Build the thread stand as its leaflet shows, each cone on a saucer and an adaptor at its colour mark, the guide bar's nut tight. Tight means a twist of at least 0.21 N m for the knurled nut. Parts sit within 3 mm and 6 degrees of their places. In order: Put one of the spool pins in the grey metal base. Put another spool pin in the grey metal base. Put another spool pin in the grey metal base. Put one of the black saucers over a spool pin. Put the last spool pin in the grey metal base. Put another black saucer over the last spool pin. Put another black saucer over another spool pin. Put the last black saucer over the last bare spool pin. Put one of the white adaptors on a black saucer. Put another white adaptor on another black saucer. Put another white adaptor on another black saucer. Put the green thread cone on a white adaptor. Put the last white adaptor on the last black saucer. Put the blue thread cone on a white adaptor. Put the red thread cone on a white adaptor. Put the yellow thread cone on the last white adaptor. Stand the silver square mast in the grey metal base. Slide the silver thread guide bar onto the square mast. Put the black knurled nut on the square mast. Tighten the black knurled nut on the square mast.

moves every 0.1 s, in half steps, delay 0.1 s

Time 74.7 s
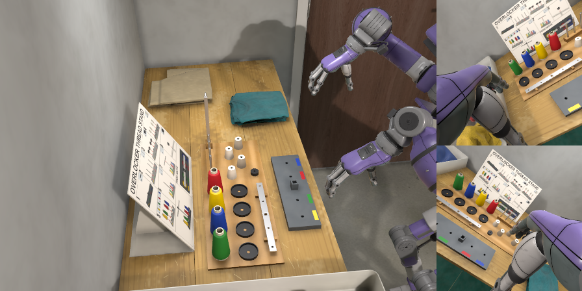C539 R582681534500600500400500490096t515488623i521606624m504606625r487607622e631668599 L577693442500600500600500510096t515512623i521394624m504394625r487393622e637676386

hold
R500494500e491506496 L500494500e493508504
R502478500e479508490 L502478500e482516512
R502462500e474500484 L500460500e475514518
R500450500500500502500e475490479 L500452500e473506525
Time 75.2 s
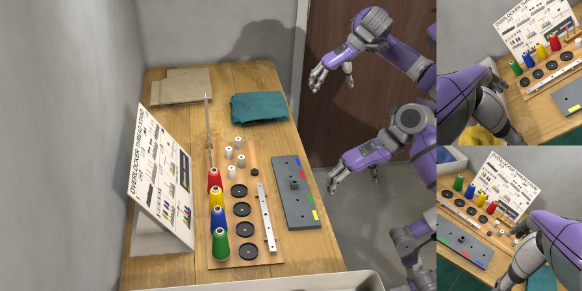C539 R583677534500600500401500490096t515488623i521606624m504606625r487607622e629669598 L577690442499600500600501510096t515512623i521394624m504394625r487393622e636678387

R500454500e477488481 L500456500e477502524
R500458500500500500500e482484484 L500458500e481498523
R498470500e489482490 L498470500e487498522
Re492492492 Le486512520
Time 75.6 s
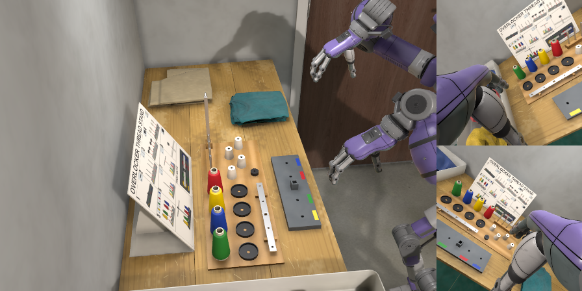C539 R582667534499600500401499490096t515488623i521606624m504606625r487607622e624665594 L577679442499600500600501510096t515512623i521394624m504394625r487393622e630678393

R498500500
R500504500501500498500 L500504500
hold
hold
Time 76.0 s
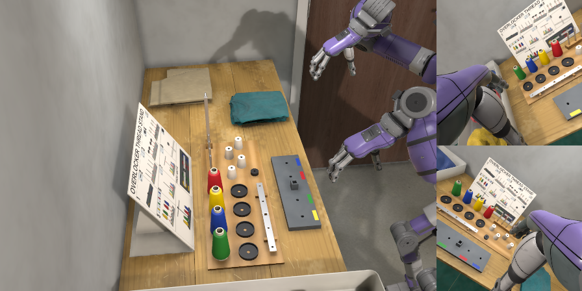C539 R582667534500600500400500490096t515488623i521606624m504606625r487607622e623666593 L577680442500600500600500510096t515512623i521394624m504394625r487393622e629680394

hold
B507497499
B519491497
B533484495
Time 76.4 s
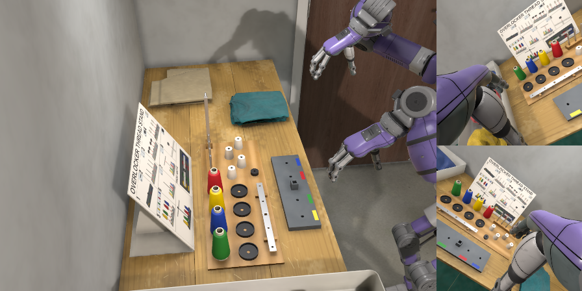C539 R581666535500600501400500490096t515488623i521606624m504606625r487607622e620665595 L574679443499600500600501509096t515512623i521394624m504394625r487393622e626680395

B545478493
R490504502 B552475491
R494502501 B552474491
B549476492
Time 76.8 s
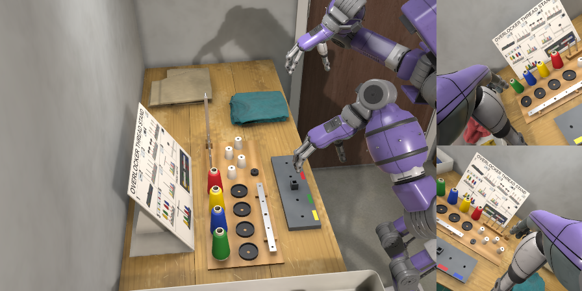C539 R559667546500600500400500493096t515488623i521606624m504606625r487607622e602665604 L551680454500600500600500507096t515512623i521394624m504394625r487393622e603680405

B541479493
B529486495
B515493497
hold
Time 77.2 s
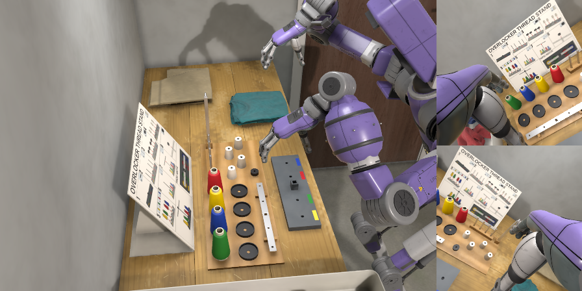C539 R545668554501600500400501494096t515488623i521606624m504606625r487607622e589665611 L536680462500600500600500506096t515512623i521394624m504394625r487393622e588680412

hold
hold
hold
hold
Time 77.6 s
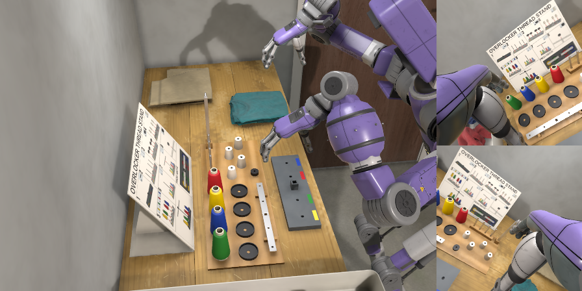C539 R547667554500600500400500494096t515488623i521606624m504606625r487607622e590665611 L537679462500600500600500506096t515512623i521394624m504394625r487393622e588680412

hold
hold
hold
Lr500504501
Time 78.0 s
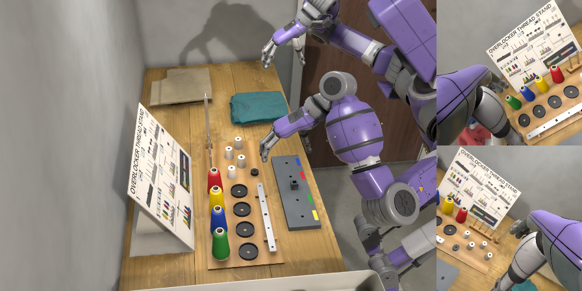C539 R547667554500600500400500494096t515488623i521606624m504606625r487607622e590665611 L537679462500600500600500506096t515512623i521394624m504394625r487393622e588680412

Li501500500m501500500r500524499
Li502500500m502500500r501558481
Li503500500r502560455
Lr503540449
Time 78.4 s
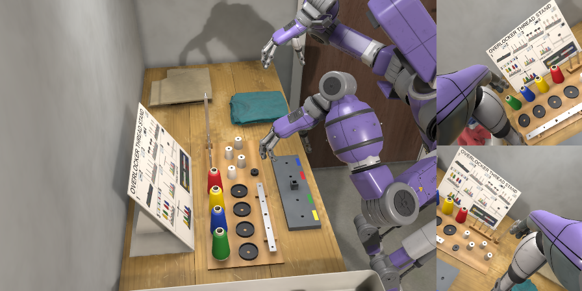C539 R547667554500600500400500494096t515488623i521606624m504606625r487607622e590665611 L537679462500600500600500506096t515512623i522395624m505394625r487436614e588680412

hold
hold
Lr500500494
hold
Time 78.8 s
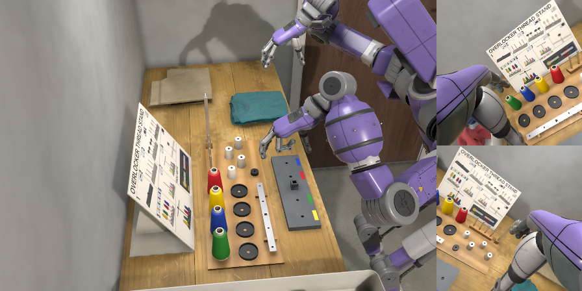C539 R547667554500600500400500494096t515488623i521606624m504606625r487607622e590665611 L537679462500600500600500506096t515512623i524394624m506394625r490460569e588680412

R501502498498500499500
R502508491495498495500
R504516483490496492500
R506522474485496489500e503506503
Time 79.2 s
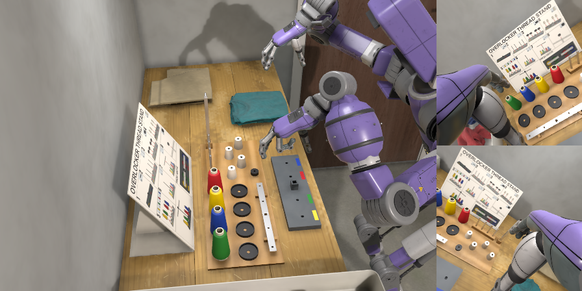C539 R547669552503600497400503493096t515488623i521606624m504606625r487607622e589667611 L537679462500600500600500506096t515512623i524394624m506394625r490460566e588680412

R508528465480496484500e506508509
R515530458472496478500e506512509
R521534450467496473500e504520507
R527534447464496467500e504520507
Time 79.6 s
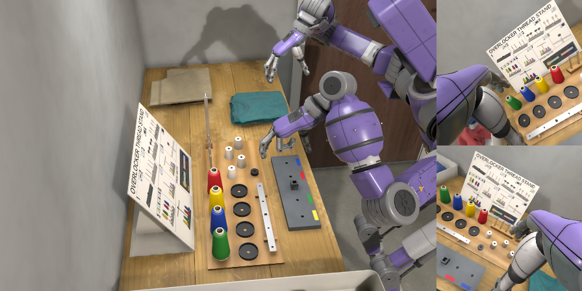C539 R551675542518596479402516488096t515488623i521606624m504606625r487607622e590669612 L537680462500600500600500506096t515512623i524394624m506394625r490460566e588680412

R533532439456498459500e506522509
R536526436450504452500e509524510
R540516435448508444500e509532512
R540504435444514437500e508530508
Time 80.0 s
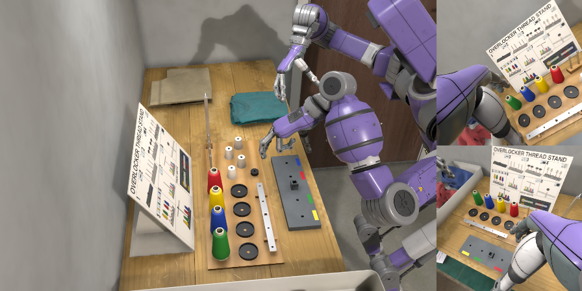C539 R559679528546573449411541480096t515488623i521606624m504606625r487607622e592674614 L537679462500600500600500506096t515512623i524394624m506394625r490460566e588680412

R535490437440518428500e513530513
R525476441438524418500e516530515
R510462453440530409500e515532513
R491450463440536399500e517530512
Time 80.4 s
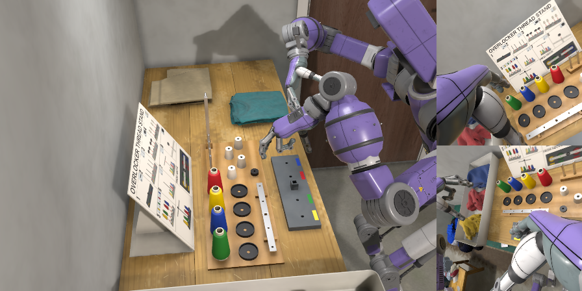C539 R565673514559513420439572467096t515488623i521606624m504606625r487607622e594680616 L537680462500600500600500506096t515512623i524394624m506394625r490460566e588680412

R467442475440538391500e517528512
R444440488443540386500e517524512
R424442501444540382500e514520509
R411448515444538375500e512514507
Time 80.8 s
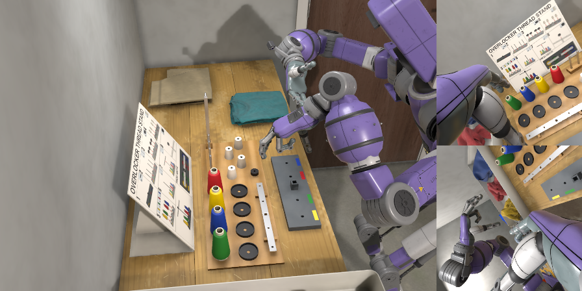C539 R553657511515443419493581442096t515488623i521606624m504606625r487607622e597685618 L537679462500600500600500506096t515512623i524394624m506394625r490460566e588680412

R405460522448532374500e507510504
R404474527448526373500e502506501
R412486527447520371500
R423504524449516368500
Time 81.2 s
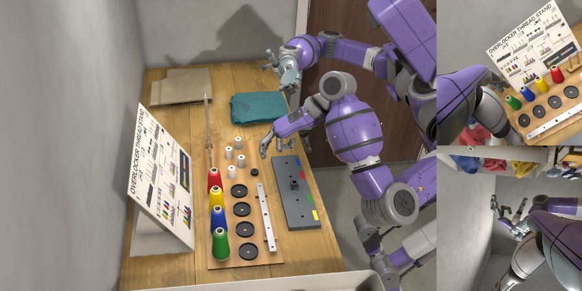C539 R533651517449434445533545417096t515488623i521606624m504606625r487607622e598686619 L537680462500600500600500506096t515512623i524394624m506394625r490460566e588680412

R436520517449512368500
R449538510450512366500
R466554504455512367500
R480564503459516368500
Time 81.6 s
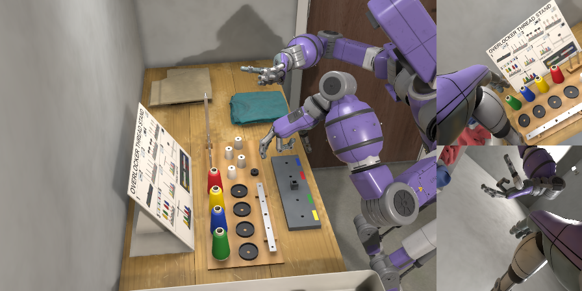C539 R519659521406492467534474409096t515488623i521606624m504606625r487607622e597685618 L537679462500600500600500506096t515512623i524394624m506394625r490460566e588680412

R495566505468522378500
R506560509475528393500
R511550514480532406500
R513540522485538417500e485476487
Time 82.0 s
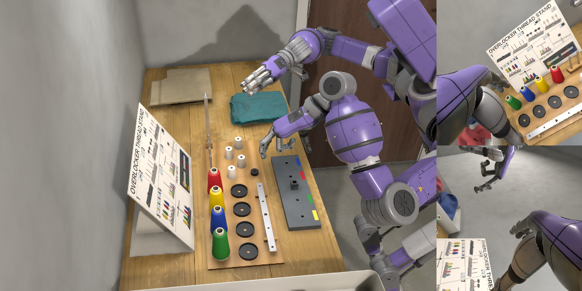C539 R519676523428565477475445421096t515488623i521606624m504606625r487607622e593680616 L537679462500600500600500506096t515512623i524394624m506394625r490460566e588680412

R515528527489540427500e487468489
R517518531494544438500e487464487
R518512535496544446500e489468488
R520508534497544453500
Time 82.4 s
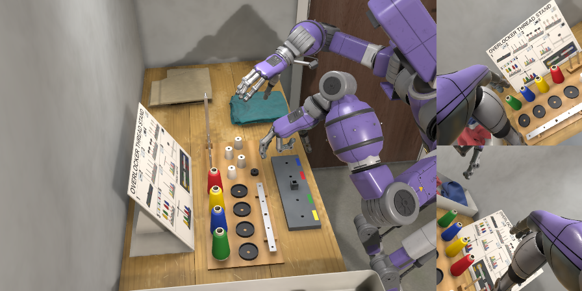C539 R524681530460591488430462439096t515488623i521606624m504606625r487607622e591674613 L537679462500600500600500506096t515512623i524394624m506394625r490460566e588679412

R520504534499544459500
R522498534500542465500
R522496532501540471500
R523494529502538475500
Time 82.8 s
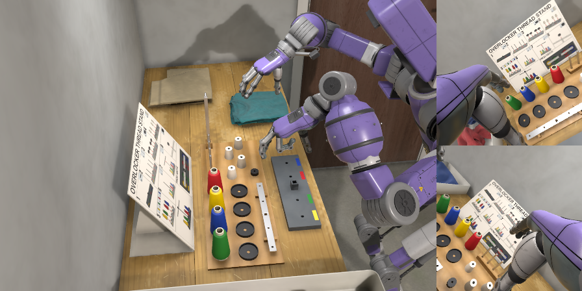C539 R529682537483598495408483465096t515488623i521606624m504606625r487607622e589669611 L537680462500600500600500506096t515512623i524394624m506394625r490460566e588680412

R523494528503534479500
R520492524504530483500
R517492521503524485500
R514494515502518489500
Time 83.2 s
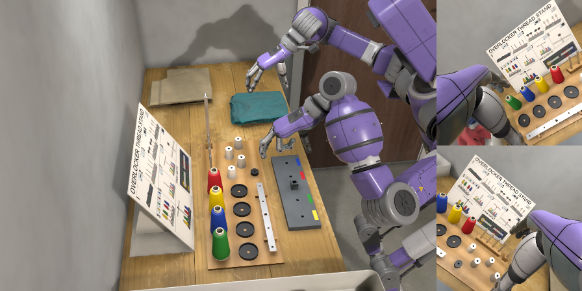C539 R534681542495600499401495484096t515488623i521606624m504606625r487607622e588666610 L537679462500600500600500506096t515512623i524394624m506394625r490460566e588680412

R511494514503514493500
R508496508503510495500
R503498503501506498500
hold
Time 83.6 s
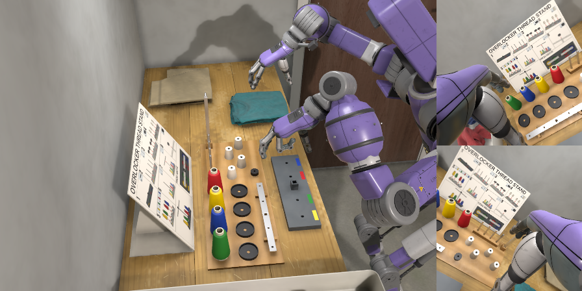C539 R536680544500600500400500494096t515488623i521606624m504606625r487607622e588664609 L537679462500600500600500506096t515512623i524394624m506394625r490460566e588680412

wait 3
Ri499500500m500487500r500495501
Ri497500500m500461491r500472499
Ri495500500m501443468r501440477
Ri495500500m502452453r502440452
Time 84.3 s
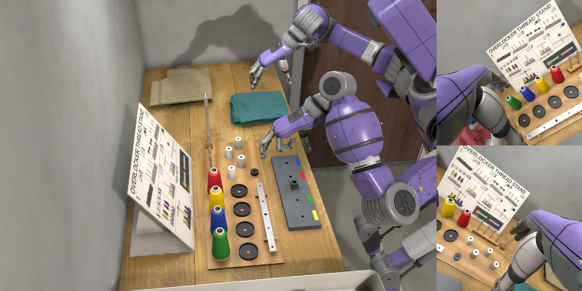C539 R536680544500600500400500494090t515488623i519606624m504580622r487589622e588664609 L537679462500600500600500506096t515512623i524394624m506394625r490460566e588680412

Rm502475459r504464447
hold
Rr500499490
Rm500500498r500500497
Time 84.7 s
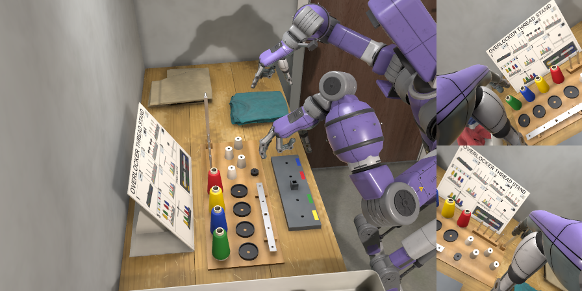C539 R536680544500600500400500494071t515488623i515605624m506543576r490540568e588664609 L537679462500600500600500506096t515512623i524394624m506394625r490460566e588680412

hold
Rr500501498
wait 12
R493508496t500504501i500491502 L495512497500504500500t500496501i500507501m500504500e509500488
R481518490t500509502i500485502e494502493 L490526492500510500500t500491501i500513501m500509500e519500477
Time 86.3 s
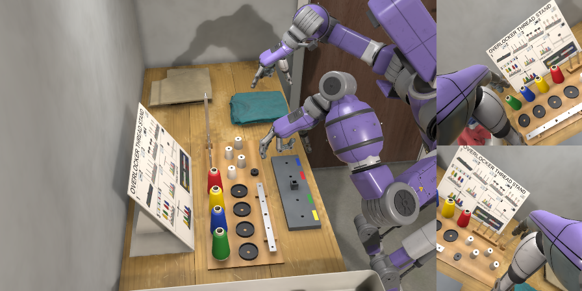C539 R535680544500600500400500494070t515488623i515604624m506543575r490540566e588664608 L537680462500600500600500504096t515512623i524396625m506394625r490460566e589679411

R463534482t500511501i500484501e486508485 L479550480500518500500t500489501i500514501m500512500e536506461
R445546474t500513500i500488500e478516476 L471572474500526500500t500488500i500505500m500512500e545524455
R433560466499500502500t500511500i500489500e470524470 L464592469502532500500t500495500i500504500m500505500
R423568462t500511500i500488500 L459604466502536500500t500495500m500505500
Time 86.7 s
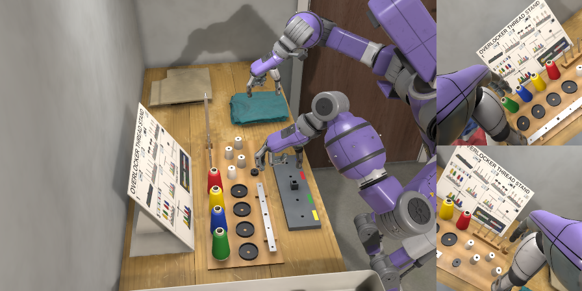C539 R525689539500600500400500494046t515503624i515585625m506543575r490540566e583667604 L531694457500600500599500487075t515498624i524408626m506408625r490460566e596684403

R421570461499500504500t500513500i500488500 L459606464500538502500t500495501i499504500r500500499e533562482
R423570460t500511500i500488500 L461606464500538502500t500498500i500501500m500502500r500499500
R423570460499500504500t500510500i500488500 L461604466500536500500
R423570460t500509500i500495500 L459604466500536500500
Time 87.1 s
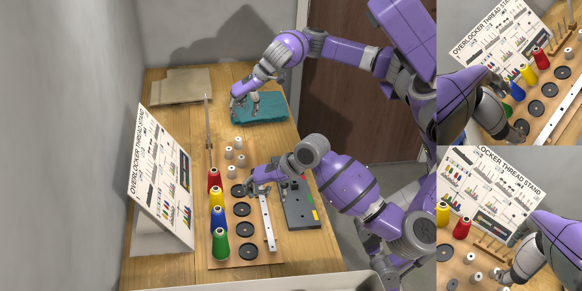C539 R509703531498600499400498494026t515516625i515571626m506543574r490540566e576674594 L523716450500600500592500461070t515495625i524411625m506410625r490460566e601695401

R423572462499500504500t500509500i500494500 L459608466500536500500
R423572462t500510500e476526442 L461606466500536502500
R431570467501500504500t500502499i500493499m500500499r500500499 L465598471500534502500
R440562471499500504500t500501500i500498500m500501500 L469588474500532502500r500501500
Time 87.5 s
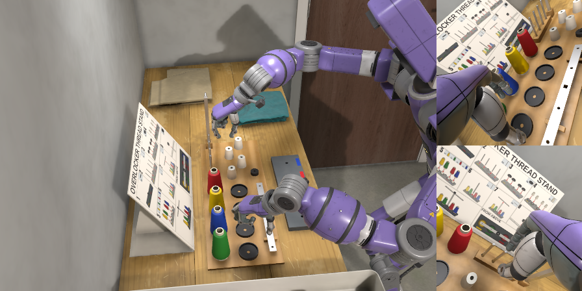C539 R493718524497600500400497494013t515526625i515565626m506543574r490540566e570679581 L515738444500600500579500439070t515496624i524411625m506410625r490459566e601703404

R461546480499500504500t500501500i500499500m500501500 L479562482500522502500
R474530487t500506499i500497499m500500499r500500499 L489540490500514500500
R488514494t500502500i500501500m500499500r500500501 L495516497498506500500
R498504499t500502500r500500501
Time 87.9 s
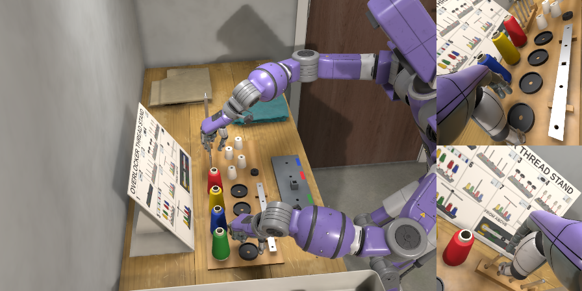C539 R487725521496600499400496494009t515529624i516562625m506544573r490540565e568683575 L512747441500600500571500430070t515496624i524411625m506410625r490460566e598706408

Rm500500501
hold
R498502500 L500500498
R492510500500500502500
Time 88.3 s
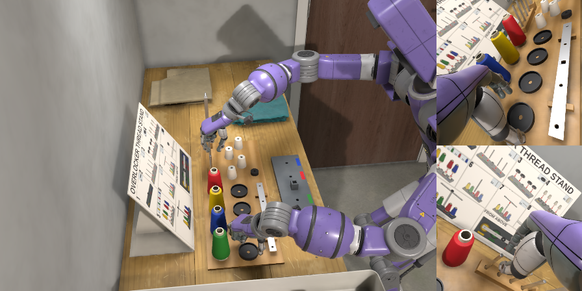C539 R487725521495600499400495494010t515529624i516564626m506544574r490540566e568683575 L512747441500600500571500430070t515496624i524411625m506410625r490460566e598706408

R485522497
R485542497
R491558498t500503500i500497500
R496554499t500505500i500495500
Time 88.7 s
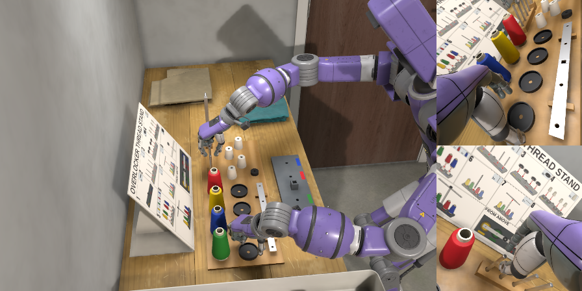C539 R485731521495600499400495494010t515529624i516564626m506544574r490540566e568685573 L511747441500600500572500430070t515496624i524411625m506410625r490460566e598706408

R498538500i500495500
R500516502t499505500i500494500
Rt500504500i501494500
R500500500t500504500i501494500
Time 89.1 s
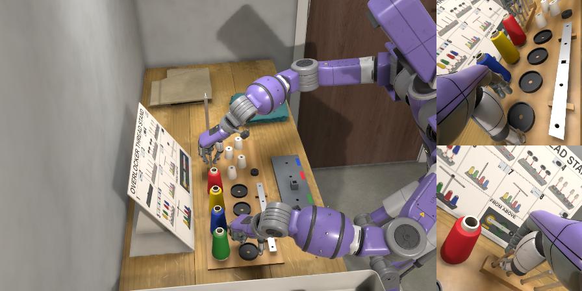C539 R484738521495600500400495494001t515534624i516558626m506544574r490540566e568690572 L511747441500600500572500430070t515496624i524411625m506410625r490460566e598706408

Rt500505500i501494500
Rt500502499i500497499
R500500500t501505498i501494497m500500497r500500497
hold
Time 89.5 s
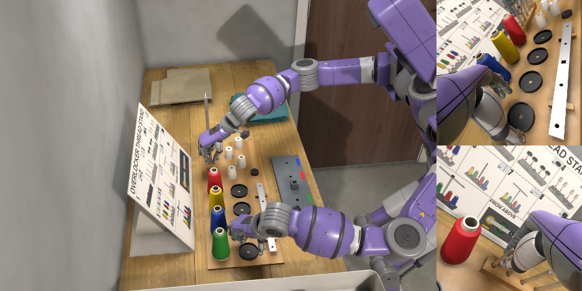C539 R484738521495600500400494494000t515536625i516555626m506544574r490540566e569690572 L511747441500600500572500430070t515496624i524411625m506410625r490460566e598706408

R500498500t500508498i501492498m500500497r500500497
R500490500m500500497r500500497
R500480500m500500497r500500497
R500468500t501507498m500500497
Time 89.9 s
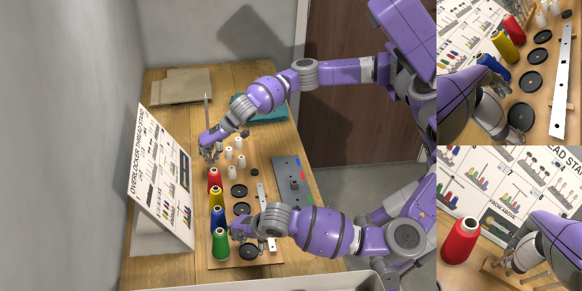C539 R484736521494600499400494494000t514537624i516555626m506544570r490540562e568689573 L511747441500600500572500430070t515496624i524411625m506410625r490460566e598706408

R500462500t501508498m500500497r500501498e499476502
R500464500e499476502
R505468495
R521476483
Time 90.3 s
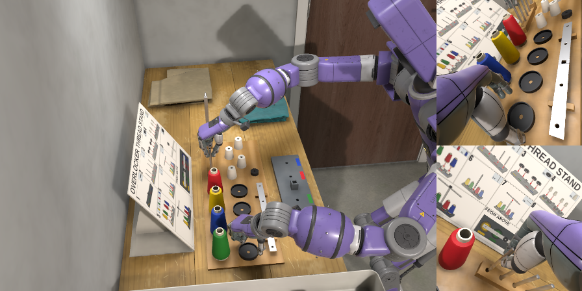C539 R485729520495600499400495494000t515537625i516555626m506544567r490541560e568685573 L511747441500600500572500430070t515496624i524411625m506410625r490460566e598706408

R539476466
R560484449
R577490435
R584496429500500500500e498496490
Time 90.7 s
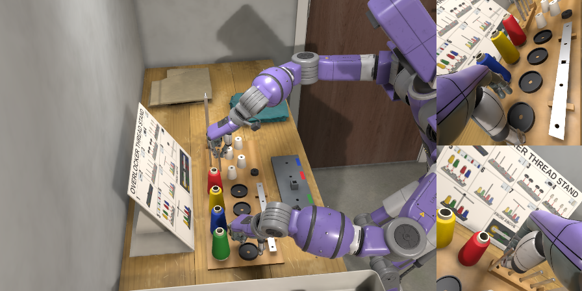C539 R494726512494600499400494494000t515537625i516555626m506544567r490541560e568684574 L511747441500600500572500430070t515496624i524411625m506410625r490460566e598706408

R588500426e495494481
R586502429
R585504431
R584506429
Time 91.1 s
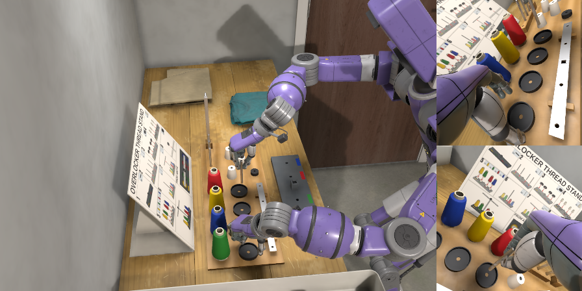C539 R514726495494600499400494494000t515537625i516555626m506544567r490541560e567684569 L511747441500600500572500430070t515496624i524411625m506410625r490460566e598706408

R584508427
R584510429e496502448
R584510429
R577512435
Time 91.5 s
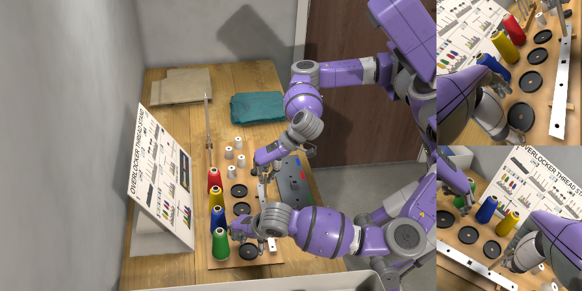C539 R531728480494600499400494494000t515537625i516555626m506544567r490541560e566685558 L511747441500600500572500430070t515496624i524411625m506410625r490460566e598706408

R567514443
R550514460500498500500
R531512474
R512508489
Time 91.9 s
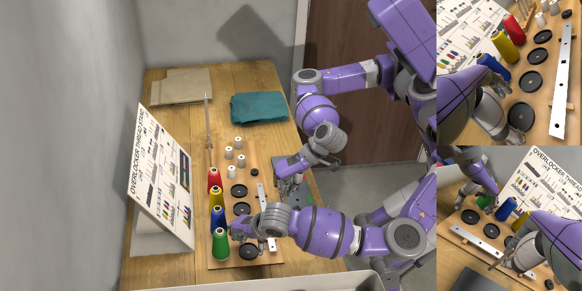C539 R542730471494600499400494493000t515537625i516555626m506544567r490541560e567688549 L511747441500600500572500430070t515496624i524411625m506410625r490460566e598706408

R503504497
Rt502508498i501492497r500500499
hold
R502500500
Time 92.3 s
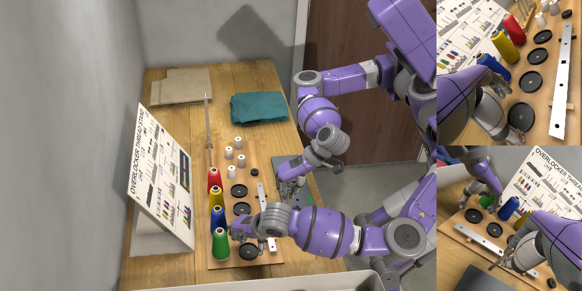C539 R542731471494600499400494493000t515537625i516555626m506544567r490541559e567688549 L511747441500600500572500430070t515496624i524411625m506410625r490460566e598706408

R511504502
R525508502498500500500
R544514504499500502500e501508504
R557520505497500503500e502512501
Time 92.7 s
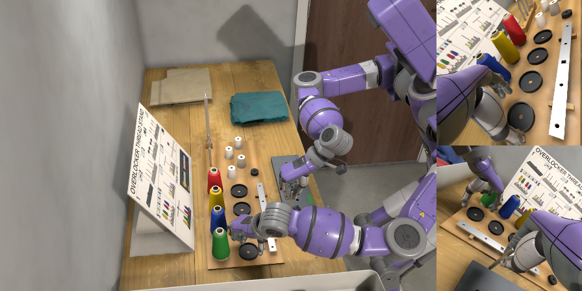C539 R546732471494600498400493493000t515537625i516555626m506544567r490541559e567689549 L511747441500600500572500430070t515496624i524411625m506410625r490460566e598706408

R550518505
R536514504498500500500
R517508502
R506508501
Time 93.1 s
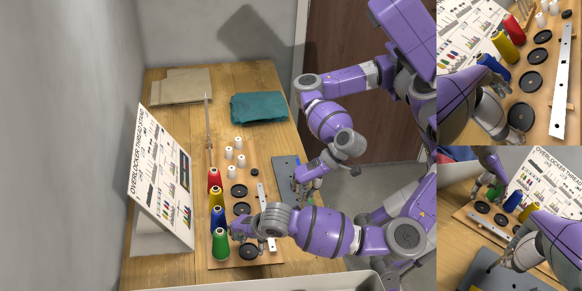C539 R555736472492600497401492493000t515537625i516555626m506544567r490541559e568692549 L511747441500600500572500430070t515496624i524411625m506410625r490460566e598706408

R500512502
R500514500
hold
R500506500
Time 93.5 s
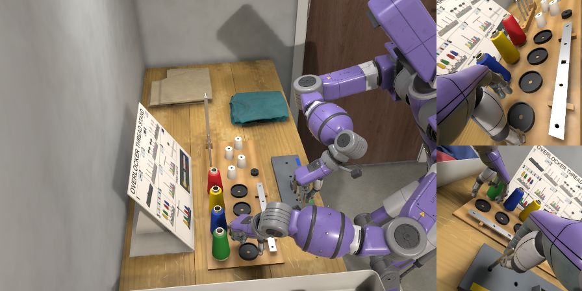C539 R555737472492600497401492493000t515537625i516554626m506544567r490541559e568693549 L511747441500600500572500430070t515496624i524411625m506410625r490460566e598706408

hold
hold
R500496500
R498486500
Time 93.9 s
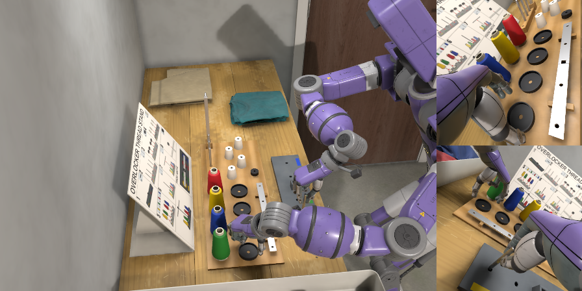C539 R555737472492600497401492493000t516540624i517551625m506544567r490541559e568693549 L511747441500600500572500430070t515496624i524411625m506410625r490460566e598706408

R487478499t500505499
R475480498
R454482496
R441484495e496480507
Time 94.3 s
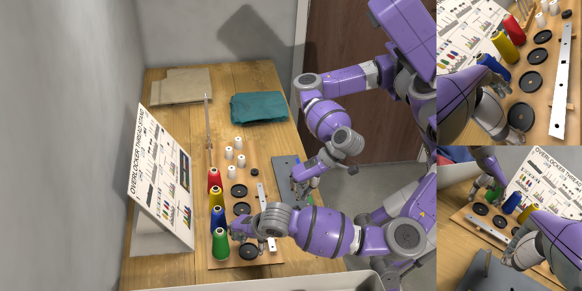C539 R550733471492600497401492493000t516540624i517551625m506544567r490541559e567691550 L511747441500600500572500430070t515496624i524411625m506410625r490460566e598706408

R448490498500502500500t500505498i501495499
R471496499
Rt500503499i501496499
Ri501495499r500500501
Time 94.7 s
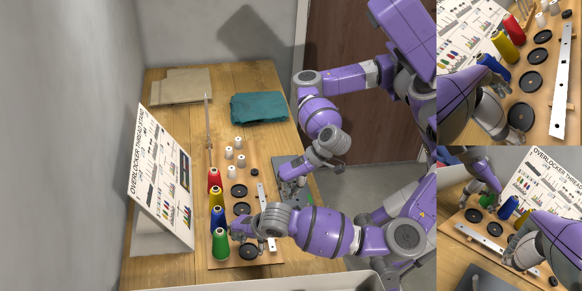C539 R543732471493600497400492494000t515540624i517551626m506544567r490541559e567689550 L511747441500600500572500430070t515496624i524411625m506410625r490460566e598706408

R500500500t500504499m500500501
R500498500502500500500t500503499i500497499r500500502
R502490500504500499500t500499500i499502500m500500503r500499503
R507478494508500500500t500493500i498511501m500500505r500499505
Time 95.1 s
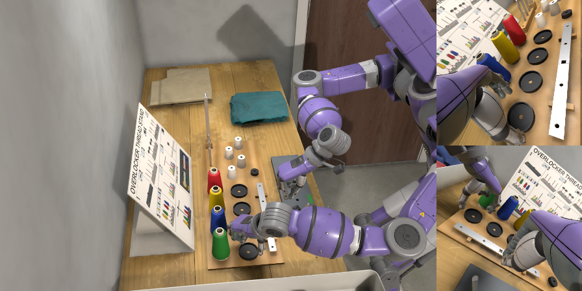C539 R543732471493600498400493494000t515539624i517551625m506544568r490541560e567688550 L511747441500600500572500430070t515496624i524411625m506410625r490460566e598706408

R514468489517500502500t500490500i498515501m500500506r500499505
R528466479523500503500i499511500e506460445
R546474469529500501500r500500502e513444423
R557490464531500503500e521452415
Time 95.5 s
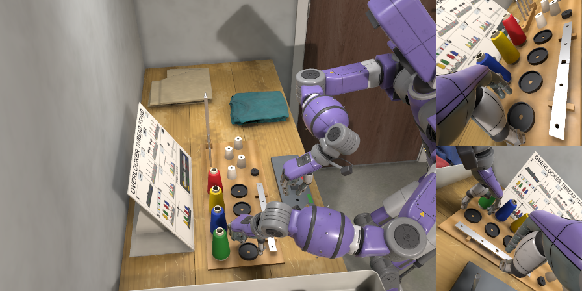C539 R549725468492599513401493493009t515530624i515564626m506544574r490540566e568680538 L511747441500600500572500430070t515496624i524411625m506410625r490460566e598706408

R553504465530500503500
R545510471523500503500
R528512481515500501500
R516510490508500500500
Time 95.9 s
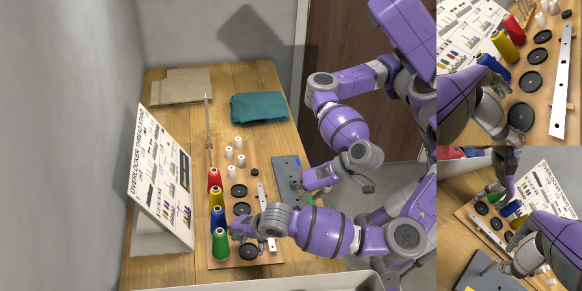C539 R558726462490595530401492491010t515529624i515564626m506544574r490540566e573677524 L511747441500600500572500430070t515496624i524411625m506410625r490460566e598706408

hold
hold
hold
R495512503
R490524509498500500500
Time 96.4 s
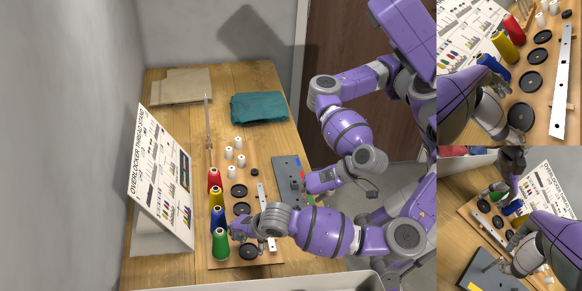C539 R558727462490595531401493491010t515529624i515564626m506544574r490540566e573678523 L511747441500600500572500430070t515496624i524411625m506410625r490460566e598706408

R489542515
R492552518
R495546515
R496532511
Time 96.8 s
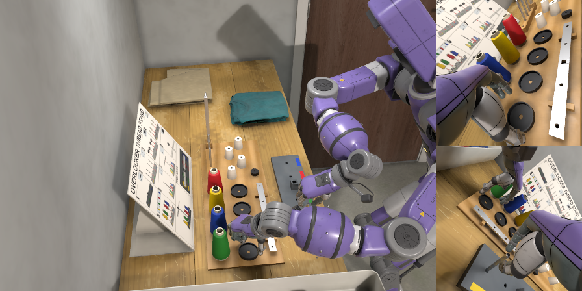C539 R557735464490595530401492492010t515529624i515564626m506544574r490540566e572682526 L511747441500600500572500430070t515496624i524411625m506410625r490460566e598706408

hold
R500504502
hold
R500500500t500506500i500494500
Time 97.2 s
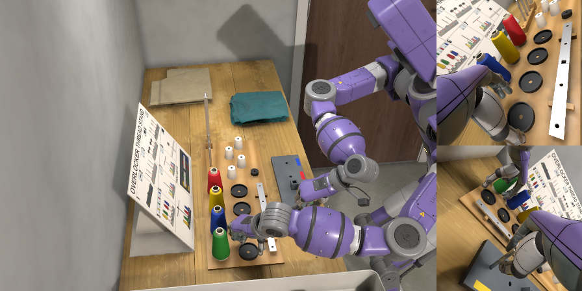C539 R556739466490595530401492491010t515529624i515564626m506544574r490540566e572685527 L511747441500600500572500430070t515496624i524411625m506410625r490460566e598706408

hold
Ri501494500
Rt500505500i501494500
Rt500504500i501494500
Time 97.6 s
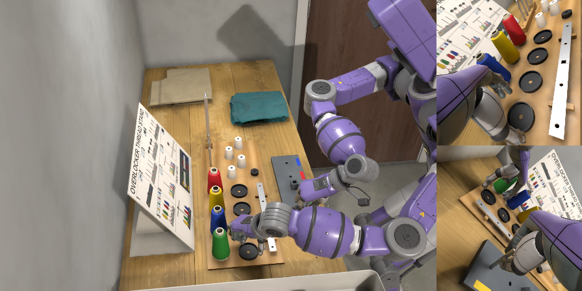C539 R556739466490595530401492492001t515535624i516558626m506544574r490540566e572685527 L511747441500600500572500430070t515496624i524411625m506410625r490460566e598706408

Rt500505500i501494500
Rt500503499i500496498
Rt501506498i501493497m500500497r500500497
hold
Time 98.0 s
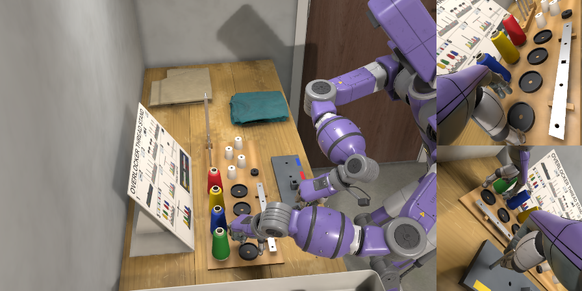C539 R556739466490595530401492492000t515536625i516555626m506544574r490540566e572685527 L511747441500600500572500430070t515496624i524411625m506410625r490460566e598706408

Rt500509498i501491498m500500497r500500497
Rm500500497r500500497
hold
Rt501508498m500500497r500500497
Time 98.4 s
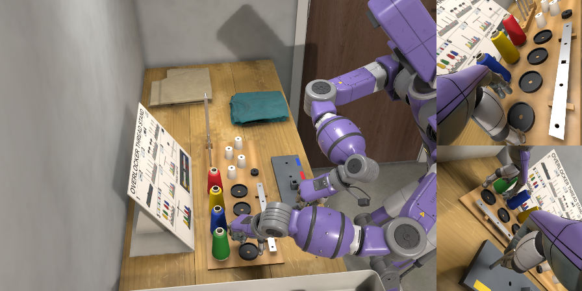C539 R556739466490595530401492492000t515537625i516555626m506544570r490540563e572685527 L511747441500600500572500430070t515496624i524411625m506410625r490460566e598706408

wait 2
Rm500500498r500501499
R500500502498500500500
R499500504494500499500
R498498509487500497500
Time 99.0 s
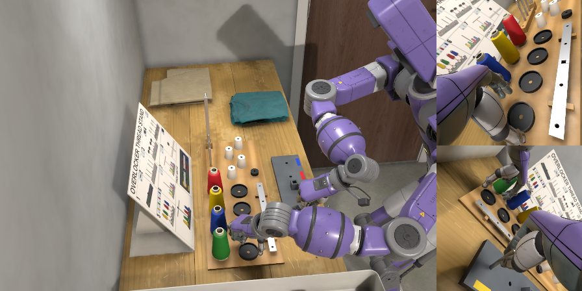C539 R556739466490595529401492492000t515537625i516555627m506544566r490541559e571685528 L511747441500600500572500430070t515496624i524411625m506410625r490460566e598706408

R497498513483500496500
R496498517481500496500
R498498517479500497500
R498498517479500497500
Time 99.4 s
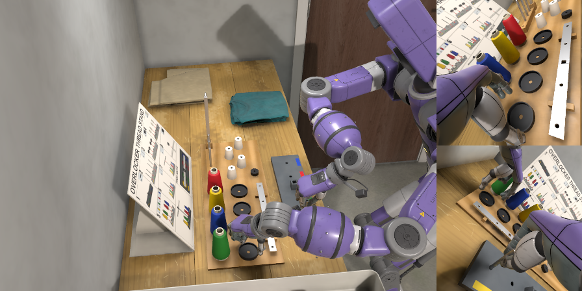C539 R556738468492598517401493492000t515537625i516555626m506544566r490541559e569686537 L511747441500600500572500430070t515496624i524411625m506410625r490460566e598706408

R497498515479500497500
R495498515481500496500
R497500513485500495500
R500500508491500496500
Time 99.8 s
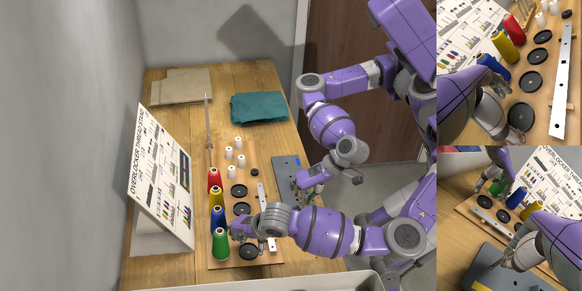C539 R555738471494600503400494493000t515537625i516555626m506544566r490541559e567689546 L511747441500600500572500430070t515496624i524411625m506410625r490460566e598706408

R500500502496500499500
R500500500
hold
hold
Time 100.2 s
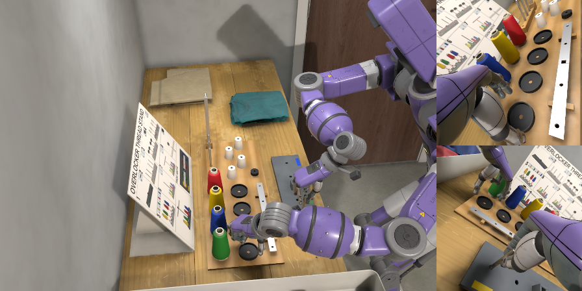C539 R555738471495600499400495493000t515537625i516555626m506544566r490541559e567689548 L511747441500600500572500430070t515496624i524411625m506410625r490460566e598706408

R500506500
R500512500t501506498i501494498
R500512500t500502499i500498499
R500508500t500499500i500501500
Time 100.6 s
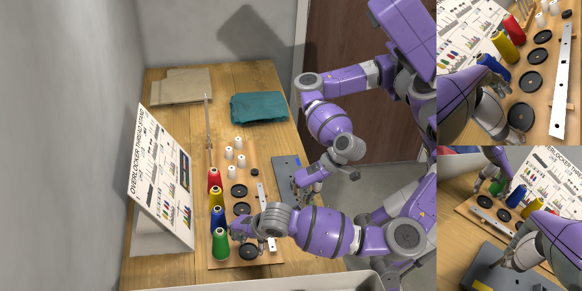C539 R555740471495600500400495493000t515536625i516555626m506544566r490541559e567690548 L511747441500600500572500430070t515496624i524411625m506410625r490460566e598706408

Rt500499500i500501500
R500500500t500498500i500502500
R500488500t500498500i499502500
R498474500t500495500i499507500m500500501r500500501
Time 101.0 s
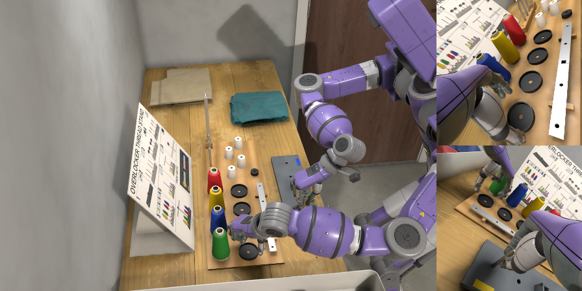C539 R555740471495600500400495493001t515534625i516557626m506544566r490541559e567690548 L511747441500600500572500430070t515496624i524411625m506410625r490460566e598706408

R496456501t500492499i499509499m500501503r500499504
R493446506t500495499i499507499m500501504r500499505
R474452522m500501504r500499505e494468526
R454466540t501500500i500501500
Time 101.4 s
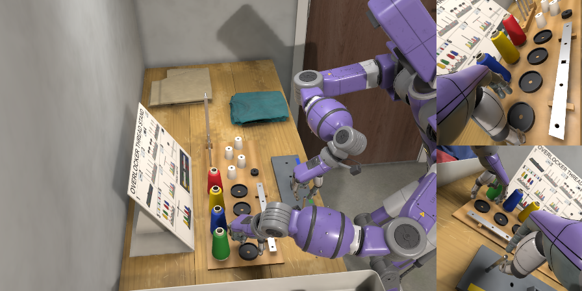C539 R554731472495600499400495493012t514528624i515565625m507545569r490540563e566685550 L511747441500600500572500430070t515496624i524411625m506410625r490460566e598706408

R433478555m500500502r500500502
R423484565t500501500m500500502
R415486569t500501500
R414488571e506490568
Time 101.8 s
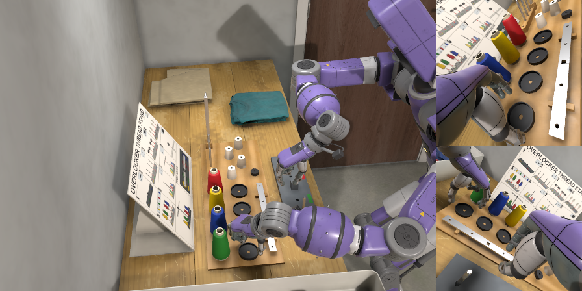C539 R540726484495600500400495493011t515528624i515565626m507545572r490540566e566683564 L511747441500600500572500430070t515496624i524411625m506410625r490460566e598706408

R414492571m500499501e508490562
R412492572e510490559
R414494571e509494549
R414496573m500499501e510496543
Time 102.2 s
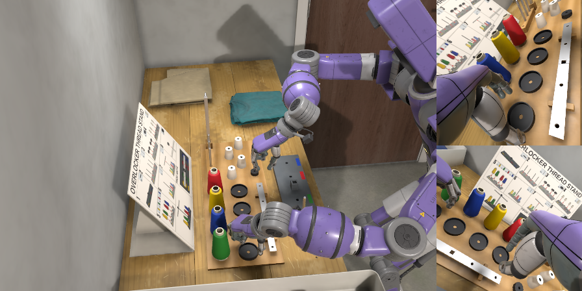C539 R522724499495600500400495493010t515529624i515565626m507544573r490540566e569681576 L511747441500600500572500430070t515496624i524411625m506410625r490460566e598706408

R416496571
R412498574
R414502571
R414502571500502502500
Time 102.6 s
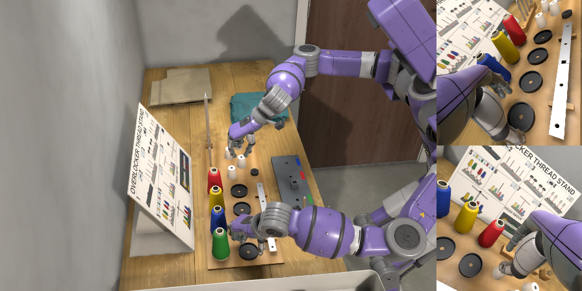C539 R504724515495600500400495493010t515529624i515565626m507543574r490540566e570681582 L511747441500600500572500430070t515496624i524411625m506410625r490460566e598706408

R422504563
R431506557e500498498
R450508540
R467508526
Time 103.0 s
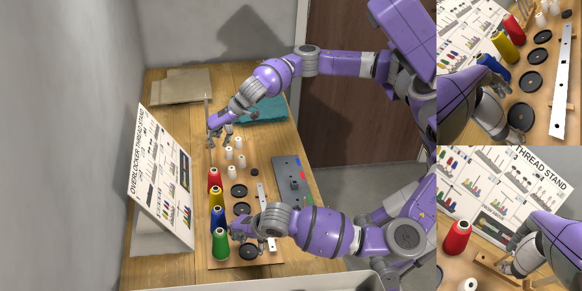C539 R489724528495600500400495494010t515529624i515565626m507543574r490540566e570681582 L511747441500600500572500430070t515496624i524411625m506410625r490460566e598706408

R486506509
R497502503
hold
hold
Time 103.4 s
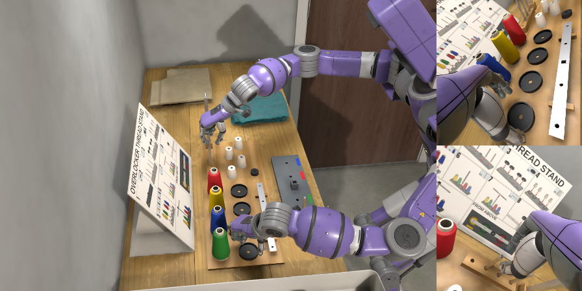C539 R486725530495600500400495494010t515529624i515565626m507543574r490540566e570682582 L511747441500600500572500430070t515496624i524411625m506410625r490460566e598706408

R494510499
R487522499
R487544497
R491556498t500503500i500497500
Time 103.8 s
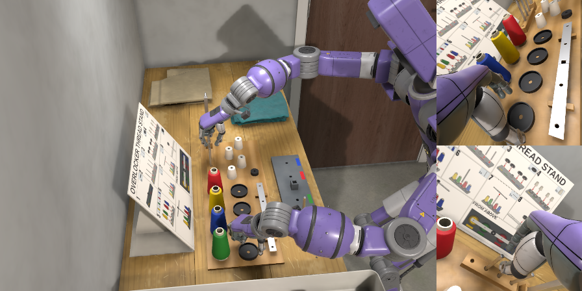C539 R485728530495600500400495494010t515529624i515565626m507543574r490540566e570684580 L511747441500600500572500430070t515496624i524411625m506410625r490460566e598706408

R496554499t500505500i500495500
R498536500i500494500
R500518500t500504500i501494500
Rt500504500i501494500
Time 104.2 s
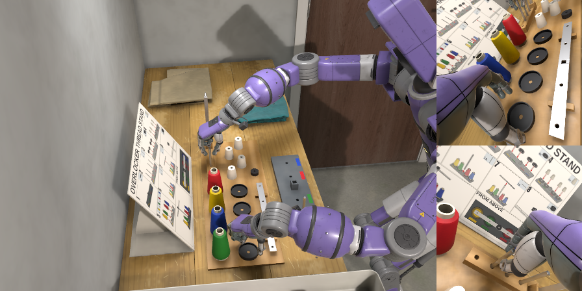C539 R484738530495600500400495494003t515533624i515560626m507543574r490540566e570688579 L511747441500600500572500430070t515496624i524411625m506410625r490460566e598706408

Rt500504500i501494500
Rt500504500i501494500
Rt500501499i500497499
R500502500500500498500t500506498i501493497m500500498r500500499
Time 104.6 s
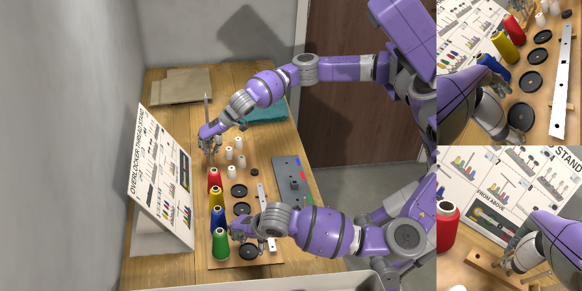C539 R484738530494600500400494494000t515536625i516556627m507543574r490540566e570688579 L511747441500600500572500430070t515496624i524411625m506410625r490460566e598706408

R500502500i501493497m500500497r500500497
R500500500t501511498i501494498m500500497
R500492500t501510498m500500497r500500497
R500482500m500500497r500500497
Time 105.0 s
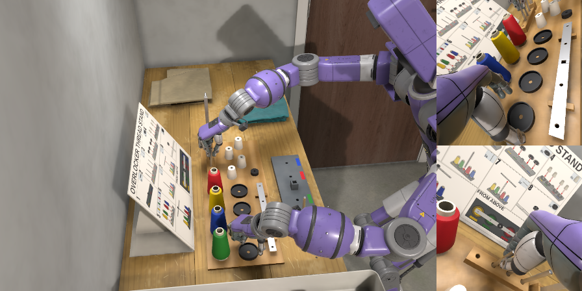C539 R484738530495600500400495494000t515534625i517552626m507543571r490540563e570688579 L511747441500600500572500430070t515496624i524411625m506410625r490460566e598706408

R500468500
R500462500m500500497r500501498e496476501
R502460500
R507464494
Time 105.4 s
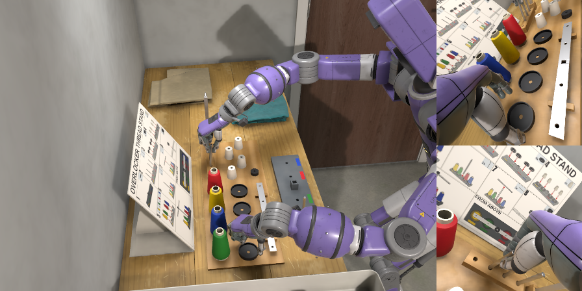C539 R484732530495600500400495494000t515534625i517552626m507543568r490541560e570684579 L511747441500600500572500430070t515496624i524411625m506410625r490460566e598706408

R526462480
R551464463
R574472448
R590486436500500500500e502490508
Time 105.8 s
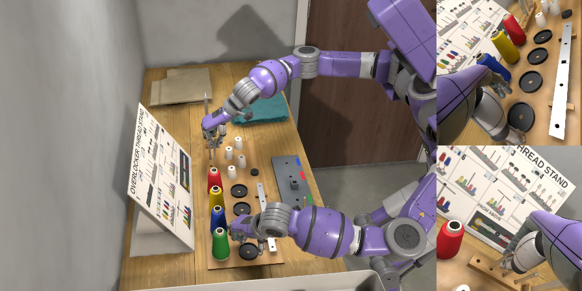C539 R489725526495600499400495494000t515534625i517552626m507543567r490541560e570682581 L511747441500600500572500430070t515496624i524411625m506410625r490460566e598706408

R595498433e500494500
R597504432e498500492
R597510430e493504479
R601514429e491506469
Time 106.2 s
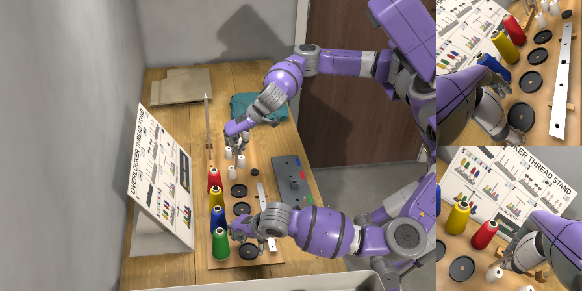C539 R511723510494600499400494494000t515534625i517552626m507543567r490541560e570681581 L511747441500600500572500430070t515496624i524411625m506410625r490460566e598706408

R597516430502500500500t502511497i500497499m500501499r500501499e489508461
R597518430e489512451
R590522436e490514447
R581522442e492514448
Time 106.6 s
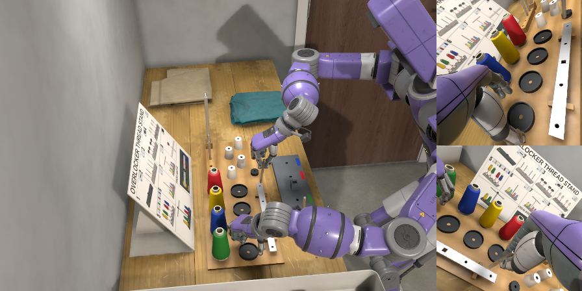C539 R531727496494600500400494494000t515534625i516552626m507544566r490542559e568683571 L511747441500600500572500430070t515496624i524411625m506410625r490460566e598706408

R556520460e495512460
R535516475500498500500e497508478
R516510490
hold
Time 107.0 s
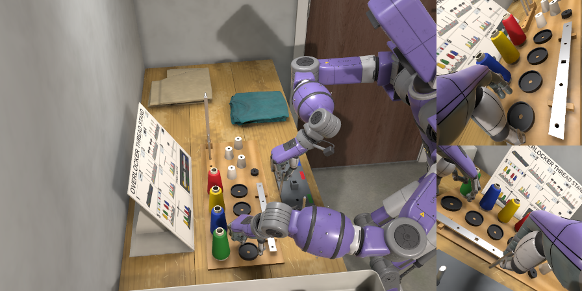C539 R541731488494600500400494493000t515534625i516553626m507544566r490542559e567685566 L511747441500600500572500430070t515496624i524411625m506410625r490460566e598706408

hold
hold
R510504500500500498500
R523508501501500496500
R540514503502500491500
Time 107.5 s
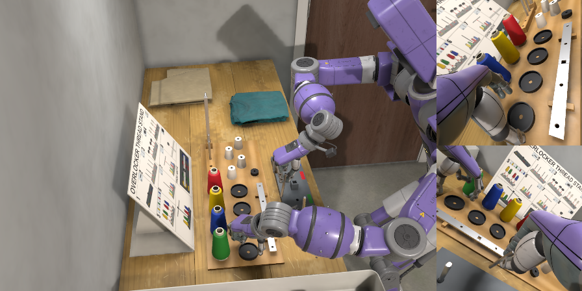C539 R542731488494600500400494493000t515534625i516553626m507544566r490542559e567685566 L511747441500600500572500430070t515496624i524411625m506410625r490460566e598706408

R550518505502500489500
R546516504500500492500
R533512502501500494500
R516506500
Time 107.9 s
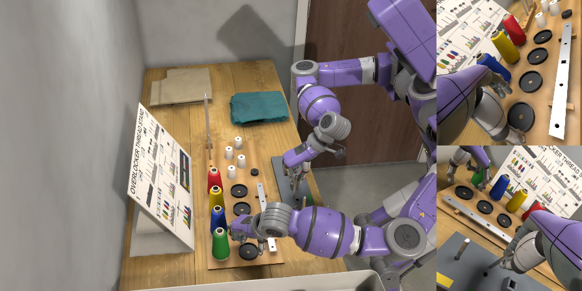C539 R551735489500600500400500493000t515535625i516553626m507544566r490542559e567688566 L511747441500600500572500430070t515496624i524411625m506410625r490460566e598706408

R504506499
R500506500
R500506500
R498506500
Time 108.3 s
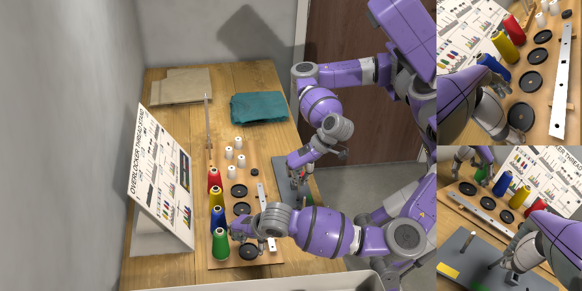C539 R553736489502600501400502493000t515535625i516553626m507544566r490542559e567690565 L511747441500600500572500430070t515496624i524411625m506410625r490460566e598706408

R498506500
R498508500
R500508500e500498500
hold
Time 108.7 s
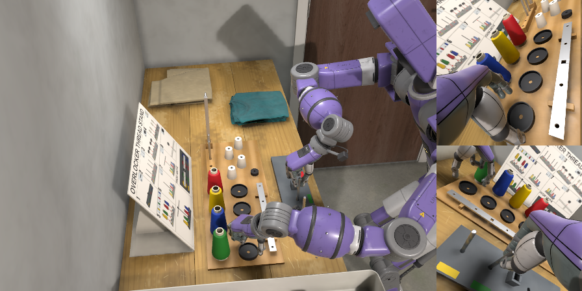C539 R553738489502600501400502493000t515535625i516553626m507544566r490542559e567690565 L511747441500600500572500430070t515496624i524411625m506410625r490460566e598706408

hold
hold
R500508500
R500512500t501508498i500497499
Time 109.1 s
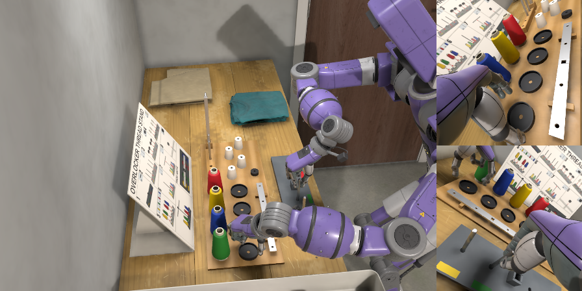C539 R553738489502600501400502493000t515535625i516553626m507544566r490542559e567690565 L511747441500600500572500430070t515496624i524411625m506410625r490460566e598706408

R500512502t500503500i500499500
R500506500t500499500i500501500
R500504500t500499500
R500498500t500498499i499502500
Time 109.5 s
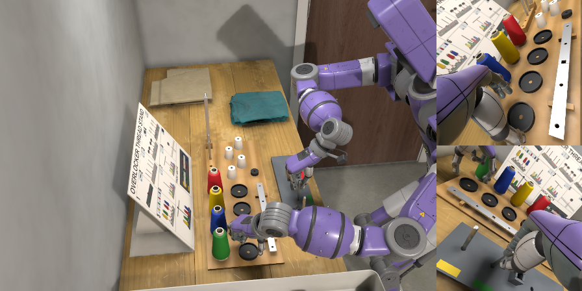C539 R553740489502600501400502493001t515533626i516553626m507544566r490542559e568691565 L511747441500600500572500430070t515496624i524411625m506410625r490460566e598706408

R500486500t500498499i499504500
R498472500t500496499i498513501m500500501r500500501
R497454503t501493499i498518499m500499504r500499504
R490444509t500495499i498515499m500500506r500499505
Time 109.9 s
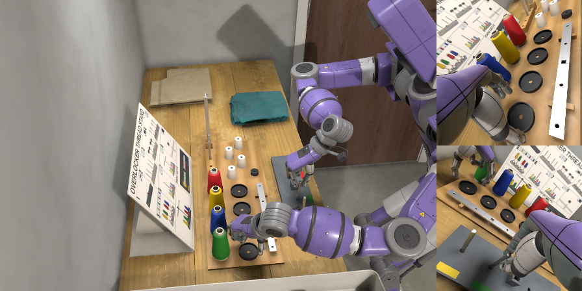C539 R553736489502600501400502493006t515529625i516556627m507544566r490542559e567690565 L511747441500600500572500430070t515496624i524411625m506410625r490460566e598706408

R469452524t500499500i499506498m500500506r500499505e500466527
R446468539500500502500t500503500i500500499m500499503r500499503e504474544
R423476557m499500502r500499502e510482559
R413484566499500502500m499500502e515488562
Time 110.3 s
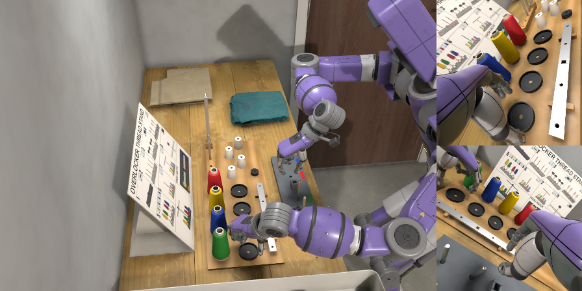C539 R543727497501600501400501493011t515528624i515566625m507543573r490540565e568683574 L511747441500600500572500430070t515496624i524411625m506410625r490460566e598706408

R407486569i500499500r500500501e516490562
R405490569499500504500m500500501e517494554
R405492569e514494544
R405492569499502504500
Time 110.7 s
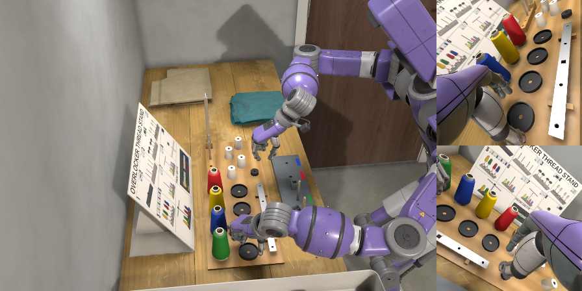C539 R523724511499600501400499493010t515529624i515565625m506543574r490540566e572681585 L511747441500600500572500430070t515496624i524411625m506410625r490460566e598706408

R407496569
R406498571499500504500
R406500571499500504500
R407502569
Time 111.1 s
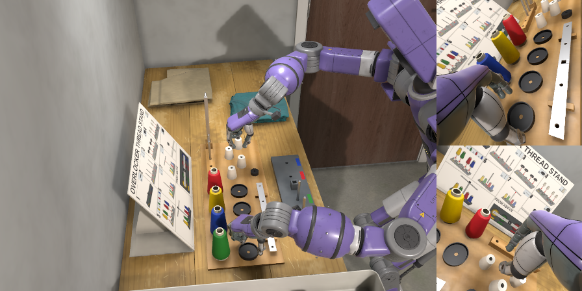C539 R504724526497600500400497494010t515529624i515565625m506543574r490540566e574682590 L511747441500600500572500430070t515496624i524411625m506410625r490460566e598706408

R412504564e499498496
R422506555499500504500e496498491
R444508540e496500491
R467510524
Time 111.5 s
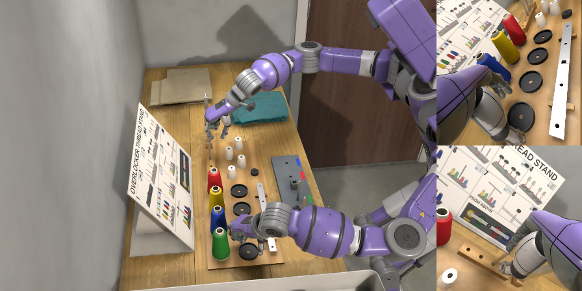C539 R488725538496600499400496494010t515529624i515565625m506543574r490540566e573682588 L511747441500600500572500430070t515496624i524411625m506410625r490460566e598706408

R484506510
hold
hold
hold
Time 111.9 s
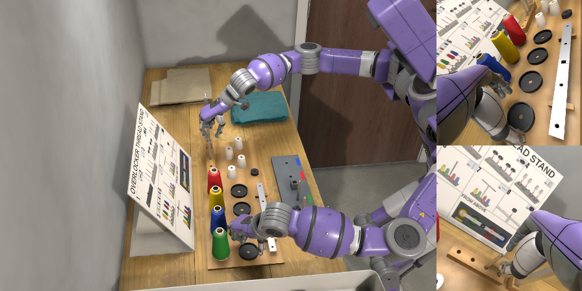C539 R486725540495600499400495494010t515529624i515565625m506543574r490540566e573682588 L511747441500600500572500430070t515496624i524411625m506410625r490460566e598706408

hold
R494510499
R485522499500500502500
R485544497
R489558498t500502500i500498500
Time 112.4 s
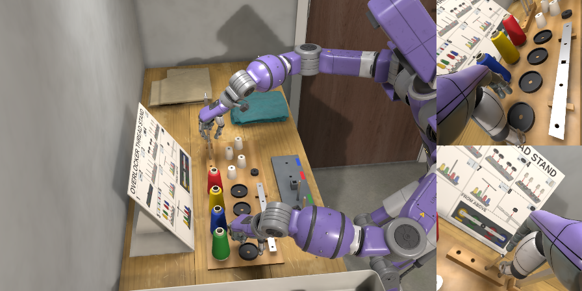C539 R484728540495600499400495494010t515529624i515565625m506543574r490540566e572683586 L511747441500600500572500430070t515496624i524411625m506410625r490460566e598706408

R496554499t500505500i501495500
R500536500
R500518500t500504500i501495500
Rt500504500i500495500
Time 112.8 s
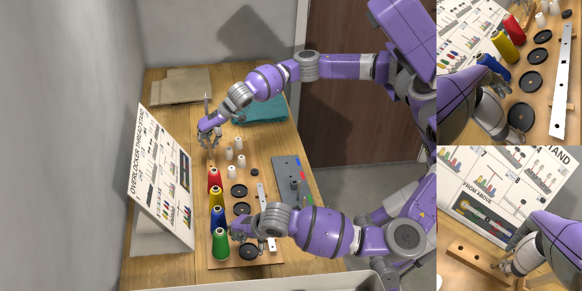C539 R483738539495600500400494494005t515532624i516561625m506543574r490540566e572688585 L511747441500600500572500430070t515496624i524411625m506410625r490460566e598706408

R500500500t500504500
Rt500504500i500495500
Rt500504500i501495500
Rt500502499i501497499
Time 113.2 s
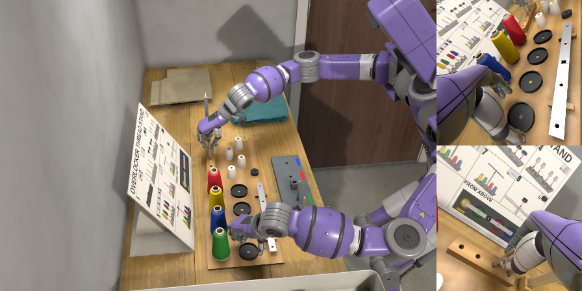C539 R483738539494600500400494494000t515536625i516557626m506543574r490540566e572689585 L511747441500600500572500430070t515496624i524411625m506410625r490460566e598706408

Rt500506498i501495498m500500498r500500498
R500500500m500500497r500500497
R500492500t501508498i501493498m500500497
R500482500t501507498m500500497r500500497
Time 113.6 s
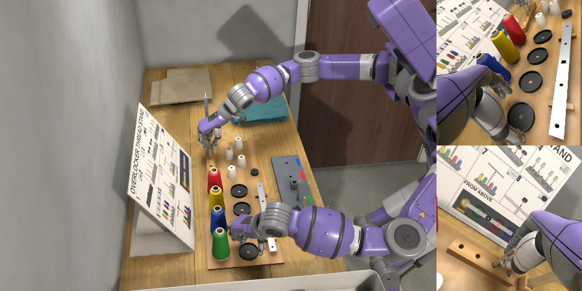C539 R483738539494600500400494494000t515537624i516556626m506543572r490540564e572689585 L511747441500600500572500430070t515496624i524411625m506410625r490460566e598706408

R500468500m500500497r500500497
R500462498
R500462498m500500497r500501498
R505468497
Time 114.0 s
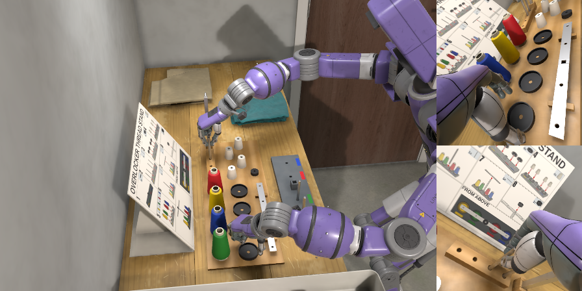C539 R483733540494600500400494494000t515537624i517556626m506544569r490540561e572686585 L511747441500600500572500430070t515496624i524411625m506410625r490460566e598706408

R522474491e506482515
R543476484
R568480474
R588490465
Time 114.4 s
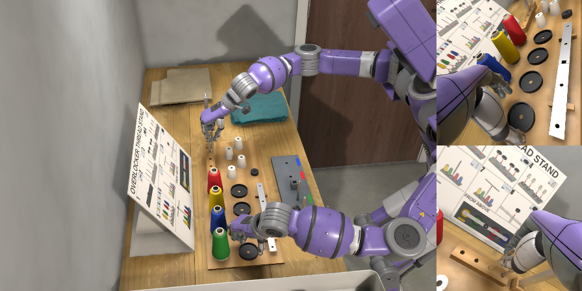C539 R487727537494600500400494494000t515537624i517556626m506544567r490541560e573683588 L511747441500600500572500430070t515496624i524411625m506410625r490460566e598706408

R597498459
R597502459e511498522
R599506458e508496515
R599506458
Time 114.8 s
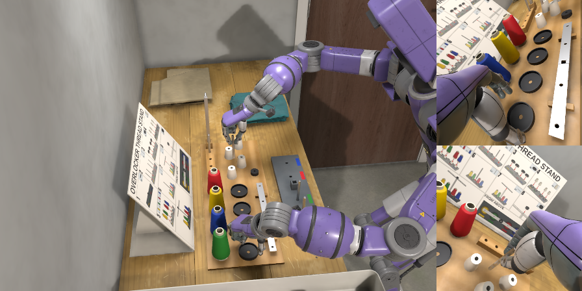C539 R509726528493600500400493494000t515537624i517556626m506544567r490541560e577683595 L511747441500600500572500430070t515496624i524411625m506410625r490460566e598706408

R602510460
R596512461502500500500
R588516463e493506487
R576518466
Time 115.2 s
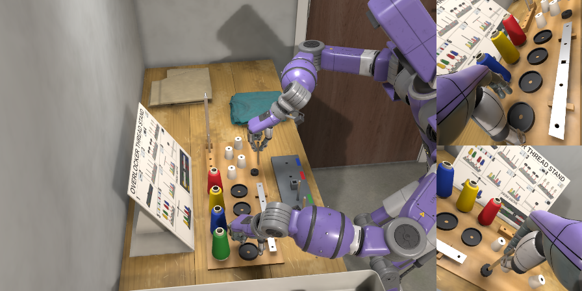C539 R527727521493600500400493494000t515537624i517556626m506544567r490541560e577685595 L511747441500600500572500430070t515496624i524411625m506410625r490460566e598706408

R556516477
R534514486
R513508495
R505504497
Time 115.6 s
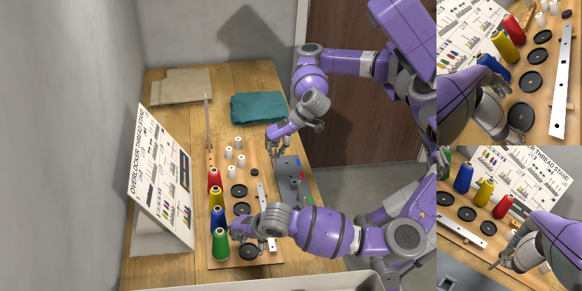C539 R539731515493600500400493494000t515537624i517556626m506544567r490541560e575687593 L511747441500600500572500430070t515496624i524411625m506410625r490460566e598706408

hold
R500500500
R500500502
R511504502
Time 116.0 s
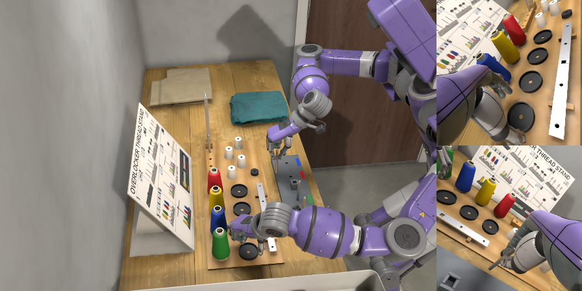C539 R539731515494600501400494494000t515537624i517556626m506544567r490541560e575687592 L511747441500600500572500430070t515496624i524411625m506410625r490460566e598706408

R525508502498500500500
R546514504t502506499m500501499r500500499
R559518505498500500500
R550516503e503506505
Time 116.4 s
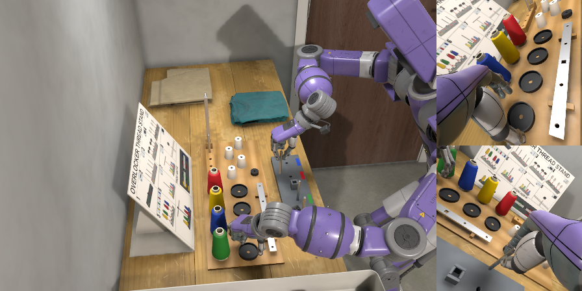C539 R546733516493600499400493494000t516537625i517556626m506544567r490541559e577689594 L511747441500600500572500430070t515496624i524411625m506410625r490460566e598706408

R535512502498500500500e503504503
R517506502
R506506501500500500500
R500504500
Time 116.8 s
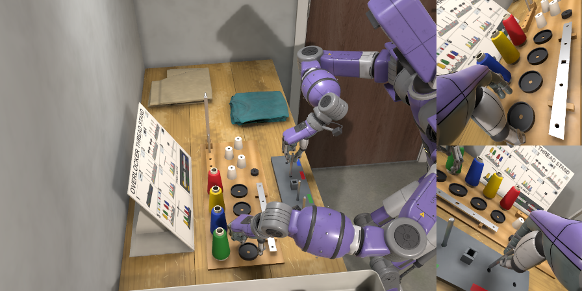C539 R552735516493600498400493494000t516537625i517556626m506545566r490541559e577690594 L511747441500600500572500430070t515496624i524411625m506410625r490460566e598706408

R500506500
R500506500
R498508500
R498508500
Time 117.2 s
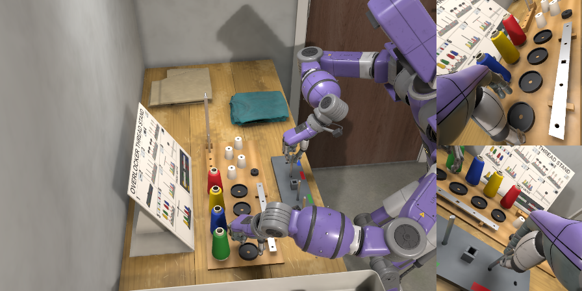C539 R553737516493600498400493494000t516537625i517556626m506545566r490541559e577691594 L511747441500600500572500430070t515496624i524411625m506410625r490460566e598706408

R500508500
hold
hold
hold
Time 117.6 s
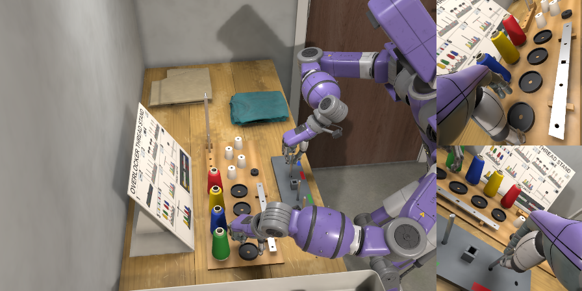C539 R552737516493600498400493494000t516537625i517556626m506545566r490541559e577691594 L512747441500600500572500430070t515496624i524411625m506410625r490460566e598706408

hold
R500502500
R500500500
R500498500
R500496500
R500494500
hold
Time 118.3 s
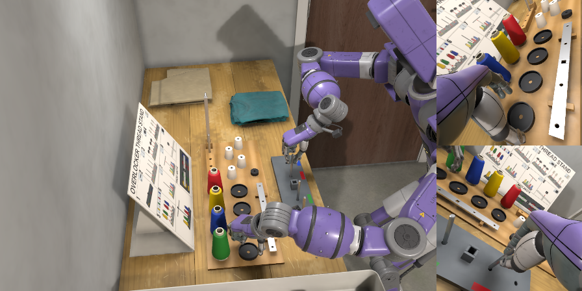C539 R552737516493600499400493494000t516537625i517556626m506545566r490541559e577691594 L511747441500600500572500430070t515496624i524411625m506410625r490460566e598706408

hold
hold
R500500500503500497500
R500500500505500497500
R500500500503500497500
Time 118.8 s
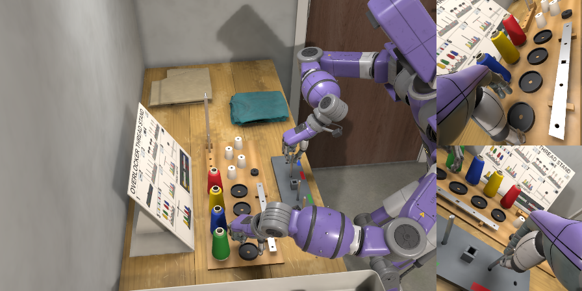C539 R552737516494600500400494494000t516537625i517556626m506545566r490541559e577690594 L511747441500600500572500430070t515496624i524411625m506410625r490460566e598706408

R500502500
R500504502
R500506502t500507498
R500508500
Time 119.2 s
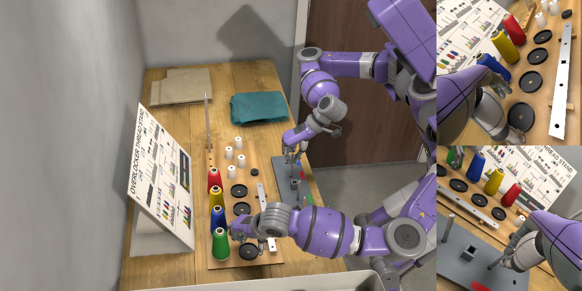C539 R552737517495600501400495494000t516537625i517556626m506545566r490541559e577691594 L511747441500600500572500430070t515496624i524411625m506410625r490460566e598706408

R500510500
hold
hold
hold
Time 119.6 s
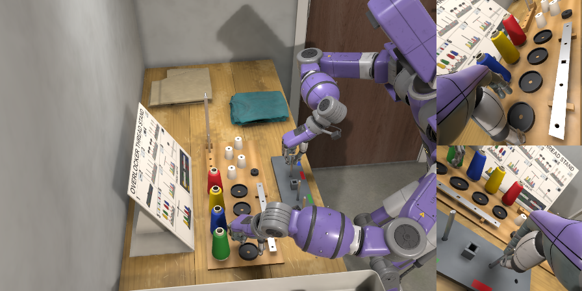C539 R553739517495600501400495494000t516537625i517556626m506545566r490541559e577692594 L511747441500600500572500430070t515496624i524411625m506410625r490460566e598706408

R500506500
R500512500t500505498i500495498
R500512500t500502500i500498500
Rt500499500i500501500
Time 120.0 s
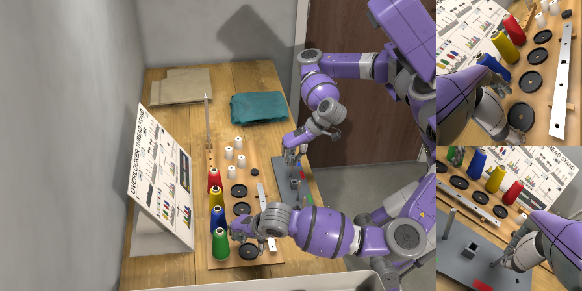C539 R552740517495600501400495494000t516537625i516556626m506545566r490541559e577692594 L511747441500600500572500430070t515496624i524411625m506410625r490460566e598706408

R500502500t500499500i500501500
Rt500498500i500502500
R500490500t500498500i500503500
R500474500t500495500i499506500m500500501r500500501
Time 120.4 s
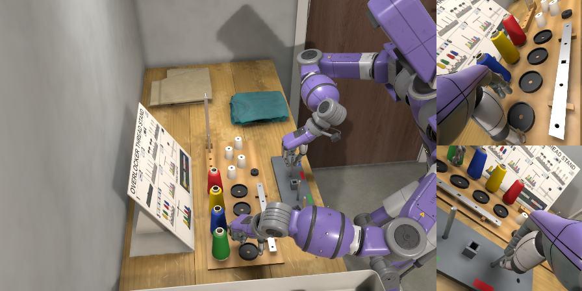C539 R552740517495600501400495494002t516534625i516558626m506545566r490541559e577692594 L511747441500600500572500430070t515496624i524411625m506410625r490460566e598706408

R498456500t500494499i499507499m500499503r500499504e494468501
R494442501m500499504r500499505
R478448509502500500500m500499504r500499505
R456464521504500499500m500499504
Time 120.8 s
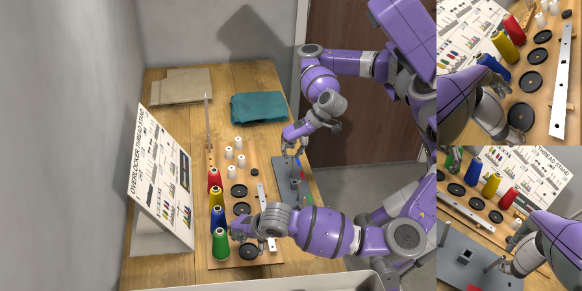C539 R551730517495600501400495494010t516529624i515564625m506544570r490540564e576686594 L511747441500600500572500430070t515496624i524411625m506410625r490460566e598706408

R429474531504500501500r500500502
R411478539504500501500m500500502
R405484543504500501500m500501502r500500501e511484520
R402488545506500501500e508484515
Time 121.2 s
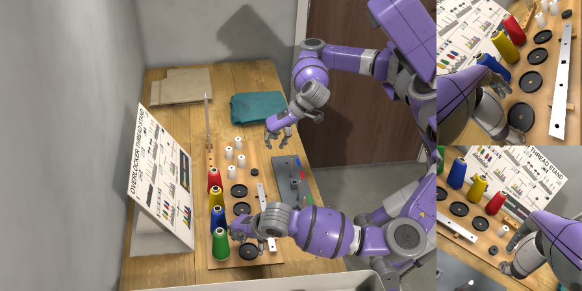C539 R534725525495600505400495494010t516528624i515565625m506543573r490540566e579683599 L511747441500600500572500430070t515496624i524411625m506410625r490460566e598706408

R402492545506500501500e504488507
R400494546504500501500e500494500
R400496546505500503500e497498495
R402498545505500503500e491496486
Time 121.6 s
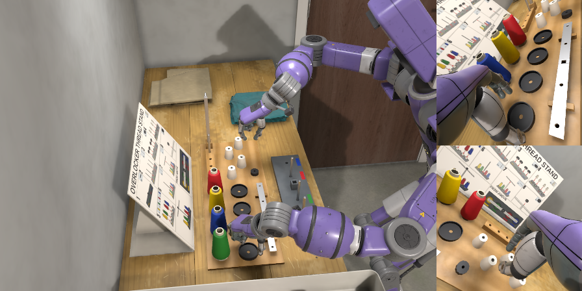C539 R516724534495600508400496493011t516528624i515565625m506544574r490540566e579681599 L511747441500600500572500430070t515496624i524411625m506410625r490460566e598706408

R401498544505502503500
R403502543504502501500
R411504539504500501500
R422508535505500503500
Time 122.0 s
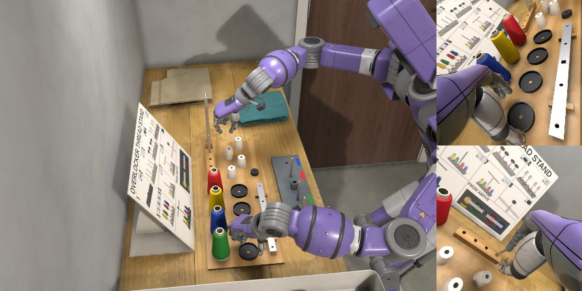C539 R493724545495599512400496494011t516528624i515565625m506544574r490540566e575681593 L511747441500600500572500430070t515496624i524411625m506410625r490460566e598706408

R444508525
R466510514503500503500
R485508506
hold
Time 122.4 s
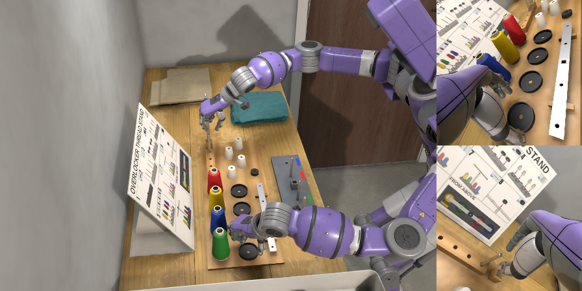C539 R485725549494599514400495494011t516528624i515565625m506544574r490540566e573682589 L511747441500600500572500430070t515496624i524411625m506410625r490460566e598706408

R500500500500500500500
hold
R500500500
R498502500
R492510500 L500506500
R487522499 L500514500
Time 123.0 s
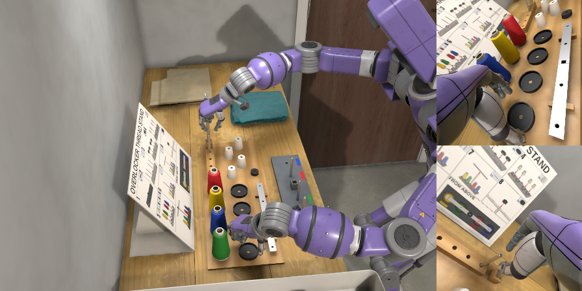C539 R485725549494599514400495494011t516528624i515565625m506544574r490540566e573682588 L511747441500600500572500430070t515496624i524411625m506410625r490460566e598706408

R487544499e497514488 L500526500
R490558500t500502500i500499500e498520490 L500534502t500497500i500502500m500503500
R496554501t499504500i500496500 L500532502t500494500i500505500m500505500
R500538500 L500520500
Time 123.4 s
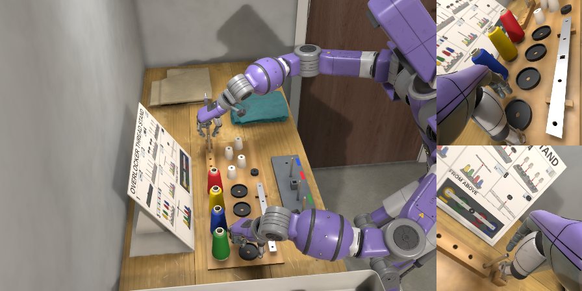C539 R482735549494599514400495494010t516529624i515565625m506544574r490540566e572686586 L512753441500600500571500430068t515495624i524412625m506411625r490460566e599708409

R500518500t499504500i500496500 L500508498t500495500i500505500m500505500
Rt500504500i500496500 L500504500t500495500i500505500m500505500
Rt500504500i500496500 Lt499495500i500505500m500505500
Rt500504500i500496500 Li500505500m500505500
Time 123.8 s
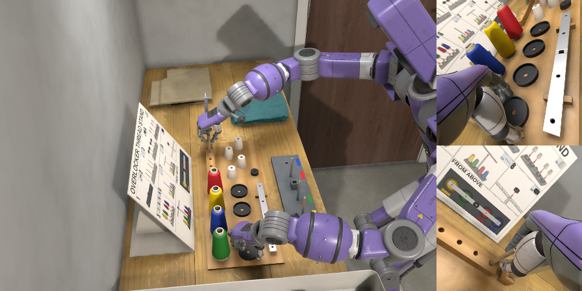C539 R482738549494599514400495494003t515533624i516560625m506544574r490540566e572687586 L511754441500600500572500430057t516489624i524417625m506417625r490460566e599709409

Rt500504500i500496500 Lt500501500i499500500m501505500
Rt500504500i500496500 Lt500498500i500501500m500501500
Rt500504500i500495500 Lt501493500i500502500m500501500r500500498
R500498500t500502499i500497499 L500498500r500500497
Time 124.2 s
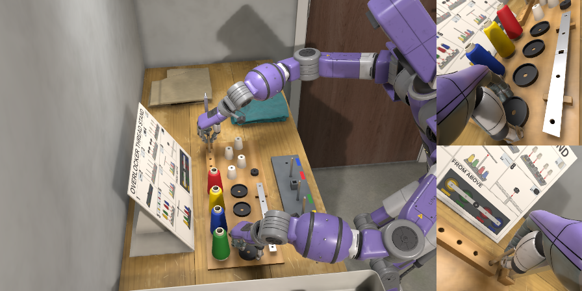C539 R482738549494599514400495494000t515538625i516556626m506544574r490540566e572687586 L511754441500600500572500430054t515489624i524419626m506420626r490460566e599709409

R500492500t501503498i501496498m500500497r500500498 L502490501i500503500m500502500
R500482500t501506498i501494498r500500497 L505478505i499504499m500503499r500500497
R500468498m500500497 L517464521500494500500r500500497
R500460498m500500497r500500497 L533452537500490500500
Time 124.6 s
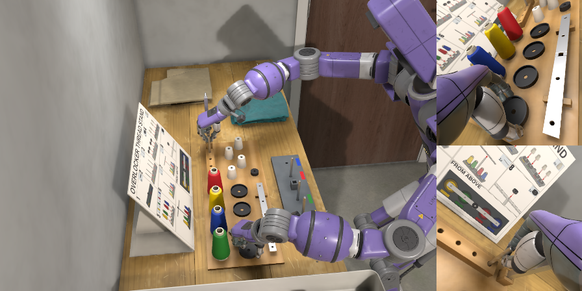C539 R482736549494599514400495494000t515540623i517553625m506544572r490540564e572686586 L512751442500600500572500430052t515487625i524420625m506420626r490460563e600708407

R501460498m500500497r500501498 L547448553500488500500
R508464498r500501498 L556448563500486500500i500503500r500499498
R529464491 L561452568500486500500
R556462485e514476536 L561454570502486500500
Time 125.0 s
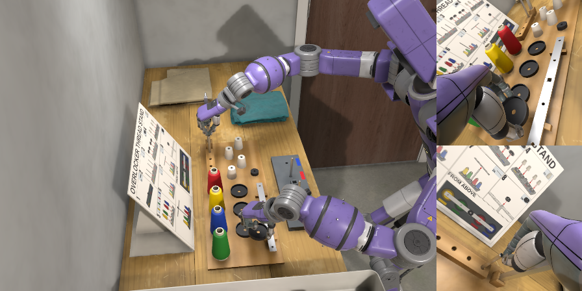C539 R483729548494599514400495494000t515541623i517552625m506544569r490541561e572683587 L521742452500600499577500437052t515488625i523420625m506420625r490460561e604706403

R585472476 L562456572501484498500
R602490472500500500500 L564458573501484498500
R610506470 L564460573500486498500
R613512472t501504499i501496499m500500499r500500499 L562462572500486500500
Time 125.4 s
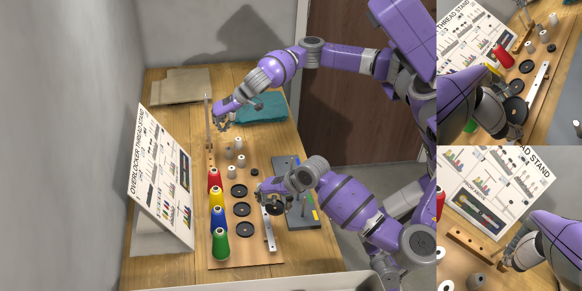C539 R498723544493599514400494494000t515541624i517552625m506544568r490541561e577680596 L534733466500600500584500446052t515488625i524420625m506420625r490459559e605705402

R613518474e519502528 L557468567500488500500
R613522474t501503500i501497499e515502521 L551476560501488498500
R615524475502500500500i500497499e512508516 L537486545501492498500
R612528478e509518512 L523496528500496500500
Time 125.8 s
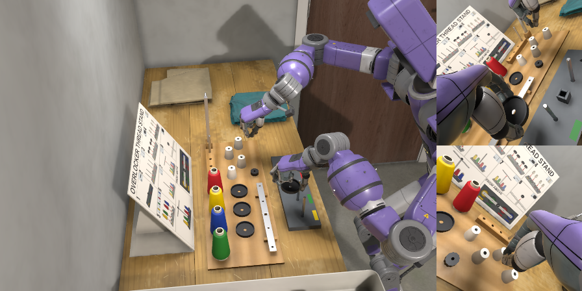C539 R525727537492599514400493494000t515541624i517552625m506544568r490541560e582682603 L548726481500600500589500455052t515488625i524420625m506420625r490459559e599706407

R603532482i500496499e505518505 L511500512500498500500
R589532487t501504499e502516501
R554520494m500500501
hold
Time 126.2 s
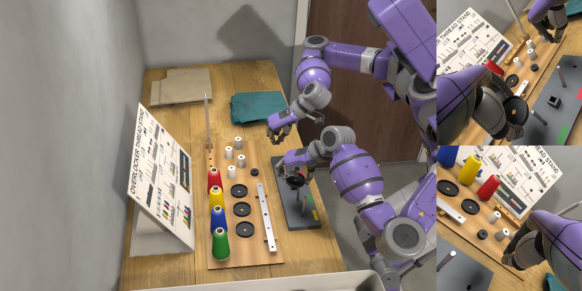C539 R545733534492599514400493493000t515541624i516553626m506544567r490541560e583685604 L550726483500600500590500456052t515488625i524420625m506420625r490459559e598706408

Ri501495499
R500500500500500500500
R492498502t500501499i500498499r500500501
R479496505t500495500i499505500m500500503r500499503
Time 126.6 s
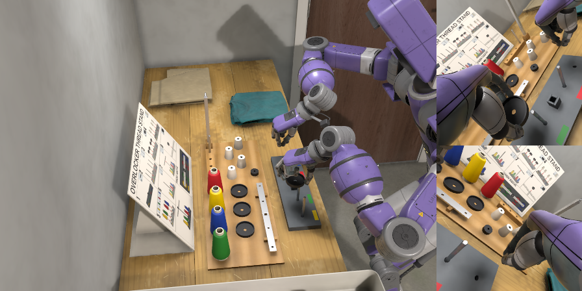C539 R545733533492599514400493494000t515541624i517552626m506544568r490541560e583685604 L550725483500600500590500456052t515488625i524420625m506420625r490459559e598706408

R453492511498500499500t500489500i498515501m500500505r500499505
R428488517t500490500i498515501m500500505r500499505
R408484521496500499500i499511499
R395480524t500497500i500503499e495484495
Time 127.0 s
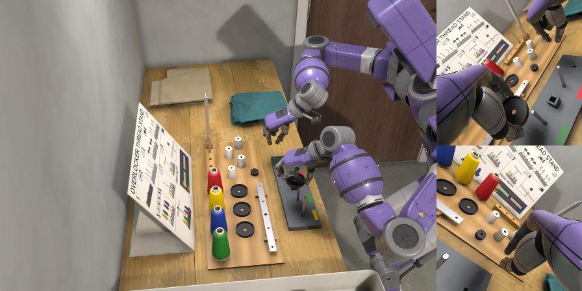C539 R534731536493599513400494494008t515531625i515563627m507544573r490540565e583684605 L550725483500600500590500456052t515488625i524420625m506420625r490459559e598706408

R389480526496500501500e492484492
R387480524496500501500e485488481
R387484524496500499500e482496474
R387484526496500499500e478496466
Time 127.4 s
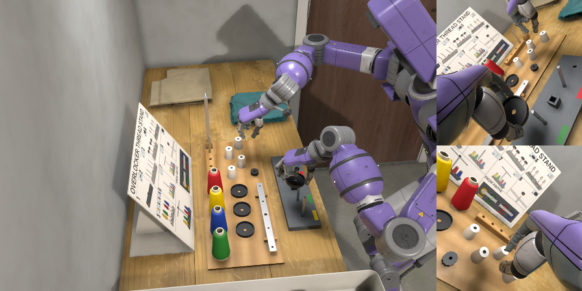C539 R512727541494599510400495494010t515529624i515564626m507544574r490540566e580682601 L550725483500600500590500456052t515488625i524420625m506420625r490459559e598706408

R393486525494500501500e477494464
R403490523
R426498515
R449502510498500500500
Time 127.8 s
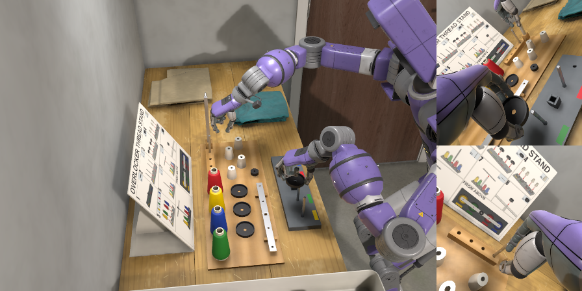C539 R493725546495600507400495494010t515529625i515564626m507544574r490540566e576681595 L550726483500600500590500456052t515488625i524420625m506420625r490459559e598706408

R475504506
R492502502
R498502500
R500502500500500502500
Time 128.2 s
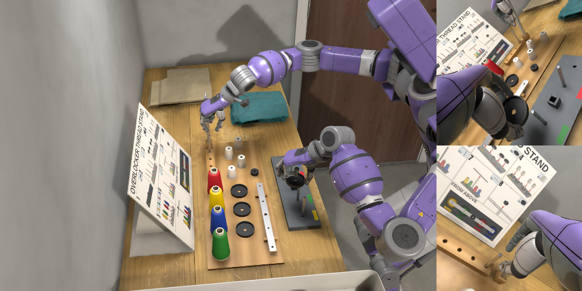C539 R486725548495600506400495494010t515529625i515564626m507544574r490540566e574681590 L550725483500600500590500456052t515488625i524420625m506420625r490459559e598706408

hold
hold
R494508499
R485522497
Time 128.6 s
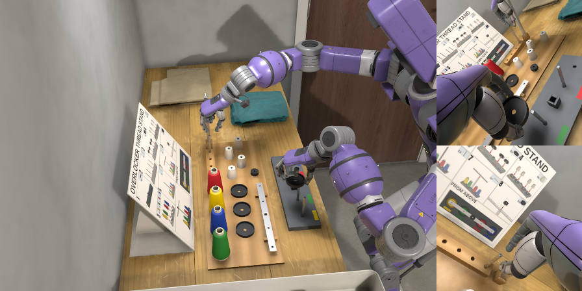C539 R486725548494600507400495494010t515529625i515564626m507544574r490540566e574682590 L550725483500600500590500456052t515488625i524420625m506420625r490459559e598706408

R485544497
R491556498
R496550501
R498534500t500504500i500496500
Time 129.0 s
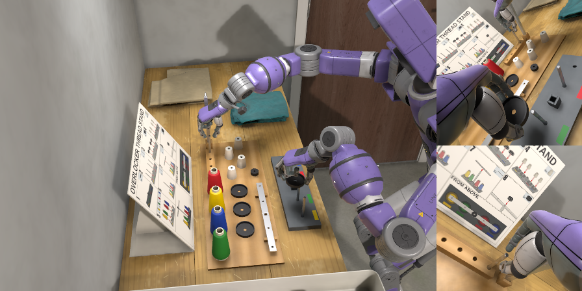C539 R483735548495600507400495494010t515529625i515564626m507544574r490540566e573687588 L550726483500600500590500456052t515488625i524420625m506420625r490459559e598706408

R500518500t500506500i500494500
R500510498t500506500i500493500
Rt500505500i501493500
Rt500505500i501493500
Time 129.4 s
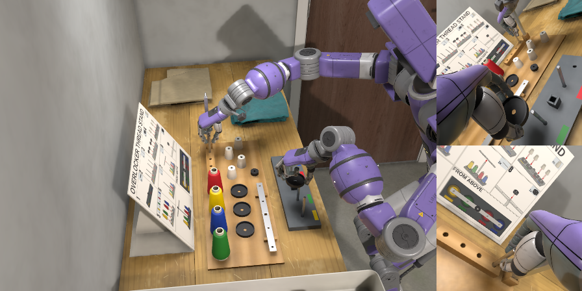C539 R483738548494600507400495494001t515535625i516558626m507544574r490540566e573688587 L550725483500600500590500456052t515488625i524420625m506420625r490459559e598706408

Rt500505500i501493499
Rt501503499i501495498
Rt501506497i501493497m500500498r500501498
Rm500500497r500500497
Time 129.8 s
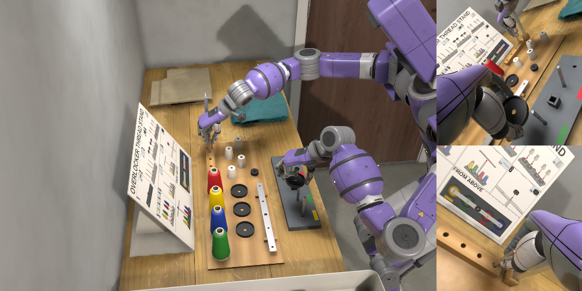C539 R483738547494600507400495494000t515536625i516555626m506544574r490540566e573688587 L550725483500600500590500456052t515488625i524420625m506420625r490459559e598706408

Rt501508498i501492498m500500497
R500498500m500500497r500500497
R502492500
R502484500m500500497r500500497
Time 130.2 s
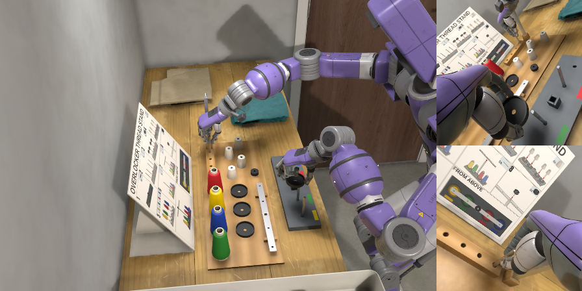C539 R483738547494600507400495494000t515536625i516555626m507544570r490540562e573688588 L550725483500600500590500456052t515488625i524420625m506420625r490459559e598706408

R501472498e499480502
R500464498m500500497r500501498
R500464498
R502472500
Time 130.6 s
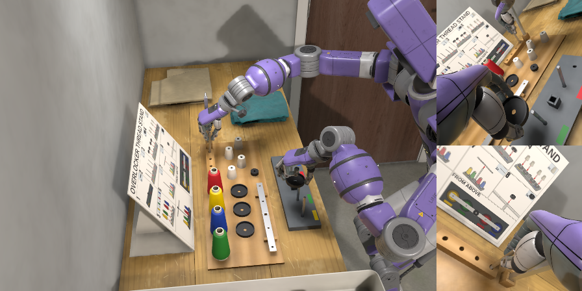C539 R483732547494600507400495494000t515536625i516555626m507544567r490541560e573684588 L550725483500600500590500456052t515488625i524420625m506420625r490459559e598706408

R500482500
hold
hold
hold
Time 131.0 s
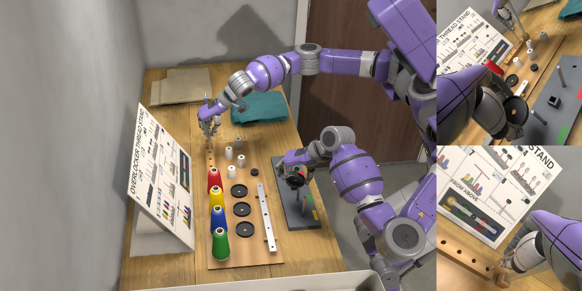C539 R483729547494600507400495494000t515536625i516555626m507544566r490541559e573683588 L550725483500600500590500456052t515488625i524420625m506420625r490459559e598706408

R504488499
R512476497
R537470493498500499500
R567474488
R591486485498500499500e529492555
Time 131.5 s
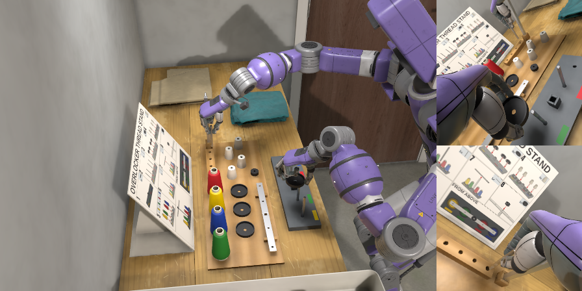C539 R489725546495600506400495494000t515536625i516555626m507544566r490541559e575681593 L550726483500600500590500456052t515488625i524420625m506420625r490459559e598706408

R603496482498498499500e531492554
R610506480497498497500
R610514479497500497500
R610518479497500497500
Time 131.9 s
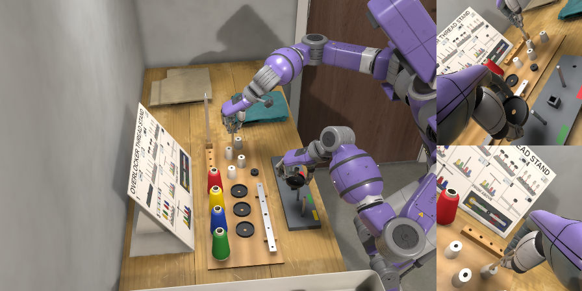C539 R510724542495600504400495494000t515536625i516555626m507544566r490541559e582681604 L550726483500600500590500456052t515488625i524420625m506420625r490459559e598707408

R608520481497500497500
R607522481497500497500e523506528
R604526480497500497500e517506519
R598528479497498497500e513510513
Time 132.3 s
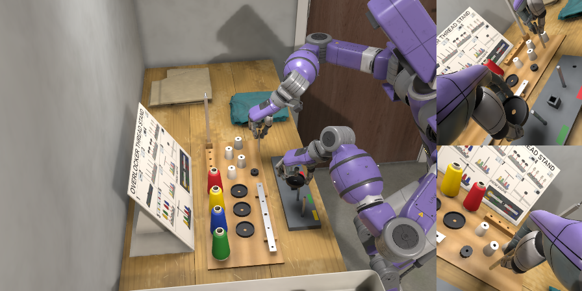C539 R532728537495600502400495494000t515536625i516555626m507544566r490541559e587683609 L550725483500600500590500456052t515488625i524420625m506420625r490459559e598706408

R589528483
R561522490
R537518493500500498500
R516512496
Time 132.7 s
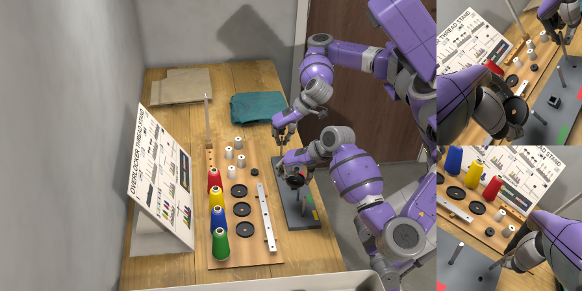C539 R547733534496600501400496493000t515536625i516555626m507544566r490541559e588686610 L550725483500600500590500456052t515488625i524420625m506420625r490459559e599706408

R506504499500500498500
hold
R500500500
R500502500
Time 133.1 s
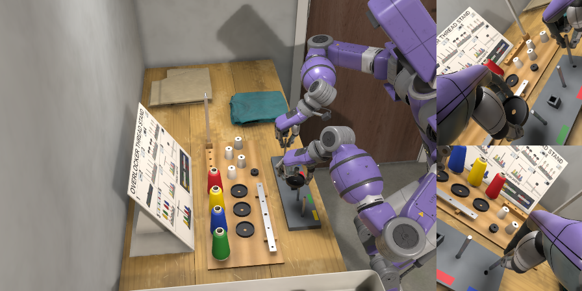C539 R549734534497600500400497493000t515536625i516555626m507544566r490541559e588687610 L550725483500600500590500456052t515488625i524420625m506420625r490459559e599706408

R508506500499500502500
R516512498497500505500
R515512501
R504510501
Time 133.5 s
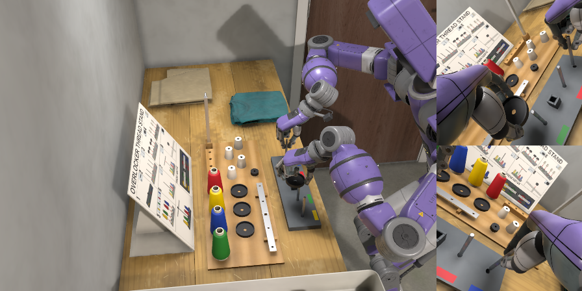C539 R550735533495600499400495493000t515536625i516555626m507544566r490541559e589688611 L550725483500600500590500456052t515488625i524420625m506420625r490459559e599706408

R498508500
R500508500
R500508500
R500510500
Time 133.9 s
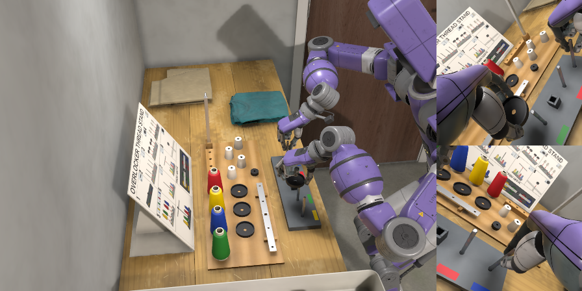C539 R551737534495600499400495493000t515536625i516555626m507544566r490541559e590689611 L550725483500600500590500456052t515488625i524420625m506420625r490459559e599706408

hold
hold
hold
R500506500 L509506510
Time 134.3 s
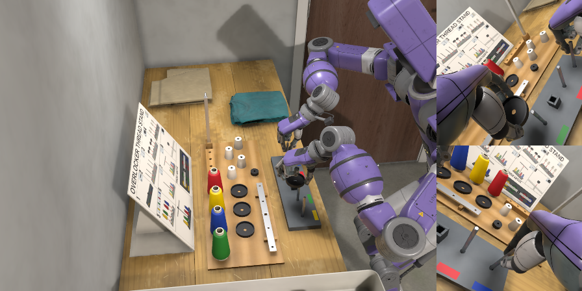C539 R551739534495600499400495493000t515536625i516555626m507544566r490541559e590690611 L550725483500600500590500456052t515488625i524420625m506420625r490459559e599706408

R500512500t501506498i501494498 L517512519
R500512500t500502499i500498499 L520518526
R500506500t500499500i500501500 L520520526
Rt500499500i500501500 L514522517
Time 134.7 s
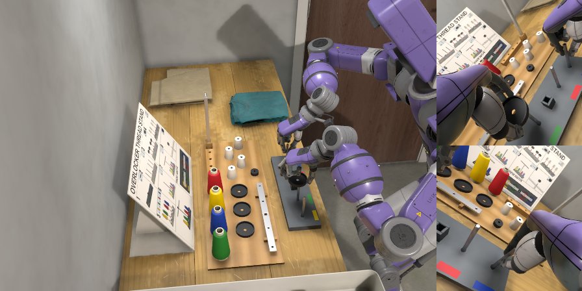C539 R551740533495600499400495493000t515536625i516555626m507544566r490541559e590691611 L553728487500600500590500456052t515488625i524420625m506420625r490459559e598709410

Rt500498500i500502500 L505528505
R500490500t500497500i500502500 L500546500
R500476500t500494500i499507500m500500501r500500501 L498564499
R500456500t500493500i499509500m500500502r500499504e494470501 L500578498
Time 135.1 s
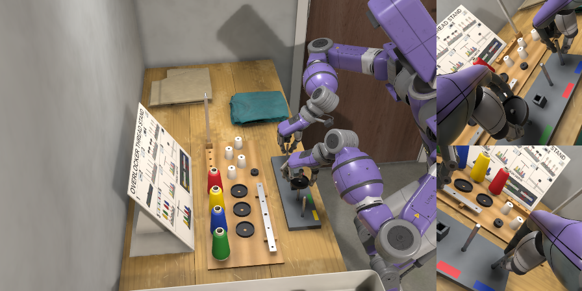C539 R551739534495600499400495493002t515533625i516557626m507544566r490541559e590690611 L555736489500600500590500456052t515488625i524420625m506420625r490459559e601713410

R497444503t500496500i499507499r500499505 L500580500
R480448513500494498500m500500502r500499505 L502564500
R462464523501486498500m500500502 L500540500t500495499i500502500m500502500r500499500
R439482539501480498500m500500502r500500502 L500520500t500498500i500501500m500501500r500499500
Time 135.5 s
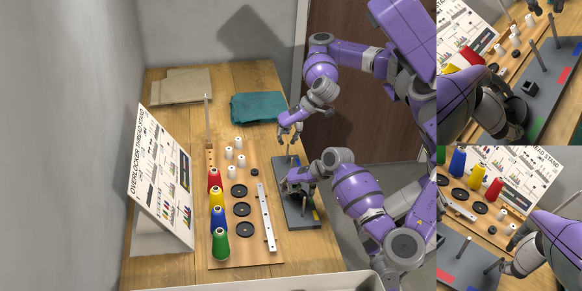C539 R548729535496600499401495490011t515528625i515565625m507544569r490540565e591684613 L554750489500600500590500456052t515488625i524420625m506420625r490459559e606719410

R422492551501478498500m500500502 Lt500501500i500499500m500499500r500501500
R409500560500476498500i500499500m500500502 L500504500t500502500i500499500m500499500r500501500
R407506559500474498500i500499500m500500502 L500502500t500502500i500498500m500498500
R409512558500474498500m499500502 Lt500503500i500497500m500497500
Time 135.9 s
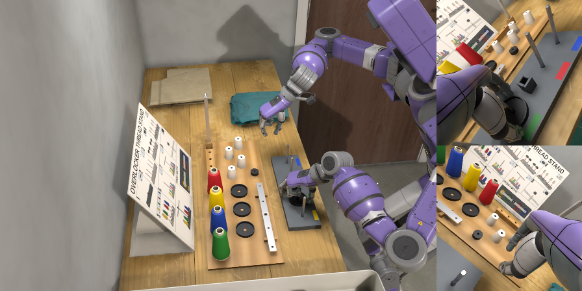C539 R532728546498600499403498474011t515528625i515565625m507544571r490540566e596683618 L554752489500600500590500456055t515489624i524418625m506419625r490459559e606720410

R411516558501476498500m499500502e492498494 Lt500505500i500494500m500493500r500500501
R418520554501478498500m500500502e485498487 Lt500506500i500493500m500490500r500500504
R430520545500480500500m500500502 Lm500490500r500500505
R452518532500484500500 Lm500492500r500500505
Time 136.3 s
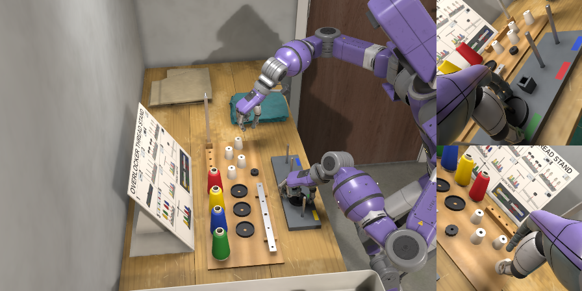C539 R515731558500600500409500458011t515528625i515565625m506544573r490540566e594683616 L554752489500600500590500456067t515494625i524412625m506412625r490460562e606719410

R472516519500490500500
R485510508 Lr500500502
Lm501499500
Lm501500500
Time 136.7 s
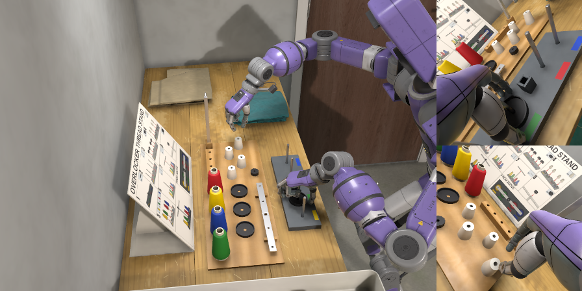C539 R509734561501600499412500452011t515528625i515565625m506543574r490540566e592684614 L554752489500600500590500456072t515496624i524411625m506406625r490460566e606719410

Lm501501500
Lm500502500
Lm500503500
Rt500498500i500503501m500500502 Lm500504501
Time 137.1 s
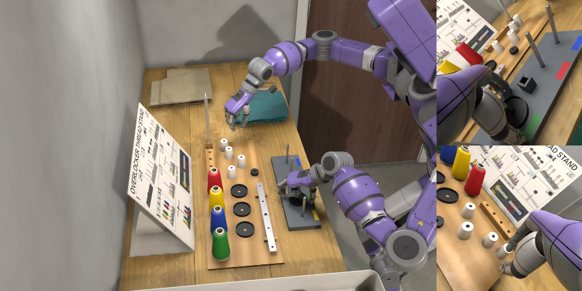C539 R509734561500600499412500453011t515528625i515565625m506543574r490540566e592684614 L554752489500600500590500456072t515496624i524411625m507407625r490460566e606719410

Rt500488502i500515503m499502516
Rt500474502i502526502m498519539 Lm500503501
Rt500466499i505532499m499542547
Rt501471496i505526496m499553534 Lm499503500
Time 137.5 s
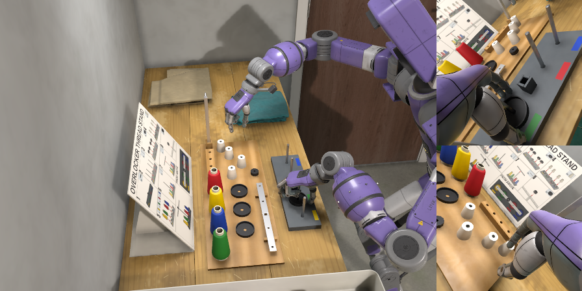C539 R509734561500600499412500453041t515511627i516584628m505550602r490540566e592684614 L554752489500600500590501456071t515496624i524411625m507409626r490460566e606719410

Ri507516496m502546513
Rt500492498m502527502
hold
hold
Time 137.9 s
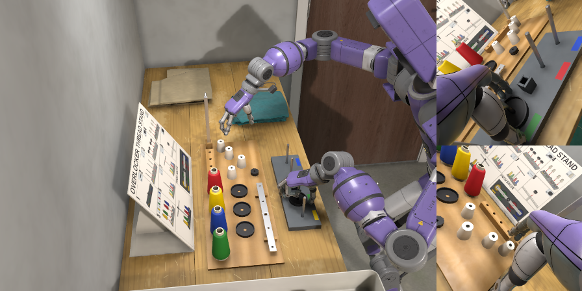C539 R509734561500600499412500453096t515488623i523601626m506604626r490540566e592684614 L554752489500600500590501456070t515496624i524411625m506411625r490460566e606719410

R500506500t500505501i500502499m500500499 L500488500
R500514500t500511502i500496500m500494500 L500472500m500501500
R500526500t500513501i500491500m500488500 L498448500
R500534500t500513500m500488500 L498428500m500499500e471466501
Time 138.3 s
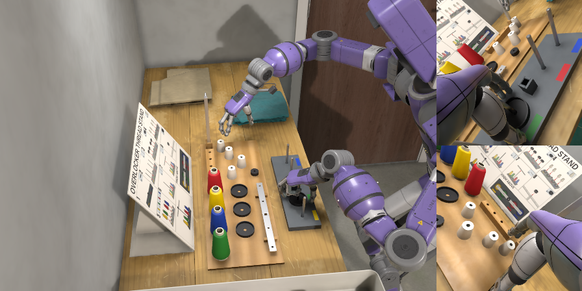C539 R509735561500600499412500453094t515493624i523599626m506604625r490540566e592684614 L554750489500600500590500456070t515496624i524411625m506412626r490460566e605719410

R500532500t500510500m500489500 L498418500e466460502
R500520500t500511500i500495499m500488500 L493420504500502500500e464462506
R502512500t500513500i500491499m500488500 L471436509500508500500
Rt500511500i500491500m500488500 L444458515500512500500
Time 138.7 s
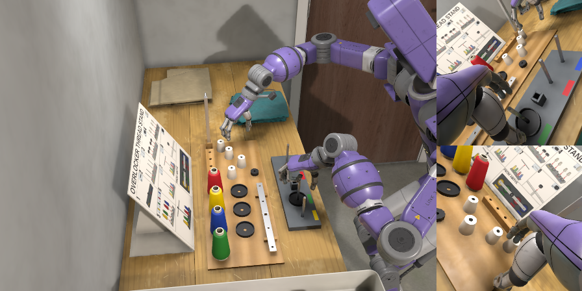C539 R509741561500600499412500453064t515509625i523589626m506587626r490540566e592687614 L553732489499600500589501455070t515496624i524411625m506411626r490460566e597710411

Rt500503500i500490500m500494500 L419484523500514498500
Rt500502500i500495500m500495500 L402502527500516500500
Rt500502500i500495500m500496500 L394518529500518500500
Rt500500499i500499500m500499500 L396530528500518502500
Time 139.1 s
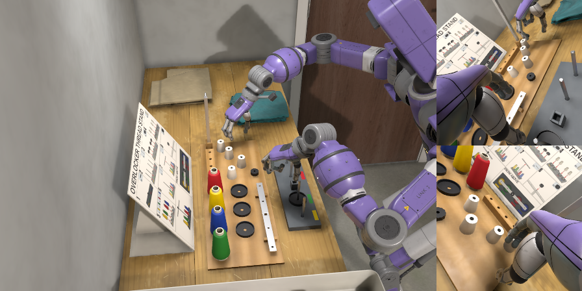C539 R509741561500600499412500453047t515516625i523579626m506578626r490540566e592687614 L536729494501600500584499445070t515496624i524411625m506411626r490460566e589708421

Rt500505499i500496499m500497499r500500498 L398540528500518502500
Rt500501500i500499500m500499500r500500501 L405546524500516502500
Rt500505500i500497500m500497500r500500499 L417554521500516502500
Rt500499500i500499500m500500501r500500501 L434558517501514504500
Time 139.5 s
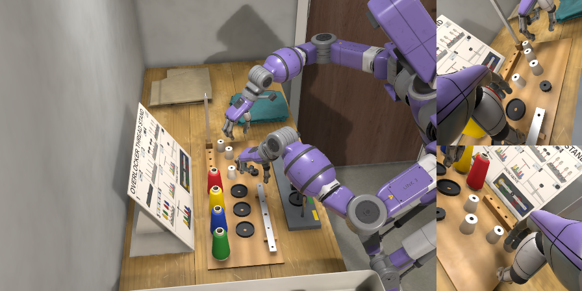C539 R509741561500600499412500453041t515519624i523576625m506575625r490540565e592687614 L517736500501600500577499436070t515496624i524410625m506411626r490460566e583707431

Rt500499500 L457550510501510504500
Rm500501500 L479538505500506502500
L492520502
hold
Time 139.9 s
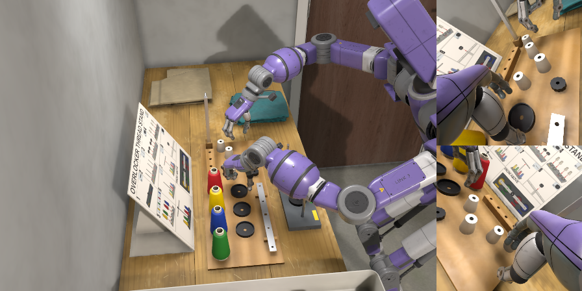C539 R509741561500600499412500453041t515519624i523575625m506575626r490540566e592687614 L508746502501600500572500430070t515496624i524410625m506411626r490460566e581709439

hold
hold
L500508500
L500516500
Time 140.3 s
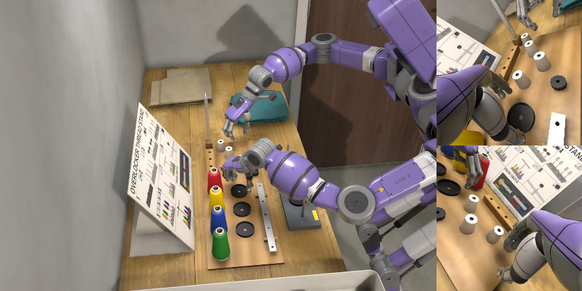C539 R509741561500600499412500453041t515519624i523575625m506575625r490540566e592687614 L507747502500600500572500430070t515496624i524410625m506411626r490460566e581709439

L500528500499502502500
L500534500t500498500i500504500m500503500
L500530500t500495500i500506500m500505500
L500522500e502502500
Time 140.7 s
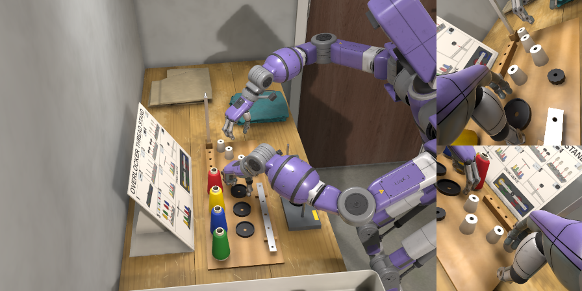C539 R509741561500600499412500453041t515519624i523575625m506575625r490540566e592687614 L507753502499600500571500430068t515495624i524412625m506412626r490460566e582711439

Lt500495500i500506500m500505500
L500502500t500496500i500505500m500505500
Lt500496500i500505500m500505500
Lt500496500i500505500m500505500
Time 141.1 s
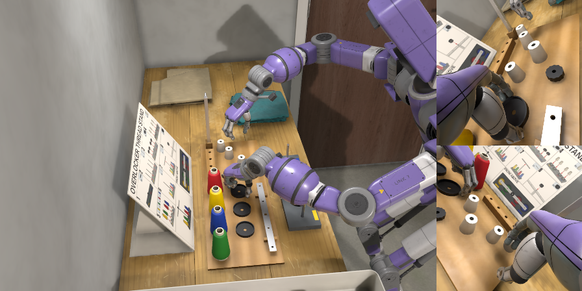C539 R509741561500600499412500453041t515519624i523575625m506575625r490540566e592687614 L507754503499600500571500430054t515489624i524420625m506420626r490460566e582712439

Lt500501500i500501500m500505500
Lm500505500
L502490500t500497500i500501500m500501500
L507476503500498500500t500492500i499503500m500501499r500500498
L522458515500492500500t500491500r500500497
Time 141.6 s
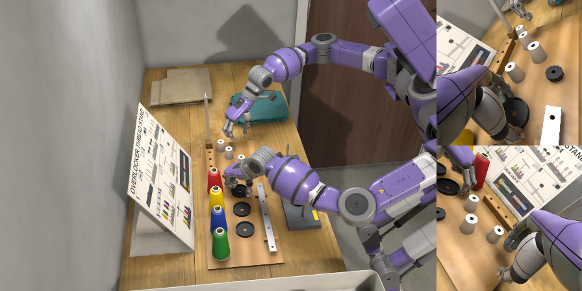C539 R509741561500600499412500453041t515519624i523575625m506575625r490540566e592687614 L508753502499600499571500430054t515491624i524421625m506422626r490460566e582712439

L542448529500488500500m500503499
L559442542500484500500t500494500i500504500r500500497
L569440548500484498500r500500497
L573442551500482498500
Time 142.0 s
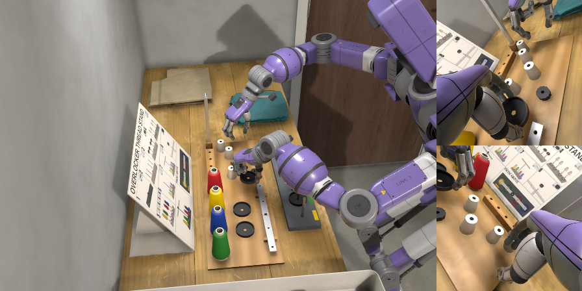C539 R509741561500600499412500453041t515519624i523575625m506575625r490540566e592687614 L519741510499600500578501438052t515489625i524421626m506421625r490459562e582710437

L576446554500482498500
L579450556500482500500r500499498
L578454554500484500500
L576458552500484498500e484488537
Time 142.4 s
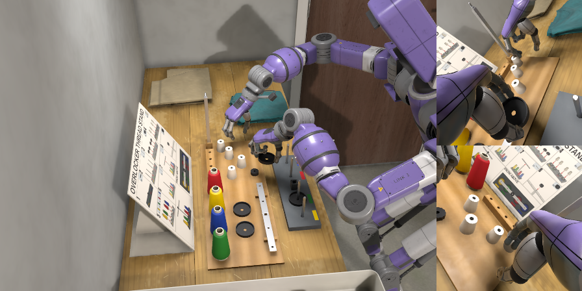C539 R509741561500600499412500453041t515519624i523575625m506575625r490540566e592687614 L536730521499600500586501448052t515489625i524421626m506422625r490459559e581710442

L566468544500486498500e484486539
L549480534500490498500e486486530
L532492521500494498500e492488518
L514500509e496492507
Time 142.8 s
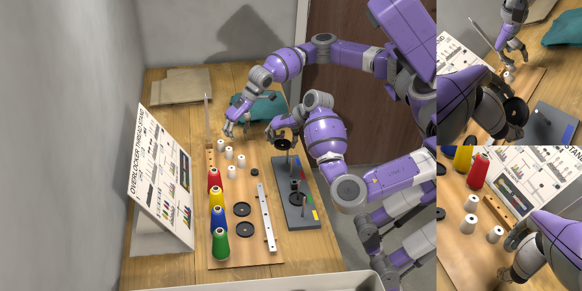C539 R509741561500600499412500453041t515519624i523575625m506575625r490540566e592687614 L546726527499600500589501455052t515489625i524421626m506422625r490459559e578708447

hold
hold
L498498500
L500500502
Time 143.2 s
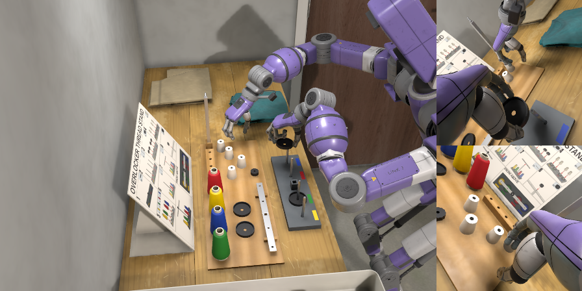C539 R509741561500600499412500453041t515519624i523575625m506575625r490540566e592687614 L547726528500600500590500456052t515489625i524421626m506422625r490459559e578707448

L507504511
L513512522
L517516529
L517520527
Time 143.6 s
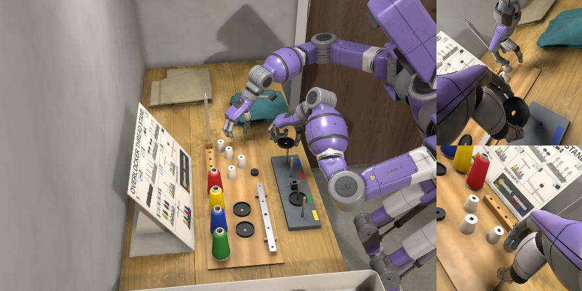C539 R509741561500600499412500453041t515519624i523575625m506575625r490540566e592687614 L549728532500600500590500456052t515489625i524421626m506422625r490459559e578708451

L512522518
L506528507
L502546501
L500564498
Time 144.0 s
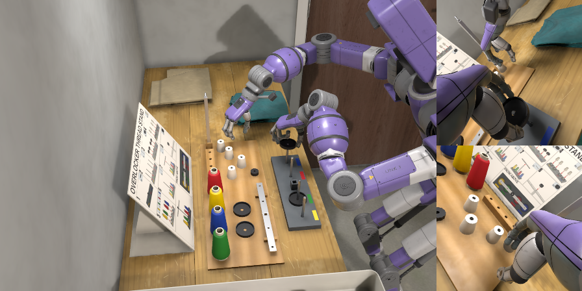C539 R509741561500600499412500453041t515519624i523575625m506575625r490540566e592687614 L551734534500600500590500456052t515489625i524421626m506422625r490459559e579711452

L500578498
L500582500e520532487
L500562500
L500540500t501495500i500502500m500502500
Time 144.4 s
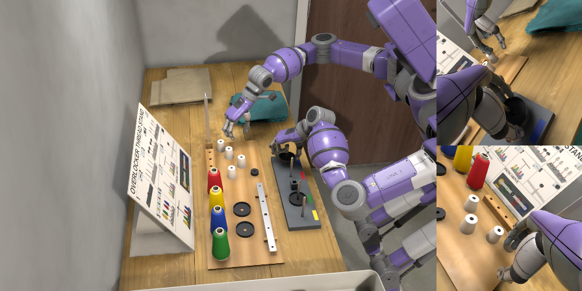C539 R509741561500600499412500453041t515519624i523575625m506575625r490540566e592687614 L551749534500600500590500456052t515489625i524421626m506422625r490459559e583718450

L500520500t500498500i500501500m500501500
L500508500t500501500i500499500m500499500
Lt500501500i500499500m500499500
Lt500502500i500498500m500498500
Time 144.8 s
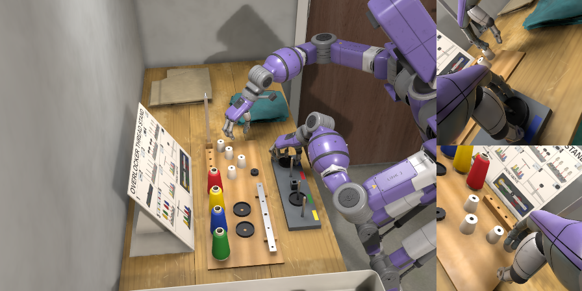C539 R509741561500600499412500453041t515519624i523575625m506575625r490540566e592687614 L551752534500600500590500456055t515490625i524420626m506421625r490459559e584719450

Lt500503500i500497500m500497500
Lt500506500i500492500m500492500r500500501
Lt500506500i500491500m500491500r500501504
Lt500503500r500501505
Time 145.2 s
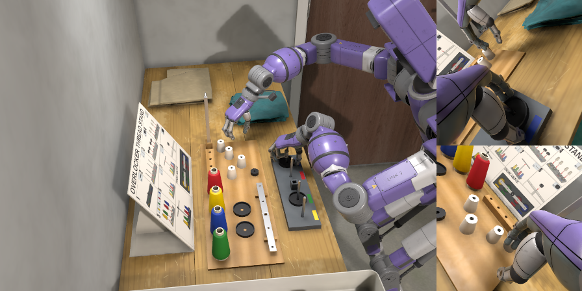C539 R509741561500600499412500453041t515519624i523575625m506575625r490540566e592687614 L551752534500600500590500456064t515494625i524415626m506415626r490459559e584719450

Lr500501505
R497500497 L500492500
R491498490 L500478500r500500502
R482498475502500500500 L500452500
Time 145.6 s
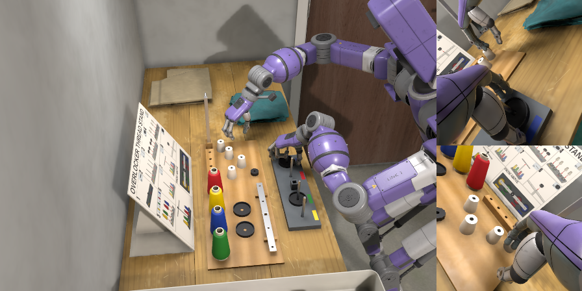C539 R509741560500600499412500453041t515519624i523575625m506575625r490540566e592687613 L551750534500600500590500456070t515496625i524410626m506411625r490460565e583718450

R474496459 L500428500r500500501
R470498451 L498416499
R468498450500500502500 L495418495500502500500
R472502461 L480434476500506500500e484460483
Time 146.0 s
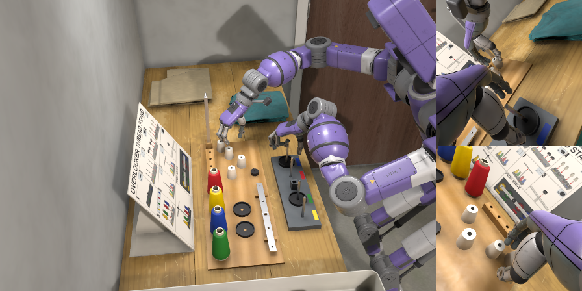C539 R503741551501600500412501453041t515519624i523575625m506575625r490540566e585688606 L551734534500600500589500455070t515496625i524410626m506411625r490460566e580712451

R482502474 L462456449500510500500e493466454
R491504488 L444480427500512500500
R497502495 L433496413500512500500
L430508410500514500500
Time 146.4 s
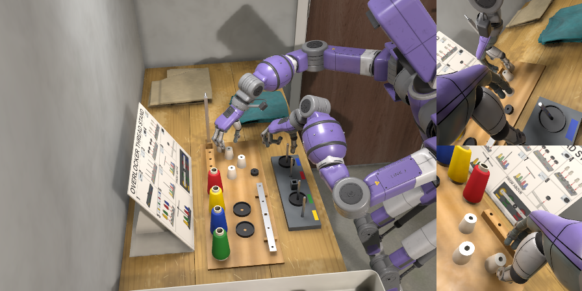C539 R500741548500600500412500453041t515519624i523575625m506575625r490540566e582688602 L542728523499600500586500449070t515496625i524410626m506411625r490460566e579707443

L427516408500514500500
L430522412500514500500
L432526411500514500500
L432530411500514500500
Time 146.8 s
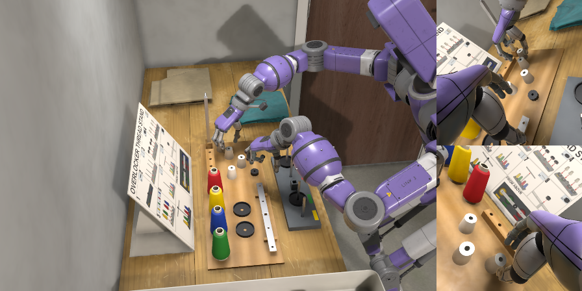C539 R500741548500600500412500453041t515519624i523575625m506575625r490540566e582688602 L525733502500600499579500439070t515496625i524410626m506411625r490460566e584706428

L433538415500514500500
L438546420500514502500
L447552430500512502500
L464546451500508500500
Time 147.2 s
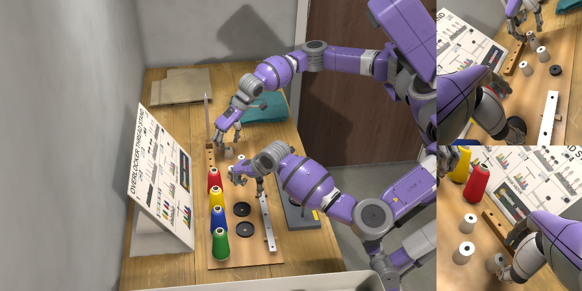C539 R500741548500600500412500453041t515519624i523575625m506575625r490540566e582688602 L513740487500600500574500432070t515496625i524410626m506411625r490460566e586707425

L480536474500506500500
L492522492
L498508499
hold
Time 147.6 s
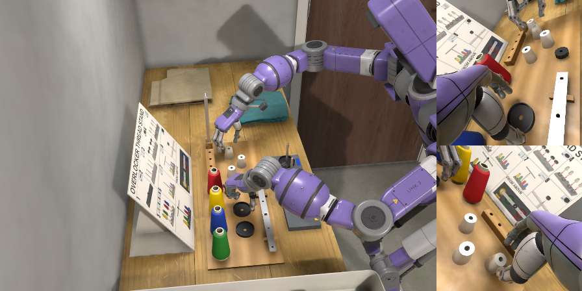C539 R500741548500600500412500453041t515519624i523575625m506575625r490540566e582688602 L509747482500600500571500430070t515496625i524410626m506411625r490460566e587709425

hold
L500506500
L500516500
L500528500
L500534500t500499500i500501500m500503500e504508499
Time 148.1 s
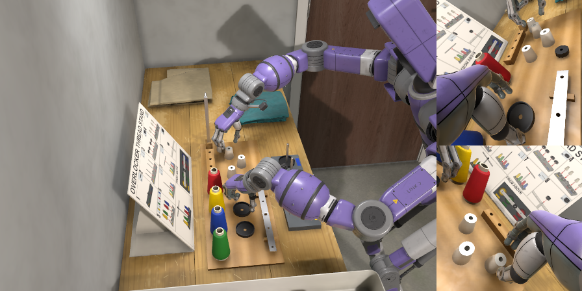C539 R500741548500600500412500453041t515519624i523575625m506575625r490540566e582688602 L509748482500600500571500430070t515496625i524410626m506411625r490460566e587709425

L500530500t500497500i500504500m500505500
L500520500
L500508500t500497500i500504500m500505500
L500504500t500497500i500504500m500505500
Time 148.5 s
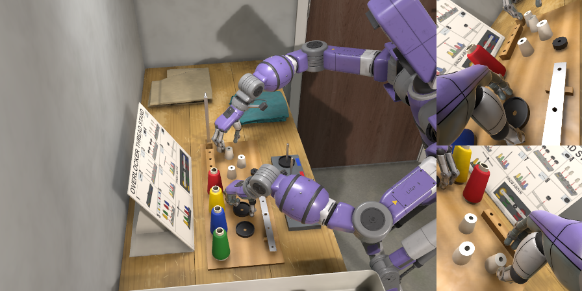C539 R500741548500600500412500453041t515519624i523575625m506575625r490540566e582688602 L509754482500600500571500430065t515494625i524413626m506415625r490460566e587711425

Li500504500m501505500
Lt500497500i500504500m501505500
Lt500497500i500505500m500505500
L500498500t500497500i500505500m500505500
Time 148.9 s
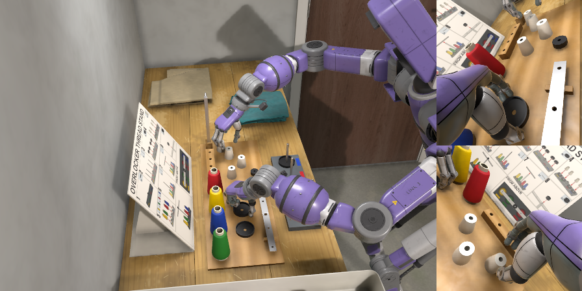C539 R500741548500600500412500453041t515519624i523575625m506575625r490540566e582688602 L509754482500600500571500430056t515491625i524418626m507421626r490460566e587711426

L502488501t500501500i500505500m500501500
L507476504500498500500i500505500
L523458517500492502500t500499500i500501500m500502500
L542446531500488500500t500493499i499502499m500504499r500500499
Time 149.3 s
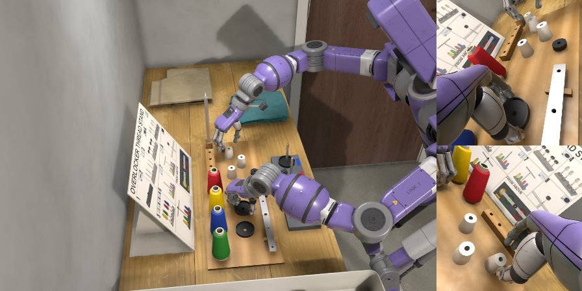C539 R500741548500600500412500453041t515519624i523575625m506575625r490540566e582688602 L510751483500600500572500431054t515493625i524423626m507423626r490460566e588710424

L558442546500486500500r500500497
L568442554500484500500t501493500
L575444557500482500500i500503500m500504499r500500497
L577446558500482498500r500500497
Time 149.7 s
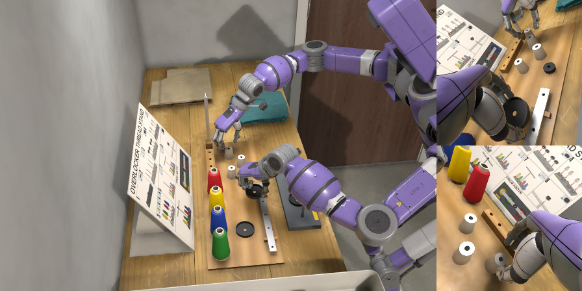C539 R500741548500600500412500453041t515519624i523575625m506575625r490540566e582688602 L521741491499600500578501438052t515491624i523423625m506424625r490460564e589709422

L578450560500484498500t500494500
L576454560500484498500
L572460555500484498500r500499498e477488532
L565466551500486498500
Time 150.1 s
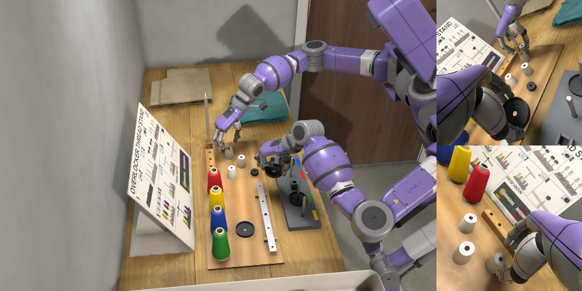C539 R500741548500600500412500453041t515519624i523575625m506575625r490540566e582688602 L537730503499600500586501448052t515491625i524423625m507424625r490460561e586708425

L550480538500490500500
L533492525500494500500
L515500511
L503500505500500498500
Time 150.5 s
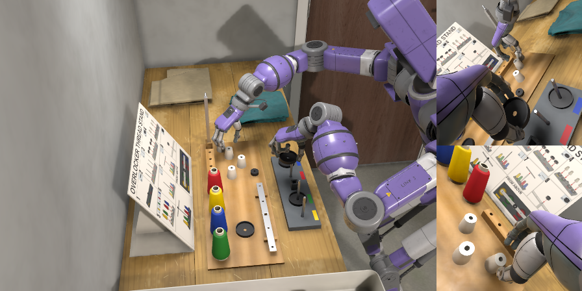C539 R500741548500600500412500453041t515519624i523575625m506575625r490540566e582688602 L548725511499600500589501455052t515491625i524423625m507424625r490459559e583707431

hold
hold
L506506509
L513514520
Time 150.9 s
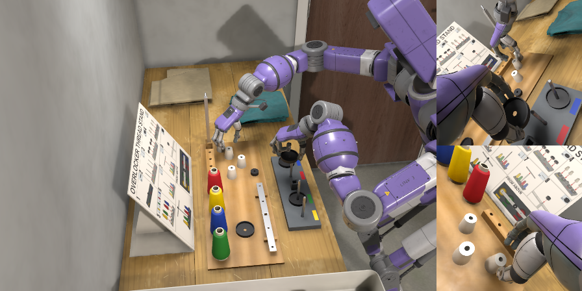C539 R500741548500600500412500453041t515519624i523575625m506575625r490540566e582688602 L548725511500600500589500455052t515491625i524423625m507424625r490459559e583707432

L518520526
L516522525
L510526516
L504530507
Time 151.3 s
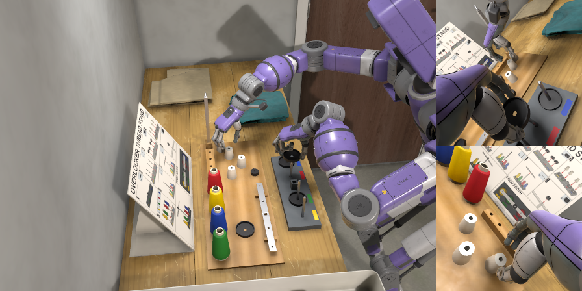C539 R500741548500600500412500453041t515519624i523575625m506575625r490540566e582688602 L551729516500600500589500455052t515491625i524423625m507424625r490459559e582709435

L500546502t499493500
L500564500
L500578498
L500580498e524532488
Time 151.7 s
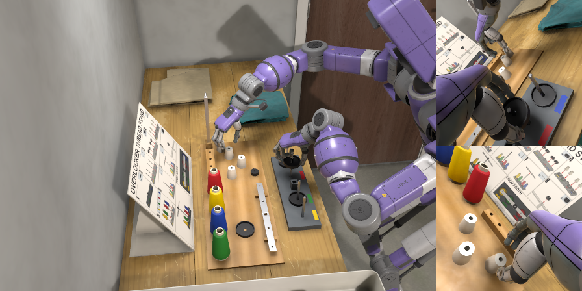C539 R500741548500600500412500453041t515519624i523575625m506575625r490540566e582688602 L552738517500600500589500455052t515491625i524423625m507424625r490459559e585715435

Re498492500 L502564500e519522492
L500538500t500495500i500502500m500503500
L500518500t500498500i500501500m500501500
L500508500t500501500i500499500m500499500
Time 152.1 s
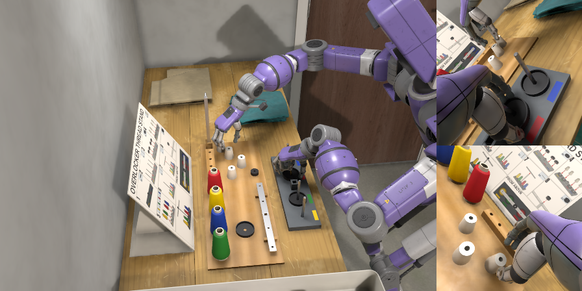C539 R500741548500600500412500453041t515519624i523575625m506575625r490540566e582687602 L552751516500600500589500455052t514491625i524423625m507424625r490459559e589720433

Lt500501500i500499500m500499500
L500502500t500502500i500498500m500498500
Lt500503500i500497500m500497500
Lt500506500i500492500m500492500r500500501
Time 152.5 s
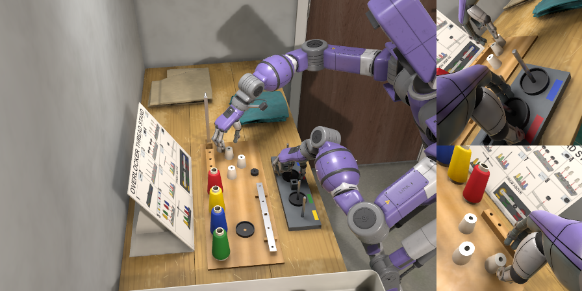C539 R500741548500600500412500453041t515519624i523575625m506575625r490540566e582687602 L552752516500600500589500455056t514493625i524422626m507423625r490459559e590720433

Lt500506500i500488500m500485500r500501504
Lt501503500i500488500m500485500r500501505
Lt501499500i500495500m500487499r500501505
L500494500
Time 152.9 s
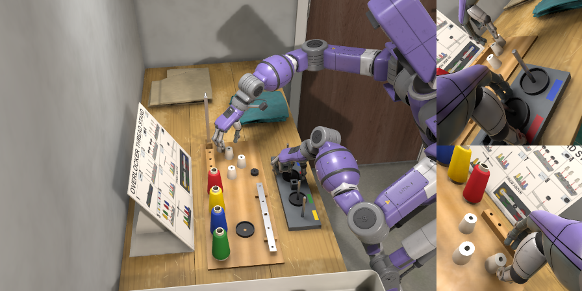C539 R500741548500600500412500453041t515519624i523575625m506575625r490540566e582687602 L552752516500600500589500455074t515498625i524409626m507409625r490460563e590720433

L500482500i500502500r500500502
L500460500m500504501
L500434500m500506501
L498420500m500506501
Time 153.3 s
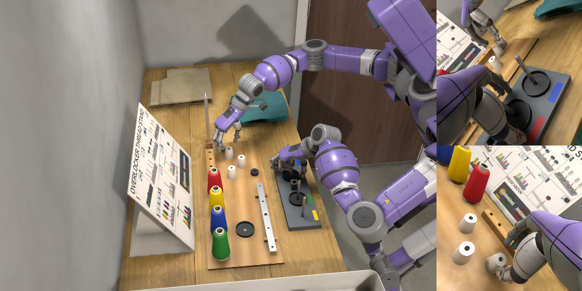C539 R500741548500600500412500453041t515519624i523575625m506575625r490540566e582687602 L552747516500600500589500455073t515496625i524410626m507405625r490460566e587717433

L498422499
L491440486500502500500
L473466463500506500500e499470467
L455488439500510498500
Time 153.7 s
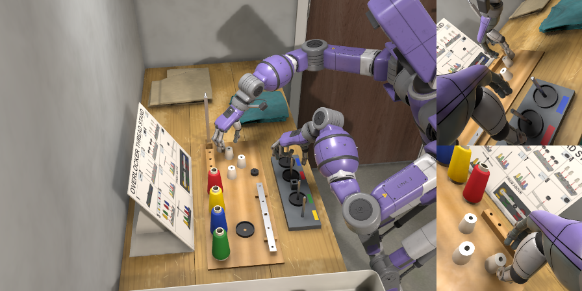C539 R500741548500600500412500453041t515519624i523575625m506575625r490540566e582687603 L551733515499600500589501455071t515496625i524410626m507410626r490460566e584712434

L442504419500512498500
L434514409500514500500
L433520407502514500500
L431524405502514500500
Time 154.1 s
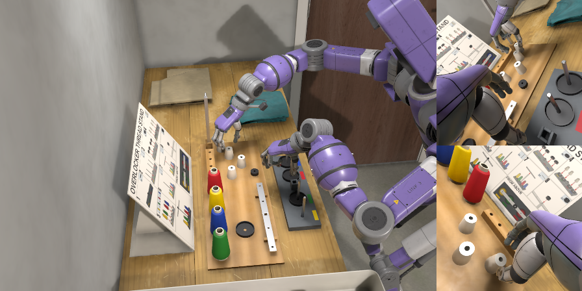C539 R500741548500600500412500453041t515519624i523575625m506575625r490540566e582687603 L538733498500600499584500446071t515496625i524410626m507410626r490460566e590708419

L431526407500514500500
L431528407500516502500
L434530409500516502500
L438532412500514500500
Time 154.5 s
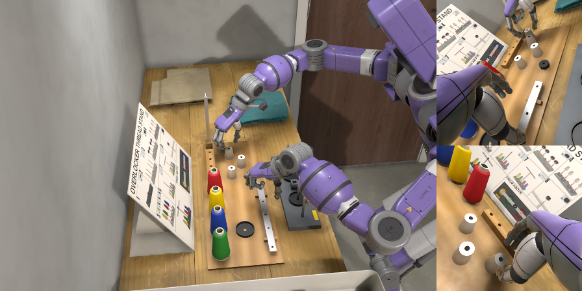C539 R500741548500600500412500453041t515519624i523575625m506575625r490540566e582687603 L523739479500600500578500437071t515496625i524410626m507410626r490460566e594707413

L440534418500512500500
L452530433500510500500
L467524454499508502500
L482516475499506502500
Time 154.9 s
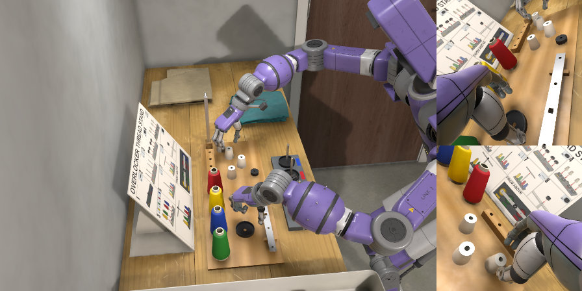C539 R500741548500600500412500453041t515519624i523575625m506575625r490540566e582687603 L512745463501600500572499431071t515496625i524410626m507410626r490460566e593707414

hold
hold
hold
hold
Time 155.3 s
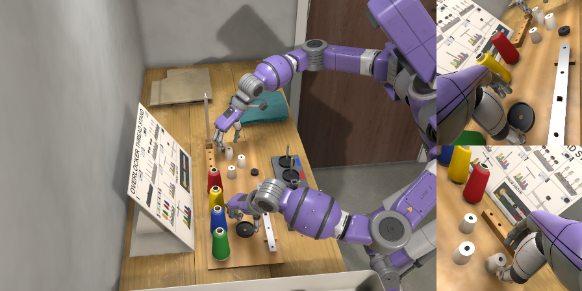C539 R500741548500600500412500453041t515519624i523575625m506575625r490540566e582687603 L510747461500600500571500430071t515496625i524410626m507410626r490460566e593707414

R500508500 L500508500
R500516498 L500516500
R500530498 L500526500e502504500
R500536500t500502500i500498500m500497500 L500532500t500499500i500502500m500503500
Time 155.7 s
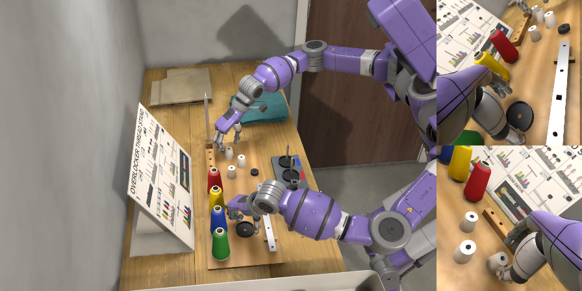C539 R500744547500600500412500453041t515519624i523575625m506575625r490540566e582689602 L510750462500600500571500430071t515496625i524410626m507410626r490460566e593708414

R500534500500498500500t500505500i500496500m500495500 L500530500t500496500i500504500m500505500
R500524500m500495500 L500522500
R500512500t500504500i500496500m500495500 L500510500i500504500m500505500
Rt500504500i500496500m500495500 Lt500497500i500504500m500505500
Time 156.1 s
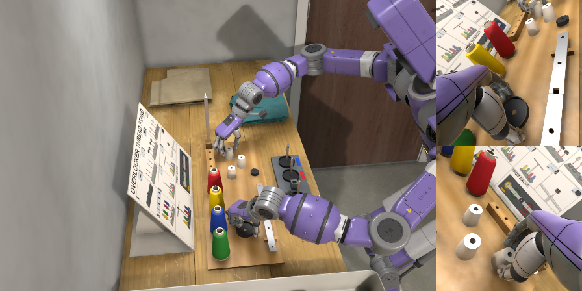C539 R500750547500600500412500452032t515523624i523571625m506570625r490540566e582691601 L510754461500600500571500430063t515493625i524414626m507415626r490460566e594709415

Ri500496500m500495500 Lt500497500i500504500m500505500
Rt500504500i500496500m500495500 Lt500496500i500504500m500505500
Rt500504500i500496500m500494500 Li500505500m500505500
R500498500t500499500i500496500m500499499 L500498500t500496500i500505500m500505500
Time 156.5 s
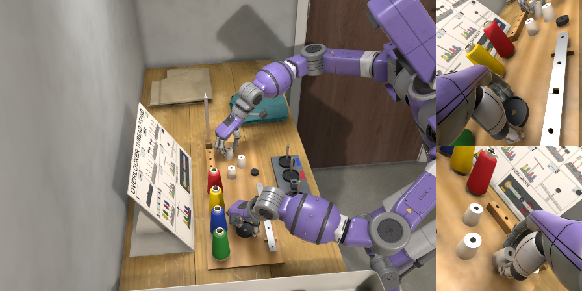C539 R500750547500600500412500452024t515526624i523566625m506565626r490540566e582691601 L510754462500600500571500430055t515490625i524419626m506420626r490460566e594709415

R502490500500502500500i500496500m500500499 L502488500500498500500t500501500i500505500m500501500
R505476497500504500500t500505499i500500499m500497499 L509472502500494500500t500499500i500501500m500501500
R520458489500508500500t501508498m500496499r500500497 L531452503500490500500t500494500i499502500m500503499r500500498
R539446481500512500500t501507499i500501500 L557436507500486500500t500492500r500500497
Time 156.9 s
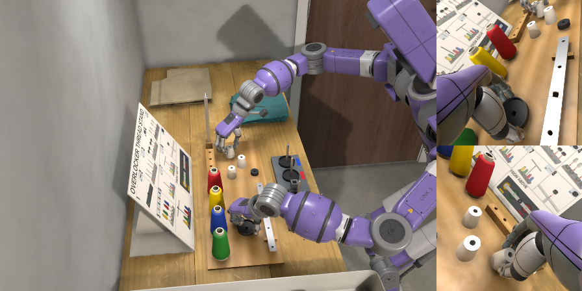C539 R502746547500600500411500454023t515526624i523565625m506564625r490540565e582689603 L513749462500600500574500433054t515491625i524422626m506422626r490460566e595708412

R561440469500516500500i500499500r500500497 L580430508500482500500
R574444464500520500500r500501498e516474523 L591432512500480500500i500503499m500504499r500500497
R581450461500520500500r500501498e512476518 L595436513500478498500r500500497
R587454457500520498500t500505499r500501498e507478511 L600438514500478498500t500494499
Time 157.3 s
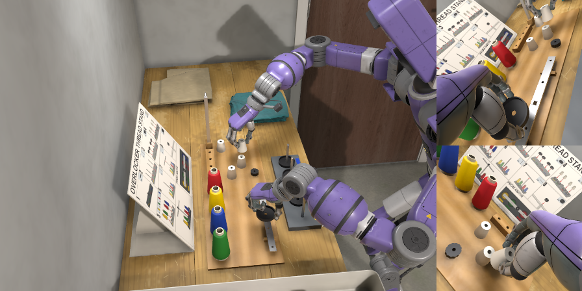C539 R516734539499600500406499467023t516527624i524566625m506564625r490541562e586684607 L531735464499600500583500444052t515490625i524422625m506422625r490460562e605703401

R587460457500520498500i500498500m500496499e501482504 L597448512500480498500
R588462455500520498500t500506499r500500498e492482494 L589456510500482498500r500499498
R588466455500520498500 L565472507501486498500
R588470455501518498500 L543488507501492498500
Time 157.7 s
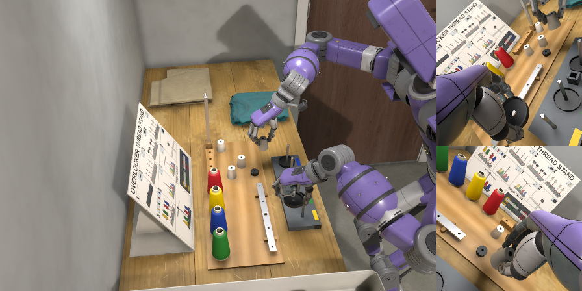C539 R532727531499600499402499479023t516527624i524565625m506564626r490541560e585681608 L547726465499600499589500454052t515490624i524422625m506422625r490459559e610700396

R581476459501516498500 L521498503
R571484463501514498500
R553492473500512500500 L500500500
R533500482500508500500
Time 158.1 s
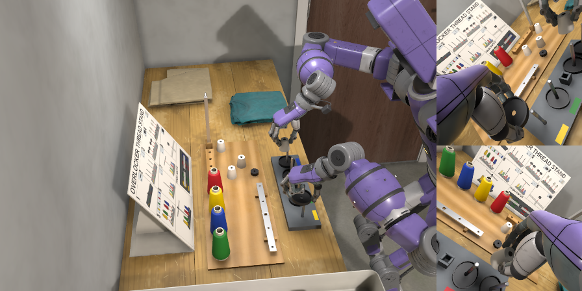C539 R549722523499600499400499491022t516527624i524565625m506564626r490541559e580679601 L551726466500600500590500456052t515490624i524422625m506422625r490459559e612699394

R517502492
R505502497501500498500
hold
hold
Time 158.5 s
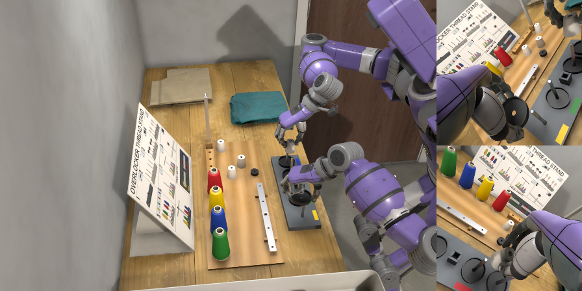C539 R551722522500600500400500493022t516527624i524565625m506564626r490541559e579680599 L551726466500600500590500456052t515490624i524422625m506422625r490459559e612699395

L507504511
L513512522
L518518526
L518520526
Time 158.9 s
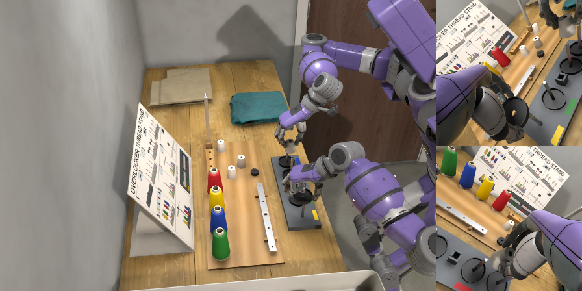C539 R551722522500600500400500493022t516527624i524565625m506564626r490541559e579680599 L553727469500600500590500456052t515490624i524422625m506422625r490459559e611700395

L512522518
L506530507
L500546500e514512497
L500566498e520518497
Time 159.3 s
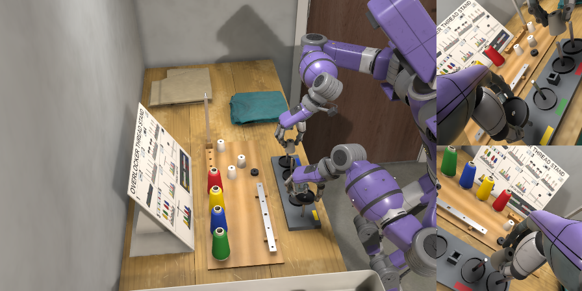C539 R551722522500600500400500493022t516527624i524565625m506564626r490541559e579680599 L555734472500600500590500456052t515490624i524422625m506422625r490459559e612704396

L500578500e521526501
L500580500e519530504
L500564500e515524503
L500542500t501495500i500502500m500502500
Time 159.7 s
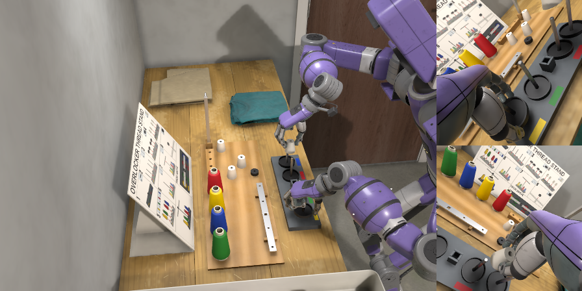C539 R551722522500600500400500493022t516527624i524565625m506564626r490541559e579680599 L555750472501600500590499456052t515490624i524422625m506422625r490459559e616709396

L500518500t500498500i500501500m500501500
L500508500t500501500i500499500m500499500
Ri499498499m500495498 L500502500t500502500i500499500m500499500
Lt500502500i500498500m500498500
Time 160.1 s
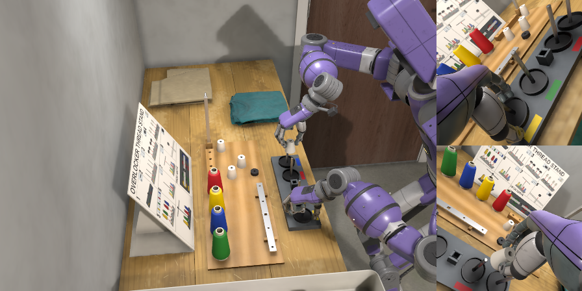C539 R551722522500600500400500493022t516527624i524565625m506564626r490541559e579680599 L555752472500600500590500456055t515491624i524421625m506421625r490459559e616710397

Lt500502500i500497500m500497500
Lt500505500i500492500m500491500r500500501
Lt500506500i500491500m500487500r500501504
Lt500503500m500487500r500501505
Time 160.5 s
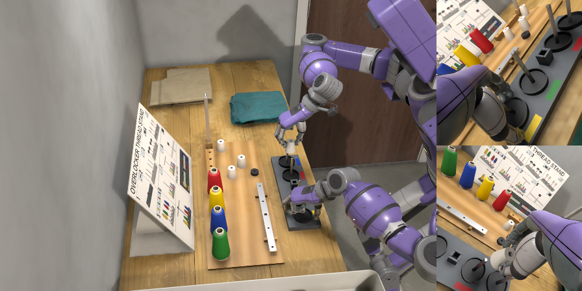C539 R551722522500600500400500493022t516527625i523565625m507564625r490541559e579680599 L555752472500600500590500456066t515496624i524414625m506414625r490459560e616710397

Lm500490500r500501505
hold
R504502491e495494495 L500492500r500500502
R508506480 L500480500m500499500
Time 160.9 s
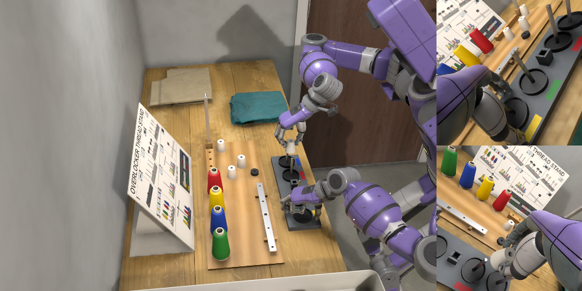C539 R551722521500600500400500493022t516527625i523565625m507564625r490541559e579679599 L555752472500600500590500456073t515496624i524411625m506405625r490460565e616710397

R509512475 L500456500m500503500r500500501
R507516478 L500436500m500505500
R505520486 L498422500m500505500
R503526495 L498420499
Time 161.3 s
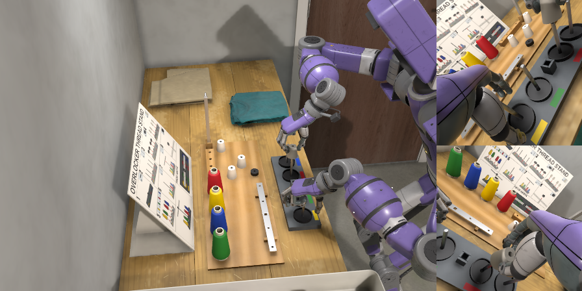C539 R552726517500600500400500493022t516527625i523565625m507564625r490541559e576681595 L555740472500600500590500456071t515496624i524411625m506409625r490460566e614706396

R500542500 L489428486
R500562500 L476442469
R500574500e504536501 L461452447e507464486
R500574500 L449458432e512464483
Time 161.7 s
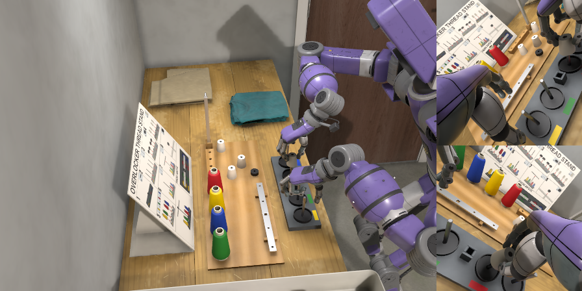C539 R552737517500600500400500493022t516527625i523565625m507563625r490541559e577687595 L551727466500600500590499456071t515496624i524411625m506410625r490460566e612700394

R500558500 L441462421
R502538500t499505499i500499500m500496498 L440468419
R500520500t500502500m500498500 L438470418
R500510500t500499500i500501500m500501500 L438474418
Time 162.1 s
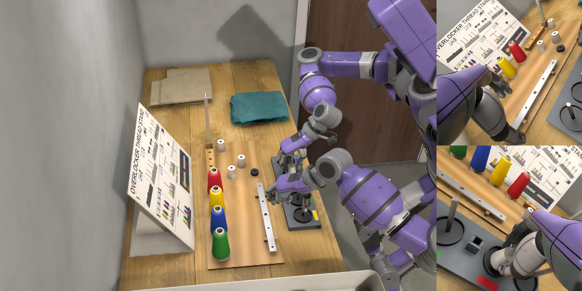C539 R552746517500600500400500493023t515526625i523565625m507564625r490541559e577692594 L538720449501600500590499456071t515496624i524411625m506410625r490460566e613695393

L443480425
Rt500498500i500502500m500502500 L449486432
Rt500498500i500503500m500503500 L462494449
Rt500496500i500505500m500505500 L474500467
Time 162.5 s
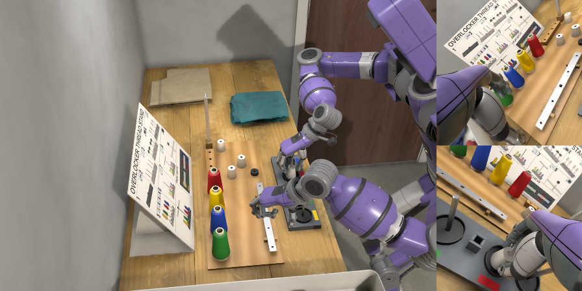C539 R552747517500600500400500493027t515524625i523567625m507566626r490541559e577692594 L527717435501600500590499456071t515496624i524411625m506410625r490460566e611693394

Rt500494500i500508500m500510500r500499503 L488504484
Rr500499505
Rr500499505
Rr500500504
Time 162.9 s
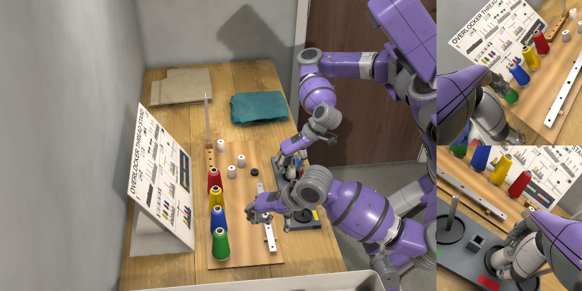C539 R552747517500600500400500493041t515519625i523575625m507575626r490540564e577692594 L525717433500600500590500456071t515496624i524411625m506410625r490460566e610693394

hold
R500490500 L500500500500502500500
R500474500
R500448500
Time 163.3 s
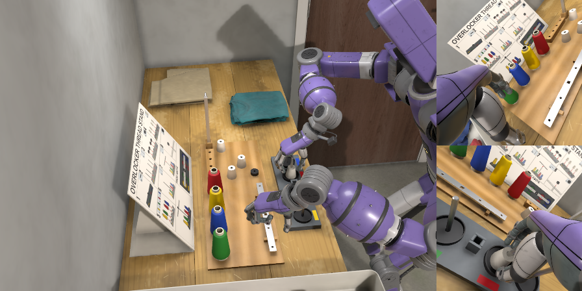C539 R552744517500600500400500493042t515518625i523575625m507576626r490540566e577691595 L525717433500600500589500455071t515496624i524411625m506410625r490460566e610694394

R498428500e494458501
R484424500e494454501
R464436502e497458505
R432458506 L500500500
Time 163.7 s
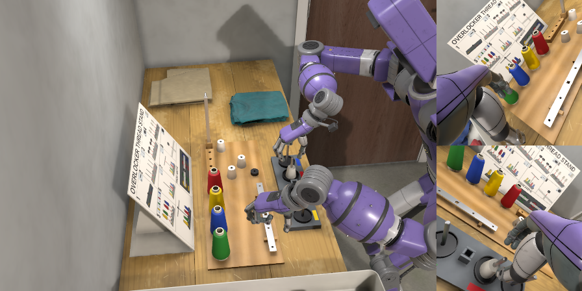C539 R549730517500600500400500493042t515518625i523575625m507576626r490540566e576683595 L525717433500600500589500455071t515496624i524411625m506410625r490460566e610694394

R403478508
R387498510500502500500
R385510510e492504485
R387524508e488506476
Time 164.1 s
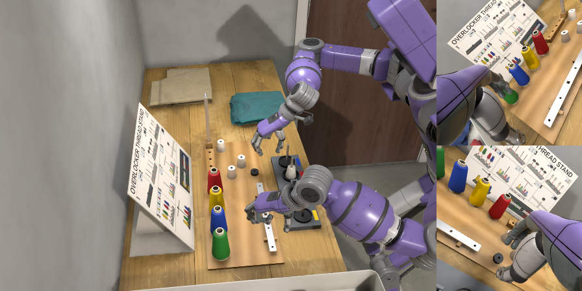C539 R527728519501600500400501494042t515518625i523575625m507576626r490540566e575682593 L525717433500600500589500455071t515496624i524411625m506410625r490460566e610694394

R387532508e487512470
R397546508e486522466
R414552508e488526466
R442550505e492524475
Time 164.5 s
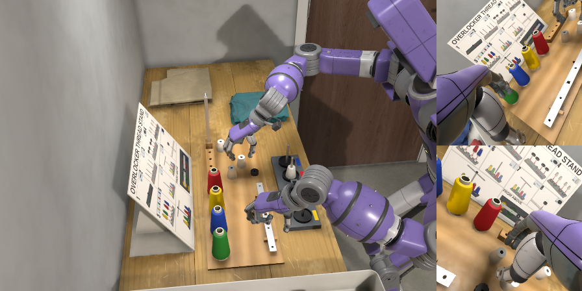C539 R508735521501600500400501494042t515518625i523575625m507576626r490540566e573683588 L525717433500600500589499455071t515496624i524411625m506410625r490460566e610693394

R470538503
R490526500
hold
hold
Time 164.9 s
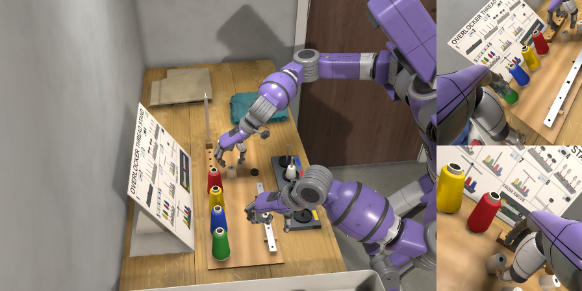C539 R502741521500600500400500494042t515518625i523575625m507576626r490540566e572688584 L525717433500600500589500455071t515496624i524411625m506410625r490460566e610694394

hold
R500508500500502500500
R498516500
R498528500
R500536500t500504500i500498501m500497500
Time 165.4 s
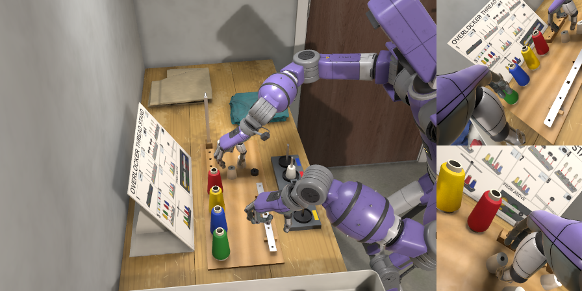C539 R502743521500600500400500495042t515518625i523575625m507576626r490540566e572688584 L525717433500600500589500455071t515496624i524411625m506410625r490460566e610694394

R500534500t500506500i500496501m500494500
R500522500t500506500i500495500
R500512500t500506500i500493500m500494500
Rt499505500i500493500m500494500
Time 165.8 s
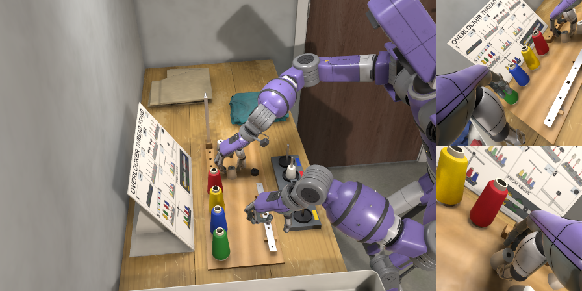C539 R502749521500600500400500495033t516523625i523572626m507571626r490540566e572692583 L525717433500600500589500455071t515496624i524411625m506410625r490460566e610694394

R500500500t499505500i500494500m500494500
Rt500505500i500493500m500494500
Rt500503499i500497499m500498499
R500498500t501508498i500496499m499498499r500500498
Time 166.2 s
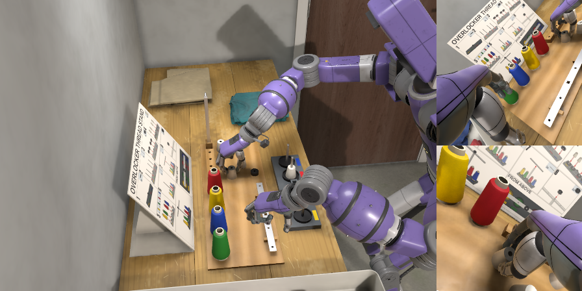C539 R502750521500600500400500495024t515526625i524565626m507565626r490540566e572692583 L525717433500600500589500455071t515496624i524411625m506410625r490460566e610694394

R503488497m499498498r500500497
R510474491t501509498i499495499m500496499
R529460475r500500497
R552452457e495476497
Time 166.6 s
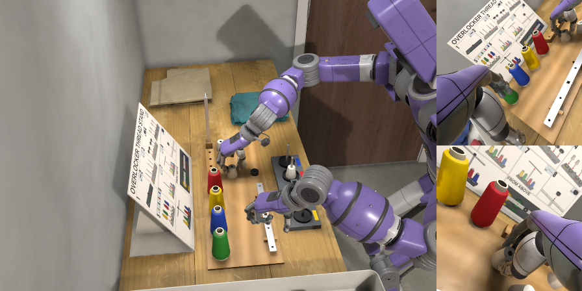C539 R503746520500600500400500495022t515527625i524565626m506565625r490540563e572690583 L525717433500600500589500455071t515496624i524411625m506410625r490460566e610694394

R568450441r500500497e491470486
R577452435
R582454430
R586456429r500501499
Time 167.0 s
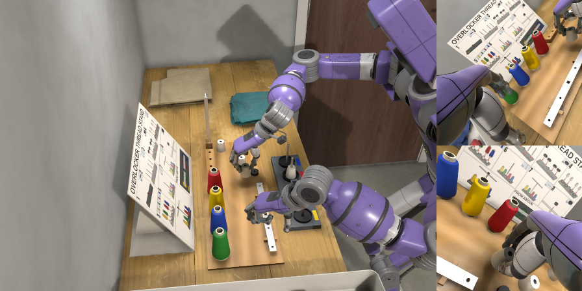C539 R515737510500600500400500495022t515527625i524565626m507565626r490540560e570686581 L525717433500600500589500455071t515496624i524411625m506410625r490460566e610694394

R584460429
R586462427
R586464427e487478437
R584468429500498500500e490478432
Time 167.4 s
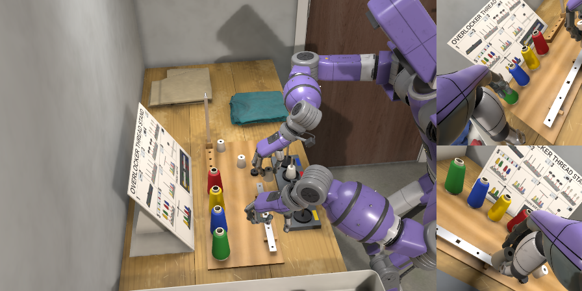C539 R533729495500600500400500495022t515527625i524565626m507565626r490541559e568683572 L525717433500600500589499455071t515496624i524411625m506410625r490460566e610694394

R581472432e493482428
R572476438e496488431
R551486455e499494451
R534496471500500498500e501498467
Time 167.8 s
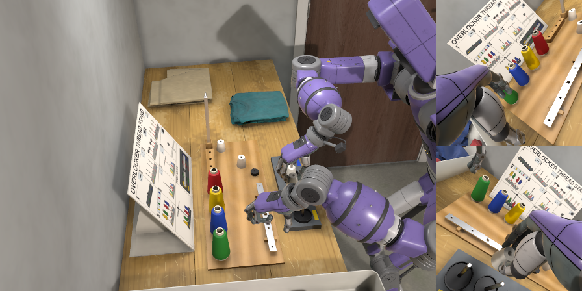C539 R551722479499600500400499494022t515527625i524565626m507565626r490541559e566679555 L525717433500600500589499455071t515496624i524411625m506410625r490460566e610693394

R516502488
hold
hold
R500500500
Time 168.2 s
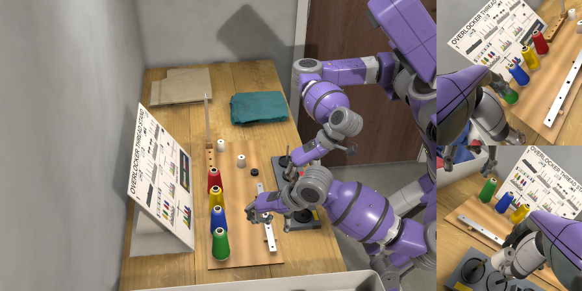C539 R554722477500600500400500494022t515527625i524565626m507565626r490541559e566679553 L525717433500600500589500455071t515496624i524411625m506410625r490460566e610693394

R501500498
R504502489
R508506480
R509512475
R509516475
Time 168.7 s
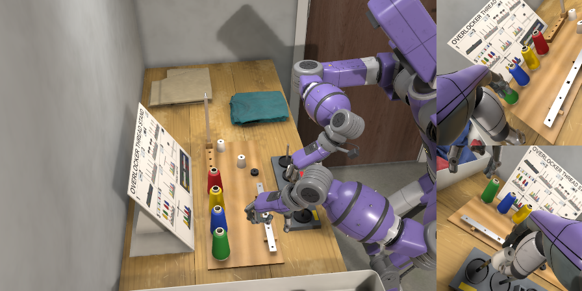C539 R555724473500600500400500494022t515527625i524565626m507565626r490541559e566680549 L525717433500600500589500455071t515496624i524411625m506410625r490460566e610693394

R505522486
R501528496
R498546500t502508498
R500562500
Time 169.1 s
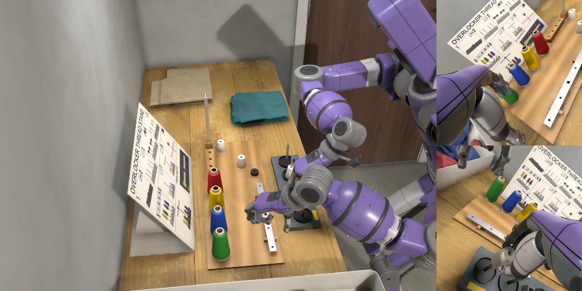C539 R555730471500600500400500494022t515527625i524565626m507565626r490541559e566684548 L525717433500600500589500455071t515496624i524411625m506410625r490460566e610693394

R500574500e503534503
R500572500e504532501
R500556500e504526499
R500538500t501506499i499496499m500498499
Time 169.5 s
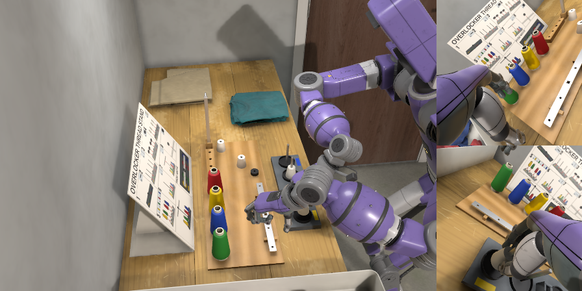C539 R555744471500600500400500494022t516527625i524565626m507564626r490541559e567691548 L525717433500600500589500455071t515496624i524411625m506410625r490460566e610693394

R500518500t500502500i500499500m500499500
Rt500499500i500501500m500501500
Rt500499500i500502500m500502500
R500500500t500498500i500502500m500502500
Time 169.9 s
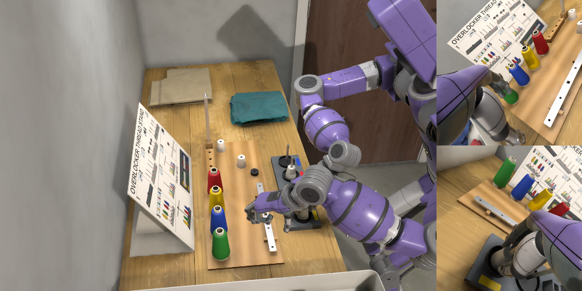C539 R555747471500600500400500494025t516526625i524566626m507566626r490541559e568692548 L525717433500600500589500455071t515496624i524411625m506410625r490460566e610694394

Rt500498500i500503500m500503500
Rt500495500i500507500m500506500r500500501
Rt500493499i500509499m500509499r500499504
Ri500506499r500499505
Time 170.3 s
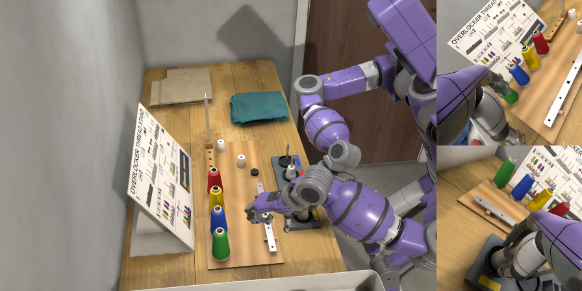C539 R555747471500600500400500494036t515521625i524573626m507572626r490541560e568692548 L525717433500600500589500455071t515496624i524411625m506410625r490460566e610694394

Rt500497500m500504500r500499505
R500498500
R500486500r500500502
R500470500
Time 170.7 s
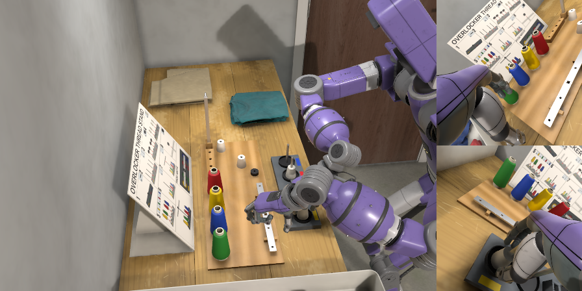C539 R555746471500600500400500494042t515518625i524575625m507576626r490540565e567692548 L525717433500600500589500455071t515496624i524411625m506410625r490460566e610694394

R500448500
R499434502
R492440510
R480458521e495468522
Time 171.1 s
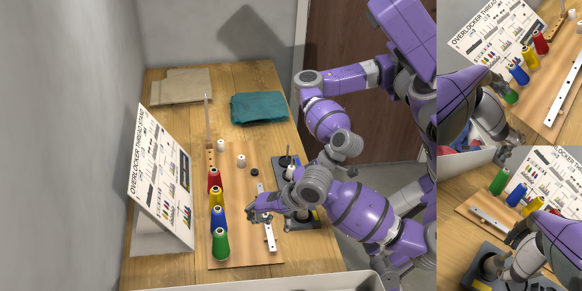C539 R555734472500600499400500494042t515518625i524575625m507576626r490540566e567686549 L525717433500600500589500455071t515496624i524411625m506410625r490460566e610694394

R458480541
R442494561
R431504576
R426508581
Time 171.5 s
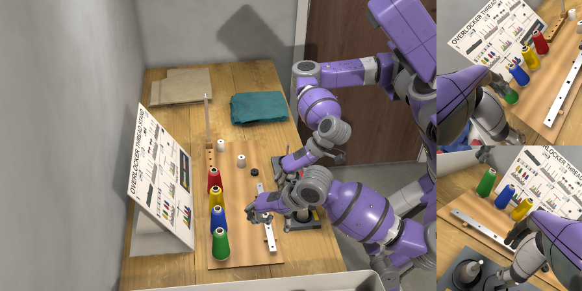C539 R544731484500600500400500494042t515518625i524575625m507576626r490540566e566684562 L525717433500600500589500455071t515496624i524411625m506410625r490460566e610694394

R426510581e509498584
R425512583e513500575
R427514585e517502572
R428518587e520504567
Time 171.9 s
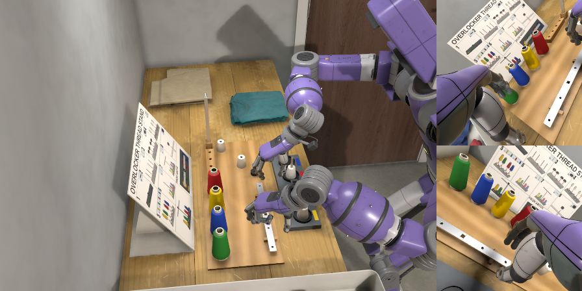C539 R529734501500600500400500494042t515518625i524575625m507576626r490540566e569684578 L525717433500600500589500455071t515496624i524411625m506410625r490460566e610693394

R432520586e520504559
R432518588
R436520589
R444520587
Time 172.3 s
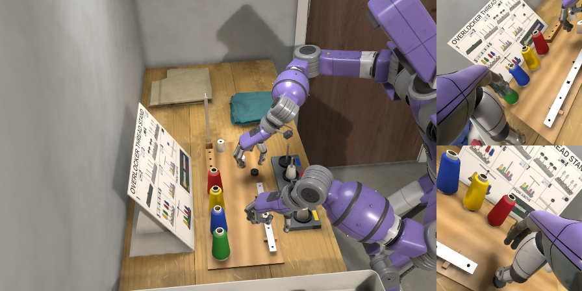C539 R515738519501600500400500494042t515518625i524575625m507576626r490540566e574685589 L525717433500600500589500455071t515496624i524411625m506410625r490460566e610693394

R455518582
R475514568e518502535
R498510544e517498531
R510506526e514496524
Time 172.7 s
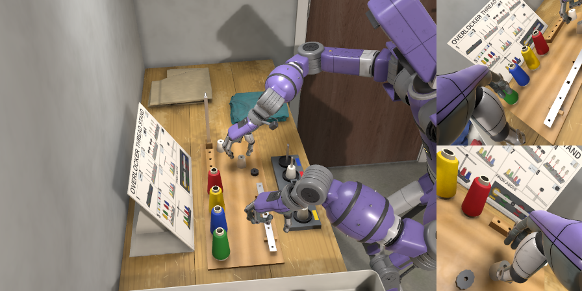C539 R509741533500600500400500494042t515518625i524575625m507576626r490540566e577686596 L525717433500600500589500455071t515496624i524411625m506410625r490460566e610693394

R511502512
R505500503
hold
hold
R500508500
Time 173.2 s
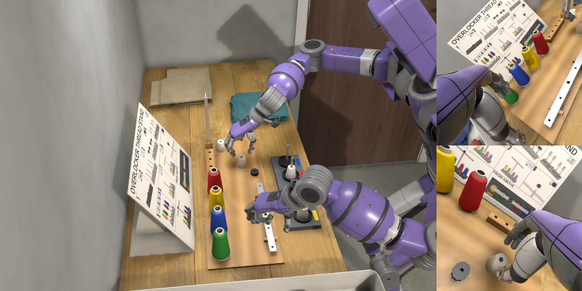C539 R511741535500600499400500494042t515518625i524575625m507576626r490540566e579686599 L525717433500600500589500455071t515496624i524411625m506410625r490460566e610693394

R500518500502500500500
R500532500
R498538500t500504500i500497500m500497500
R500534500t500506500i500495500m500494500
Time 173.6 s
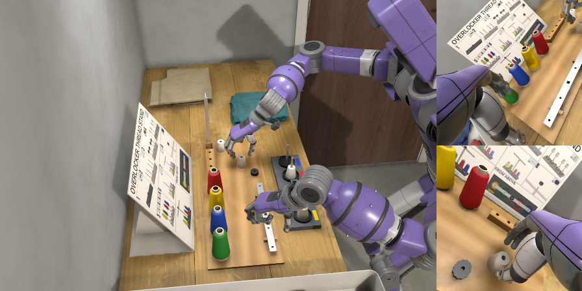C539 R511746535500600500400500494042t515518625i524575625m507576626r490540566e579689598 L525717433500600500589500455071t515496624i524411625m506410625r490460566e610693394

R500522500
R500510500t499505500i500495500m500494500
R500504500t499505500i500495500m500494500
Rt500505500i500495500m500494500
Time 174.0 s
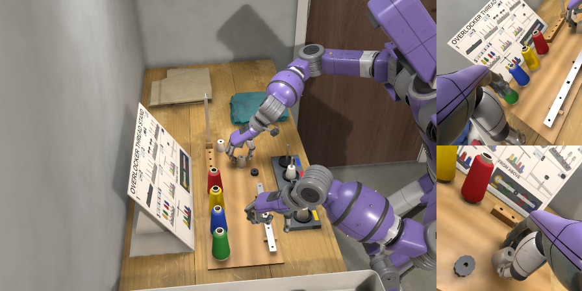C539 R511750535500600500400500494029t515525625i524569625m507569626r490540566e579690598 L525717433500600500589500455071t515496624i524411625m506410625r490460566e610693394

Rt500505500i500495500m500494500
Rt500500499i500495500m500499499
Rt500504499i500499500m499498499
R501490498t501508498i499499499m499496498r500500498
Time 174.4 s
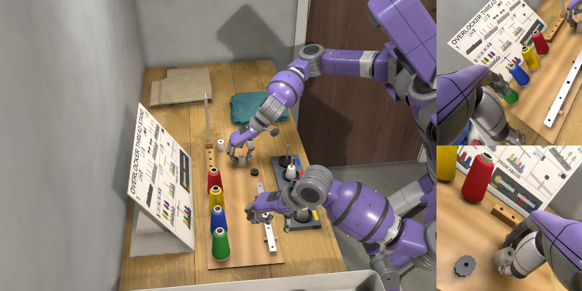C539 R511750535500600500400500494024t515526625i524565626m507565626r490540566e579690598 L525717433500600500589500455071t515496624i524411625m506410625r490460566e610693394

R507478494t501509498r500500497
R520464481i499498499
R537454465i500497499r500500497
R552448449t500506499r500500497e489476488
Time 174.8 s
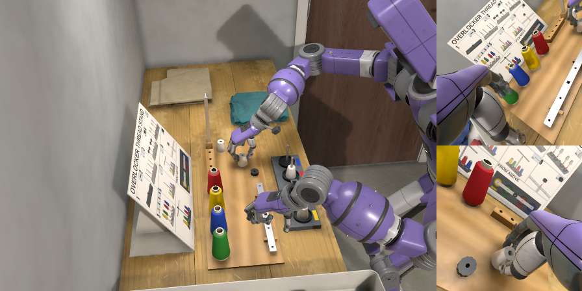C539 R514745532500600500400500494022t515528624i523566625m506565625r490540563e579688598 L525717433500600500589500455071t515496624i524411625m506410625r490460566e610693394

R564450438e485476481
R567454435e481478472
R569456433r500501498e480482466
R570458432e478482458
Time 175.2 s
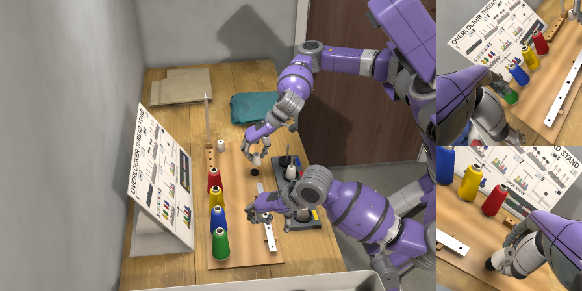C539 R527734520500600500400500494023t515527625i524566625m506565625r490540560e575683592 L525717433500600500589499455071t515496624i524411625m506410625r490460566e610694394

R570460432e476480450
R570462432e475480446
R570464432e477482436
R566470438e480484439
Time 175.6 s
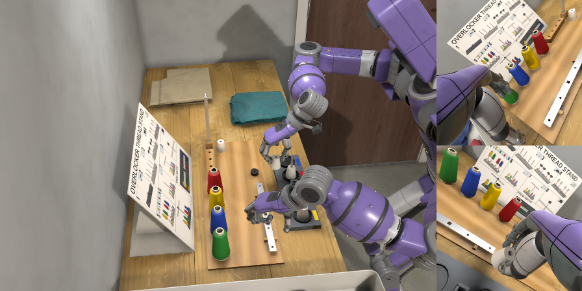C539 R539727507500600500400500494023t515527625i524566625m506565625r490541559e571681585 L525717433500600500589499455071t515496624i524411625m506410625r490460566e610694394

R559478443
R542490459
R525494474500498500500
R512500489t499507498
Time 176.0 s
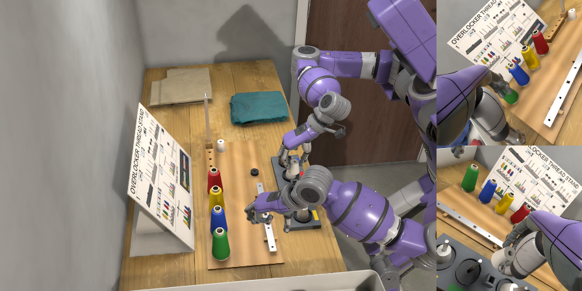C539 R552722495500600500400500494023t515527625i524566625m506565625r490541559e567678571 L525717433500600500589500455071t515496624i524411625m506410625r490460566e610694394

hold
hold
hold
R504504489
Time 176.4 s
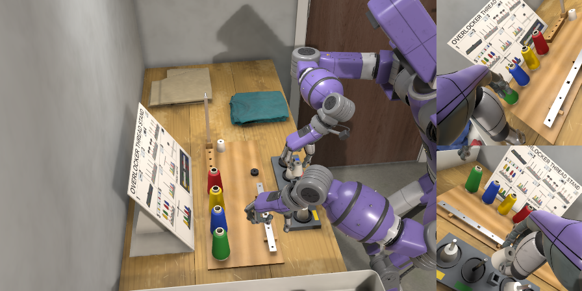C539 R553722494500600500400500493022t514528624i524566625m506565625r490541559e567678571 L525717433500600500589500455071t515496624i524411625m506410625r490460566e610694394

R507508478
R508514473
R507518478
R506522488
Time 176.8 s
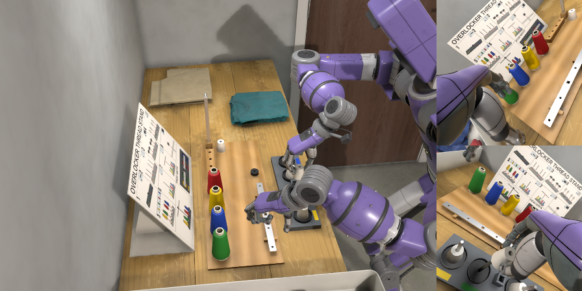C539 R554724490500600500400500493022t514528624i524566625m506565625r490541559e566680566 L525717433500600500589500455071t515496624i524411625m506410625r490460566e610694394

R503526495
R500544500e501518498
R500564500
R500574500
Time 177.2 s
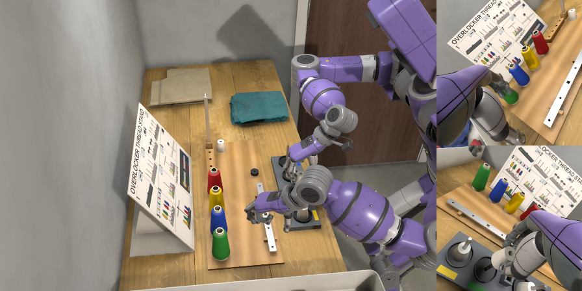C539 R554732489500600500400500493022t514528624i524566625m506565625r490541559e567684565 L525717433500600500589500455071t515496624i524411625m506410625r490460566e610694394

R500572500
R500554500
R500538500t500505499m500498499
R500518500t500502500i500499500m500499500
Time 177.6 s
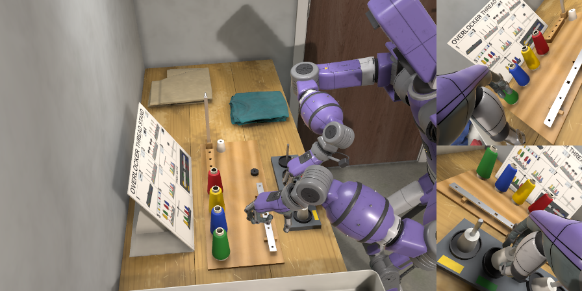C539 R554744489500600500400500493022t514528624i524566625m506565625r490541559e567691565 L525717433500600500589500455071t515496624i524411625m506410625r490460566e610694394

R500508502t500499500i500501500m500501500
Rt500499500i500502500m500501500
Rt500498500i500502500m500502500
Rt500498500i500503500m500503500
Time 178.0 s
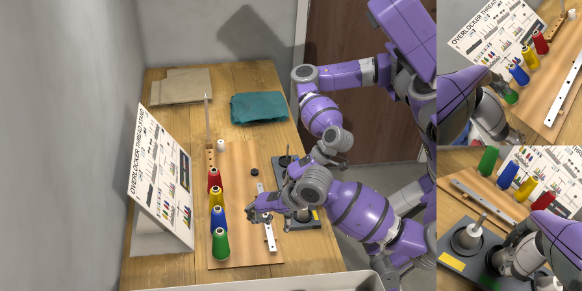C539 R554747489500600500400500493025t514526624i524567625m506566626r490541559e568692565 L525717433500600500589500455071t515496624i524411625m506410625r490460566e610694394

Rt500495500i500506500m500507500r500500501
Rt500493500i500507500m500508500r500499504
Rt501494500i500505500r500499505
Rr500499505
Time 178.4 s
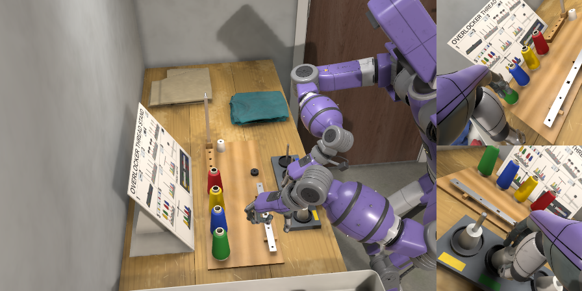C539 R554747489500600500400500493038t514521624i524574625m506574626r490541561e568692565 L525717433500600500589500455071t515496624i524411625m506410625r490460566e610694394

L498500500t500497500i500503500m500502500
R500490498r500500502e498488499 L490502502500498500500t500494500i500506500m500505500
R500474498e496480501 L477504505500494500500
R500452500r500500501e496470499 L452506507500488500500t500495500i500505500m500505500
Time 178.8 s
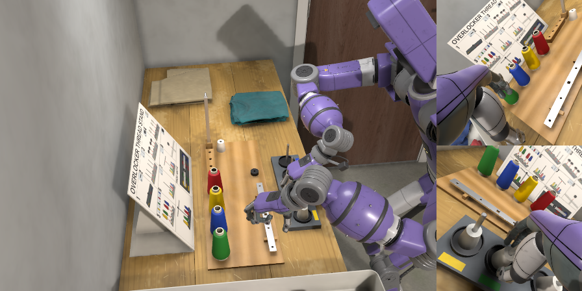C539 R554745489500600500400500493041t515518624i524575625m506575626r490540565e567690565 L524717434500600500590500456064t515493624i524415625m506413625r490460566e608694395

R499434502e496464501 L429512510500484500500t500499500i500501500m500501500
R492438510500494500500e498464519 L411516515500480500500t500495500i500503500m500502500r500500499
R482454521502486501500 L401518517499478502500t500499500i500501500r500500501
R465474537502476501500 L404520518499478502500t500497500i500502500m500502500r500499500
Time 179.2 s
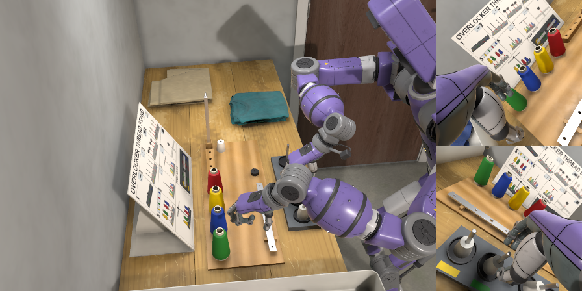C539 R553734490500600500400500490042t515518624i524575625m506575626r490540566e567683569 L509720436501600500594499467056t515489624i524418625m506416625r490460565e595694406

R451486553502468501500 L411520517499480502500t500495500i500503500m500504500r500499498
R443496563503464503500 L435518511499486502500t499500500i499500500m500502500r499500500
R441500565503462503500 L461514507499490502500t500501500i500499500r500501501
R443504563503462503500e534492583 L484510502
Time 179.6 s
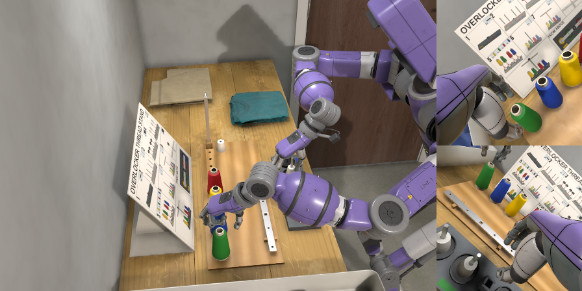C539 R544731501497600502405498468042t515518624i524575625m506575626r490540566e572681586 L493724440501600500598499478051t515486624i523420625m506419625r490460565e586693417

R443504563503464503500e536494576 L494504499t500501500
R443506565503464503500e536494566
R445508564503464503500
R443510563503462503500
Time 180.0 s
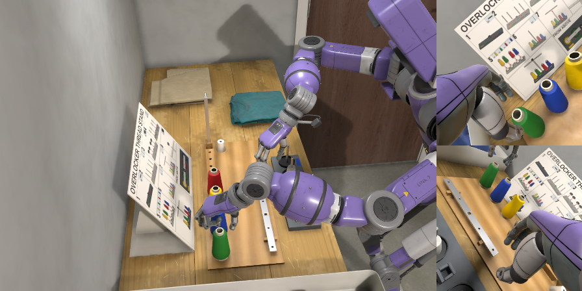C539 R533732513495600504415498447042t515518624i524575625m506575626r490540566e578680597 L492724440500600500598500480053t515488624i524419625m506419625r490460566e586693418

R443510563503462503500
R443510565505462503500
R445510562505462503500
R441510563503462505500
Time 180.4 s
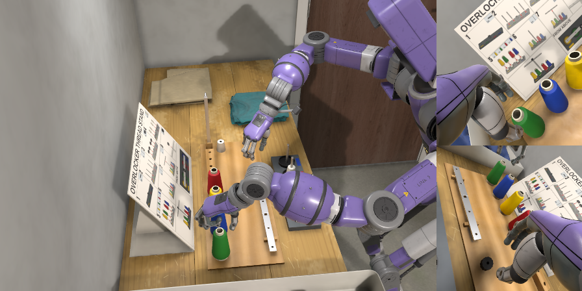C539 R520734528491600505435498424042t515518624i524575625m506575626r490540566e583681605 L492724440500600500598500480054t515488624i524419625m506419625r490460566e586693418

R441512565503462505500
R443514565503462503500
R445514562503462503500
R444514560505462505500
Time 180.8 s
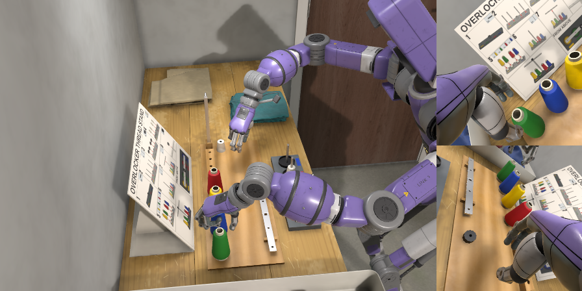C539 R509736540488599504455498411042t515518624i524575625m506575626r490540566e583683604 L492724440500600500598500480054t515488624i524419625m506419625r490460566e586693418

R443516563505462505500
R448516557503464503500
R453518552503468503500
R467514536503478503500
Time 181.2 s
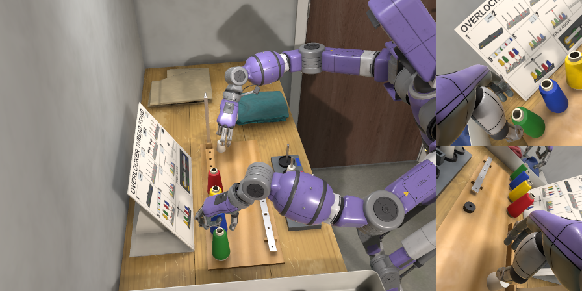C539 R497739554485599501483499402042t515518624i524575625m506575626r490540566e575688591 L492724440500600500598500480054t515488624i524419625m506419625r490460566e586693418

R481512523505486503500
R491506512
R495502503502498501500
R498500500
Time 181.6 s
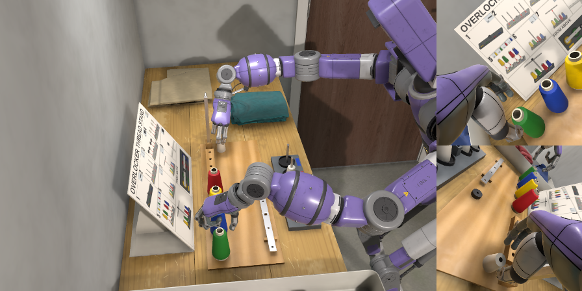C539 R493742558483599502492500400042t515518624i524575625m506575626r490540566e572688585 L492724440500600500598500480054t515488624i524419625m506419625r490460566e586693418

hold
L500502500
R500506502 L500510500
R500514500 L498522500
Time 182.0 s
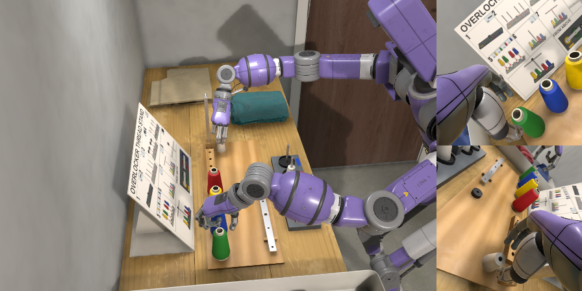C539 R493742558483598502492500400042t515518624i524575625m506575626r490540566e572688585 L492725440500600500598500480054t515488624i524419625m506419625r490460566e586693418

R498528500 L498540500
R498536500t500503500i500498500m500497500 L498554500t500498500i500502500m500502500
R500534500t500505500i500496500m500494500 L500550498t500495500i500505500m500505500
R500522500t500505500i500496500 L500536500
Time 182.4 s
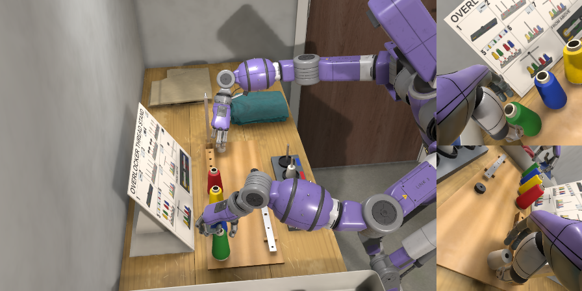C539 R493748558483599502492500400037t515520624i524573625m506573626r490540566e572691582 L491735440500600500598500480050t515486624i524420625m506421625r490460566e586698418

R500512500t500505500i500496500m500494500 L500518500t500495500i500505500m500505500
Rt500504500i500496500m500494499 Lt500496500i500505500m500505500
Rt500504500i500496500m500494500 Lt500496500i500505500m500505500
Rt500504500i500496500m500495500 Lt500496500i500505500m500505500
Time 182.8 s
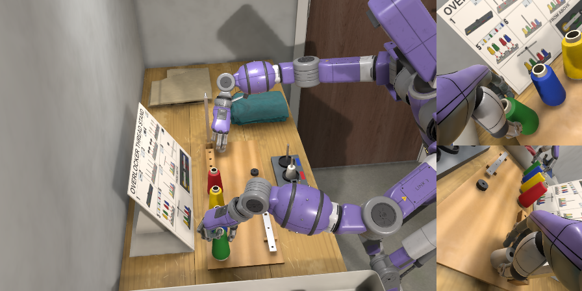C539 R493750558483598502492500400026t515526625i524568625m506565625r490540566e572692581 L491737440500600500598500480039t515481624i524427625m506427625r490460566e587699419

Rt500505500i500496500m500495500 Lt500496500i500505500m500505500
Rt499500500i500496501m500500499 L500498500t500501500i499500500m500505500
R500492500500502500500i500496500 L502488501t500497500i500501500m500501500r500499499
R502484500500506500500t500504499i499500500m500497499 L508478506t500493499i500502500m500501499r500500497
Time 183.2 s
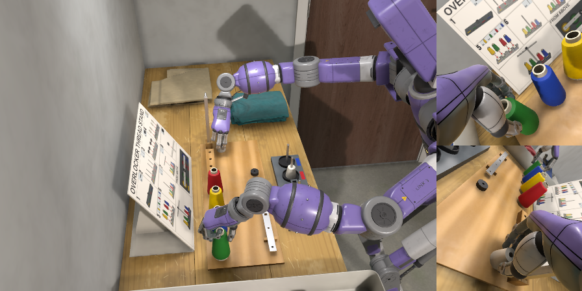C539 R493749558483598502491501400024t515525625i524564626m506564625r490540566e572692582 L491736440500600500598500480037t515482625i523429625m506430626r490460566e587698418

R514472497500516500500t501509498i499500499m500495499r500500498e524486566 L526464523t500493499m500500499e511490475
R527468492500526500500t501508498m500496499r500500497 L548458540i500503499m500503499r500500497
R542466488498532500500i500498499 L567454556i499504499r500500497
R550464484498536500500t500505499r500500497 L575454565t501494499m500504499
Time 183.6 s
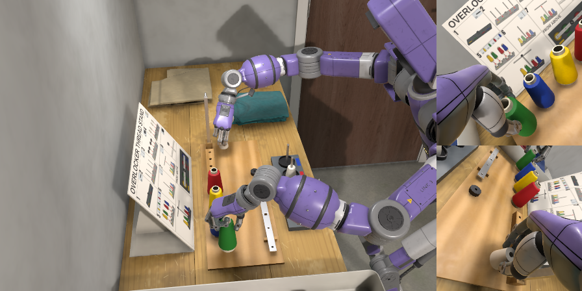C539 R496744557483598505478501402022t515528624i523566625m506564626r490540564e576689593 L498729445499600499598500480035t515480624i524429625m506429625r490460563e589697414

R554468483498538500500t500506499m500496499r500501498 L580460570501500498500t501493499r500499498
R555470479498538500500r500501498 L580464570r500499498
R557472479498538499500t501507499r500501498 L582464569
R555472479498538499500m500495499e533466537 L582466571r500499499
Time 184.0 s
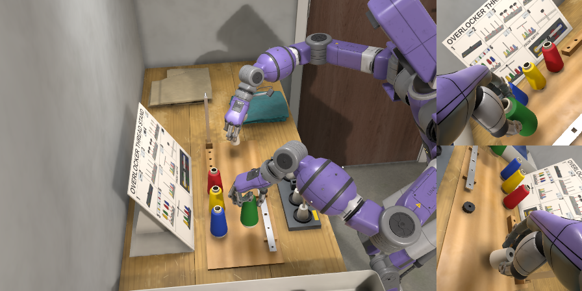C539 R509737553485598509449500414022t515527625i524565625m506564626r490541561e588683610 L517720461499600500598500480035t515480624i524429625m506430625r490459560e594698409

R553474481498540499500r500501498 L582468571e496490501
R555474481500540498500 L582468571e489488507
R557474481500540498500 L583470573e483490514
R555476481500540498500 L583472573
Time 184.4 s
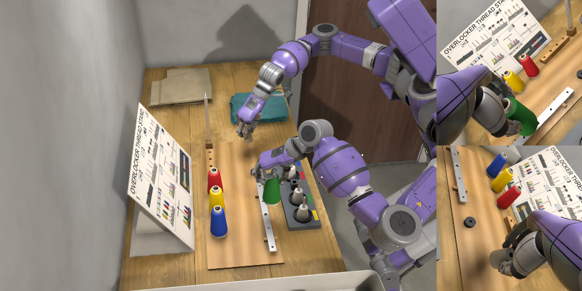C539 R519732549488598512430500429022t516527625i524565625m506563626r490542559e592678614 L533715474500600500598500480035t515480624i524429625m506430625r490458559e593696409

R553478481500540500500 L577474568
R555478481500540500500 L572480563
R555478481500540500500 L554490547e477484526
R555478481500538498500 L534498531e486474511
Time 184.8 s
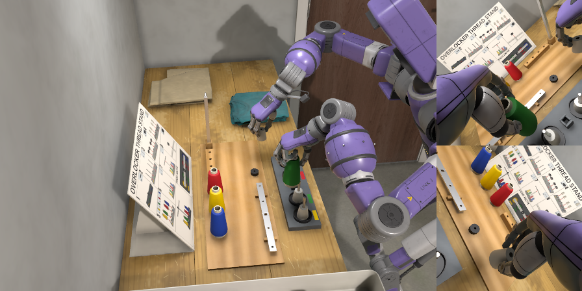C539 R532727545492598515411500454022t516527625i524565625m506563626r490542559e593676616 L549710488500600500598500480035t515480624i524429625m506430625r490458559e587694415

R557480479500538498500 L516500515e494480501
R557482479500538498500 L505500505e498492500
R555484481500538498500
R547488483501534498500
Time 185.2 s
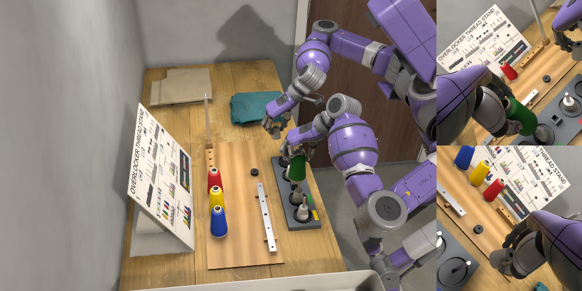C539 R544723541496599516402500480022t516527625i524565625m506563626r490542559e589673612 L552710489500600500598500480035t515480624i524429625m506430625r490458559e587692415

R534494488502524500500t499507499m500495498
R521500493502516500500
R512502497
hold
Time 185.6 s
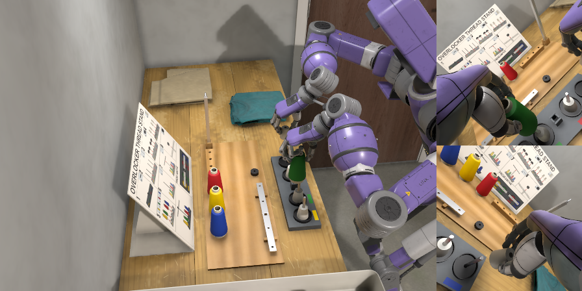C539 R549722539499599517400500493022t515527625i524565625m506563626r490542559e586672608 L551710489500600500598500480035t515480624i524429625m506430625r490458559e587692415

hold
hold
R503504487
R507508476
R508514473
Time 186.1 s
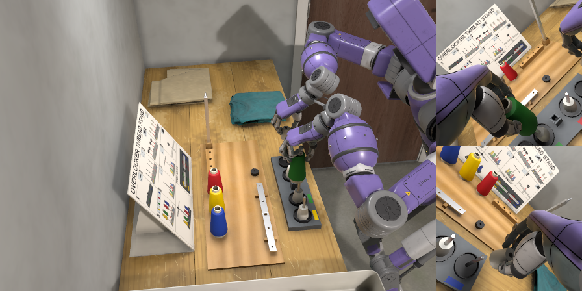C539 R550723537499599517400500493022t515527625i524565625m506563626r490542559e584673606 L551710490500600500598500480035t515480624i524429625m506430625r490458559e587692415

R507516478
R505520486
R501528494e494508493
R500546500e497518497
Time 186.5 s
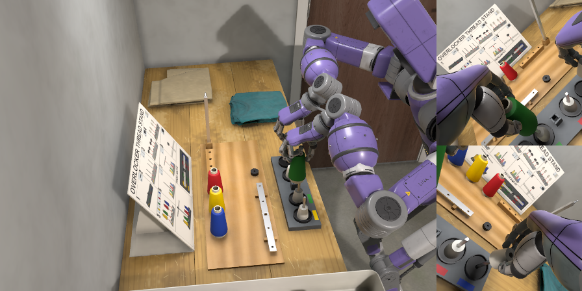C539 R551726533499598517400500493022t515527625i524565625m506563626r490542559e581675603 L551710489500600500598500480035t515480624i524429625m506430625r490458559e587692415

R500562500e498528500
R502574500 L500500500500498500500
R500572500
R502560501
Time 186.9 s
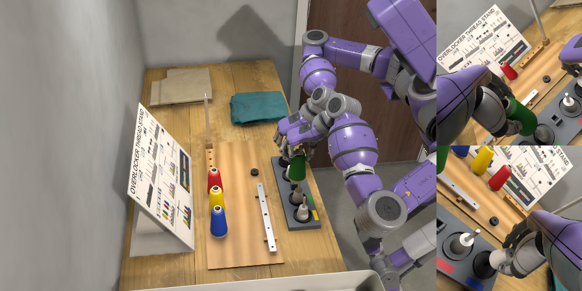C539 R551737533499598517400500493022t515527625i524565625m506563626r490542559e581679602 L551710489500600500598500481035t515480624i524429625m506430625r490458559e587691415

R500536500t500505499i500499500m500496498 L500498500
R500518500t500502500m500499500
R500506500t500499500i500501500m500501500
Rt500499500i500502500m500501500
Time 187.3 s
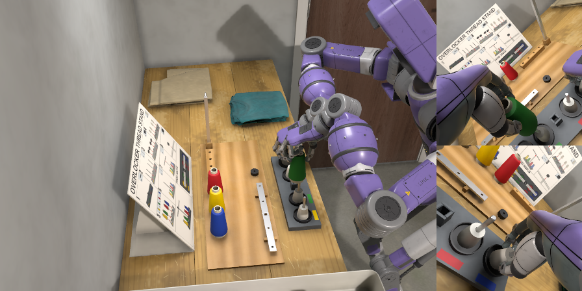C539 R551746533499598517400500493022t515527625i524565625m506563626r490542559e581685602 L551710489500600500598500481035t515480624i524429625m506430625r490458559e587692416

R500502500t500498500i500503500m500502500
R500502500t500497500i500503500m500503500
Rt500494500i500506500m500507500r500500501
Rt500492499i500509500m500510499r500499504
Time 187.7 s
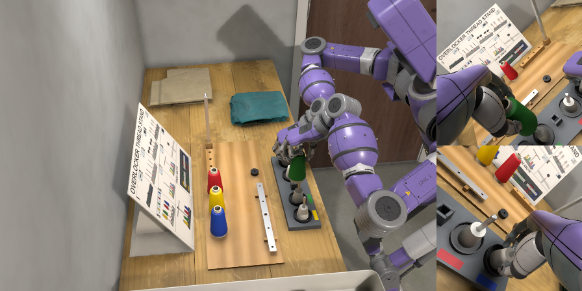C539 R551747533499598517400500493028t515524625i524568625m506566626r490542559e581685602 L551710489500600500598500481035t515480624i524429625m506430625r490458559e587692416

Rt500495499i500506500r500499505
Rr500499505
hold
R500496500r500499502 L502502500
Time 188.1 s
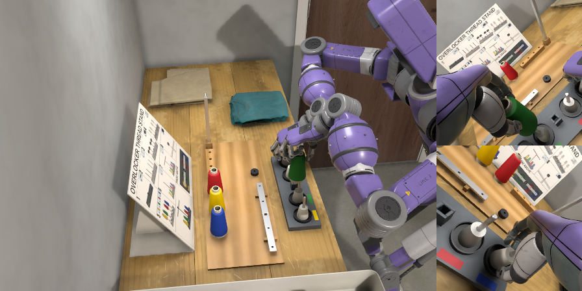C539 R551747533499598517400500493042t515518624i524575625m506575625r490541564e581685602 L551710489500600500598500481035t515480624i524429625m506430625r490458559e587692416

R500486500 L509510502
R500470500 L515526505
R500446500e500468502 L513556503
R497428503e502454508 L509580502
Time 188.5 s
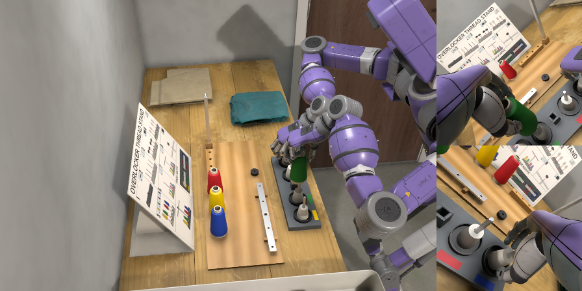C539 R551742534499599517400500493042t515518624i524575625m506575625r490540566e581682602 L553714490500600500598500481035t515480624i524429625m506430625r490458559e588695415

R484430512496500501500 L504584499
R467442524494500499500 L502576500
R442452542490500500500 L500550502
R424458555486498501500 L500534502t500495499i500502499
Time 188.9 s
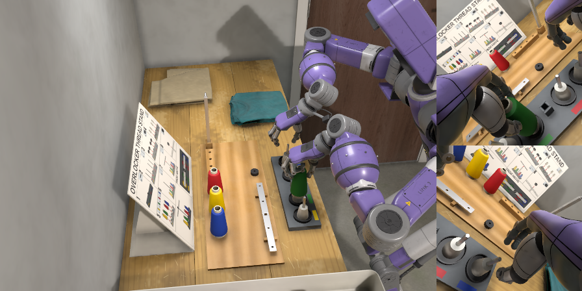C539 R546729537499599514400500493042t515518624i524575625m506575625r490540566e586676608 L554730490501600500598500481035t515480624i524429625m506430625r490458559e592704413

R414462561485498499500 L500518500t500499500i500501500m500501500
R410464564485498499500e537492537 Lt500501500i500499500m500499500
R410466564486498501500e529492526 Lt500501500i500498500m500498500
R409468566484498504500e521496518 L500502500t500502500i500497500m500497500
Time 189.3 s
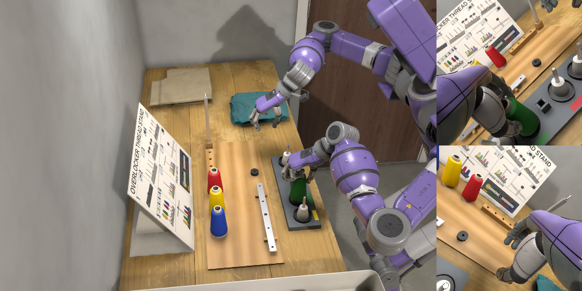C539 R529721549499600504400499492042t515518624i524575625m506575625r490540566e594674616 L554733490500600500598500481037t515481625i524428625m506429625r490458559e593705413

R409472566484498502500e510496508 Lt500503500i500497500m500497500
R409474566486500501500 Lt500506500i500494500m500493500r500500501
R406474565486500501500 Lt500506500i500493500m500492500r500501504
R410480564486498501500 Lt500504500i500494500r500501505
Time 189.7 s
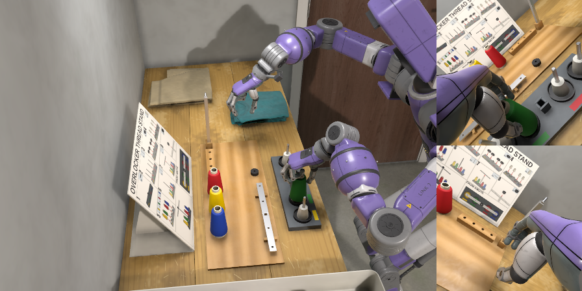C539 R510715563498600493400498491042t515518624i524575625m506575625r490540566e593674615 L554734490500600500598500481046t515485625i524423625m506423625r490458560e593705413

R416482561486498503500 Lr500501505
R426486552488498503500
R445496537492500502500
R466502522496500501500
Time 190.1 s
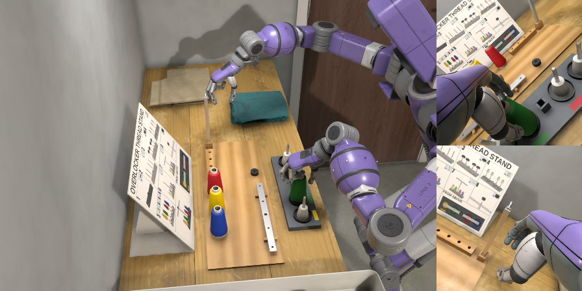C539 R493711575498599483401496489042t515518624i524575625m506575625r490540566e588675610 L554734490500600500598500481054t515488625i524419625m506419625r490459565e593705413

R486502509
hold
hold
R500502500
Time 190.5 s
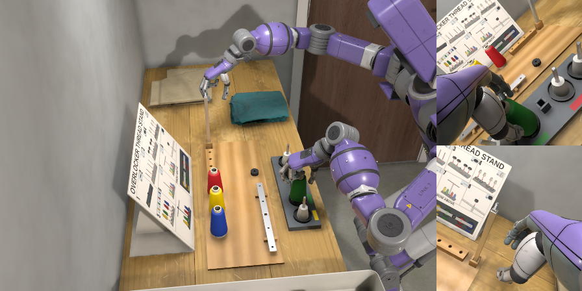C539 R490711577497598482401495489042t515518624i524575625m506575625r490540566e587675609 L554734490500600500598500481054t515488625i524419625m506419625r490459565e593705413

Rt500499501i500502501m500499500
Rt500492501i498510502m499488494
R500500500t500481501i496520501m499472476
Rt500474499i495525499m500470463
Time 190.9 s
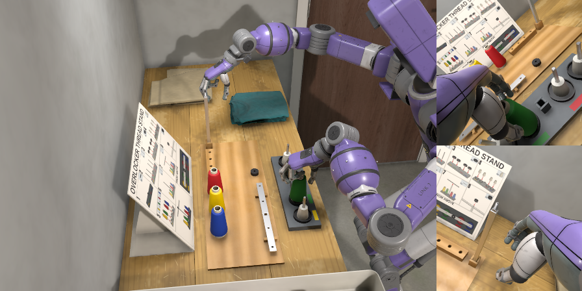C539 R490711577497598482401495490048t515511626i522585627m504562618r490540566e587675609 L554734490500600500598500481054t515488625i524419625m506419625r490459565e593705413

Rt500477498i494520497m502481458
Ri495511497
Rm500499489
Rm500500496
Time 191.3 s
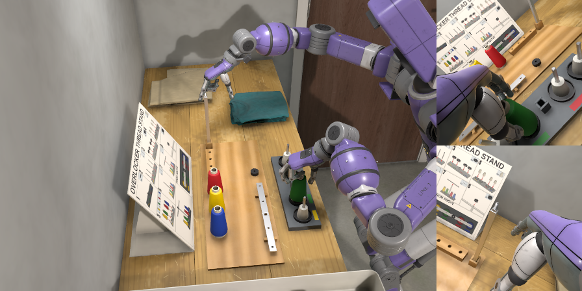C539 R490711577497598482401495490070t515489623i516605624m506543577r490540566e587675609 L554734490500600500598500481054t515488625i524419625m506419625r490459565e593705413

Rt500499500i499501500
hold
hold
hold
R492500494t500510501i500496501 L500486500
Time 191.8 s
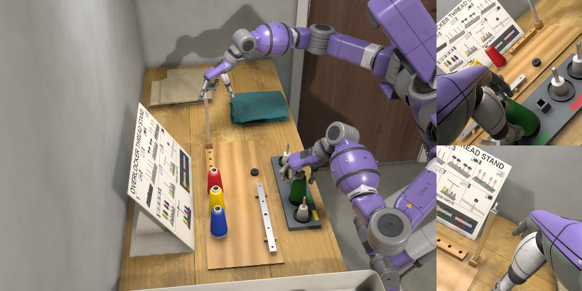C539 R490711577497598482401495490071t515487623i515604624m506543575r490540566e587675609 L554734490500600500598500481054t515488625i524419625m506419625r490459565e593705413

R481498488498502500500t500512501i500490501 L500472500
R466498477t500512501i500488501 L496454499
R456500471500502502500t500511500 L488446494e484466502
R463502472t500513500i500491499 L465454483e490466494
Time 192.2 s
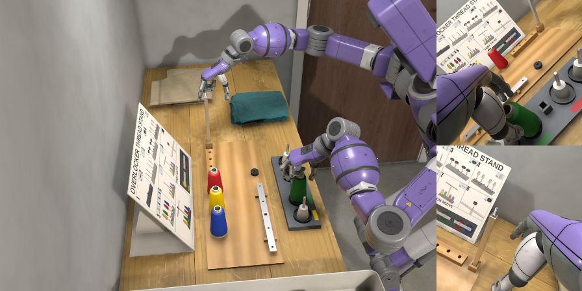C539 R486711575497598481401495491055t515499624i515594626m506543575r490540566e583675605 L554728490500600500598500481054t515488625i524419625m506419625r490459565e592702413

R475502481500502502500t500513500i500490500 L442470470
R488500491t500512500i500489500 L419482459
Rt500511500i500488500 L403488453
Rt500510500i500489500 L398494448500502500500
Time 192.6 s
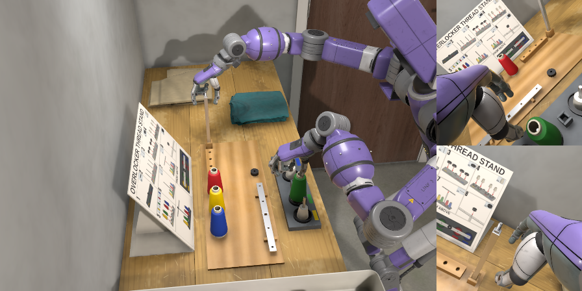C539 R480711570496598482401494491032t515515624i515581626m506543575r490540566e578675599 L540721484501600500598499481054t515488625i524419625m506419625r490459565e591696412

Rt500509500i500490500 L396498448
Rt500501500i500496500m500500499 L396502448e490488509
Ri500498500 L396504450e485486516
Rt500499500i500499500 L396508448
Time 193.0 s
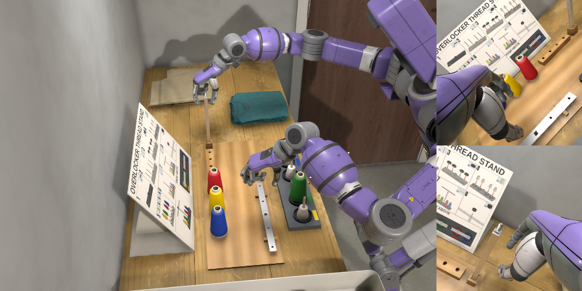C539 R480711570496598482401494492019t515523624i515571626m506543574r490540566e579675599 L518720473501600500598499480054t515488625i524419625m506419625r490459566e588694414

Rt500504499i500494499 L396510450
Rt500502500i500498500 L403512453499500504500
Rt500502500i500497500 L414514458
Rt500506499i500495499m500500499r500500499 L437514469
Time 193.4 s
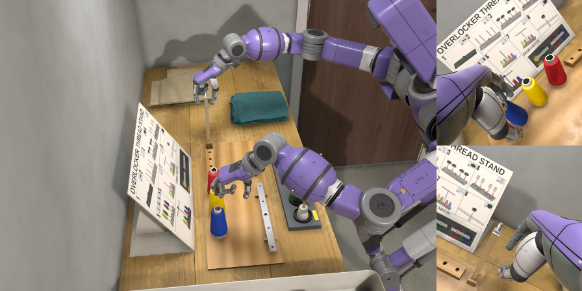C539 R480711570496598482401494492016t515524624i515568625m506543574r490540566e579675599 L498722463501600500598499480054t515488625i524419625m506419625r490459566e583692422

Rt500501500i500499500m500500501r500500501 L461514480
Ri500502500 L482510492
Rr500500501 L493504497
hold
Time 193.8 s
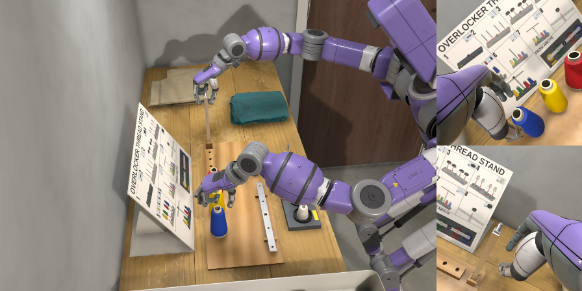C539 R480711570496598482401494492014t515525624i516567625m506543574r490540566e579675599 L490724460500600500598500480054t515488625i524419625m506419625r490459566e581691425

L500500500500500500500
hold
hold
L500510502
L499524502
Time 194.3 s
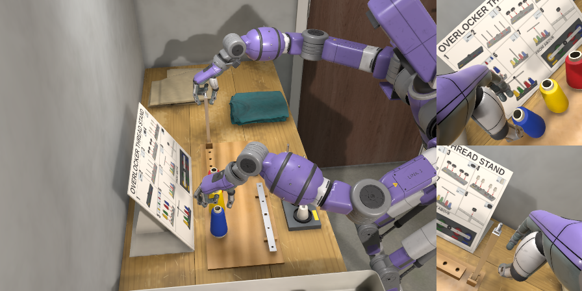C539 R480711570496598482401494492016t515525624i516568625m506543575r490540566e579675599 L490725460500600500598500480054t515488625i524419625m506419625r490459566e581692425

L499544502
L500554500t500496500i500503500m500503500
L500550500t500494500i500505500m500505500
L500534500i500505500m500505500
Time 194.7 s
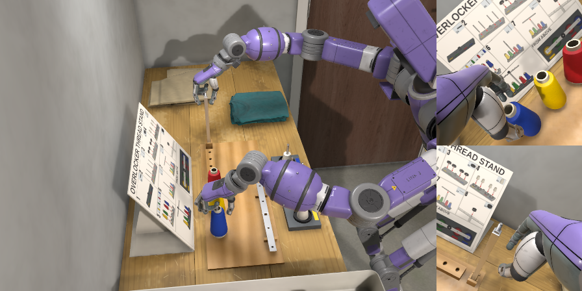C539 R480711570496598482401494492016t515525624i516568625m506543575r490540566e579675599 L490735460500600500598500480049t515485625i524421625m506421625r490459566e582696426

L500516502t500495500i500505500m500505500
Lt500496500i500505500m500505500
Lt500496500i500505500m500505500
Lt500496500i500505500m500505500
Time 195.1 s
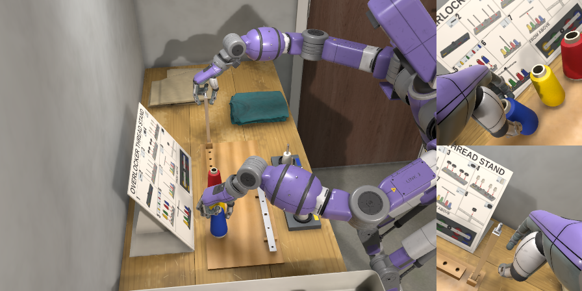C539 R480711570496598482401494492016t515525624i516568625m506543575r490540566e579675599 L490737460500600500598500480039t515481625i524427625m506427625r490459566e582697426

Lt500501500i500505500m500505500
L500498500i500502500m500500499
L502488501t500494499m500502499
L508478506t501490499r500500497e500486492
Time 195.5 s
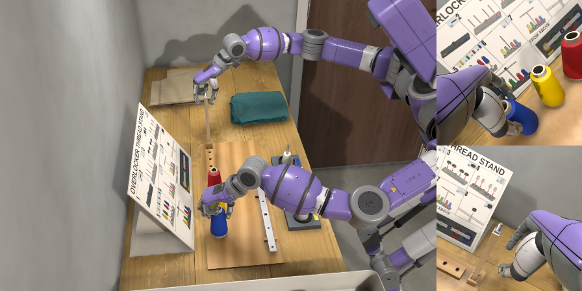C539 R480711570496598482401494492016t515525624i516568625m506543575r490540566e579675599 L490736460500600500598500480037t515482625i524430625m506429625r490459566e582697426

L522462524m500503500
L541454542i499503499m500504499r500500497
L556452557t500494499m500505499r500500497
L565452567
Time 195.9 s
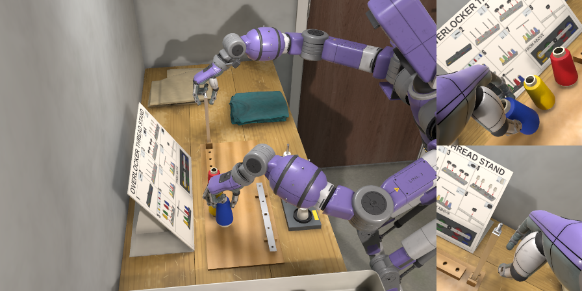C539 R480711570496598482401494492016t515525624i516568625m506543575r490540566e579675599 L498728468500600500598500480035t515479625i524429625m506429626r490459562e583695422

L568456572r500499497
L569458574
L569460576e490486511
L570462578500500498500e486482518
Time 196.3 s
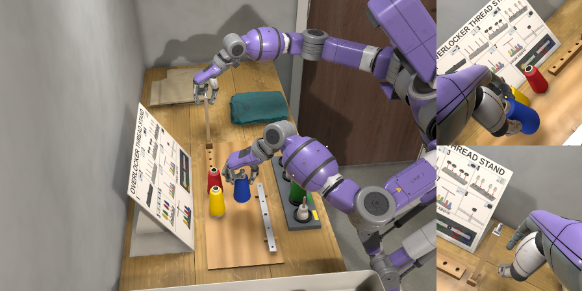C539 R480711570496598482401494492016t515525624i516568625m506543575r490540566e579675599 L510720481499600500598501480035t515480625i524429625m506429626r490458559e583694422

L568466579
L568468581
L569470583
L567472583
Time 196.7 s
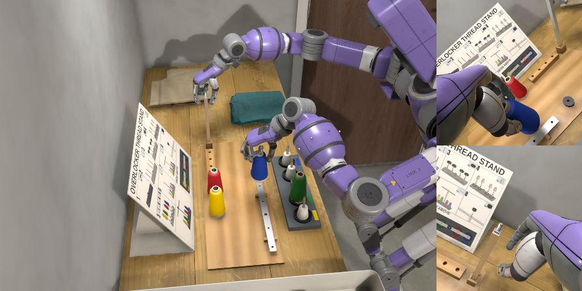C539 R480711570496598482401494492016t515525624i516568625m506543575r490540566e579675599 L527712499500600500598500480035t515480625i524429625m506429626r490458559e579691429

L565476584
L564480588
L562484590e476478571
L556490592e479456567
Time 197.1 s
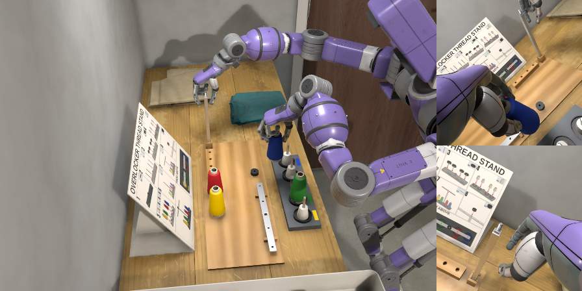C539 R480711570496598482401494492016t515525624i516568625m506543575r490540566e579675599 L540708517500600500598500480035t515480625i524429625m506429626r490458559e574688442

L547500588e483444559
L532508577e488448556
R500502500 L519514557e493464543
L508512535e497480523
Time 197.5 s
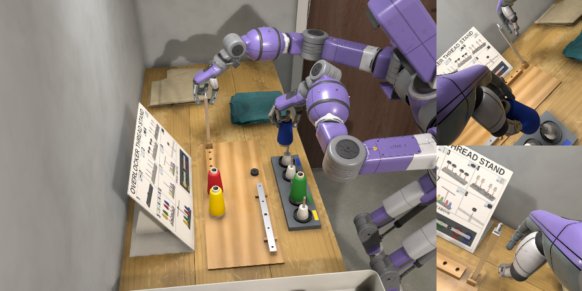C539 R480711570496598482401494492016t515525624i516568625m506543575r490540566e579675599 L548709531500600499598500480035t515480625i524429625m506429626r490458559e572680451

hold
hold
L500500500
L500500502
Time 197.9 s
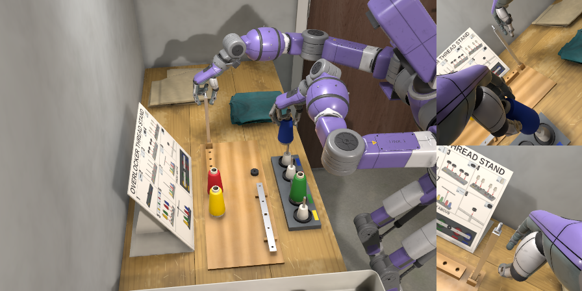C539 R480711570496598482401494491016t515525624i516568625m506543575r490540566e579675599 L548710534500600500598500480035t515480625i524429625m506429626r490458559e572677455

L502502501
L508510498
L513524495
L511552495
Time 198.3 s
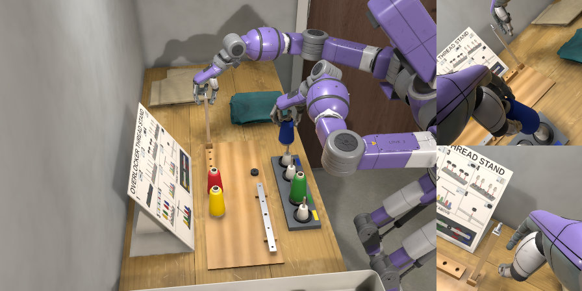C539 R480711570496598482401494492016t515525624i516568625m506543575r490540566e579675599 L550712534500600500598500480035t515480625i524429625m506429626r490458559e572679454

L507578496500498500500
L503586497
L502574500e504538493
L500556500e503524495
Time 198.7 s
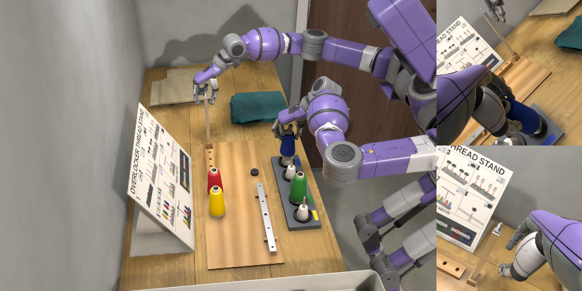C539 R480711570496598482401494492016t515525624i516568625m506543575r490540566e579675599 L551729534500600500598500481035t515480625i524429625m506429626r490458559e572688453

L500534500t499495499i500502500m500503499
L500518500t500498500i500501500m500501500
L500508500t500501500i500499500m500499500
Lt500501500i500498500
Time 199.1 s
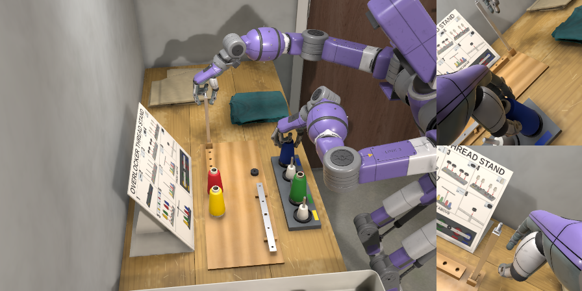C539 R480711570496598482401494492016t515525624i516568625m506543575r490540566e579675599 L551733534500600500598500481036t515480625i524429625m506429626r490458559e573690453

Lt500502500i500498500m500498500
Lt500502500i500497500m500497500
Lt500506500i500494500m500493500r500500501
Lt500507500i500492500m500491500r500501504
Lt500505500m500493500r500501505
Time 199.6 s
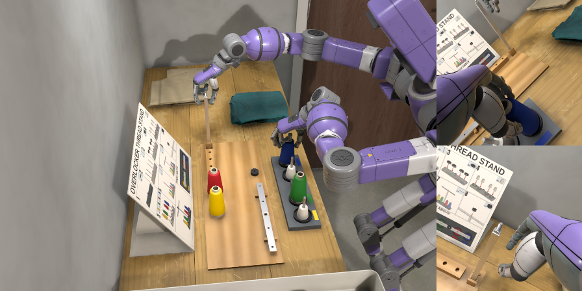C539 R480711570496598482401494492016t515525624i516568625m506543575r490540566e579675599 L551734534500600500598500481046t515485625i524424625m506423626r490458559e573690453

Lr500501505
L500496500
L500484500r500500502
L500470500
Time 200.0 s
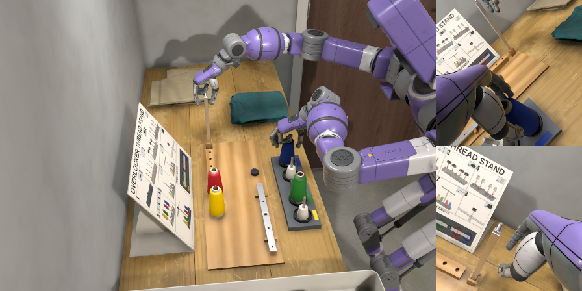C539 R480711570496598482401494492016t515525624i516568625m506543575r490540566e579675599 L551733534500600500598500481054t515488625i524419625m506418626r490460565e573690453

L496454499t500499500
L488446494
L462454480
L438472465e503478469
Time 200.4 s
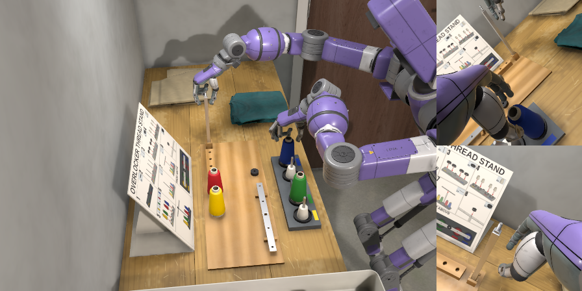C539 R480711570496598482401494492016t515525624i516568625m506543575r490540566e579675599 L549724533500600500598500481054t515488625i524419625m506418626r490460566e572685452

L415484454e505482460
L404490448
L395496444
L397498446
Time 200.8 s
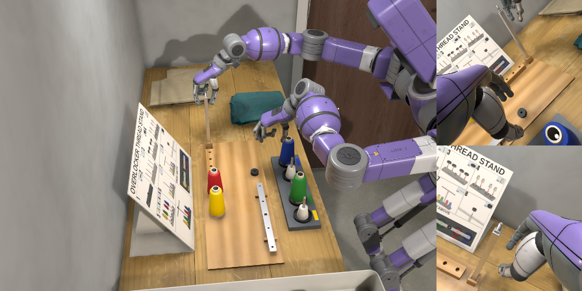C539 R480711570496598482401494492016t515525624i516568625m506543575r490540566e579675599 L531720523501600500598499481054t515488625i524419625m506418626r490460566e573683445

L397502444
L397504444e501496496
L399508445e499496504
L399508445e497498515
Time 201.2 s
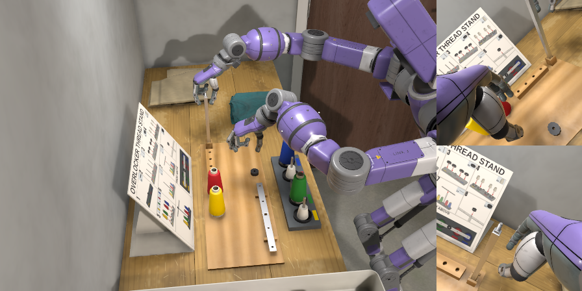C539 R480711570496598482401494492016t515525624i516568625m506543575r490540566e579675599 L512721514501600500598499481054t515488625i524419625m506418626r490460566e573683444

L406512450e496500526
L416514458
L439514469
L463514482
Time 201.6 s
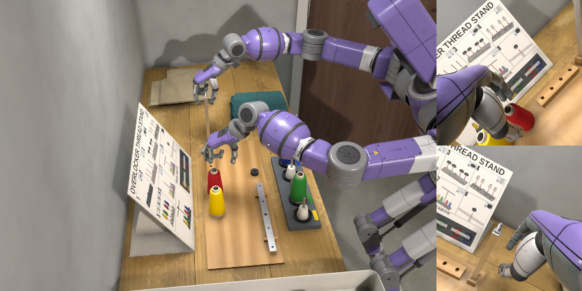C539 R480711570496598482401494492016t515525624i516568625m506543575r490540566e579675599 L491723502501600500598499481054t515488625i524419625m506418626r490460566e572682451

L484508493500502502500
hold
hold
L500502502
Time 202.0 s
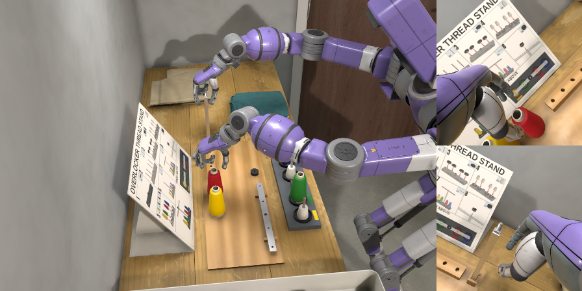C539 R480711570496598482401494492016t515525624i516568625m506543575r490540566e579675599 L487724501500600500598500480054t515488625i524419625m506418626r490460566e572683452

L500512500
L500524500
L500542500
L500554500t500498500i500503500m500503500
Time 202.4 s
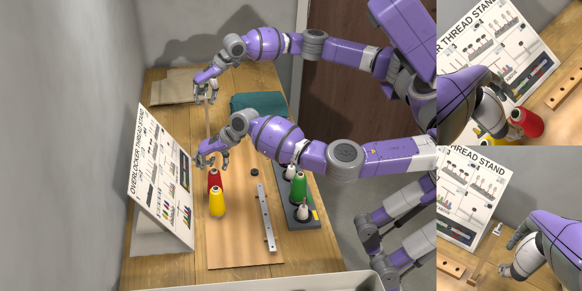C539 R480711570496598482401494492016t515525624i516568625m506543575r490540566e579675599 L487728501500600500598500480054t515488625i524419625m506418626r490460566e572685452

L500548500t500495500i500505500m500506500
L500534500i500505500
L500516500t500495500i500505500m500506500
Lt500495500i500505500m500506500
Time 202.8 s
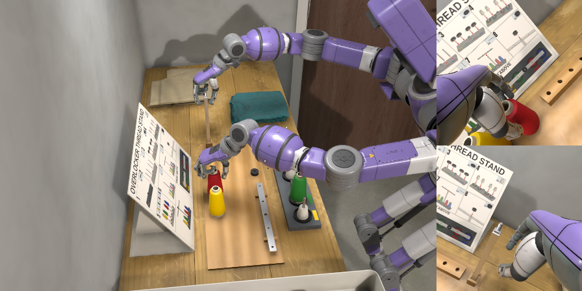C539 R480711570496598482401494492016t515525624i516568625m506543575r490540566e579675599 L487737501500600500598500480045t515484625i524424625m506424626r490460566e573689452

Li500505500m500506500
Lt500495500i500505500m500506500
Lt500499500i500505500m500503500
L500496500t500495499i500501500m500502499
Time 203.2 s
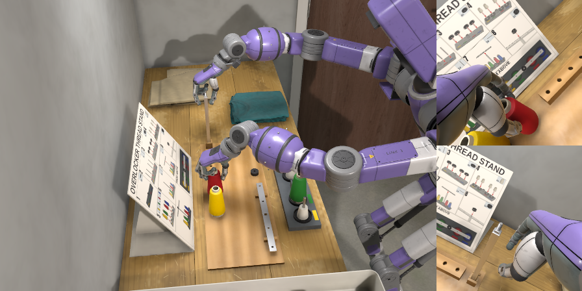C539 R480711570496598482401494492016t515525624i516568625m506543575r490540566e579675599 L487737501500600500598500480036t515481625i524429626m506429626r490460566e573689452

L502488501t501492498i499501499m500503498r500500497
L511476504
L533462511t500492499i499504499m500505499r500500497
L559452515r500500497e503476452
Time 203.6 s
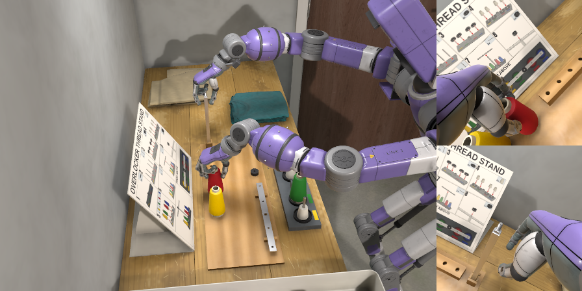C539 R480711570496598482401494492016t515525624i516568625m506543575r490540566e579675599 L488734501500600500598500480035t515479624i524428625m506429625r490459564e573688451

L579450521500498500500i500505500
L594450523r500500497
L601454528
L601456528
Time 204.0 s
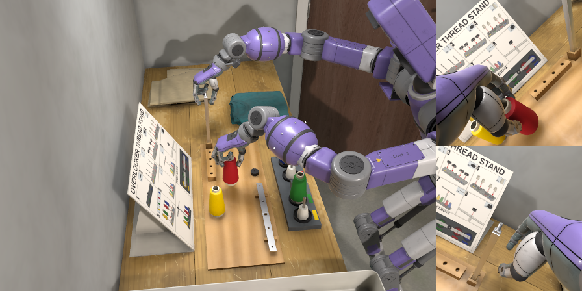C539 R480711570496598482401494491016t515525624i516568625m506543575r490540566e579675599 L503725505499600500598501481035t515480625i524429626m506430626r490459561e574685441

L601460528r500499499e507480476
L603462527e503476487
L605464529e502478491
L603466529
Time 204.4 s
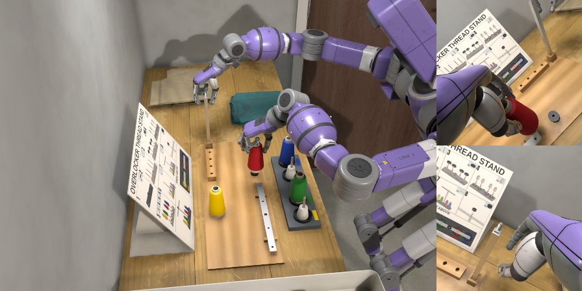C539 R480711570496598482401494491016t515525624i516568625m506543575r490540566e579675599 L527715511499600500598501481035t515480625i524429626m506430626r490459559e576680435

L595472527
L584478524
L562488518
L540496511
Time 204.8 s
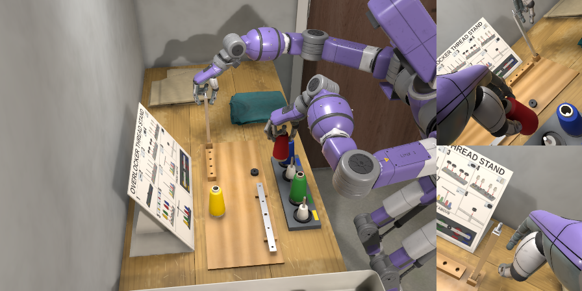C539 R480711570496598482401494492016t515525624i516568625m506543575r490540566e579675599 L546710516499600500598501481035t515480625i524429626m506430626r490458559e575678437

L520502506
hold
hold
hold
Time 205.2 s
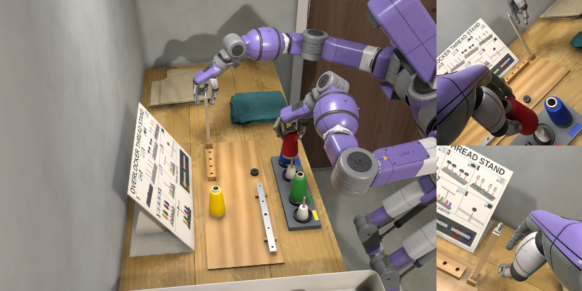C539 R480711570496598482401494492016t515525624i516568625m506543575r490540566e579675599 L550710517500600500598500481035t515480625i524429626m506430626r490458559e575678437

L508508500
L516524500e501506498
L514554499
L506578499
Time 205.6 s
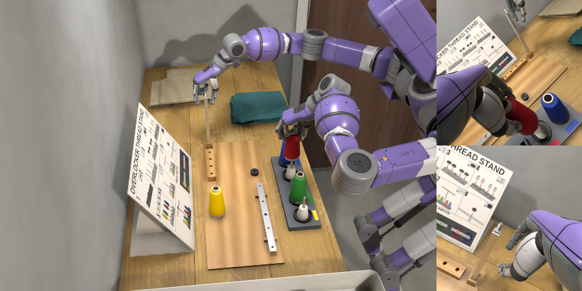C539 R480711570496598482401494492016t515525624i516568625m506543575r490540566e579675599 L552716517500600500598500481035t515480625i524429626m506430626r490458559e575680437

L502586500
L500574500
L502554500e504524499
L502536500t501494499i499503499m500503499
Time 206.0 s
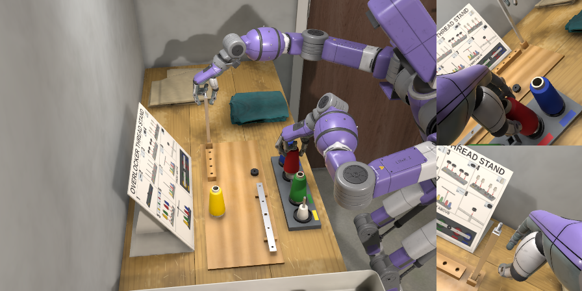C539 R480711570496598482401494492016t515525624i516568625m506543575r490540566e579675599 L552731517500600500598500481035t515480625i524429626m506430626r490458559e576689436

L500518500t500498500i500501500m500501500
Lt500501500i500499500m500499500
Lt500501500i500498500m500498500
L500500500t500502500i500498500m500498500
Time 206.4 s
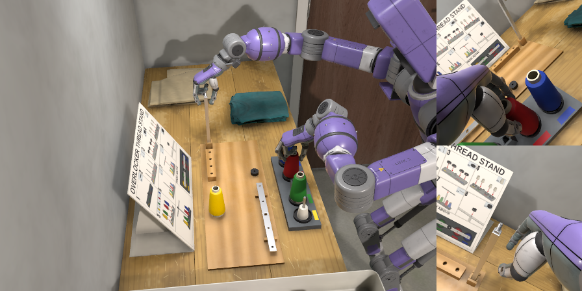C539 R480711570496598482401494492016t515525624i516568625m506543575r490540566e579675599 L552734517500600500598500481038t515482625i524428626m506428626r490458559e576690436

Lt500502500i500497500m500497500
L500500500498500500500t500505500i500494500m500494500r500500501
Lt500507500i500491500m500491500r500501504
Lt500505500r500501505
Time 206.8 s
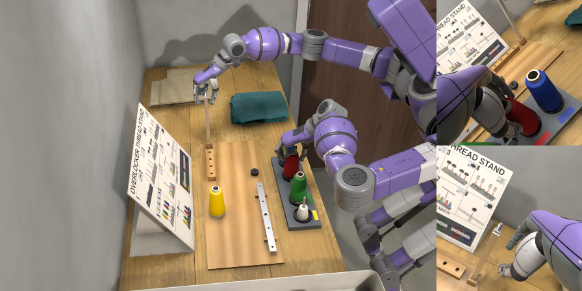C539 R480711570496598482401494492016t515525624i516568625m506543575r490540566e579675599 L552734517500600500598500481045t515485625i524424626m506424626r490459559e576690436

Lm500496499r500501505
Lr500500504
L500494500
L500480500t500499500i500501500
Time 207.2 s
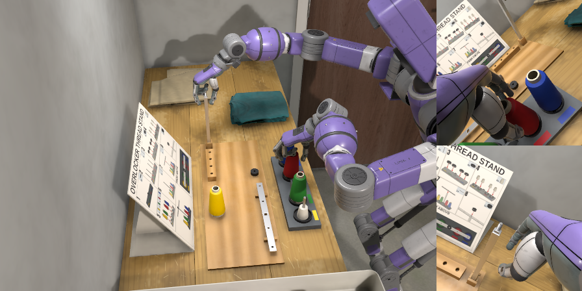C539 R480711570496598482401494492016t515525624i516568625m506543575r490540566e579675599 L552733517500600499598500481055t515489625i524418626m506419625r490460566e576690436

L498464500
L495448497
L481448488
L454460472
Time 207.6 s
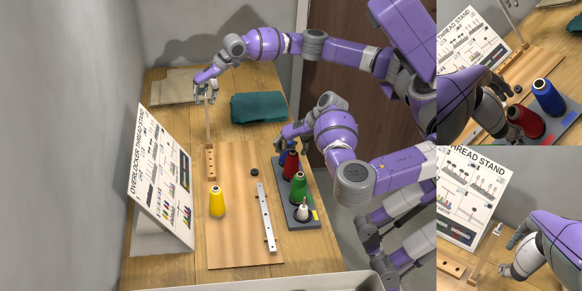C539 R480711570496598482401494492016t515525624i516568625m506543575r490540566e579675599 L551724516500600499598500481054t515488625i524419626m506419625r490459566e576685436

L428476457e512482462
L409486445e514486462
L401492443e513494468
L398496440e511500477
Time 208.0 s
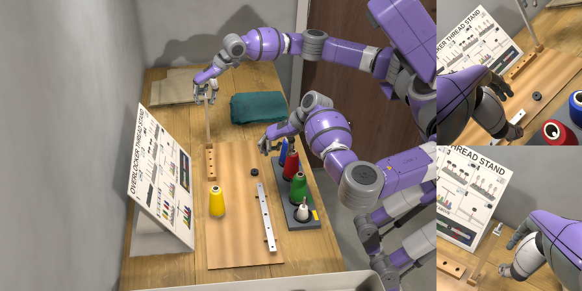C539 R480711570496598482401494492016t515525624i516568625m506543575r490540566e579675599 L533720506500600499598500481054t515488625i524419626m506419625r490459566e578683429

L398500440e509502484
L397504438e504500491
L398506440e499500502
L398508440e494500512
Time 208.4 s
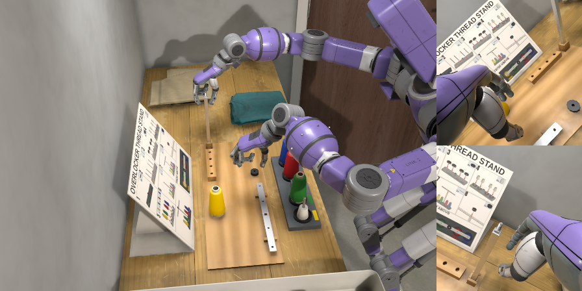C539 R480712570496598482401494492016t515525624i516568625m506543575r490540566e579675599 L514721495501600499598499481054t515488625i524419626m506419625r490459566e579682427

L401510443500502502500
L407514446
L424514456
L448514469
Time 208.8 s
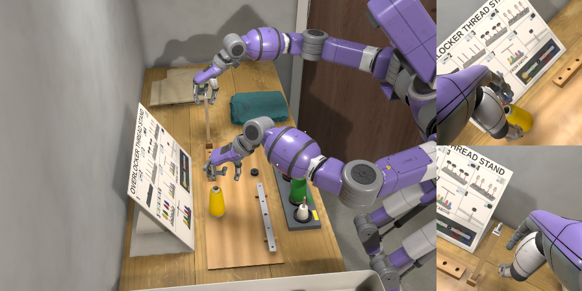C539 R480711570496598482401494492016t515525624i516568625m506543575r490540566e579675599 L492723483501600499598499480053t515488625i524419626m506419625r490459566e576683433

L472512484
L488508494
L498504500500500500500
hold
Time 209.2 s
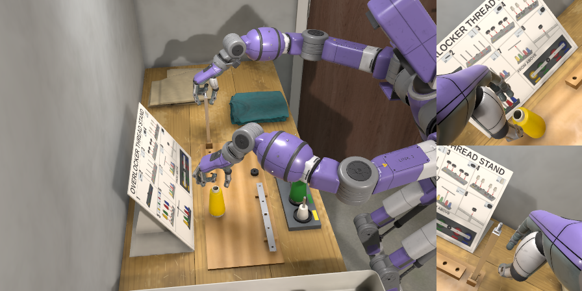C539 R480711570496598482401494492016t515525624i516568625m506543575r490540566e579675599 L489724480500600500598499480053t515488625i524419626m506419625r490459566e576684435

L500500500
hold
R501500496 L500504500
R502500489 L500514502
R501500479501500498500e498490492 L500532500
R502498467501498498500 L498550500500500502500
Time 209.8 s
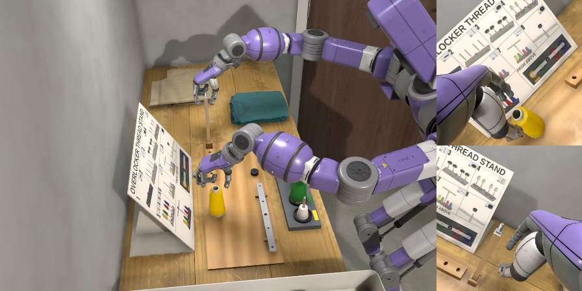C539 R481711570496598482401494492016t515525624i516568625m506543575r490540566e579675599 L489726480500600499598500480053t515488625i524419626m506419625r490459566e576684435

R504498462t500505500i500495500 L498552500t500496499i500505499m500505500
R505502470 L500546500
R502500483 L500524500t500496500i500505500m500505500
Rt500504500i500495500 Lt500496500i500504500m500505500
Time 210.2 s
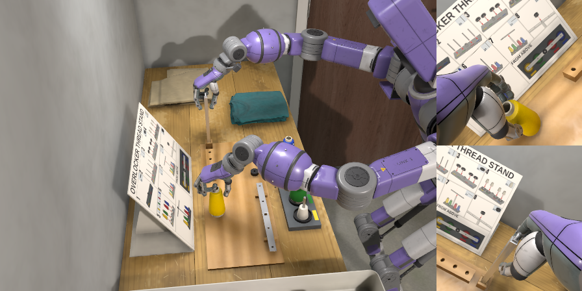C539 R481711562497598482401495491010t515529624i516564625m506543575r490540566e577674597 L488736480500600500598500480046t515484624i524423625m506423625r490459566e576689436

Rt500503500i500495500 L500504500t500496500i500504500m500505500
Rt500503500i500495500 Lt500496500i500505500m500505500
Rt500504500i501495500 Lt500496500i500504500m500505500
R500500500i501495500 Lt500501500i500504500m500505500
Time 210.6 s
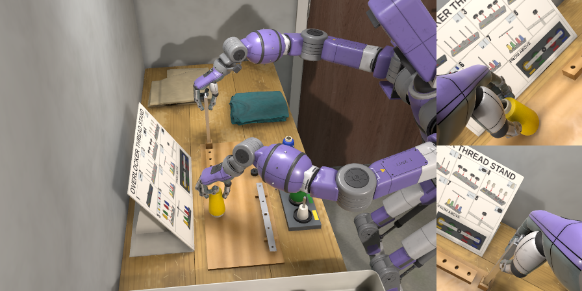C539 R481711562497598482401495491004t515532624i516559626m506543575r490540566e577674597 L488737481500600500598500480037t515481624i524428625m506428625r490459566e576690436

Rt500504500i501495500 L500500500i499500500m500502500
Rt500502499i500496498m500500499 Lt500495499i499501500r500500499
Rt501507498i501493497m500500497r500501498 Lt501491499r500500497
Rt501511496i502489495r500500497 Lt501493500
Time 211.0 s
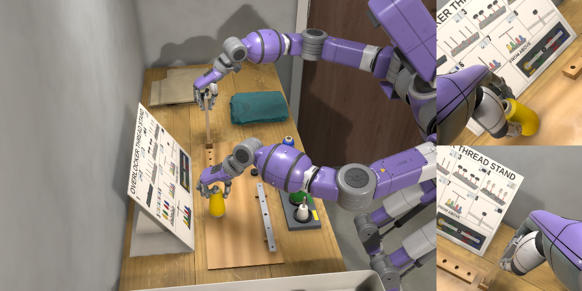C539 R481711562497598482401495491002t515533625i516557626m506543574r490540566e577674597 L488737481499600500598500480036t515481624i523429625m506430625r490459565e576690436

R500494500m500500497r500500497 L502494500i500503499r500500497
R500484500t501512496m500500497r500500497 L506484499t500496499m500502499r500500497
R500466500t501511497m500500497r500500497 L518470498t500496499r500499498
R500452500m500500497r500500497 L544456494e515480451
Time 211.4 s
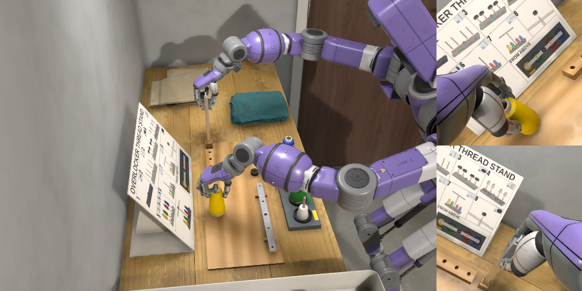C539 R481710562497598482401495491001t515534624i517556625m507543571r490540563e577673597 L489735481500600500598500480036t515480625i524429625m506429626r490459562e576689435

R501446498m500500497r500500497 L571450490e523476433
R503456495 L589450487t500494499m500502499r500500499
R512466489m500500497r500501497 L598452488m500503499
R529476473e512482518 L602456489
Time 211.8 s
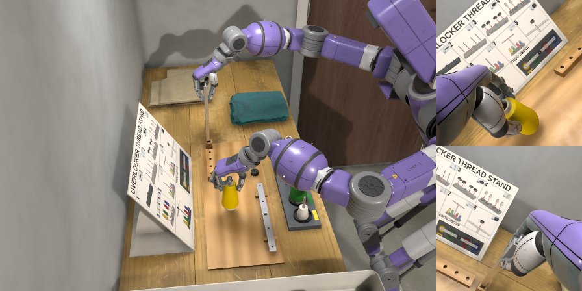C539 R482700561497598482401495491001t515534624i517556625m507543567r490541559e577669595 L504725478499600500598501480035t515480624i524429625m506429625r490459561e583685419

R549480454500502500500t502511497m500500497r500501498e519480528 L606458490r500500499e526488461
R567486433 L606460488e543480445
R577496425500502500500m500501498r500501499 L607466485
R582496419500502500500 L607462485501498498500
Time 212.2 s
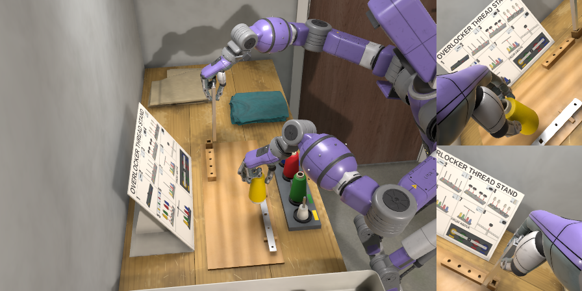C539 R492696550496598482400495492001t515534624i517556625m507544564r490542557e581666601 L526717475498600500598501480035t515480624i524429625m506430625r490459559e593681406

R586500420500504498500 L606468488
R585500423 L598472489
R583502423500502498500e501482496 L580482492
R585504423500502500500 L554492494e523484484
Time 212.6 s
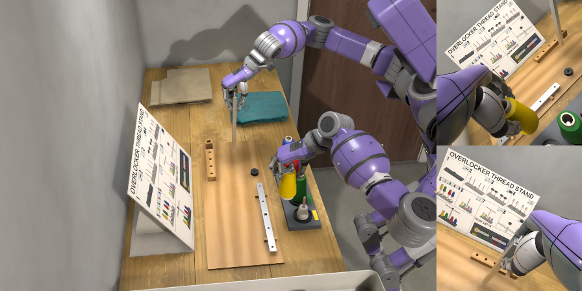C539 R508696536496598482400495494001t515534624i517556625m507544563r490542556e583665603 L545711473499600500598501481035t515480624i524429625m506430625r490459559e599679400

R587506424 L532498497e514488491
R589506424500502498500 Le505494497
R590508428
R590504430500502498500 L500500500
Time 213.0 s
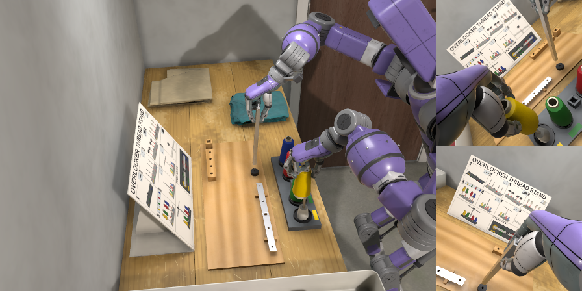C539 R528698518496598483400495496001t515534624i517556625m507544563r490542556e580660598 L553710472500600500598500481035t515480624i524429625m506430625r490459559e603678397

R590506438500502500500
R589504449500502500500t503511497i501490497m500501499r500501499
R577504461
R553502480500502498500
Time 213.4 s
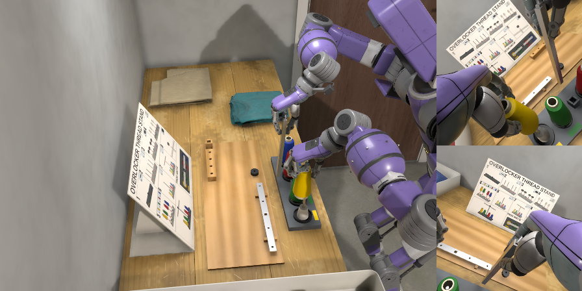C539 R546699505495598482400494497001t516534624i517557625m507545563r490543556e577657590 L553710472500600500598500481035t515480624i524429625m506430625r490459559e603678397

R533500490
hold
hold
hold
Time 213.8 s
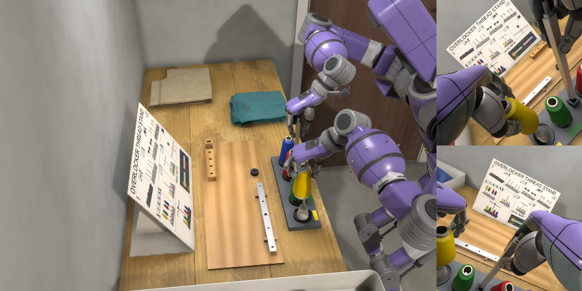C539 R552699503495598482400495498001t516535624i517557626m507545562r490543555e576656588 L553710472500600500598500481035t515480624i524429625m506430625r490459559e603678397

R500500500 L508510498
L516524496
L516554496
L510578498
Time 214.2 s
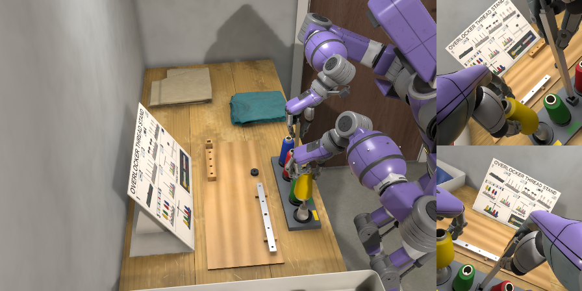C539 R552699503495598482400495498001t516535624i517557626m507545562r490543555e576656588 L554712471500600500598500481035t515480624i524429625m506430625r490459559e604679396

L504584499
L500576500
L500556500
L500536500t501496500i500502500m500502500
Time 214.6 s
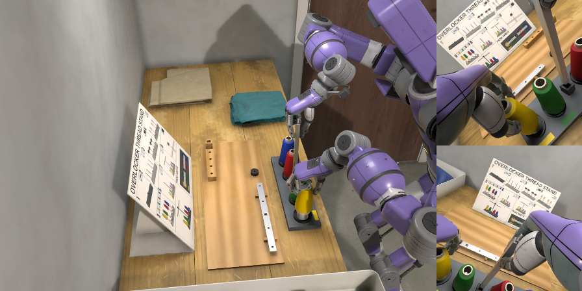C539 R552699503496598482400495498001t516535624i517557626m507545562r490543555e576656588 L555728471500600500598500481035t515480624i524429625m506430625r490459559e606687395

L500518500t500499500i500501500m500501500
L500508500t500501500i500499500m500499500
Lt500501500i500499500
Lt500502500i500498500m500498500
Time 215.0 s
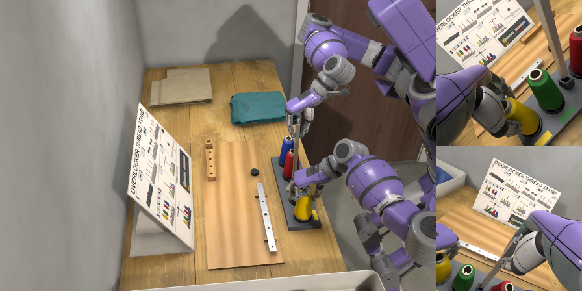C539 R552699503496598482400495498001t516535624i517557626m507545562r490543555e576656588 L555734471500600500598500481037t515481624i524428625m506429625r490459559e607689395

Lt500503500i500497500m500497500
Lt500506500i500494500m500493500r500500501
Li500492500m500492500r500501504
Lm500493500r500501505
Lr500501505
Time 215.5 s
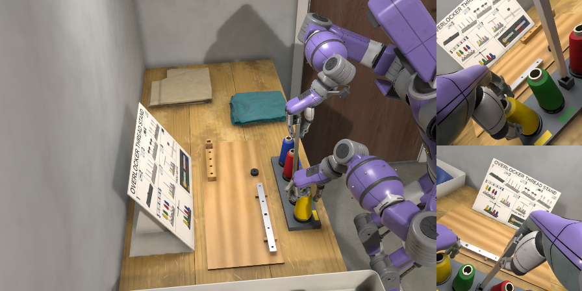C539 R552699503496598482400495498001t516535624i517557626m507545562r490543555e576656588 L555734471500600500598500481048t515486624i524422625m506422625r490459561e607689395

hold
R502502500500496502500 L500490500
R506504499500492502500t500510497i501489496 L500476500r500500501
R508506498500490502500 L498452500e491474504
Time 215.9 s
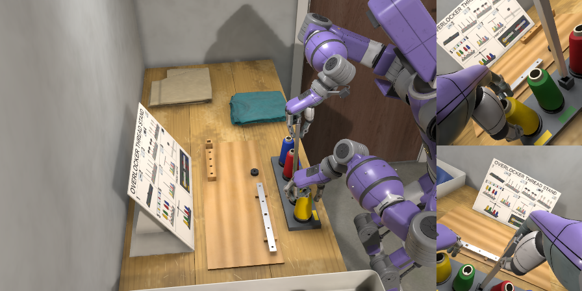C539 R552699503495598483400494496001t516535624i517557626m507545562r490543555e576657589 L555732471500600500598500481053t515488624i524419625m506419625r490460565e607689395

R508504498500490502500e504500509 L496434501498498500500t500497500i500502500m500502500e486462503
R504506499500492502500e504498507 L484444502498494500500t500492500i500507500m500507500
R502508500 L466466502500490500500i500508500m500508500
R500514500 L443506503500488498500t500495500i500502500m500502500r500500499
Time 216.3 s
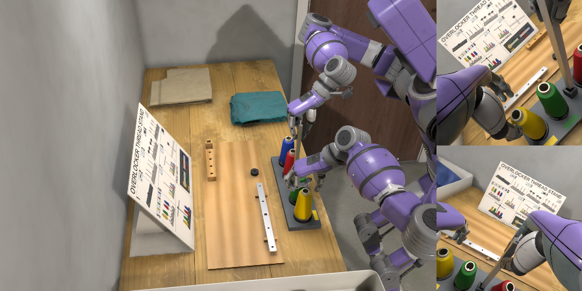C539 R553701503495598483401493490001t515535624i516557626m507545562r490543555e577657590 L553722471499600500599500484045t515483624i524423625m506423625r490460566e603683397

R500520500 L429540502500484500500t500501500i500501500m500501500r499500500
R500516500 L421568504500482500500t500496500i500504500m500505500r500500501
L423580504500482500500i500505500m500505500r500500501
L431582502500482500500i500504500m500505500
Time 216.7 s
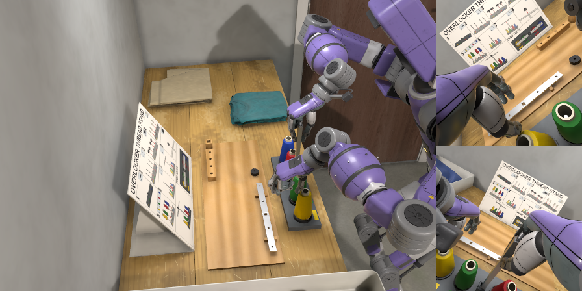C539 R553703503495598482401493490001t516535624i516556625m507545562r490543555e576658590 L538730472501600500600499495037t515480625i524427625m506427625r490460566e596689404

L441578501500484502500t500496499r500500499e475532533
L457562502499488502500t500499500m500501500
R500506502 L473542500499492502500
L488520501
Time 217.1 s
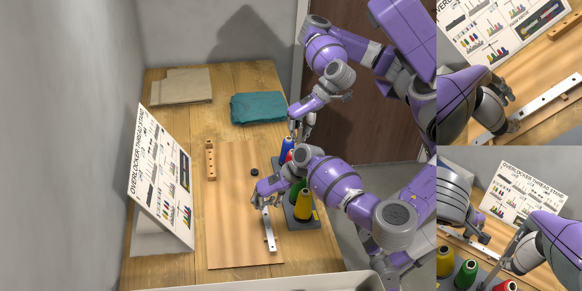C539 R553703503495598482401493490001t516535624i516556625m507545562r490543555e576659590 L528744473501600499600499505030t515476624i524430625m506430625r490460566e592695410

L496510501500498502500
Lr500500501
hold
R500506500
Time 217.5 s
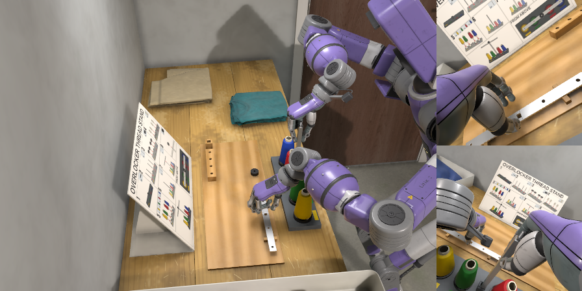C539 R553703503495598482401493490001t516535624i516556625m507545562r490543555e576659590 L527746473500600500600500506031t515476624i524430625m506430625r490460566e592695410

R500504500
R500502500
R500500500
R500496500
R500494500
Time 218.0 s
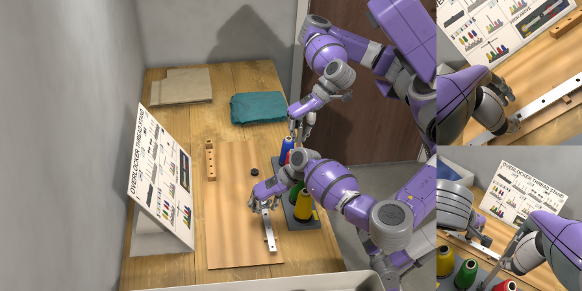C539 R553703503495598483401493490001t516534624i516556625m507545562r490543555e576659590 L527746473500600500600500506031t515476625i524430625m506430625r490460566e592695410

R500492500
R500494500
hold
hold
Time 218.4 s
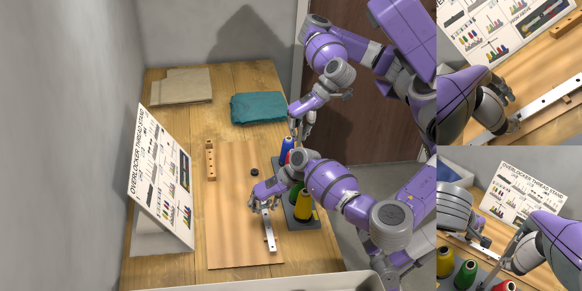C539 R553702503495598483401493490001t516534624i516556625m507545562r490543555e576658590 L527746473500600500600500506031t515476625i524430625m506430625r490460566e592695410

R499498496
R499498494
R499502494
R498506499
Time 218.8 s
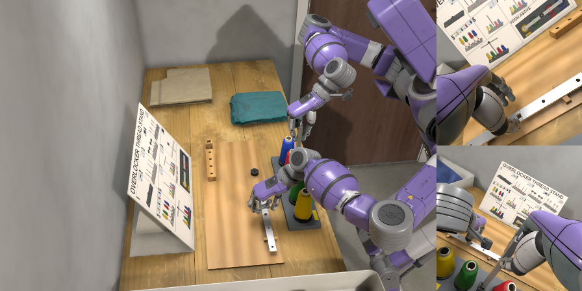C539 R553702502495598483401493490001t516534624i516556625m507545562r490543555e576658589 L527746473500600500600500506031t515476625i524430625m506430625r490460566e592695410

R498514500
R500518502
R502514501
hold
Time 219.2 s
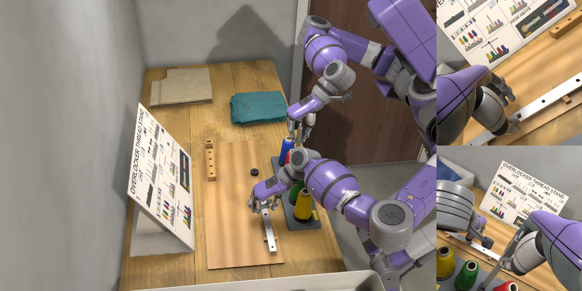C539 R553704502495598482401493490001t516535624i516556625m507545562r490543555e576659589 L527746473500600500600500506031t515476625i524430625m506430625r490460566e592695410

hold
R500506500
R500506500
R500504500
R500500500t500511496
R500498500
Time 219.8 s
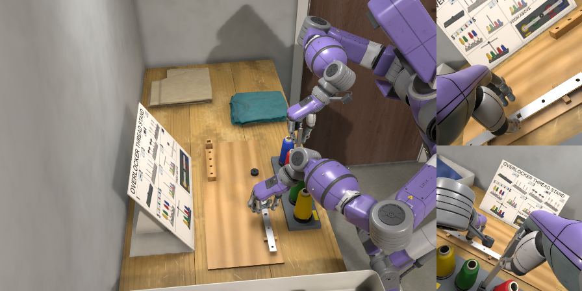C539 R553704502495598482401493490001t516534624i516556625m507545562r490543555e576659589 L527746473500600500600500506031t515476625i524430625m506430625r490460566e592695410

R502498500
R502496500
hold
hold
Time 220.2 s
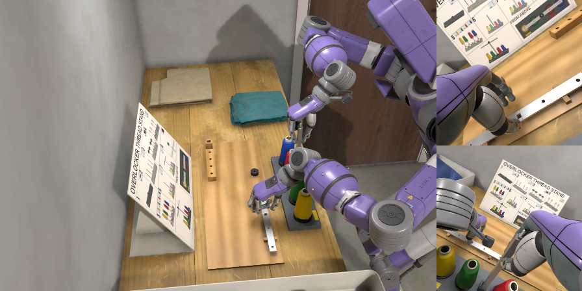C539 R553704502495598483401493490001t515534624i516556625m507545562r490543555e576659589 L527746473500600500600500506031t515476625i524430625m506430625r490460566e592695410

R500500500
hold
hold
R500500498500508500500
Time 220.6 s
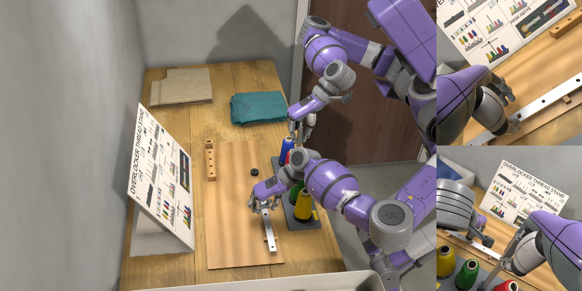C539 R553704502495598483401493490001t515534624i516556625m507545562r490543555e576659589 L527746473500600500600500506031t515476625i524430625m506430625r490460566e592695410

R498500499500514500500e496488484
hold
R500500498500504500500
hold
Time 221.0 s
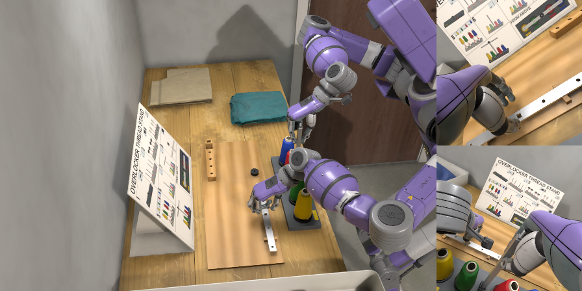C539 R553704502494598483400493497001t515534624i516556625m507545562r490543555e575658587 L527746473500600500600500506031t515476625i524430625m506430625r490460566e592695410

hold
hold
R500504500
R500508500
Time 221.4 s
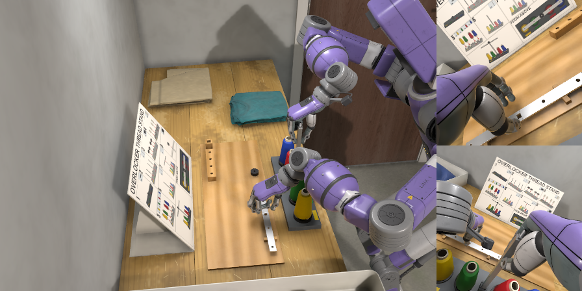C539 R553704502494598483400493497001t515534624i516556625m507545562r490543555e575658587 L527746473500600500600500506031t515476625i524430625m506430625r490460566e592695410

R500510500
R500508500
R500506500
hold
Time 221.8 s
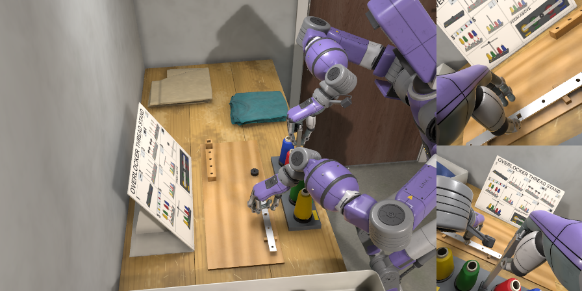C539 R553706502494598483400493497001t515534624i516556625m507545562r490543555e575659587 L527746473500600500600500506031t515476625i524430625m506430625r490460566e592695410

hold
hold
R501506504
R501514506 L500502500
R501522506 L500514500
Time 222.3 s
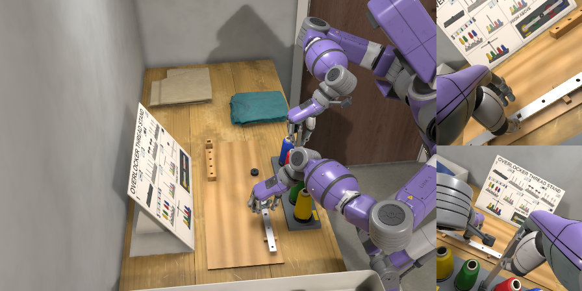C539 R553707502494598483400493497001t515534624i516556625m507545562r490543555e575660587 L527746473500600500600500506031t515476625i524430625m506430625r490460566e592695410

R500524502t501508498i501492498 L500526500
R500520500t500503499i500497499 L500528500
R500510500t500499500i500501500 L500522500t500497500i500502500m500503500
Rt500499500 L500518498t500495500i500504500m500505500
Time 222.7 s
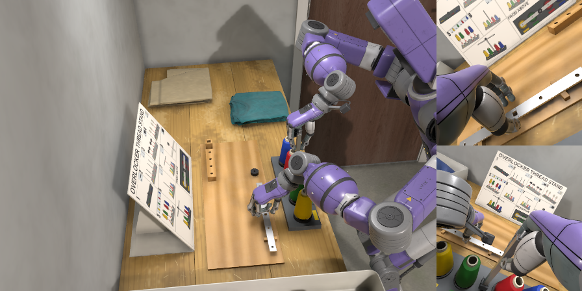C539 R553711503494598483400493497003t515533624i516557626m507545562r490543555e574662587 L527751473500600500600500506030t515476625i524430625m506431625r490460566e592698411

Rt500498500i500502500 L500514498t500495500i500504500
R500502500t500498500i500502500 L500508500t500495500i500504500m500505500
R499502502t500494500i499508500m500500502r500499502 Lt500495500i500504500m500505500
R499502513t500492500i499510500m500497504r500499505 Lt500495500i500505500m500505500
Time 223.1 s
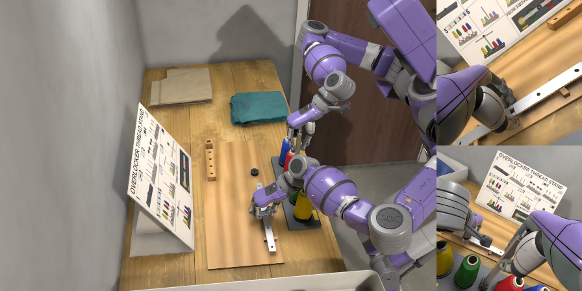C539 R553711503494598483400493497006t515531624i516559626m507545562r490543555e574662587 L527753473500600500600500506020t515471625i524434625m506436625r490460566e592699411

R498502527t500494500m500498508r500499506 Lt500501500i500505500m500502500
R495502542500494502500m500499504r500499505e524502552 Li500505500m500500499
R491502551502486501500m500500503r500499505 Lt500495499i499501500m500502499
R486504546502474501500m500500502r500499504 Lt501489497i499501499m500504498r500500498
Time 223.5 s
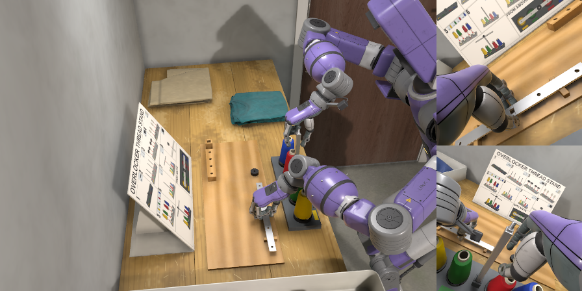C539 R552712510494598483401492492016t515525624i515569626m507543569r490541562e579663596 L526753473500600500600500506018t515472625i524439626m506438625r490460566e592699411

R481510541504466501500r500499503 Lt501484496i499502498m500506498r500500497
R478512536504462501500m500500502r500499502 Li499504498
R475514533504462501500m499500502 Li499505499m499507498r500500497
R476514530504462501500m499500502 L500490500t501488497r500500497
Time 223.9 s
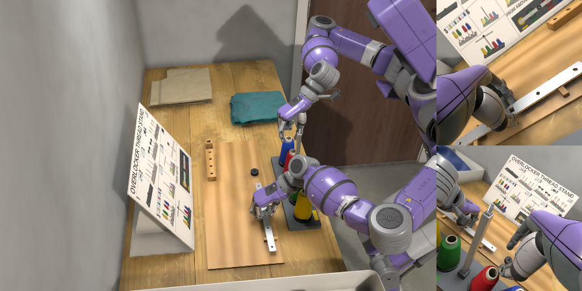C539 R548714518497599485406492467016t515525624i515569626m507543571r490540566e587668609 L527753473500600500600500506015t515468624i523437625m507438625r490460563e592699411

R474514531504462501500m500500502 L500474500
R474514531502462501500m500500502e527508529 L500450502r500500497
R474516531503462503500 L503426505
R474516529505462503500m500501502 L507408511i500506498m500507497r500499497
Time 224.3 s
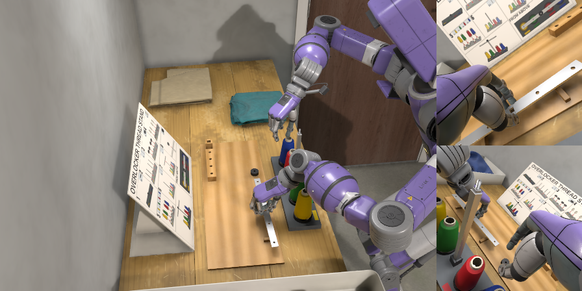C539 R543717525499599487419492442016t515525624i515569626m506543573r490540566e593670614 L527744474500600500600500506015t515468625i523437626m506438626r490460560e592694410

R474518529505462503500m500501501 L512400516501500498500e484454502
R473514527503462503500e505508505 L516398523e481448506
R474516529505462503500 L519396528t500488496r500499498
R472514529505462503500 L523400536
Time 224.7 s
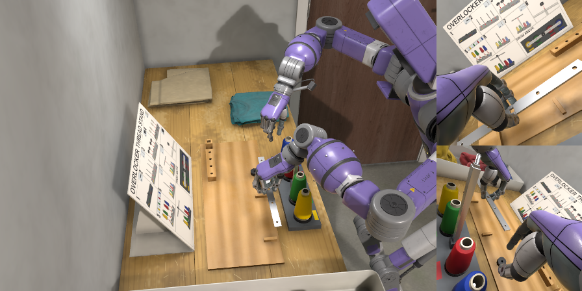C539 R537720531501600491437493422017t515525624i515569626m506543574r490540566e594672616 L530723478500600500600500507015t515469625i524438625m506438625r490459558e588685412

R473520527504462501500 L526404539
R473518527504462501500 L531410544i499504499r500499499
R473518527505460503500 L535412552e474446539
R473518527505460503500 L538418557
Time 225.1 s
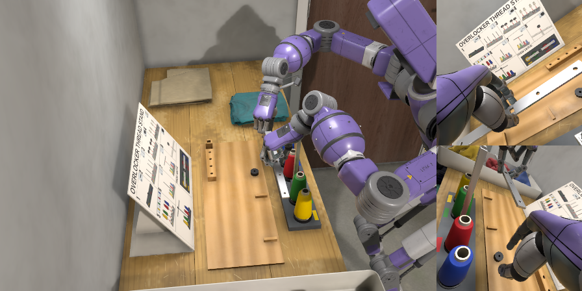C539 R532724537502600494461495408017t515525624i515569626m506543574r490540566e591676614 L537704487500600500600500507015t515469624i524438625m506438625r490457556e583675418

R473520527505462503500 L540422558e478434548
R473520525505462503500 L540434558e488424544
R475520524505464503500 L537448551e497420540
R476520522505464503500 L528466541500500500500e501438531
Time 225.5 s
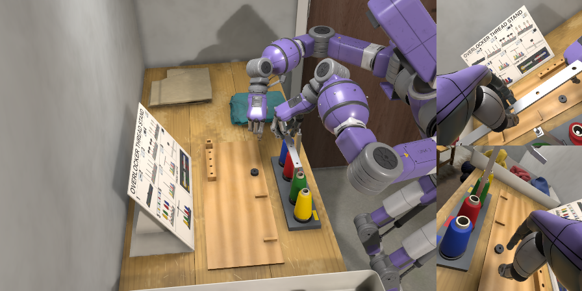C539 R527728542501600497484497401017t515525624i515569626m506543574r490540566e588678610 L544691497500600500600500507015t515469624i524438625m506438625r490457556e581664425

R481520517502468501500 L518486526e502464518
R486516511502476501500 L509496512
R491512506502486501500
hold
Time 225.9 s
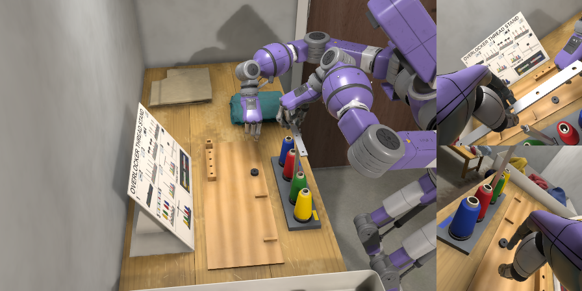C539 R523732545500600499505499400017t515525624i515569626m506543574r490540566e583681604 L547688502500600500600500507015t515469624i524438625m506438625r490457556e581655430

hold
hold
Rt500499501i500502500m500500501
Rt500491502i501511502m499501510
Rt500479502i503523502m498509532
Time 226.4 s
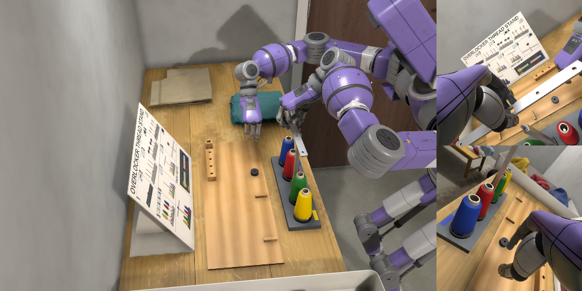C539 R523732545500600499506499400018t515524625i515570626m506543575r490540566e582681604 L547688502500600500600500507015t515469624i524438625m506438625r490457556e581655430

Rt500469499i506530499m498536547
Rt501472497i504525497m499558540
Ri506514497m502547520
Ri504507498m502529503
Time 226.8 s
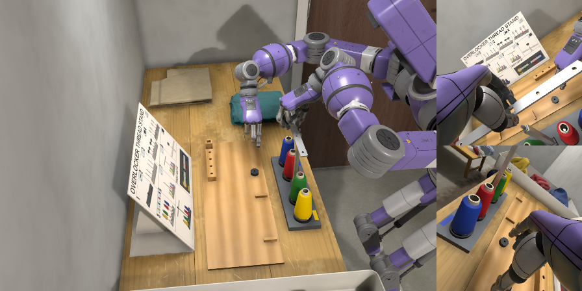C539 R523732545500600499506499400092t515491624i521603625m505593626r490540566e582681604 L547688502500600500600500507015t515469624i524438625m506438625r490457556e581656430

Rt500497499m502513499
hold
hold
hold
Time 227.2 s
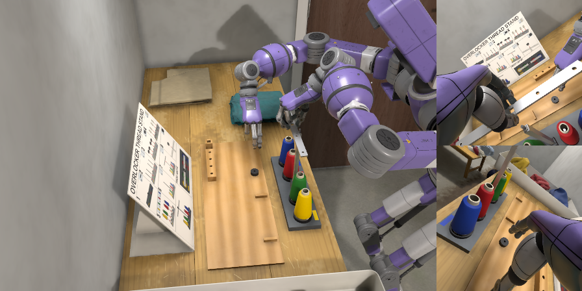C539 R523732545500600499506499400096t515488623i524606624m507606625r490540566e582681604 L547688502500600500600500507015t515469624i524438625m506438625r490457556e581656430

R500508490t500505501i500499500m500499500 L509502502498500499500t500489497i499505498m499508496
R498516474t500512501i500493501m500493500 L517506504494500499500e503482505
R498532449t500517501i500488501m500488500 L526512504491498498500e507468511
R498544429t500514501i500486501m500488500 L528514504488498494500e508464515
R497550418t500513500i500488500m500488500 L517516504489500490500e504472518
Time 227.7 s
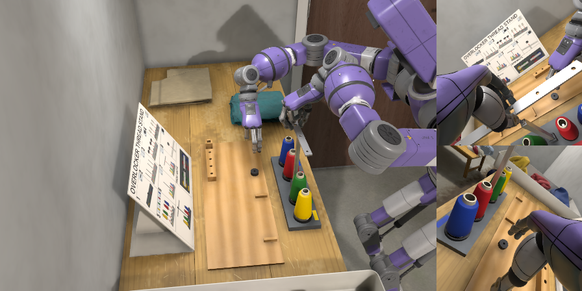C539 R523735540500600500506499400085t515499624i524599625m506600625r490540566e580682601 L551689502501600496600499507015t515469624i523438625m506439625r490457556e582652431

R498550422t500513500i500488500m500488500 L505516505491500490500e500482518
R497540445t500512500i500489500m500488500 L495516505494500493500
R500530465t500505500i500488500m500488500 L492516508
R499514486t500502500i500495500m500490500 L493514506
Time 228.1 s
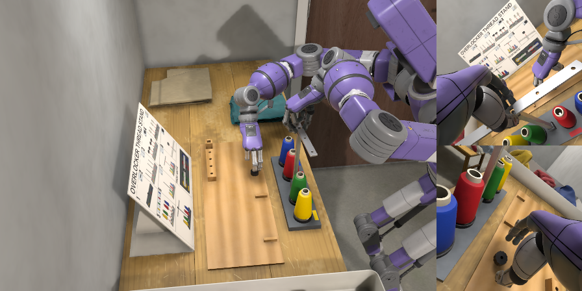C539 R522746524501600500506500400051t515516624i524582626m506583625r490540566e575688591 L553693503507599490599494508015t515469624i523438625m506439625r490457556e581649435

Rt500502500i500495500m500495500 L497512503
R500500500i500497500m500497500
Rt500499500i500499500 L502502500
Rt500504499i500497499m500496499r500500499 L507500494
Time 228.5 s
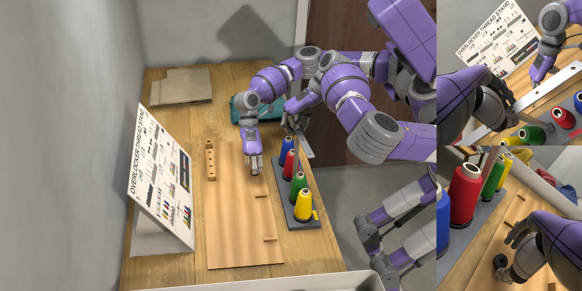C539 R522747523500600500506500400042t515518624i524575626m506575625r490540566e575688591 L552695504507599489599494508015t515469624i523438625m506439625r490457556e581650435

Rt500502500i500499500m500499500r499500500 L514500489
Rt500503500i500498500m500499500 L515500486
Rt500506500i500496500m500498500r500500499 L514500489
Rt499500500i500501500m500501500r501500500 L512502491
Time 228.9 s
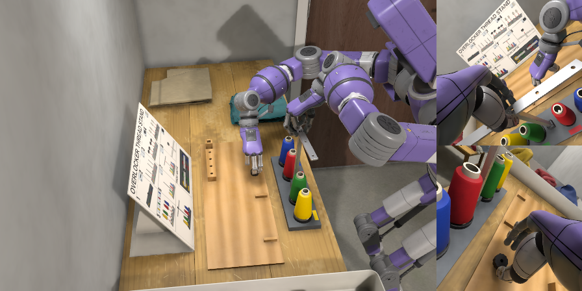C539 R522747523500600499506499400039t515520624i524574625m506573625r490540566e575688591 L554695502507599490600494508015t515469624i523438625m506439625r490457556e582650433

Rt500499500i500501500 L508502492500500502500
Rr500500501 L507502494509500510500
Rt500498500 L507504496517500519500
L502504500514500515500
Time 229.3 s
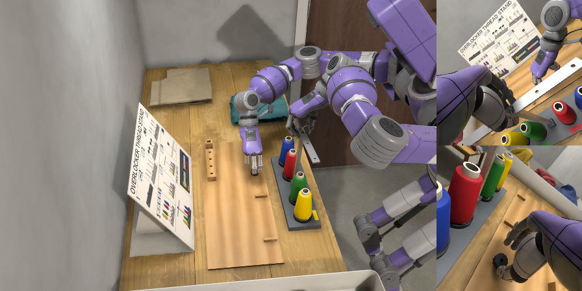C539 R522747523500600499506499400038t515520624i524574625m506574625r490540566e575688591 L555696501504600492600497508015t515468624i523437625m506438625r490457556e583650430

L493502506
L490502509500500502500
L490500509
L493500506
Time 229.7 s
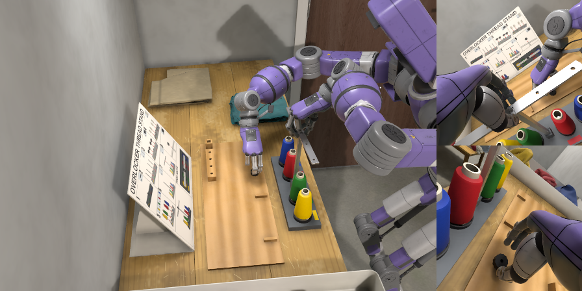C539 R522747523500600499506499400039t515519624i524574625m506574625r490540566e575688591 L554696502497600498600503507015t515469624i523438625m506439625r490457556e583652429

hold
hold
hold
R498506499 L500498500500496500500t499489497i500505499
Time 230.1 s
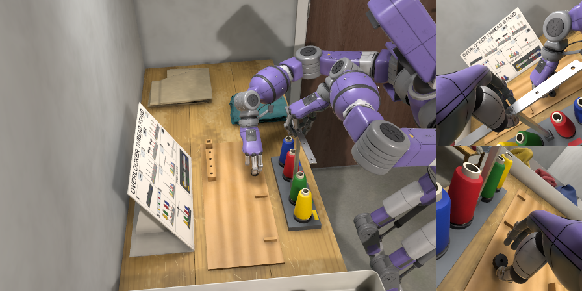C539 R522747523500600499506499400039t515519624i524574625m506574625r490540566e575688591 L553696502497600498600503507015t515469624i523438625m506439625r490457556e583652429

R498514499 L500498500500492500500t499492498i500504499m500506498
R498526499502500500500 Lt500497499i500501499m500502499
R498532499t500503500i500498500m500498500 Lt501500500i500499500m500499500
R498528499t500505500i500495500m500495500 Lt501501500i500498500
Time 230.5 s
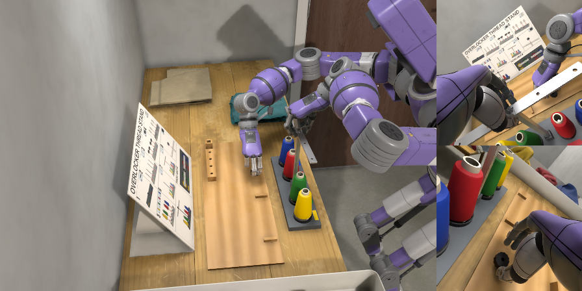C539 R522750523500600500506500400039t515519624i524574625m506574625r490540566e575690590 L553696502497600498599503511016t514470625i524438625m506439625r490457556e582651430

R500520500e497502495 L500496500t500501500i500497500m500498500
R500510500t500504500i500495500m500495500e500498498 L500486500t500502500i500497500m500498500
Rt500504500i500495500m500495500 L500474498t500506500i500494500m500494500r500501502
R500500500i500495500m500495500 L499464488t500507499i500493500m500492500r500501505e514480489
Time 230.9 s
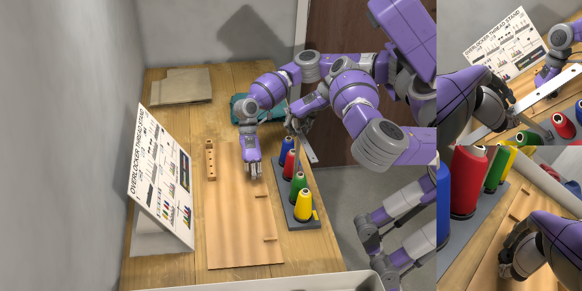C539 R521754522500600500506500400030t515524624i524569625m506569625r490540566e574691589 L553695502497600498599503511020t515471625i524435625m506436625r490457556e582651430

Rt500504500i500495500m500495500 L496462472500502500500r500501505e521482475
Rt500499500i500499500m500495500 L489470445500506498500t500503500r500501505e530498446
Ri500501500m500495500 L483480418501508498500r500501505e540518423
Rt500504499i500498499m500499499 L478490398501508498500r500501505e552526408
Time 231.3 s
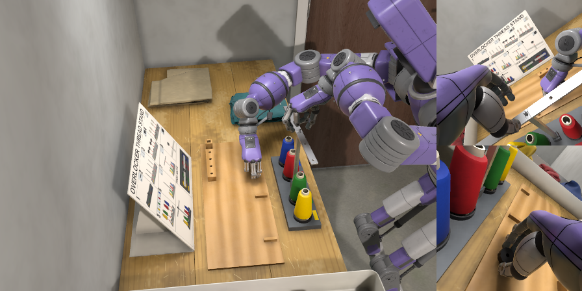C539 R521754523500600500506500400024t515525625i524565626m506563626r490540566e574691589 L552687494497600498600503508034t515478624i524428625m506429625r490459562e589650420

R500498500500498500500t501510498i499495499m500499499r500500498 L479496392500510500500
R502488500t500510498i499496499r500500497 L479500390500510500500i500500501
R501472498500496500500t500507499 L479500390501510498500
R506448490500488500500i500496499m500497499r500500497 L479504390501510498500
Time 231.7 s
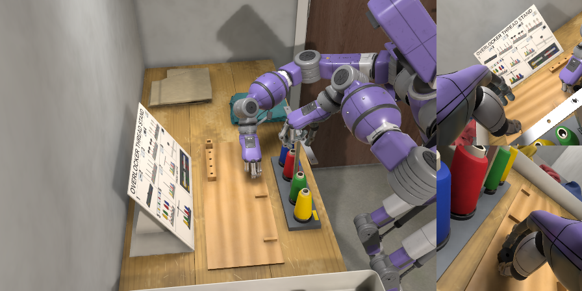C539 R522752522500600500507500400022t515527624i524564625m507564625r490540564e574690589 L547686472498600499600502501035t515478625i524428625m506428625r490460566e601657402

R515424484500480500500t501508499i500495499r500500497 L478506388500510498500
R521406477500476500500t501508498e489452490 L479508390500508498500e563528453
R525398474500474500500r500500497e488448484 L477510392500508500500e559524462
R528396471500472500500t501509498i499495499m499496499e489450480 L478512398500508500500e550524470
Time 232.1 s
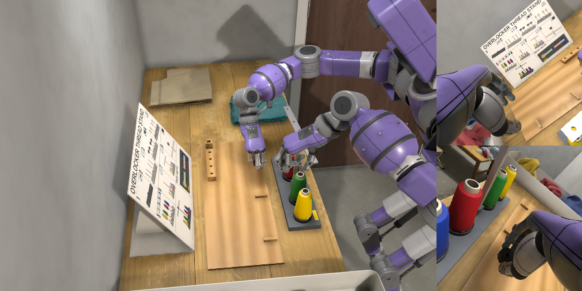C539 R524739519500600500518500402022t515527624i524564626m507564625r490540561e573684588 L543687452500600500600500495035t515478625i524428626m506428625r490460566e611663394

R530396470500472498500t501510497i499494498m499496498r500501497e490452476 L483514409500508500500e542522478
R532398470501472498500t501511497i499493498m499495498 L487514437500506500500
R534396471502472500500r500501498 L493514461500504500500
R538402471500474500500r500501499 L496508484
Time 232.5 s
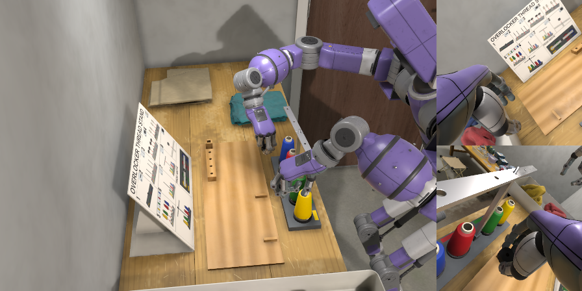C539 R531714512500600501540501409020t515528624i524564625m506563625r490541558e571672582 L538691433500600500599500489035t515478625i524428626m506428625r490460566e620667388

R540402470500474498500r500501499e495452468
R547406471500472498500e499450467
R552410469500472498500e501454469
R560428474500474500500e501466477
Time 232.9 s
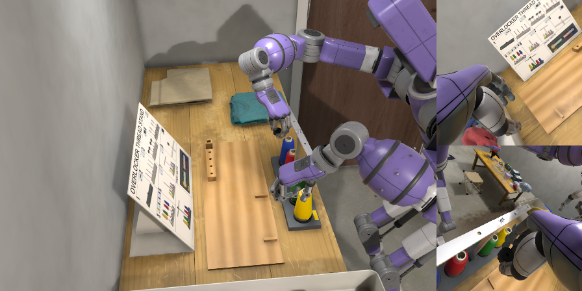C539 R540694506500600500557500418020t515528624i524564625m506563625r490542556e570662576 L538691432500600500599500489035t515478625i524428626m506428625r490460566e620668388

R561444480500478500500e503470487 L500498500
R551472490500484498500
R536492496501490498500
R518502500
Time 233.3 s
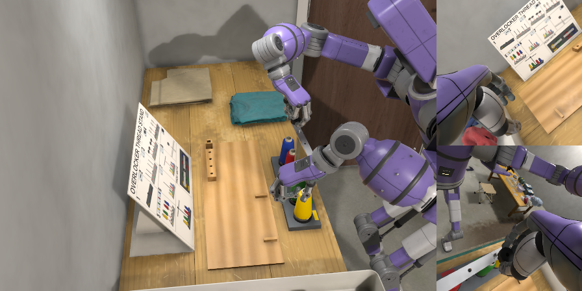C539 R552685502500600500569500427020t515528624i524564625m506563625r490542556e571658575 L538691432500600500599500489035t515478625i524428626m506428625r490460566e620668388

R506500501500498500500
R500500500
hold
hold
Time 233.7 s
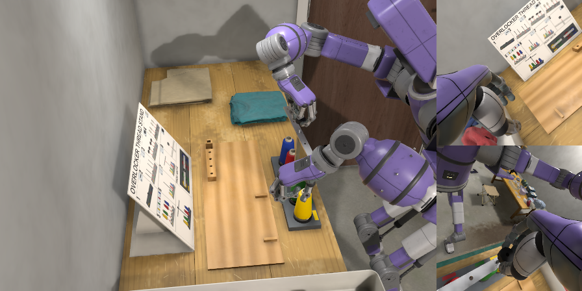C539 R553685502500600501570501428020t515528624i524564625m506563625r490542556e571658575 L538691432500600500599500489035t515478625i524428626m506428625r490460566e620668388

hold
R500510498
R499520496
R500522498
R500516500t502510498i498492498m501497499r500501499
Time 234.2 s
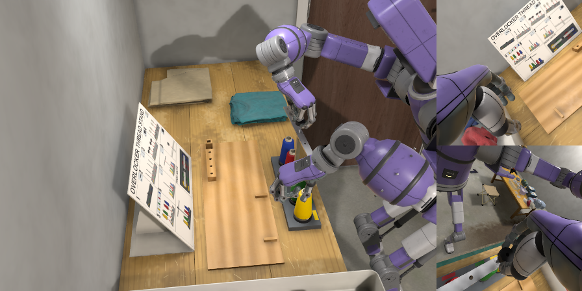C539 R553687502500600501570500428020t515528624i524564625m506563625r490542556e570660575 L538691432500600500599500489035t515478625i524428626m506428625r490460566e620668388

R500510500
R500508500
R500506500
R500506500
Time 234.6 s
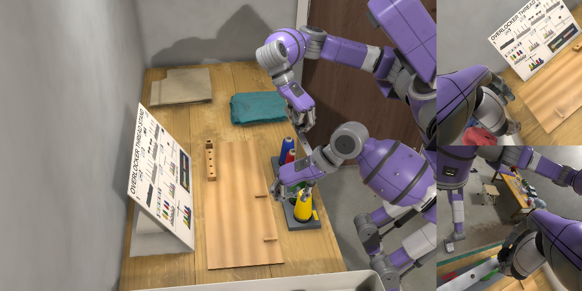C539 R553690502500600501570501428021t515527624i524564626m507563625r490543555e570661576 L538691432500600500599500489035t515478625i524428626m506428625r490460566e620668388

R500506500
R500506500
R500504500
hold
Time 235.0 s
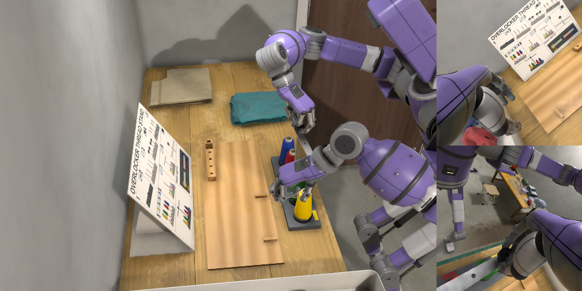C539 R553691502500600501570501428021t515527624i524564626m507563625r490543555e570662576 L538691432500600500599500489035t515478625i524428626m506428625r490460566e620668388

hold
R500504500
R500506500
R500508500
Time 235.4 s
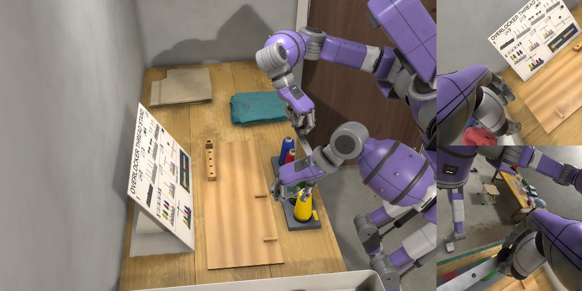C539 R553691502500600501570501428021t515527624i524564626m507563625r490543555e570662576 L538691432500600500599500489035t515478625i524428626m506428625r490460566e620668388

R500508500500504500500
R500506500500522500500e507496523
R498504500500548498500
R499504502500580500500e529484571
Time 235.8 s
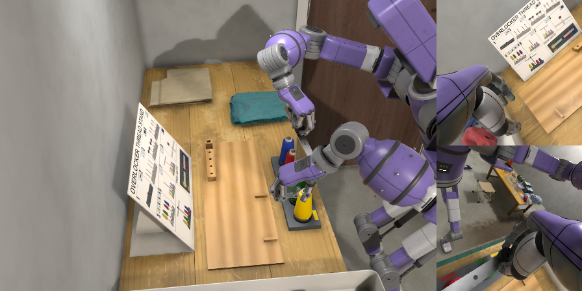C539 R553692502500600501557500418021t515527624i524563625m507563625r490543555e572662580 L538691432500600500599500489035t515478625i524428626m506428625r490460566e620668388

R499504502500606500500
R499504502498616500500e549456577
R498504500498614500500
R500504500498608500500
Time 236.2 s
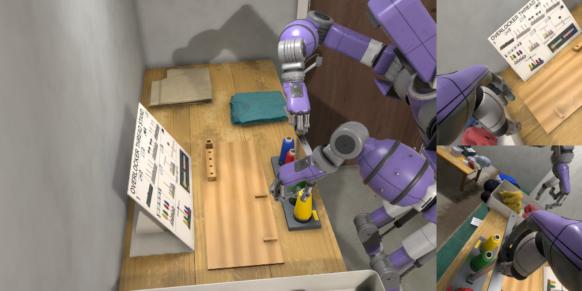C539 R553692502500600500484501401021t515527624i524563625m507563625r490543555e580653594 L538691432500600500599500489035t515478625i524428626m506428625r490460566e620668388

R500504500498602500500e538428505
R500504502500602500500e525436486
R500504502500602502500e497472468
R498504500500606502500e474496449
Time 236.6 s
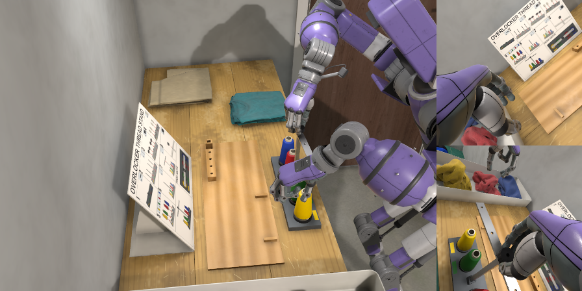C539 R553692502501600500422501437021t514527624i524563625m507563625r490543555e585642593 L538691432500600500599500489035t515478625i524428626m506428625r490460566e620668388

R498504499500612502500e465496428
R500504498500620500500
R500504500500622502500
R498504500502624501500e493464382
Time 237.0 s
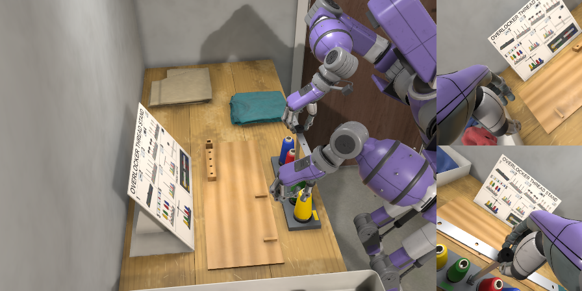C539 R553692502500600499401501515021t514527624i524563625m507563625r490543555e579638575 L538691432500600500599500489035t515478625i524428626m506428625r490460566e620668388

R500504500502622501500e500470385
R500504500502624501500e506478392
R500504500502624500500
R500504500502624500500e508496412
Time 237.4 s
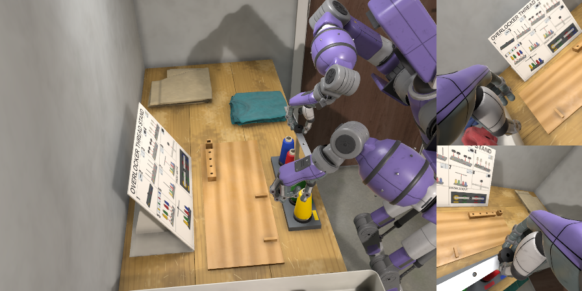C539 R553692502499600499439500579021t514527624i524563625m507563625r490543555e579634558 L538691432500600500599500489035t515478625i524428626m506428625r490460566e620668388

R500504502502624500500t504512497m500498499e510498422
R500504500502618501500e510502436
R500504500502582500500
Re502502483
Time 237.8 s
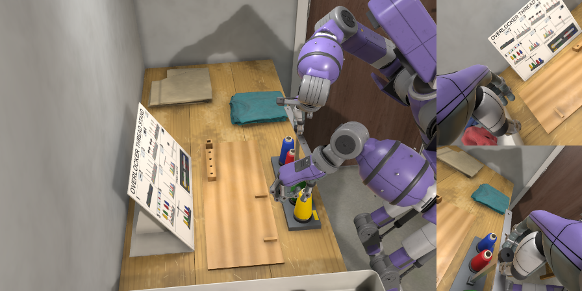C539 R553692502499600500518500598021t514527624i524563625m507563625r490543555e581634543 L538691432500600500599500489035t515478625i524428626m506428625r490460566e620668388

hold
hold
R500500498t503509498i499494498
R500500500500496500500t501503499i500498499m500499500
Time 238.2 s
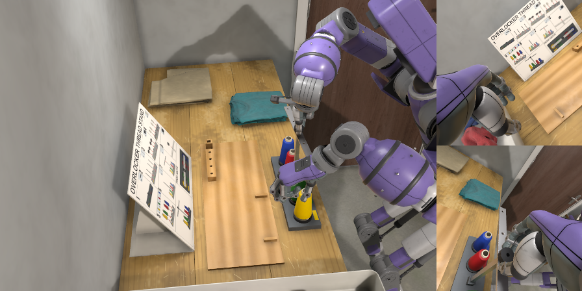C539 R553692502500600500524500597021t515528624i524564625m507564625r490543555e581634541 L538691432500600500599500489035t515478625i524428626m506428625r490460566e620668388

R500500500500484500500t500499500i500501500m500501500e496502509
R500500500500466500500t500499500
R500500500500432500500t500498500i500502500m500502500
R500500500498400500500t500498500i500502500m500503500
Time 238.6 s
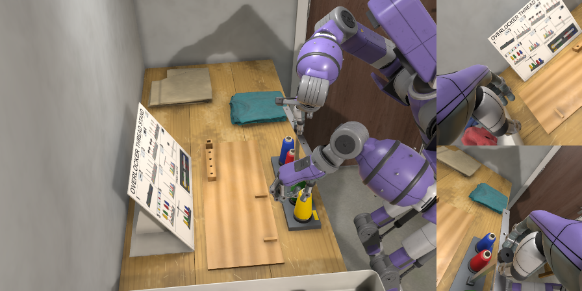C539 R553692502500600500507500600024t515526624i524565626m507564625r490543555e581634542 L538691432500600500599500489035t515478625i524428626m506428625r490460566e620668388

R500500500498384500500t500495500i500506500m500506500r500499501
R500500500500382500500t500497500r500499505
R500500500500382500500m500504500r500499506
R500498498500378500500r500500506
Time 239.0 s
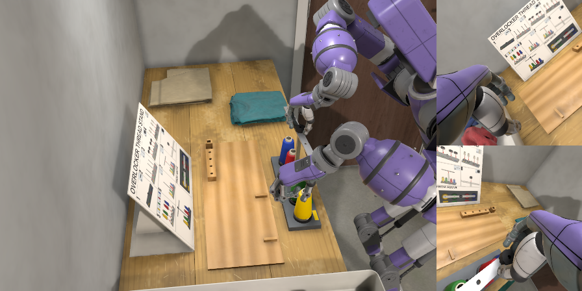C539 R553692502500600500423500564034t515522624i524571626m507570625r490542559e581631560 L538691432500600500599500489035t515478625i524428626m506428625r490460566e620668388

R500500500500382498500r500499505e485548612
R500500500500382498500r500499504
R499502502500380498500r500498503
R498500500498380500500r500499502
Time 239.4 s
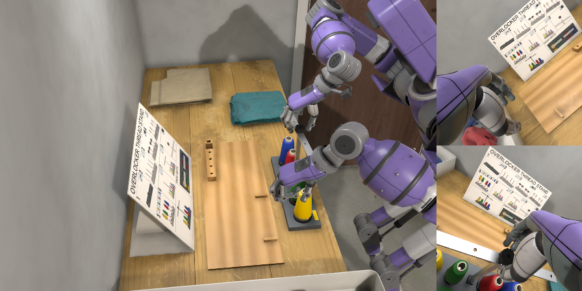C539 R553692502500600501401500484034t515522624i524571626m507571625r490541565e580641582 L538691432500600500599500489035t515478625i524428626m506428625r490460566e620668388

R498502500498384499500e508566586
R500502500500390498500 L500500500
R500500500500390498500
R498500500499392496500e480576511
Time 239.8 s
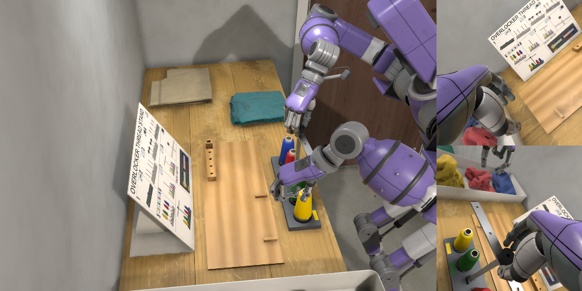C539 R553692502499600501445500417034t515522624i524571626m507571625r490540566e581655595 L538691432500600500599500489035t515478625i524428626m506428625r490460566e620668388

R498502500499392496500
R498504500499388496500
R500502498499386496500t500505500i500494500m500496500
R500500498500390498500
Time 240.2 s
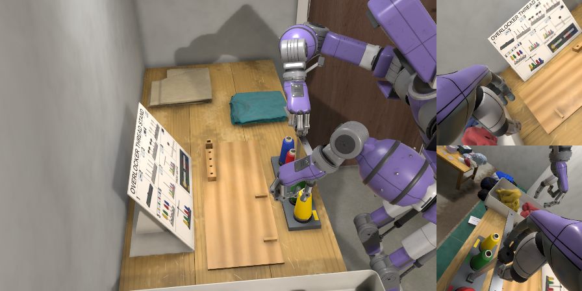C539 R553692502500600500520500402033t515522624i524570626m507571625r490540566e574667589 L538691432500600500599500489035t515478625i524428626m506428625r490460566e620668388

R501500498500404498500i500494500m500496500
R501500498500430498500t500504500i500494499m500496500
R502500500501470498500t500499500i500496500m500496500e494496475
R500500500502522500500i500499500m500496500
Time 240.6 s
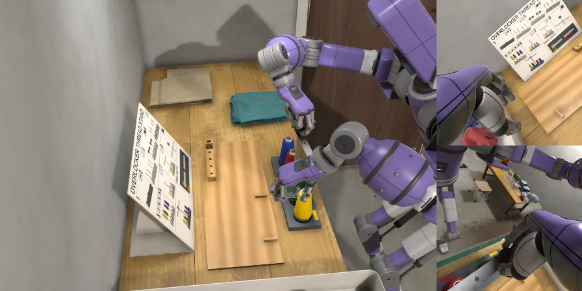C539 R553692502500600499565499424024t515526624i524564625m507566625r490540566e569670578 L538691432500600500599500489035t515478625i524428626m506428625r490460566e620668388

R500500502502568500500m500496500
R500502502502600500500m500496500e531484581
R500500500500614500500t501505499i499497499m499500500
R500500500498614500500t501509499i499494499m499499499r500500498
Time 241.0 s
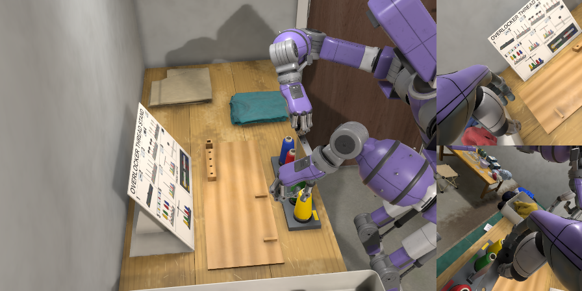C539 R553692502500600501519501402023t515524624i524564626m507562625r490540566e573668587 L538691432500600500599500489035t515478625i524428626m506428625r490460566e621667388

R500498500498614500500t501513497i499493498m499497498r500500497
R500498500498612500500m500495498e527438518
R500498498498610500500i499492498m500494498r500500497
R500498500500612502500t503510498r500500497
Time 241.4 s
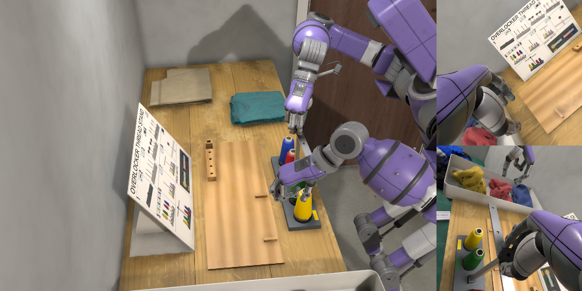C539 R553692502501600500442500418020t514527624i524563626m506563625r490540563e579659595 L538691432500600500599500489035t515478625i524428626m506428625r490460566e620668388

R500498500500616502500
R500498498500618502500t503511498r500500497e491434416
R500498498500622502500
R500498500500622502500r500501497e492448387
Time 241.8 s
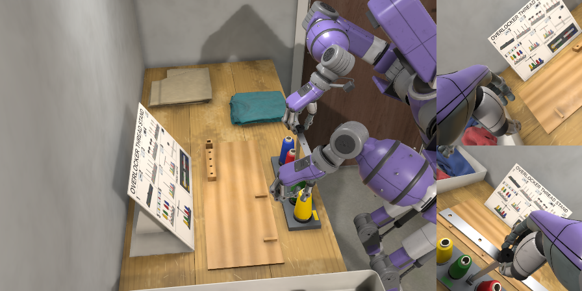C539 R553693502500600499400500497020t514527624i524562626m506562625r490540559e578643580 L538691432500600500599500489035t515478625i524428626m506428625r490460566e620668388

R500498500502622500500
R500498500502620500500e499476389
R502500500502622500500r500501498e508474393
R502500500504622499500e516474402
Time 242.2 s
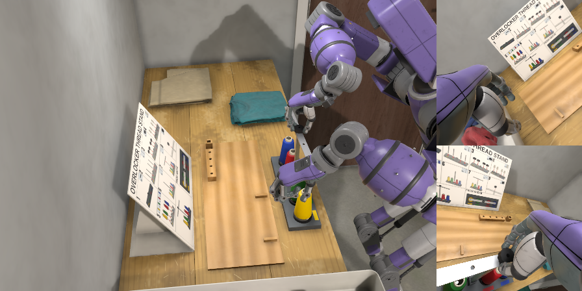C539 R553693502500600499426501567020t514527624i524562626m506562625r490541557e577638563 L538691432500600500599500489035t515478625i524428626m506428625r490460566e620668388

R502498500504622499500e520478411
R502498500502620500500e518490426
R500498500500612502500e514498443
R500498500500572502500
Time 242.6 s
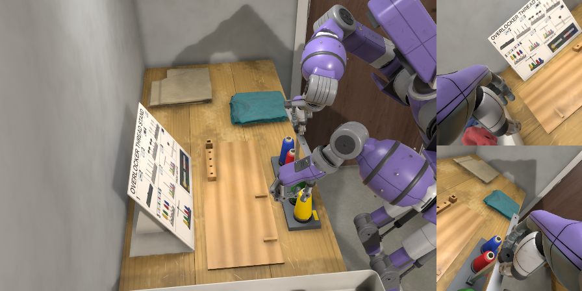C539 R553693502500600500513500599020t514527624i525562626m506562625r490542556e581634542 L538691432500600500599500489035t515478625i524428626m506428625r490460566e620668388

R500498500500528500500
hold
hold
Rt502509498i498494498m500497498r500501500
R500498500500496500500t501503500i499498500m500499500
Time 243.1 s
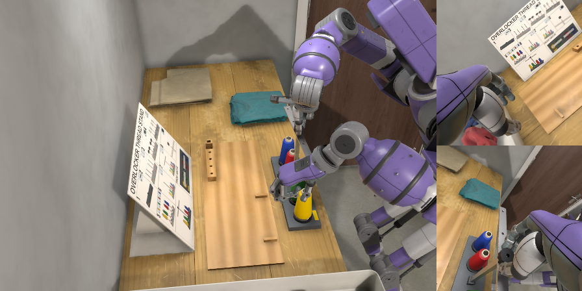C539 R553693503500600500525500597020t514527624i525563626m506562625r490542556e581634541 L538691432500600500599500489035t515478625i524428626m506428625r490460566e620668388

R500498500500484500500t500499500i500501500m500501500r500499500
R502500500500464500500t500499500m500501500r500499500e497498513
R500500500500430500500t500498500i500502500m500502500
R500500500500400500500t500498500i500502500m500503500
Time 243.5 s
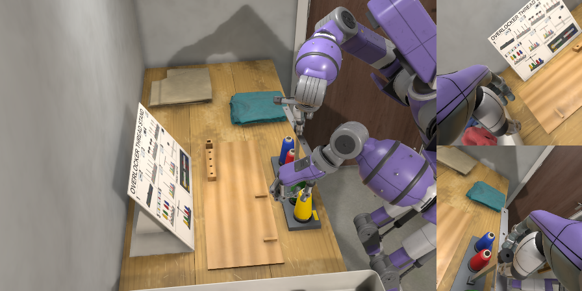C539 R553692502500600500512500599023t514525625i524564626m506563625r490542556e581634542 L538691432500600500599500489035t515478625i524428626m506428625r490460566e620668388

R500500500500384500500t500495500i500507500m500507500r500500502
R500500500500380500500i500507500m500507500r500499505
R500500500500382500500t501499500i500505499r500499505
R500500500500380500500r500499506
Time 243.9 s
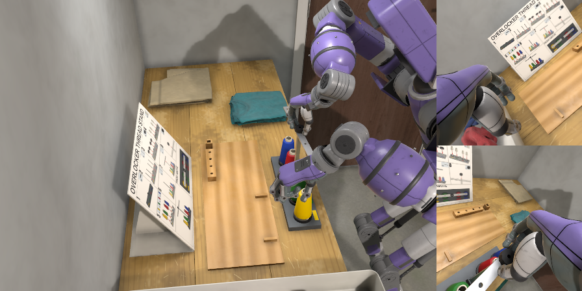C539 R553693502500600500440500580033t514521625i524570626m506569625r490541558e581631555 L538691432500600500599500489035t515478625i524428626m506428625r490460566e620668388

R500500500500380498500r500499505e487544612
R500500500500378498500r500500504
R498502500498380499500i499500500r500500503
R500500500498382500500
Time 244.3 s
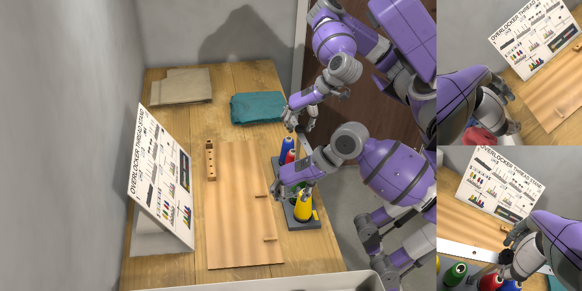C539 R553692502500600500400500494034t515522625i524571625m506571625r490540565e580642582 L538691432500600500599500489035t515478625i524428626m506428625r490460566e620668388

R500500502500384498500e507566585
R500502502500390498500
R498502500498390499500
R498502499497392497500e482574510
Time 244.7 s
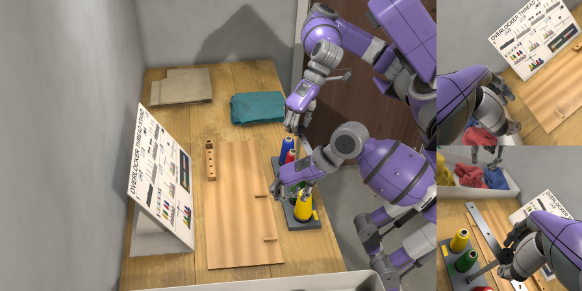C539 R553692502500600501429500429034t515522625i523571625m506571625r490540566e581652594 L538691432500600500599500489035t515478625i524428626m506428625r490460566e620668388

R498502499499390496500
R500502498499386496500
R500500498500390498500t500506500i500496500m500495500
R500500500500390498500
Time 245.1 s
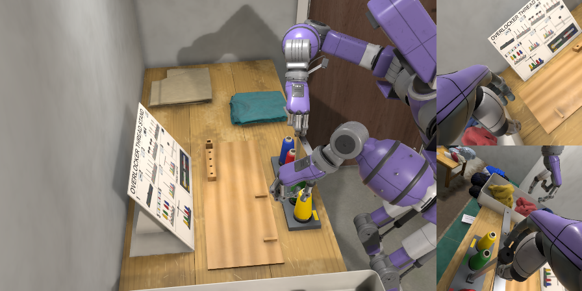C539 R553692502500600500500500400034t515522625i523571625m506571625r490540566e576665592 L538691432500600500599500489035t515478625i524428626m506428625r490460566e620668388

R502500500500404498500t500506500i500496500m500495500
R502500500501428498500t500505500i500496500m500495500
R502502500502470500500t500505500i500496500m500495500e491494469
R500502500502522500500t500501499i501500500m501500500
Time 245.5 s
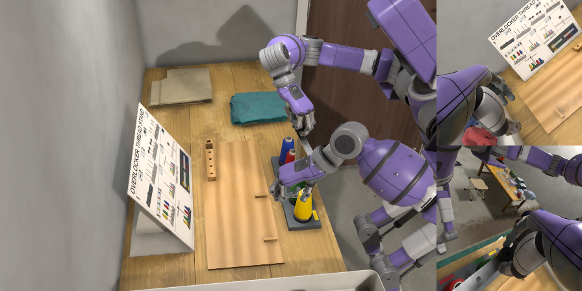C539 R553692502500600499565499424023t515528625i523567625m506565625r490540566e569670577 L538691432500600500599500489035t515478625i524428626m506428625r490460566e620668388

R500500500502570500500t500506498i500499499m500499499r500500499
R499502502502602500500t501510497i499497499m500497498r500500497e531484579
R500500500500614500500t502512497i499495499m500495498
R500500500498612500500m500495498r500500497
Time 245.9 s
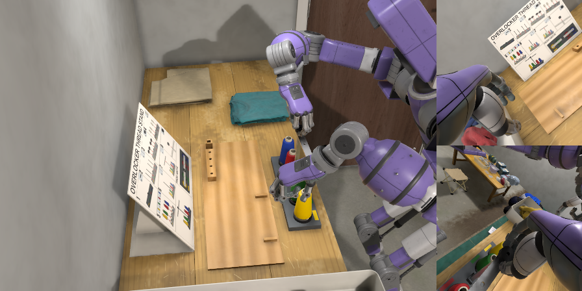C539 R553693502500600501528501404022t514529624i524567625m506565625r490540565e573668587 L538691432500600500599500489035t515478625i524428626m506428625r490460566e620668388

R500500500498610500500i499495499r500500497e532452540
R500500500498610500500
R501500498499612502500r500500497
R500500498500610500500r500501497e504434466
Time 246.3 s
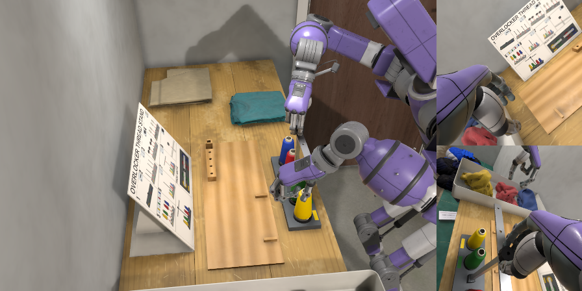C539 R553693502501600500442500418021t515530624i524567625m506565625r490540561e580656595 L538691432500600500599500489035t515478625i524428626m506428625r490460566e620668388

R500500498500616500500
R498500500500618500500r500501497
R500498500500618502500e491440399
R500498500502620501500
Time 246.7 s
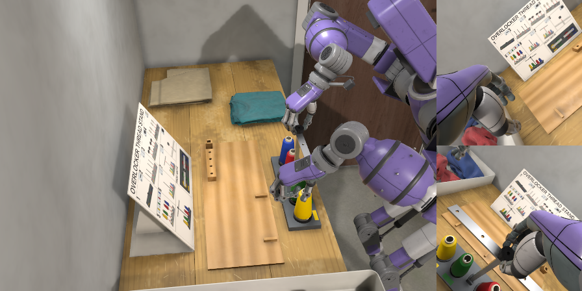C539 R553693502501600499403501477021t515530624i523567625m506565625r490541558e579646585 L538691432500600500599500489035t515478625i524428626m506428625r490460566e620668388

R500500500502622501500t503510497r500501499
R500500500502624500500e496478388
R502500500502622500500e510470395
R502500500504622499500e520468401
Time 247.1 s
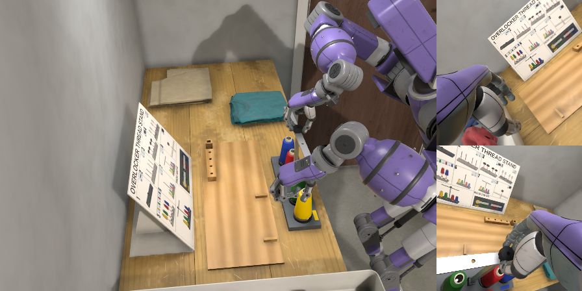C539 R553693502500600499419501559021t515530624i523567625m506565625r490542556e577638563 L538691432500600500599500489035t515478625i524428626m506428625r490460566e620668388

R502500500502622500500e520478411
R502500500502622500500e514494427
R502498500500612500500e511500442
R500498500500570500500
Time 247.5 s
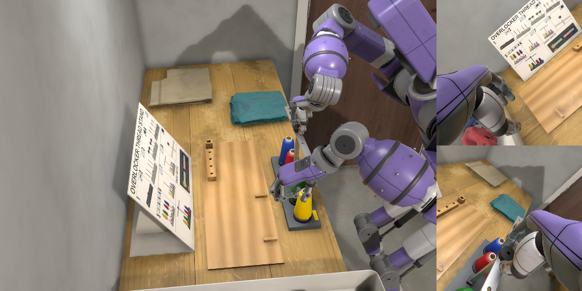C539 R553693503500600500504500600021t515530624i524567625m506565625r490542556e581634542 L538691432500600500599500489035t515478625i524428626m506428625r490460566e620668388

R500498500500526500500
Rt503508499r500501500
Rt503506499i499496499m500496499
Rt502505499i500497499m500497499
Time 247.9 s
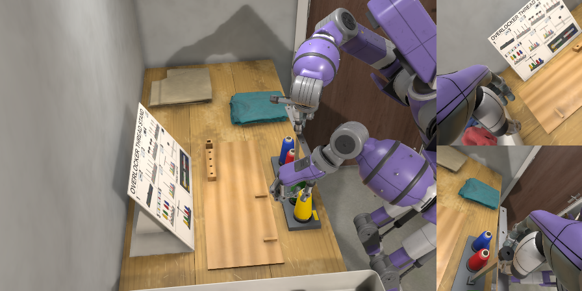C539 R553693503500600500526500597021t516530624i523567625m506565625r490543556e581634541 L538691432500600500599500489035t515478625i524428626m506428625r490460566e620668388

R500500500500498500500t500502499i500499500m500499500r500499500
R500500500500494500500t499500499i500501500m500501500r500499500
R500500500500482500500t499499500i500502500m500502500
R500500500500466500500t500499500i500502500m500503500e495500514
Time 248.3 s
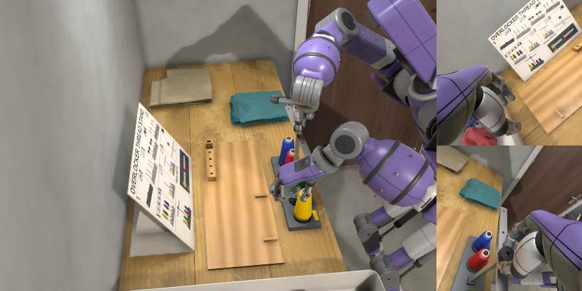C539 R553693503500600500524500597023t516528624i524567625m506565625r490543556e581634541 L538691432500600500599500489035t515478625i524428626m506428625r490460566e620668388

R500500500500432500500t500498500i500502500m500503500
R498500500500400500500t500497500i500503500m500504500
R500500500500384500500t500496500i500502500r500499503
R500498500500382500500r500499505
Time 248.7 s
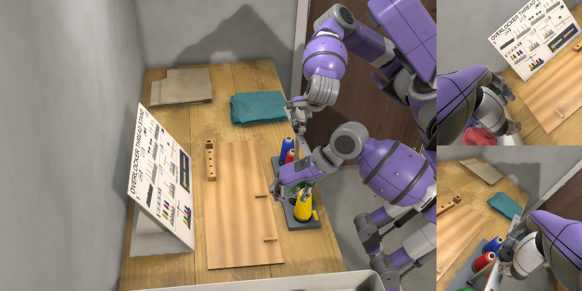C539 R553693503500600500477500597028t516526624i524570625m506569625r490542556e581633547 L538691432500600500599500489035t515478625i524428626m506428625r490460566e620668388

R500500500500380500500t500497500m500501500r500499505
R500500500500380500500m500501500r500499505
R502500500500380498500r500499504e487544614
R500500500500380498500r500499504
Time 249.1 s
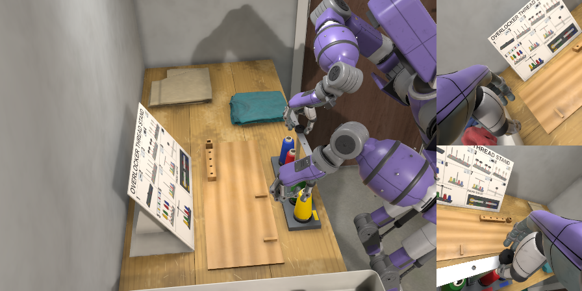C539 R553693502500600500412499547033t515523624i524571625m506571625r490541561e581633565 L538691432500600500599500489035t515478625i524428626m506428625r490460566e620668388

R499502502498380499500
R498502500498380499500
R500502500500384498500r500500501e507566585
R500502500500390498500
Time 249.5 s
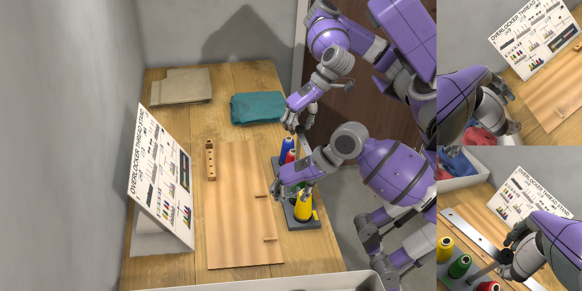C539 R553693502500600500407500462034t515522624i524571625m506571625r490540565e580646588 L538691432500600500599500489035t515478625i524428626m506428625r490460566e620668388

R498500500498392499500
R498500500497396497500e482574510
R498500500499394496500
R500502498499390496500
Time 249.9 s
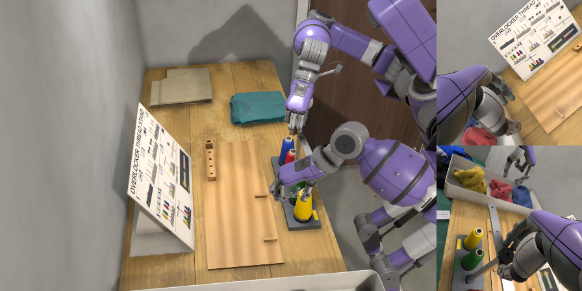C539 R553692502500600500469500405034t515522624i524571625m506571625r490540566e578663595 L538691432500600500599500489035t515478625i524428626m506428625r490460566e620668388

R500502498500388498500t500504500i500495500m500495500
R500502498500390498500
R502500500500400498500i500495500m500495500
R502500500501426498500t499503500i500495500m500495500e479500435
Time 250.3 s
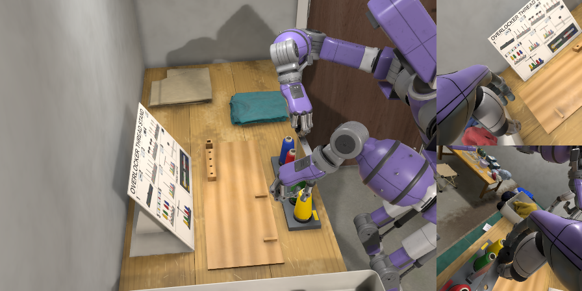C539 R553692502500600499545500411026t516526624i524567625m506567625r490540566e570670581 L538691432500600500599500489035t515478625i524428626m506428625r490460566e620668388

R502500500501466498500t499503500i500495500m500495500
R500500500502520500500t500504500i500494500m500495500
R500502500502564500500t500501500i500499500m500499500
R500502502502598500500t501506499i499498499m500498499r500500499
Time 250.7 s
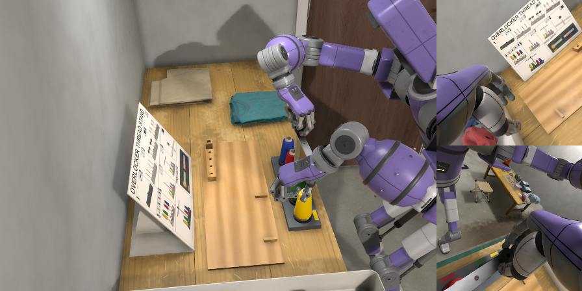C539 R553693502500600500554500416022t514526625i524563626m506563626r490540566e571669582 L538691432500600500599500489035t515478625i524428626m506428625r490460566e620668388

R500502500500612500500t502511497i499496498m500497498r500500497e537474578
R500500500498616500500t503512497i499495498m499495498
R500500500498612500500t503513497i499493498m499494498r500500497
R500500500498612500500r500500497e528440522
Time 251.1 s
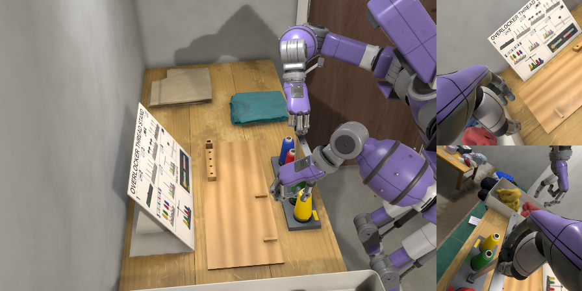C539 R553693502500600501480501402021t515528624i524564625m506563625r490540563e578662595 L538691432500600500599500489035t515478625i524428626m506428625r490460566e620668388

R500500500498612500500t502511497m500494498
R500500500500612500500r500500497
R500500498500614500500
R500500498500618502500r500501497e489436418
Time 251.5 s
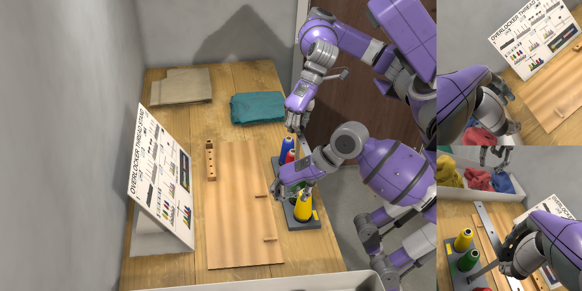C539 R553693502501600500417501445020t515528624i524563625m506563625r490540560e579650590 L538691432500600500599500489035t515478625i524428626m506428625r490460566e620668388

R500500500500622502500
R498500500502622501500e491448389
R498500500502622500500t502512497r500501498
R500500500502624500500e498472385
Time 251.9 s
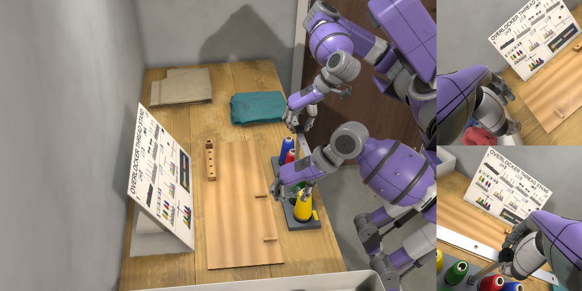C539 R553693503500600499401500516020t515527624i524563625m506563625r490541558e578641575 L538691432500600500599500489035t515478625i524428626m506428625r490460566e620668388

R502500500502620500500e510470395
R502500500504620499500r500502499e518470401
R502500500504622499500e520478409
R502500500502620500500e515492425
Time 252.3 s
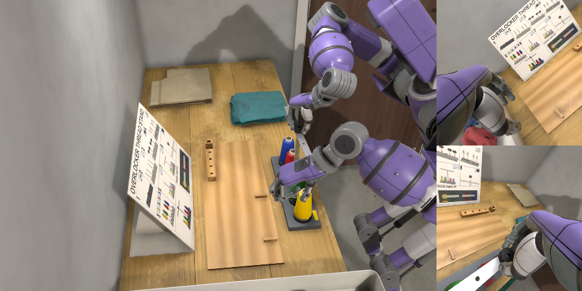C539 R553693503500600500459500591020t515527624i524563625m506563625r490543556e579634549 L538691432500600500599500489035t515478625i524428626m506428625r490460566e620668388

R502500500500614500500e511498440
R500498500500576500500
hold
R500500500
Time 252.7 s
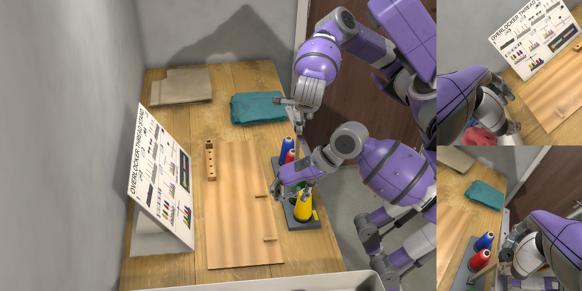C539 R553693503500600500525500597020t515527624i524563625m506563625r490544555e581634541 L538691432500600500599500489035t515478625i524428626m506428625r490460566e620667388

R502500500500500500500
hold
hold
R500500500500498500500t502510498i499495499m500496498
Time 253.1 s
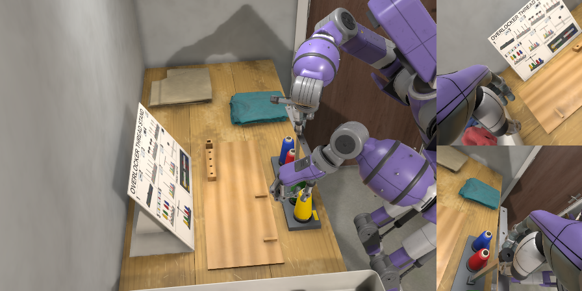C539 R553693503500600500525500597020t515528624i524563625m506563625r490544555e581634541 L538691432500600500599500489035t515478625i524428626m506428625r490460566e620668388

R500500500500494500500t501504499i500498499m500498499
R500498500500484500500t500499500i500501500m500501500
R500500500500466500500i500501500m500501500e497502513
R498500500500430500500t499498500i500502500m500502500
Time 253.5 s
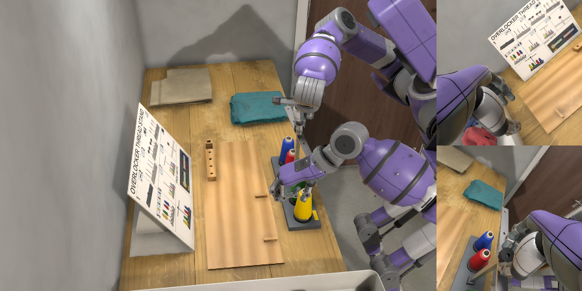C539 R553693502500600500513500599023t515526624i524565625m506564625r490544555e581634543 L538691432500600500599500489035t515478625i524428626m506428625r490460566e620668388

R498500500500400500500t500498500i500502500m500503500
R500498500500384500500t500495500i500506500m500507500r500499501
R500500500500380500500t500495500i500506500m500507500r500498505
R500500500500382500500t500497500m500505500
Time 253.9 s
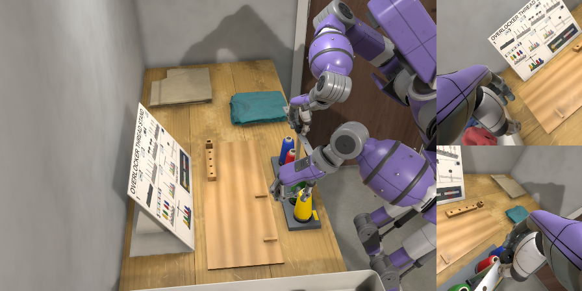C539 R553693503500600500439500579033t515522624i524570626m506570625r490543557e581632555 L538691432500600500599500489035t515478625i524428626m506428625r490460566e620668388

R500500500498382500500t500500501r500499505
R500500500498378499500t500501500r500499505e487544614
R500500500500382498500r500499505
R498502500500382500500r500499504
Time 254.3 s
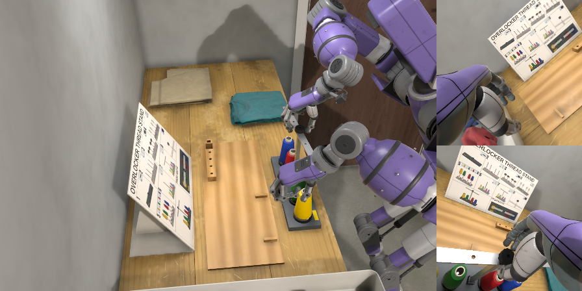C539 R553693502500600500400500505035t515522624i524572625m506572625r490541564e580639577 L538691432500600500599500489035t515478625i524428626m506428625r490460566e620668388

R500502500498382500500
R500500500500384498500
R499500502500390498500e506560560
R498502500499392496500
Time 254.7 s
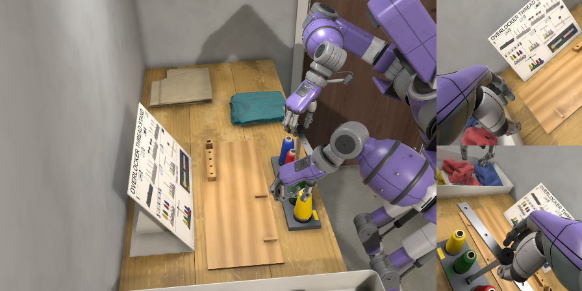C539 R553693502499600501423500437035t515522624i524572625m506572625r490540566e580649591 L538691432500600500599500489035t515478625i524428626m506428625r490460566e620668388

R498502499497394497500e484568512
R498502499497392497500e473574488
R498502500500390498500
R500500500500388498500t500504500i499495500m500495500
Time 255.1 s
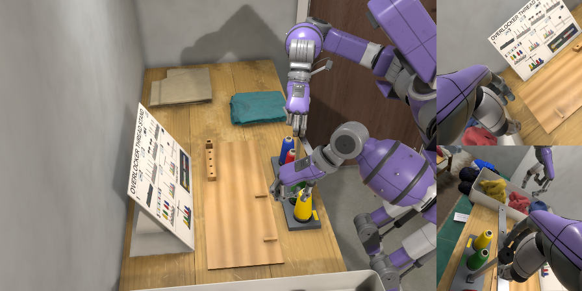C539 R553693503499600500499500400035t515522624i524572625m506572625r490540566e576665593 L538691432500600500599500489035t515478625i524428626m506428625r490460566e620668388

R501500498500390498500
R501502498500400498500t500504500i500495500m500495500
R502500500501426498500t500504500i500494500m500495500e479504435
R502500500501466498500t500504500i500495500m500495500
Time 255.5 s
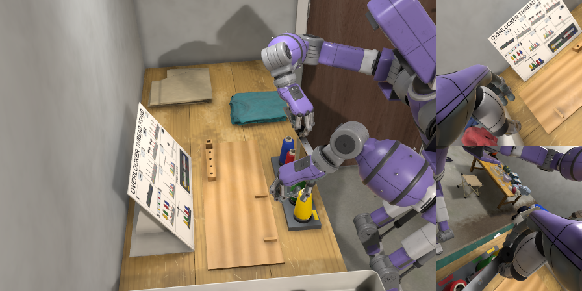C539 R553693502500600499562499421025t515526624i524566626m506566625r490540566e570670578 L538691432500600500599500489035t515478625i524428626m506428625r490460566e620668388

R500500500502518500500t500504500i500497500m500495500
R500502502502564500500t500499500i500500499m500495500
R499500502502598500500t501503499i500497499m500499499e531482579
R500502500500612500500t502508498i499494498m500497498r500500499
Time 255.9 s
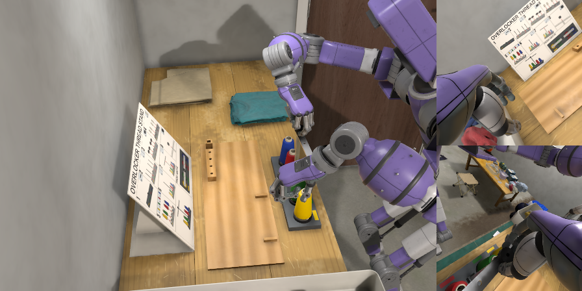C539 R553693502500600501530501405023t514526625i524565625m506562626r490540566e573668586 L538691432500600500599500489035t515478625i524428626m506428625r490460566e621667388

R500500500498614500500t502514497i499492499m500497498r500500497
R500500500498612500500m500495498e532452542
R500500500498610500500r500500497
R500500500500610500500t503511497i498493498r500500497
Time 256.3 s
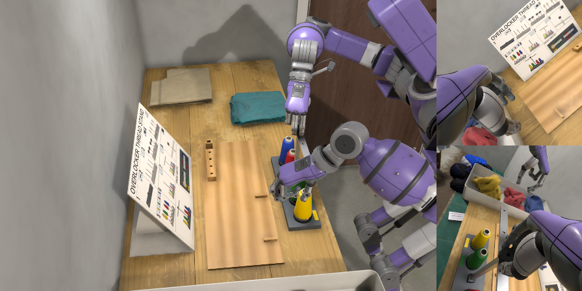C539 R553693502501600500462500408020t514528624i524564626m506563625r490540563e578662595 L538691432500600500599500489035t515478625i524428626m506428625r490460566e620667388

R500500500500614500500e505436468
R500500498500614502500r500500497
R500500498500618502500
R500498500500620502500r500501497e489438400
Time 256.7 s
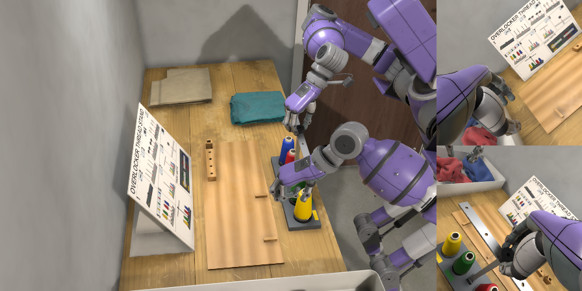C539 R553693502501600499407500464020t514527624i524563626m506562625r490540560e579650590 L538691432500600500599500489035t515478625i524428626m506428625r490460566e620668388

R498498500502622501500
R500498500502622501500e496458384
R500500500502622501500t503512497r500501498
R502500500502622500500e508472395
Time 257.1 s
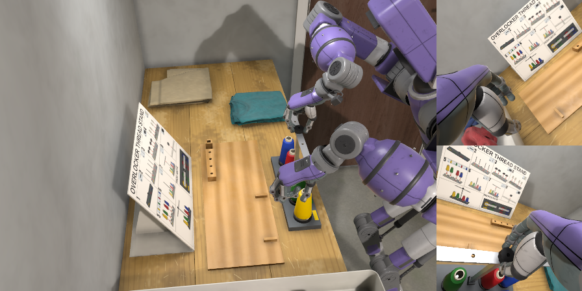C539 R553693503500600499412500547020t514527624i524563626m506562625r490541557e577640569 L538691432500600500599500489035t515478625i524428626m506428625r490460566e620668388

R502500500502624500500e518468399
R502498500502622500500e522474411
R502498500502622500500e515492423
R500500500502614500500e513498440
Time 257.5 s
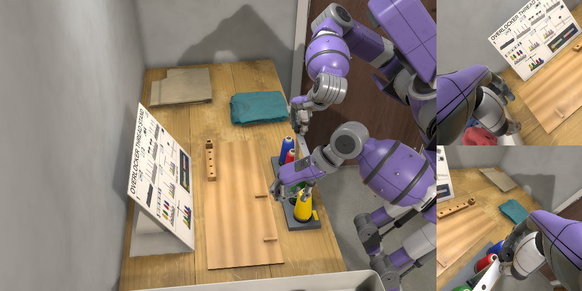C539 R553693503500600500480500598020t514527624i524563626m506562625r490542556e579634549 L538691432500600500599500489035t515478625i524428626m506428625r490460566e620668388

R500500500502578500500
R500498500500532500500
Rt504510498i499494498m500497499r500501500e503496497
Rt504508498i499495498
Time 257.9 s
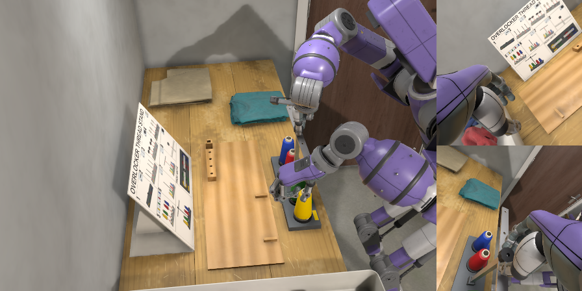C539 R553693503500600500525500597020t515527624i524564626m506562625r490542556e581634541 L538691432500600500599500489035t515478625i524428626m506428625r490460566e620668388

hold
Rt502507499i499495499m500498499
Rt500503500i500498500m500499500
R500498500500498500500t499500500i500500501m500501500
R500500500500486500500t499499500i500501500m500501500e494506508
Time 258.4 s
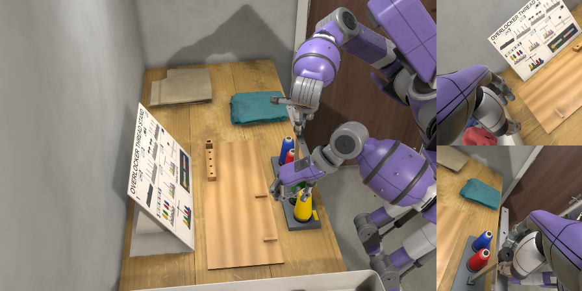C539 R553693503500600500524500597022t516527625i524565626m506563626r490543556e581634541 L538691432500600500599500489035t515478625i524428626m506428625r490460566e620668388

R500500500500468500500t500498500i500502500m500502500e491508516
R500500500500434500500t500498500i500502499m500503500
R498500500500402500500t500495500i500506500m500507500r500499501
R500500500500382500500m500507500r500498505
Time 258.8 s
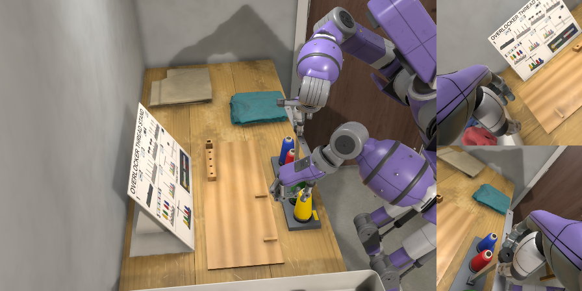C539 R553693503500600500491500600026t515525625i524567626m506566626r490543556e581633547 L538691432500600500599500489035t515478625i524428626m506428625r490460566e620668388

R500500500500380500500t500497500i500504500m500505500r500499505
R500500500498382500500t499500500r500499505
R500500500498382499500t500501500r500499505
R500500500500382498500r500499505e487542610
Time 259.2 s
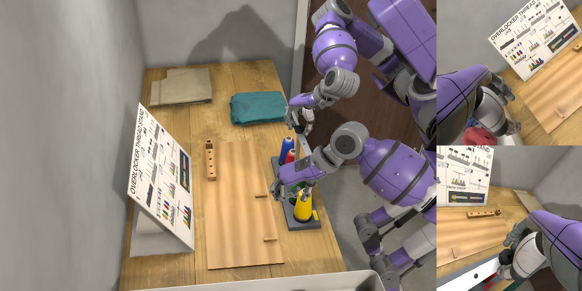C539 R553693502500600500418500557035t515521625i524571626m506572626r490541561e581633565 L538691432500600500599500489035t515478625i524428626m506428625r490460566e620668388

R500500500500382500500
R498502500500384500500
R500502500500382498500
R500500500500386498500
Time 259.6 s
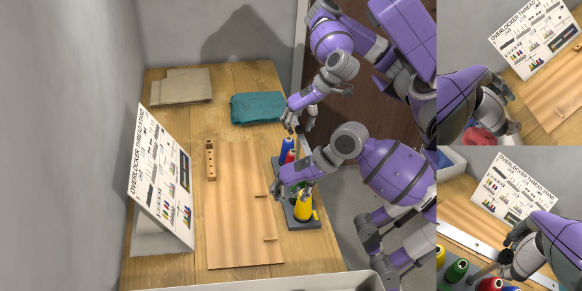C539 R553693502500600501403500475034t515522625i524571626m506572626r490540566e580645587 L538691432500600500599500489035t515478625i524428626m506428625r490460566e620668388

R498500500498390499500e507562564
R498502500498394499500
R498502500497394497500e485572514
R498502500499394496500
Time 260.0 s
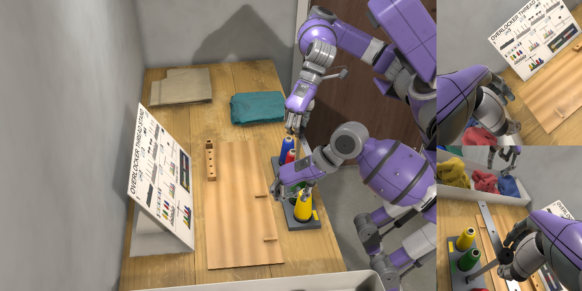C539 R553693502499600500450500413034t515522625i524571626m506572626r490541566e580659596 L538691432500600500599500489035t515478625i524428626m506428625r490460566e620668388

R498502500500388498500
R500500498500388498500t500505500i500494500m500495500
R501500498500390498500i500493500
R501500498500400498500t500505500i500493500m500494500
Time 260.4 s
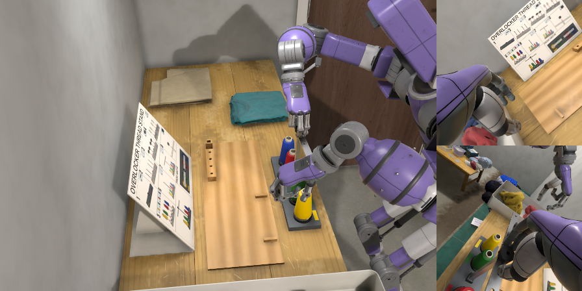C539 R553693502500600500525500403030t515524625i524569626m506569626r490541566e572669586 L538691432500600500599500489035t515478625i524428626m506428625r490460566e620668388

R502502500501420498500t500505500i500493500m500494500
R502502500501460498500t499500500i500498500m500494500
R500500500502514500500t500501499i499497499m500499499e505492513
R499502502502560500500t500506498i499496498m500499498
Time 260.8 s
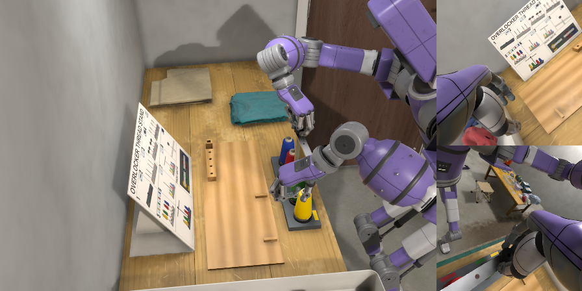C539 R553693502501600499564499423023t515526625i524564626m506564626r490541566e570670579 L538691431500600500599500489035t515478625i524428626m506428625r490460566e620668388

R499500502502594500500t501512497i499494498m500498498r500500497
R500500500500612500500t502514497m500495499e537474580
R500500500500616502500i499494498r500500497
R502500500498612500500m499494498r500500497
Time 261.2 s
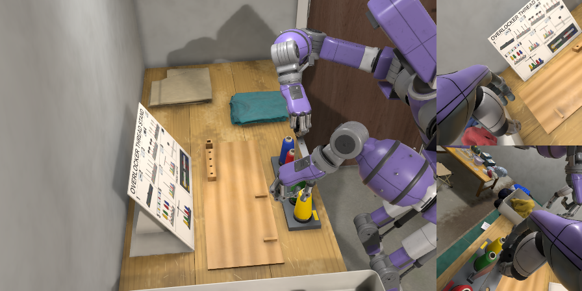C539 R553693502500600501503501400021t514528624i524563625m507565625r490541563e576665593 L538691432500600500599500489035t515478625i524428626m506428625r490460566e620668388

R500500500498612500500t504509498i498496499e528442524
R500500500498612500500t503511497i499496499m499493497r500500497
R500500500500614500500r500500497
R500500498500614500500i499495499
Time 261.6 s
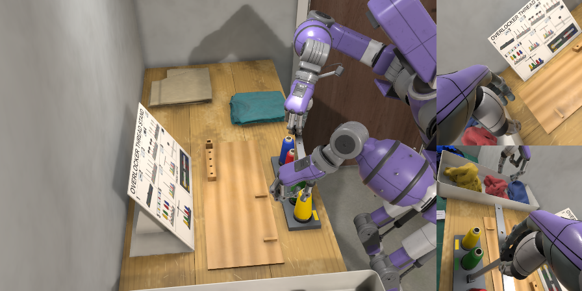C539 R553693503500600500430500428020t516529624i524562625m506565625r490541560e580653593 L538691432500600500599500489035t515478625i524428626m506428625r490460566e620668388

R500500498500618502500r500501497e490436420
R500500500500620502500
R500500500500622502500e491446389
R500500500502620500500t500510498r500501499
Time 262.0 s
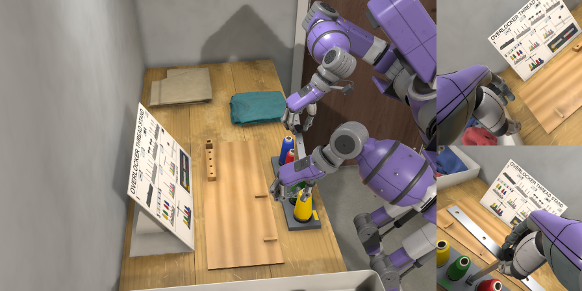C539 R553693503500600499400500505020t516529624i524562626m506565625r490542557e578641575 L538691432500600500599500489035t515478625i524428626m506428625r490460566e620668388

R500500500502620500500e495476388
R502500500502620500500e506474394
R502500500502620500500e516472402
R502500500502622500500e522474409
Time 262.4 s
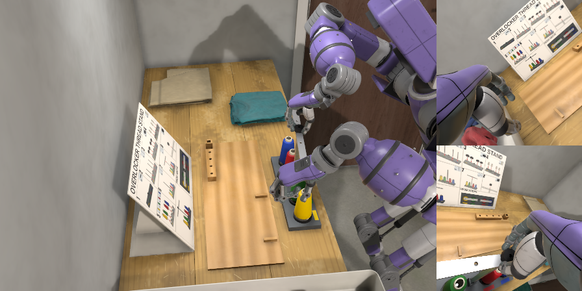C539 R553693503499600499430500571020t515528624i524562625m506565625r490542556e577637559 L538691432500600500599500489035t515478625i524428626m506428625r490460566e620668388

R502500500502622500500t504510498i499497499m500494498r500501500e517488422
R502500501502620500500t509510498m500495499e512498438
R500500502500582500500t513511498i499495499e509498461
R498500499500536500500t509510498i499493498
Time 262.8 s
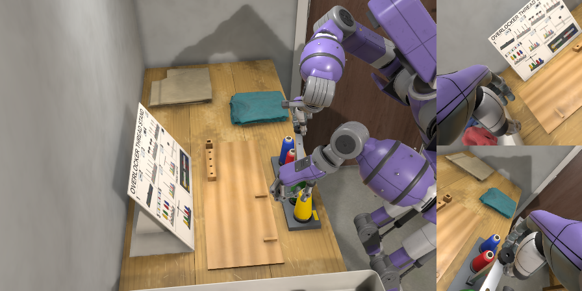C539 R553693503500600500509500600018t507529624i524564626m506561624r490543556e580634543 L538691432500600500599500489035t515478625i524428626m506428625r490460566e620668388

Rt503509498i499491498
R496500501500500500500i499491497m500499499
Rt502507498i499492497
Rt502503499i499497499m501500500
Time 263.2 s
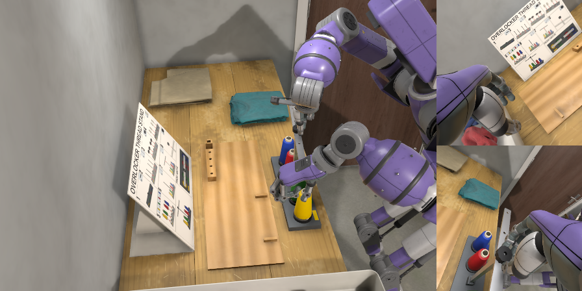C539 R553693503500600501525499597016t511530624i524564626m506559624r490543556e581634540 L538691432500600500599500489035t515478625i524428626m506428625r490460566e620668388

R498500500498496500500t501500500i500501500m500501501
R498500500498486500500t501499500i500502500m500502501e494504510
R498500500500470500500t501498500i500502500m499503500e491508514
R498502500500440500500t501497500i500502500m500504500
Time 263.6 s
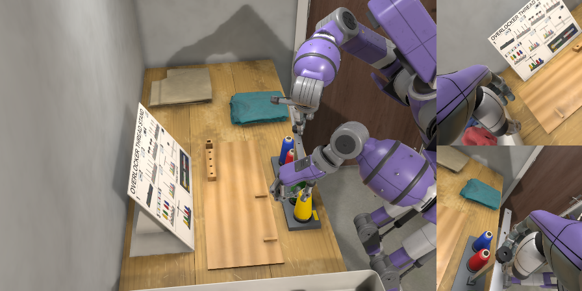C539 R553693503500600500519500598019t510529624i524566626m506560624r490543556e580635542 L538691432500600500599500489035t515478625i524428626m506428625r490460566e620668388

R500502498500410500500t501495500i500504500m500506500
R500500498500394500500t503492501i500507500m501510501r500498504
R500500500500390500500t504492500i499506499m501510501r500497506
R500500500500390500500t503495500i499502499m500505501r500498507
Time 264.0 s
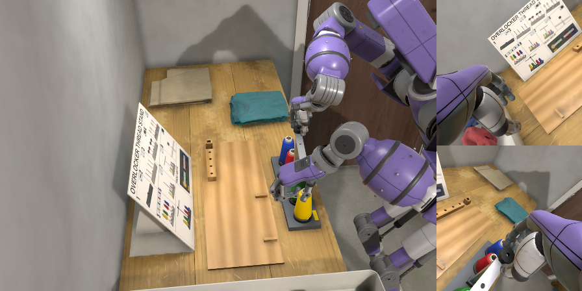C539 R553693503499600500457499590032t513523624i524572626m506569624r490542558e581632552 L538691432500600500599500489035t515478625i524428626m506428625r490460566e620668388

R500500500500390498500t502500500r500499506
R500500500500388498500i500498500m500499500r500500504
R500500500498390499500t500502500e488546608
R500500500498388500500r500500501
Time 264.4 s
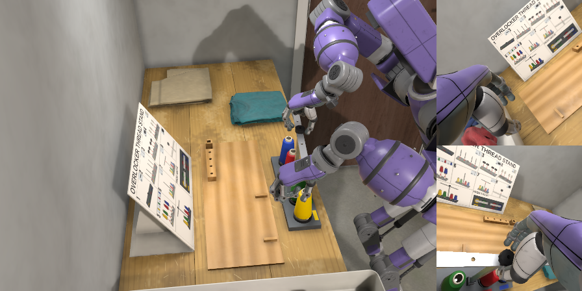C539 R553693502500600500405500531036t515521624i523572625m506572625r490540565e580636572 L538691432500600500599500489035t515478625i524428626m506428625r490460566e620668388

R500502502500390500500t500501500r500500501
R500502502500392498500
R500502500500390498500i500499500m500499500
R498500500498394499500t500504500i500496500m500496500e506560560
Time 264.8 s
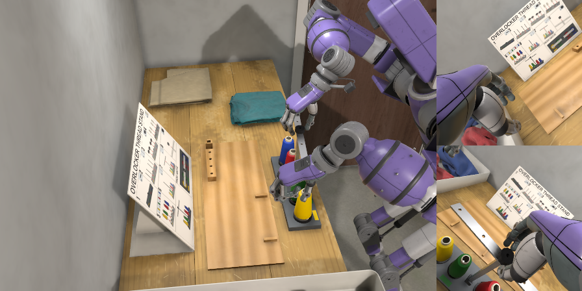C539 R553693502500600500412500453034t515522624i524571625m506572625r490540566e580649591 L538691432500600500599500489035t515478625i524428626m506428625r490460566e620668388

R498500500498402499500i500496500
R498500500498420499500t500504500i500501500m500496500
R498502500500444498500t500504500i500502500m500496500
R500502498500488498500m500496500
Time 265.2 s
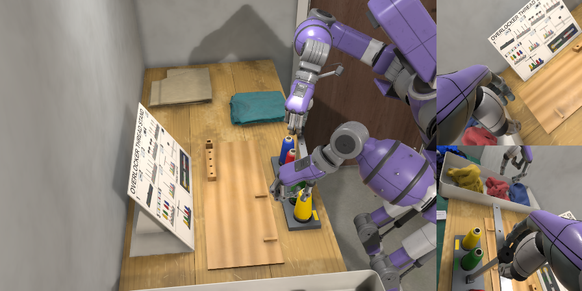C539 R553693503499600500457499410027t515526624i524569625m506567625r490540566e580659596 L538691432500600500599500489035t515478625i524428626m506428625r490460566e620668388

R500502500500534498500t500503500m500496500e508474498
R502500500500572498500t500499500m499500500
R502500500500594500500t500503499i500498499m500499499r500500499
R500500498500608500500t501508498i500495499m500497498r500500497
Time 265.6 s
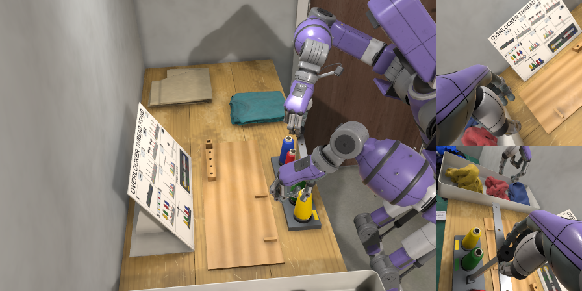C539 R553693503501600500434500425024t515528624i524570625m506564625r490540566e581651594 L538691432500600500599500489035t515478625i524428626m506428625r490460566e620668388

R498500500500612500500t501511497i500494499m500495498
R498500500500614502500r500500497e491440410
R500500498502614501500r500500497
R500498498502614501500i499496499m500499500e495452390
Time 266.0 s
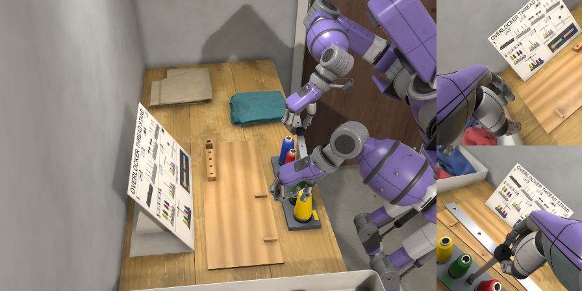C539 R553694503500600499400500495015t513533623i524567625m506560623r490541563e579640578 L538691432500600500599500489035t515478625i524428626m506428625r490460566e620668388

R500498498502612501500t504506499r500500497
R500498498502610501500i499495499m500499500r500500497e499480398
R500500498502614500500t505507499
R500500498502614500500m500498500r500501497e502498411
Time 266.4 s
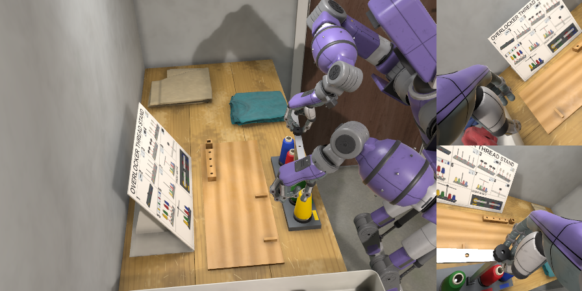C539 R553693503500600500427500569012t512534623i523564624m506559623r490541559e578636557 L538691432500600500599500489035t515478625i524428626m506428625r490460566e620668388

R497500497502612500500t504507499e512490421
R495498497500612502500i500499500m500498500e515490431
R496500499500612502500t506506499i500498500r500501499e513496440
R496500499500580500500m500498500e509498461
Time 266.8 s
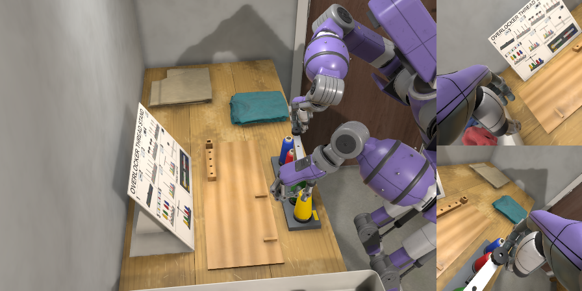C539 R554693503499600500489500599007t508538622i523562624m506557623r490542557e580634546 L538691432500600500599500489035t515478625i524428626m506428625r490460566e620667388

R494498499500538500500t508505499i500498500m500498500r499502499
Ri500498500m500498500
hold
Rt508503500i500498500m500498500
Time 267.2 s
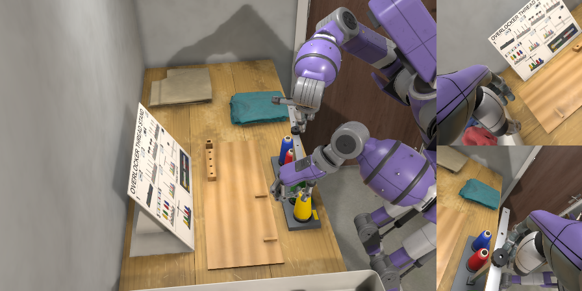C539 R554693503499600501525500597001t508541621i523560624m506555623r489543556e581634541 L538691432500600500599500489035t515478625i524428626m506428625r490460566e620667388

R498500500t508504500
hold
Rt508504500i500499500m500498500
Rt507504500i500498500
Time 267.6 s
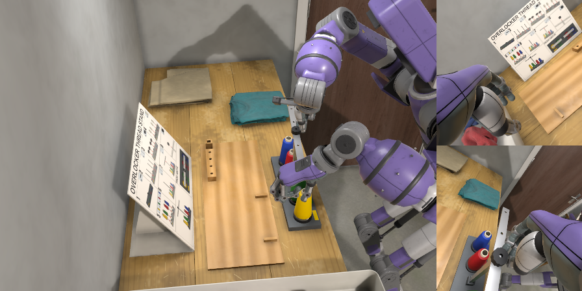C539 R554693503499600501525499597000t508542621i523558624m506555624r489544555e581634541 L538691432500600500599500489035t515478625i524428626m506428625r490460566e620667388

Rm500497499
Rt507505499i500497499
Ri499496499m500496499
R498500500
R502500501e513484495
R506500501t507505499e519478494
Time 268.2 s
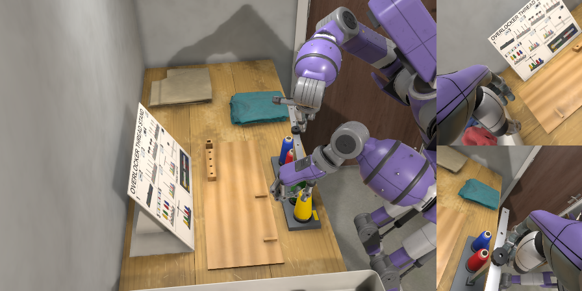C539 R554693503499600501525499597000t509543622i523558625m506554625r489544555e581634541 L538691432500600500599500489035t515478625i524428626m506428625r490460566e620667388

R510498500t507506499m500496498e517480494
R511496502e512484499
R511492502e511486502
R511486502i500498499
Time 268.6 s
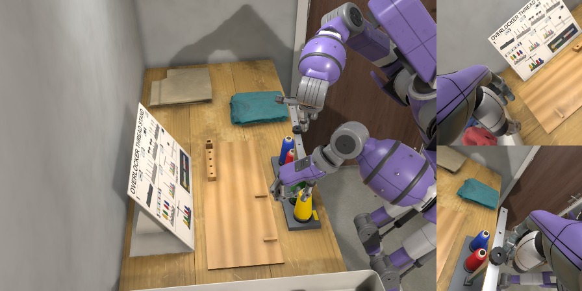C539 R556693503499600501525499597000t512543622i523556624m507554625r489544555e585629540 L538691432500600500599500489035t515478625i524428626m506428625r490460566e620667388

R508478500t503503499i500499500m499497499
R504472499t502500500i501501501m499498499r500499501
R502472500t501494502i501505502m500501501r501498504e501498506
R500482500t500499502i501499501m500497501r501497511e497502505
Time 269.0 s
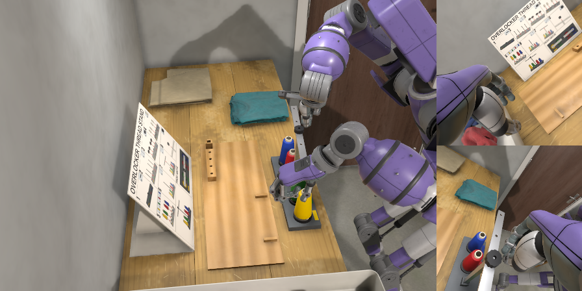C539 R558689503499600501525500597000t515544622i523555624m506553625r489543556e586627541 L538691432500600500599500489035t515478625i524428626m506428625r490460566e620667388

R500492500i500497501
Rt500503501m500497500
Rt500502500i500495500
Rt501505498i500498499m500497498r500500499
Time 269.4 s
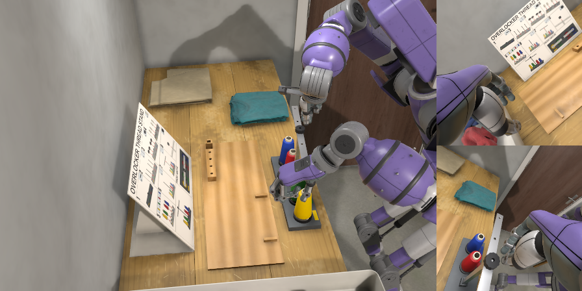C539 R558686503499600500525500597000t515541625i524554626m506552626r490540566e586627541 L538691432500600500599500489035t515478625i524428626m506428625r490460566e620667388

Rt501509497i499497499m500495498r500500497
Rt500505498i499499499m500497498
Rt500505499r500500497
Rt500500499i500502500m500501500r500500499
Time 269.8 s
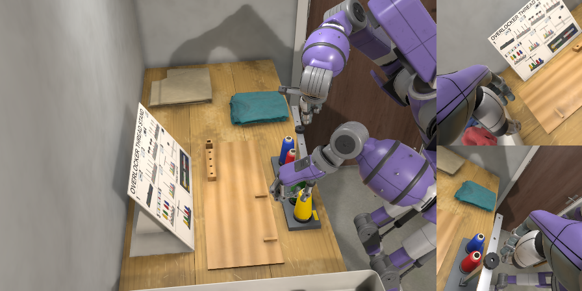C539 R558686503499600501525500597000t515543624i523553625m507551626r490540564e586627541 L538691432500600500599500489035t515478625i524428626m506428625r490460566e620668388

Rt500488501i501512501m500512501r500500501
R500500500500498500500t500478500i501518500m500522500r500500503
Rt500476500i500519500m499518499
R500492500500496500500i500514499m499515499
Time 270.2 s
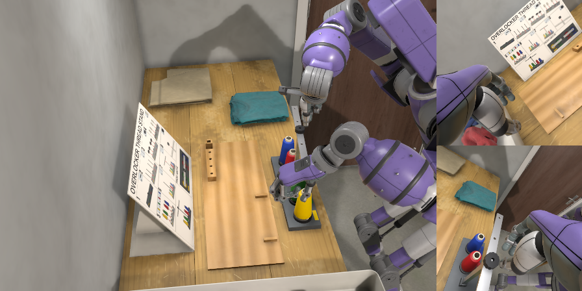C539 R558686503499600501524500597028t515525625i524569626m507569626r490540565e586627541 L538691432500600500599500489035t515478625i524428626m506428625r490460566e620668388

R499482502500494500500 Lm501499501
R494474518500472500500i500503500 L502498508500498500500t500501500i500499500
R488470538500442500500 L505498521500496500500m500499500
R481474560500418500500e503482594 L509494547500490500500
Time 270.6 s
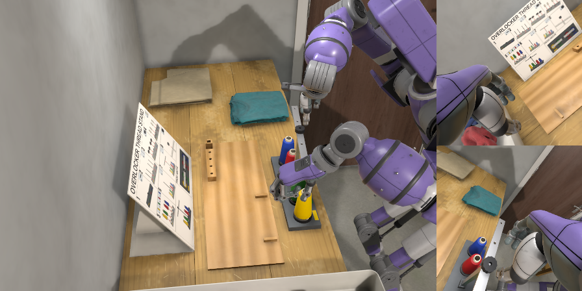C539 R557682505499600501510500600043t515518624i524576625m506576625r490540566e587626543 L538691433500600500599500490036t515479625i524428626m507427626r490460566e620667388

R478478573500404500500 L515492573500484500500
R474486582500398500500 L518490594500480500500
R474490582500396500500 L520490604500478500500
R474492582500396500500e511552664 L521488610500476500500e432460551
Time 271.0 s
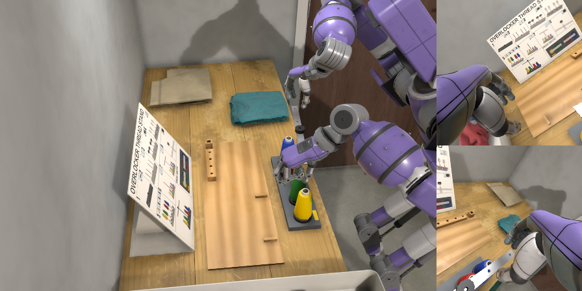C539 R552678523499600500437500577044t515517624i524576625m506576625r490540566e590625575 L542689451499600500600501504037t515479625i524427626m506427625r490460566e611663394

R474496582500396500500e510588666 L522488612500476498500e428454562
R472500584500396500500e517616660 L522490614500476498500e425452575
R472502584500396500500e533624640 L522492612500476498500
R475504578502404500500e547608612 L523492608500476500500
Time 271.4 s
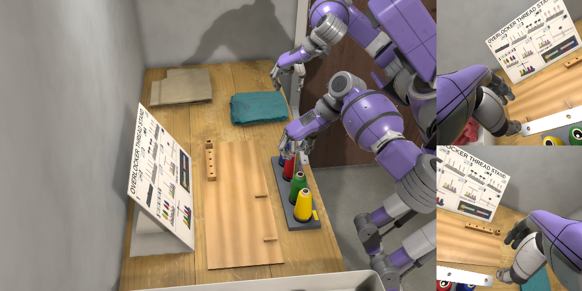C539 R547678540500600499401500513044t515517624i524576625m506576625r490540566e594646607 L547687474500600500598500521037t515479625i524427626m506427625r490460566e596653409

R477506571502412500500 L523492608500478500500e442452602
R484508553500432500500 L522494604500478500500e459442604
R489510533500454500500 L520496596500480500500e470448599
R495508515500476500500 L515502573500484500500
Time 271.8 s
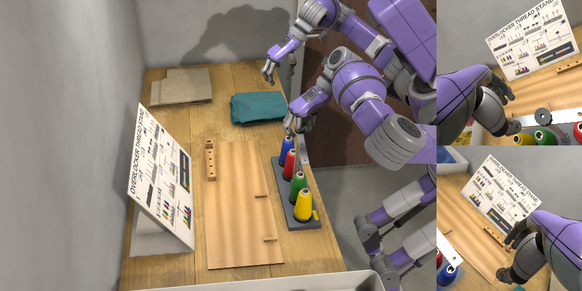C539 R543679551500600500407500464044t515517624i524576625m506576625r490540566e603659620 L552686496500600499593501536037t515479625i524427626m506427625r490460566e586643430

L508506545502490500500
L505518521
L501530506500498500500t500498500i500503500m500501500
L500534500t500494500i500507500m500505500
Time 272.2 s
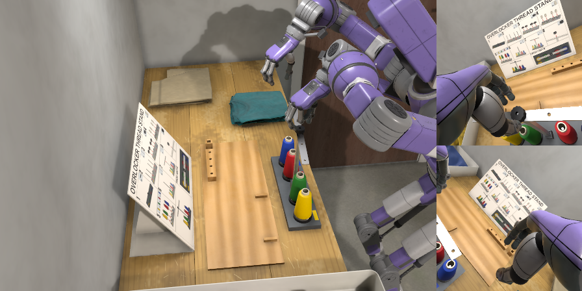C539 R543679552500600499408499460044t515517624i524576625m506576625r490540566e604659620 L554689502500600500591500541036t515479625i524427626m506427625r490460566e583643437

L500528500
L500516500t500495500i500507500m500505500
R500500500 Lt500495500i500507500m500505500
Lt500495500i500504500m500505500
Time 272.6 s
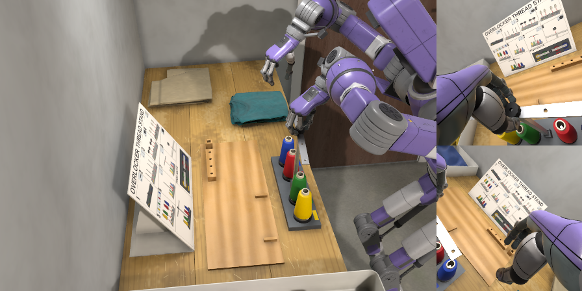C539 R543680552500600500408499460044t515517624i524576625m506576625r490540566e604659620 L554693502500600499591501541024t515474625i524435626m506433625r490460566e582645437

Lt500500499i500501499m500505500
Lt500500499m500505500
Lt500494499i499506499m500501500
Lt502478494i498513497m500506497r500500498
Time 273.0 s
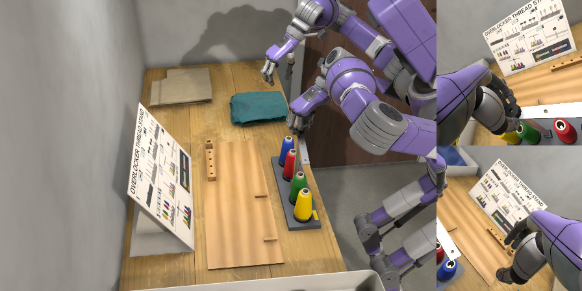C539 R543680552500600500408499460044t515517624i524576625m506576625r490540566e604659620 L554693502500600499591500541023t515475624i524436625m506438626r490460566e582645437

Lt504467489i497517495m500511494r500500497
Li497517494
Lm499512494r500500497
Lt504470488i497518493m499513494r500500497
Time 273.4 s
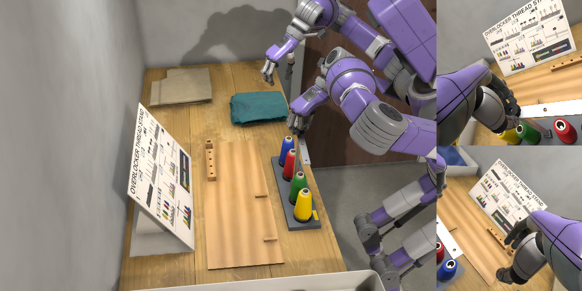C539 R543680552500600500408500460044t515517624i524576625m506576625r490540566e604659620 L554693502500600499591500541019t514471625i524437626m506438625r490460563e582645437

Lt504469487i497519493
Lt504468487r500500497
hold
Lt504467487i496520493m500514494r500499497
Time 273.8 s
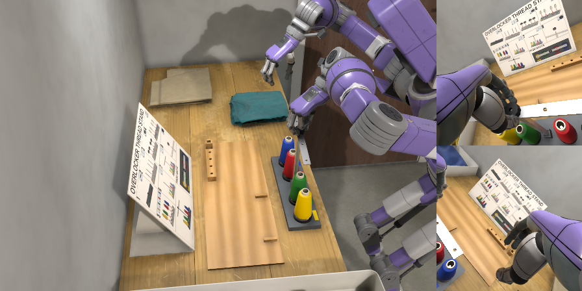C539 R543680552500600500408499460044t515517624i524576625m506576625r490540566e604659620 L554693502500600499591500541018t514471624i525437626m506438625r490459559e582645437

Lt505467486i496520492m500514493
Lt505466485m500515493r500499498
L500500500500508500500t505465485i496521492r500499498
L499500502500518500500t505464484
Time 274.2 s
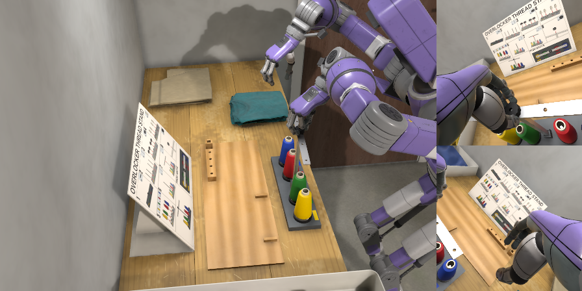C539 R543680552500600500408499460044t515517624i524576625m506576625r490540566e604659620 L554693502500600499591500541018t515471624i525437626m506438625r490458557e582645437

L499500502500526500500i495522491m499516492r500499499
L500500502500528500500t505463483
L500500500500526500500t505462483
L500500502500526500500t505462482i497524490e509502475
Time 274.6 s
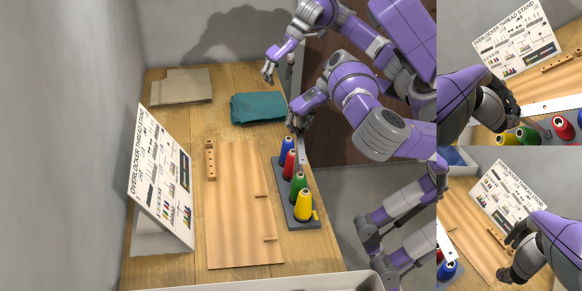C539 R543680552500600499408499460044t515517624i524576625m506576625r490540566e604659620 L554693502499600499598501521018t516471625i522436626m506438625r490457556e583647432

L500500502500524500500
L500500500500520500500
L500500500502516500500
L500500500500514500500
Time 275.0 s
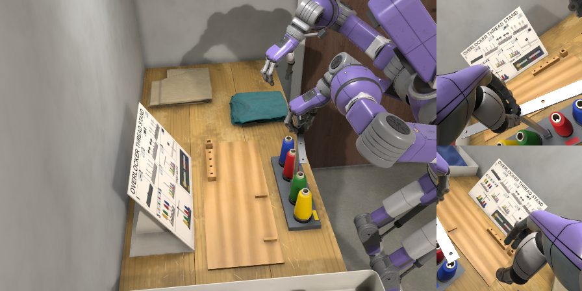C539 R543680552500600500408499460044t515517624i524576625m506576625r490540566e604659620 L554693503500600500600500507018t517471624i522436626m506438625r490457556e585648429

L500500502500514500500
L500500500500514500500
L500500500500510500500t502462482
L500500500500506500500
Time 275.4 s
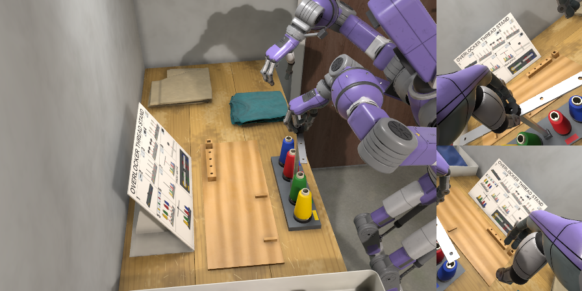C539 R543680552500600500408499460044t515517624i524576625m506576625r490540566e604659620 L554693503499600500600501497018t516471624i522436626m506438625r490457556e585649426

hold
hold
L500500500500504500500
L500500500500508500500
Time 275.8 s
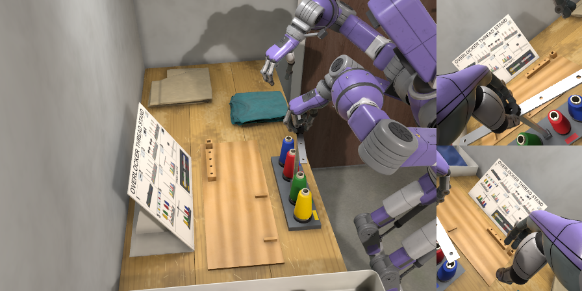C539 R543680552500600500408499460044t515517624i524576625m506576625r490540566e604659620 L554693503499600500600501496018t516471624i522436626m506438625r490457556e585649426

L500500500500510500500
L500500500500510500500
L500500500500510500500
L500500500500512500500t501462483m499515493
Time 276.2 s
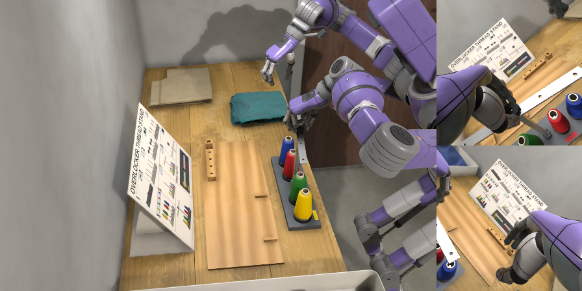C539 R543680552500600500408499460044t515517624i524576625m506576625r490540566e604659620 L554693503499600500599501488018t516471624i522436626m506438625r490457556e586650424

L500500500500512500500
L500500500500510500500
L500500500500510500500
L500500500500510500500
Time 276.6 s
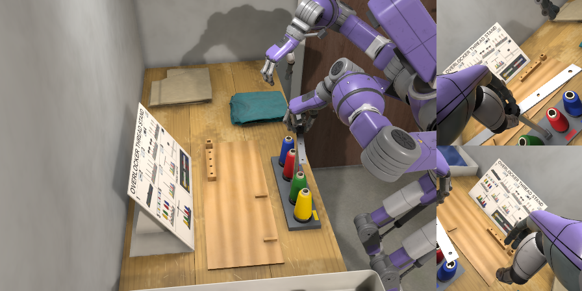C539 R543680552500600500408499460044t515517624i524576625m506576625r490540566e604659620 L554693503499600500598501480018t514471624i522437626m505438625r490457556e586652422

L500500500500510500500
L500500500500512500500
L500500500500512500500
L502500500500510500500
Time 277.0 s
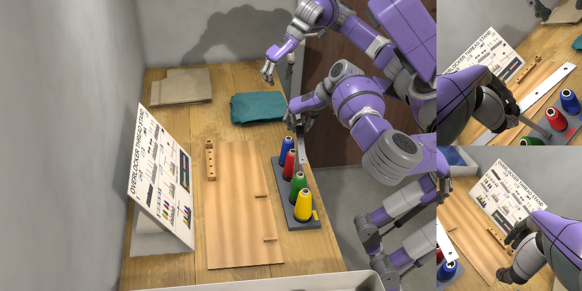C539 R543680552500600500408499460044t515517624i524576625m506576625r490540566e604659620 L554693503499600500596501473018t514471624i522437626m505438625r490457556e587653421

L502500500500510498500
L500500502500510498500
L500500502500510500500
L500500500500510500500
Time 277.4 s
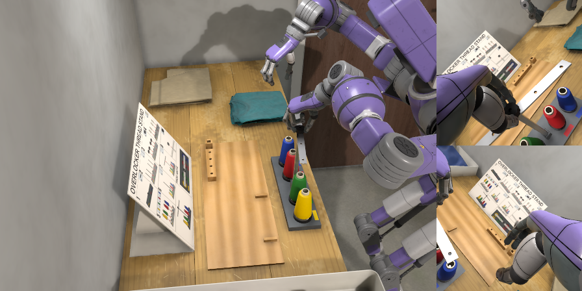C539 R543680552500600500408499460044t515517624i524576625m506576625r490540566e604659620 L554693503500600500594500467018t513471624i522437626m505438625r490457556e587654420

L500500500500512500500
L500500500500510500500e504500493
L500500500500506500500e503500495
Le503498495
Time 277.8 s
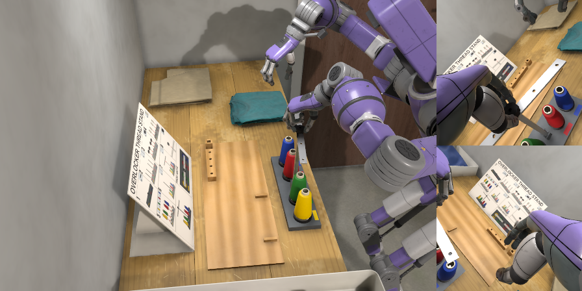C539 R543680552500600500408499460044t515517624i524576625m506576625r490540566e604659620 L554693503500600500592500460018t513471624i522437626m505438625r490457556e587655418

L500500500
hold
hold
L500500500500504500500
L500500500500508500500
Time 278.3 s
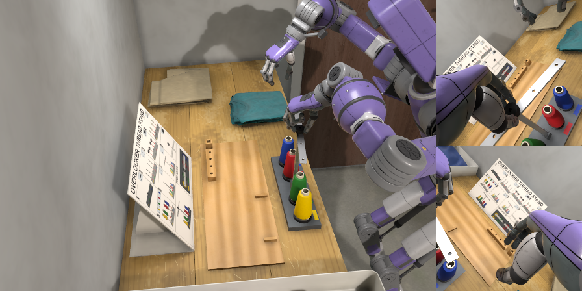C539 R543680552500600500408499460044t515517624i524576625m506576625r490540566e604659620 L554693503500600500591500459018t513471624i522437626m505438625r490457556e588655418

L500500500500512500500
L500500500500512500500
L500500500500510500500
L500500500500510500500
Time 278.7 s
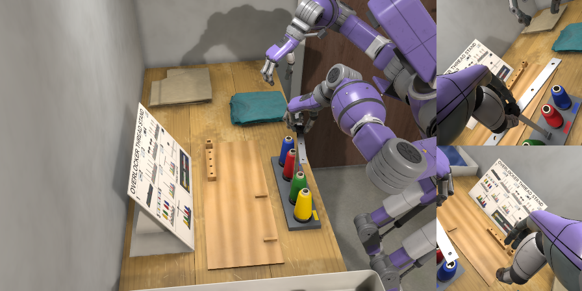C539 R543680552500600500408499460044t515517624i524576625m506576625r490540566e604659620 L554693503499600500588500452018t513471624i522437626m505438625r490457556e588656417

L500500500500510500500
L500500500500512500500
L502500500500512500500
L502500500500510500500
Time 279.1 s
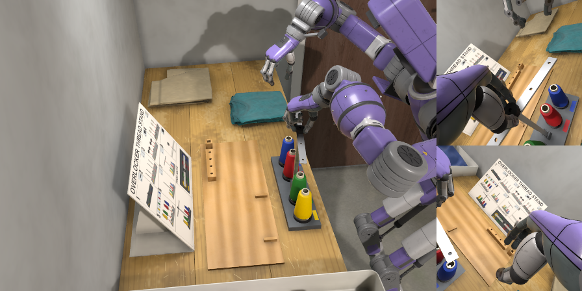C539 R543680552500600500408499460044t515517624i524576625m506576625r490540566e604659620 L554693503499600500584500446018t513471624i522437626m505438625r490457556e588657416

L500500500500510500500
L500500500500510500500
L500500500500510500500
L500500500500510500500
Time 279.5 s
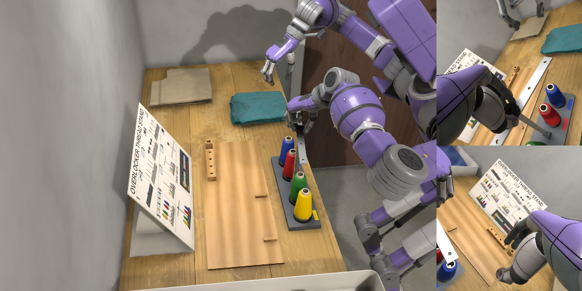C539 R543680552500600500408499460044t515517624i524576625m506576625r490540566e604659620 L554693503499600500580500440018t513471624i522437626m505438625r490457556e589658415

L500500500500512500500
L500500500500512500500
L500500500500510500500
L500500500500510500500
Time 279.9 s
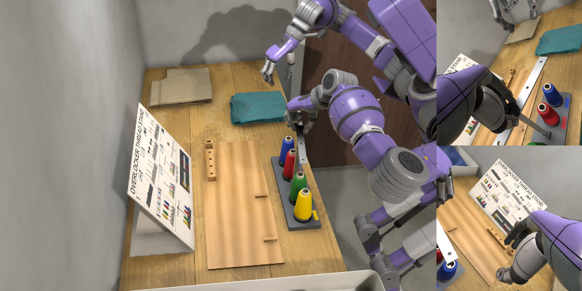C539 R543680552500600500408499460044t515517624i524576625m506576625r490540566e604659620 L554693503499600500575501434018t513471624i522437626m505438625r490457556e589659414

L500500500500510498500
L502500500500510498500
L502500500500508500500
L500500500
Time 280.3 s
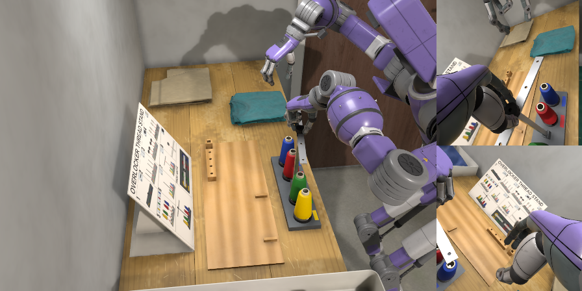C539 R543680552500600500408499460044t515517624i524576625m506576625r490540566e604659620 L554693503500600500571500429018t513471624i522437626m505438625r490457556e589660414

hold
hold
L500500500500504500500
L500500500500508500500
L500500500500510500500t504463483i498525489m500515493
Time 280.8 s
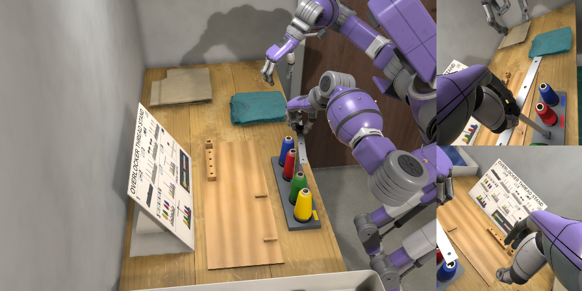C539 R543680552500600500408499460044t515517624i524576625m506576625r490540566e604659620 L554693503499600500568500427018t513471624i522437626m505438625r490457556e589661413

L500500500500508500500
L500500500500510500500i496523490e503500495
L500498500500510500500t508464484i491514494m500516493e501500498
L502498500500510500500t511471489i491509496m500514494r500499500e503500495
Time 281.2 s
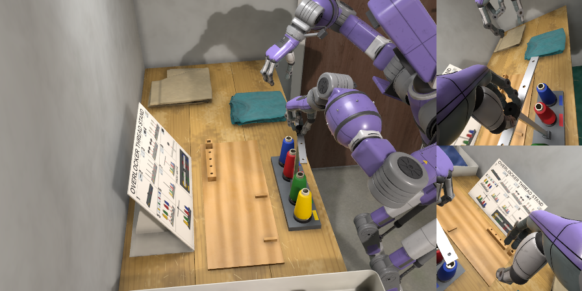C539 R543680552500600500408500460044t515517624i524576625m506576625r490540566e604659620 L554693503499600500563500422014t508469623i530443624m506437625r490457556e589662413

L500500500500510500500t512475491m500512495
L500500500500510500500i494514495
L500500500500510498500i495517494
L500500500500508498500t508471489i495519492m500514494
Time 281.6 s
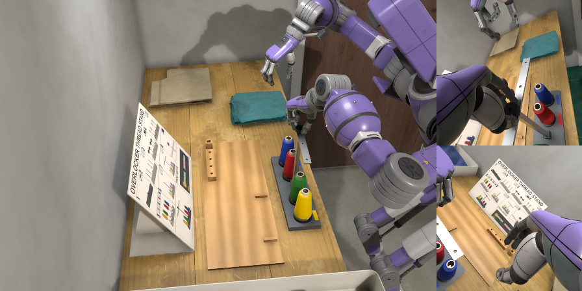C539 R543680552500600500408500460044t515517624i524576625m506576625r490540566e604659620 L554693503499600500558501418017t512470624i526438626m505437625r490456556e589662413

L500500500500508500500t507467486i495522490m500515493
L500500500500510500500t507464484i494524490m500516493
L500500498500510500500i493523490
Li491521491
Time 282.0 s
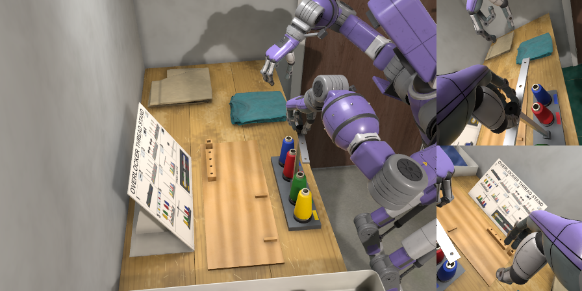C539 R543680552500600500408499460044t515517624i524576625m506576625r490540566e604659620 L554693503500600500552500415016t514470624i529439625m505438625r490456556e589663413

Lt508464484
hold
Li491522490
hold
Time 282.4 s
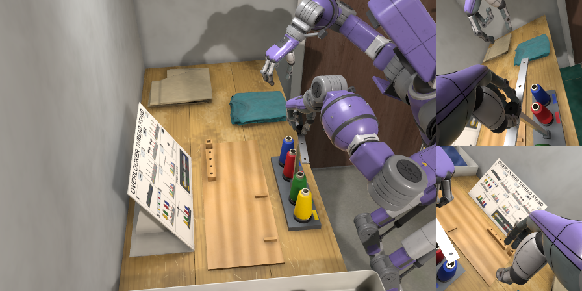C539 R543680552500600500408499460044t515517624i524576625m506576625r490540566e604659620 L554693503500600500550500413016t514470624i529439625m506438625r490456556e589664413

hold
Li497526488
hold
Lt500463483m500512494
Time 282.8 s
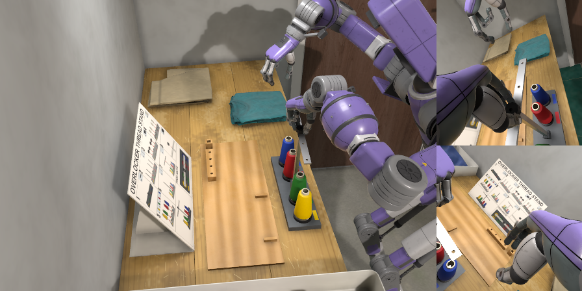C539 R543680552500600500408499460044t515517624i524576625m506576625r490540566e604659620 L554693503500600500550500413017t520471625i521436626m505440625r490456556e589664413

hold
hold
L500500500500504500500
L500500500500508500500
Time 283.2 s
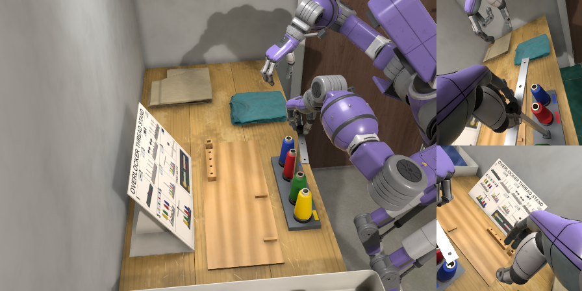C539 R543680552500600500408499460044t515517624i524576625m506576625r490540566e604659620 L554693503500600500550500414017t519471625i525437625m505440625r490456556e589663413

L500500500500510500500t500463483i495525489
L502500500500510500500
L500500500500510500500
L500500500500510500500t499463483i501527488
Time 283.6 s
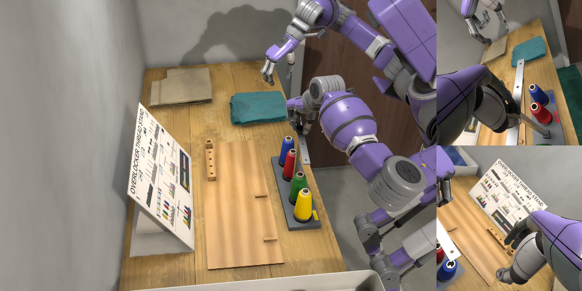C539 R543680552500600500408499460044t515517624i524576625m506576625r490540566e604659620 L554693503500600500544500410018t518471625i517437625m504440625r490456556e588665413

L500500500500510500500
L500500500500510500500
L500500500500510500500t500463483i494522490
L500500500500510500500t504463484i493519492m500516493
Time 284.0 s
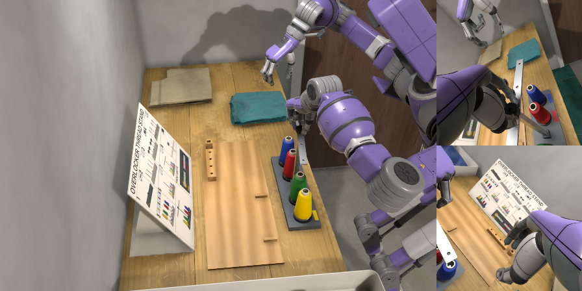C539 R543680552500600500408500460044t515517624i524576625m506576625r490540566e604659620 L554693503500600500537500407016t512470624i528441625m505437625r490456556e588666413

L500500500500510500500t507464484i494520491m500517492
L500500500500508500500
L500500500500510500500
L502500500500510500500t509464484
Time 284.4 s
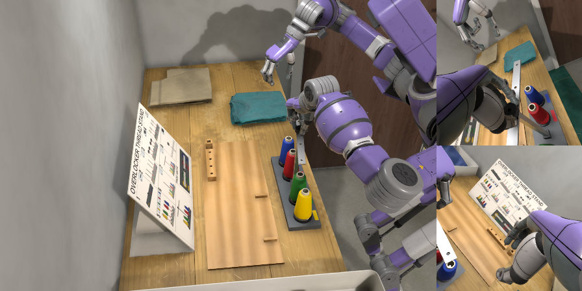C539 R543680552500600500408499460044t515517624i524576625m506576625r490540566e604659620 L554693503500600500531500405016t511470624i528442625m505437625r490456556e587667414

hold
hold
hold
L498500500t504480494i495510496m500509497
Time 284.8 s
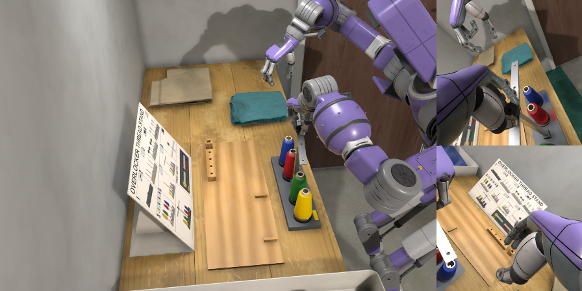C539 R543680552500600500408499460044t515517624i524576625m506576625r490540566e604659620 L554693502500600500528500404016t512470624i529442625m505437625r490456556e587667414

L496500499500502500500t499500500i500501500m500501500
Lt500501500i500499500m500499500
L498500500500492500500t500501500i501499500m500498500
L500500500500454500500t500501500i500498500m500498500
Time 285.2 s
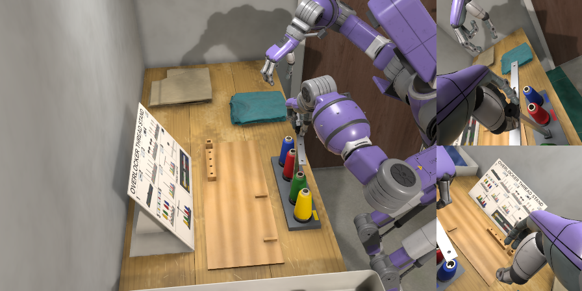C539 R543680552500600500408500460044t515517624i524576625m506576625r490540566e604659620 L554693502500600500529500404021t511473625i529440625m506435625r490456556e587667414

L500500498500416500500i500497500m500497500e518456490
L502498500500394500500t502507500i499489500m500491500r500502504
L500498500500392500500t503508499i497488500m500490500r500503506
L499500502500390500500t503505500m501493500r500502507
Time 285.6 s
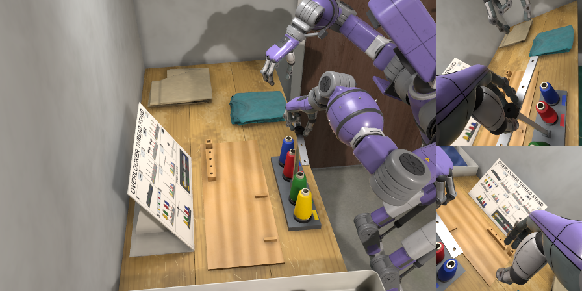C539 R543679552500600500408499460044t515517624i524576625m506576625r490540566e604659620 L554693502500600500577500436030t512477625i529433625m506429625r490458557e589660413

L499500502500386500500i497496501m501499500r500501506e476440571
L500500500500382500500t501499500i497499500r500501504
L500498500498384500500i498500500m500502500r500501503e474446600
L500500502498384500500e484440608
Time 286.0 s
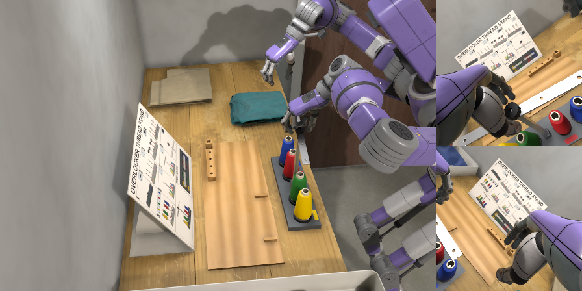C539 R543680552500600500408500460044t515517624i524576625m506576625r490540566e604659620 L554693502500600501599500512038t514480624i524427625m507426625r490460565e585649426

L500500502498386500500t500498500i500501500m500502500r500500501e492446607
L502498500498414500500t500495500i500504500m500505500
L502500500498454499500m500505500e501480547
L501500498498480499500t500496500i500504500m500505500
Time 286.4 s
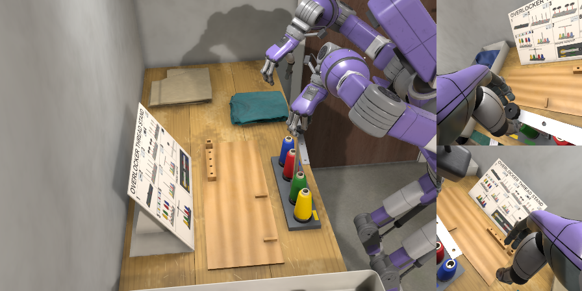C539 R543680552500600500408500460044t515517624i524576625m506576625r490540566e604659620 L553693502500600500568500574030t515476624i524430625m506431625r490460566e583638447

Lt500496500i500504500m500505500e509482512
L500500502t500496500i500504500m500505500
Lt500496500i500504500m500505500
Lt500501500i500505500m500506500
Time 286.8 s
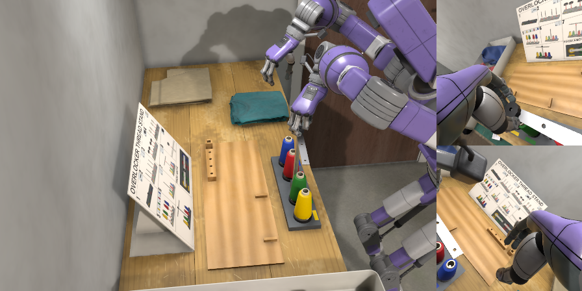C539 R543680552500600500408500460044t515517624i524576625m506576625r490540566e604659620 L554693502500600499565501576023t515473625i524434625m506435626r490460566e584636449

Lt500496499i499501500m500502499
Lt502480494i498507498m499508496r500500498
Lt504465486i498513495m499513493r500500497
Lt505461482i498518493m499518491
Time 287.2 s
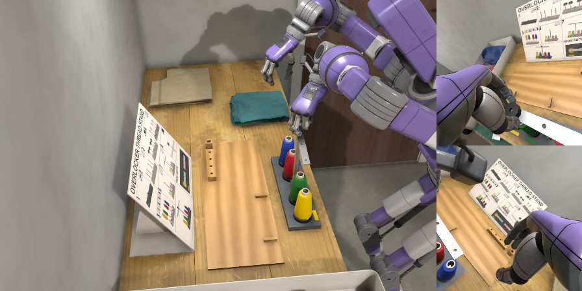C539 R543680552500600500408499460044t515517624i524576625m506576625r490540566e604659620 L554693502500600499565501576019t515471624i523435625m506437625r490460564e584636449

Lt505464483r500500497
Li497520493m499518491r500500497
hold
Lr500500497
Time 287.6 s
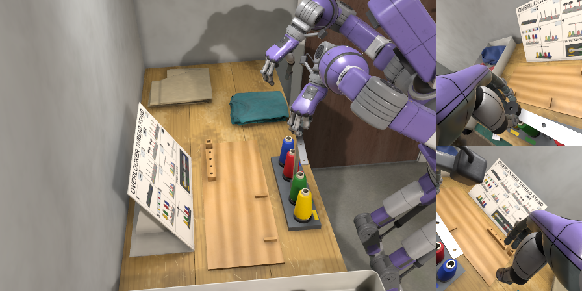C539 R543680552500600500408499460044t515517624i524576625m506576625r490540566e604659620 L553693502500600499565501576017t515469623i525435625m504438625r490460561e584636449

hold
Lt504466484i495520492r500499497
hold
hold
L500500500500508500500i497521492m502516492r500499499
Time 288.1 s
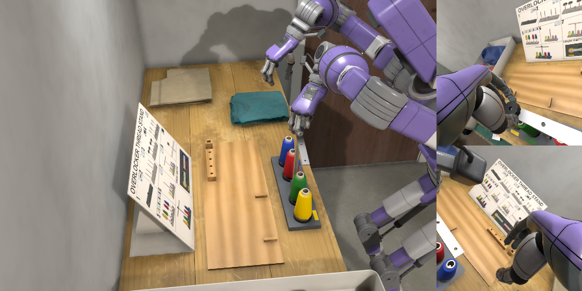C539 R543680552500600500408499460044t515517624i524576625m506576625r490540566e604659620 L553693502500600499565501576017t514469623i523434625m503439624r490459557e584636449

L500500500500518500500
L500500500502524500500
L500498500502524500500r500499499
L500500500500524500500
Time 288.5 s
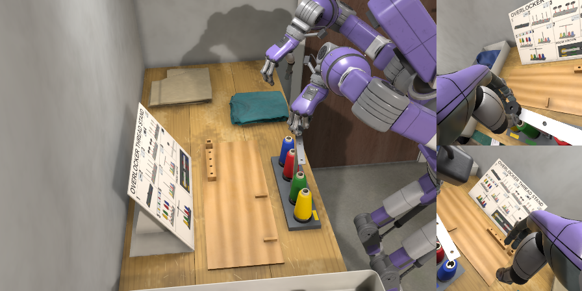C539 R543680552500600499408499460044t515517624i524576625m506576625r490540566e604659620 L553693502500600500574500567017t516469624i524434625m506439625r490458557e585637445

L500500500500524500500
L500498500500524500500
L500498500500526500500
L500500500500522500500e506498482
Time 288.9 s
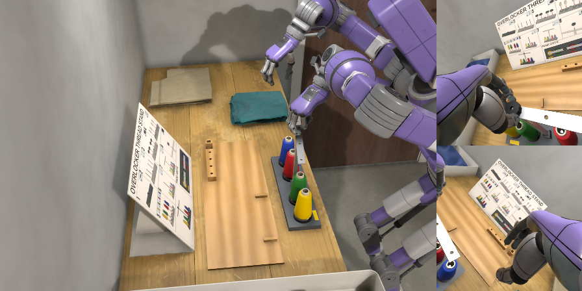C539 R543680552500600499408499460044t515517624i524576625m506576625r490540566e604659620 L554693502500600500584500555017t516469624i524434625m506439625r490457556e585637442

L500498500500518500500
L500498500500514500500t501465484i497522492m499515493
L500500500500514500500
L498500500500514500500
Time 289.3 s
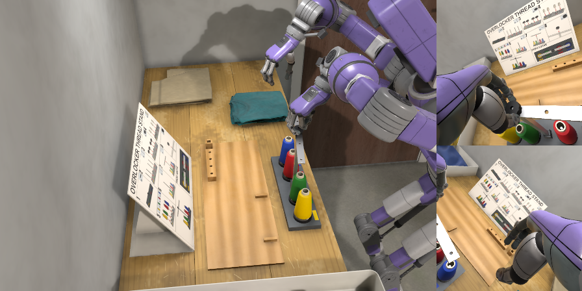C539 R543680552500600500408499460044t515517624i524576625m506576625r490540566e604659620 L554693502500600500591500542017t517469624i525434625m505439625r490457556e586637438

L500500500500514500500
L500500500500514500500
L500500500500514500500
L500500500500510500500
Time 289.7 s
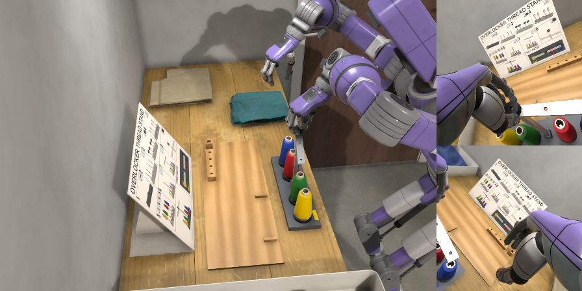C539 R543680552500600500408499460044t515517624i524576625m506576625r490540566e604659620 L554693502500600499595501533017t517469624i526435625m505439625r490457556e586638435

Lt500466484
hold
hold
L498498500500508500500
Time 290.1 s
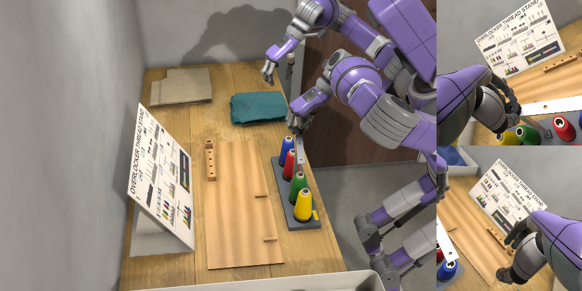C539 R543680552500600500408499460044t515517624i524576625m506576625r490540566e604659620 L554693502499600499595501530017t516469624i526435625m505439625r490457556e587639435

L500498500500514500500
L500500500500516500500
L500500500502514500500
L500500500502514500500
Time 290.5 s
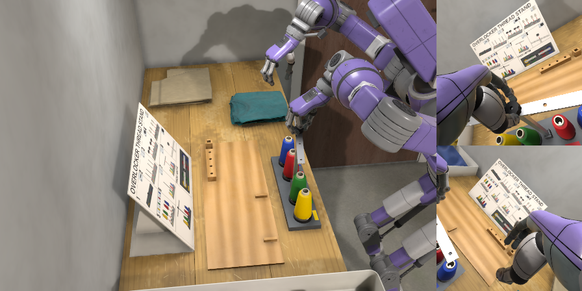C539 R543680552500600500408499460044t515517624i524576625m506576625r490540566e604659620 L554693502499600500598501521017t517469624i526435625m505439625r490457556e587640432

L500500502500516500500t499466484i495522491
L500500502500516500500
L500498500500516500500
L500498500500516500500
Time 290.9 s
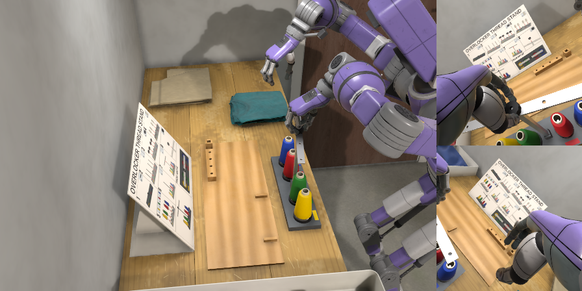C539 R543680552500600500408499460044t515517624i524576625m506576625r490540566e604659620 L554693502499600500599501510017t517469624i525434625m504439625r490457556e587641429

L498500500500516500500
L499500502500516500500
L500498500500514500500t498466484i496523491
L500498500500514500500e507500488
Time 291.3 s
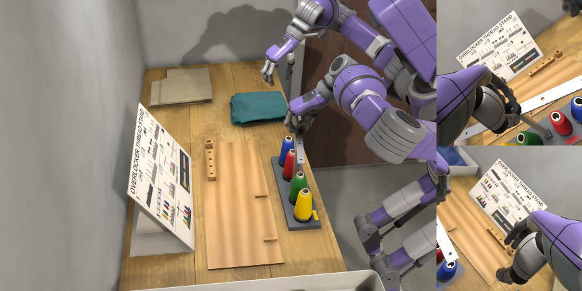C539 R543680552500600500408499460044t515517624i524576625m506576625r490540566e604659620 L554693502499600500600501500017t517469624i524435625m504440625r490457556e588643427

L500500502500516500500
L500500502500516500500
L500498500500516500500
Lt497466484
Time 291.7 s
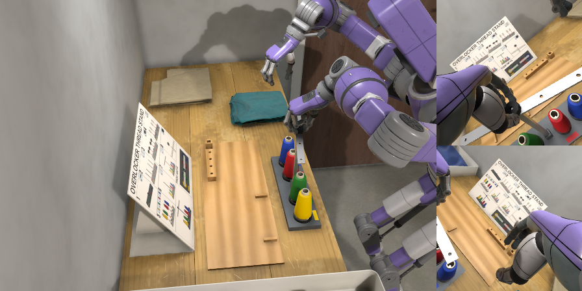C539 R543680552500600500408499460044t515517624i524576625m506576625r490540566e604659620 L554693502499600500599501490017t517469624i524434625m504440625r490457556e589644424

hold
hold
L500500502500506500500
L500500502500510500500t496466484
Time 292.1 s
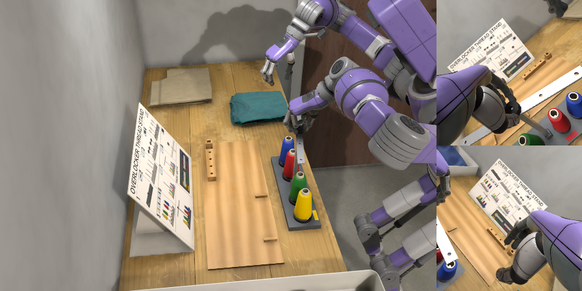C539 R543680552500600500408499460044t515517624i524576625m506576625r490540566e604659620 L554693502499600500599501488017t516469624i524435625m504440625r490457556e589644424

L500498500500512500500
L500498500500512500500
L500500502500510500500
L500500502500510500500
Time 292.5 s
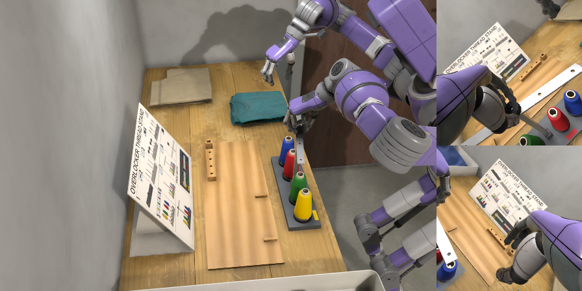C539 R543680552500600500408500460044t515517624i524576625m506576625r490540566e604659620 L554693502499600500598501482017t516469624i524435625m504440625r490457556e589645422

L500500502500512498500
L500500502500512498500t495466484
L500500502500512500500
L500500500500512500500
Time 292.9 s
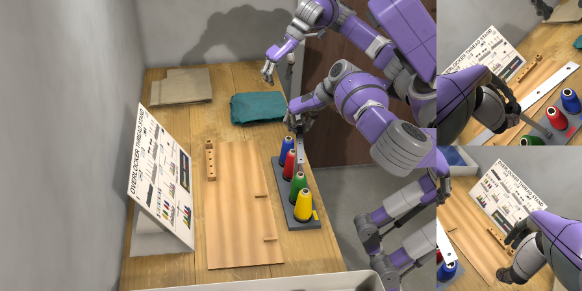C539 R543680552500600500408500460044t515517624i524576625m506576625r490540566e604659620 L554693502500600499597500474017t516469624i524435625m504440625r490457556e590646421

L500498500502512500500
L500498502502512500500
L500500502500512500500
L500500502500510500500
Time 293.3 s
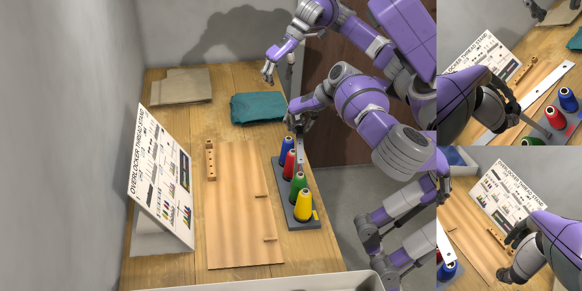C539 R543680552500600500408500460044t515517624i524576625m506576625r490540566e604659620 L554693502500600500595500468017t516469624i524434625m504440625r490457556e590647419

L500498502500508500500t494466484i496524490
hold
hold
L500500502500506500500
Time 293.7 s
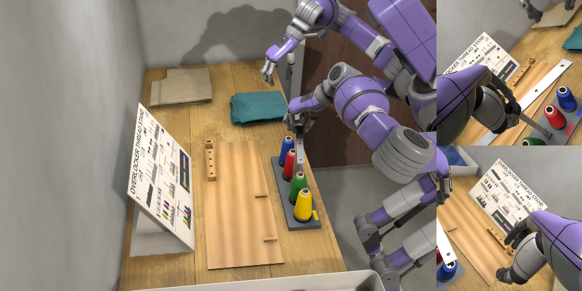C539 R543680552500600500408500460044t515517624i524576625m506576625r490540566e604659620 L554693502500600500594500465017t515469624i523434625m504440625r490457556e590648418

L500500502500510500500
L500500502500512500500
L500500502500512500500
L500500502500512500500
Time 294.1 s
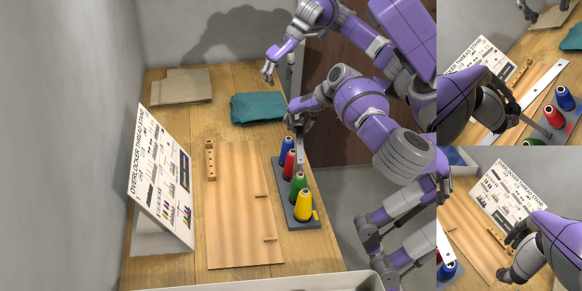C539 R543680552500600500408500460044t515517624i524576625m506576625r490540566e604659620 L554693502499600500591501459017t515470624i523435625m504439625r490457556e590649417

L500500500500512500500
L500500500500512500500t493465484i498523491e505500495
L500500502500512500500
L500500502500512500500
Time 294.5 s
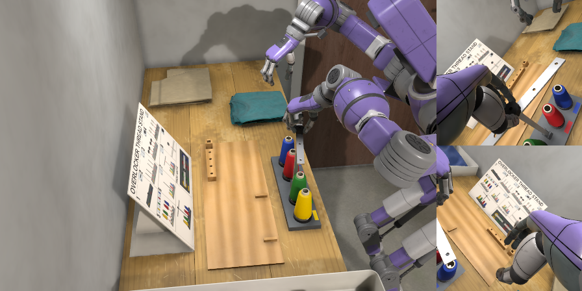C539 R543680552500600500408500460044t515517624i524576625m506576625r490540566e604659620 L553693502499600500588501453017t515470624i523435625m504439625r490457556e591650416

L500500502500512500500
L500500502500512500500
L500500502500512500500
L500498500500512500500t500468485i497523490m501511494
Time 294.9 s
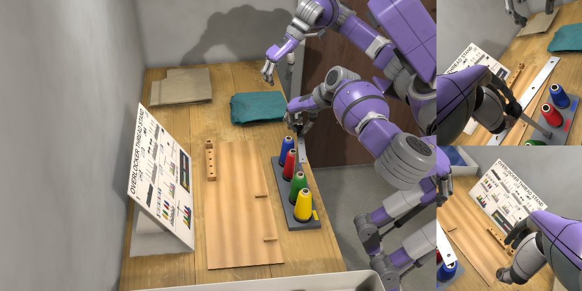C539 R543680552500600500408500460044t515517624i524576625m506576625r490540566e604659620 L553693503499600500585501447000t502451617i523443623m505447622r490457556e591651415

L504498499500510498500t516481492i498514495m500512495
Lt515485494
Lm499515493r500499500
Lt513484492i498511496m499519491
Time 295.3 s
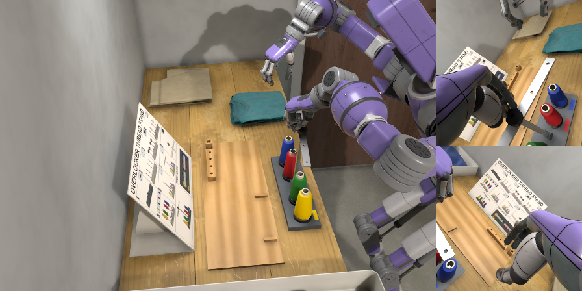C539 R543680552500600500408500460044t515517624i524576625m506576625r490540566e604659620 L553693503500600500582500443000t505447616i523448622m506442625r490457556e591652415

Lm499520490
Lt513483491i498512495
L502500500t513482491
L500500502m499520489
L497498505i497511495m499521489
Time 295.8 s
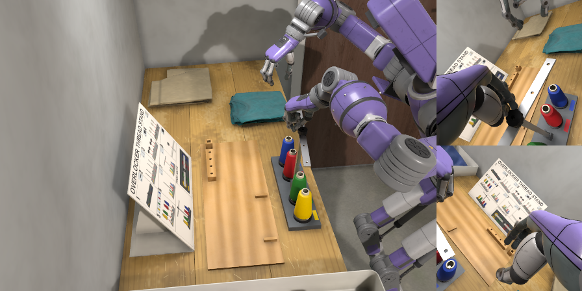C539 R543680552500600500408500460044t515517624i524576625m506576625r490540566e604659620 L552693503500600500582500443000t506447617i523451622m506442626r490456556e591652415

L495496505t512481490
L497488505i497509496m498522488
L499478502t512481489m499523488
L500470500t512481489
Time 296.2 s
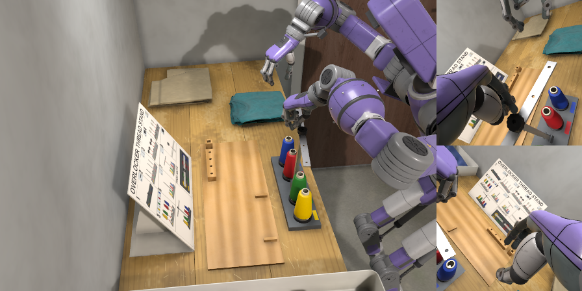C539 R543680552500600500408500460044t515517624i524576625m506576625r490540566e604659620 L552690504500600500582500443000t507446617i521459618m506442626r490456556e590651417

L500470500
L498480500t512483490i500500501m499522488r500500499
Lt511490495i501496502m499517491r499499498
Lt510498499i502493504m500513494
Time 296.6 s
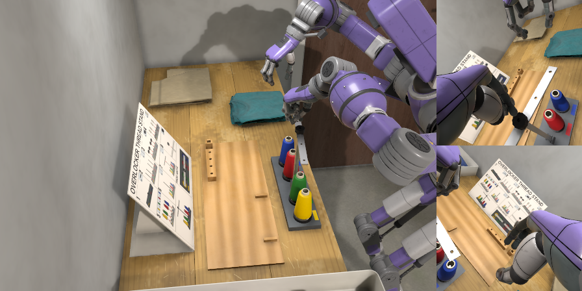C539 R543680552500600500408499460044t515517624i524576625m506576625r490540566e604659620 L551686504500600500582500443000t507447618i520460619m506443627r490456555e590649417

Lt509505502i502490505m501509497r500499498
Lt508511504i502490505m501505499
Lr500501502
Lr500502504
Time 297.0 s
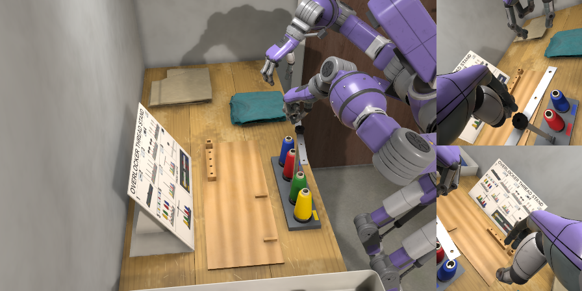C539 R543680552500600500408499460044t515517624i524576625m506576625r490540566e604659620 L551686504500600500582500443000t513455621i523449624m506446627r490456554e590649417

Lt503504501r500502505
Lt502497499i500502499m500503498r500501504
Lt500510501i501493500m500491500r500502508
Lt500515502i501488501m500485501
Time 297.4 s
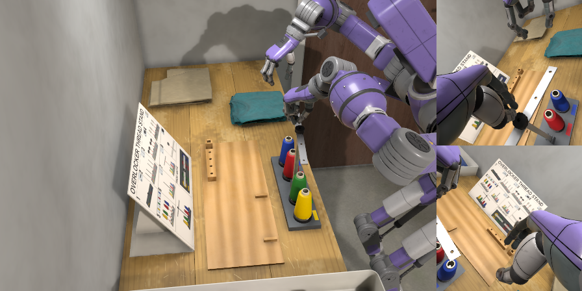C539 R543680552500600500408499460044t515517624i524576625m506576625r490540566e604659620 L551686504500600500582500443000t515458622i523447625m506447625r490459560e590649417

Lt500520502i501484501m500481501r500501505
Lt500515501i500485500m500485500r500500502
hold
hold
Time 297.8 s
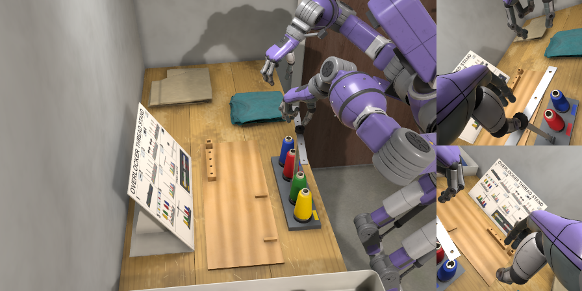C539 R543680552500600500408499460044t515517624i524576625m506576625r490540566e604659620 L551686504500600500582500443035t515478624i524429625m506427626r490460566e590649417

Lt500501501m501500499
hold
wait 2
L500500500500490500500
L502500500500478500500
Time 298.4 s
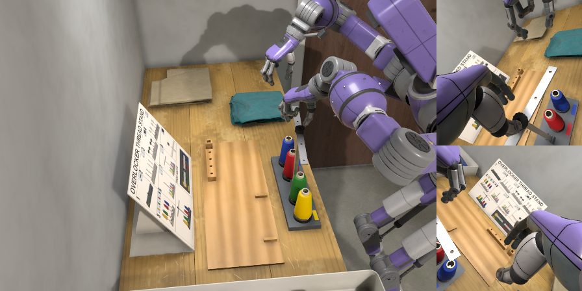C539 R543680552500600500408499460044t515517624i524576625m506576625r490540566e604659620 L551686504500600500582500443037t515480625i524427625m507427625r490460566e590649417

L503500497500458500500
L505500497500440500500
L505498497500422500500
L507500496498412500500e482466564
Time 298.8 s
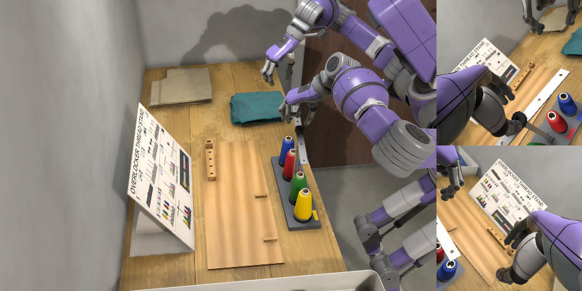C539 R543680552500600500408500460044t515517624i524576625m506576625r490540566e604659620 L552686503500600500597500475037t515479625i524427625m507427625r490460566e590643424

L505500495498414500500e480474564
L505500495500426500500
L503500497500448500500
L504504499498468500500
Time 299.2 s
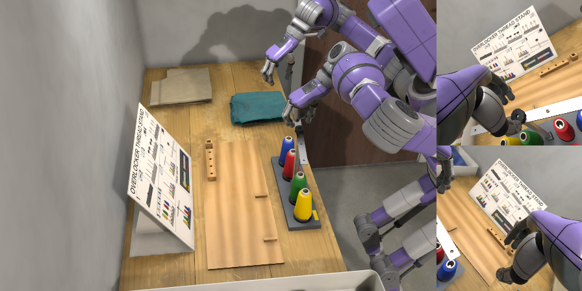C539 R543680552500600500408500461044t515517624i524576625m506576625r490540566e604659620 L553686502500600501597500526037t515479625i524427625m507427625r490460566e587639433

L502518500498484500500
L500532500t500496500i500502501m500502501
L500534500t500494500i500504500m500504500
L500524500i500504500m500505500
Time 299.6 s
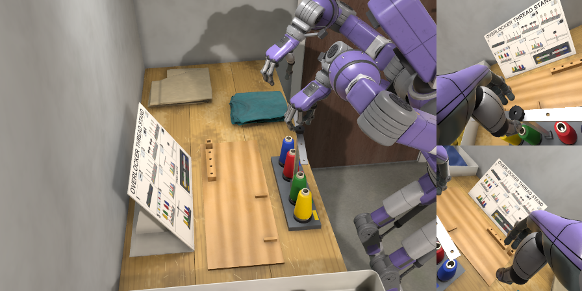C539 R543680552500600500408499460044t515517624i524576625m506576625r490540566e604659620 L553690502500600500591500541036t515479625i524427625m507427625r490460566e585639437

L500512500t500495500i500506500m500506500
Lt500495500m500505500
Li500505500m500505500
Lt499500500m500501500
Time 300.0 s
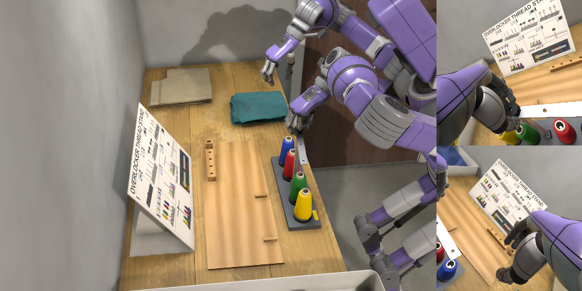C539 R543680552500600500408499460044t515517624i524576625m506576625r490540566e604659620 L553693502500600500592500540023t515473625i524434626m507434626r490460566e585641437

Lt501486496i499507498m499507497r500500499
Lt503471489i498513496m499513494r500500497
Lt505460481i497518493m499518491
Lt505463482i497519493m499517492r500500497
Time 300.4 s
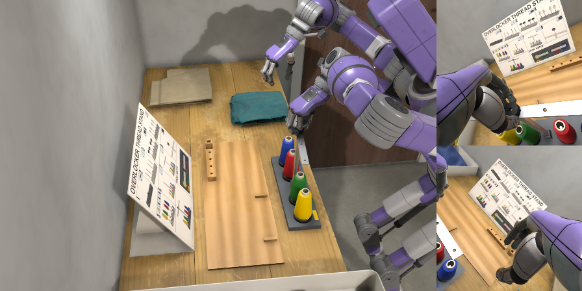C539 R543680552500600500408500460044t515517624i524576625m506576625r490540566e604659620 L553693502500600500592500540019t515470624i524435625m506436625r490460563e585641437

Lt504463483i497520493m499518492r500500497
Li497521492
Lt504467486i497520493m500516493r500499497
Lt503474490i497515495m500512495r500499497
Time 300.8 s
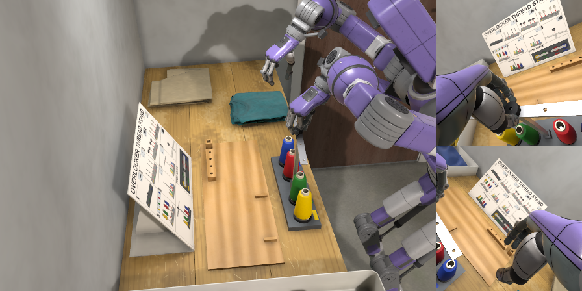C539 R543680552500600500408499460044t515517624i524576625m506576625r490540566e604659620 L553693502500600500592500540018t515469624i525435625m506436625r490460560e585641437

hold
Lr500499497
hold
hold
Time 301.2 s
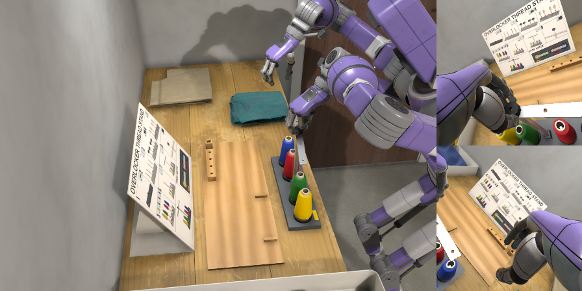C539 R543680552500600500408499460044t515517624i524576625m506576625r490540566e604659620 L553693502500600500592500540019t515470624i524435625m507436625r490458557e585641437

L500500500500510500500
L500500502500522500500
L500500502500528500500e507504478
L500500502500528498500
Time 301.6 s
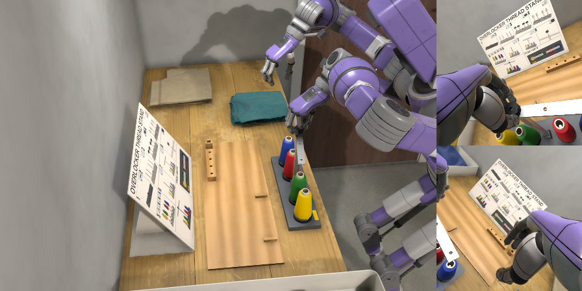C539 R543680552500600500408500460044t515517624i524576625m506576625r490540566e604659620 L553693503500600500596501529019t516470624i524435625m507436625r490458556e585641434

L499500502500526498500
L499500502502526500500
L500500500502522500500t501471488i497517494m499513495r500499500
L500500500500518500500t500467486i497519493m499514494
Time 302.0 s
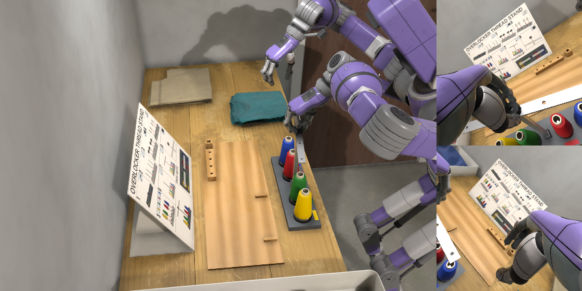C539 R543680552500600500408499460044t515517624i524576625m506576625r490540566e604659620 L553693503500600500599500511018t519470624i524435625m506438625r490458556e586643430

L500498502500516500500t500464483i497521492m499515493
L500498502500516500500t499463483
L500500502500516500500
L500498500500514500500t497464483
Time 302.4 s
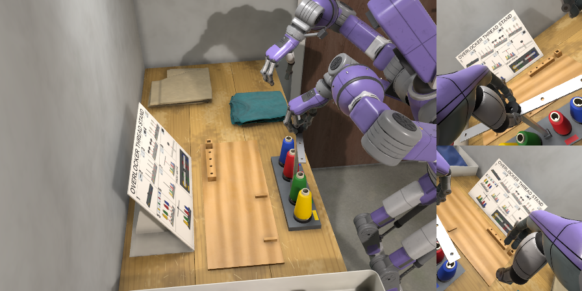C539 R543680552500600500408499460044t515517624i524576625m506576625r490540566e604659620 L553693503500600499600500500017t520469624i523435625m505439624r490457556e587645427

hold
L500500502500504500500
hold
Lt495465483i497522492
hold
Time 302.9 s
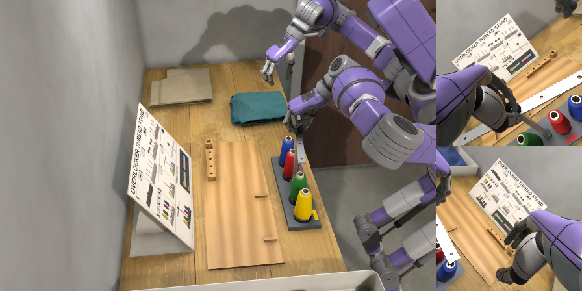C539 R543680552500600500408499460044t515517624i524576625m506576625r490540566e604659620 L553693503500600499600500497017t520469624i523434626m504439624r490457556e587645426

L500498500500506500500
L500498500500510500500t494465483
L500500502502512500500
L500498502502512500500t492465483e506500490
L500498502500512500500
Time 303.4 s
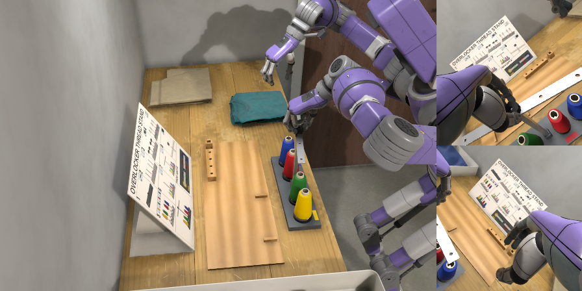C539 R543680552500600500408500460044t515517624i524576625m506576625r490540566e604659620 L553693503500600500600500491017t520469624i522434626m504439624r490457556e587646425

L500498502500512500500
L500498502500512500500
L500498502500514500500t490465483i499523491
L500498502500514500500
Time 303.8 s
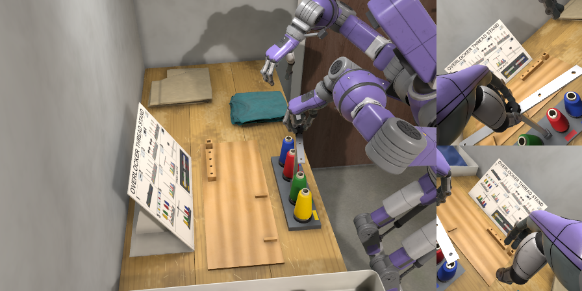C539 R543680552500600500408500460044t515517624i524576625m506576625r490540566e604659620 L553693503500600500599500485017t520468624i522434626m504439624r490457556e588647423

L500498502500512500500
L500498502500510500500t489465483i496521492m502514493
hold
L501498504
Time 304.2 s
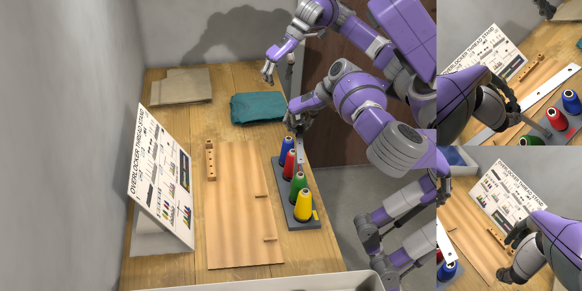C539 R543680552500600500408500460044t515517624i524576625m506576625r490540566e604659620 L553693502500600499598500479016t520469624i525435625m504439624r490457556e588648422

hold
hold
L501498504500506500500
L501498504502510500500
L500498502502512500500
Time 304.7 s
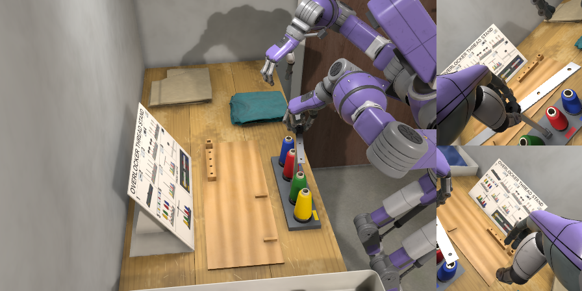C539 R543680552500600500408500460044t515517624i524576625m506576625r490540566e604659620 L553693503500600499597500477017t520469624i524435626m506438625r490457556e588648422

L500498502500514502500
L501498504500514502500m500514494
L501498504500514500500
L501498504500512500500
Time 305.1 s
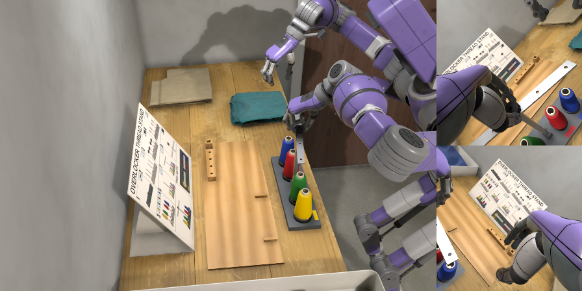C539 R543680552500600500408500460044t515517624i524576625m506576625r490540566e604659620 L553693502500600500596500471017t520469624i524435626m506438625r490457556e589649420

L501498504500512500500
L503500503502514500500
L500500502502514500500
hold
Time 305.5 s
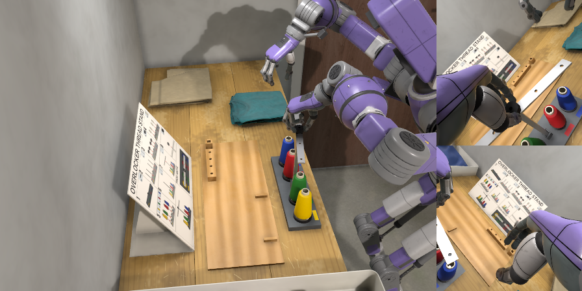C539 R543680552500600500408500460044t515517624i524576625m506576625r490540566e604659620 L554693503500600500593500464017t520469624i524435626m505439625r490457556e589651418

L501498504
hold
hold
L503500503500508500500
L503500503500512500500
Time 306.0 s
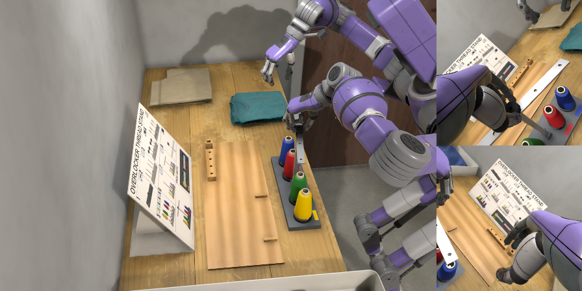C539 R543680552500600500408500460044t515517624i524576625m506576625r490540566e604659620 L553693502500600500592500462017t520469624i524435626m505439625r490457556e589651418

L503498503500514500500
L501498504500514500500
L501500504500514500500
L501498504502516500500
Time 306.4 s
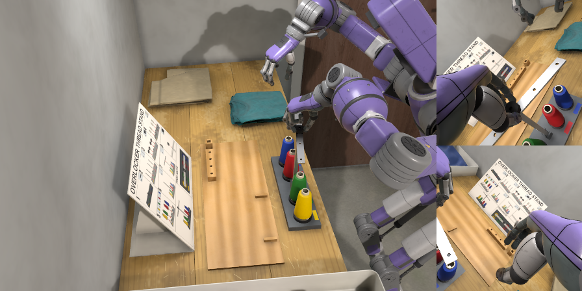C539 R543680552500600500408500460044t515517624i524576625m506576625r490540566e604659620 L554693502500600500590500456017t520469624i524435626m505439625r490457556e589652417

L503498503502516500500
L503500503500514500500e504500493
L503500503500514500500
L503498505500514498500
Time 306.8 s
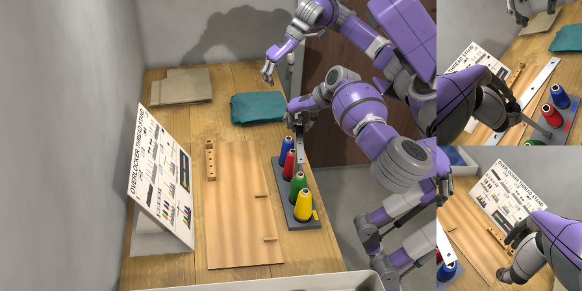C539 R543680552500600500408500460044t515517624i524576625m506576625r490540566e604659620 L554693502499600500586500449017t521469624i524435626m505439625r490457556e590653416

hold
hold
hold
L501500504500508500500
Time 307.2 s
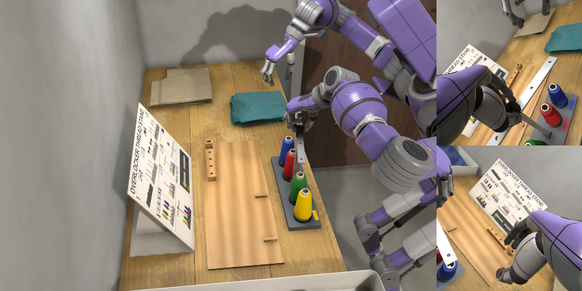C539 R543680552500600500408500460044t515517624i524576625m506576625r490540566e604659620 L554693502500600500584500446017t521469624i524435626m505439625r490457556e590653416

L501500504500512500500
L503498503502514500500
L503498503502514500500
L503498503500514500500
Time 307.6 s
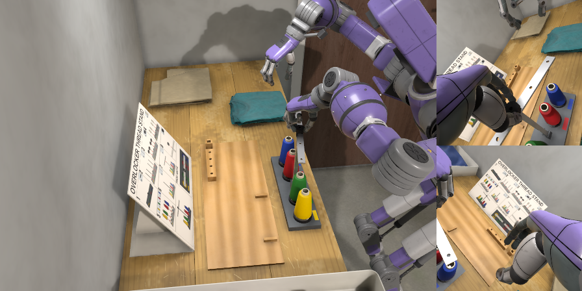C539 R543680552500600500408500460044t515517624i524576625m506576625r490540566e604659620 L554693502500600500581500441017t521469624i524434626m505439625r490457556e590654415

L501498504500512500500
L501498506500512500500
L503498505500514500500
L503498505500514500500
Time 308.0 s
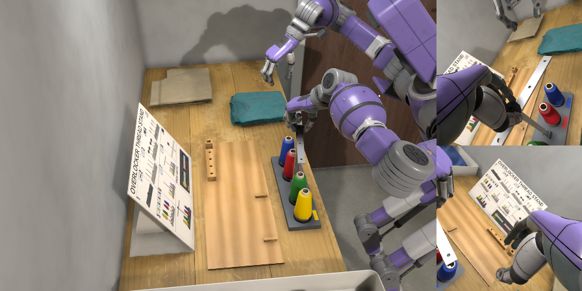C539 R543680552500600500408500460044t515517624i524576625m506576625r490540566e604659620 L554693502500600499577500436016t522469624i523434626m505440625r490457556e590655414

L503498503502514500500
hold
hold
hold
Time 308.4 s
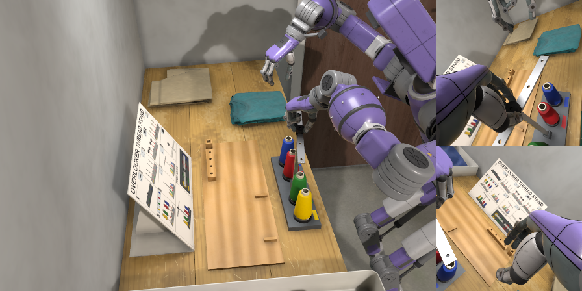C539 R543680552500600500408500460044t515517624i524576625m506576625r490540566e604659620 L554693502500600500574500433016t522469624i523434626m505440625r490457556e590656413

L503498505500508500500
L503498505500512500500
L503498505500514500500
L503498503500512498500
L503498503500512498500
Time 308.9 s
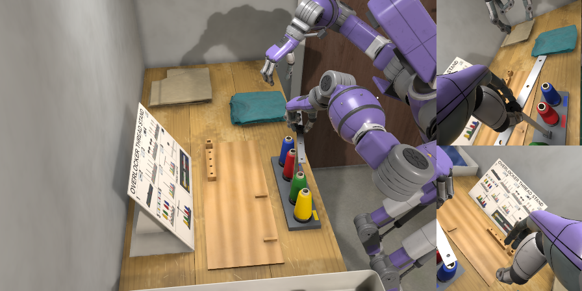C539 R543680552500600500408500460044t515517624i524576625m506576625r490540566e604659620 L554693502499600500572500430016t523469624i523434626m505440625r490457556e590656413

L503498505502514500500
L503498505502514500500
L503498503500512500500
L503498503500510500500
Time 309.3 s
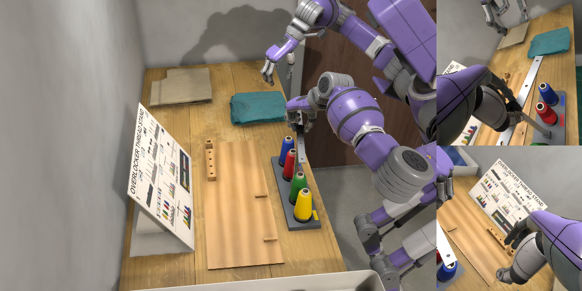C539 R543680552500600500408500460044t515517624i524576625m506576625r490540566e604659620 L554693502500600500567500426016t524468624i523434626m505441625r490457556e590658413

hold
hold
Lt491472488i498517494m501509495
Lt495491498i500506499m501503499
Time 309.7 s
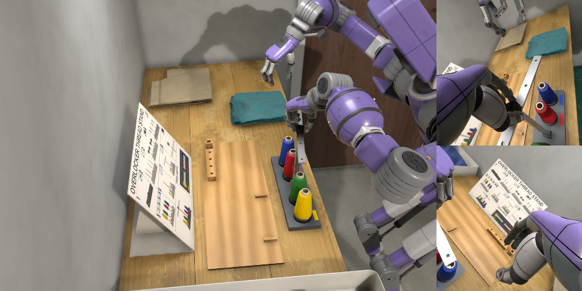C539 R543680552500600500408500460044t515517624i524576625m506576625r490540566e604659620 L554693502500600500566500424016t525468624i524434626m505441625r490457556e590658413

L503498505500502500500t500501500i500499500m500499500
Lt498502500i500499500m500498500
Lt497502500i500498500m500497500
Lt497502500i500498500m500496500
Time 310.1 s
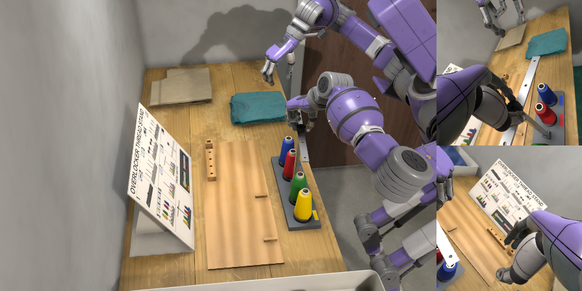C539 R543680552500600500408499460044t515517624i524576625m506576625r490540566e604659620 L554693503500600500565500424019t527471624i524432626m505440624r490457556e590658413

Lt496505500i500495499m500491500r500501501
Lt492510500i500493499m501486500r500501505
Lt491508501i500496500m501488501
Lt493504500i500499500m501495501r500501505
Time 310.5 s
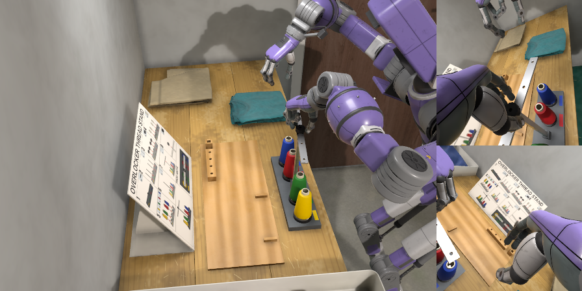C539 R543680552500600500408499460044t515517624i524576625m506576625r490540566e604659620 L554693503500600500565500424038t519479624i524425625m505427625r490458560e590658413

Li500502500r500501505
hold
Lt499500500m501501500r500501503
hold
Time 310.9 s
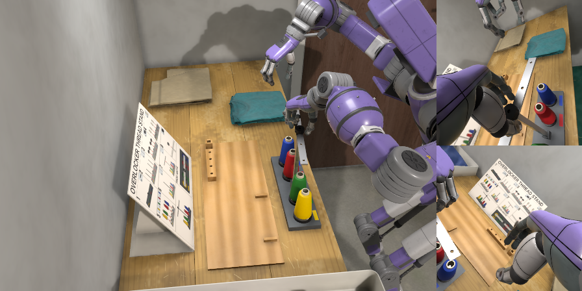C539 R543680552500600500408499460044t515517624i524576625m506576625r490540566e604659620 L554693503500600500565500424037t516479624i524427625m506427625r490459565e590658413

hold
Lr500500501
Rt500498500i500502500m500502500 L500500500500494500500
R503502495492504500500 L499502496500462500500
R510506489481508498500 L497502495500424498500e499456523
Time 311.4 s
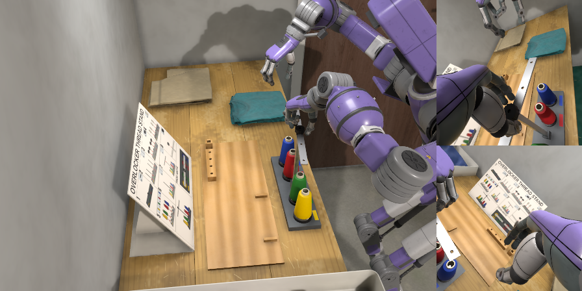C539 R543680552500600500408500460044t515517624i524576625m506577625r490540566e604659620 L554693503500600500566500425037t515480624i524427625m507427625r490460566e590658413

R520512481464516496500 L497500497500400500500
R530520470448522496500 L500498500500398500500t500498500i500502500m500502500
R538528460431530495500 L500500502500430502500t500495500i500505500m500505500
R541532456422534493500 L498500500499470502500m500505500
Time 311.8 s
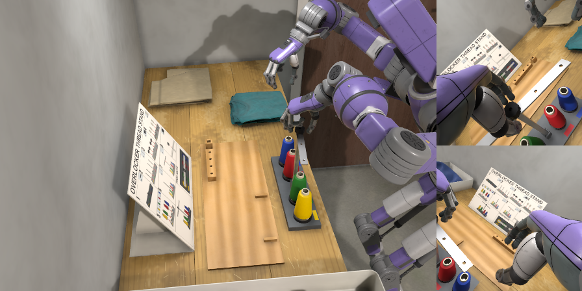C539 R547682547500597476404493471047t515516624i524578625m506578625r490540566e609664625 L554693502501600501597499477037t515480624i524427625m507427625r490460566e588648421

R538530458430528490500 Lt500496500i500505500m500505500
R530526468447518486500 Lt500496500i500505500m500505500
R516522480467506481500 L500500500t500496500i500505500m500505500
R502520491485496481500 Lt500496500i500505500m500505500
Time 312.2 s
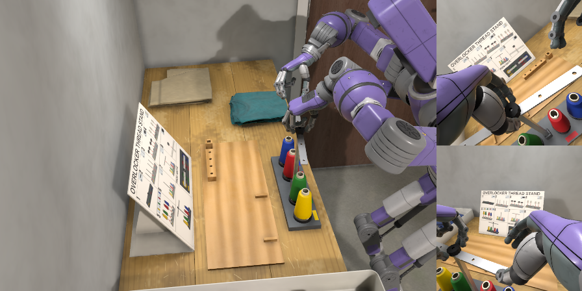C539 R554688536497573432400493496047t515515624i524578625m506578625r490540566e622673631 L553693502500600500600500490024t515474624i524434625m507435625r490460566e588647424

R498528492 Lt500501500i499500500m500506500
R500536490499498496500t500503500i500498500m500498500 Lt500497499i499502499m500501499
R502536491t500508500i500492500m500492500 Lt500491498i499503499m500502498r500500498
R501528494t500512500i500488500m500488500 Lt501489497i500504499r500500497
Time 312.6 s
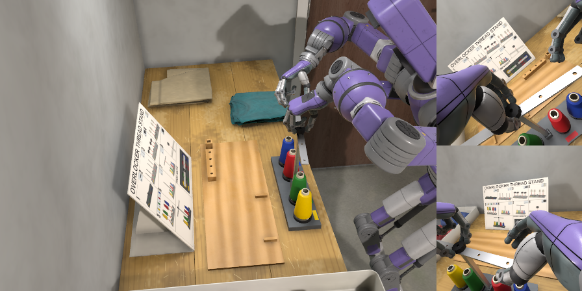C539 R555694534504570429400500494045t515517624i524577625m506577625r490540566e621674631 L553693502500600500600500490023t515475625i523436625m507437626r490460566e587647424

R499518496t500511500i500488500m500488500 Lt500492498i500503499
Rt500502500i500499500m500499500 Lt501492498i500504499m499504499r500500497
R498500500t500506499i499497499m500498499r500500498 Lr500500497
R496498501t500501500i500498500m500498500r500500501
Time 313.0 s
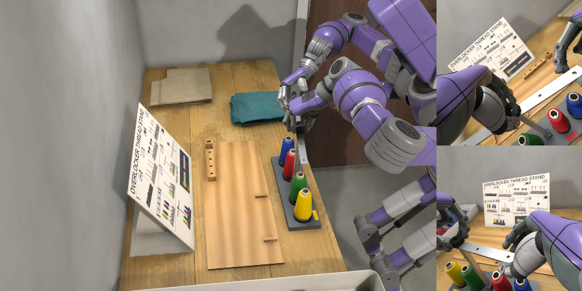C539 R554697534504571429400499494024t515527624i524566626m506566625r490540566e620675630 L553693502500600500600500490021t515473624i524435625m507436625r490460563e587647424

R492500500t500501500i500497500m500498500r500500501 Li499505499r500500497
R487500499t500504499i500497499m500497499r500500499
R484500500t500499500i501500500m501500500r499500500 Lm500503499r500499497
R484500500t500503500i500498500m500499500r500500499
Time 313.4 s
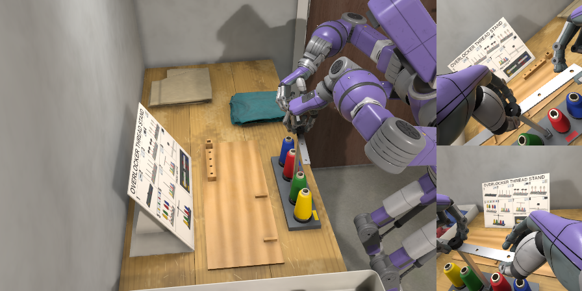C539 R552697533504571429400499494020t515529624i523563625m506564624r490541565e619675630 L553693502500600500600500490021t516473624i524435625m506437625r490460559e587647424

R485500499t500508499i500497500m500497500r500500498 Lr500499498
R488500501t501514497i499495499m500495499r500500497 Lr500499498
R492500500r500500497 Lt500492498i499506498m500504498
Rt500506499i500503501m500502501r500500503 Lt500491498i499507498r500499499
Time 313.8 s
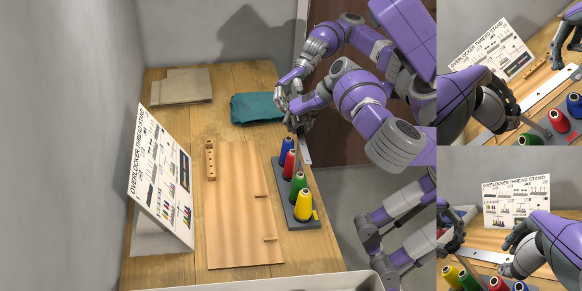C539 R551696533504571429400500493021t515525625i524561625m506562624r490541563e617675629 L553693502500600500600500490021t516472624i524435626m506437625r490458557e587647424

Rt500506499 Lt500490498m500505498
Rt500507499 Lr500499500
Rt500507499i500504500m500504500r500500501 Lt500492498i499506498m500504498
Rt501502499i500509500m500509500 Lt500497499i500502499m500502499
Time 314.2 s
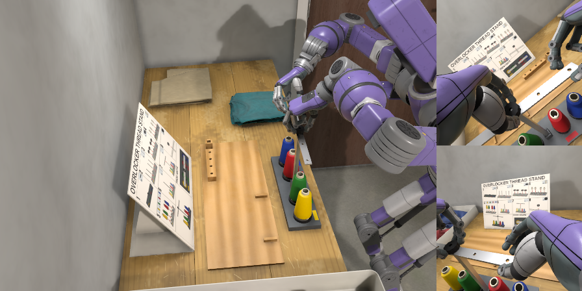C539 R550696533504571429400500494025t515523625i523563626m506564625r490540566e617675629 L553693502500600500600500490020t516472624i524435625m506437625r490457556e587647424

Rt501498499i500512500m500512500 L500500500500502500500t500501500i500499500m500499500r500501500
R496500501t501497498 Lt500501500i500499500m500499500
R497500503t500498499 Lt500502500i500498500m500498500
R499498513t500499499 Lt500503500i500498500m500497500
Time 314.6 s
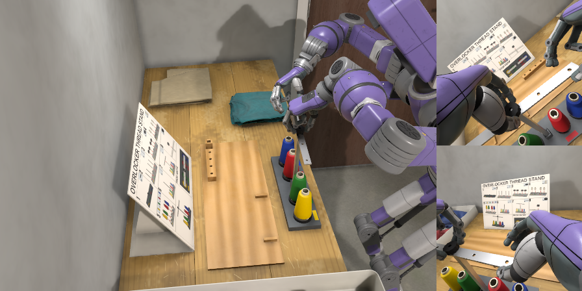C539 R550696533504571429400499494042t515518624i524575626m506575625r490540566e617675629 L553693502500600500599500489024t516473624i524433625m506435625r490458556e588647424

R498496527 Lt500505500i500495500m500494500r500500501
R494488555 Lt500505500i500494500m500493500r500501505
R493482578 Lt499503500r500502506
R492474596 Lt499502500i500498500r500502506
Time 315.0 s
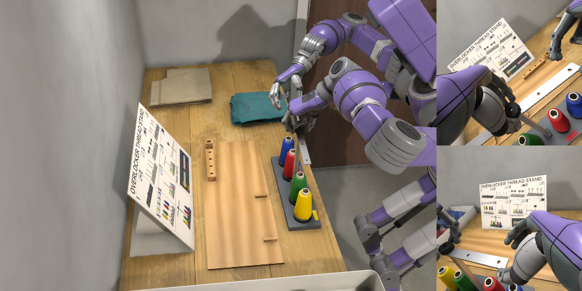C539 R549695539504571429400499494044t515517624i524576626m506576625r490540566e621675631 L553693502500600500599500489033t516477624i524429625m506430625r490458557e588647424

R491472603t500500501 Lr500501505
R492470605 Lr500500504
R493472592
R494480571
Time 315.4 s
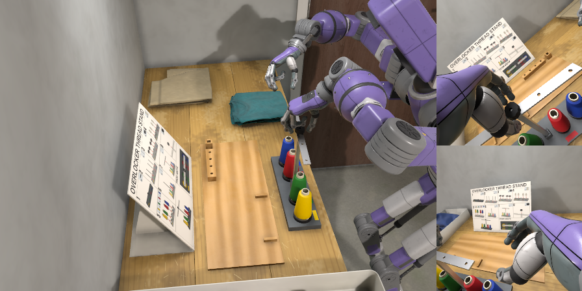C539 R548689563504570429400499494043t515517624i524576626m506576625r490540566e635676634 L553693502500600500599500489037t515479624i524427625m506427625r490460565e588647424

R496488544
R499494521
R499498506500500498500
hold
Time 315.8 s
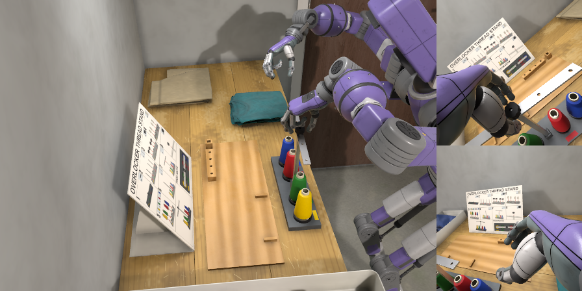C539 R547686571504570429400499494043t515517625i524576626m506576625r490540566e636676634 L553693502500600500599500489037t515479624i524427625m506427625r490460566e588647424

hold
R501500487t500498500i500502500m500502500 Lt500495500i500505500m500505500
R506498472 L500500502
R511498448 L500500502500500498500i500505500
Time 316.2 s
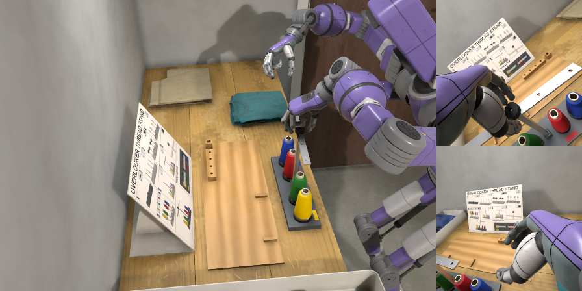C539 R547686569504570429400500494045t515517625i524577626m506577625r490540566e635676634 L553693502500600500599500489033t515477624i524429625m506430625r490460566e588647424

R513498425 Lt500496500i500505500m500505500
R515500406 Lt500497500i500505500m500505500
R517502397 Lt500497500i500505500m500505500
R518502401 Lt500501500i500505500m500505500
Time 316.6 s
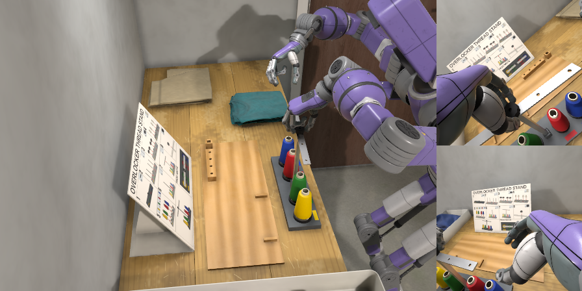C539 R550686553504570429400500494047t515516624i524578626m506578625r490540566e628675633 L554693502501600500599499489023t515473624i524435626m506435625r490460566e587647424

R517506414 Lt500492498i499503499m500503498
R512512438 L500500500t502477493i498509497m500509496r500500498
R507520459 Lt504463485i497515494m500514493r500500497
R505532476 Lt505463483i497518493m499517492
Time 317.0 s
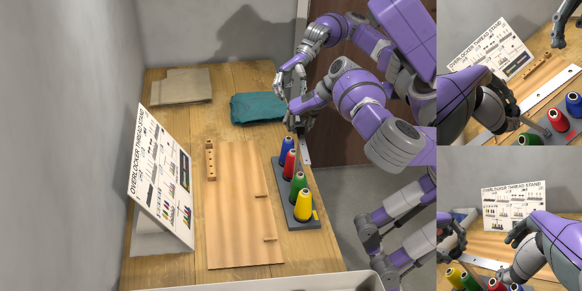C539 R553688538504570429400500494047t515516624i524578626m506578625r490540566e621675631 L553693502501600500599499489020t515472624i524437625m506437625r490460565e587647424

R503540487t500503500i500497500m500497500 Lt505463483i497520492m499519491r500500497
R500536492t500509500i500491500m500492500 Lr500500497
R501528494t500513500i500488500m500488500
Rt500506500i500495500m500494500 Lr500499497
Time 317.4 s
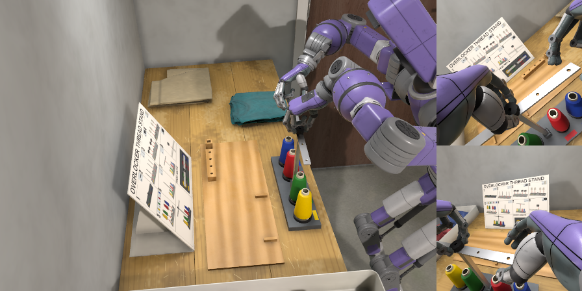C539 R553695534504570429400500494041t515518625i524575626m506575625r490540566e619676630 L554693502501600500599499489018t515470624i524437625m505437625r490460561e587647424

R500506500t501510498i500495499m500495499r500500499
R498500500t500501500i500497500m500498500r500499500
R496500501t500504499i500497499m500497499r500500499 Lr500499498
R494500499t501516495i499491498m500491497r500500498
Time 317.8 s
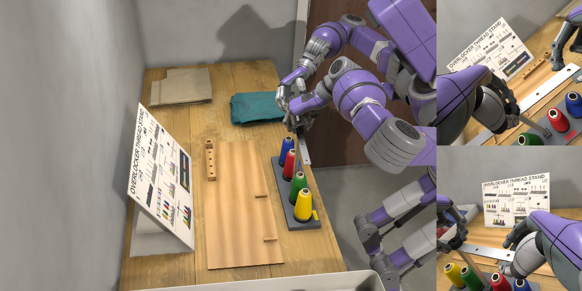C539 R553697534504570429400500494022t516529624i524566625m506567625r490540566e619677630 L554693502501600500599499489018t515470624i524437625m505437625r490459558e587647424

R492500500t499500500i500499500m500499500r500501500
R492500500t501512497i499494499m500495499r500500499 Lr500499498
R490500500t502522492i499490497m500493497r500500497e493494497
R490500500m499491496r500500497e496492499
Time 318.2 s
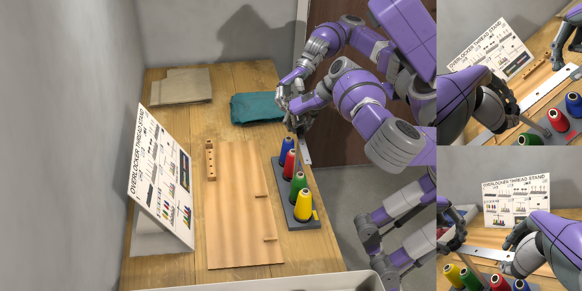C539 R552697534505570429400500494018t515529624i523562625m506563624r490541565e618677630 L554693502501600500599499489018t515470624i524437625m505437625r490458557e587647424

R490498500t502521493m500494498r500500497
Rt501516495i499495499m500497500r500500497
Rt501512497i499498500m500500501
Rt501509498i500501501m500502501r500501497
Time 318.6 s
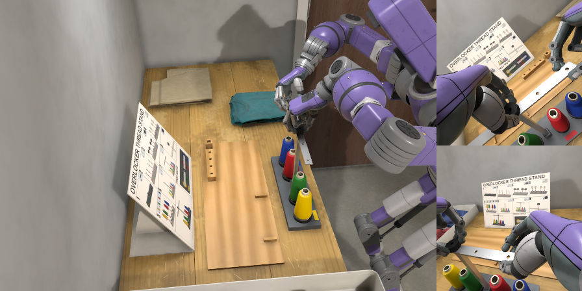C539 R551697533505570429400500493014t515530624i523559624m506559624r490540560e618676630 L554693502500600500599500489018t515470624i524437625m505437625r490457555e587647424

Rt501507498i500502500m500503500r500501497
Rt501505499m500503501r500501498 L500500500500502500500
R494500499t500504499i500502500r500501500 L500498500500512500500
R494500499t500502500i501504501m500502501r500499508 L498498500500522500500
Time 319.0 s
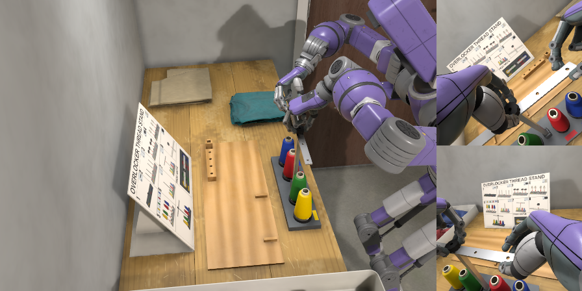C539 R551696534505570429400500494018t515527624i523560624m506562624r490541557e617676630 L554693502500600500599500489018t515470624i524437625m505437625r490457555e587647424

R494500499t500504500 L498500500502526500500
Rt500506500 L500500502502526500500
Rt501508499r500500503 L500498502500526500500t501464483m500517492
R496500501t501509498 L500498502500526500500
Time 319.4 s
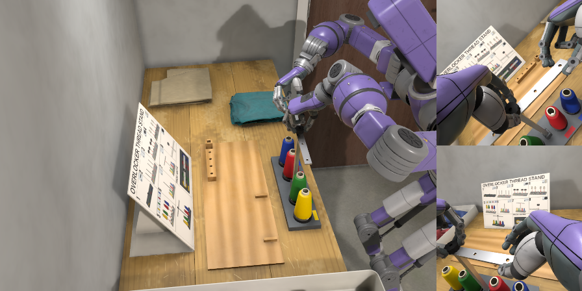C539 R550696533505570429400500494025t514524625i524564625m506563625r490540565e617676629 L553693502500600500596500473017t519470624i524437625m505439625r490457555e588650420

R494500501t501510498 L500498502500524500500
Rt501511498 L503498503500520500500t497464484i497521492m500515493
Rt501513497 L503498503500518500500
R494500501t502514497 L503498503502516500500
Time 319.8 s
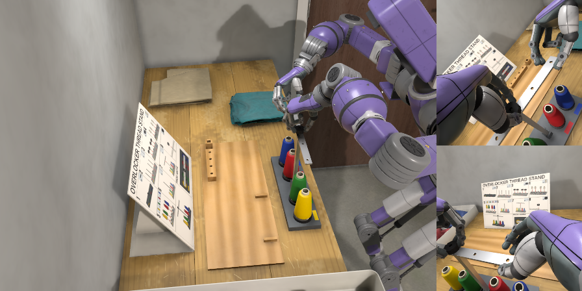C539 R550696533505570429400500493025t514524625i524564625m506564625r490540566e617676629 L553693502500600499590500457017t521470624i524436626m505439625r490457555e589653417

Rt502515497 L501500504502516500500t494465484i497522491m500515492
Rt502516497 L501500506500516500500e504500493
Rt502517496 L503498505500512500500t492466484
hold
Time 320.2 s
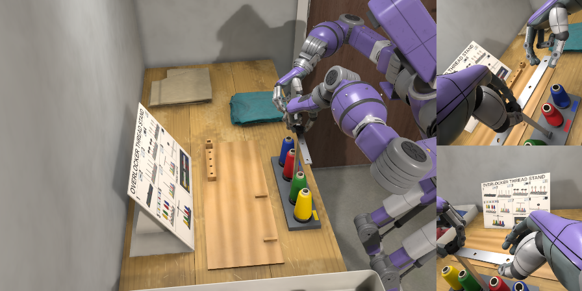C539 R550697533505570429400500493024t514524625i524564625m506564625r490540566e617676629 L553693502500600500586500449016t523469624i524435626m505439625r490457555e590654416

Rt502518495 Lt490466484
Rt502519495
R492500502t502519495
R490500500t502520495 Lt489466484m500515493
R488500501
R488500501t503521494 Lt488466483
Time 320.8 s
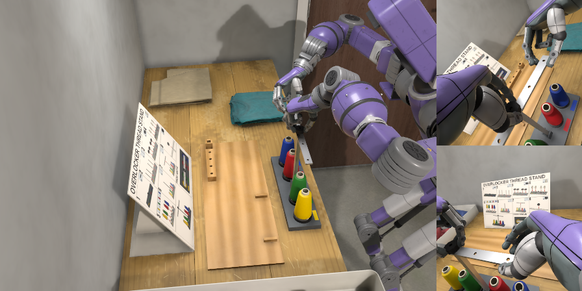C539 R550697533505570429400501493023t514526625i524564625m506564625r490540566e617676629 L553693502500600500586500448016t522469624i524435626m505439625r490457555e590653416

R486500501t503522494
R486500501500502502500t503523494 Lt487466483m501515492
R486500501t503524493
Rt503525493
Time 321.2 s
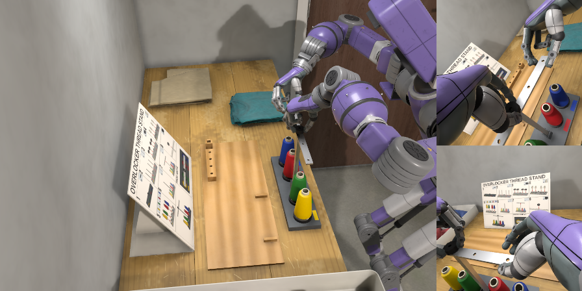C539 R550697533505571429400500493024t515525625i524564625m506564625r490540566e616676629 L553693502500600500586500448017t521469624i524435626m504439625r490457555e590653416

Rt503526492
Rt503527492
Rt503528491
Rt503529491
L501500504
Rt503530490
hold
Rt503530489
Rt503530489
Lt488468484i496521492m501518491
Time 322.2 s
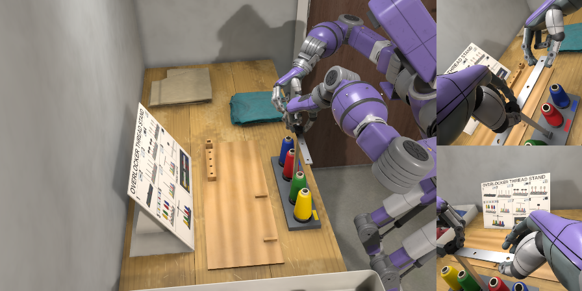C539 R550697533505571429400500493020t515529624i524564625m506564625r490540566e616676629 L553693502500600500586500448016t520468623i525435626m504438625r490457555e590653416

hold
Rt502529490
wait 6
Rt502525491i500502500m500503500
R490500502t502519492i500508500m500509500
R492500502t502513494i500512500m500512500
R494500501t501511495
R495498503t501510496
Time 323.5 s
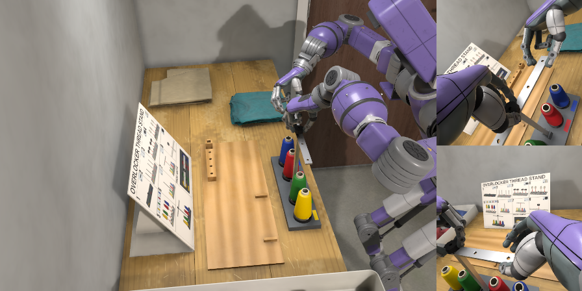C539 R550697533505571429400500493032t515526624i524573625m506573625r490540566e616676629 L553693502500600500586500448016t520468623i525436626m504438625r490457555e590653416

R497498503t501510497 Lt494474489i497516494m501514493
R499498502t501508498 L501500504500502498500t496491497i499506498m501505498
R500498502t501507499 Lt500501500i500499500m500499500
R501498504t501505499 Lt499501500i500499500
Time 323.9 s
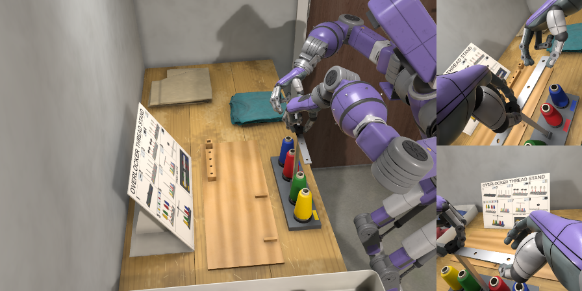C539 R550697533504571429400500494036t515525623i524576625m506576625r490540566e617676629 L553693502500600500586500448018t521469624i525435626m504438625r490457555e590653416

R502498501t502504500 L502500501500500500500t498502500i500498500m500498500
Rt502502500 Lt498502500i500498500m500497500
Rt502501500 Lt498506500i499495500m500494500r500501502
R499498502t501499500 L500500502t496510500i499493500m501490500r500501505
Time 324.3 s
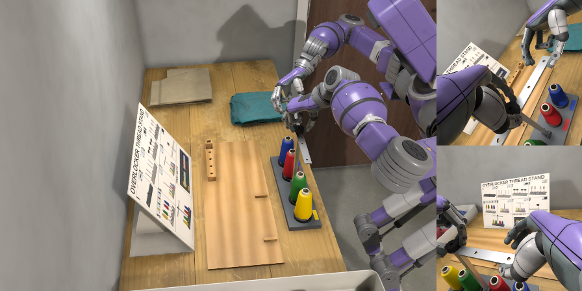C539 R551697533504571429400500494036t516525623i524576625m506576625r490540566e617676630 L554693502500600500586500448023t520472624i525432626m504435625r490457555e590653416

Rt500497500 Lt496507501i499495500m502491500r500502508
Rt500496500 Li499498500m502496500r500502506
Rt500496501 Lr500501505
Rt499496501 Lt499500500r500500503
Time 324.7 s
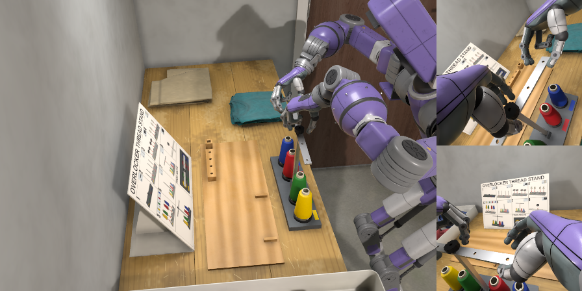C539 R551696534504571429400500494039t516522624i524576625m506576625r490540566e617676630 L554693503500600500586500448038t516480625i524426626m506426625r490460563e590653416

R500500502t499496501 L500498500t499502500i500498500m500499500
R501498512 L500486500t499503500m500497500
R501494529 L500472498r500500501
R499488556 L500458490500498500500
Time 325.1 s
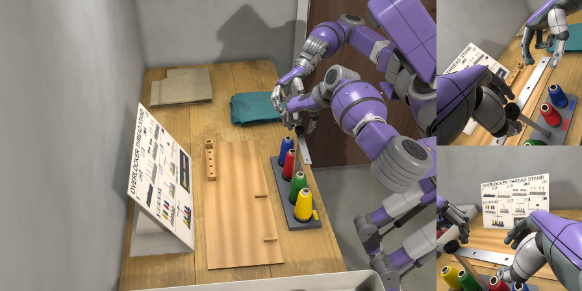C539 R551696535504571429400500494043t515518625i524576625m506576625r490540566e620676630 L554691503500600500586500448042t515482625i524425626m506425625r490459565e590652416

R496482581 L498452476500494500500
R492474598 L496456446500490500500
R490470605 L495464415500486500500
R488470599 L494474395500486500500e557508437
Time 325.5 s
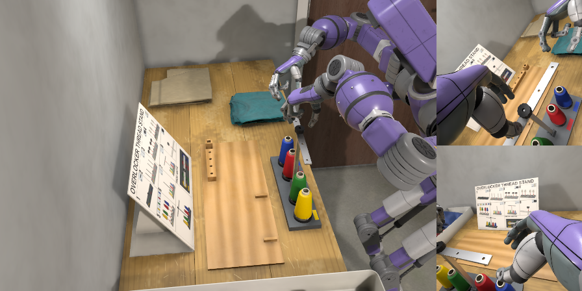C539 R550692553504570429400500494043t515518625i524576625m506576625r490540566e632676633 L553682495500600500588500453043t515483625i524424626m506424625r490460566e596651410

R491472593 L492480385500484500500e563514436
R493480567 L492488385500484500500e563520442
R496488544 L492494387500484500500
R496494519 L492496393500484500500
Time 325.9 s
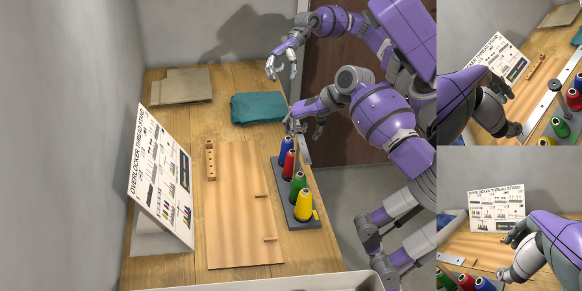C539 R548687570504570429400499494043t515518625i524576625m506576625r490540566e637676634 L551679471500600501593500463043t515483625i524424626m506424625r490459566e609655397

L492502403498486500500
L494506430498490499500
L496510456498492499500
L500506482500496500500
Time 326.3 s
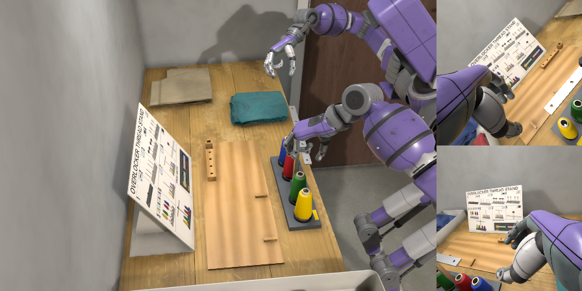C539 R548686571504570429400500494043t515518625i524576625m506576625r490540566e637676634 L549679454500600500596500471043t515483625i524424626m506424625r490459566e616659391

L501502496
L500500500
hold
hold
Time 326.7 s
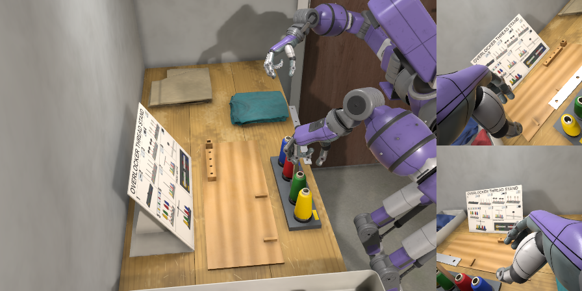C539 R548686571504571429400500494043t515518625i524576625m506576625r490540566e637676634 L549680452500600500596500472043t515483625i524424626m506424625r490459566e617660391

hold
hold
hold
hold
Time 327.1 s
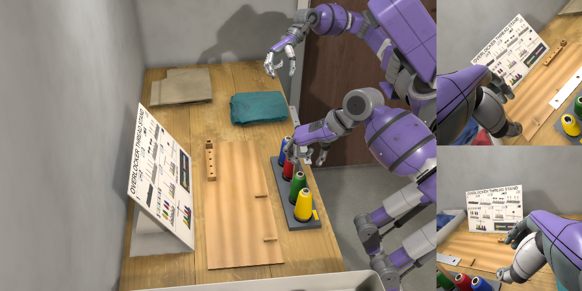C539 R548686571504571429400500494043t515518625i524576625m506576625r490540566e637676634 L549680452500600500596500472043t515483625i524424626m506424625r490460566e617660391

hold
hold
hold
hold
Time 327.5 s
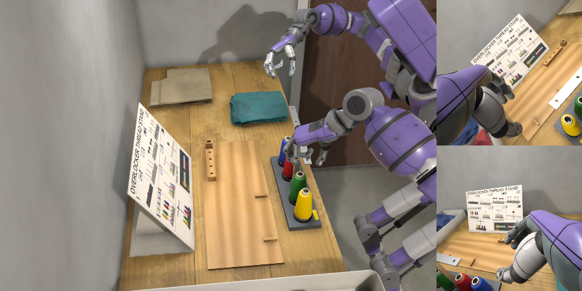C539 R548686571504571429400500494043t515518625i524576625m506576625r490540566e637676634 L549680452500600500596500472043t515483625i524424626m506424625r490460566e617660391

done
